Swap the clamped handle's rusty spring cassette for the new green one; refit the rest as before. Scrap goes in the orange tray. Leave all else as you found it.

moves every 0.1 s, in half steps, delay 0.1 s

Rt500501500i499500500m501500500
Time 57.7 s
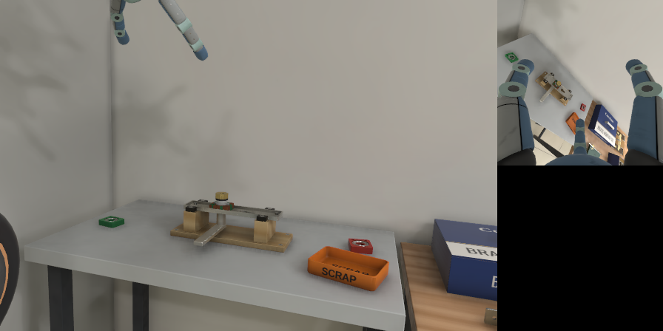C509 R470471415523549584595471490142t500418647i571541647m429541647e442445277

R503506503498500501500t500512500i490494500m510494500
R505514509494502502500
R511528520485506504500t500511499i491495499m509495499
R520548530478510508500t500507499i491495499m509495499
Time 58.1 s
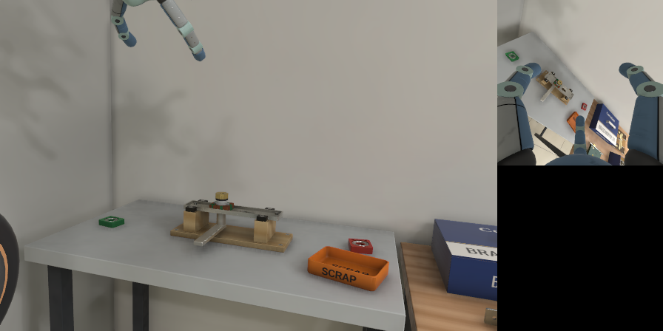C509 R471475417524554581596473490124t500430647i560535647m440535647e442443281

R526562541470512511500t500506500i490495500m510495500
R531574547466512512500t500505500i490494500m510494500
R533578550465512513500t500505500i489494500m511494500
R532578552464512516500t500507500i490494500m510494500
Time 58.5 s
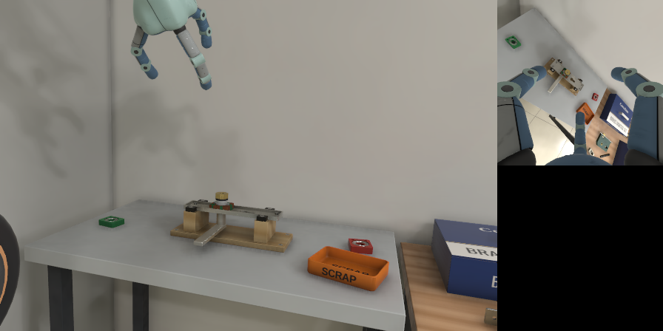C509 R478490426524574563597479487101t500438647i549528647m451528647e445439302

R532580552464514516500t500508500i490494500m510494500
R533582550463514515500t500509500i490494500m510494500
R533580550464512516500t500509500i491495500m509495500
R532580552464510516500t500509500i496497500m504497500
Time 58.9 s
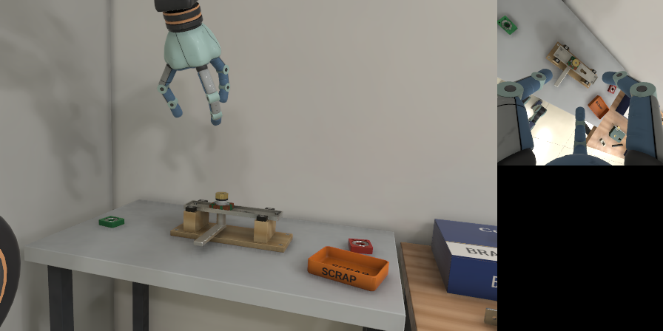C509 R485508436518591538598488482076t500448646i537522647m463522647e451440330

R535582552464510516500t500510500i497498500m503498500
R535582552465510518500t500501500i498499500m502499500
R532576549468510518500t500514498i479488494m521488494
R527568543473508514500t500505500i499499500m501499500
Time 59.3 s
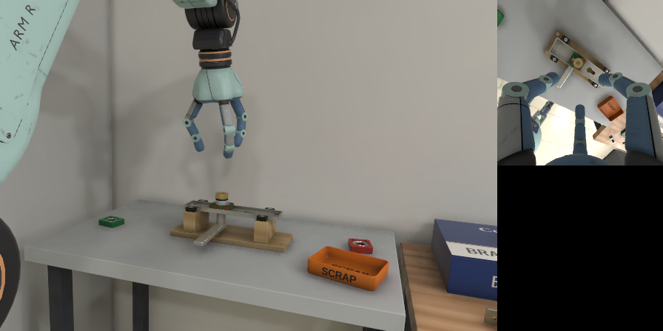C509 R492526447506599512597496477061t500456646i531518646m469518646e460452358

R521552532479506512500
R514534520486504509500t500499501
R508518509
R503506503
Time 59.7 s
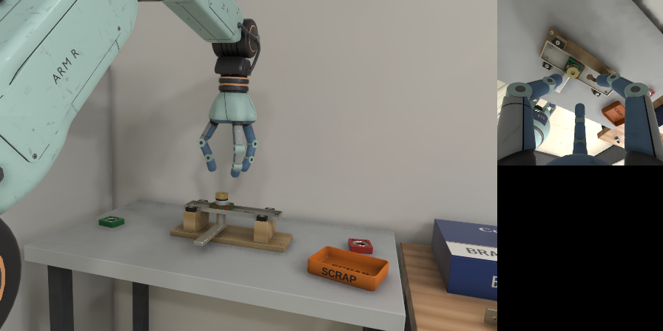C509 R495534451500600500597500474061t500461647i533519647m467519647e465462370

R500500500500500500500i501501500m499501500
hold
R500500500
hold
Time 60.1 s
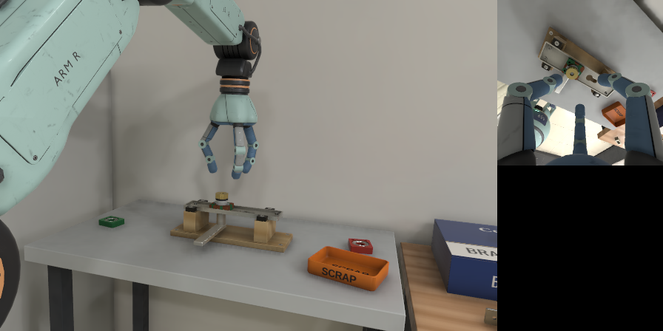C509 R495534451500600500597500474062t500461647i534519647m466519647e465462370

hold
hold
R496506501500512500500t500507500i494497500m506497500
R491514502500526500500t500512500i490494500m510494500
R488520502500546500500t500512500i490494500m510494500
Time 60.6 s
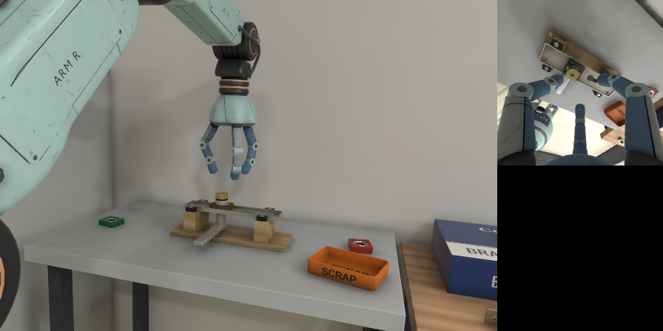C509 R494536451500600500594500465052t500467647i530517647m470517647e465462371

R488522502500564500500t500505498i494496498m506496498
R489522499500578500500t500521491i474485487m526485487
R490522500500588500500t500507498i491495497m509495497
R493524501500590500500t500519492i477487487m523487487
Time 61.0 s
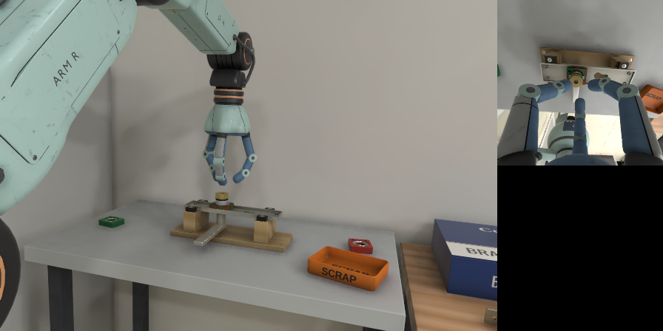C509 R492540452500600500561500421010t500485642i511506640m489506640e464462371

R493526501500590500500t500490505i511506506m489506506
R494522499500584500500t500490505
R497520500500574500500i514509508
R498520501500556500500
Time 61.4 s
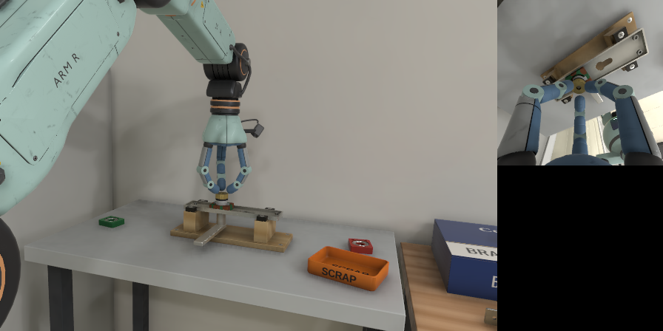C509 R491545452500600500509500400025t500478646i518510645m482509645e464463372

R500516500500534500500m498502501
R500510500500516500500
hold
hold
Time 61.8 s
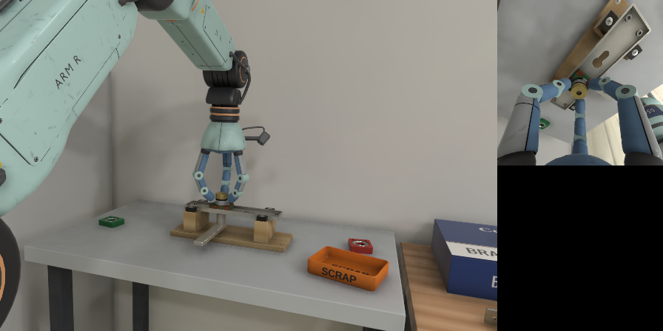C509 R491548452500600500486500401033t500475647i521512647m479512646e464463372

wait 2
Rt500506500i496497500m504498500
hold
Rt500506500i496497500
Rt500501499i495498500m504498500
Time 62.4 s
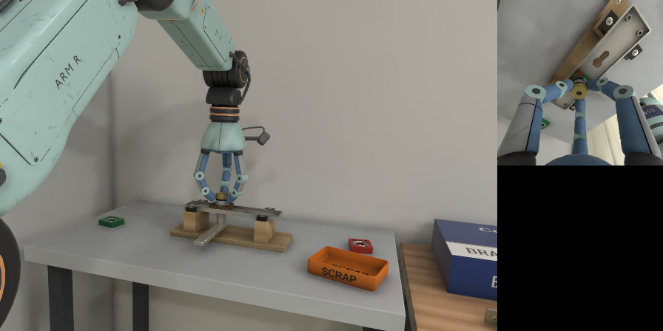C509 R491548452500600500487500401025t500480647i517510647m482511646e464463372

Rt500500499i495498500m504498500
Ri495498500m504498500
Rt500507498i495497497m504497498
Rt500515494i486492491m513492492
Rt500521490i478488485m521488486
Rt500521489i477487484m522487485
R499498498500496500500t500520490i478487485
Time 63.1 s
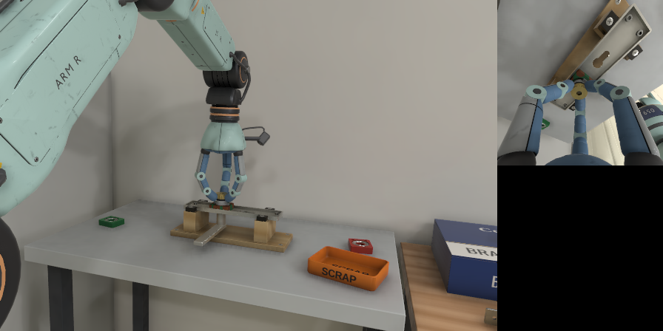C509 R491548452500600500487500401019t500481646i514508646m485509646e464463372

R500498500500488500500
R500498500500478500500m521487486
R498498501500468500500
R498498501500454500500
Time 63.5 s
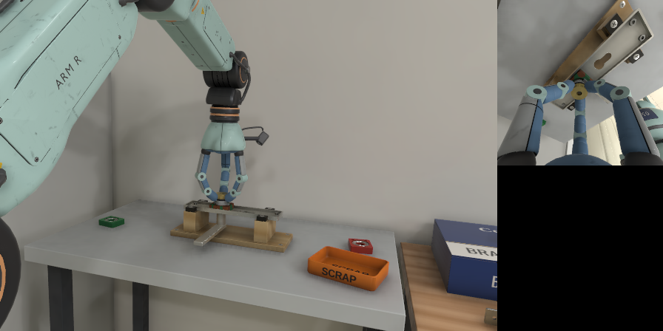C509 R491548452500600500499500400019t500482646i514509646m484508646e464463372

R498498501500440500500
R498498501500428500500i480483485m523490486
R498498501500416500500
R498498501500408500500
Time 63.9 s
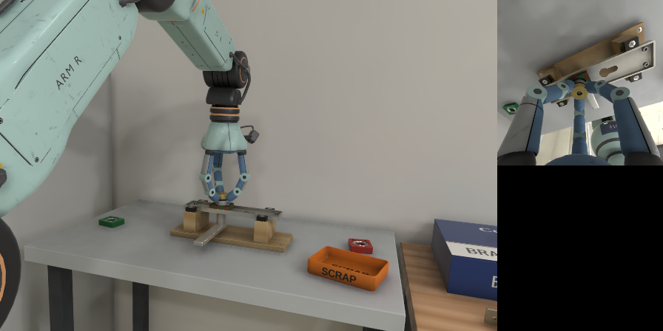C509 R491548452500600500545500411015t500484646i513508645m486508645e464464373

R500500500500400500500i479489486m519488487
R500500500500396500500
R499500498500396500500
R499500498500396500500
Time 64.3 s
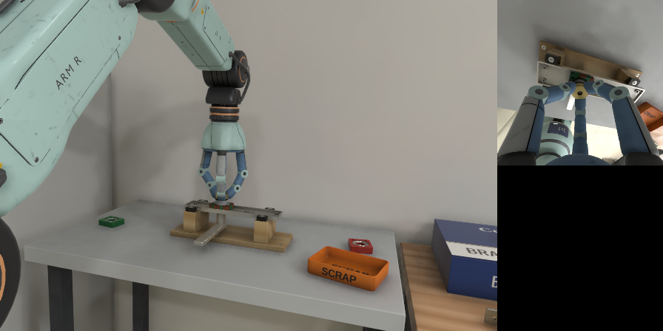C509 R491548452500600500594499466013t500485645i512507645m487508645e464463373

R500500500501398502500
R502500499500398503500
R502500499500396500500
R502500499500396500500
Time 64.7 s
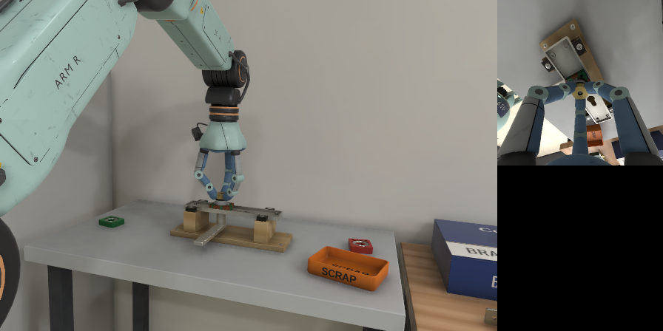C509 R490548452500600500591500541014t500485645i512508645m487508645e464463372

R502500499500396500500
R503500500498396501500
R501500502500396500500
R501500502500396500500
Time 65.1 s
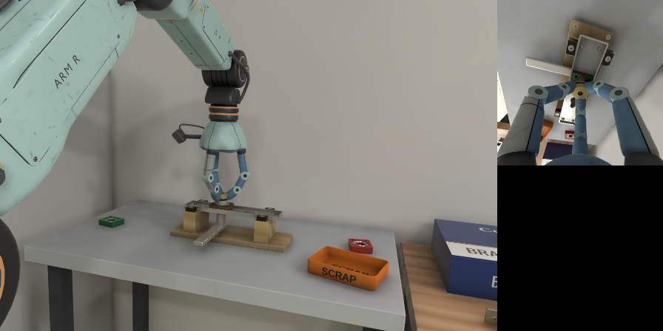C509 R490548452500600500535500594015t500484646i512508645m487508645e464463372

R501500502500396500500i481487487
R501500502500394500500
R501500502500396500500
R501500502499396498500
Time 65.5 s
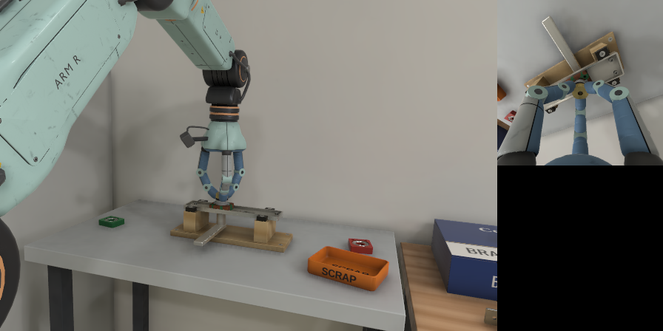C509 R491548452500600500468499595015t500483646i512508645m487508645e464463372

R500500503499396498500
R498500501500396500500
R498500501500396500500
R498500501500398500500
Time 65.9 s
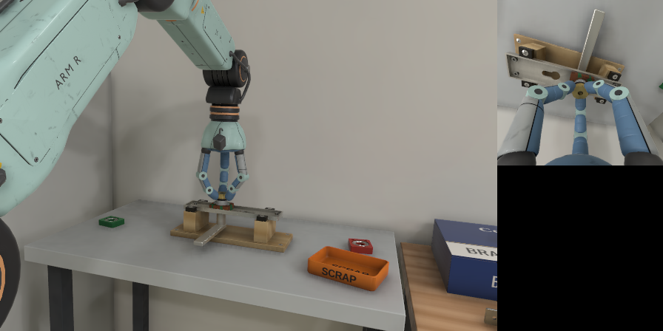C509 R491548452500600500407500536016t500483646i513508646m486508645e464463372

R500500500500396500500i479486485
R500502500500396500500
R500502500500396500500
R498500501500396500500
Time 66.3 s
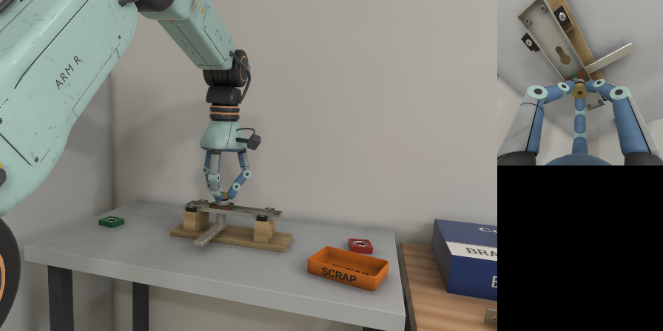C509 R491548452500600500408500460017t500483646i514508646m486508645e464463373

R500500500500396500500
R500502500500418500500
R500502500500460500500
hold
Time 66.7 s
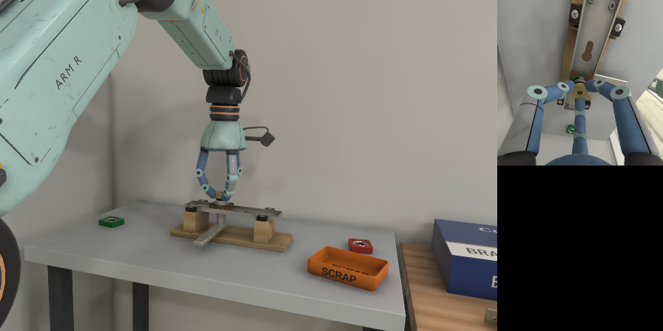C509 R491547452500600500452500413019t500482646i515508646m485509645e464464373

hold
R500502500500504500500t500515493i482490490m517490491
R500502500500508500500t500505498i494496497m506497497
R500502500500518500500t500499500i501500500m499500500
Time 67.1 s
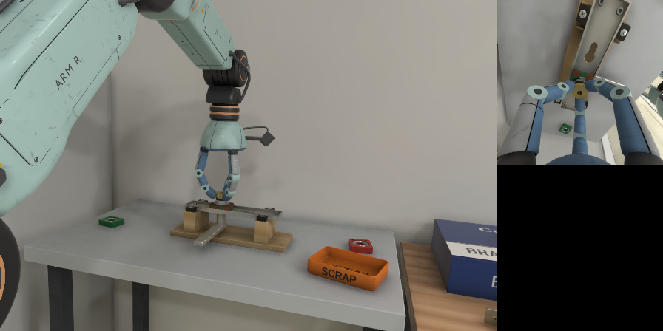C509 R491547452500600500452500413019t500482646i515508646m485509646e464463373

R500502500500536500500t500497500i502501500m497501500
R500502500500568500500t500496500i503502500m497502500
R500500500500596500500
R500500500500606500500
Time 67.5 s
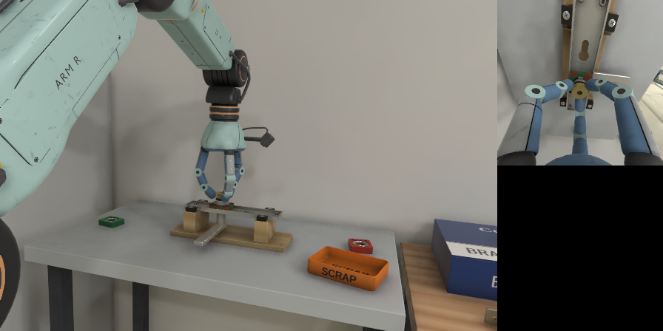C509 R491548452500600500423500437026t500478647i518509646m482511646e464463373

R500500500500608500500i502502500m499500500
R500500500500610500500t500499500m499500500
R500498500500610500500
R500498500500608500500m499501501
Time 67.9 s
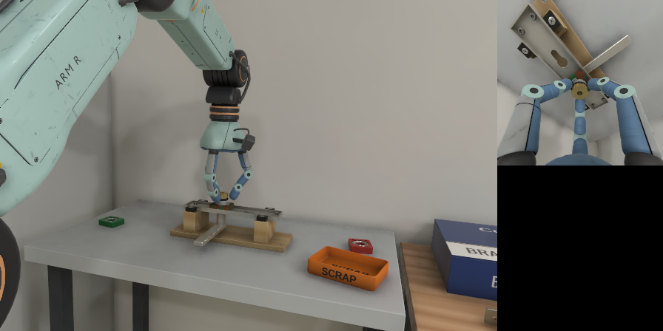C509 R491548452500600500401500514030t500477647i520511646m481511646e464463372

R500500500500610500500
R501500502500608500500
R501500502500608500500m499500500
R500500500500610500500
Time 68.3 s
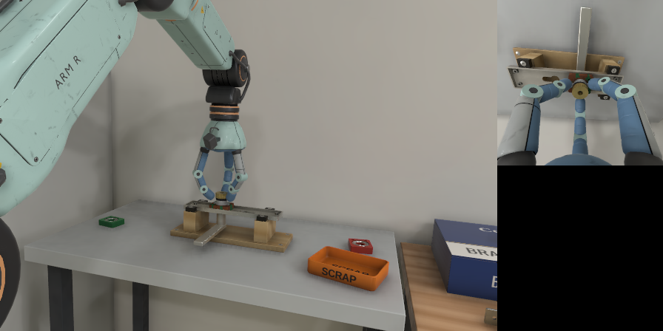C509 R491547452500600500434500575031t500476647i520511646m480512647e464463372

R500500500500610500500
R500498500500608500500
R500500500500610500500
R500500500500608500500
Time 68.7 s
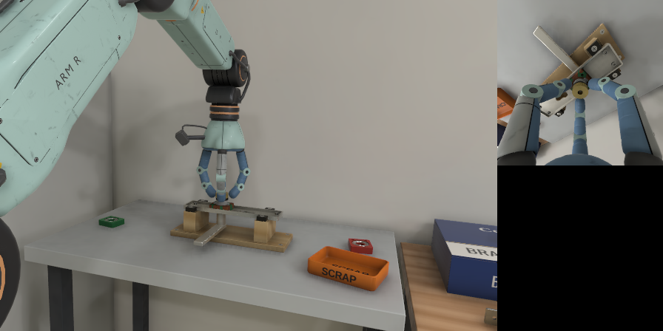C509 R491547452500600500520500598031t500476647i520511646m479512647e464463373

R500500500500610500500
R500498500501610502500
R500500500501610502500
R500500500500608500500
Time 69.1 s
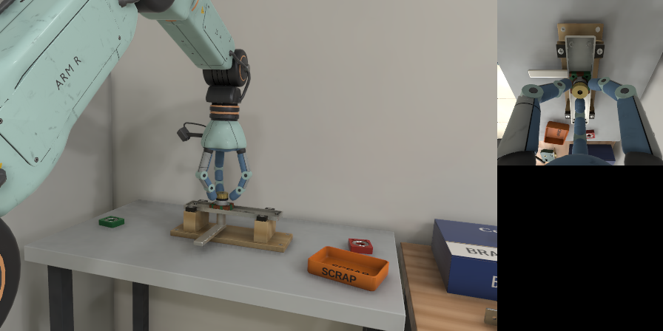C509 R491547452500600500586500551031t500476647i520511646m479512647e464463372

R500500500500608500500
R500498500500610500500
R500498500500610500500
R500500500500610500500
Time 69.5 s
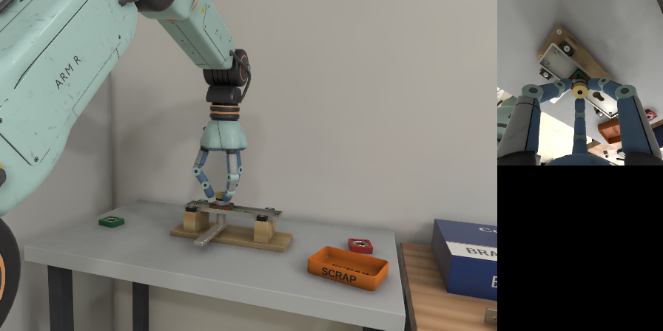C509 R491547452500600500596500472031t500476647i520511646m479512647e464463372

R500500500500608500500
R500500500500608500500
R500500500500610500500
R500500500500610500500
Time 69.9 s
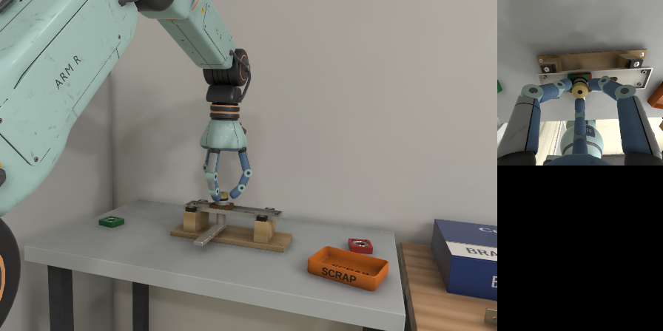C509 R491547452500600500545500411031t500476647i520511646m479512647e464463372

R500498500500602500500
R500500500500562500500
R500500500500522500500
hold
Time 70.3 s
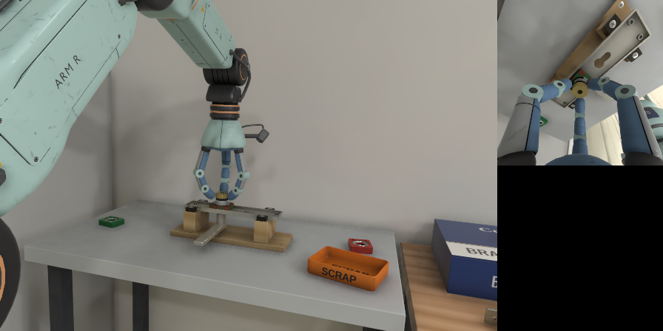C509 R491547452500600500488500401031t500476647i520511646m479512647e464463372

hold
Rt500505500i496498500m505498500
R500500500500494500500
R500500500500482500500t500505500i496498500m505498500
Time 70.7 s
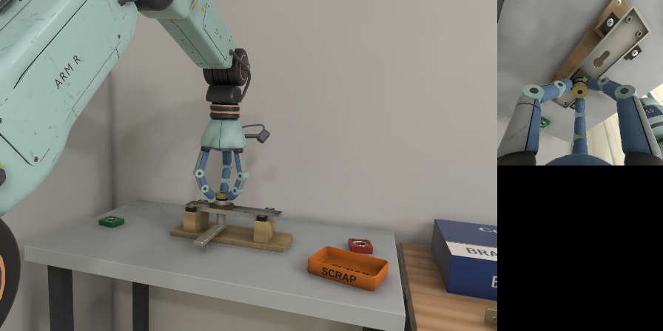C509 R491547452500600500489500401025t500480647i518510647m482511647e464463372

R500500500500464500500t500505500i496498500m505497500
R500500500499434498500t500500499i496498500m500499500
R500500500499406498500t500503498i496498498m504497498
R500500500500392500500t500508496i491494495m511494494
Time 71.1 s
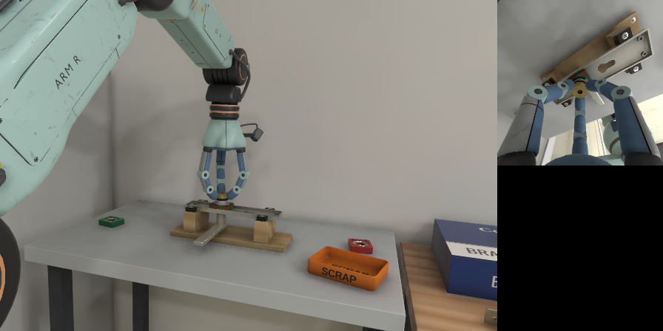C509 R491547452500600500535500406022t500481647i516510647m483509647e464463372

R500500500500390500500t500514494i485491491m517491491
R500500500500392500500i485491491m517491490
R500500500500390500500
R500498500500390500500m516491491
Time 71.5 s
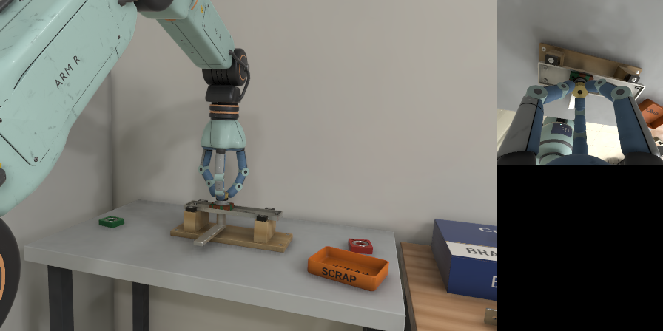C509 R491547452500600500593500463019t500482646i515509646m484509646e464463372

R500498500500392500500
R500500500500392500500
R500498500500390500500
R500498500500390500500
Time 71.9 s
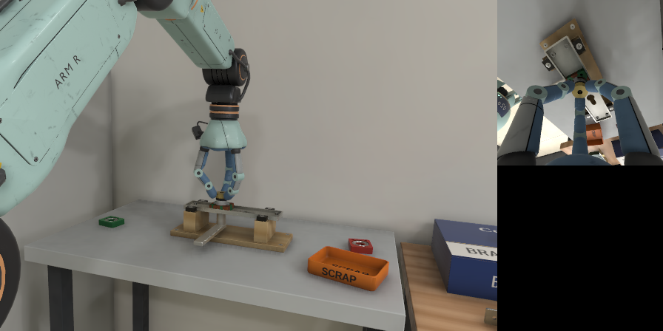C509 R491547452500600500590500543020t500482646i515509646m484509646e464463372

R500500500500392500500
R500498500500392500500
R500498500500390500500
R500500500499390498500
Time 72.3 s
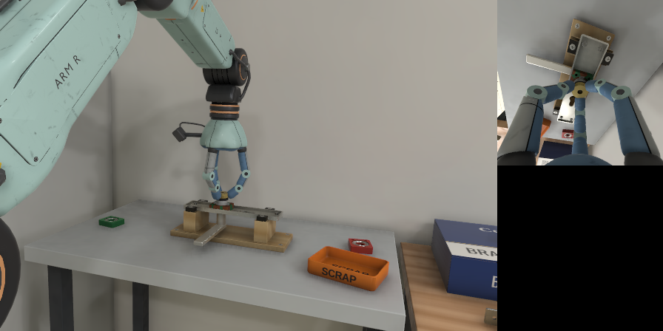C509 R491547452500600500530500595020t500482646i515509646m484509646e464463372

R500498500499392498500
R500498500500392500500
R500498500500390500500
R500498500500390500500
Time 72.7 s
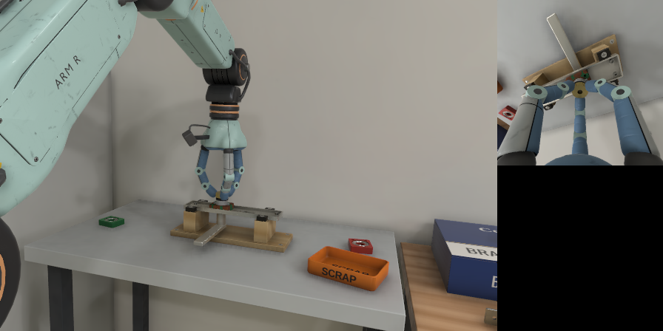C509 R491547452500600500451500587020t500482646i515509646m484509646e464463372

R500498500500390500500
R500498500500390500500
R500498500500392500500
R500498500500392500500i485490491m516492491
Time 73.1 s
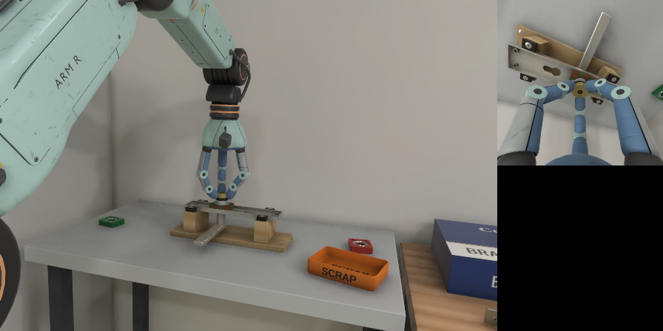C509 R491547452500600500403500524020t500482646i515509646m484509646e464463372

R500498500500390500500
R500498500500390500500
R500498500500390500500
R500498500500392500500
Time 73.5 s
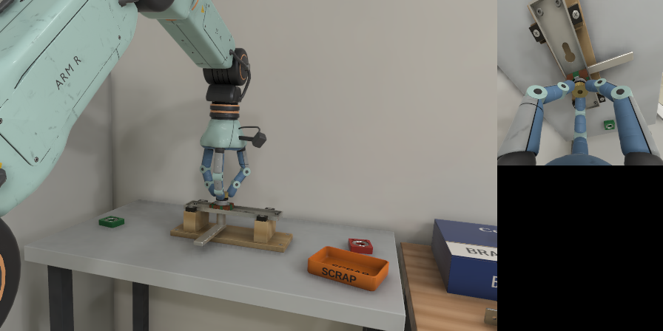C509 R491547452500600500412500453020t500482646i516508646m485509646e464463372

R500498500500398500500
R500498500502436499500
hold
Rt500511495i487492493m513492493
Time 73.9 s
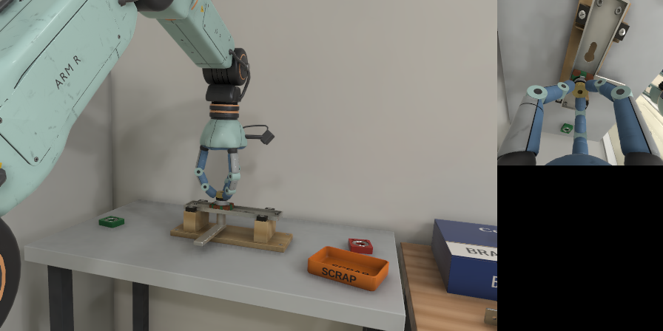C509 R491547452500600500453500412019t500482646i516508646m485509646e464463372

Rt500509497i490494495m510493495
hold
Rt500509496i489494494
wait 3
Rt500504498i494497497m506496497
R500498500498506501500t500500501i500500501m501500500
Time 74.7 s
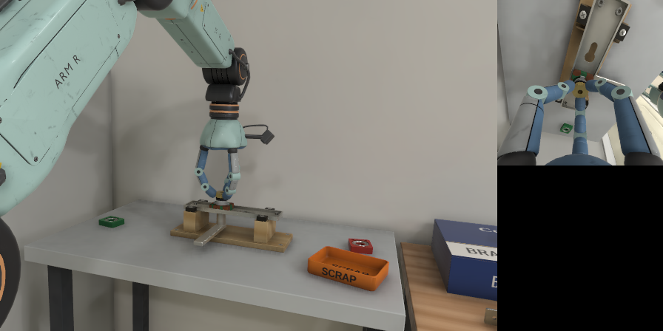C509 R491547452500600500452500412020t500482646i516509646m484509646e464463372

R500498500500518500500t500498500i502501500m498501500
R500500500500536500500t500496500i503502500m496502500
R500500500500566500500i503502499
R500500500500594500500
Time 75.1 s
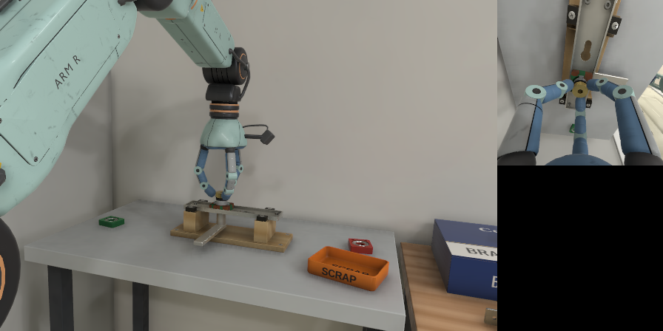C509 R491546452500600500429500430027t500478647i519511646m481511647e464463372

R500500500500606500500t500498500
R500500500500610500500
R500500500500610500500m499500500
R500500500500608500500
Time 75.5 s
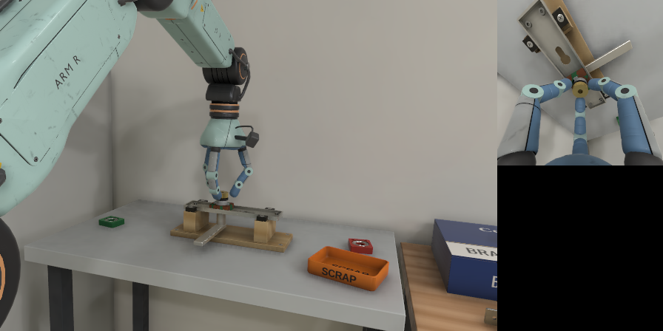C509 R491546452500600500400500493030t500476647i520511646m480512647e464463372

R500500500500608500500
R500500500500610500500
R500500500501610502500
R500500500501608502500
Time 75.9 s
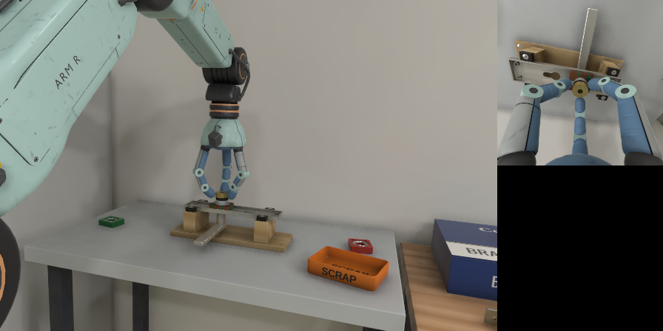C509 R491546452500600500435500576031t500476647i520511646m479512647e464463372

R500500500500608500500
R500500500500610500500
R500500500500610500500
R500500500500610500500
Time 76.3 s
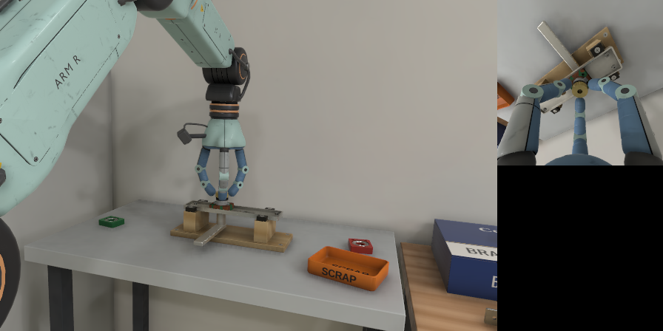C509 R491546452500600500511500599031t500476647i520511646m479512647e464463372

R500500500500608500500
R500500500500610500500
R500500500501608502500
R500500500501610502500
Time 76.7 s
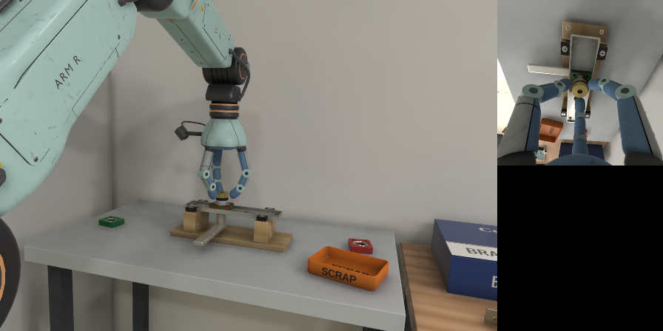C509 R491546452500600500580500560031t500476647i520511646m479512647e464463372

R500500500500610500500
R500500500500610500500
R500500500500610500500
R500500500500608500500
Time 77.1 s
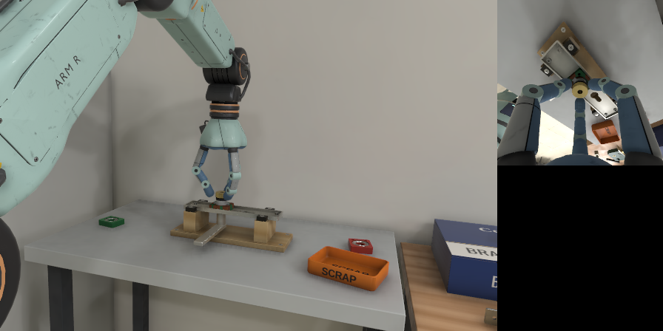C509 R491546452500600500598500482031t500476647i520511646m479512647e464463372

R500500500500610500500
R500500500500608500500
R500500500500608500500
R500500500500608500500
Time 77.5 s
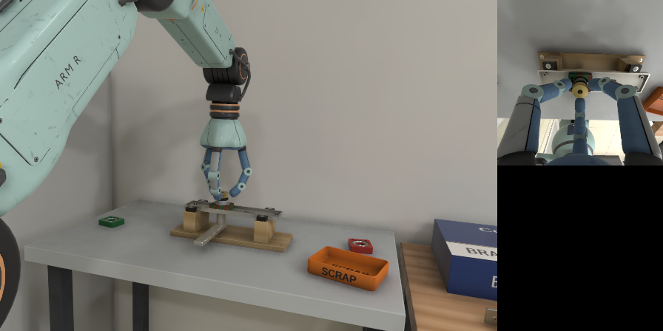C509 R491546452500600500554500416031t500476647i520511646m479512647e464463372

R500500500500610500500
R500500500500602500500
R500500500500564500500
hold
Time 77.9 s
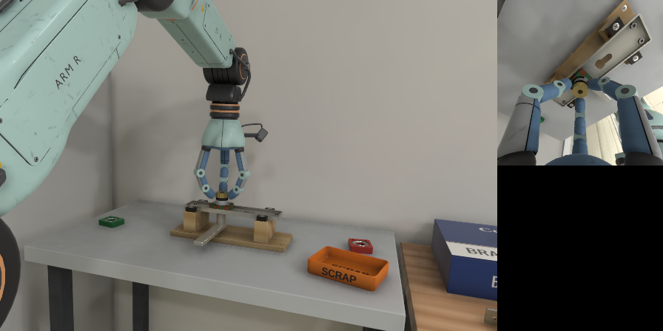C509 R491546452500600500489500401031t500476647i520511646m479512647e464463372

hold
R500500500500500500500
hold
Rt500506500i496498501m505497500
R500500500500498500500
R500500500500494500500t500506500i496498500
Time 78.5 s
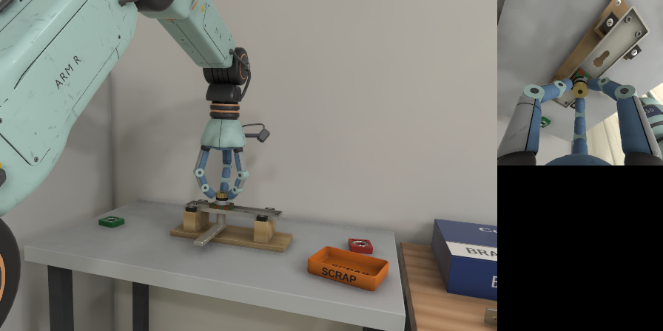C509 R491546452500600500488500401025t500480647i518510647m482510647e464463372

R500500500500482500500i495497500
R500500500500464500500t500502499i498499499m503499499
R499500498500434500500t500507497i492495496m509495496
R499500498500406500500t500511494i487492492m515492492
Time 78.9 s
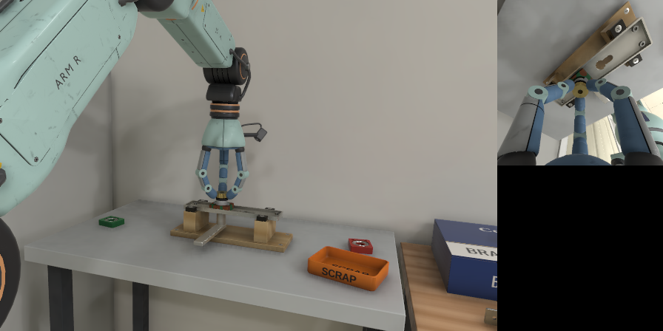C509 R491546452500600500508500400022t500481647i516510647m483509647e464463372

R500500500500394500500t500511495i487492493m514493493
R500500500500390500500t500512494i486492492m514492492
R500498500500390500500t500513494i485491491m516491491
R500498500500390500500i484490491m517491491
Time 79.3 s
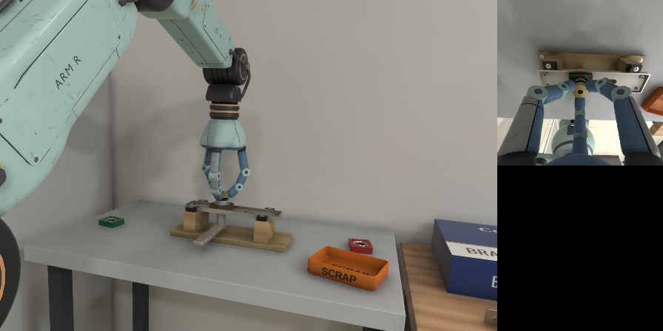C509 R491547452500600500583500444020t500483646i515509646m484509646e464463372

R500498500500390500500
R500498500500392500500
R500498500500392500500
R500498500500390500500
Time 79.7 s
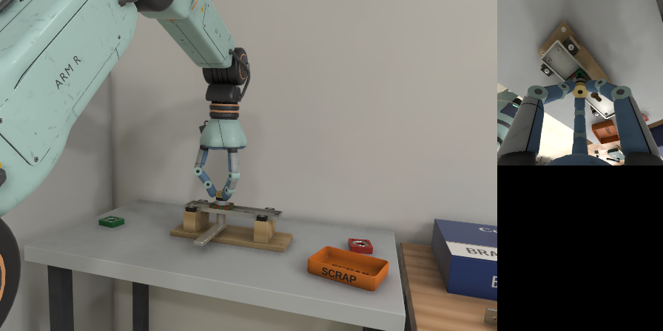C509 R491547452500600500598500522020t500483646i515509646m484509646e464463372

R500498500500390500500
R500498500500390500500
R500498500500390500500
R500498500500392500500
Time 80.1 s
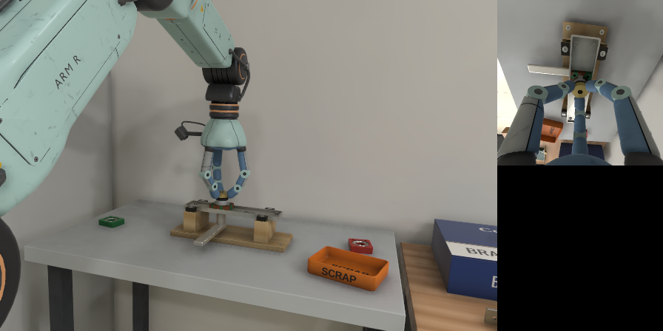C509 R491546452500600500550500587020t500483646i515509646m484509646e464463372

R500498500500390500500
R500498500500390500500
R500498500500390500500
R500498500500390500500
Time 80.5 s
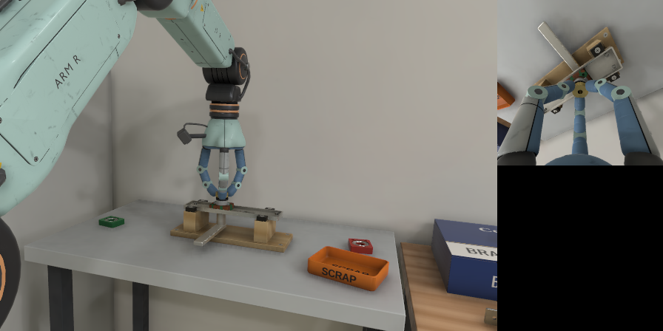C509 R491546452500600500470500595020t500483646i515509646m484509646e464463372

R500498500500392500500
R500498500500390500500
R500498500500392500500
R500498500500390500500
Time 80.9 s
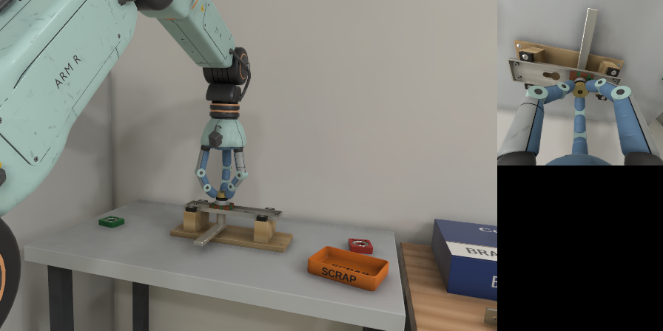C509 R491546452500600500410500543020t500483646i515509646m484509646e464463372

R500498500500392500500
R500498500500390500500
R500498500500390500500
R500498500500392500500
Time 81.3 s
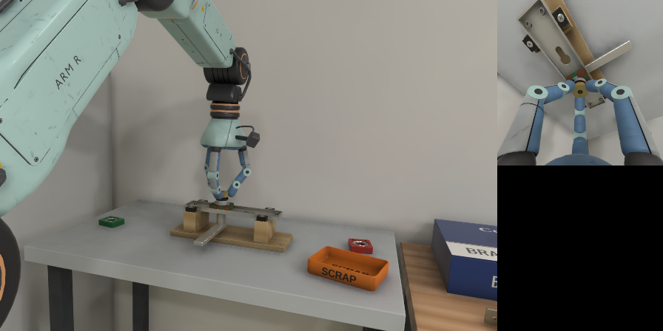C509 R491546452500600500407500463020t500483646i515509646m484509646e464463372

R500498500502392499500
R500498500502398499500i485489492
R499498498500436500500
hold
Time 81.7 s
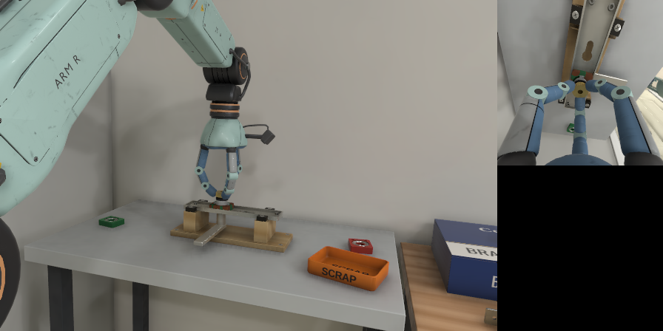C509 R491546452500600500451500413020t500482646i516509647m484509646e464463372

Rt500511495i487491493m514493493
R500498500500500500500t500510496i489493494m511494494
hold
Rt500507497i492495496m509495496
R500500500500502500500t500503499i497498499m503498499
R500500500500506500500t500499500i501500500m499500500
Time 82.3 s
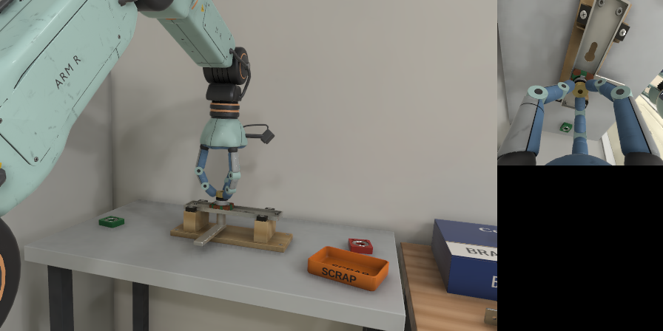C509 R491546452500600500453500412020t500482647i516509647m484509647e464463372

R500500500500518500500t500497500i503501500m497501500
R500500500500536500500t500496500i503502500m497502500
R500500500500566500500
R500500500500594500500
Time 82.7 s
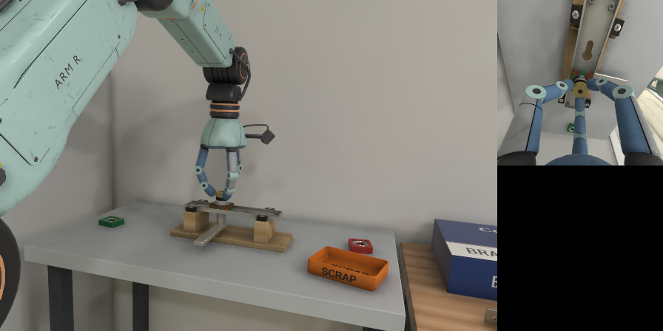C509 R491546452500600500435500424027t500478647i519510647m481510647e464463372

R500500500500606500500
R500500500500608500500
R500500500500610500500
R500500500500610500500
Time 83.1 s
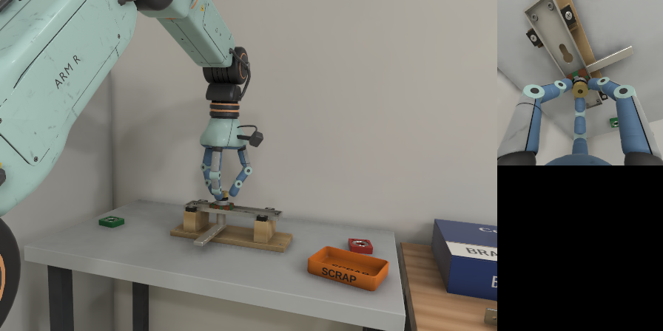C509 R491546452500600500400500493029t500477647i520511647m481511647e464463372

R500500500500610500500
R500500500500610500500
R500500500500610500500
R500500500500610500500
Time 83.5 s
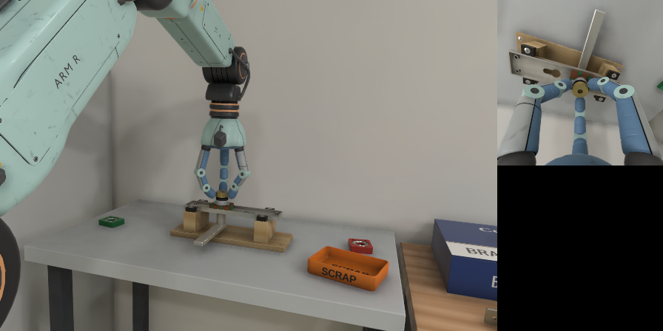C509 R491546452500600500427500568029t500477647i520511647m481511647e464463372

R500500500501608502500
R500500500501608502500
R500500500500608500500
R500500500498610501500
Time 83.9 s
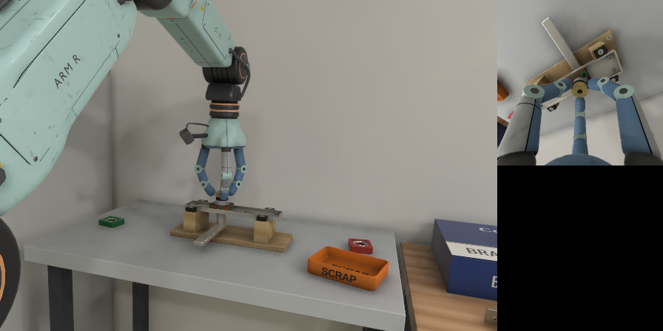C509 R491546452500600500500500600029t500477647i520511647m481511647e464463372

R500500500500610500500
R500500500500610500500
R500500500500608500500
R500500500500610500500
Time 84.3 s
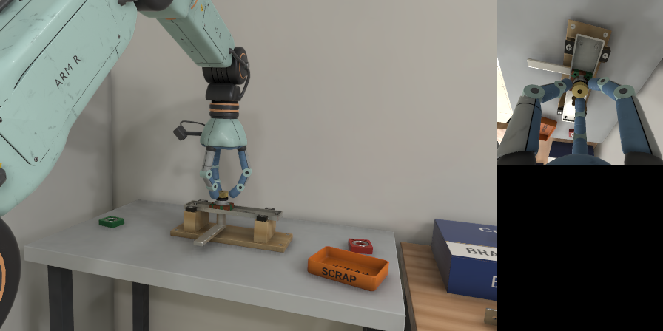C509 R491546452500600500574500568029t500477647i520511647m481511647e464463372

R500500500500608500500
R500500500500608500500
R500500500500610500500
R500500500502610499500
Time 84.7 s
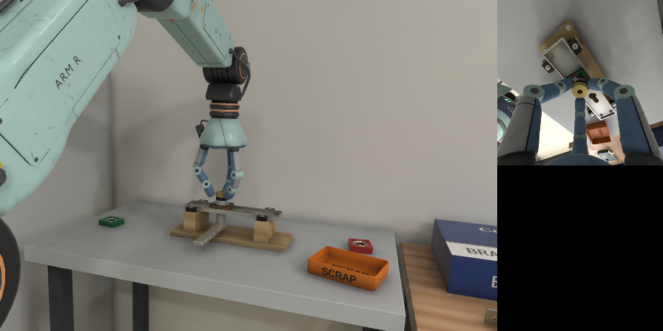C509 R491546452500600500600500503029t500477647i520511647m481511647e464463373

R500500500502608499500
R499500498500608500500
R500500500500608500500
R500500500500608500500
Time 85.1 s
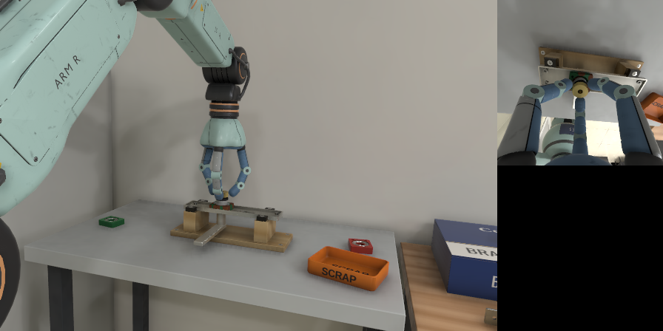C509 R490546452500600500562500422029t500477647i520511647m481511647e464463372

R500500500500610500500
R500500500500602500500
R500500500500564500500
R500500500500524500500
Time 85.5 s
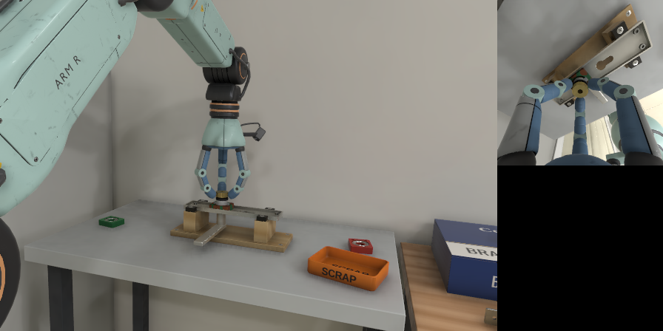C509 R491546452500600500492500400029t500477647i520511647m481511647e464463372

hold
hold
R500500500500496500500t500506500i494497500m505497500
R500500500500494500500
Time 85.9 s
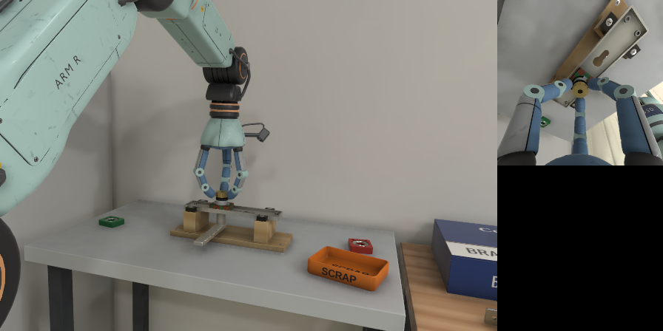C509 R491546452500600500487500401029t500477647i520511647m481511647e464463372

R500500500500482500500t500506499i494497499m505497499
R500500500500464500500i496498498m504498498
R500500500500434500500t500508496i490494494m510495495
R500500500500406500500t500513494i484490491m516491491
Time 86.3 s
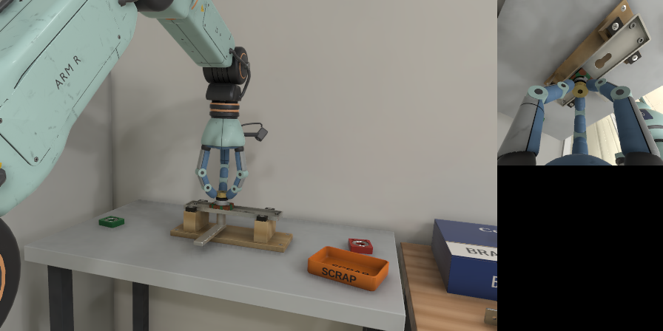C509 R491546452500600500508500400022t500481647i516510647m483509647e464463372

R500500500500392500500t500514493i483489490m518490490
R500500500500392500500
R500498500500392500500
R500498500500390500500m517491491
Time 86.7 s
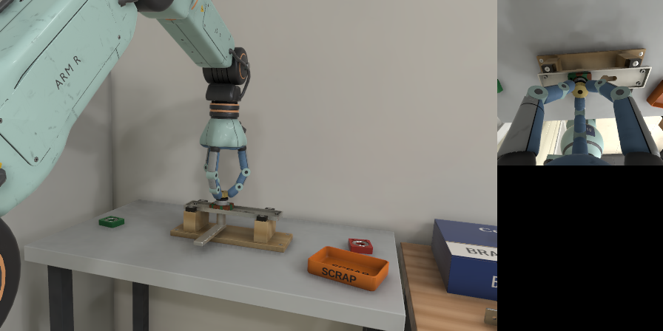C509 R491546452500600500577500436020t500483646i515509647m484509647e464463372

R500498500500392500500
R500498500500390500500
R500500500500390500500
R502498499500392500500
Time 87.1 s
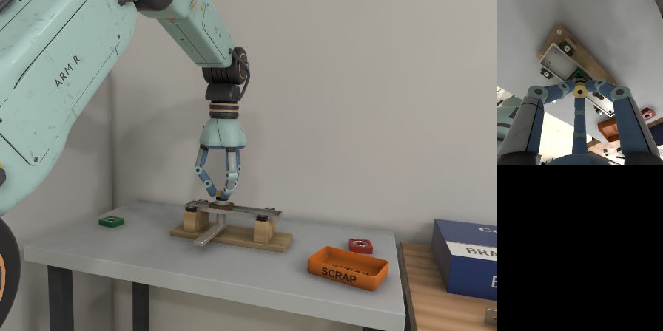C509 R491546452500600500599500513020t500483646i515509647m484509647e464463372

R502498499500392500500
R500500500500390500500
R500498500500390500500
R500498500500390500500
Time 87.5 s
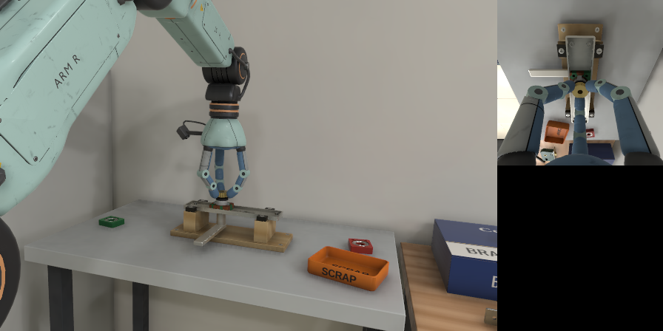C509 R491546452500600500558500581020t500483646i515509647m484509647e464463372

R500498500500392500500i485489491m518492491
R500498500500392500500
R500498500500392500500
R500498500499392498500
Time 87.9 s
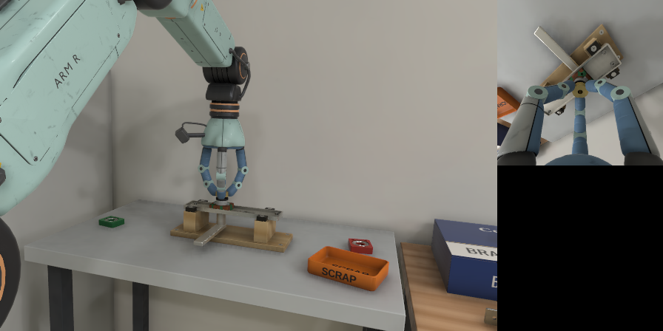C509 R491546452500600500490500599020t500483647i515509647m484509647e464463372

R500498500499390498500
R500498500500390500500
R500498500500390500500
R500498500500392500500
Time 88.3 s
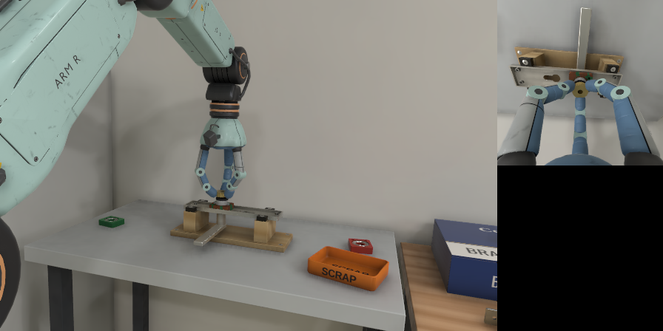C509 R491546452500600500415500552020t500483646i516509647m485509647e464463372

R500498500500390500500
R500498500500390500500
R500496500500390500500
R500496500500390500500
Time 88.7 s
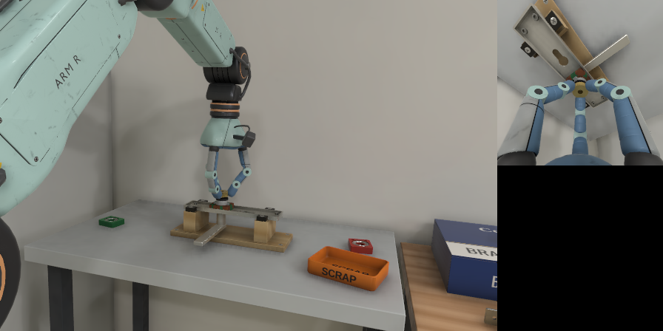C509 R491546452500600500404500473020t500483647i516509647m485509647e464463372

R500496500500390500500
R499496498502398499500
R499496498502436499500
hold
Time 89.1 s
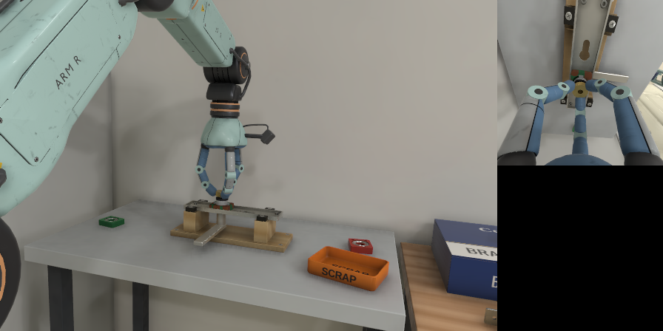C509 R491546452500600500449500414020t500482647i516509647m485509647e464463372

R500496500
R500496500500500500500m516490491
hold
Rt500510495i487492493m513493493
R500496500500502500500t500503499i496497498m505498498
R500498500500506500500t500499500i501500500m499501500
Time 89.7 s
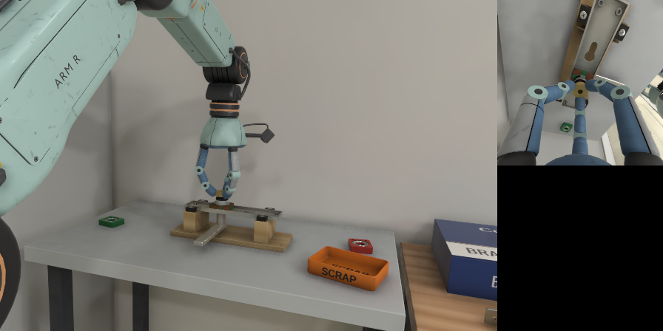C509 R491546452500600500453500412020t500482647i516509647m484509647e464463372

R500498500500518500500t500497500i503501500m497502500
R500500500500536500500t500496500i503502500m496502500
R500500500500566500500
R499502498500594500500t500498500
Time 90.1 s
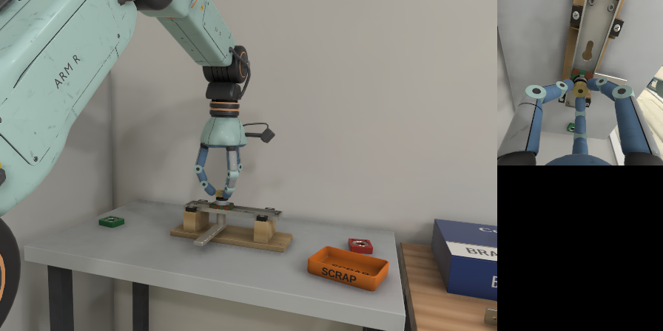C509 R491546452500600500435500424027t500478647i519510647m481511647e464463372

R499502498500606500500
R500500500500610500500
R500500500500610500500
R500500500500608500500
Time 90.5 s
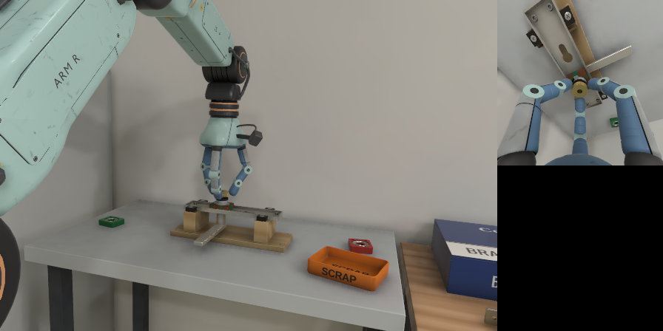C509 R491546452500600500400500493030t500477647i520511647m480512647e464463372

R500500500500608500500
R500500500500610500500
R500502500501608502500
R500502500501608502500
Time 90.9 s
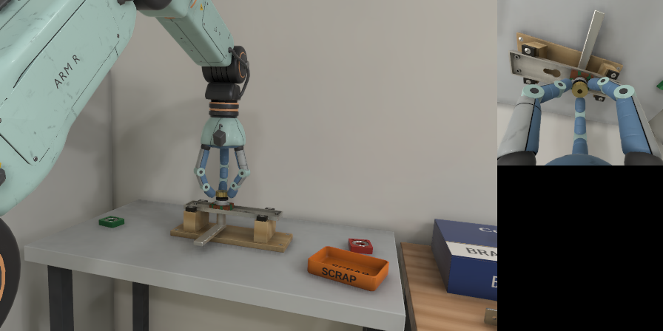C509 R490546452500600500427500568030t500477647i520511647m480512647e464463372

R500500500500610500500
R500500500500610500500
R500500500500608500500
R502500499500610500500
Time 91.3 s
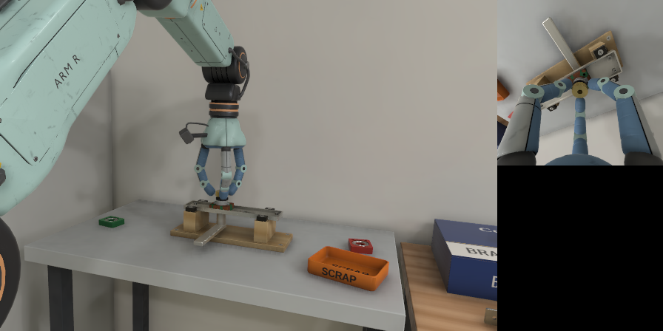C509 R490546452500600500500500600030t500477647i520511647m480512647e464463372

R500500500501610502500
R500500500501608502500
R500500500500608500500
R500500500500608500500
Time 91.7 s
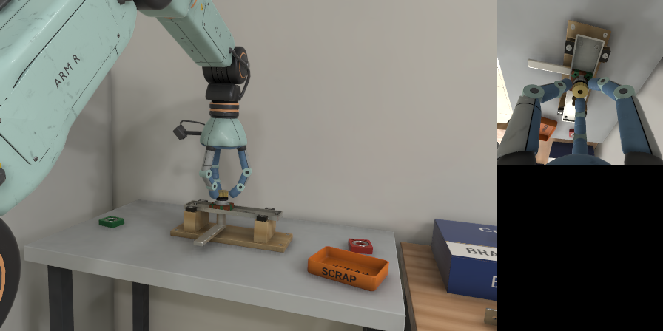C509 R491546452500600500574500568030t500477647i520511647m480512647e464463372

R500500500500608500500
R500500500500610500500
R500500500500610500500
R500500500500610500500
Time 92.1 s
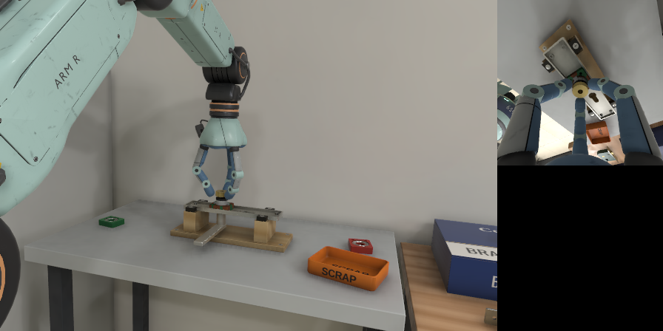C509 R491546452500600500600500493030t500477647i520511647m480512647e464463372

R500500500500610500500
R500500500500610500500
R500500500500608500500
R500500500500608500500
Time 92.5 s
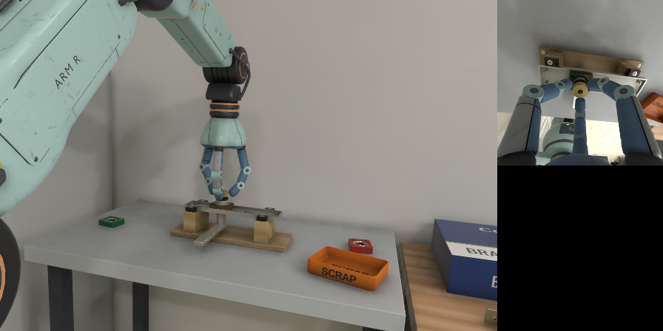C509 R491546452500600500570500428030t500477647i520511647m480512647e464463372

R500500500502610499500
R500500500502602499500
R500500500500564500500
hold
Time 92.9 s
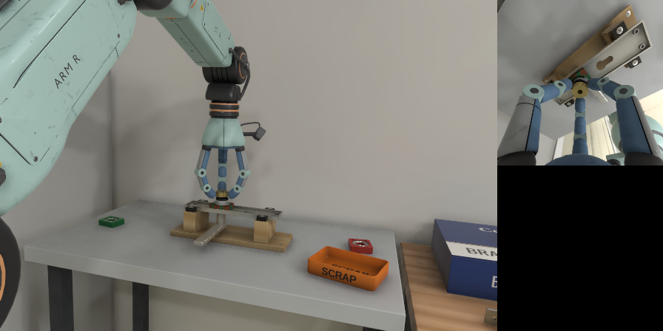C509 R491546452500600500491500400030t500477647i520511647m480512647e464463372

hold
hold
R500500500500498500500t500506500i494497500m505497500
R500500500500494500500
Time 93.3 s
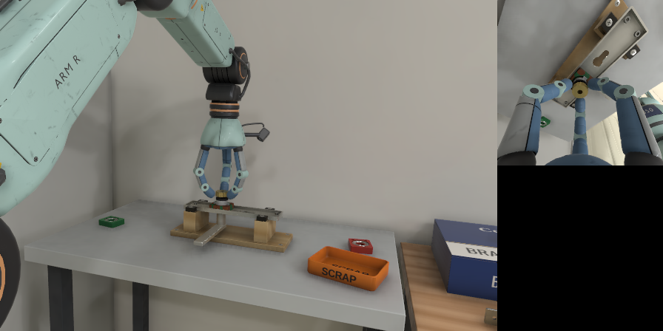C509 R491546452500600500488500401028t500478647i519511647m481511647e464463372

R500500500500482500500t500506499i494497499m505497499
R500500500500464500500t500502499i497498499m502499499
R500500500500434500500t500507497i492494496m508495496
R500500500500406500500t500511495i486491492m514492493
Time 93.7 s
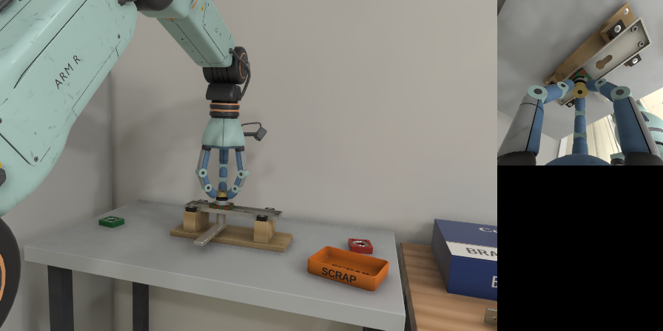C509 R491546452500600500517500401022t500481647i516510648m483510647e464463372

R500500500500394500500t500515493i482489489m518490490
R500500500500390500500
R500498500500390500500i484489490
R499498498500392500500t500513494
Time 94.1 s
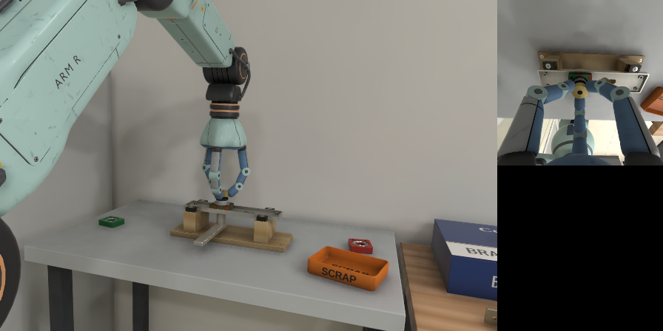C509 R491546452500600500583500445020t500482647i515509647m484509647e464463372

R499498498500392500500m517492491
R500498500500390500500
R500498500500390500500
R500498500500390500500
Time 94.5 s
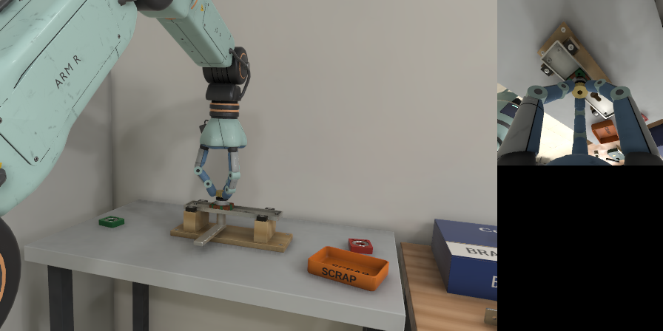C509 R491546452500600500597500523020t500482647i515509647m484509647e464463372

R500498500500392500500
R500498500500392500500
R500498500500390500500
R500498500500390500500
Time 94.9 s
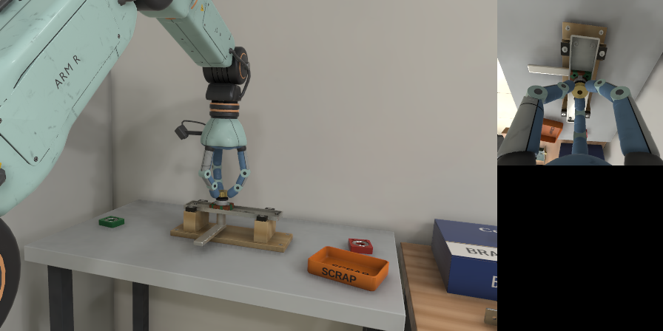C509 R490546452500600500549500587020t500482647i515509647m484509647e464463372

R502498499500392500500
R500498500500392500500
R500498500500392500500
R500498500500390500500
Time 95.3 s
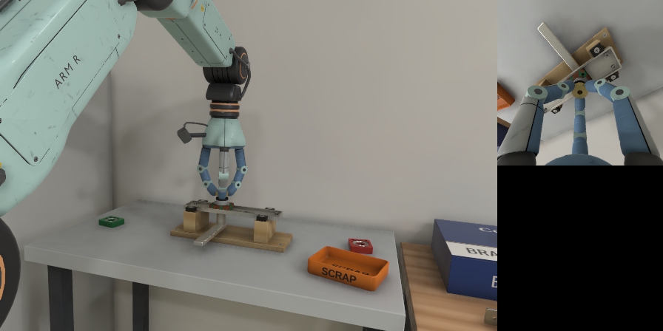C509 R490546452500600500471500596020t500482647i515509647m484509647e464463372

R500498500500390500500
R500498500502390499500
R500498500502390499500
R500498500500390500500i485488491m517492491
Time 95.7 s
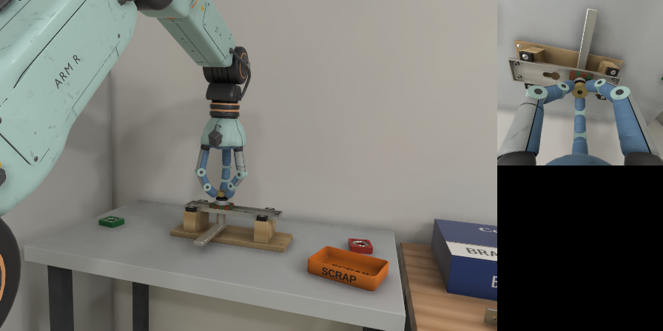C509 R491546452500600500414500552020t500482647i515509647m484509647e464463372

R500498500499392498500
R500498500500390500500
R500496500500392500500
R500496500500390500500
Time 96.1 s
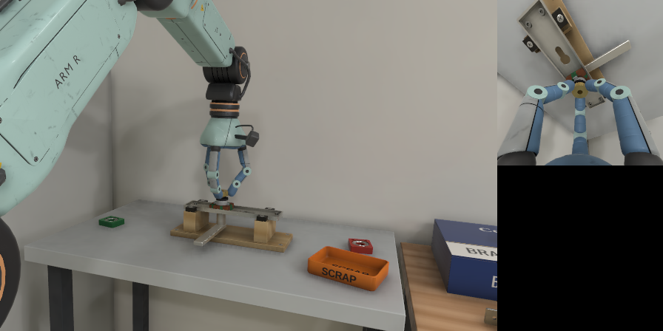C509 R491546452500600500407500463020t500482647i516508647m484509647e464463372

R500496500500390500500
R500496500500398500500
R500496500500436500500
Ri483490490
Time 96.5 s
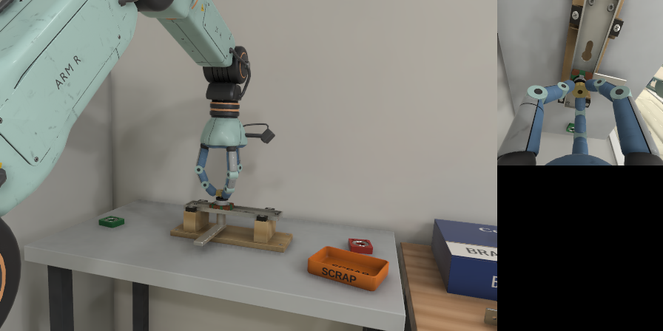C509 R491546452500600499451499413020t500482647i516508647m484509647e464463372

hold
hold
Rt500507497i491495496m508495496
R500498500502506499500t500499500i500499500m500499500
R500498500500520500500t500498500i502501500m498501500
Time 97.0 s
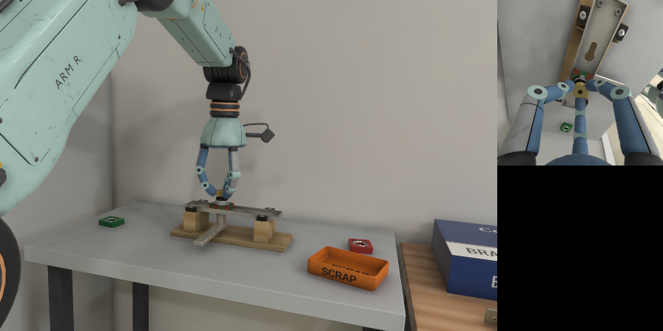C509 R491546452500600500451500413021t500481647i516509647m484510647e464463372

R500498500500536500500t500496500i504502500m497502500
R500500500500566500500
R499502498500594500500
R499502498500606500500t500499500
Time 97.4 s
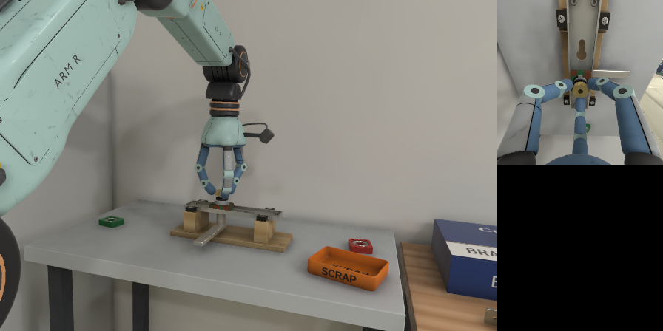C509 R491546452500600500417500445029t500478647i520510647m481512647e464463372

R500500500500608500500
R500500500500610500500m499500500
R500502500500610500500i500501499
R500500500500608500500
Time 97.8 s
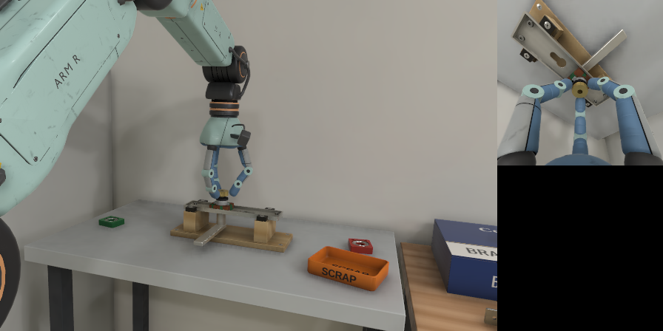C509 R491546452500600500403500524030t500477647i520511647m480512647e464463372

R500500500500608500500
R500500500500610500500
R500500500501610502500
R500500500501610502500
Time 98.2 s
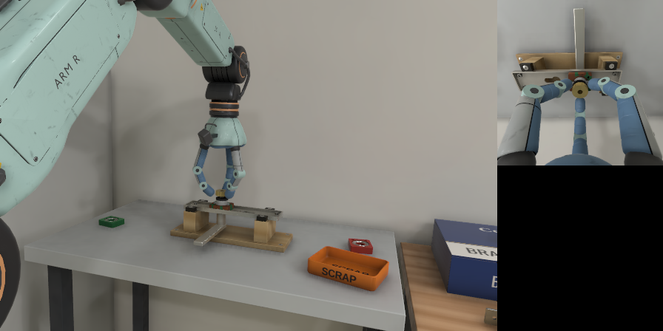C509 R491546452500600500451500587030t500477647i520511646m480512647e464463372

R500500500500610500500
R500500500500608500500
R500500500500608500500
R500500500500608500500
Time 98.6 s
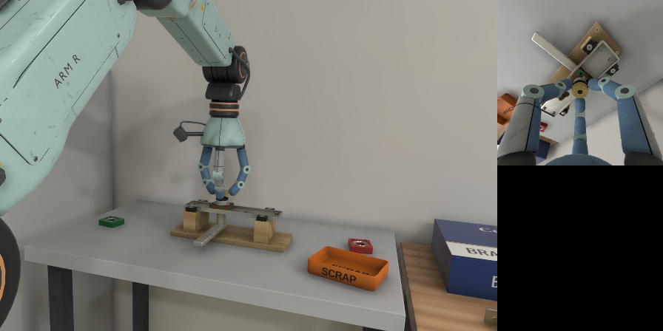C509 R491546452500600500530500595030t500477647i520511646m480512647e464463372

R500502500500610500500
R500500500500610500500
R500500500500610500500
R500500500501608502500
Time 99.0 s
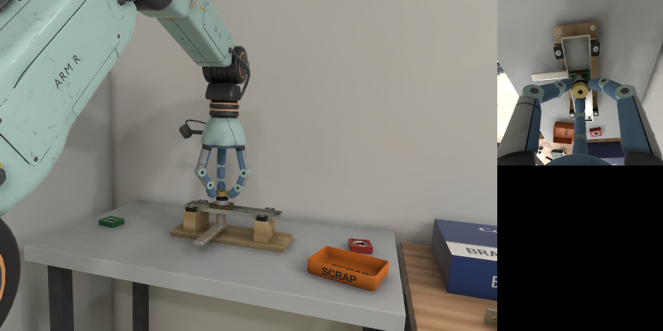C509 R491546452500600500591500542030t500477647i520511646m480512647e464463372

R500500500501608502500
R500500500500610500500
R500500500500610500500
R500500500500610500500
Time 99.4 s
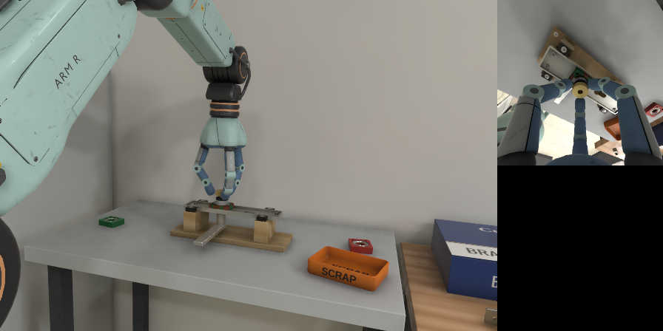C509 R490546452500600500592500462030t500477647i520511646m480512647e464463372

R500500500500608500500
R500500500500608500500
R500500500500608500500
R500500500500610500500
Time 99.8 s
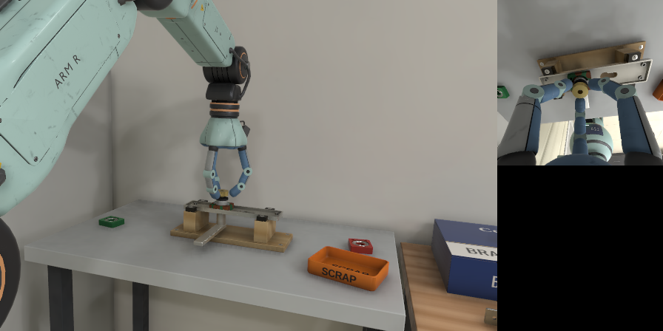C509 R491546452500600500535500406030t500477647i520511646m480512647e464463372

R500500500500602500500
R500500500500562500500
R500500500500522500500
hold
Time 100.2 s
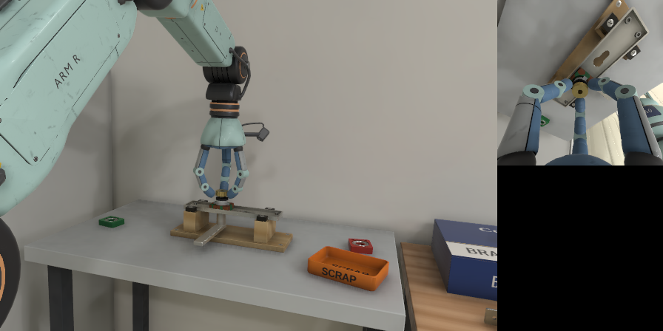C509 R491546452500600500488500401030t500477647i520511646m480512647e464463372

hold
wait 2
R500502500
hold
hold
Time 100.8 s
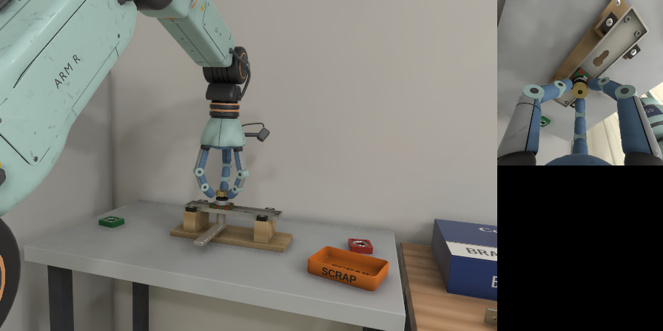C509 R491546452500600500487500401030t500477647i520511646m480512647e464463372

hold
R500500500500498500500t500505500i496498500m505497500
R500500500500494500500
R500500500500482500500t500505500i496498500m505497500
R500500500500466500500t500500499i496498500
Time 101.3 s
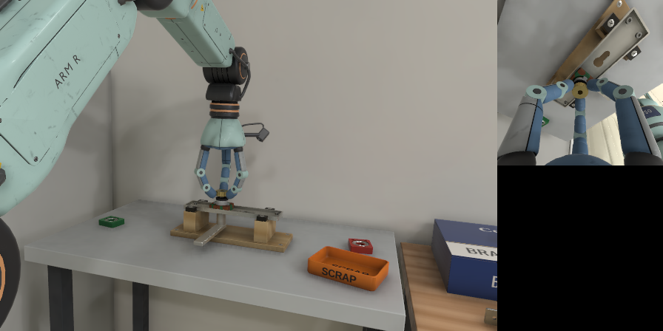C509 R491546452500600500491500400024t500480647i518510647m483510647e464463372

R500500500500434500500t500504498i496498498m505497497
R500500500500406500500t500509496i491494495m512494494
R501500502500394500500t500514494i485490491m517491490
R501500502500390500500t500514494i485490491m518491490
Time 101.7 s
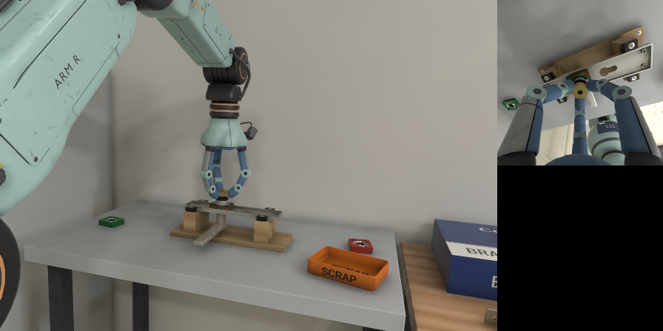C509 R491546452500600500553500415021t500482646i516510646m484509647e464463372

R500498500500390500500
R500498500500390500500
R500500500500390500500i486490492
R500500500500390500500
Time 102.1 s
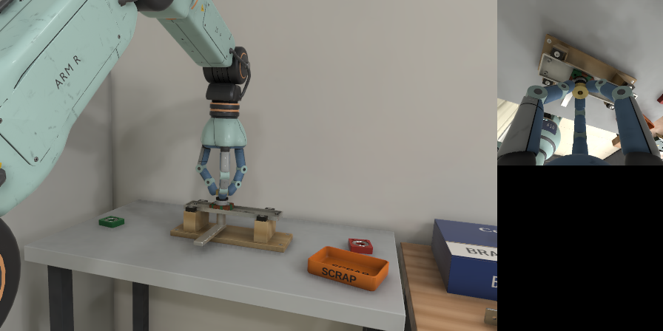C509 R491546452500600500598500482020t500482646i516510646m484509647e464463372

R500500500500390500500
R500500500500392500500
R500500500500390500500
R500500500500392500500
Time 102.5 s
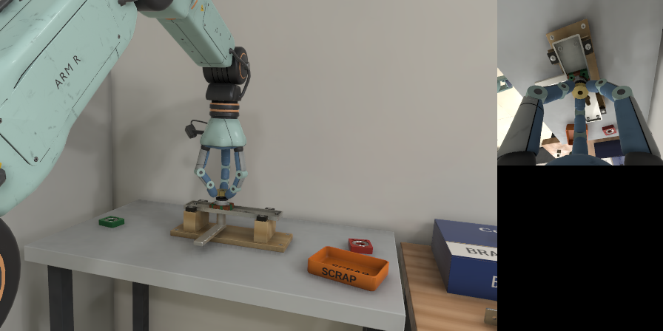C509 R491546452500600500580500560020t500482646i516510646m484509647e464463372

R500500500500392500500
R500500500500390500500
R500498500500390500500
R500498500500392500500
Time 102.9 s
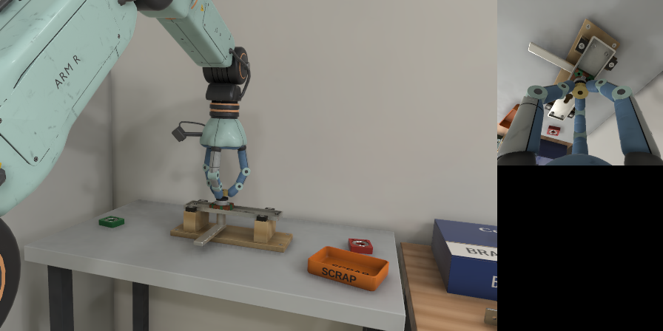C509 R491546452500600500511500599020t500482646i516510646m484509647e464463372

R500500500500390500500
R500500500500390500500
R500500500500392500500
R500500500500390500500
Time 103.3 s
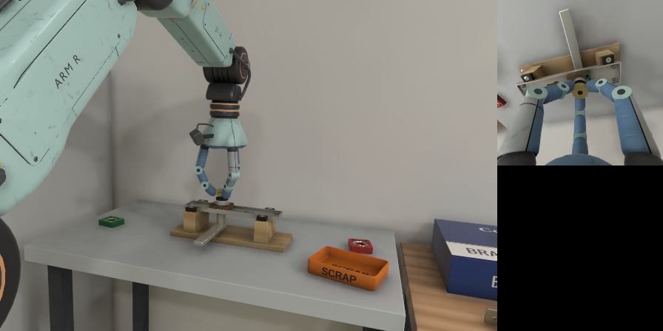C509 R491546452500600500435500576020t500482646i516510646m484509646e464463372

R500500500500390500500
R500500500500390500500
R500498500499392498500
R500498500500390500500
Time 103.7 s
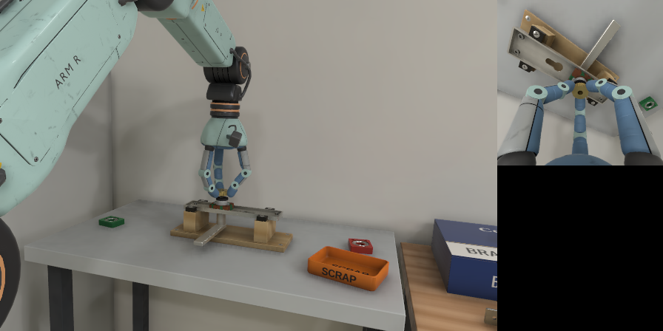C509 R491546452500600500400500503020t500482646i516510646m485509646e464463372

R500498500500390500500
R500498500502392499500
R500498500502392499500
R500498500500398500500
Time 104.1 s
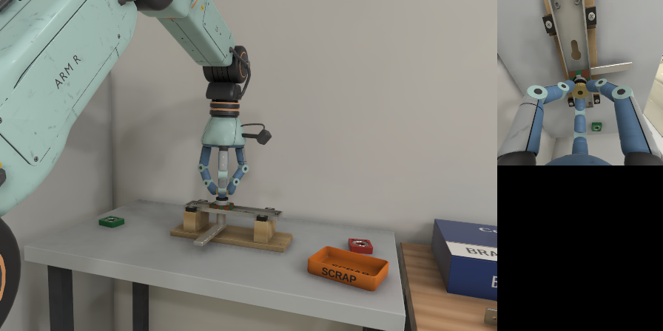C509 R491546452500600500430500429020t500482646i516510646m485509646e464463372

R500498500500436500500
R500500500500476500500
Rt500511495i489490493m515493492
Rt500509496i491492495m513494494
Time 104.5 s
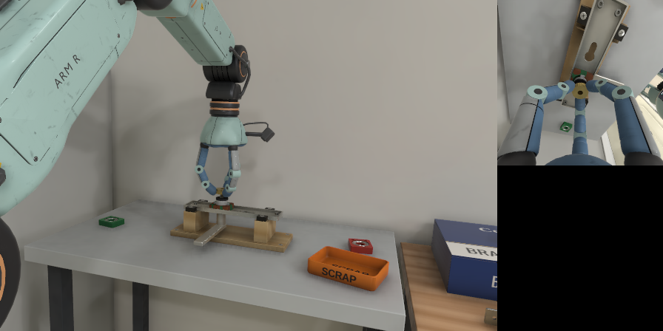C509 R491545452500600500453500412020t500482646i516509646m485509646e464463372

R500498500
R500486500m512494494
R501476494500502500500i489492494
R505480478500504500500
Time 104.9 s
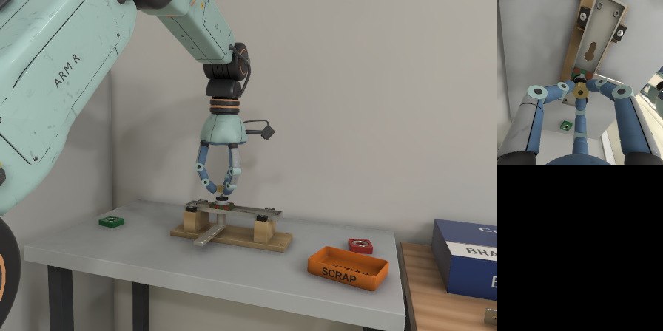C509 R491543452500600500452500412020t500482646i517509646m485510646e464462371

R510492458500506500500
R516512438500510500500
R522532420500512500500
R525542410500512500500
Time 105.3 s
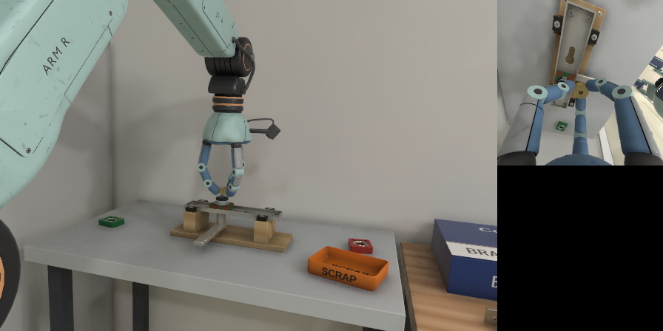C509 R494545439500600500446500416020t500482646i517509646m485510646e464455362

R522548410498510501500t500510496i487492493m513492493
R518562424497510500500t500511495i485491492m514491492
R514576445499508498500t500513494i484490491m516490491
R509570470500506500500
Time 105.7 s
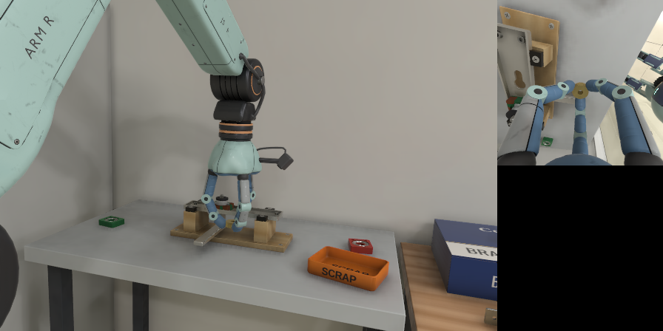C509 R498559423500600500440500420020t500482646i516509646m485509646e464452356

R503556487
R500538497t500511495i487492493m514492493
R500522500t500509496i489493494m511494494
hold
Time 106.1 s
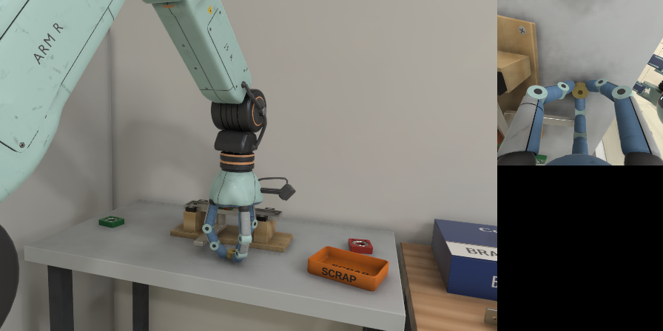C509 R498567421500600500439500421020t500482646i516509646m485509646e466454359

Rm512493494
Rt500511495i487491493m514492493
Rt500512495i485490492m515491492
Rt500510496i488492494m512493494
R500502500t500503499i496497498m504498498
R500498500t500499500i501501500m499501500
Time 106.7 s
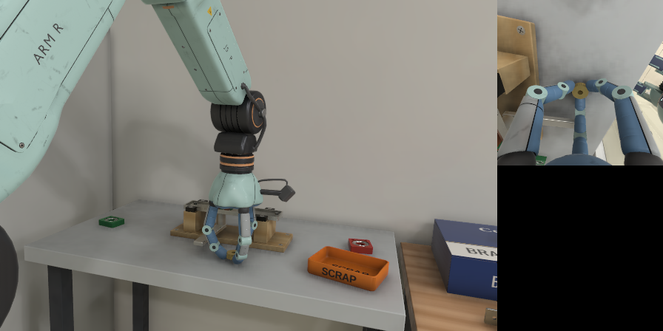C509 R498567421500600500439500421021t500482646i516509646m485509646e466454359

R500488500t500497500i503502500m497502500
R498474501t500495500i504502500m496502500
R498450501
R499432506i502501500
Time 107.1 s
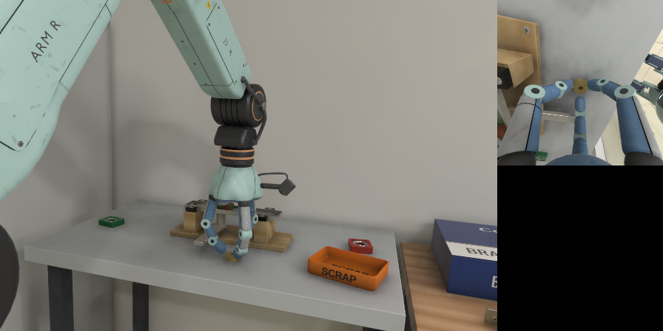C509 R498562421500600500439500421029t500477647i520512646m481511646e465452356

R495422522m498501500
R490424544t500499500
R483440571
R478458590
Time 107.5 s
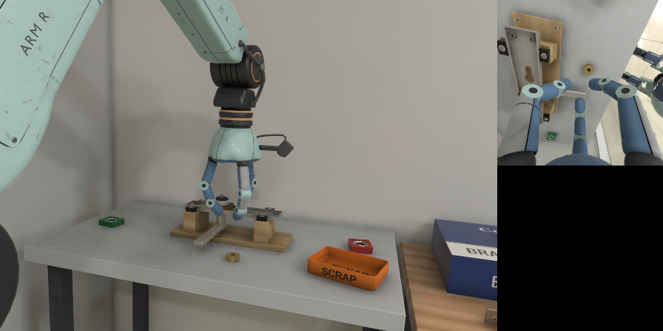C509 R496546430500600500439500421032t500476647i521512646m479512646e463452357

R476468594
R477474589
R482492569
R486512550
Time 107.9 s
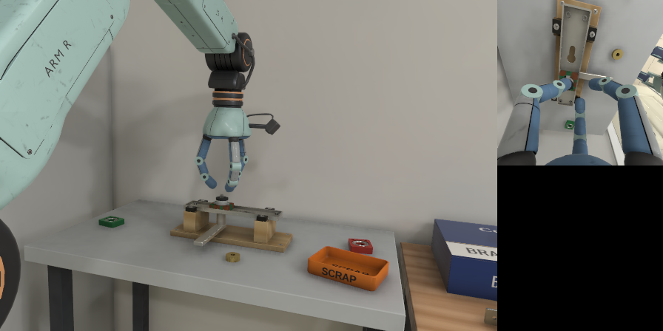C509 R492540447500600500439500421032t500476647i521512646m479512646e464458366

R493530526
R499540508
R500536500
R500526500
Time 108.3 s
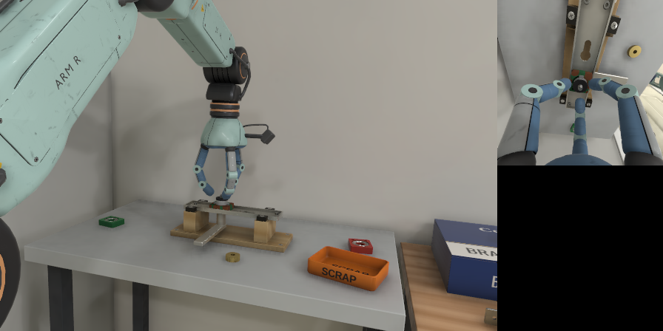C509 R491548452500600500439500421032t500476647i521512646m479512646e464464373

hold
R500504500
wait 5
Rt500505500i496498500m504498500
hold
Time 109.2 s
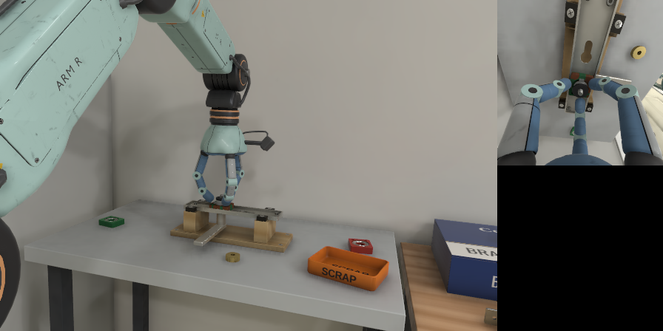C509 R491549452500600500439500421032t500476647i521512646m479512646e464464373

Rt500505500m504498500
Rt500505500i496498500m504498500
Rt500505500i496498500m504497500
Rt500502499i498499499m503498499
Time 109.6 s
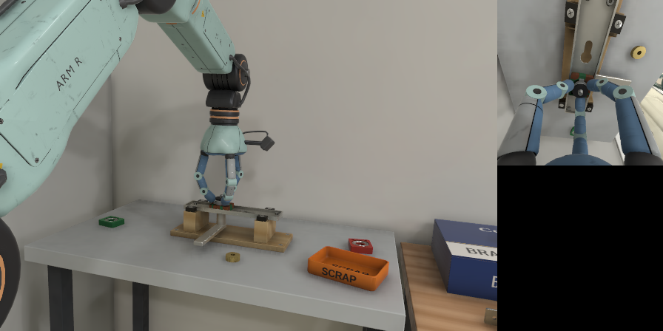C509 R491549452500600500439500421023t500481647i517510647m483510647e464464373

Rt500504497i494496496m507496496
hold
Ri495496497m506497497
Ri495497498m505497498
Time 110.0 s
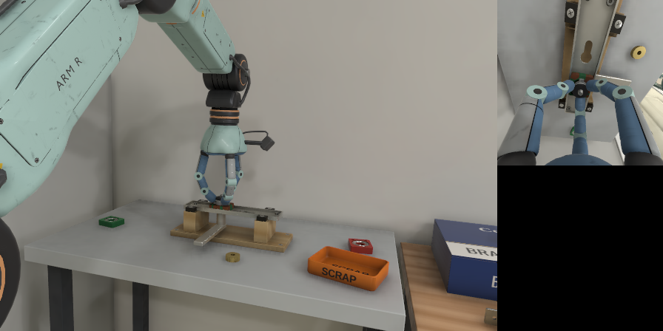C509 R491549452500600500439500421022t500481646i517509646m484509646e464464373

hold
hold
R500490500
R500478500
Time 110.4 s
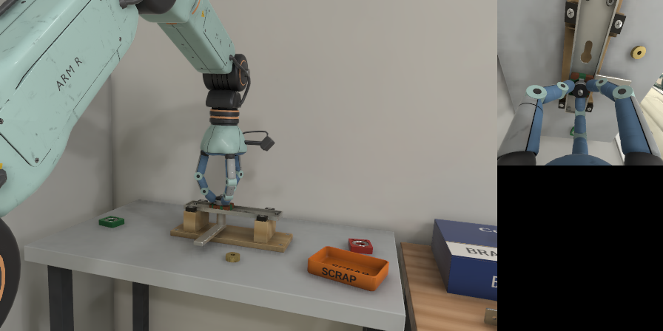C509 R491549452500600500439500421022t500482646i517509646m484510646e464464373

R500470500
R500468497
R505470483
R510478468
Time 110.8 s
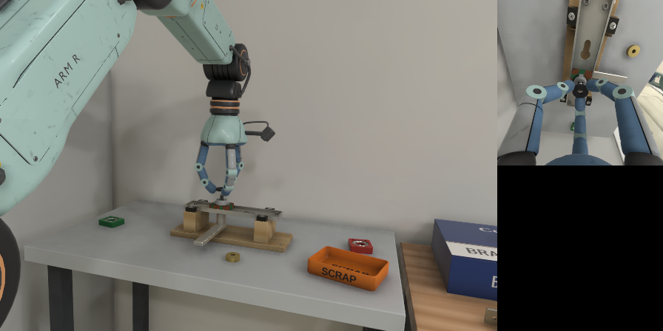C509 R491543452500600500439500420022t500482646i517510646m484510646e464461370

R515500446
R519522425
R522536410
R524540406
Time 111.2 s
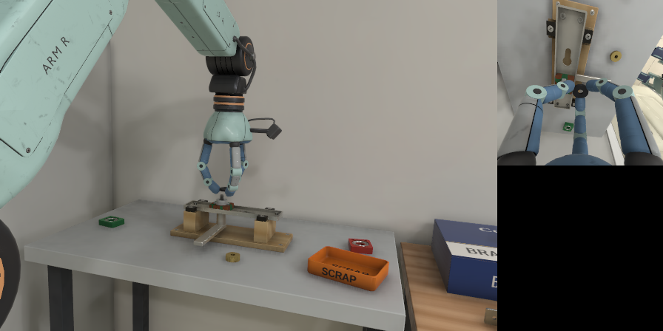C509 R494544438500600500439500421022t500482646i517510646m484510646e463454360

R521548415
R517552435
R511546463
R503534485
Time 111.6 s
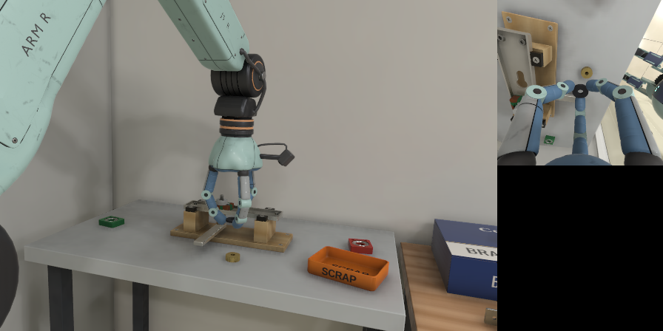C509 R498555422500600500439500421022t500482646i517510646m484510646e464451354

R499518496
R500506500
hold
hold
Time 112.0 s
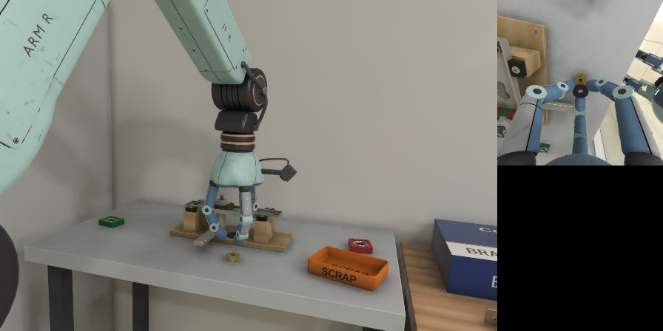C509 R498558421500600500439500421022t500482646i517510646m484510646e464451355

hold
R500510500
R500524500
R500532500
R500534500
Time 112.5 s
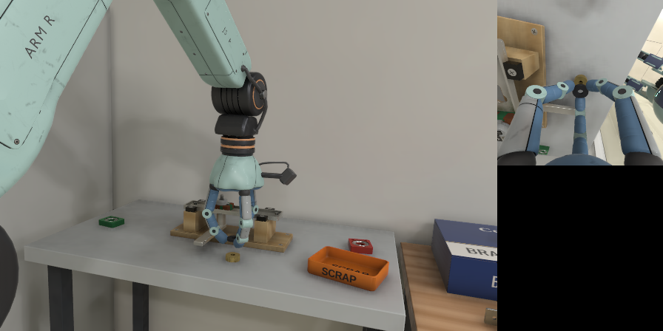C509 R498562421500600500439500421022t500482646i517510646m484510646e465453357

R499526498
R500518500
hold
R500502500
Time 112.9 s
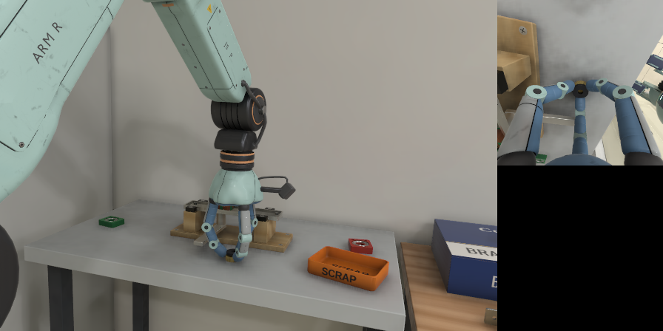C509 R498567421500600500439500421022t500482646i517510646m484510646e466454358

Rt500504499i494498498m505496497
hold
hold
hold
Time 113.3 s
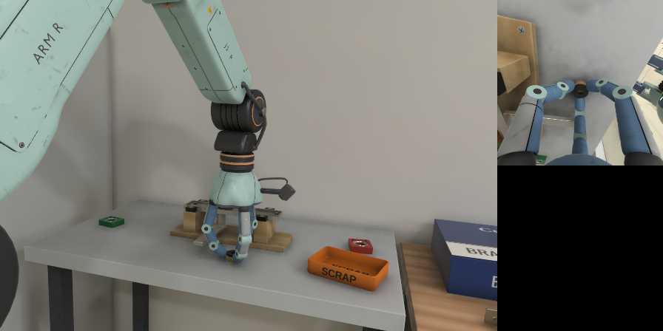C509 R498567421500600500439500421022t500482646i516510646m483509646e466454358

hold
Rt500503498i496498498m505498498
R500496500t500501500i499499500m502499500
R500486500t500499500i501501500m499501500
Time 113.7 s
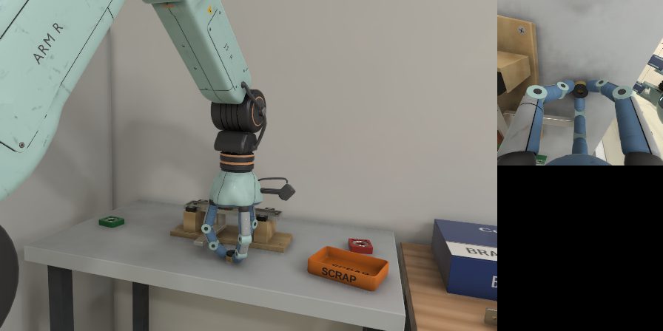C509 R498567421500600500439500421022t500481646i516510646m483509646e466454358

R500474500500502500500t500497500i503502500m497501500
R500452500500506500500t500495500i504502500m496502500
R499432506500514500500t500496500m497502500
R495424525500528500500t500497500
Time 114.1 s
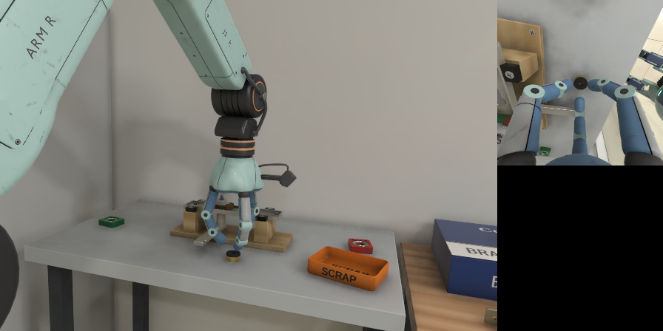C509 R498557421500600500435500424031t500477647i520512646m480511646e464451354

R488426549500540500500
R481442575498546501500t500499500i501500500
R477458591498550501500
R476470594500550500500
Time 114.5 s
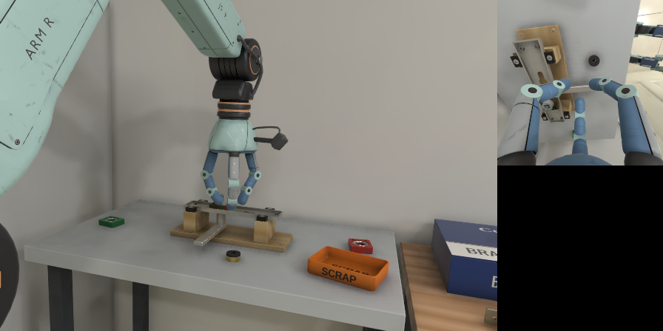C509 R495543436500600500414500450033t500475647i521512646m479512646e463454360

R478476587500548500500
R482494569500540500500
R488514549502528499500
R493532523503514500500
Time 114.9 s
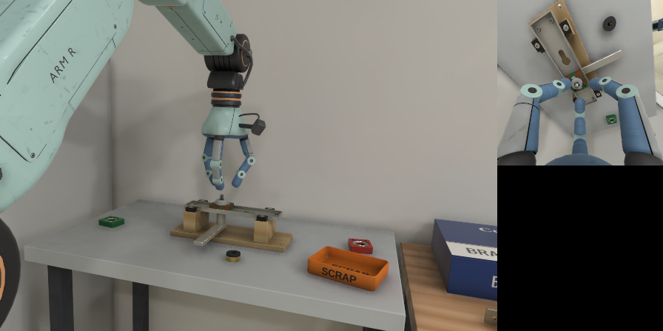C509 R491541450500600499403500475033t500475647i521512646m479512646e464461369

R498542507m499501500
R500538500
R502526499
R502514499
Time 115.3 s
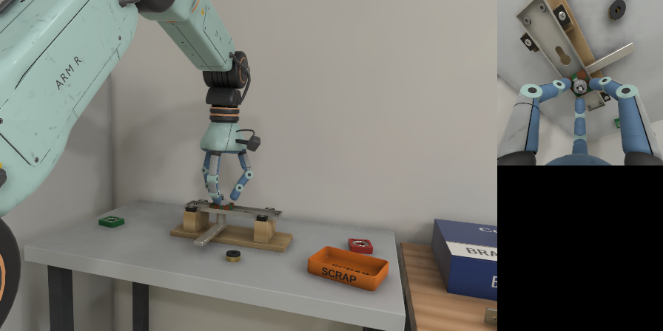C509 R491549452500600500402500479034t500475647i521512646m478513646e464464373

hold
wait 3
Rt500505500i496498500m504498500
hold
Rt500505500i496498500m504498500
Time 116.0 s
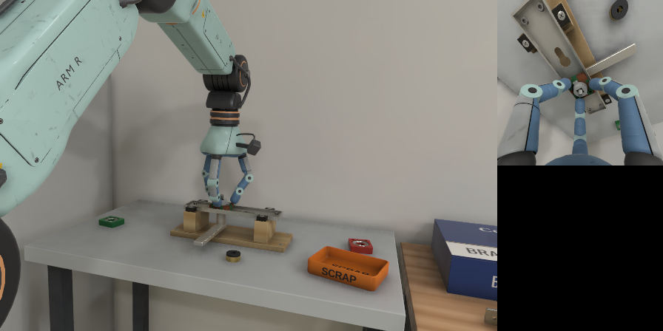C509 R491550452500600500402500479030t500478647i520512646m479512647e464464373

Rt500505500i496497500m504498500
Rt500505500i496498500m504498500
Rt500505500i496497500m504498500
Rt500501500i496497500m504497500
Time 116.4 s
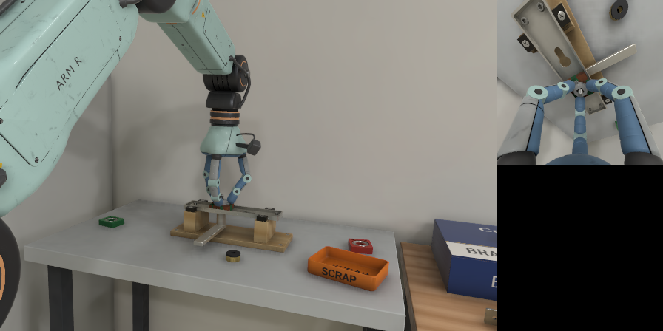C509 R491550452500600500402500479020t500484647i516509647m484510647e464464373

Rt500502499i498498499m503498499
Rt500507497i492496496m508495496
Rt500511495i488494493m512493493
Ri487493493m513493493
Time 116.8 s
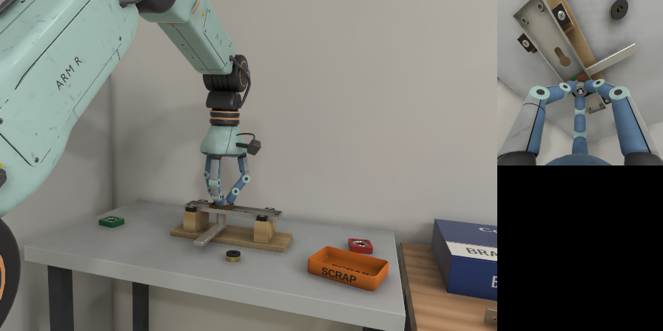C509 R491550452500600500402500479015t500485646i514507646m486508647e464464373

hold
R498492501
R498482501i487494493m513493493
R499468498
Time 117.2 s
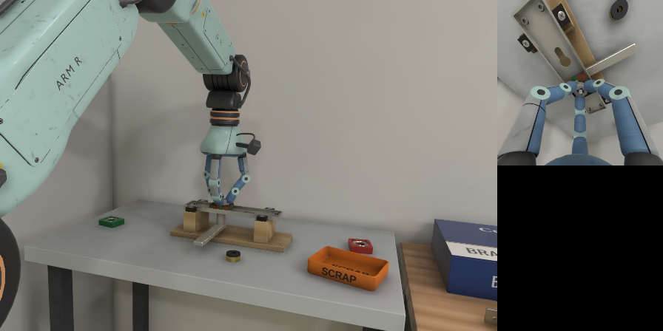C509 R491549452500600500402500479016t500485647i514507647m485508647e464463372

R497456497
R488462489
R474484477
R458508464
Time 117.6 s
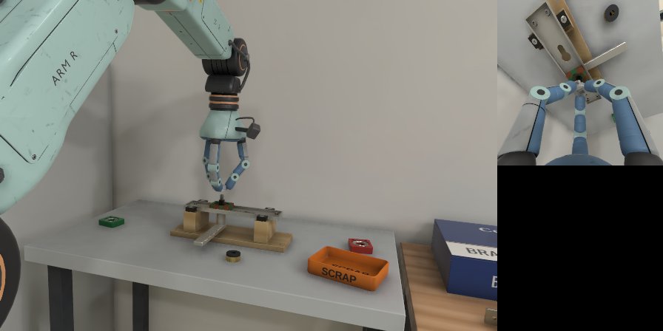C509 R489541450500600500402500479016t500485647i514508647m485509647e462460369

R444526450
R435538439
R431544435
R440554443
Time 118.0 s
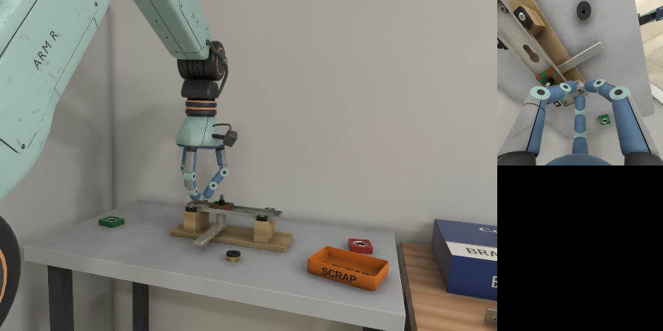C509 R476548439500600501402500479016t500485647i514508647m485509647e457452360

R452570457
R469572471
R487560487
R496544495
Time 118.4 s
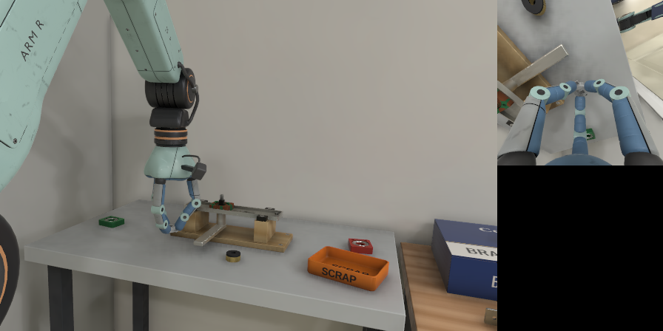C509 R467560431500600500402500479016t500485647i514508647m485509647e455452359

R499528498
R500516500
hold
hold
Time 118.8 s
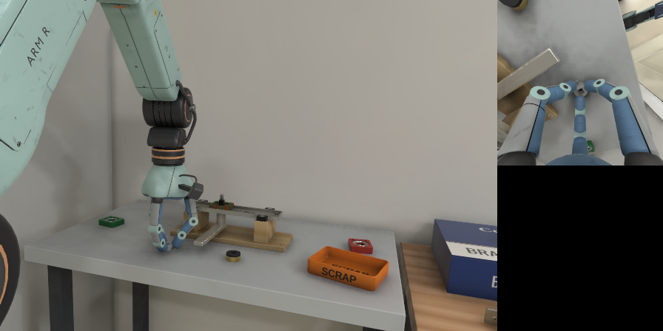C509 R467567431500600500402500479016t500485647i514508647m485509647e456453362

R500500500t500508497i490495495m510495495
R500496500t500503499i496498499m504498499
R500488500t500499500i501500500m499500500
R500476500t500497500i503502500m497501500
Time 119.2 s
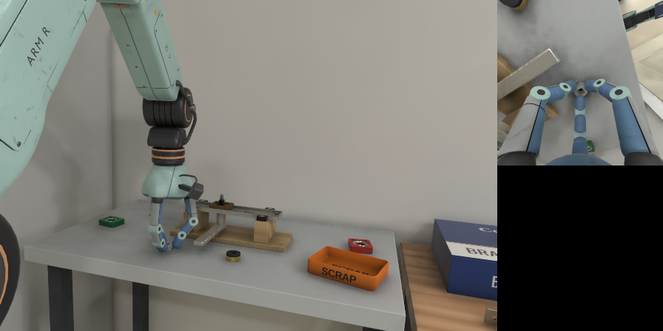C509 R467566431500600500402500479019t500484647i515508647m484510647e456453361

R501456502500504500500t500495499i504502499m496502499
R503438503500508500500t500486499i511507499m489506499
R510426515500518500500t500489500i508505500m492505500
R521422532498526501500m495503500
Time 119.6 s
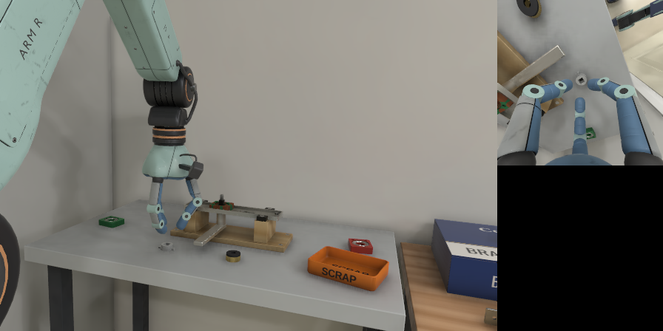C509 R468554432500600501401500486039t500473646i523513646m476514646e455450357

R537434552498532501500
R549452566500536500500
R553464571499538498500
R551470569499536498500
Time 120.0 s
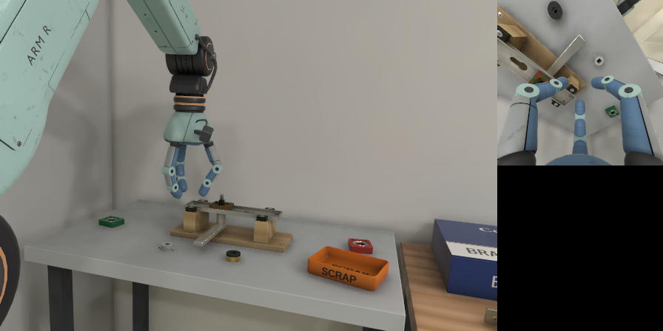C509 R477541445500600500401500512042t500471647i525514647m475514647e458455364

R543486556500530500500
R529504538502524499500
R516518523502514499500
R506522508502506499500
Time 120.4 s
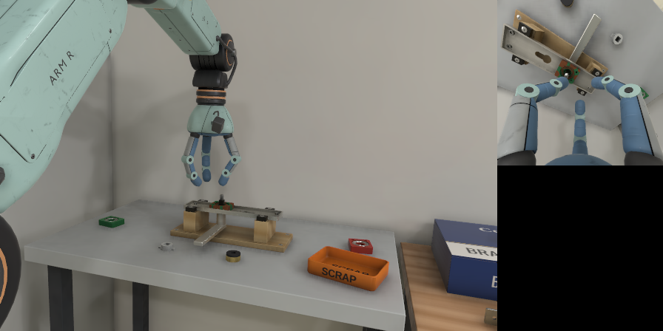C509 R484541454500600499405500530042t500471647i525514647m475514647e461462372

R501516502
hold
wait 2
Rt500491501i497498501m503498501
Rt500489502
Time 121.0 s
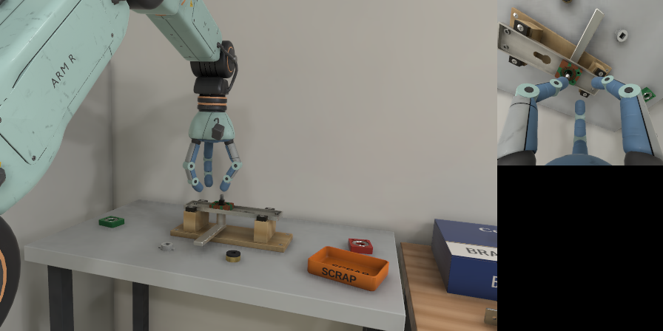C509 R484543454500600500405500530042t500471647i525514647m475514647e462463372

Rt500489502m503498501
Rt500489501i497498501m503498501
Rt500489501i497498501m503498501
Rt500489500i497498501m503498501
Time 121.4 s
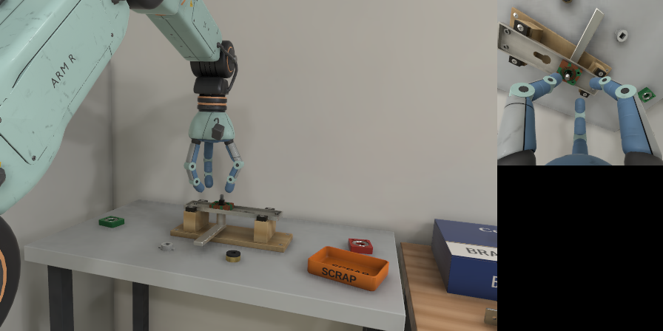C509 R484543454501600500405500530046t500456649i521512648m478512648e462463372

Rt500489499i496498500m504498500
Rt500491499i495498500m504498500
Rt500491499i495497499m505497499
Rt500491498i495497499m505497499
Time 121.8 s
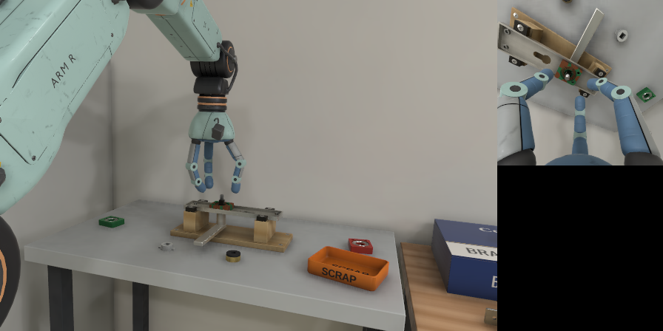C509 R484543454501600500405500530048t500443648i517510649m482510649e462463372

Ri494497498m505497498
Rt500496499m505497499
R500502500i497498499
R500512500
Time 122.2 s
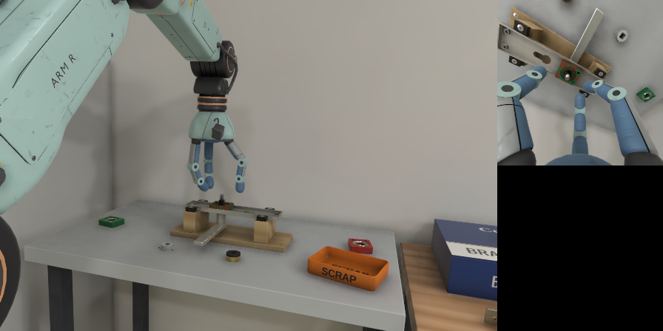C509 R484543454501600500405500530044t500436647i511507647m488507647e462463372

R500522500
R500530500
R500532500
R500526500
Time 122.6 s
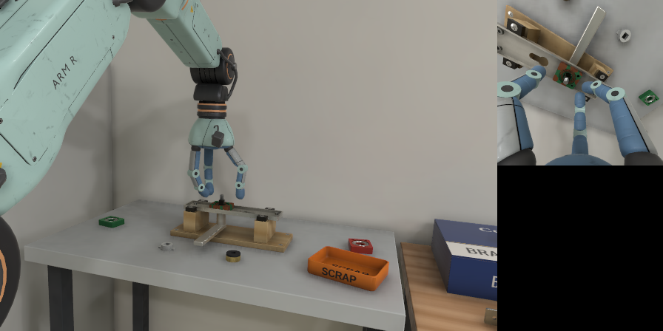C509 R484548454500600500405500530043t500435647i510506647m490506647e462464374

R502518499
R507512499
R509508498
R506504498
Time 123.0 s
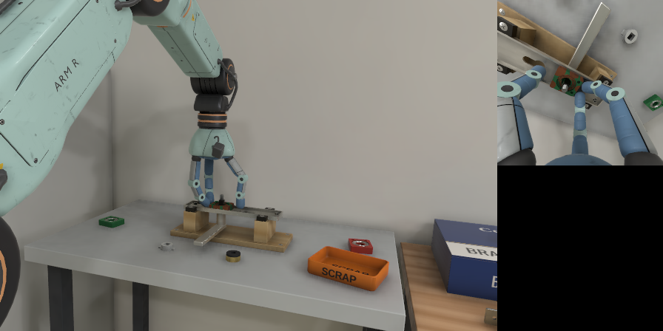C509 R485552454500600500405500530043t500435647i510506647m490506647e463464374

Rm500500499
hold
Rm501498498
Rt500511501i500498500
Rt500513501i501497500m501497499
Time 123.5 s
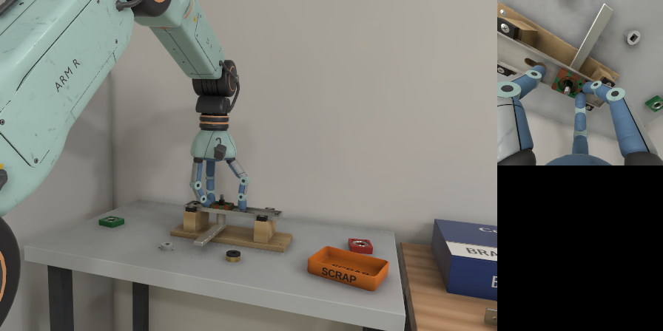C509 R486552454500600500405500530042t500437647i510507647m490507646e463464374

Rt500513501m501496500
Rt500512500i501496500
Rt500511500m502495500
Rt500510500i500496499m501496500
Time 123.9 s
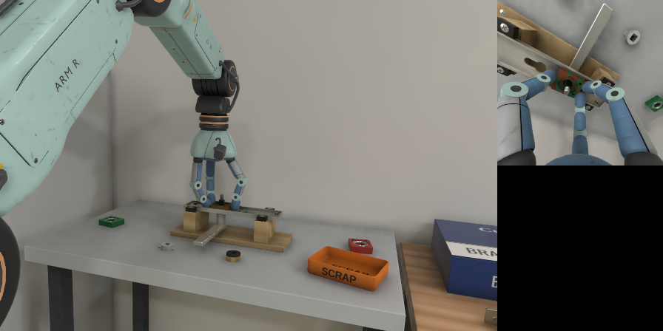C509 R486552454500600500405500530032t500452648i510506647m490506647e463464374

Rt500512499
Ri500496498
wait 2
R500486500
R500472500
R500458500
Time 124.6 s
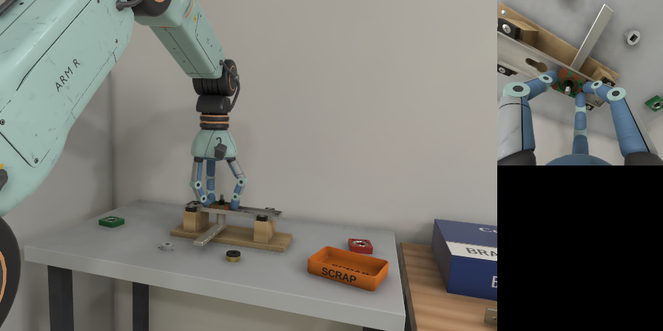C509 R486550454501600500405500530032t500453648i511507646m490507648e462464373

R502452499
R515454490498502501500
R534462478498504501500
R560482459500508500500
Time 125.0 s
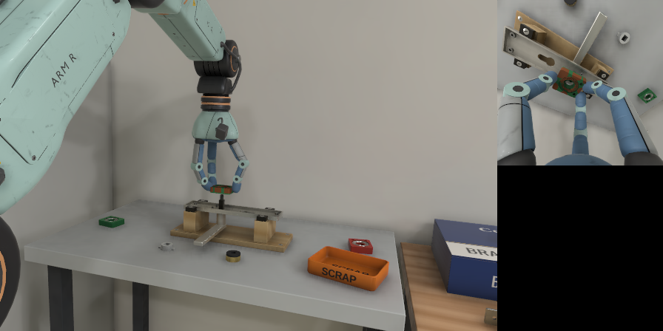C509 R488541452500600500405500531032t500453648i511507646m490507648e463461371

R578498444500510500500
R587504439500512500500
R592506435500514500500
R593508434500514500500
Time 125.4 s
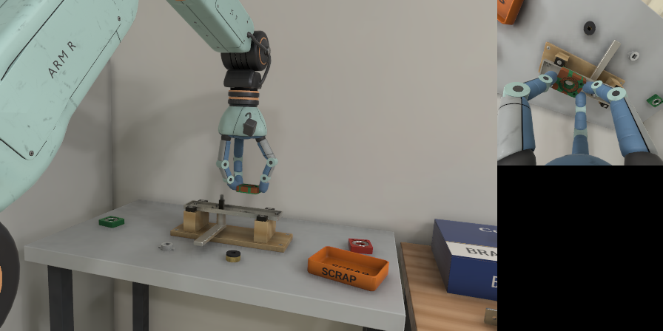C509 R505540440500600500408500539032t500453648i511507646m490507648e469458363

R592506435499514498500
R592506435499514498500
R592508435499514498500
R592512435500514500500
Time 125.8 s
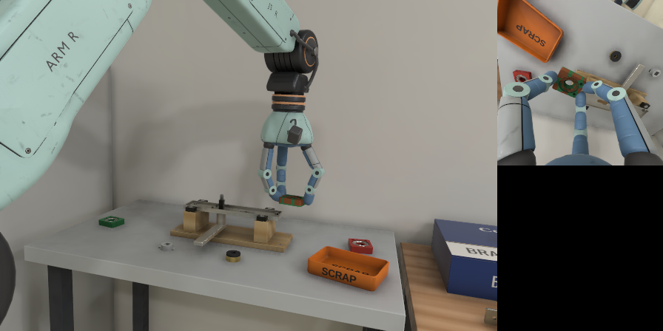C509 R525542425500600500413500549032t500453648i511507646m490507648e475457358

R584518442500510500500
R567538453499508498500
R544556469
R520552486499502498500
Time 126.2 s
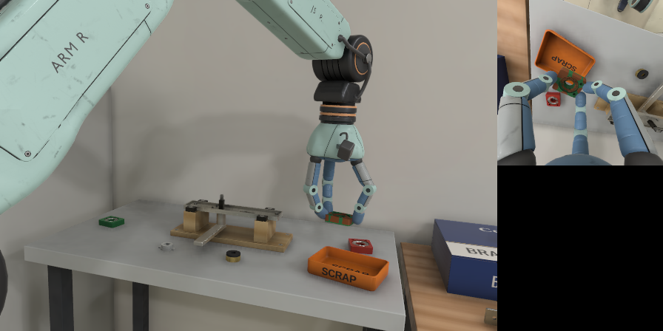C509 R541548414499600500416499555032t500453648i511507646m490507648e482460357

R506538495
R500520500
hold
hold
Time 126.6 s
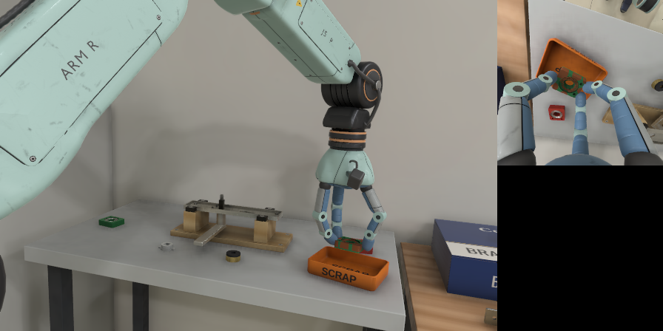C509 R543555413500600500417500555032t500453648i511507646m490507648e483461358

hold
hold
R497514500
R497530500
R498542501
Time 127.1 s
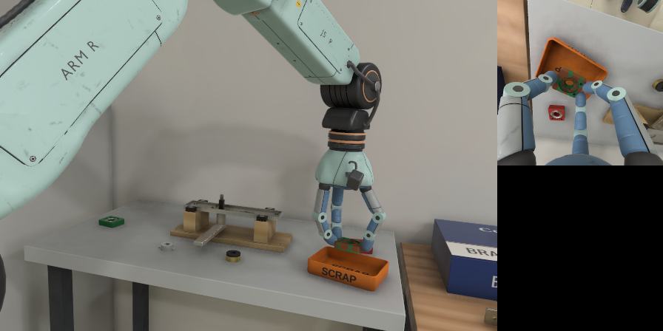C509 R542557413500600500417500555032t500453648i511507646m490507648e484462359

R498546501
R498536501
R500522500
R499510498
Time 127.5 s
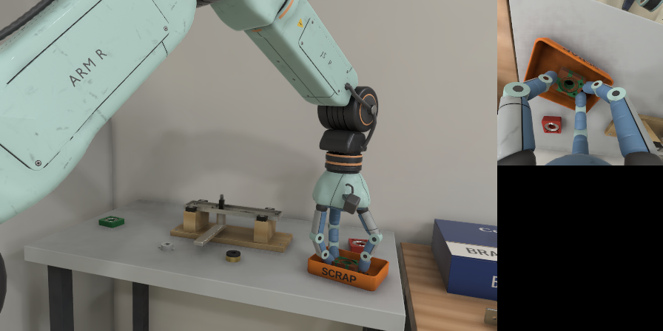C509 R542565413500600500417500555032t500453648i511507646m490507648e485464360

hold
R500502500
hold
Rt500488500i499499500m498499499
Rt500489500i498498501m496499500
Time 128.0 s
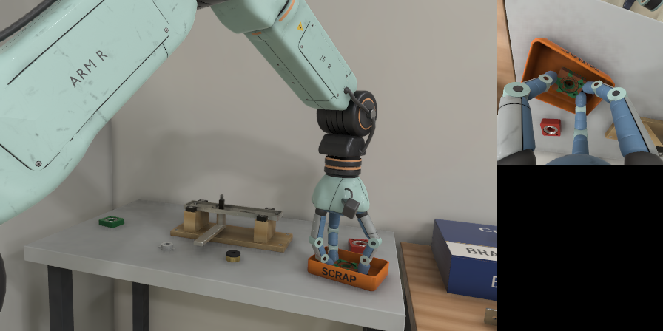C509 R542566413500600500417500555032t500453648i511507646m491507648e485464361

Rt500489499i497497500m495499500
Rt500489499i499499500m499500500
Rt500493499m501500499
Rt500497500i501501500m503500499
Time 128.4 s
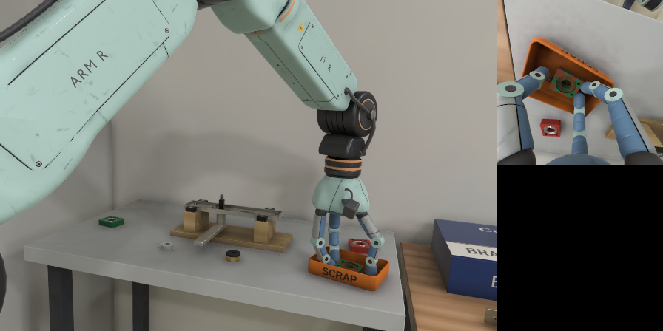C509 R542566413500600500417500555041t500438647i509505647m488506647e485464361

Rt500501500
Rt500503500i501501500m501500500
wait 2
R500490500t500501499
R500476500
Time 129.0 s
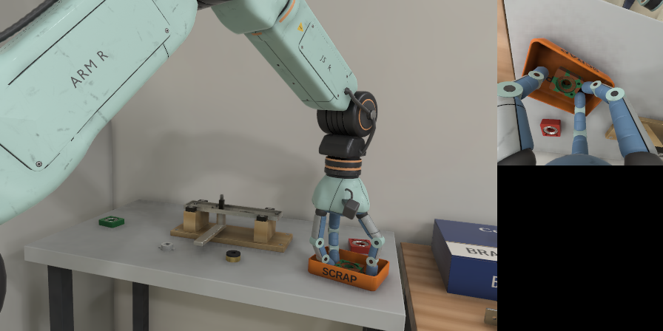C509 R542565413500600500417500555040t500439647i510506647m490506646e485464360

R500456500t500501500
R500438500
R498414501503500497500
R493398504508500494500
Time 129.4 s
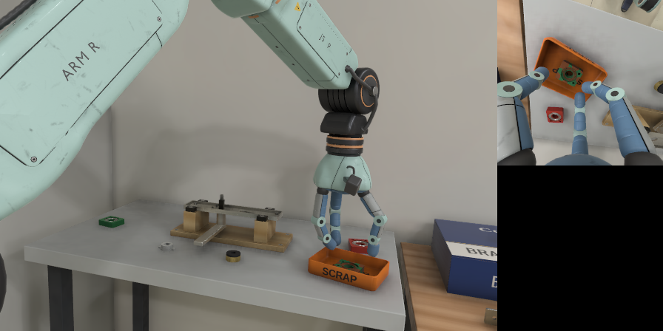C509 R542552413501600501417500555040t500440647i510506647m490506646e482460357

R474404509519500485500
R450422518527500476500
R420446529534498475500
R398468539539498476500
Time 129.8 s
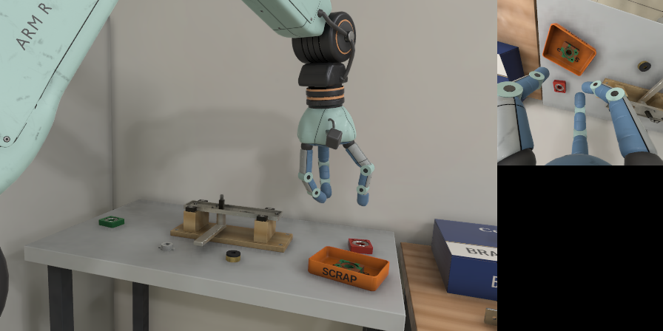C509 R532535418516597519417503555040t500440647i510506647m490506646e466447345

R388484543540496480500
R385488545541494484500
R386490547538494492500
R384492548536492499500
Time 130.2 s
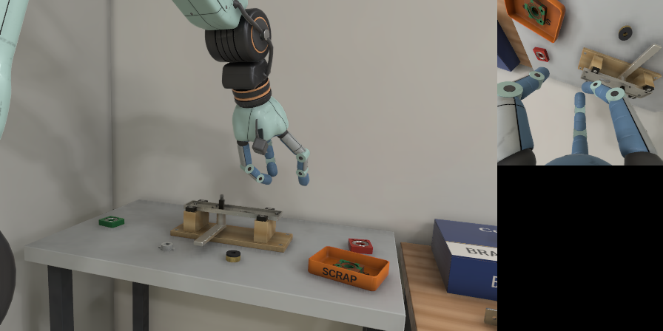C509 R508531428527584547415498553040t500440647i510506647m490506646e452441332

R383496549529490504500
R383498549523490509500
R384500551514490514500
R385502552505490516500
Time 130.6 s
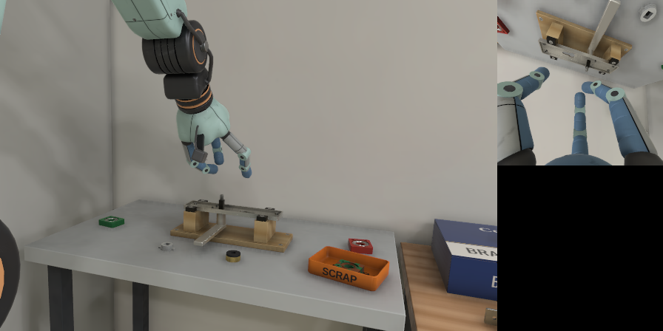C509 R483530440520576563412485546040t500440647i510506647m490506646e450440328

R382504555495490519500
R382506555485490520500
R382508555475492517500
R385510555469492515500
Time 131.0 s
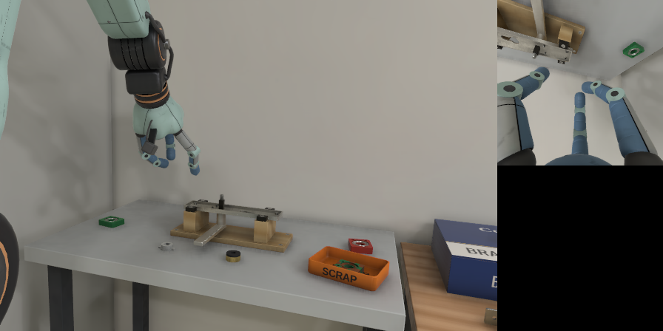C509 R458531451506583556412477543040t500440647i510506647m490506646e451442338

R385512558462492513500
R386514557456494510500
R392522554453496505500
R404534547453498500500
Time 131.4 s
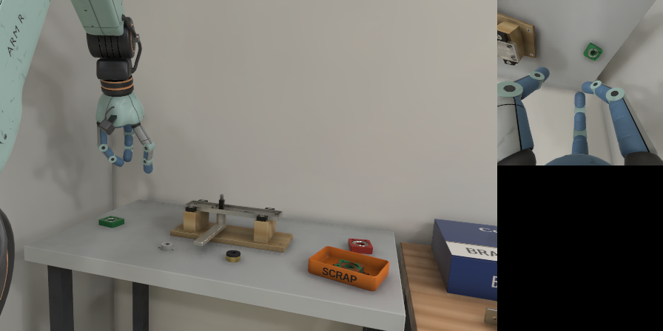C509 R433534462498596527412485545040t500440647i510506647m490506646e445452362

R428560535456498497500
R455584524463498496500
R480592511477500498500
R494584502492500499500
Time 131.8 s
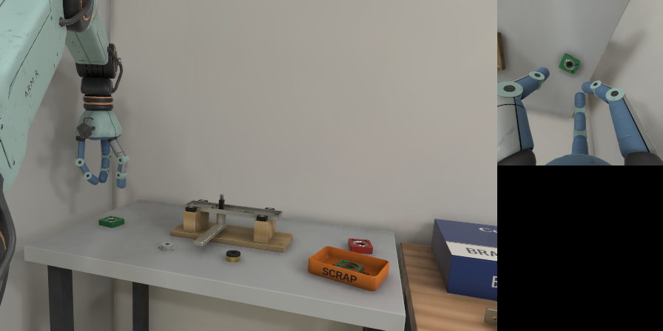C509 R422551468500600501412500547040t500440647i510506647m490506646e437471383

R502560499
R502538499
R502518499
hold
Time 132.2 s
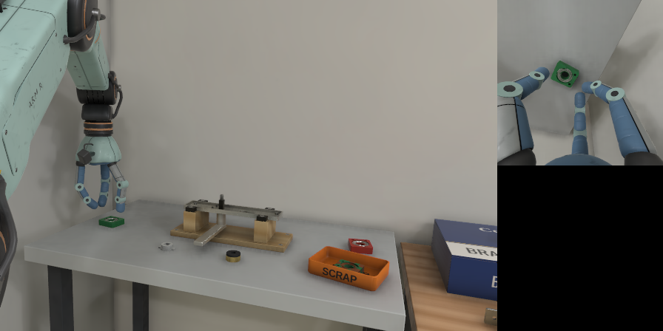C509 R422560467500600500412500547040t500440647i510506647m490506646e437473385

hold
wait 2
R505496503
R511494507500498500500
hold
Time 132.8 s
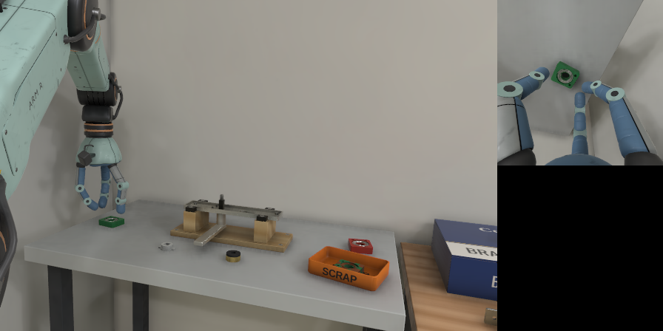C509 R423559468500600500411500546040t500440647i510506647m490506646e438473385

hold
hold
R500498500
hold
hold
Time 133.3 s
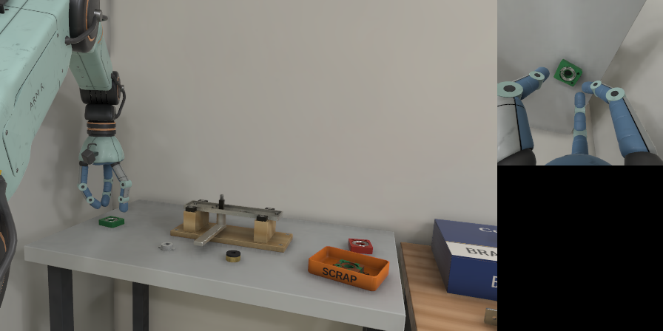C509 R424559468500600500411500546040t500440647i510506647m490506646e438473385

hold
R500512500
R502522499
R502528499
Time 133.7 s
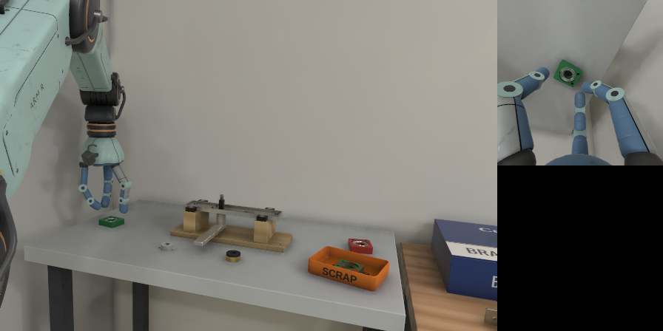C509 R424561468500600500411500546040t500440647i510506647m490506646e438474386

R500528500
R500524500
R500518500
R500510500
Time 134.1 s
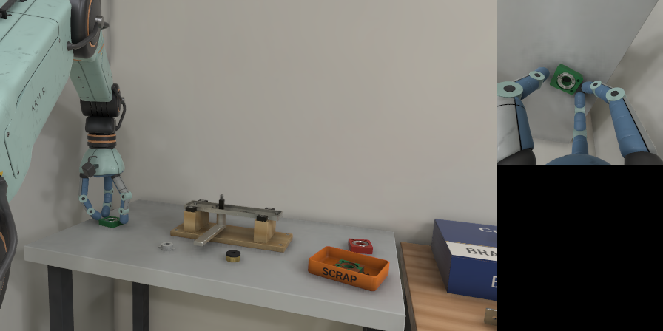C509 R424566468500600500411500546040t500440647i510506647m490506646e438475387

hold
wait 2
Rt500513500
Rt500512500
Rt500511500
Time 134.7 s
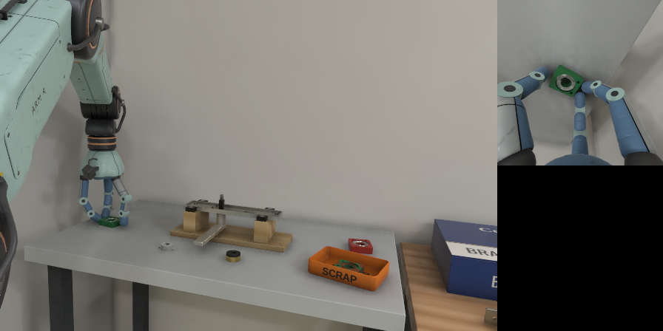C509 R424567468500600500411500546038t500443647i510506647m490506646e438476387

Rt500509500
Rt500509500
Ri500498499
Ri500496499m501497500
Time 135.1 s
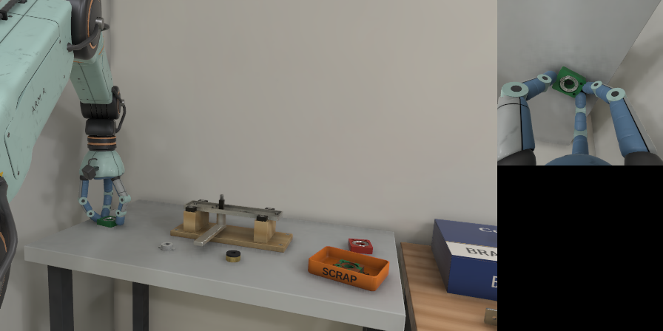C509 R424567468500600500411500546032t500453648i510508647m490508647e438476387

Ri500494499m501495500
Ri500493498m501493499
Ri499493498m501493499
hold
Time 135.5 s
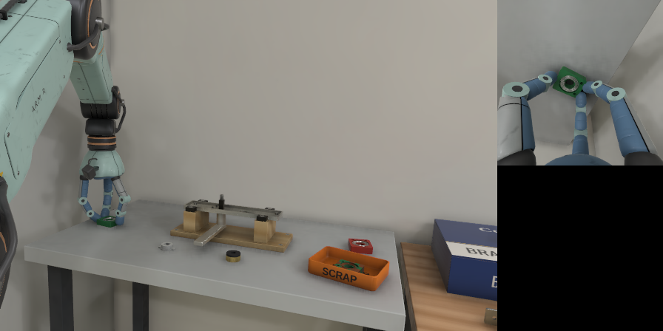C509 R424567468500600500411500546032t500453648i511507647m491507647e438476387

hold
R500490500
R500474500
R500448500
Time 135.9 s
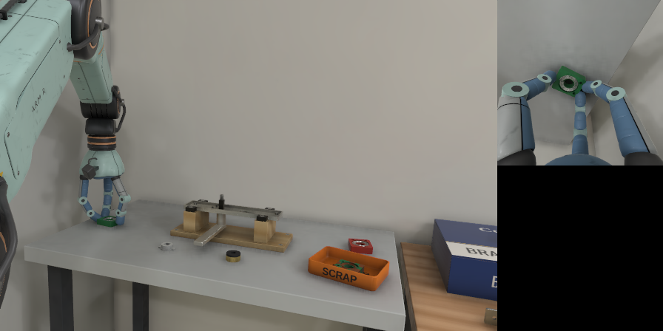C509 R424565468500600500411500546032t500452648i511505647m491506647e438475387

R503426500
R509412498500498500500
R520412496500496500500
R549430491500494500500
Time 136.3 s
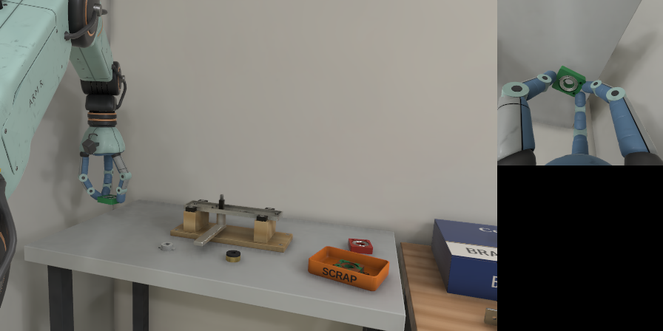C509 R425552468500600500411500545032t500452648i511505647m491506647e438471384

R575458485497492500500
R594480480497492500500
R606490478500494500500
R608494477500494500500
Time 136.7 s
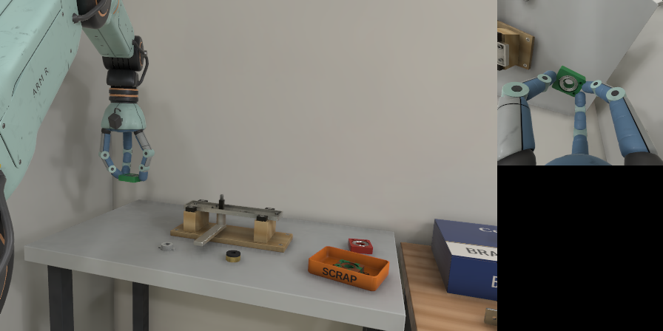C509 R442541464500600500408500540032t500452648i511505647m491506647e447465377

R609494476500492500500
R610494477499492498500
R608494477499492498500
R603494478502494499500
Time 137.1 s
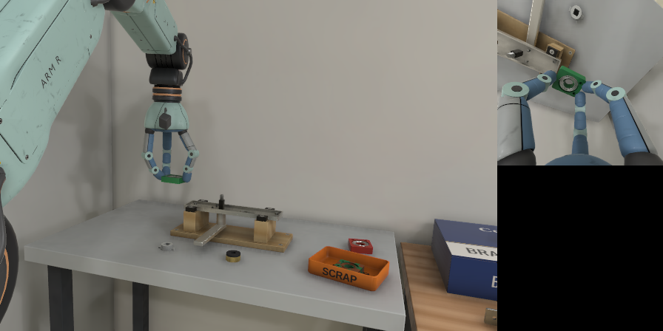C509 R466539458499600500406500535032t500452648i511505647m491506647e456462373

R596496478502494499500
R573508485499496498500
R546522490499498498500
R522528495499498498500
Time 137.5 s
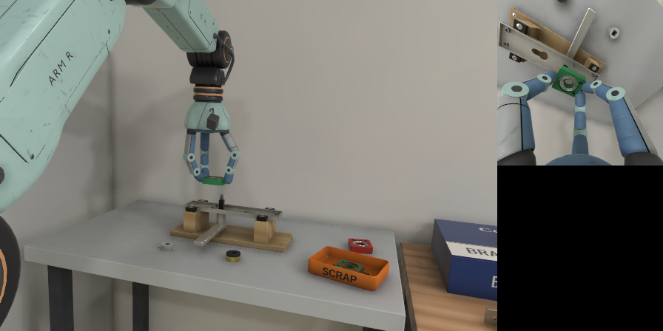C509 R484540454499600500405499531032t500452648i511505647m491506647e462462372

R506522498
R500512500
R500504500
hold
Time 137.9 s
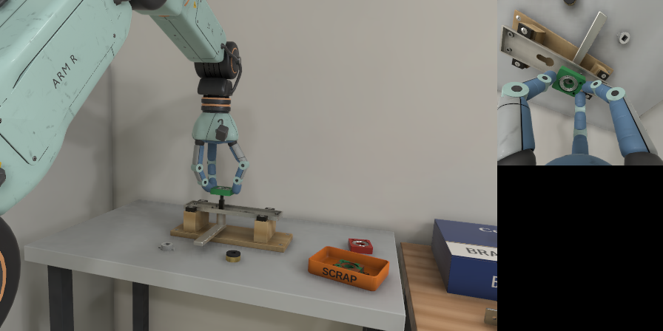C509 R486544454500600500405500530032t500452648i511505647m491506647e462463373

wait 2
R500500503
R498502504500504500500
R497504505
R497506503
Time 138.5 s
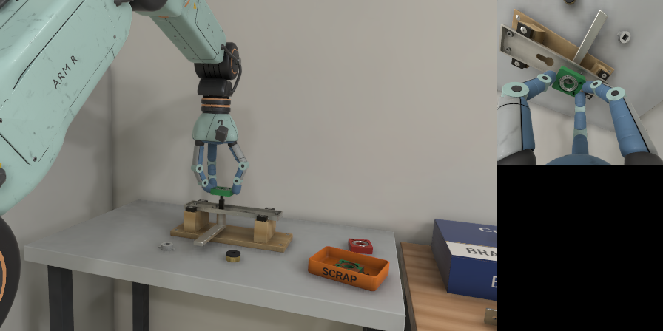C509 R486544454500600500405500532032t500452648i511505647m491506647e462463373

R500508500
R500510500
R500510500
R500510500
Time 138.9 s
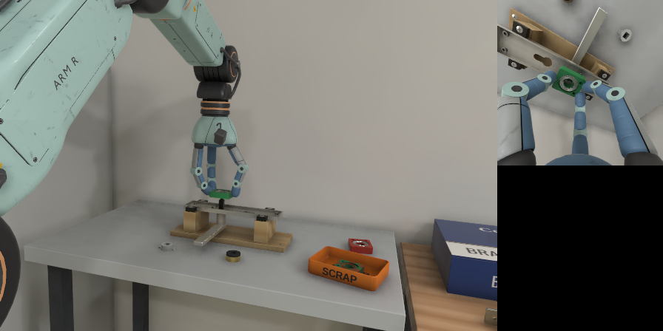C509 R486546454500600500405500532032t500452648i511505647m491506647e462464374

R500510500
R500510500
R500510500
R500510500
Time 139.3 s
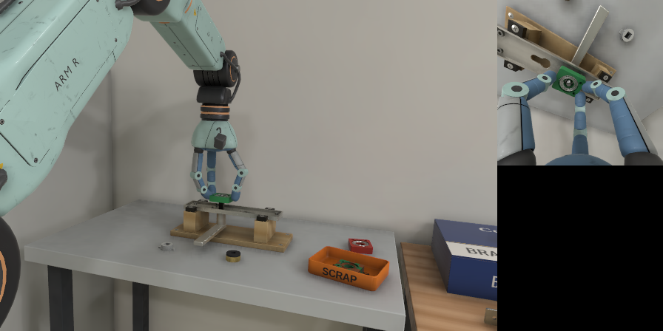C509 R486548454500600500405500532032t500452648i511505647m491506647e463464374

R500510500
R500510500
R500510500
R500510500
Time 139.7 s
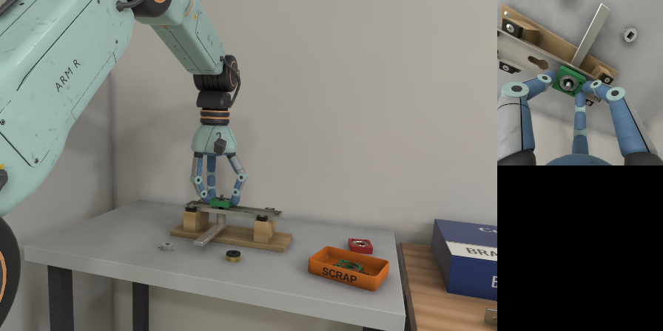C509 R486550454500600500405500532032t500452648i511505647m491506647e463465374

R500508500
R500508500
R500508500
hold
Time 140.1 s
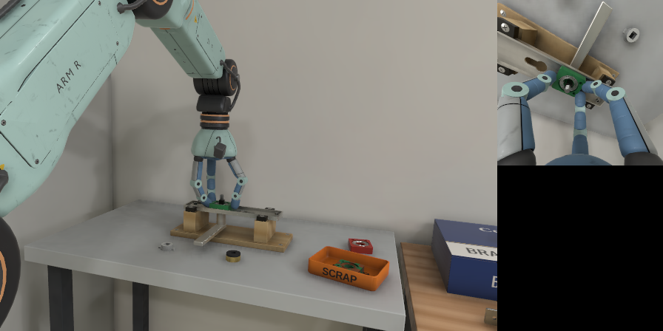C509 R486552454500600500405500532032t500452648i511505647m491506647e463465375

hold
Rt500488500i499500500m498501500
Rt500489499i499500500m497502500
Rt500489499i500499500
R502500499t500489499i501499500m496502501
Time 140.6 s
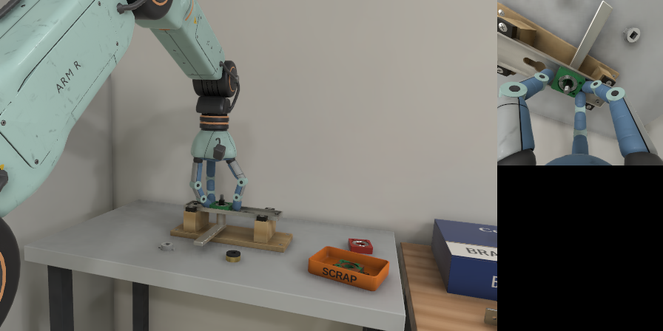C509 R486553454500600500405500532038t500442648i510506647m490506647e463465375

Rt500494500m495501501
Rt500498500m495501502
Ri502498499m495500502
Rm497499501
Ri502497499m498498501
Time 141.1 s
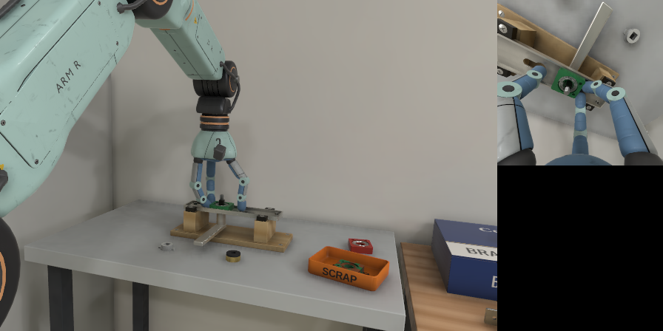C509 R486553454500600500405500532043t500436647i512505646m490507647e463465375

Ri501497500m499497501
Ri500496501m499497501
Ri498496500
Ri497497500m498498501
R497498503i497498499m497499500
R494492502i496499498m497500500
R494476502i497500498m496501500
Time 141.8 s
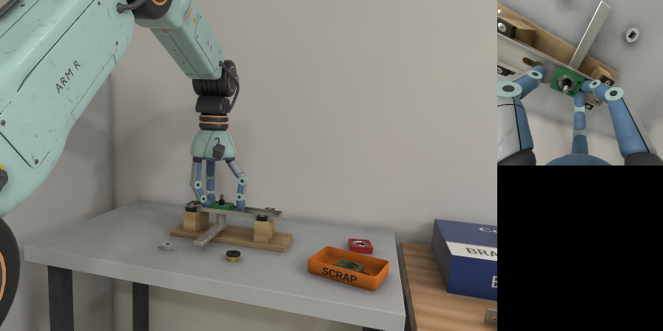C509 R485552455500600500405500532041t500436647i510504647m489505647e462465375

R498464501i500501499m499502500
R500464500t500502500i502502501
R500472500t500503500i503502501m501501499
R499484498i503502501
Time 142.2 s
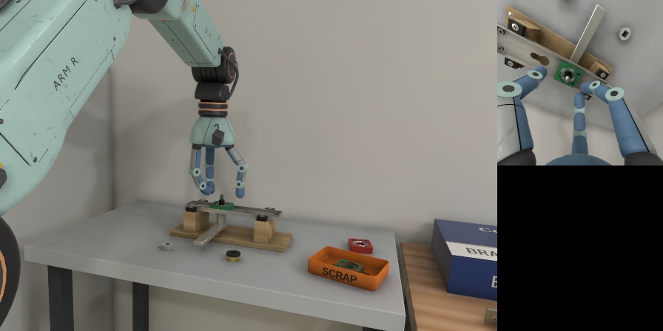C509 R485545455500600500405500532042t500437647i509505646m487506647e462464374

R500494500t500502500
hold
hold
R499490498500494500500t500523500i514509501m486508501
R495480494500486500500i520512500m480512500
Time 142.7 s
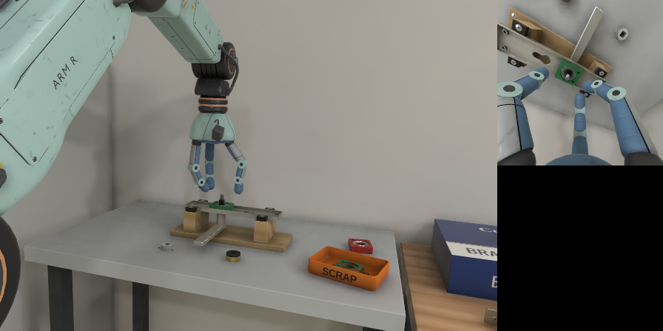C509 R485544455500600500405500532042t500440647i512506647m488507647e462463373

R486484483500476500500t500519499
R476498468500466500500
R465516451500458500500
R455532439500456500500
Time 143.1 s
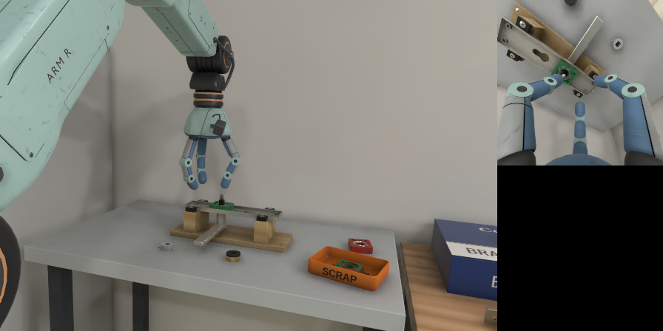C509 R482541451500600500401500515055t500463647i530517647m470517647e460460369

R449542431500458500500
R449546431500462500500
R458550442498472501500
R470552457498482501500
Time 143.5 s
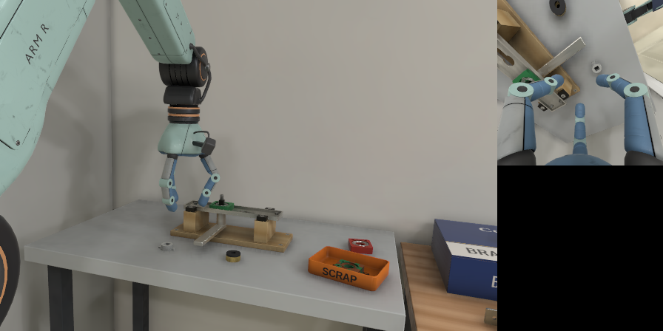C509 R470551435500600500402500481057t500463646i532518647m468518647e455451358

R484544477
R492530491500498500500
R497516497
hold
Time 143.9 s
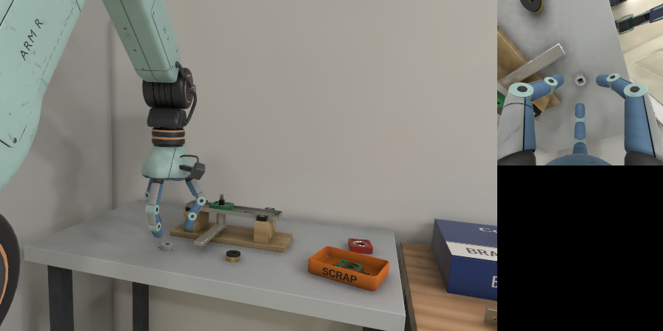C509 R467560431500600500403500476058t500463646i532518647m468518647e455451358

hold
hold
hold
R498510501500504500500t500512500i489494500m510494500
R498520501500508500500
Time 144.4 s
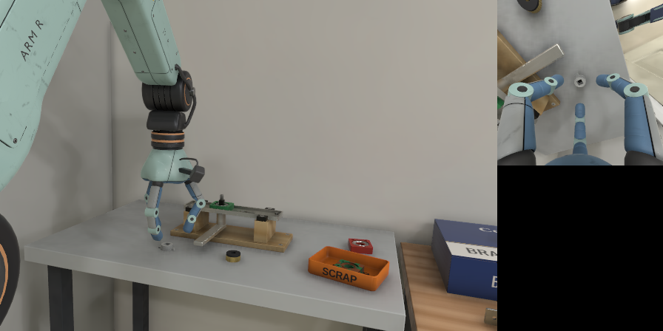C509 R466561431500600500403500477054t500465647i530517647m470517647e455451359

R501526502500506500500t500512500i489494500m511494500
R501526502500504500500t500503499i496498499m504498499
R500522500t500506498i492495497m508495497
R499518498t500502500i497498499m503498499
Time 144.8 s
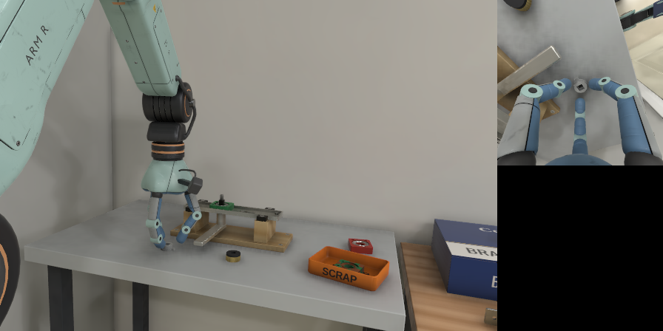C509 R467566431500600500402500480030t500476646i520511646m480512646e456453361

Rt500506498i493496497m507496497
Rt500499501i502501501m499501501
R500500500t500502500i497498500m502499500
Rt500497501i503502502m496502502
Rt500503501i498499501m501499501
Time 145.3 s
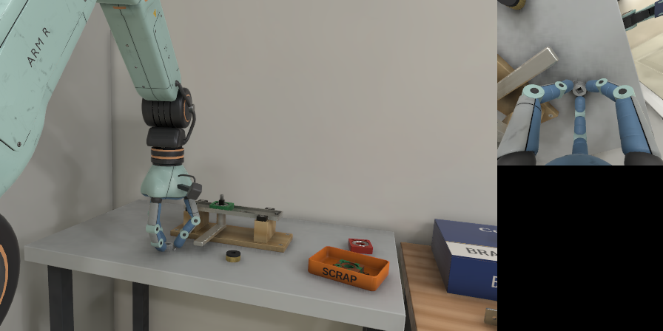C509 R466567431500600500402500480023t500480646i516509645m483510645e456453362

Rt500503501i498499501m502499501
hold
Rt500505500i496498500m504498500
Rt500502499i498499499m502499499
Rt500505497i493496496m506496496
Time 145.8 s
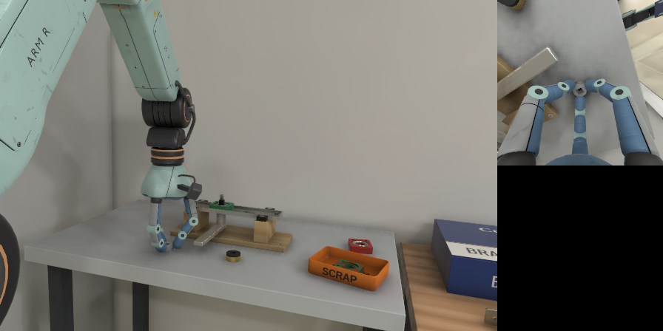C509 R466567431500600500402500480019t500483647i515509647m484509647e456453362

Rt500508495i489493493m511494494
Rt500509496i488493494m512493494
hold
hold
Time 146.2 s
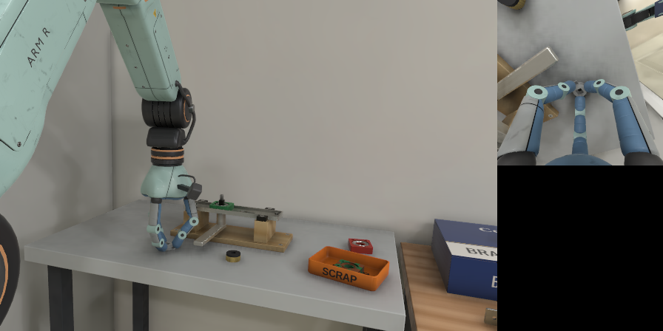C509 R466567431500600500402500480017t500483646i514508646m485508646e456453362

R500488500i489494494
R501472502
R501448502
R504430505
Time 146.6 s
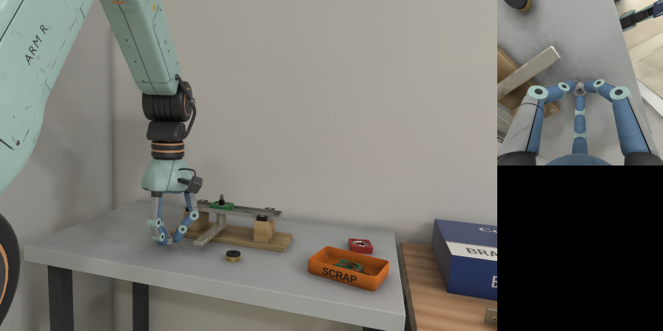C509 R467561431500600500402500480017t500483646i513508646m485508646e455452359

R520422518
R538424534
R559440553
R570460564500498500500
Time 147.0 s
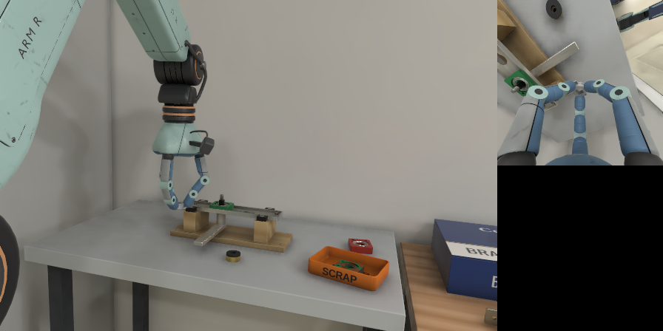C509 R474545438500600500402500480017t500483646i513508646m485508646e457452359

R573470567
R568476561
R552494545
R533512527
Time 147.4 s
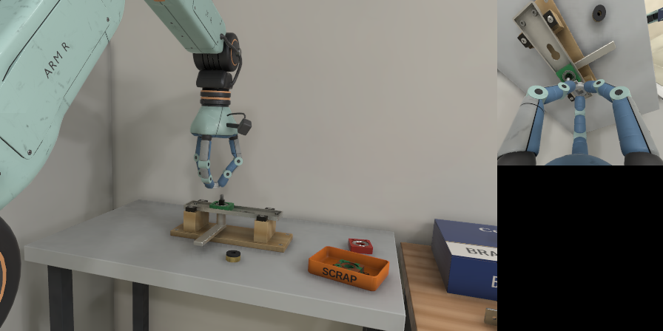C509 R489541450500600500402500479017t500483646i513508646m485508646e463461370

R514520514
R505520506
R501514502
hold
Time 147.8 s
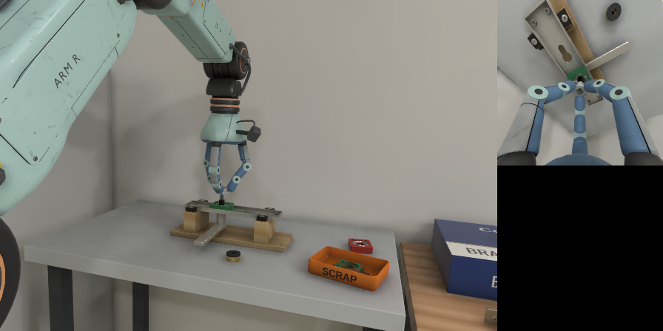C509 R491544452500600500402500479017t500483646i513508646m485508646e464463372

hold
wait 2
R499500498
R500502497500502500500
R500504497
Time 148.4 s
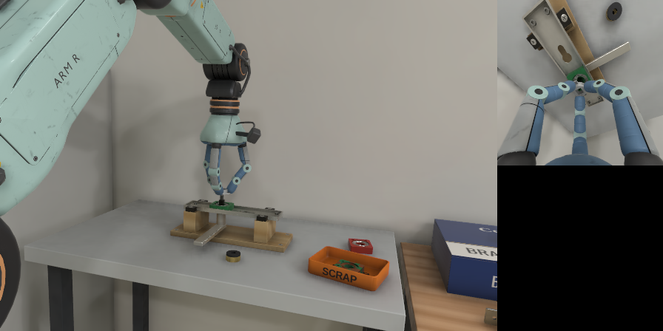C509 R491545452500600500402500480017t500483646i513508646m485508646e464463372

R500506497500502500500
R500508500
R500510500
R500512500
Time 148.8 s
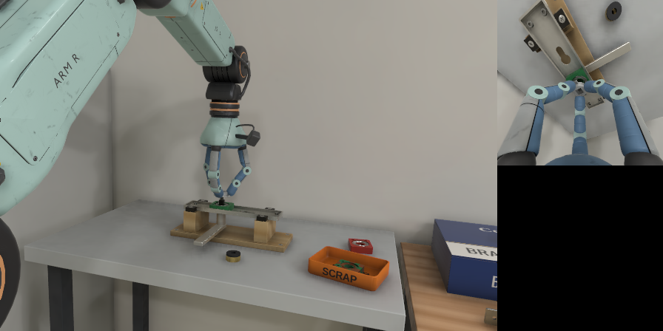C509 R491546452500600500402500481017t500483646i513508646m485508646e464463372

R500510500
R500510500
R500510500
R500510500
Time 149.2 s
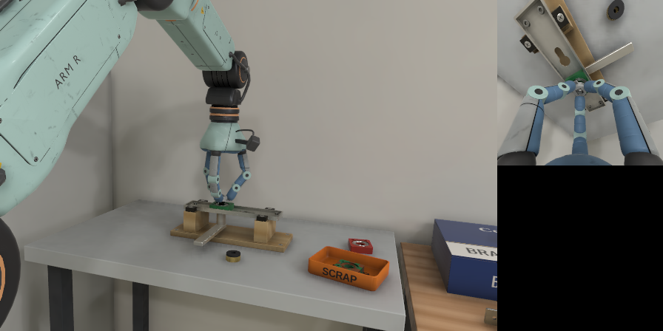C509 R491549452500600500402500481017t500483646i513508646m485508646e464463372

R500510500
R500508500
hold
hold
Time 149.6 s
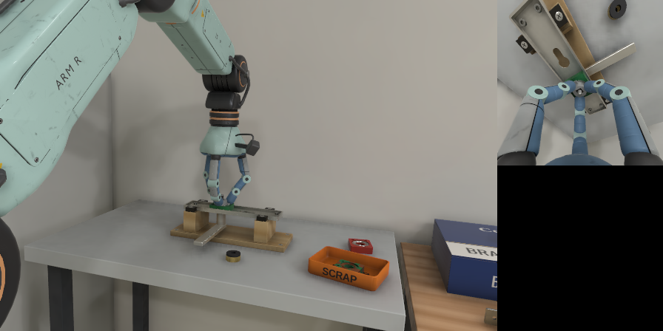C509 R491550452500600500402500481017t500483646i514508646m485508646e464464373

R500500500t500507497i492496496m509495496
R500496500t500502499i497499499m503498499
R500486500t500499500i501500500m499501500
R500474500t500497500i503501500m497502500
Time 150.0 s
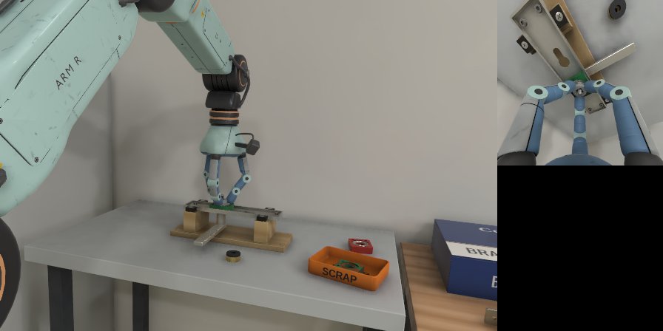C509 R491549452500600500402500481019t500482646i514508646m484509646e464463372

R500464497t500495500i504502500m496502500
R502458493498496501500t500482500i516509500m485509500
R505472478498488501500t500483500i516510500
R511492460500482500500i513508500
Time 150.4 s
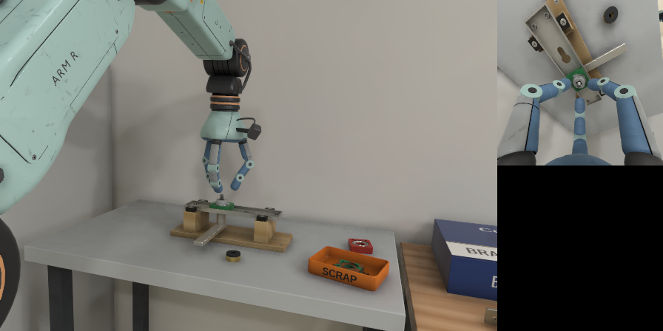C509 R491542450500600500403500477046t500467647i526515646m473515646e464461370

R516512438500476500500
R520528420500472500500
R522538413499470498500
R522542413499472498500
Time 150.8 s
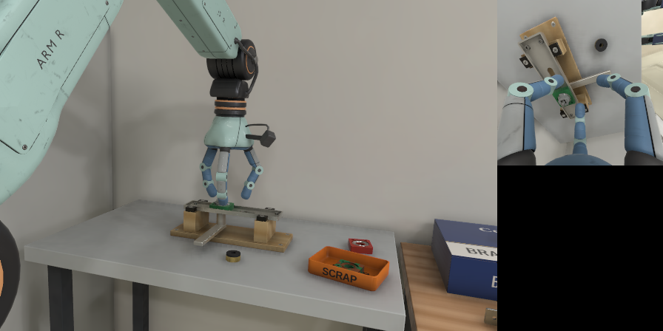C509 R495547434500600500409500458058t500463646i532519646m468518646e463453359

R519548425500478500500
R514550445500486500500
R508544468
R503532487
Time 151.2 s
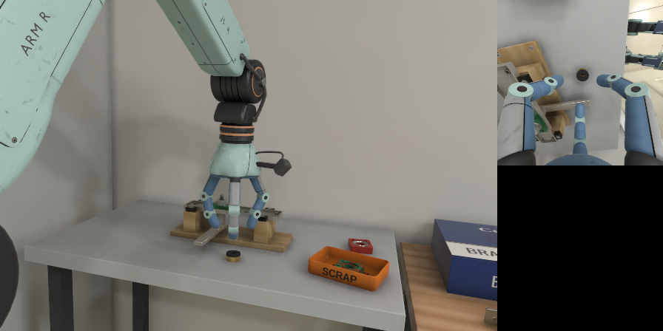C509 R498557421500600500415500448058t500463646i532519646m468518646e464451354

R500516497
hold
R500500500
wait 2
R500510500t500504500i496498500m504498500
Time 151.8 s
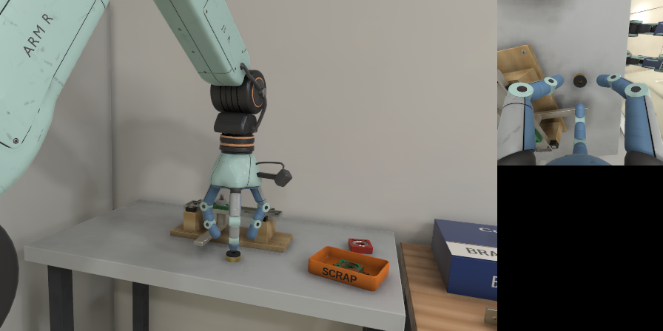C509 R498559421500600500415500448058t500463646i532519646m468518646e464451355

R500520500
R500526500t500504500i496498500m504498500
R500528500t500504500i496498500m504498500
R500524500t500504500i496498500m504498500
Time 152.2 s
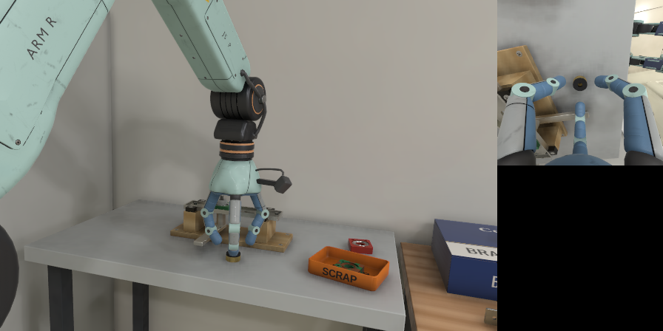C509 R498564421500600500415500448049t500467646i528517646m472516646e465453357

R500518500t500504500i497498500m504498500
Rt500504500i497498500m504498500
Rt500504500i497498500m504498500
R500500500t500504500i497498500m504498500
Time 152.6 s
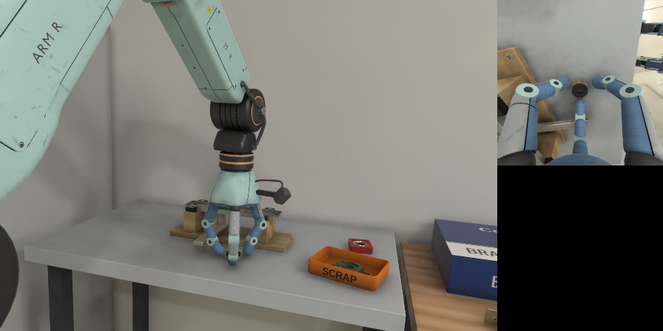C509 R498567421500600500415500448040t500472646i525514646m476514646e466453358

Rt500504500i497498500m504498500
Rt500504500i497498500m504498500
Rt500504500i497498500m504498500
Rt500504500i496498500m504497500
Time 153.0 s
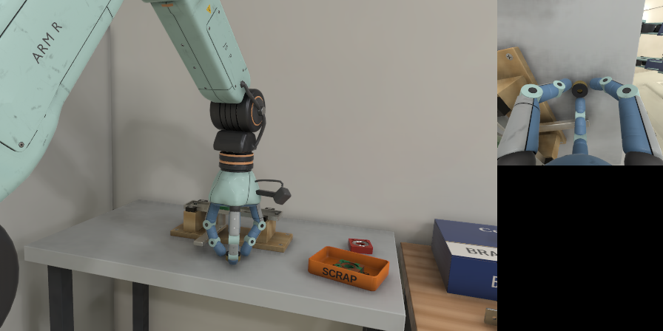C509 R498567421500600500415500448030t500477646i521512646m481512646e466453358

Rt500504500i501501500m504497500
Rt500504500m504497500
Rt500502500m500499500
Rt500502499i495497499m503498498
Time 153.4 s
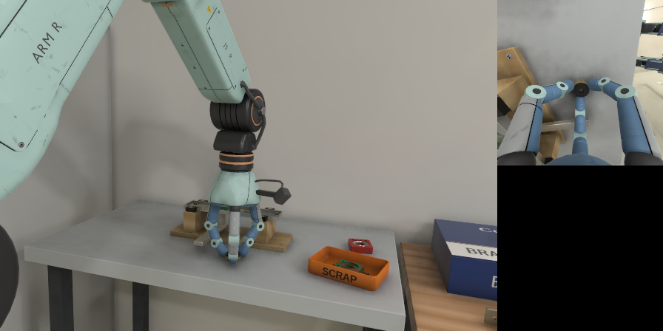C509 R498567421500600500415500448025t500482646i521512646m484509647e466453358

Rm503498498
Rt500502499i494496499m504498498
hold
Ri496498499
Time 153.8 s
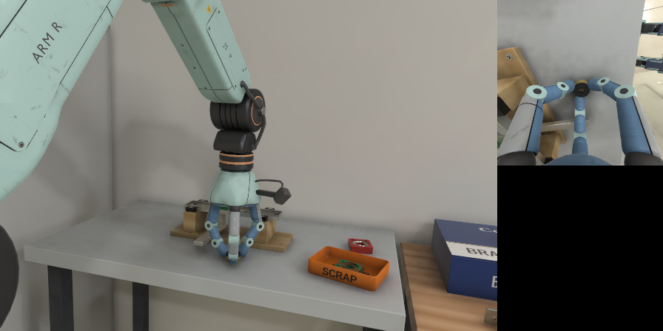C509 R498567421500600500415500448022t500482646i519511647m485508646e466453358

hold
hold
R500490500i496498498
R500478500500498500500
R500458500
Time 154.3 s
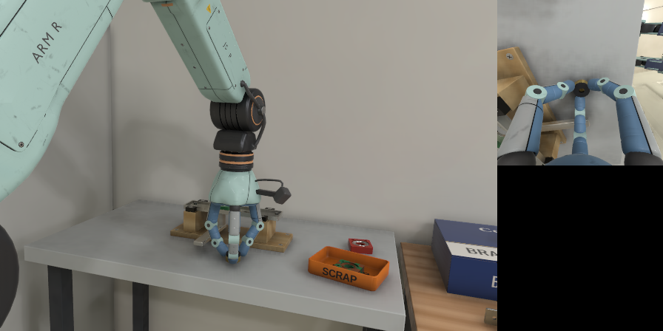C509 R498565421500600500415500448022t500482646i519511647m485508646e465453357

R498442504500496500500
R497428518500488500500
R492426535498482501500
R486438558498480501500t500503499i495498498m504498499
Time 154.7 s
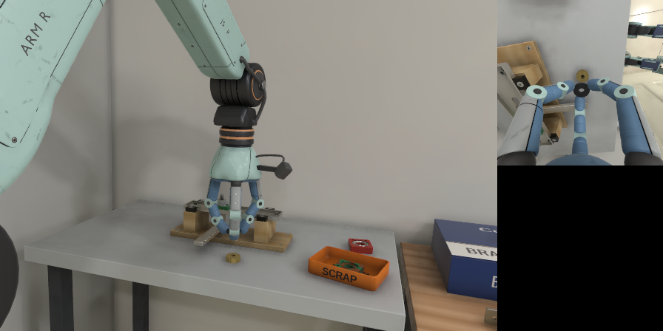C509 R497552423500600500418500442022t500482646i519511646m485508646e463450354

R482456579500478500500i495497498m504498498
R478466590500476500500
R478474587500476500500m505498498
R481482578500478500500
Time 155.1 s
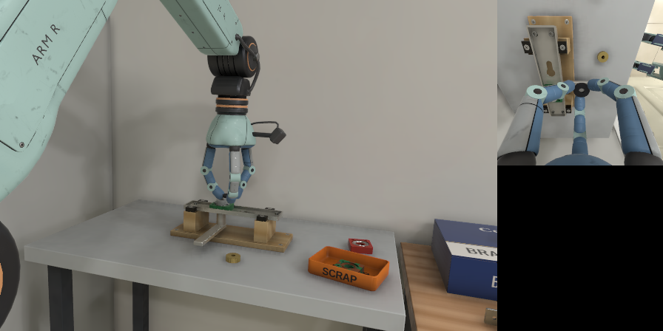C509 R494542440500600499429500429022t500482646i519511646m485508646e463457364

R485492564502482499500
R490510542503488500500
R495526519501494502500
R499528506
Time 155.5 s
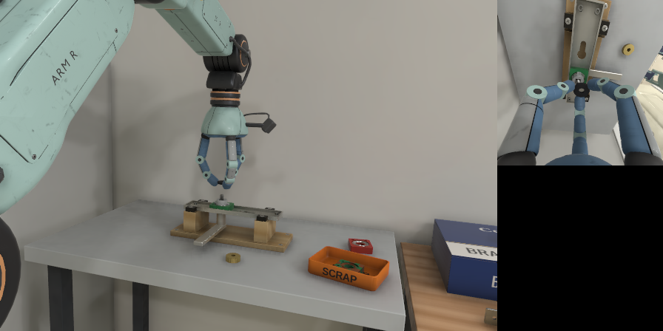C509 R491541452500600500438500422022t500482646i519511646m485508646e464462371

R500522500
R500510500
R500504500
hold
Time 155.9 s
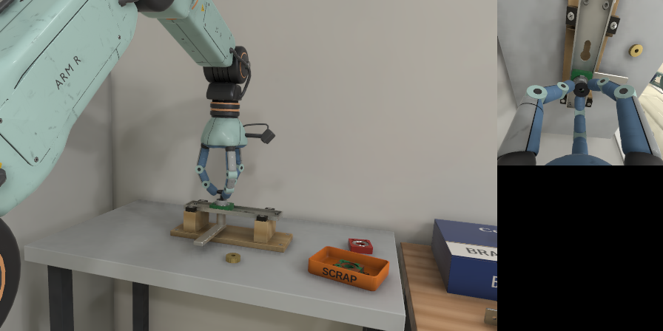C509 R491546452500600500439500421022t500482646i519511646m485508646e464463373

R500500500500498500500
hold
hold
hold
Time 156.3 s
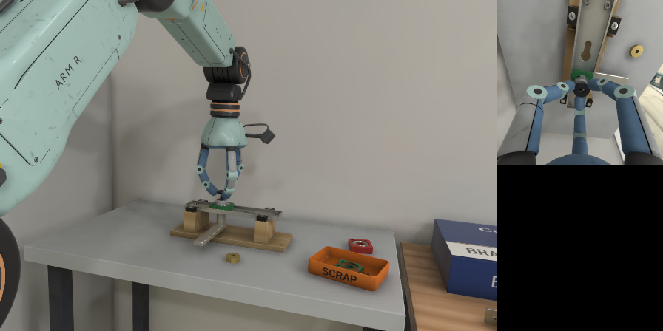C509 R491546452500600500439500421022t500482646i519511646m485508646e464463373

R498500501
R497502503
R497504503
hold
R500502500
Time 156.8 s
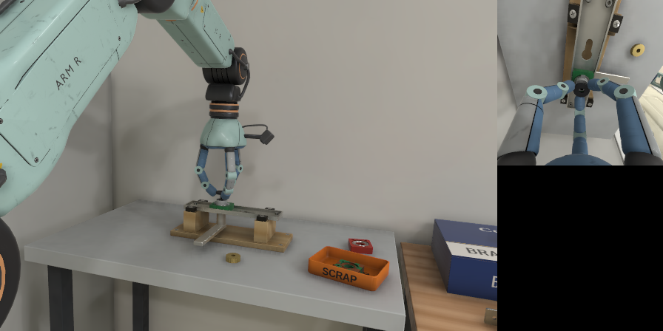C509 R490546453500600500439500421022t500482646i519511646m485508646e464464373

R500504500
R500504500
R500504500
hold
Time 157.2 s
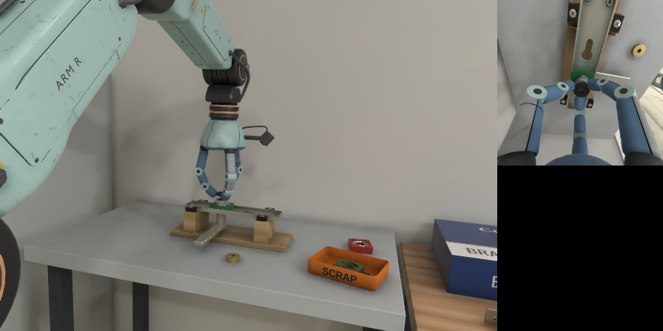C509 R490547453500600500439500421022t500482646i519511646m485508646e464464373

R500504500
R500506500
R500510500
R500510500
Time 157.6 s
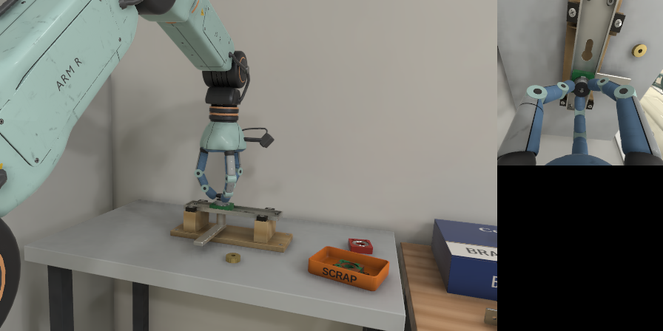C509 R490549453500600500439500421022t500482646i519511646m485508646e464464373

R500510500
hold
hold
Rt500501500m503499499
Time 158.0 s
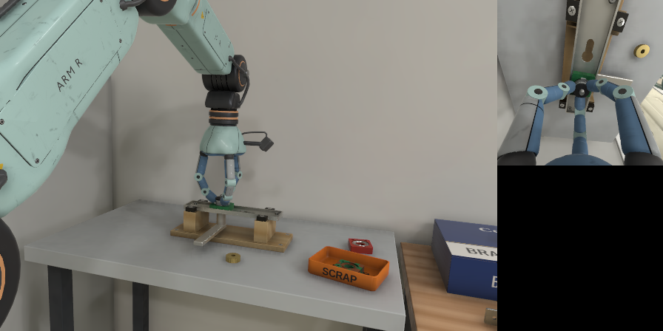C509 R490550453500600500439500421019t500483646i516509645m486508646e464464373

hold
Ri498499499m502499499
Rt500501500i499500500m501500500
R500496500t500499500i501501500m499500500
R500486500t500497500i503502500m497502500
R500474500t500494500i505503500m495503500
R500462497t500483500i515508501m485509500
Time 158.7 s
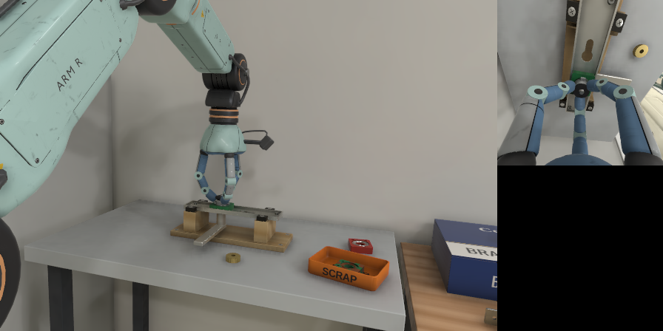C509 R490548453500600500439500421022t500482646i518511645m484509646e464464373

R502458493500502500500t500483501i512507501m485509501
R507474477500504500500t500487500
R512496454500504500500i504502500m494504500
R517518432500506500500t500498500i502501500
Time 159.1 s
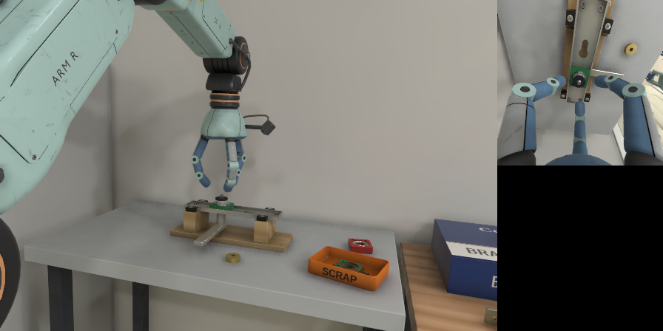C509 R491541449500600500438500422055t500464647i530518647m470517647e464459368

R521532418500506500500
R523538411500506500500
R523542411500506500500
R519548425
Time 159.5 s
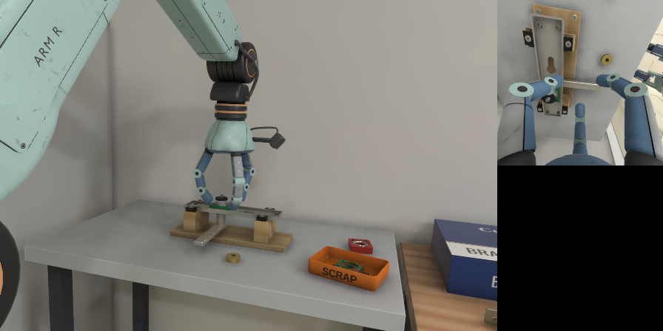C509 R496548431500600501434501425058t500463647i532518647m468518646e463452356

R514550445497504500500
R508544468
R503532487
R500516497
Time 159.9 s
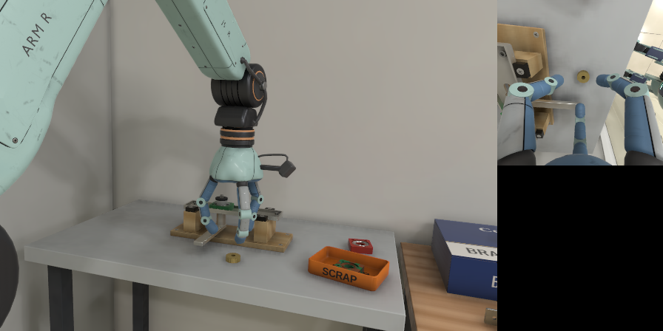C509 R498558421500600500433500426058t500463647i532518647m468518646e464451355

hold
R500500500
hold
hold
R500510497t500512500i490494500m510494500
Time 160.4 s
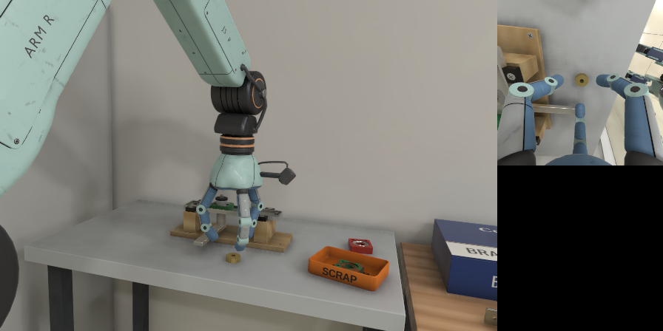C509 R498560421500600500433500426058t500463647i532518647m468518646e464452355

R501520494
R501526494t500511500i490495500m510494500
R500528497t500504499i495497499m505497499
R500524500t500502500i498499500m502499500
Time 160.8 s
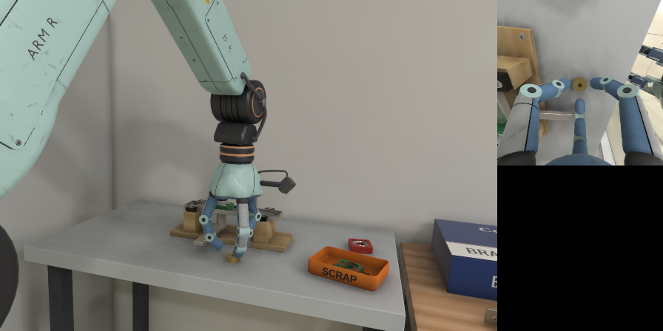C509 R498565420500600500433500426034t500475647i522513647m478512646e465453357

R500518500t500504499i496498499m504498499
Rt500499500i501500500m499500500
Rt500499500i500500501m500500501
R500500500i501501501m499501501
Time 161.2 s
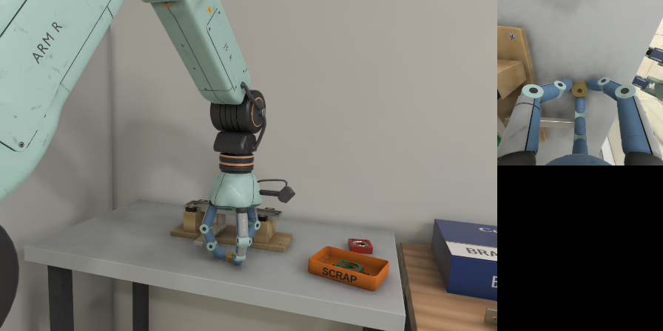C509 R498567420500600500433500426032t500476646i521512647m479512647e466453358

hold
Rt500504501i495497500m505497500
hold
Rt500505500i495497500m505497500
Rt500506500i495497500m505497500
Rt500502499i498499499m502499499
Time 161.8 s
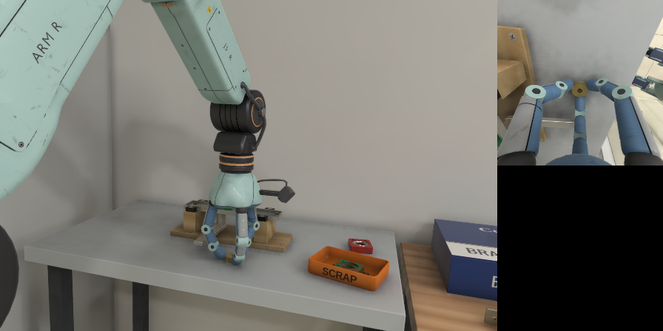C509 R498567420500600500433500426024t500480647i517510647m483510647e466453358

Rt500506497i492495496m508495496
Rt500510495i487492492m513492492
Rt500513494i484491491m516491491
hold
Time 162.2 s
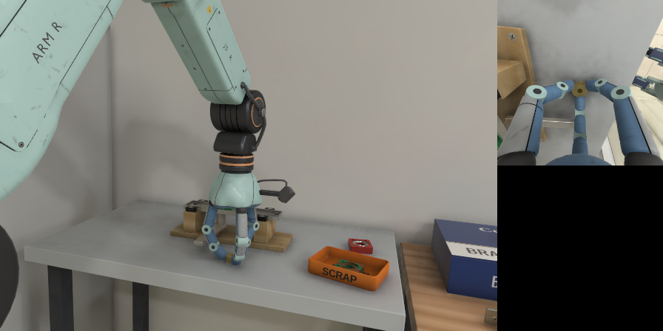C509 R498567420500600500433500426020t500481647i515509646m484509646e466453358

Ri486492492
Ri486491492
hold
hold
R500488500
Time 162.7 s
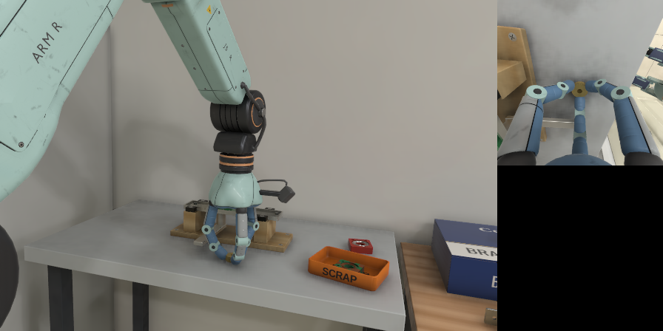C509 R498567420500600500433500426020t500481646i515509646m484508646e466453358

R501472502
R500448503500498500500
R498426507500496500500
R493420526500492500500
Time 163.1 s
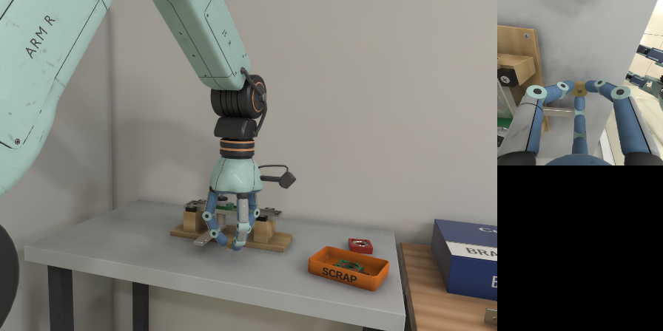C509 R498557421500600500434500425020t500481646i515509646m484508646e464451354

R488426551500486500500
R482442579500484500500
R477460596500484500500
R477470599500484500500
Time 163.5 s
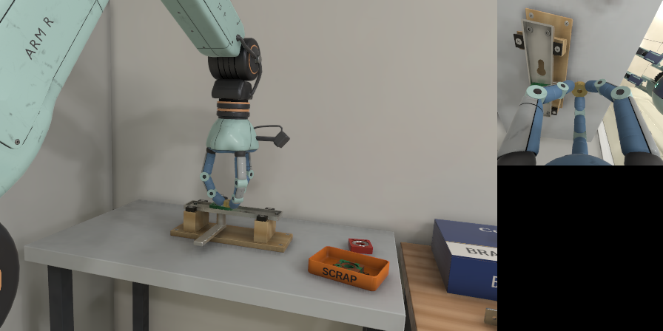C509 R494543436500600500442500418020t500481646i515509646m484508646e463454360

R478476590500486500500m516493492
R482494569501488502500
R489512543501490502500
R495520522
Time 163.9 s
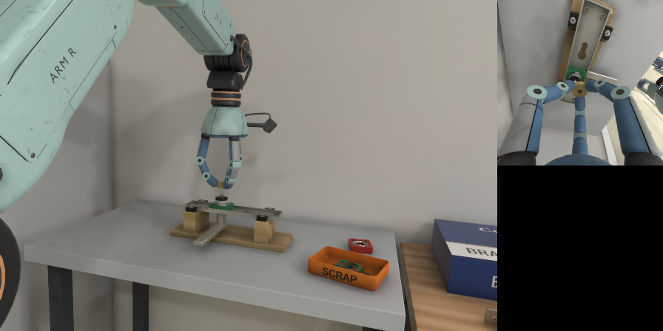C509 R491541451500600499450499414020t500481646i515509646m484509646e464461369

R499520508502498499500
R500514500
hold
R500500500
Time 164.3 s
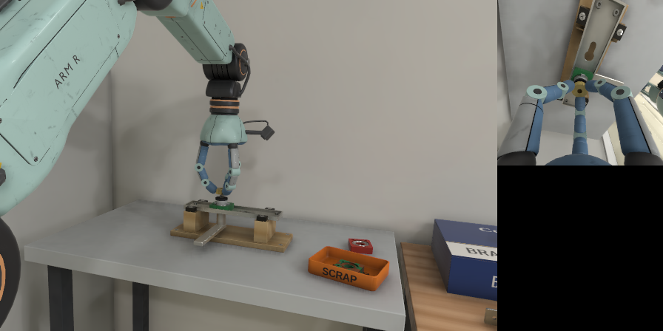C509 R491544452500600500451500413020t500481646i515509646m485509646e464463372

hold
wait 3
R500500497
R500502497
R499506498
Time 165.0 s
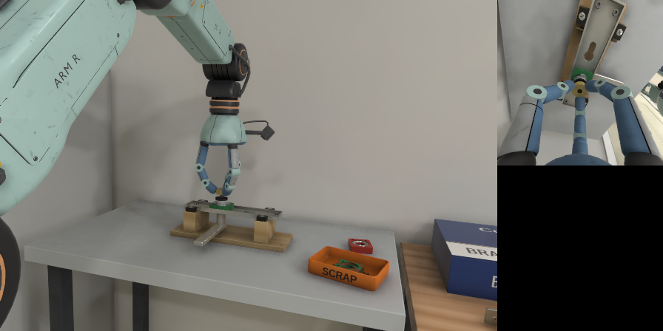C509 R491545452500600500451500413020t500481646i515509646m485509646e464463372

R500508500
R500508500
R500500500
hold
hold
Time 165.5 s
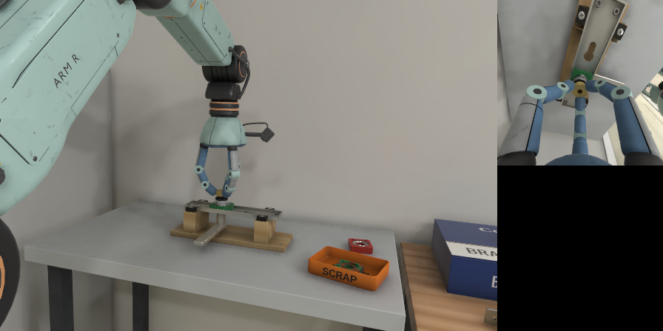C509 R491545452500600500451500413020t500482646i515509646m485509646e464463372

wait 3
R500500500500502500500
R500500500500514500500t500512494i485490492m517492491
R500500500500532500500
R500502500500552500500
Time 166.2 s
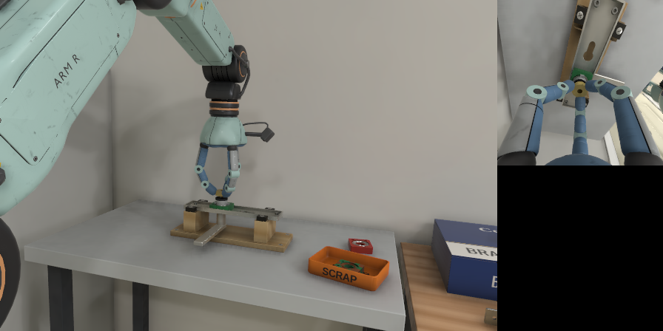C509 R491545452500600500445500417020t500482646i515509646m485509646e464463372

R500502500500568500500
R501500502500584500500
R501500502500596500500
R500502500500602500500
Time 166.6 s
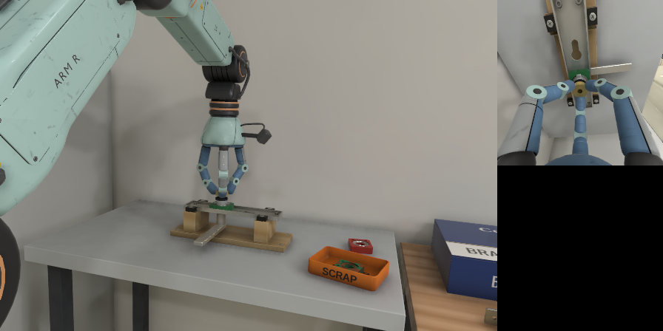C509 R491545452500600500409500459020t500482646i516509646m485510646e464463372

R500502500500604500500i483491491m516490491
R500500500500604500500
R500502500500604500500
R500502500500604500500
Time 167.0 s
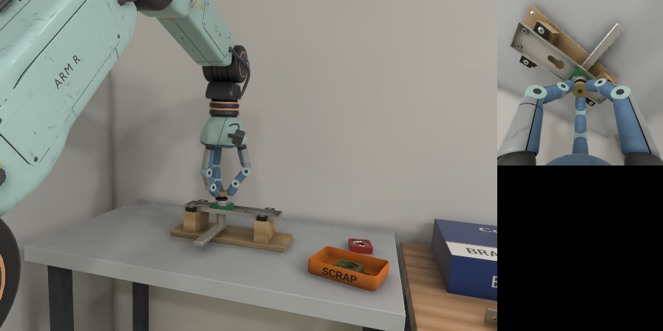C509 R491545452500600500406500535020t500482646i515509646m485509646e464463372

R500500500500604500500
R500502500500604500500
R500502500500606500500
R500500500500604500500
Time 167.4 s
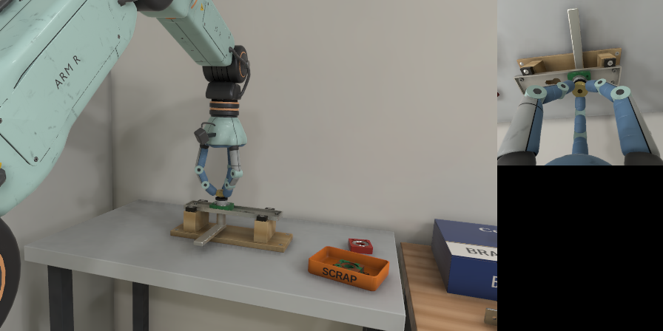C509 R491546452500600500458500591020t500482646i515509646m485509646e464463372

R500502500500604500500
R500502500500604500500
R500500500500606500500
R500502500500604500500
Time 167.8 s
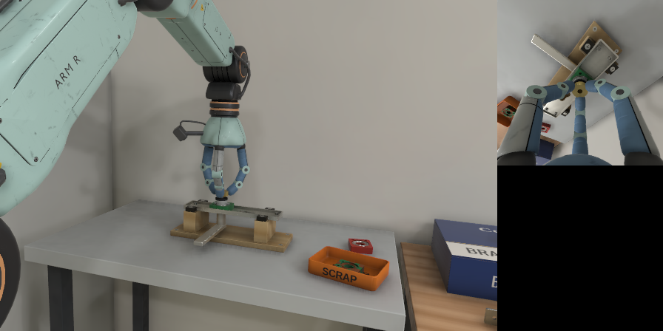C509 R491546452500600500535500594020t500482646i515509646m485509646e464463372

R500502500500604500500
R500500500500604500500
R500502500500604500500
R500502500502604499500
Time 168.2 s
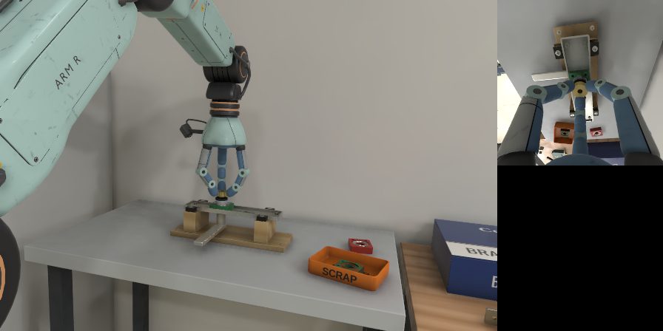C509 R491546452500600500591500542020t500482646i515509646m485509646e464463372

R500502500502604499500
R500502500500604500500
R500502500500604500500
R500502500500604500500
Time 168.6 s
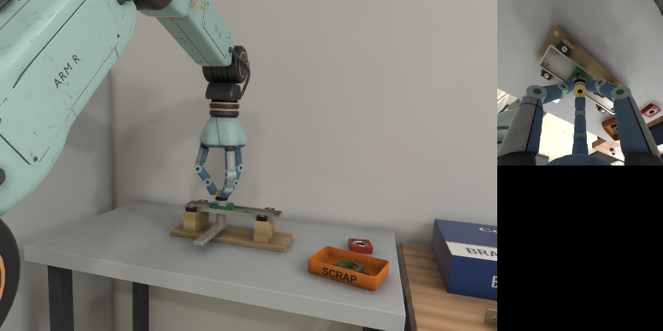C509 R491546452500600500594500466020t500482646i515509646m485509646e464463372

R500502500500604500500
R500502500500604500500
R500502500500604500500
R500502500500606500500
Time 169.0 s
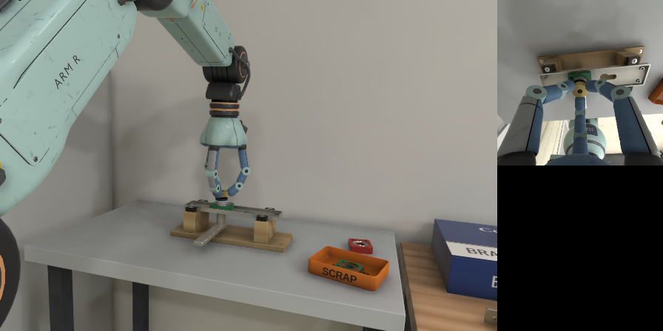C509 R491546452500600500543500410020t500482646i515509646m485509646e464463372

R500502500500598500500
R500502500500560500500
R500502500500520500500
R500502500500504500500
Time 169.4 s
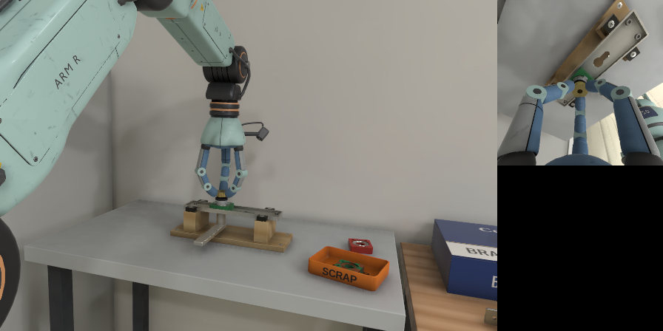C509 R491546452500600500488500401020t500482646i515509646m485509646e464463372

hold
hold
R500502500500496500500t500509496i488493493m513493493
R500502500500492500500t500503499i496497498m505498498
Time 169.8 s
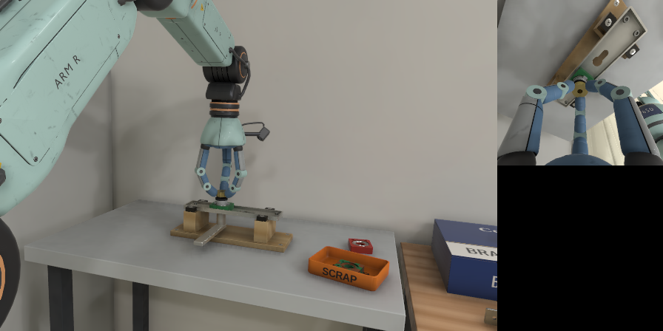C509 R491546452500600500487500401020t500482646i515509646m485509646e464463372

R500502500500480500500t500499500i501500500m499501500
R501502502500464500500t500497500i503502500m497502500
R501502502500432500500t500496500i504502500m497502500
R500500500500404500500
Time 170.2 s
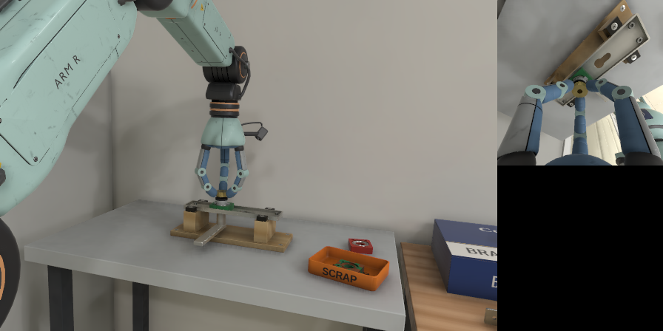C509 R491546452500600500501500400024t500480646i517510647m483510646e464463372

R500500500500392500500t500499500i502501500
R500500500500392500500t500499500i502501500m498501500
R500500500500392500500
R500500500500390500500
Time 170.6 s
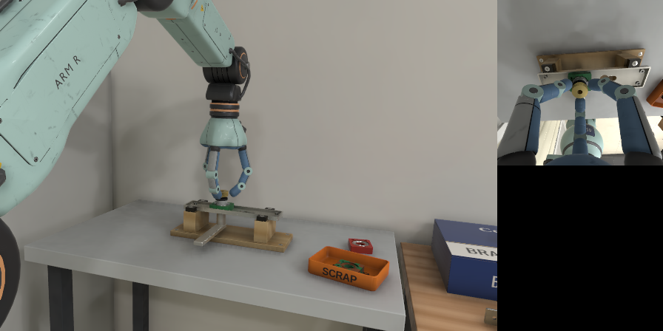C509 R491546452500600500577500436030t500477646i520512646m480511646e464463372

R500500500500390500500t500499500
R500500500500392500500
R500500500500392500500
R500500500500390500500
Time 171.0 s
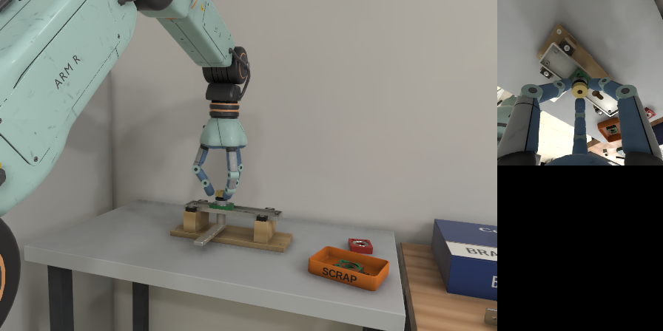C509 R491546452500600500599500513032t500476646i521512646m479512646e464463372

R500500500500390500500
R500500500500390500500
R500500500500392500500
R500500500500392500500
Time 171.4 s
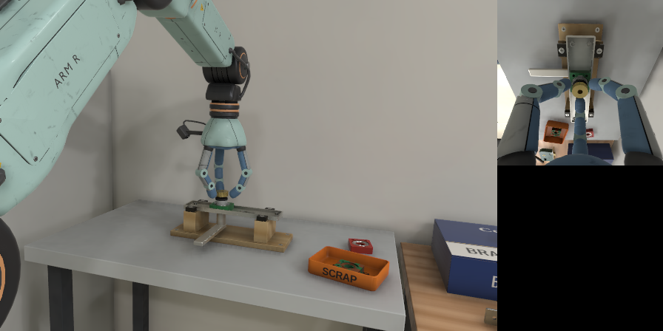C509 R491546452500600500557500582032t500476646i521512646m479512646e464463372

R500500500500392500500
R500500500499390498500
R500500500499390498500
R500500500500392500500
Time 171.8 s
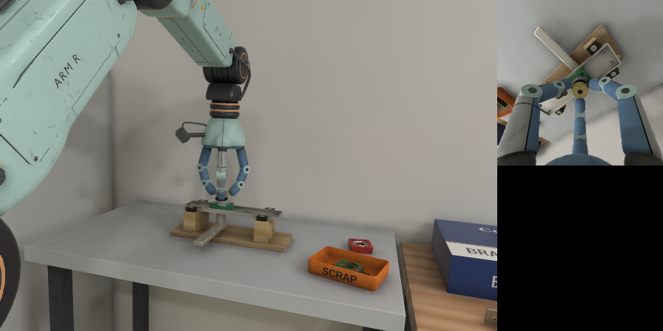C509 R491546452500600500479500598032t500476646i521512646m479512646e464463372

R500500500500392500500
R500500500500390500500
R500500500499390498500
R500500500499392498500
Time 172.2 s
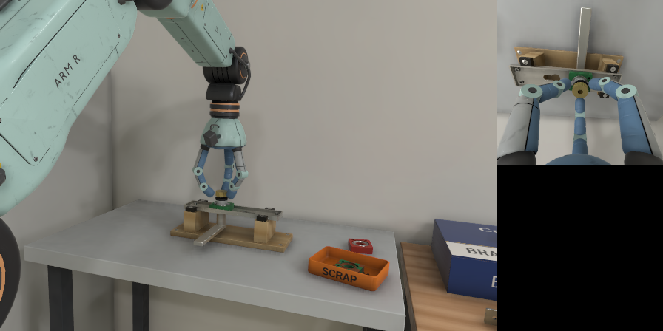C509 R491546452500600500414500552032t500476646i521512646m479512646e464463372

R500500500500390500500
R500502500500392500500
R500500500500390500500
R500500500500390500500
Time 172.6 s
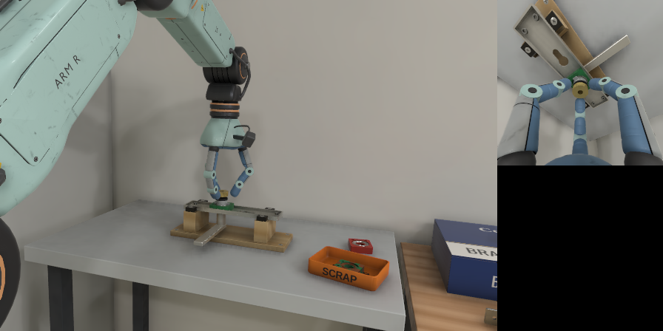C509 R491546452500600500402500483032t500476646i521512646m479512646e464463372

R500500500500392500500
R500500500500400500500
R500500500500436500500
R500500500500478500500
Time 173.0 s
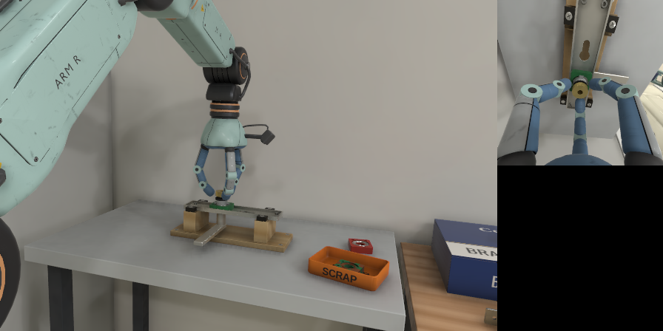C509 R491546452500600500449500414032t500476646i521512646m479512646e464463372

hold
hold
R500500500500502500500t500504500i496498500m504498500
R500500500500506500500
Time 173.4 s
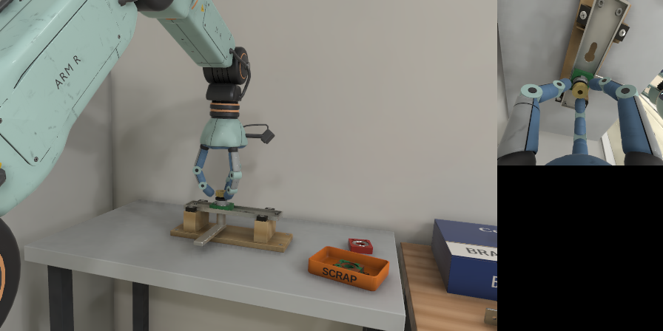C509 R491546452500600500452500412031t500477646i520512646m480512646e464463372

R500500500500518500500t500504500i496498500m504498500
R500500500500536500500t500504500i496497500m504497500
R500500500500566500500t500504500i496497500m504497500
R500500500500594500500t500501500i499499499m501499499
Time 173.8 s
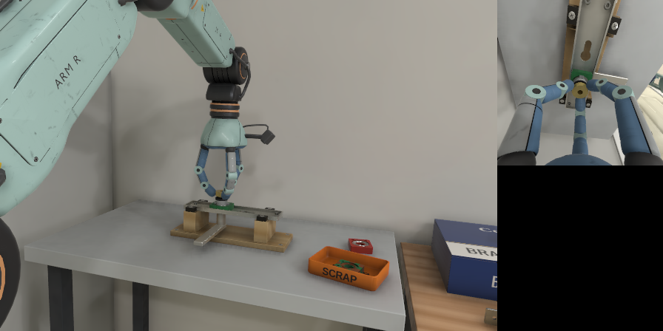C509 R491546452500600500429500429023t500481647i517510647m483510647e464463372

R500502500500608500500t500505498i493496496m507495496
R500502500500608500500t500510495i487493492m513492492
R500500500500610500500t500512494i484491491m516490491
R500500500500610500500
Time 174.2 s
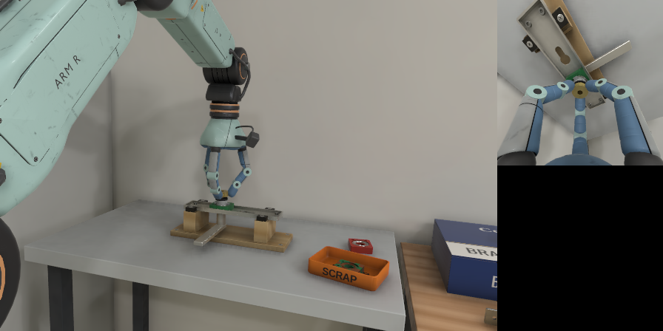C509 R491546452500600500400500503020t500482646i516509646m484509646e464463372

R500500500500608500500
R500498500500610500500
R500498500500610500500
R500500500500610500500i485492492
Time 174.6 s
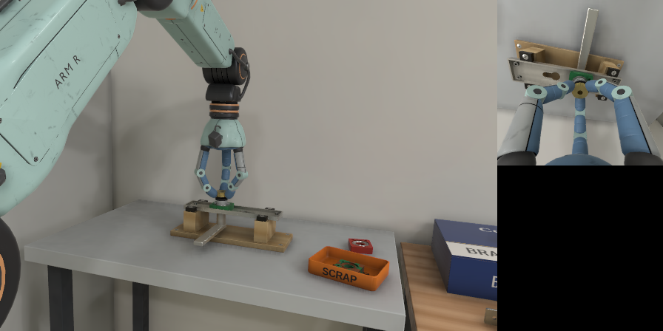C509 R491546452500600500434500575020t500482646i515509646m484509646e464463372

R500500500500610500500
R500498500500610500500
R500500500501608502500
R500500500501608502500
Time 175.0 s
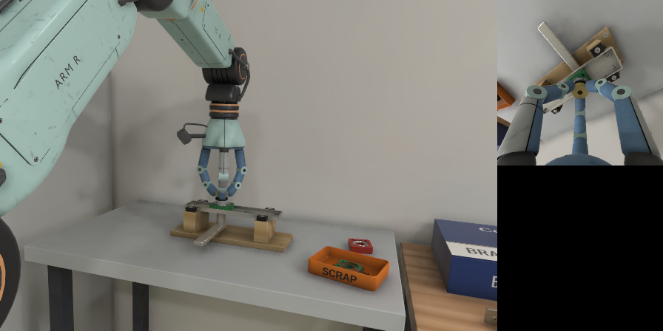C509 R491547452500600500510500599020t500482646i515509646m484509646e464463372

R500498500500610500500
R500500500500610500500
R500500500500610500500
R500498500500610500500
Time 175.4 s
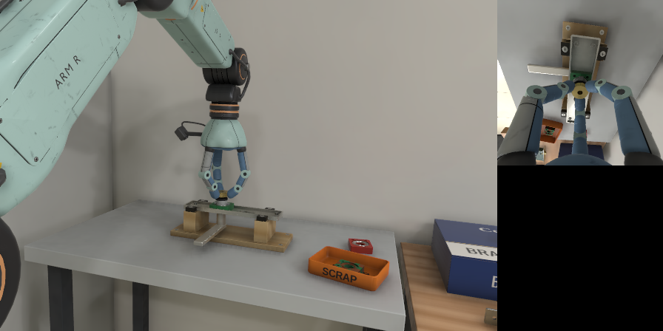C509 R491547452500600500580500560020t500482646i515509646m484509646e464463372

R500500500500610500500
R500500500500608500500
R500500500500608500500
R500500500500608500500
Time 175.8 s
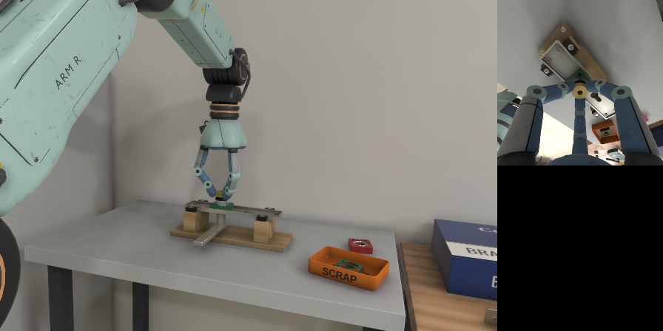C509 R491547452500600500598500482020t500482646i515509646m484509646e464464373

R500500500500610500500
R500500500502610499500m516492492
R500500500502608499500
R500500500500610500500
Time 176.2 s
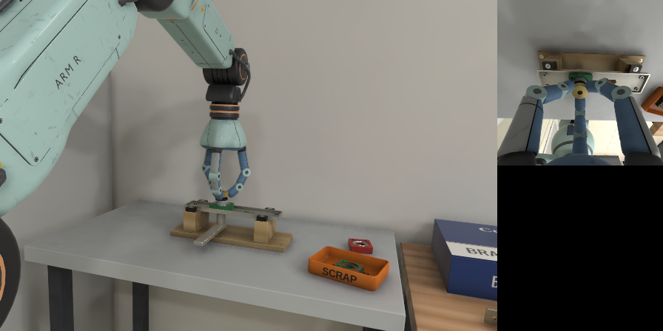C509 R491547452500600500554500416020t500482646i515509646m485509646e464463372

R500500500500610500500
R500500500500602500500
R500498500500564500500
R500500500500522500500
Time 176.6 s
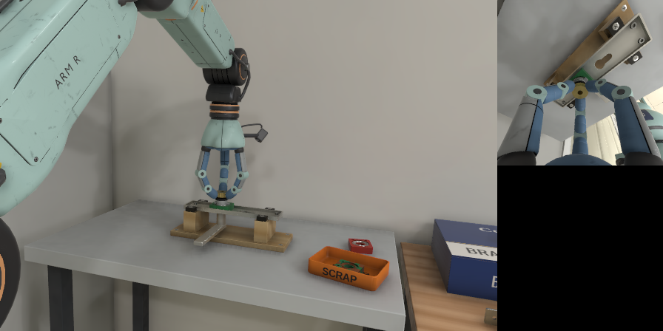C509 R491547452500600500489500401020t500482646i515509646m485509646e464463372

R500500500
hold
Rt500509496i489494495m512494494
R500500500500498500500t500503499i496498499m504498499
R500500500500494500500t500499500i501500500m499500500
R500500500500482500500t500497500i503501500m497502500
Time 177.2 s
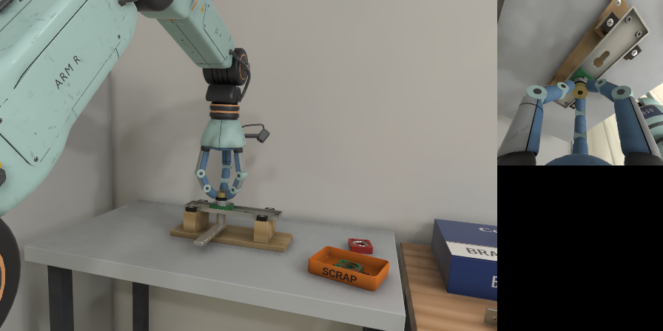C509 R491547452500600500489500401021t500482646i516510646m484510647e464463372

R500500500500464500500t500496500i504502500m497502500
R500500500500434500500
R500500500500406500500t500497500m498501500
R500500500500394500500m498501500
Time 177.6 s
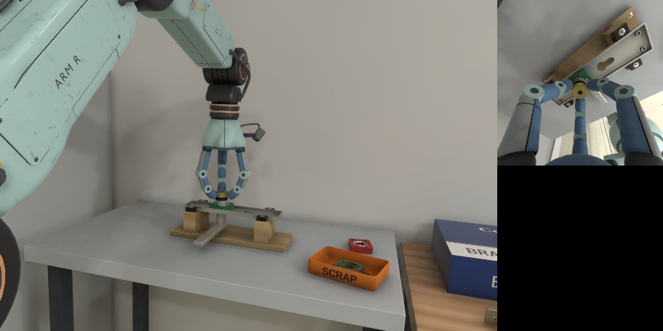C509 R491547452500600500526500403029t500478646i520511646m481511647e464463372

R500500500500392500500t500498500i501501500m498501500
R500500500500392500500i501501500
R500500500500390500500
R500500500500390500500i501500500
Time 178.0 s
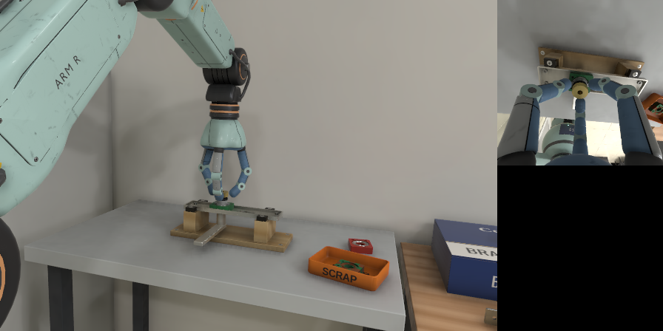C509 R491547452500600500588500453033t500475646i521512646m479512647e464463372

R500500500500392500500
R500500500500390500500
R500500500500392500500
R500500500500392500500
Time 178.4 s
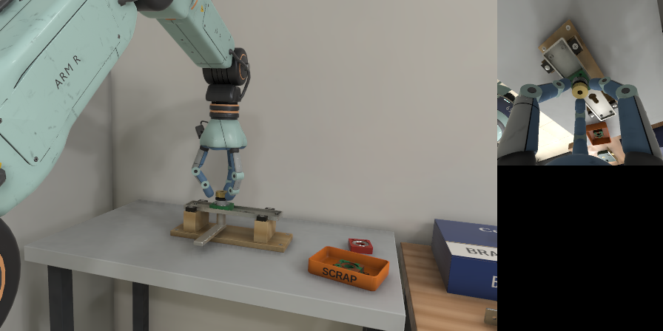C509 R491547452500600500594500533033t500475646i521512646m479512647e464463372

R500500500500390500500
R500500500500390500500
R500500500500390500500
R500500500500390500500
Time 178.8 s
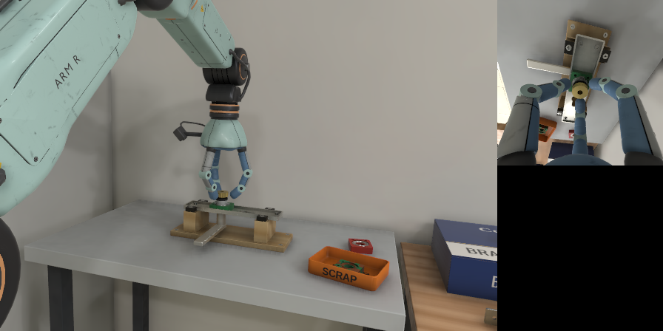C509 R491547452500600500540500592033t500475646i521512646m479512647e464463372

R500500500500392500500
R500500500499390498500
R500500500499392498500
R500500500500390500500
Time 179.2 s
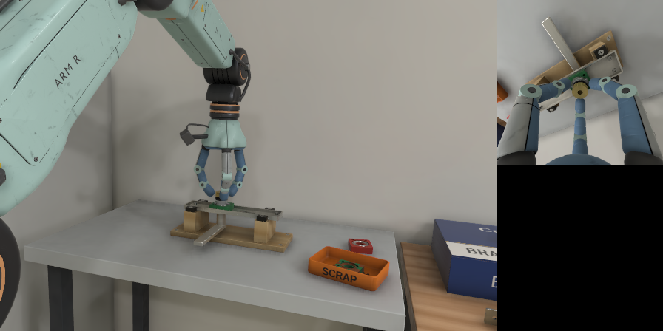C509 R491547452500600500460500592033t500475646i521512646m479512647e464463372

R500500500500390500500
R500500500500390500500
R500500500500390500500
R500500500500392500500
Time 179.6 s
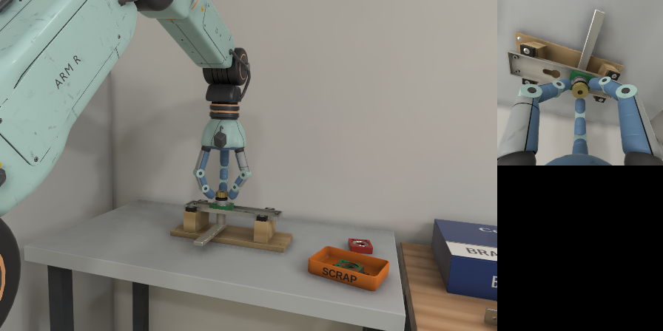C509 R491547452500600500406500533033t500475646i521512646m479512647e464463372

R500500500500390500500
R500500500500390500500
R500500500500392500500
R500500500500390500500
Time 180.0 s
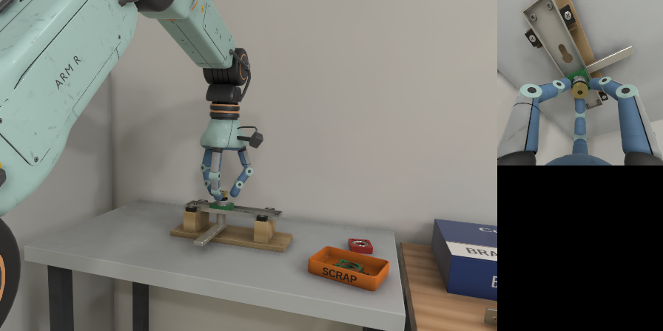C509 R491547452500600500411500454033t500475646i521512646m479512647e464463372

R500500500500398500500
R500500500502436499500
R500500500502478499500
R500500500500496500500
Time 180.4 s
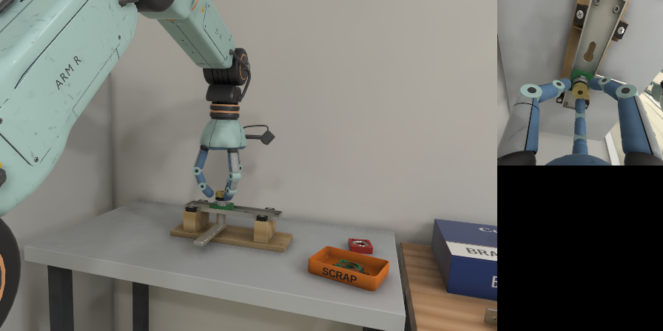C509 R491547452500600500452500412033t500475646i521512646m479512647e464463372

hold
Rt500504500i496498500m504497500
R500498500500502500500
R500498500500506500500t500504500i496498500m504497500
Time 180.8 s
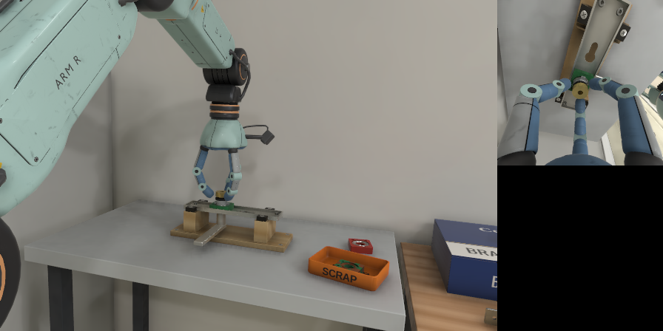C509 R491547452500600500453500412030t500477646i520511647m480511647e464463372

R500500500500520500500t500504500i496498500m505497500
R500500500500536500500t500504500i496498500m505498500
R500500500500566500500t500504500i498499500m501500500
R500502500500594500500t500502499i496498498m505497497
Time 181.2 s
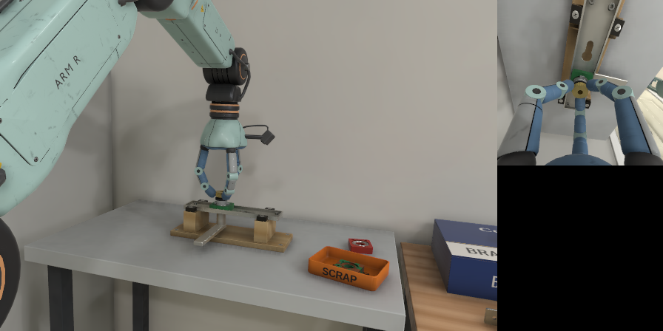C509 R491546452500600500435500424022t500481647i517510647m484510648e464463372

R500502500500606500500t500507496i489494494m511493493
R500502500500610500500t500511494i483491490m517489490
R500500500500608500500t500512494
R500500500500610500500
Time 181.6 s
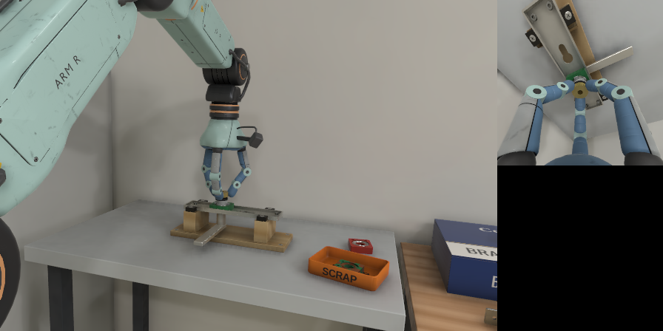C509 R491547452500600500402500482020t500482646i516509646m485509646e464463372

R501500502500610500500
R500498500500610500500
R500498500500608500500
R500500500500608500500
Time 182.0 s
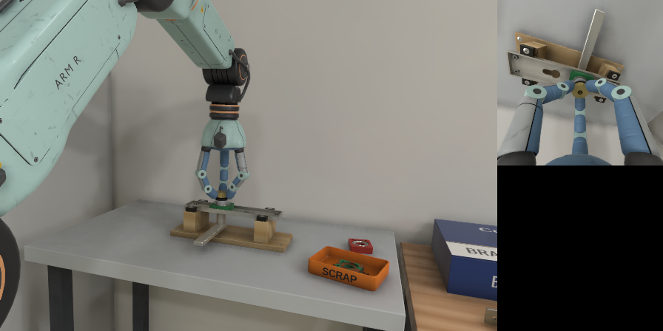C509 R491547452500600500427500568020t500482646i516509646m485509646e464463372

R500500500500610500500
R500500500501610502500
R500500500501608502500
R500500500500610500500
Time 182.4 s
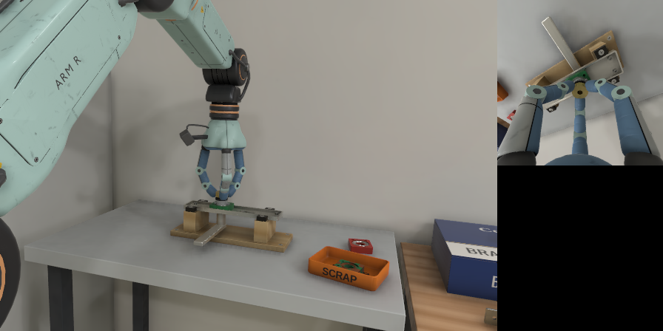C509 R491547452500600500500500600020t500482646i516509646m485509646e464463372

R500500500500610500500
R500500500500608500500
R500500500500608500500
R500500500500610500500
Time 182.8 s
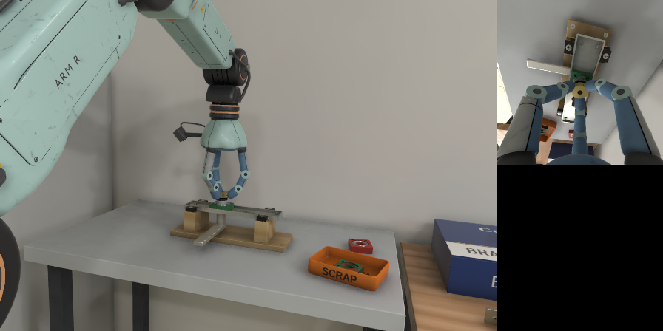C509 R491547452500600500573500568020t500482646i515509646m485508646e464463372

R500500500500608500500
R500500500500610500500
R500500500500610500500
R500500500500610500500
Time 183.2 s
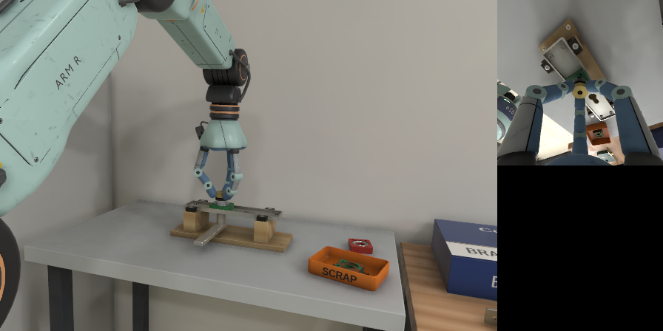C509 R491547452500600500600500493020t500482646i515509646m485509646e464464373

R500500500502608499500
R500500500502610499500
R501500502500610500500
R501500502500610500500
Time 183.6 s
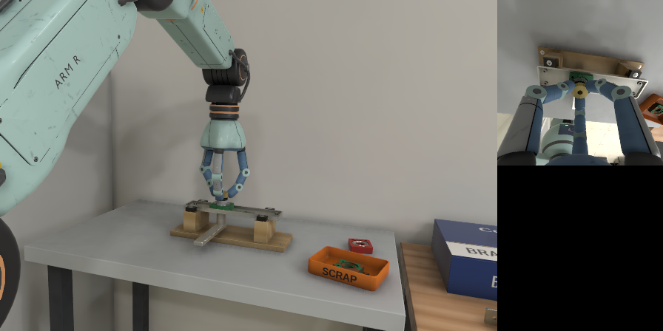C509 R491547452500600500570500429020t500482646i515509646m485508646e464463372

R500500500500610500500
R500500500500602500500
R501500502500564500500
R500500500500522500500
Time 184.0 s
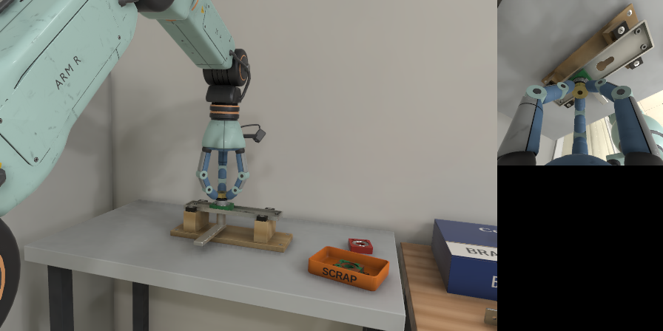C509 R491547452500600500492500400020t500482646i515509646m484509646e464464373

hold
R501500502500500500500
Rt500507497i490494496m511494495
Rt500506498i493495497m509495496
R500500500500498500500t500502499i497498499m503498499
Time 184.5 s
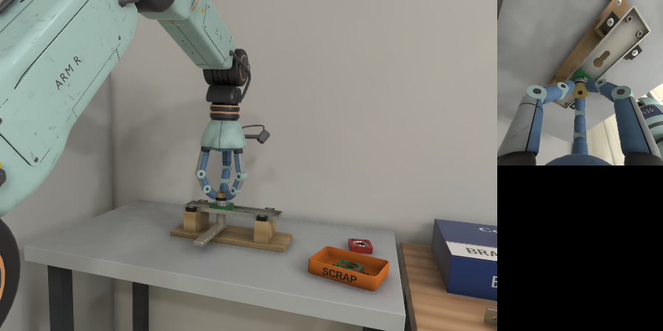C509 R491547452500600500487500401020t500482646i516509646m484509646e464464373

R500500500500494500500t500499500i501500500m499500500
R500500500500482500500t500497500i502501500m498501500
R500500500500464500500t500496499i503502499m497502499
R500500500500434500500
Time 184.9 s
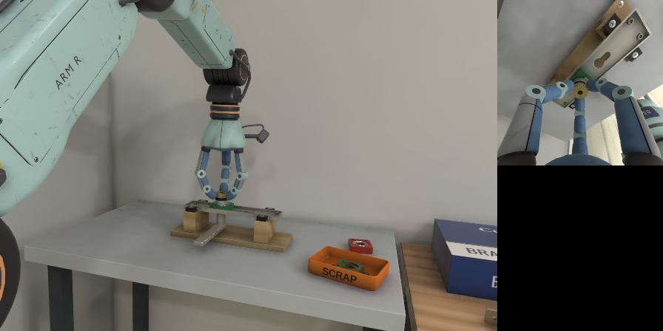C509 R491547452500600500497500400024t500480646i517510646m482510647e464463373

R500500500500406500500t500499500
R500500500500392500500t500499501i502501501m498502501
R500500500500392500500t500498501i502501501
R500500500500390500500
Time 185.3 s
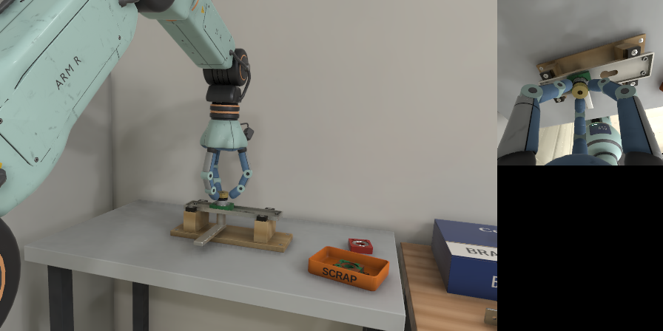C509 R491547452500600500562500422030t500477646i520512646m480511646e464464373

R500500500500390500500m499501500
R500500500500392500500i501500500
R500500500500392500500
R500500500500390500500
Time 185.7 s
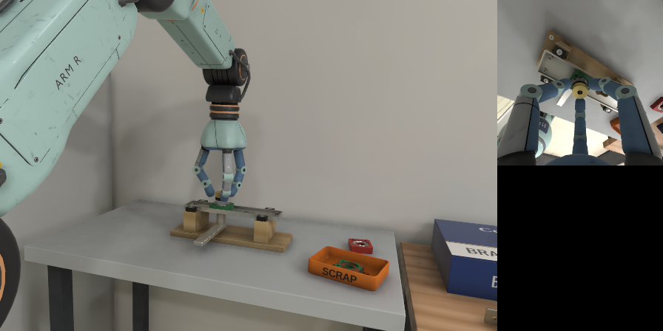C509 R491547452500600500600500492033t500476646i521512646m479512647e464463373

R500500500500390500500
R500498500500392500500
R500498500500390500500
R500500500500390500500
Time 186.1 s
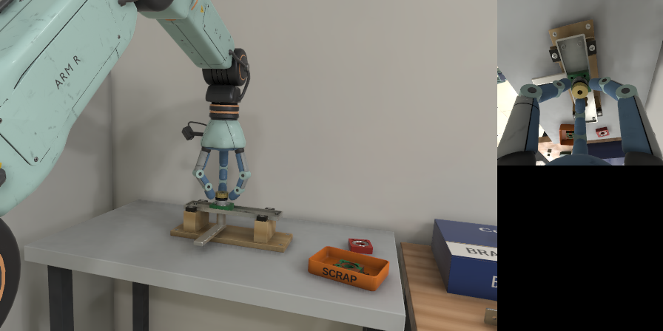C509 R491547452500600500573500568033t500476646i521512646m479513647e464463372

R500500500500392500500
R500500500500392500500
R500500500500392500500
R501500502500392500500
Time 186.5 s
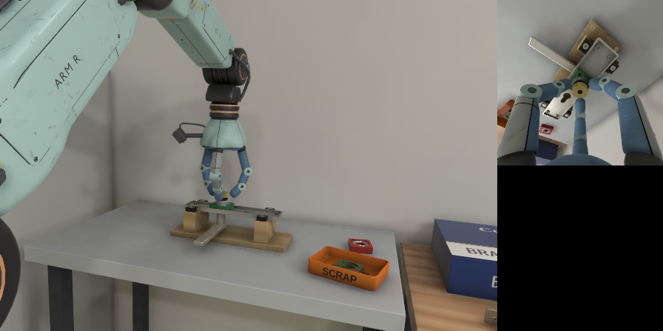C509 R491547452500600500500500600033t500476646i521512646m479513647e464463372

R501500502499392498500
R500500500499390498500
R499500498500390500500
R500500500500390500500
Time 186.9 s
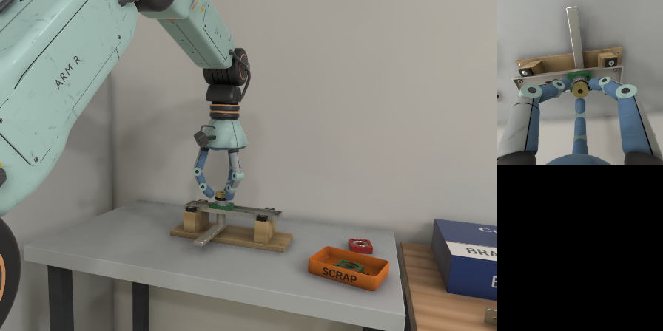C509 R491547452500600500427500568033t500476646i521512646m479513647e464463372

R500500500500392500500
R500500500500392500500
R500500500500390500500
R500500500500390500500
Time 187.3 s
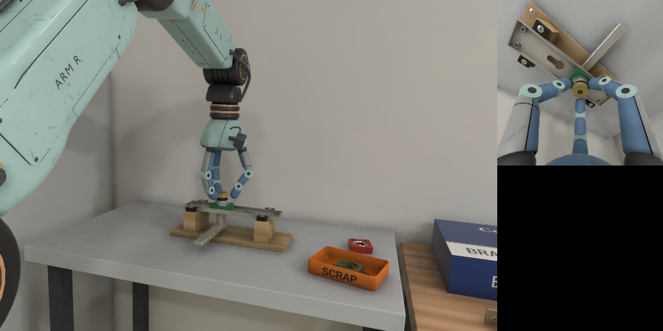C509 R491547452500600500400500493033t500476646i521512646m479513647e464463372

R500500500500390500500
R500498500500392500500
R500500500500400500500
R500500500502436499500
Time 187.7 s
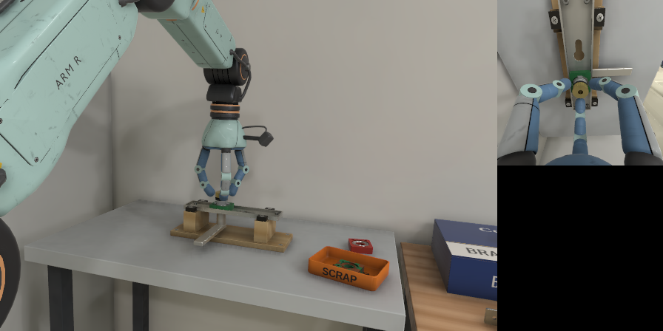C509 R491546452500600500437500422033t500476646i521512646m479513647e464464373

R500500500502476499500
R500500500500496500500
R500500500
hold
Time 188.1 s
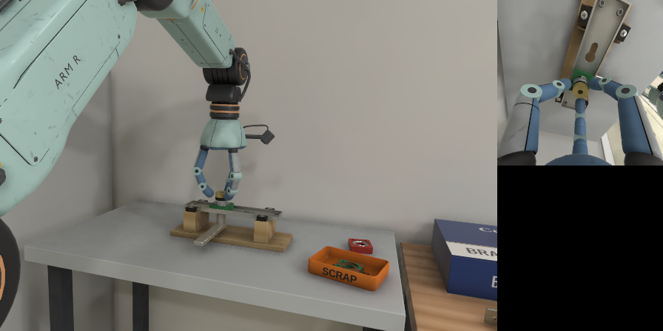C509 R491547452500600500453500412033t500476646i521512646m479513647e464463372

Rt500504500i496498500m504497500
R500500500500502500500
R500500500500506500500t500504500i496498500m504497500
R500500500500518500500t500504500i496498500m505497500
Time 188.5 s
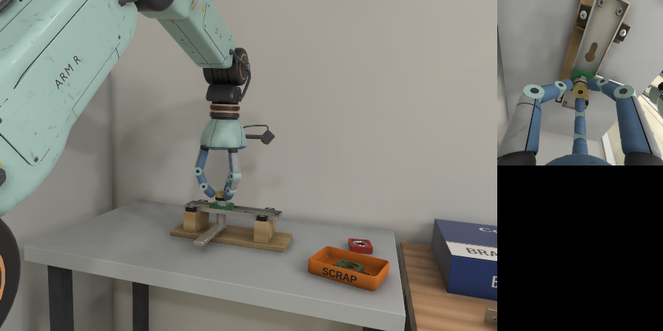C509 R491547452500600500451500413025t500479646i518510647m482510647e464463372

R500500500500536500500t500504500i496498500m505497500
R500500500500566500500t500504500i499500500m501500499
R500500500500594500500t500502499i496498498m505497497
R500500500500606500500t500507497i489494495m511493494
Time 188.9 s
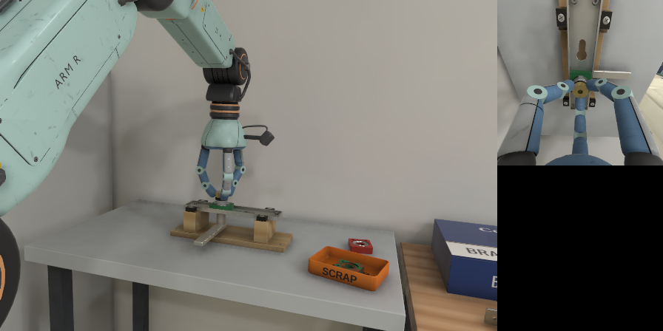C509 R491547452500600500417500445022t500482647i517510647m483510647e464463372

R500500500500608500500t500511494i484491491m517489491
R500500500500610500500t500512494i483491491m517489491
R500500500500610500500m516490491
R500500500500610500500
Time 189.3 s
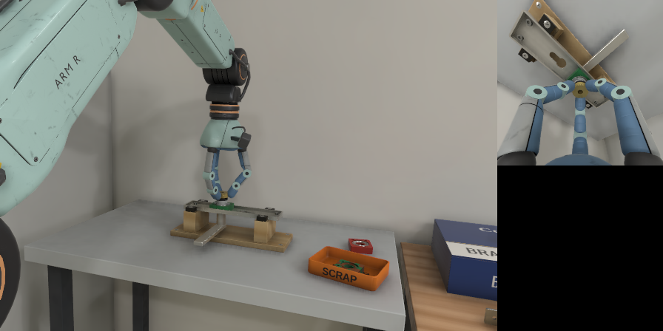C509 R491547452500600500403500523020t500482646i516509646m485509646e464463372

R500500500500610500500
R500500500500610500500
R500500500500608500500
R500500500500610500500
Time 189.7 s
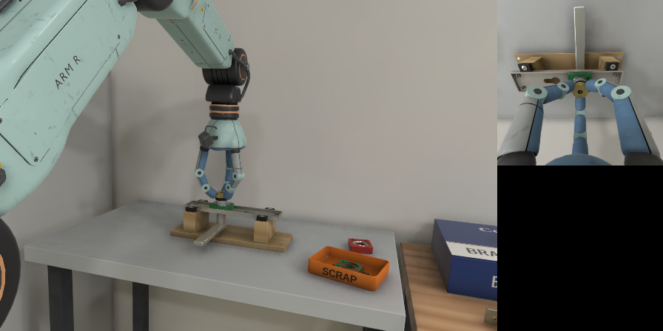C509 R491547452500600500450500587020t500482646i516509646m485509646e464463372

R500500500501610502500
R500500500501608502500
R500500500500610500500
R501500502500610500500
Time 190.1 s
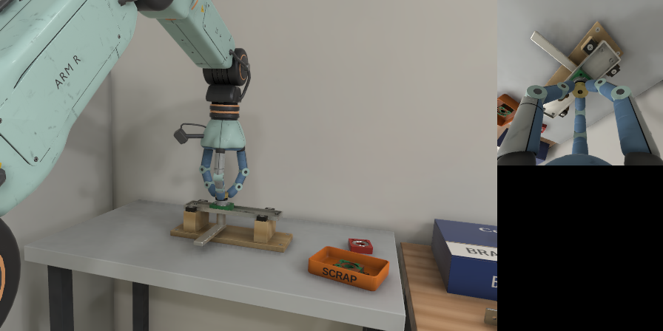C509 R491547452500600500530500595020t500482646i516509646m485509646e464463372

R501500502500610500500
R500500500500610500500
R500500500500610500500
R500500500500608500500
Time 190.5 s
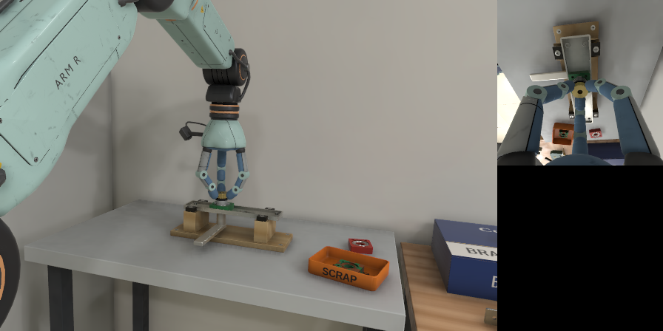C509 R491547452500600500590500543020t500482646i516508646m485509646e464463373

R500500500500610500500
R500500500500610500500
R500500500500610500500
R500500500502610499500
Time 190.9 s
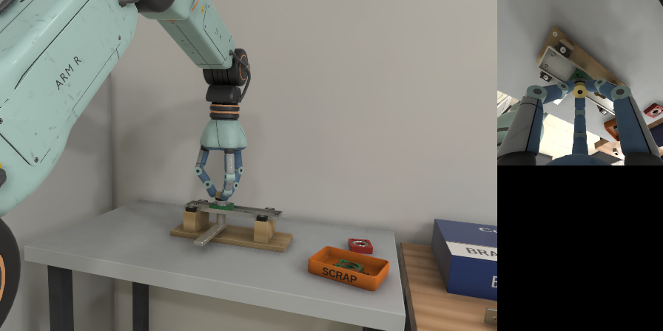C509 R491547452500600499593500463020t500482646i516509646m485509646e464464373

R500500500502610499500
R501500502500608500500
R501500502500608500500
R500500500500608500500
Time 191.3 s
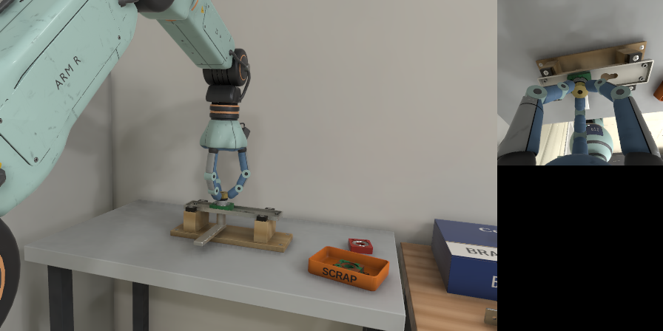C509 R491547452500600500535500406019t500482646i515509646m484509646e464464373

R500500500500602500500
R500500500500564500500
R500500500500522500500
Rt500510495i486493493m513492493
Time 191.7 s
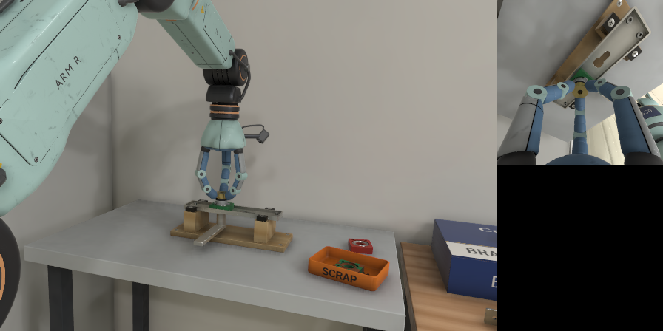C509 R491547452500600500488500401019t500482646i515509646m485509646e464463373

Rt500508496i489495494m511493494
Rt500506497i492496496m508495496
R500500500500498500500t500502499i497499499m503498499
R500500500500494500500t500499500i501500500m499500500
R500500500500482500500t500497500i502501500m498502500
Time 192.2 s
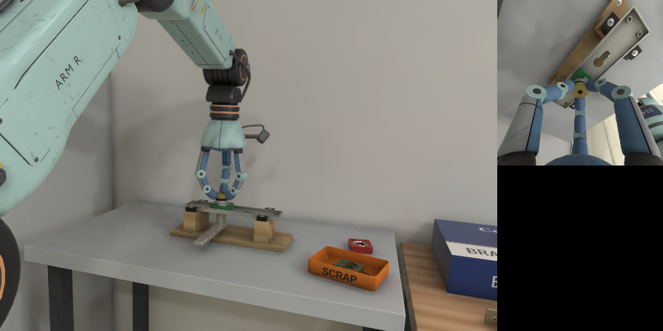C509 R491547452500600500489500401022t500481646i516509647m483509647e464463373

R500500500500464500500t500496500i503502500m497502500
R500500500500434500500
R500500500500406500500t500499500i503501500m497502500
R500500500500392500500t500499500i502501500
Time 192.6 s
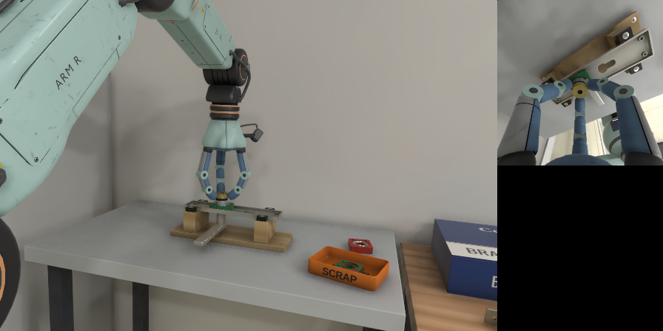C509 R491547452500600500536500407029t500477646i519511647m480511647e464463373

R500500500500392500500
R500500500500392500500
R500500500500392500500
R500500500500392500500
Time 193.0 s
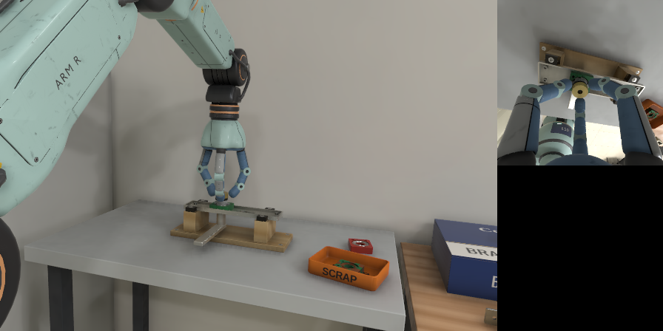C509 R491547452500600500593500462031t500477646i521512647m479512647e464463372

R501500502500390500500
R501498502500390500500
R500500500500390500500
R500500500500392500500
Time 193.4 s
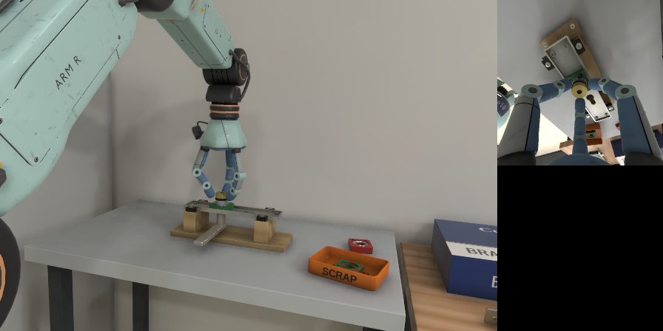C509 R491547452500600500590500543031t500477646i521512647m479512647e464463372

R500500500500392500500
R500500500500390500500
R500500500498392501500
R500500500498392501500
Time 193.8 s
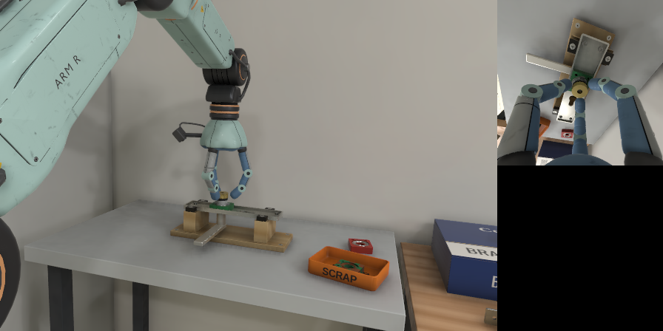C509 R491547452500600500530500595031t500477646i521512647m479512647e464463372

R500500500500392500500
R500500500500390500500
R500498500500390500500
R500500500500390500500
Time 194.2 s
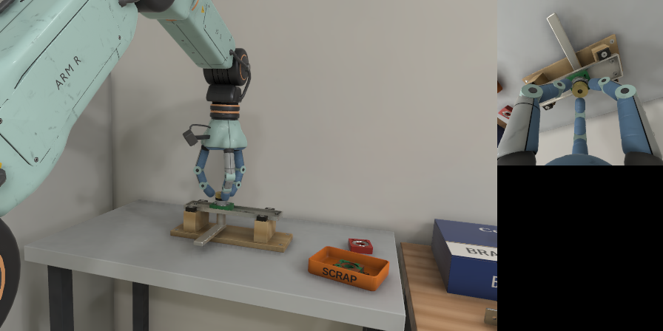C509 R491547452500600500451500587031t500477646i521512647m479512647e464464373

R500500500500390500500
R500500500500390500500
R500500500500390500500
R500500500500392500500
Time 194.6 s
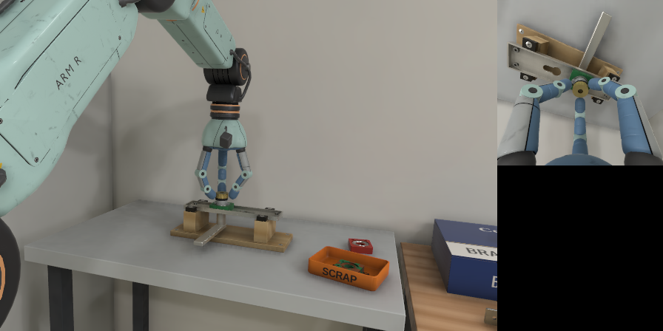C509 R491547452500600500403500523031t500477646i521512647m479512647e464464373

R500500500502392499500
R500500500502390499500
R499498498500390500500
R500498500500392500500
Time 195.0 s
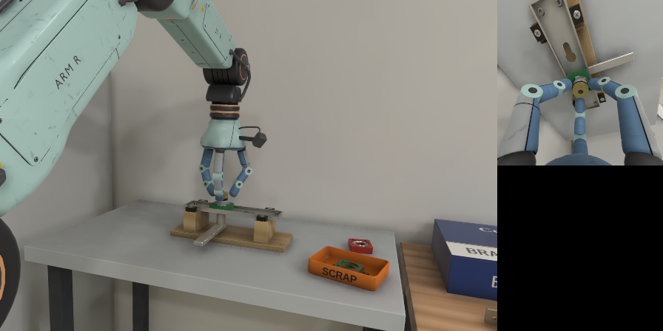C509 R491547452500600500417500444031t500477646i521512647m479512647e464463372

R500500500500400500500
R500500500500436500500
hold
hold
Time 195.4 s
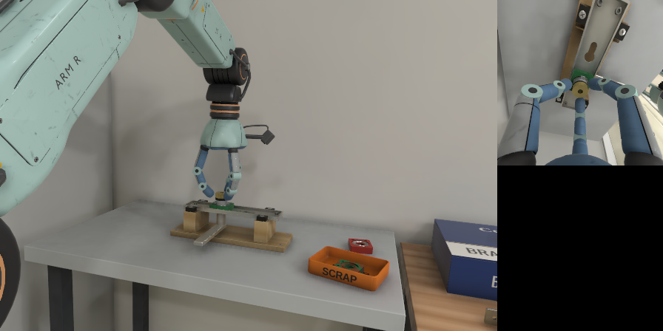C509 R491547452500600500453500412031t500477646i521512647m479512647e464463372

hold
R500500500500502500500t500504501i496498500m505497500
R500500500500506500500
R500500500500518500500t500504500i496498500m505497500
R500500500500536500500t500506500i495498500m505497500
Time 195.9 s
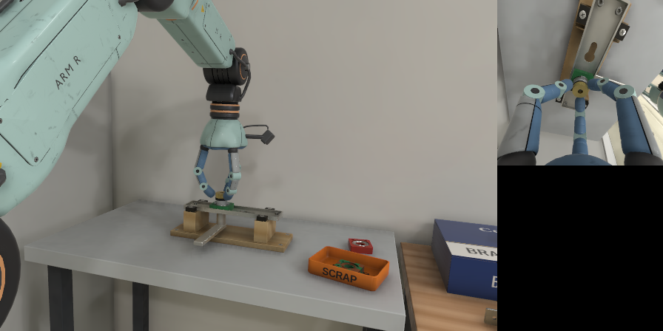C509 R491547452500600500449500414025t500480647i518510647m482510647e464463372

R500500500500566500500t500506500i495497500m501500500
R500500500500594500500t500503498i495497497m505497497
R500502500500606500500t500509495i487493493m514492492
R500502500500610500500t500515491i480489487m521487487
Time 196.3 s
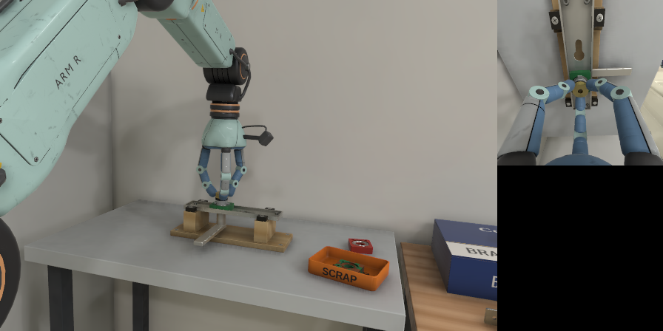C509 R491547452500600500412500453021t500482647i516509647m484510647e464463372

R500500500500610500500t500517491i479488486m522486486
R500500500500610500500m521487487
R500498500500610500500t500516492i479489487
R500498500500610500500
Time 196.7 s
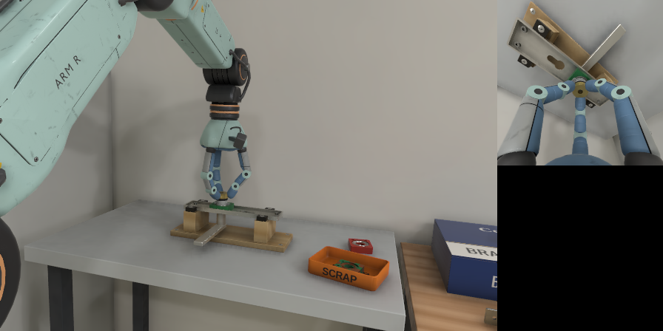C509 R491547452500600500406500533019t500483646i516508646m485509646e464463372

R500500500500610500500
R500500500500608500500
R500498500500610500500
R501498502500610500500
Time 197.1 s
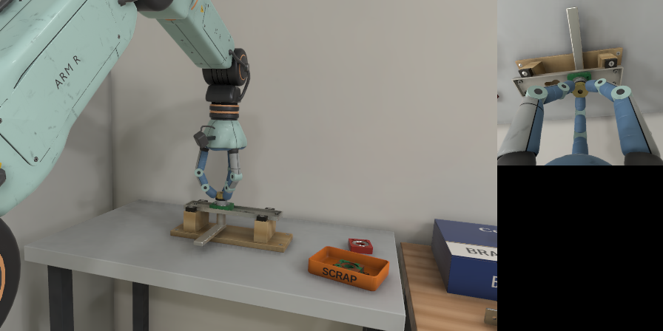C509 R491547452500600500460500592019t500483646i515509646m485509646e464463372

R501500502501608502500
R500500500501608502500
R500498500500608500500
R501500502500610500500
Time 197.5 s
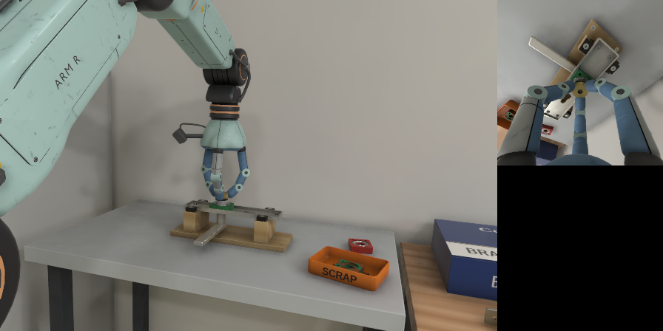C509 R491547452500600500540500592019t500483646i516509646m485509646e464463372

R500500500500610500500
R500498500500610500500
R501500502500608500500
R501500502500608500500
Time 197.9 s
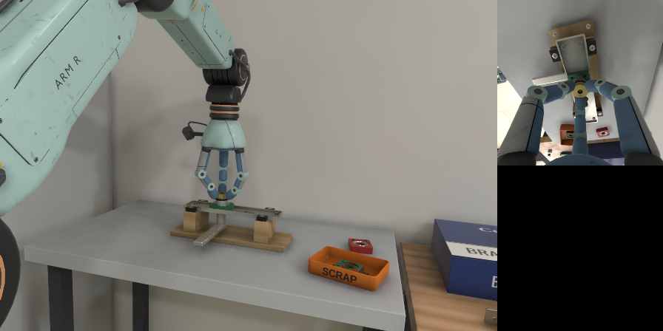C509 R491547452500600500594500533019t500482646i515508646m485509646e464464373

R500498500502610499500
R500500500502610499500
R500500500500610500500
R501500502500608500500
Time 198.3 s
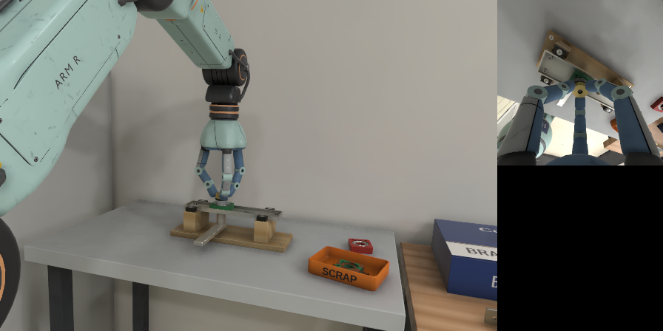C509 R491547452500600500588500453019t500483646i515509646m485509646e464463373

R501500502500610500500
R500498500500610500500
R500500500500608500500
R500500500502602499500
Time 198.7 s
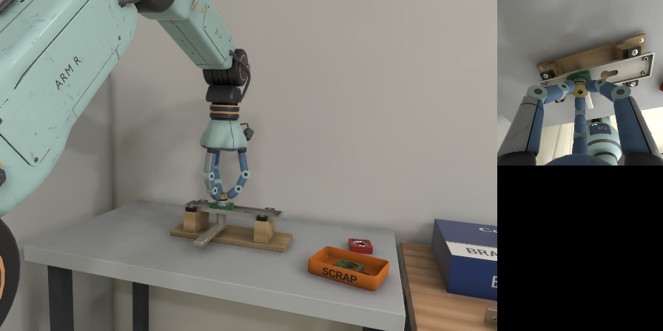C509 R491547452500600500526500403019t500483646i515509646m485509646e464464373

R500498500502564499500
R500500500500522500500
hold
hold
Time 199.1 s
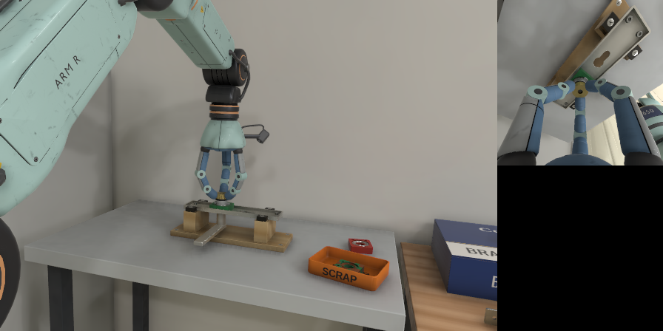C509 R491547452500600500487500401019t500483646i515509646m485509646e464463372

R500498500500498500500t500512494i484492492m516490491
R500498500500494500500t500504498i494497497m506496497
R500500500500482500500t500499500i501500500m499501500
R500500500500464500500t500497500i503501500m498502500
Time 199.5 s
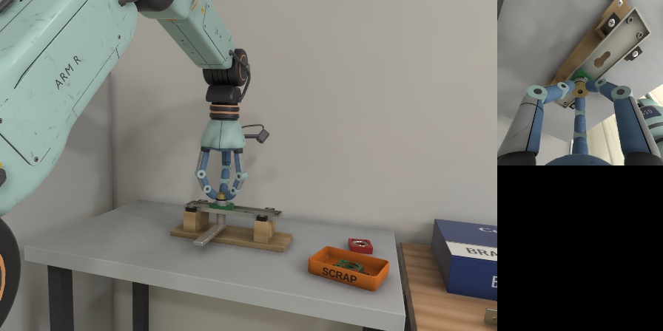C509 R491547452500600500494500400021t500481646i516509646m484509647e464463372

R500500500500434500500t500496500i503502500m497502500
R500500500500406500500
R500500500500394500500
R500500500500390500500m498501500
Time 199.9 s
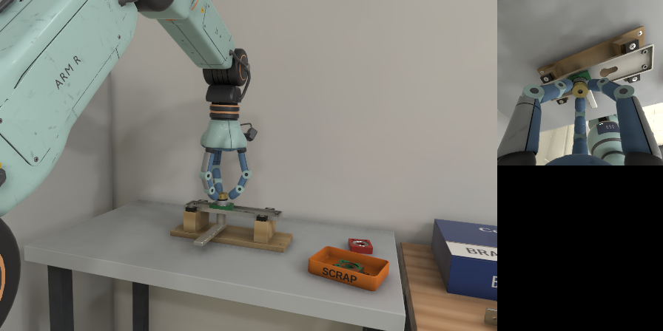C509 R491547452500600500554500416028t500478646i519511646m481511647e464463372

R500500500500390500500t500499500i501500500
R500500500500392500500
R500500500500392500500
R500500500500390500500i501501500
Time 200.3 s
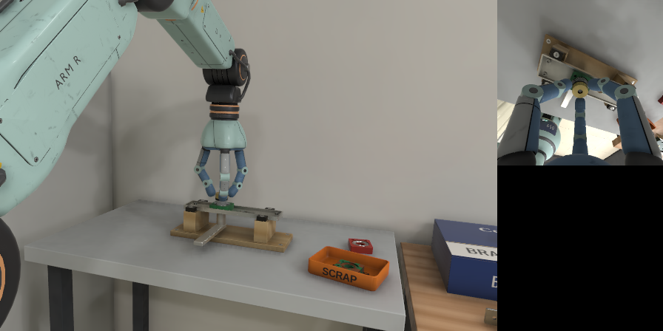C509 R491547452500600500598500483030t500477646i520511646m480512647e464463372

R500500500500392500500
R500500500500390500500
R501500502500392500500
R501500502500392500500
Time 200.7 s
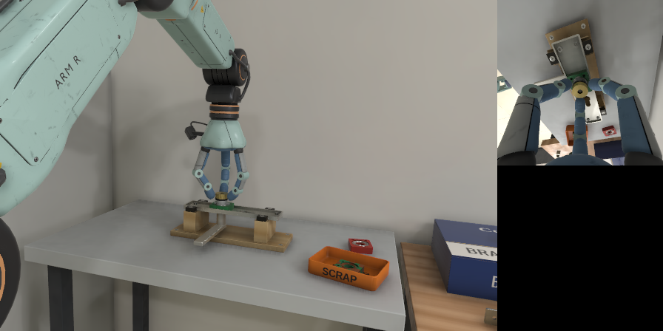C509 R491547452500600500580500560031t500477646i521512646m480512647e464463372

R500500500500390500500
R500500500500392500500
R500500500500392500500
R500500500500392500500
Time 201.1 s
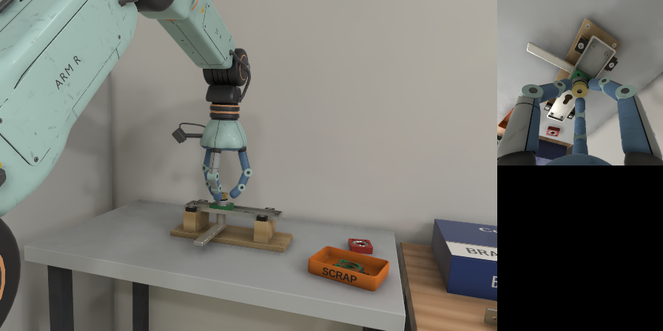C509 R491547452500600500511500599031t500477646i521512646m480512647e464463372

R500500500500390500500
R500500500499390498500
R500500500499392498500
R500500500500390500500
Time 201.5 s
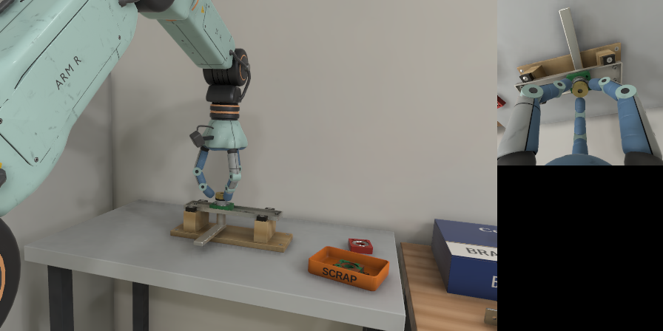C509 R491547452500600500434500575031t500477646i521512646m480512647e464464373

R500500500500390500500
R500500500500390500500
R500500500500390500500
R500500500500392500500
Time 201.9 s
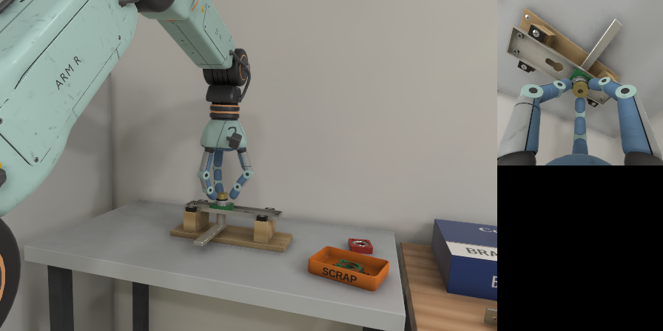C509 R491547452500600500400500503031t500477646i521512646m480512647e464464373

R500500500500392500500
R500500500500390500500
R500500500500390500500
R500500500500398500500
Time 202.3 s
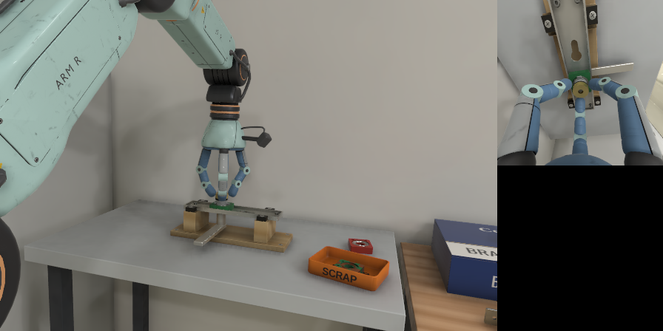C509 R491547452500600500423500436031t500477646i521512646m480512647e464464373

R499500498500436500500
R499500498500478500500
R500500500
hold
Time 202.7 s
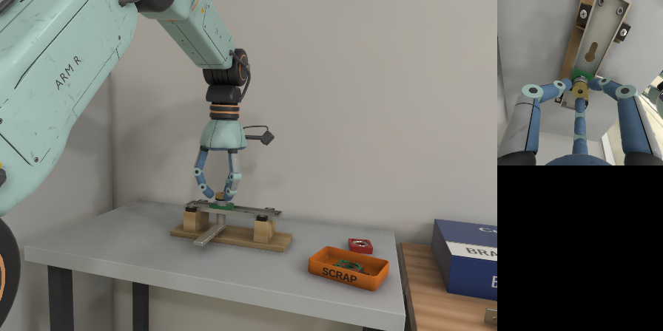C509 R491547452500600500453500412031t500477646i521512646m480512647e464464373

Rt500504500i496498500m505497500
R500500500500502500500
R500500500500506500500t500504500i496498500
R500500500500518500500t500504500i496497500m505497500
R500500500500536500500t500505500i496497500m501500499
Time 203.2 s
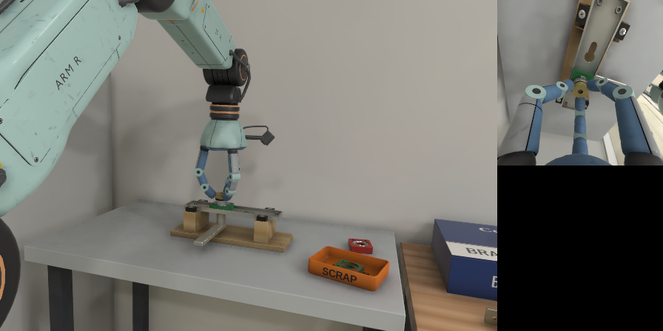C509 R491547452500600500447500415023t500481647i517510647m483510647e464464373

R500500500500566500500t500503499i495497498m506497497
R503500500500594500500t500509495i487493493m514491492
R500500500500606500500t500514492i481490488m520487488
R500500500500608500500t500516491i479488486m522486486
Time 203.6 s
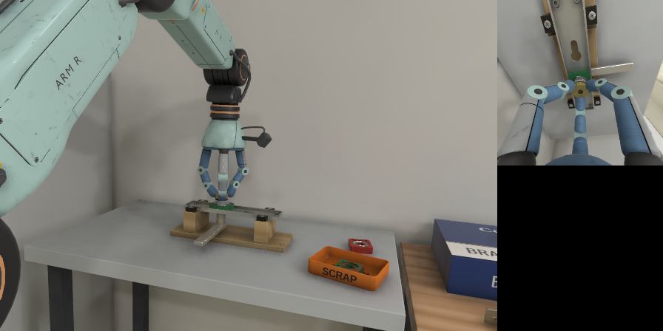C509 R491547452500600500407500462020t500482646i516509646m485509647e464464373

R500500500500610500500i479489487
R501498502500610500500t500515492
R500498500500610500500
R500498500500608500500t500513494i482492490m517488490
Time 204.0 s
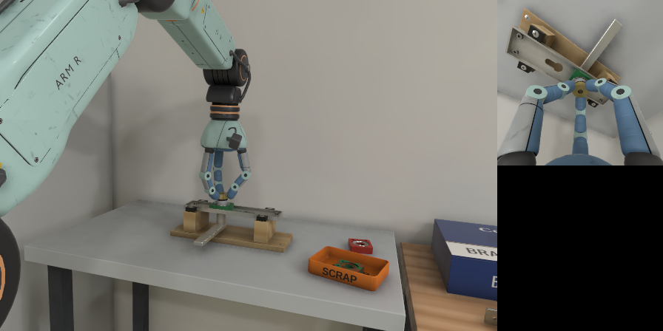C509 R491547452500600500409500542019t500483646i516508646m486510646e464463372

R500498500500610500500t500511495i483494491m514489491
R500498500500610500500t500510495i483496492m512488492
R500498500500610500500t500512494i480496490m513486491
R500498500500610500500t500514493i477496489m514483489
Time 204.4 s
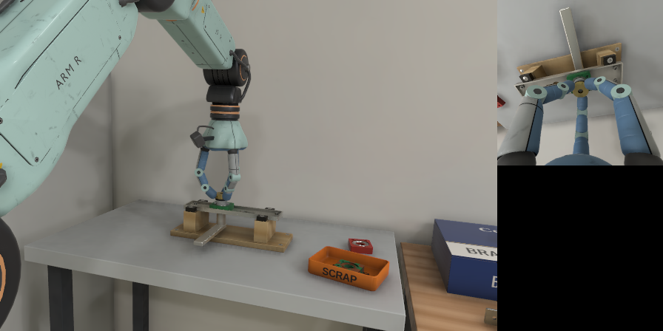C509 R491547452500600500469500595020t500482646i518504646m488513646e464463373

R501498502500610500500t500516492i475498488m515479487
R500500500500610500500
R503500500500610500500i477499489m514478488
R504500499500610500500m511475488
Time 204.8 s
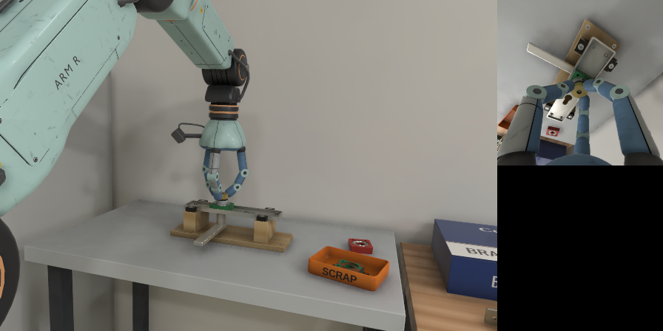C509 R490547453500600500549500587018t500481646i514507645m491515645e464464373

R503500497500610500500i480497490m509473488
R503500495500612500500i484495491m507472488
R502500493500610500500i486495492
R501500492500610500500i490493494m506472489
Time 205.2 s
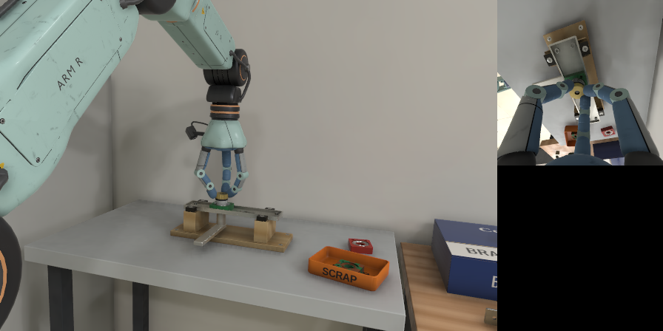C509 R491547453500600500597500523015t500480647i508509643m494514644e464464373

R498502491498610501500t501519490i492494495m503473490
R495504491498606501500t501520489i493496497m502474491
R495504491498580501500t501519490m499474492
R492504491498552501500t500516492i489494493m507484492
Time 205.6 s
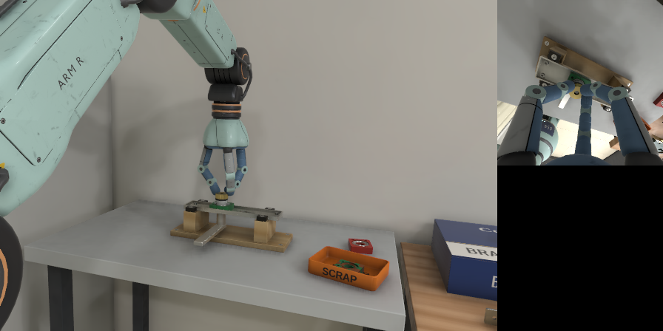C509 R492546454500600501588500453008t500486643i507504642m499513642e464464373

R491506489498540501500t500508497i494497496m502487495
R491506492498536501500t500508497i492497495m501486496
R492508494496536501500t500509497i489496494m500486496
R495508494496540501500t500508496i487496493m504492496
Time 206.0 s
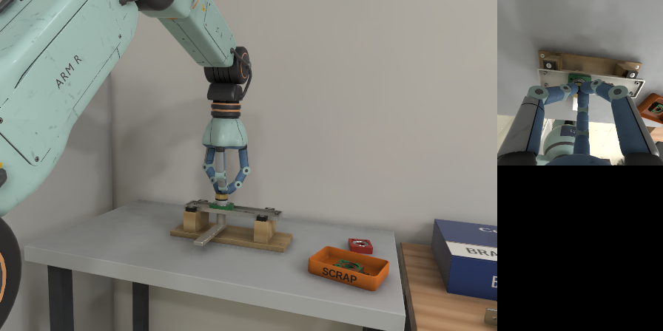C509 R491546453500600501571500429001t500489643i512503643m499502639e464463372

R498508494498566501500t500508496i485495492m505496496
R498508494498594501500i484495491
R498508494498606501500t500508496
R498508494498602501500
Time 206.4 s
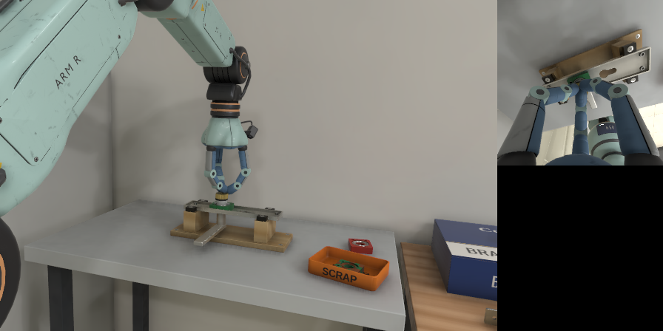C509 R491546453500600501516501401001t500491642i514499643m501502638e464463372

R498508494498564501500
R498508494497524500500
hold
hold
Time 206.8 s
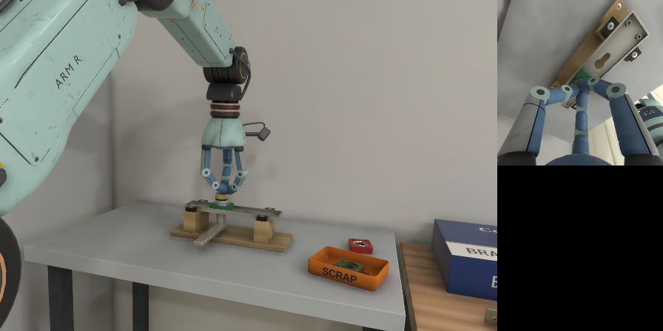C509 R491546453501600501487501401001t500491641i513496642m501502638e464463372

R500500500500500500500
hold
hold
hold
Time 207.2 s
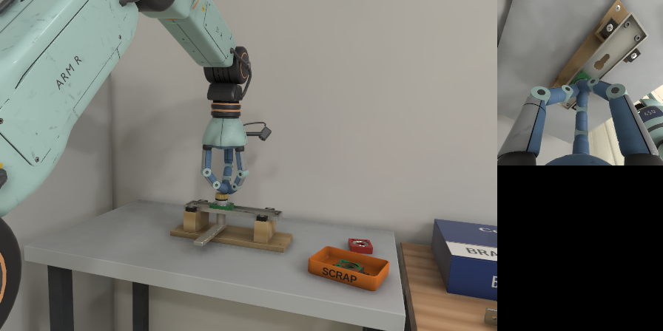C509 R492546453501600502486502401000t500492642i511498642m501503638e464463372

R500500500500500500500
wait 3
R500500500500500500500t500504497i486500493m503495497
hold
Rm503496497
hold
Ri487500493
R497502497498498501500t500502498i489499494m501497498
R492506494497494503500t500496501i497504499m493501503
R491506492497486503500t500487504i507510503m483507507
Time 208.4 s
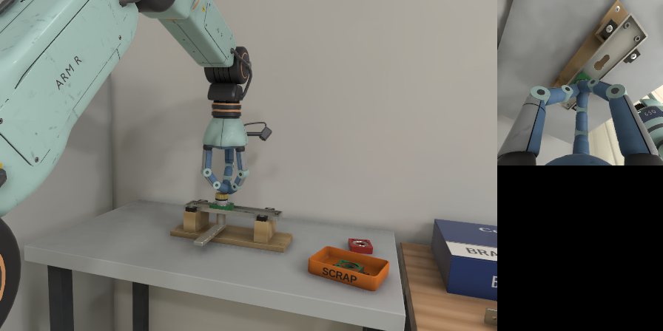C509 R492546453501600501487501401000t500491641i511497641m500503638e464464373

R492506494498474501500t500485505i511513505m479509508
R495506497498456501500t500485506i510514505m482509507
R497506500499430498500t500493503i507511504m482509508
R500508500499412498500t500499500i501504501m481510508
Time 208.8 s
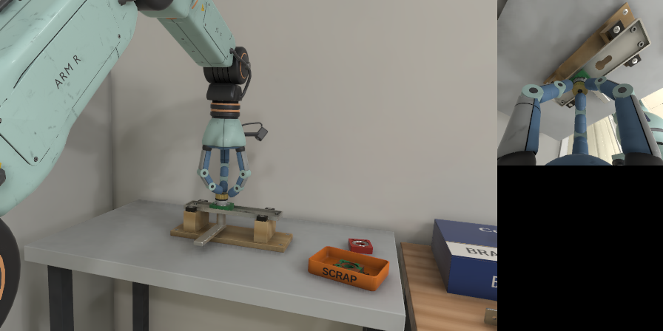C509 R491546452500600500513500401023t500475647i521510646m490506641e464463372

R499508498498406501500m481511509
R499510498498406501500m480512509
R500510497500406500500t500501500i498499499m480513509
R500512497500404500500i499499500m480515509
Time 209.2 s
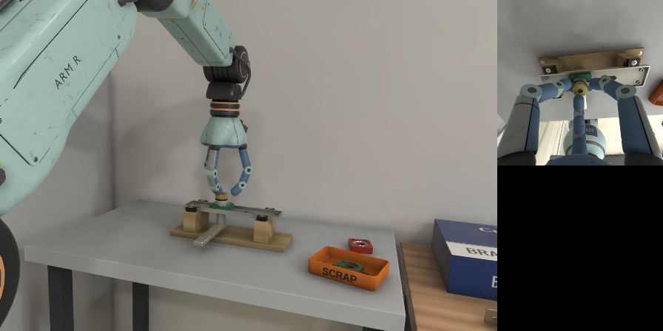C509 R491545453500600501573500431027t500476646i521512647m485505642e464463372

R502514496499404498500m480517509
R503514497499404498500m479518508
R505514496498404501500m478519508
R506514498498422501500m480524508
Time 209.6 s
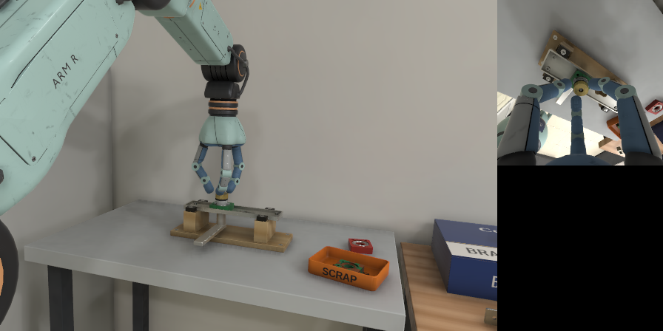C509 R490545453500600501600500495028t500476646i520511647m481501643e464463372

R507514499500458500500m488519505
Rm510497498
Rm515489496
hold
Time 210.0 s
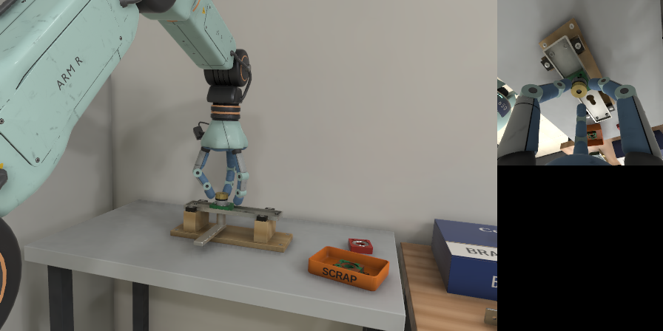C509 R491547452500600500597500522039t500476646i520511647m470520650e464464373

Rt500504500i495497500m511492497
R500500500500502500500
R500500500500510500500t500504500i495497500m506496499
R500500500500524500500t500505500i495497499m505497499
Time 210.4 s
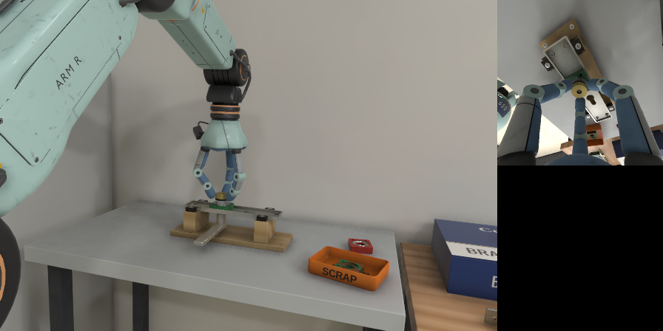C509 R491547452500600500598500521024t500479646i517509647m483510647e464464373

R500500500500542500500t500501500i498499499m501499499
R500500500500560500500t500507497i490495495m508494496
R500500500500574500500t500513493i482491489m516489490
R500500500500578500500t500518490i475489485m522485485
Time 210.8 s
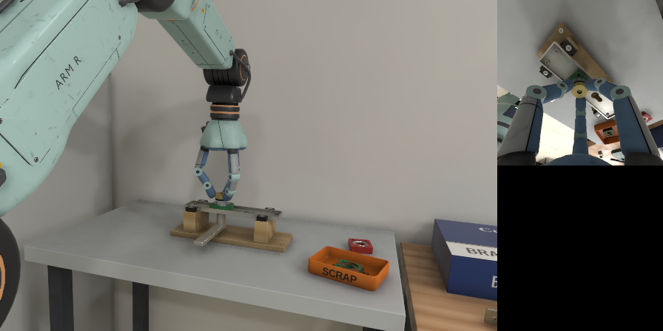C509 R491547452500600500599500485021t500481647i516507647m484511647e464464373

R499498498500578500500t500514493i479493489m518485488
R499498498500578500500t500514493i479495489m516483489
R500498500500578500500t500515492i475496487m516480487
R499498498500578500500t500516492i475498487m515477487
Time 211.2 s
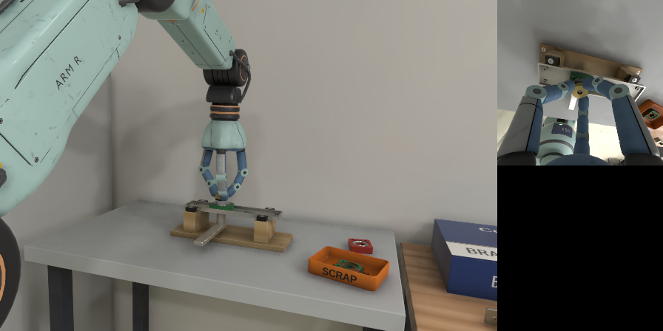C509 R491547452500600500578500438019t500482646i516502645m488514645e464464373

R497498497500578500500i476501488m514475486
R497498497500578500500i476504489m511472487
R495496497500568500500i477507491m510470487
R493496498500550500500t500516492i478508492m508469487
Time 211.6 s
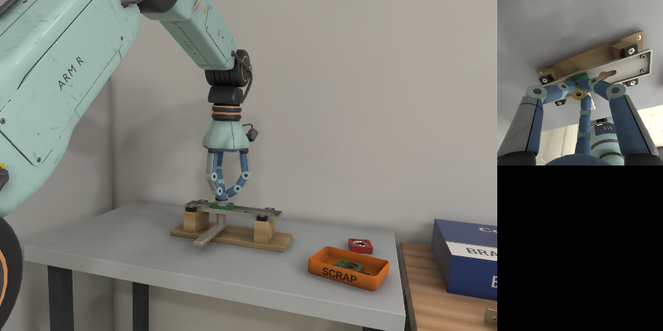C509 R492547452500600500525500403016t500482646i512500644m492517645e465463372

R487498500500534500500
R486498501500526500500t501517491i482505493m507469487
R487498503498526501500t500516492i485488489m513481489
R496500501500500500500
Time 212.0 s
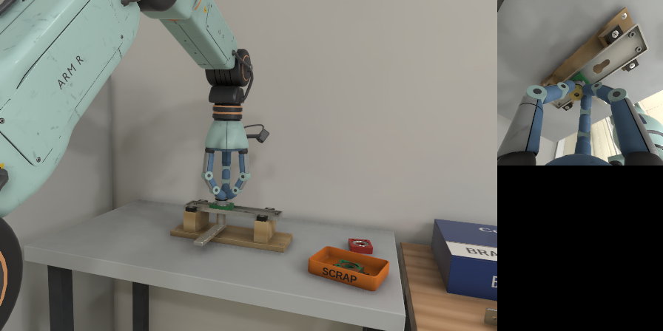C509 R492547452501600500499500400015t500482646i506510644m495515644e464463372

Ri488484489m508482491
Rt500517491i487485488m503485494
R497502503500498500500
hold
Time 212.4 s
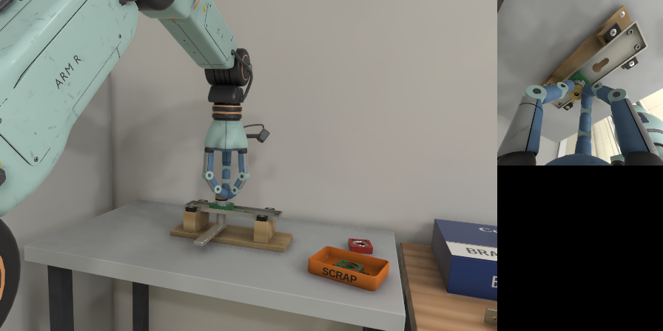C509 R492547452501600500501500400012t500481646i507508644m499513641e464463372

Rt500516492i487489490m505490496
R494502502t500507497i494498497m502495499
Rt500499500i501504502m499501500
R493494501t500496500i503505502m497502500
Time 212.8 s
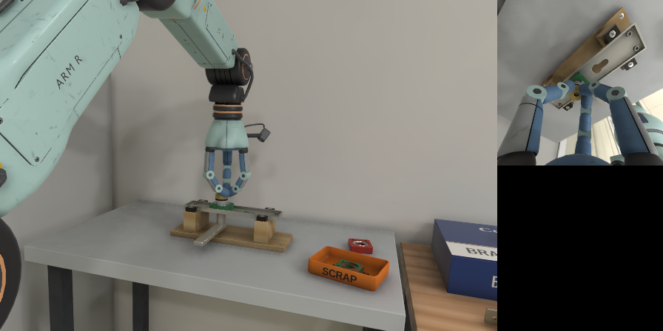C509 R493547452501600500501500400010t500482646i508503642m500513641e465463372

R493484501t500495500i504506502m494502501
R493466501t500486500i515513502m483507503
R493448501t500483501i522514502m473506505
R492436494509498498500t500487501i519510502m476504505
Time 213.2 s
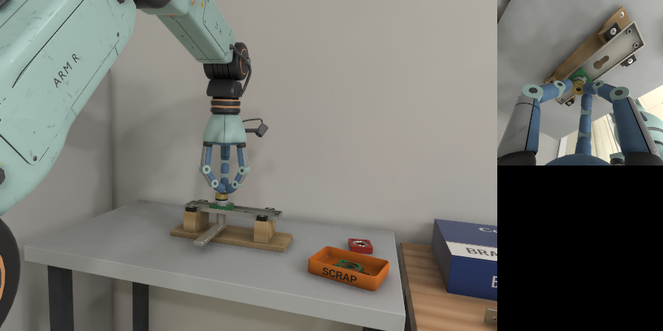C509 R491541452501600500502500400030t500472646i517512645m490517643e463462371

R488430482521500494500m483501503
R484430464535500489500t500498500
R481440451548500486500i502500500m496500500
R480448441556500483500
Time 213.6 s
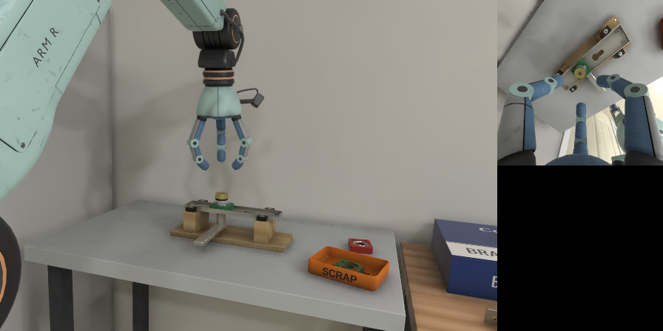C509 R489527447507598520503520402058t500462647i532519646m469519647e457447349

R480454441556498483500
R484466451545498486500
R491478466534500491500
R495490484519500495500
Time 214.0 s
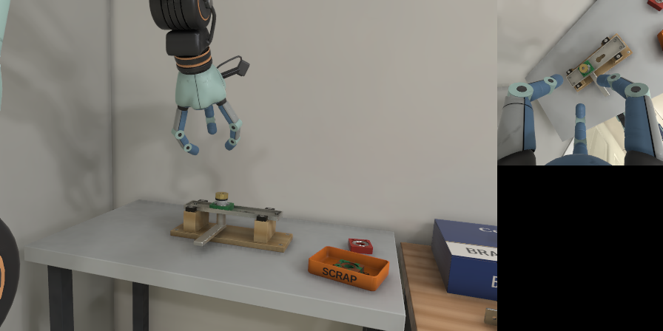C509 R485518437518582554508554416059t500462647i532519646m468519646e449439323

hold
hold
hold
hold
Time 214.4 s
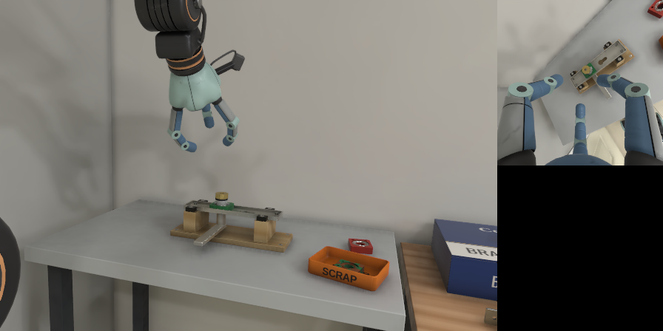C509 R485517436519579559509558419059t500462647i532519646m468519646e448439321

hold
hold
hold
hold
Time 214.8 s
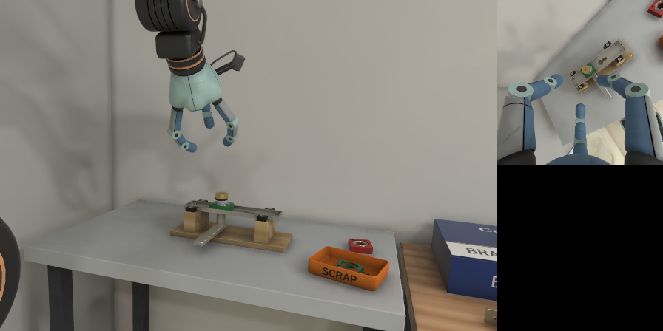C509 R485517436519579558509558419059t500462647i532519646m468519646e448439321

hold
hold
hold
hold
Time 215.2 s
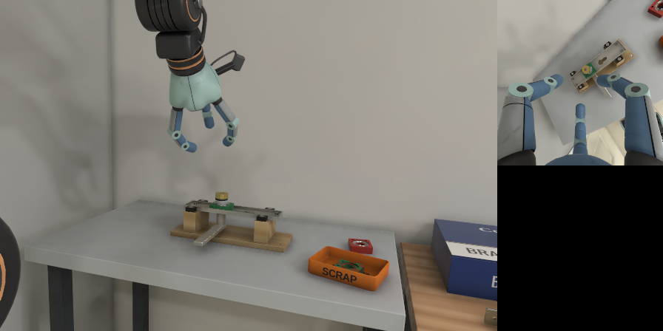C509 R485517436519579558509558419059t500462647i532519646m468519646e448439321

done
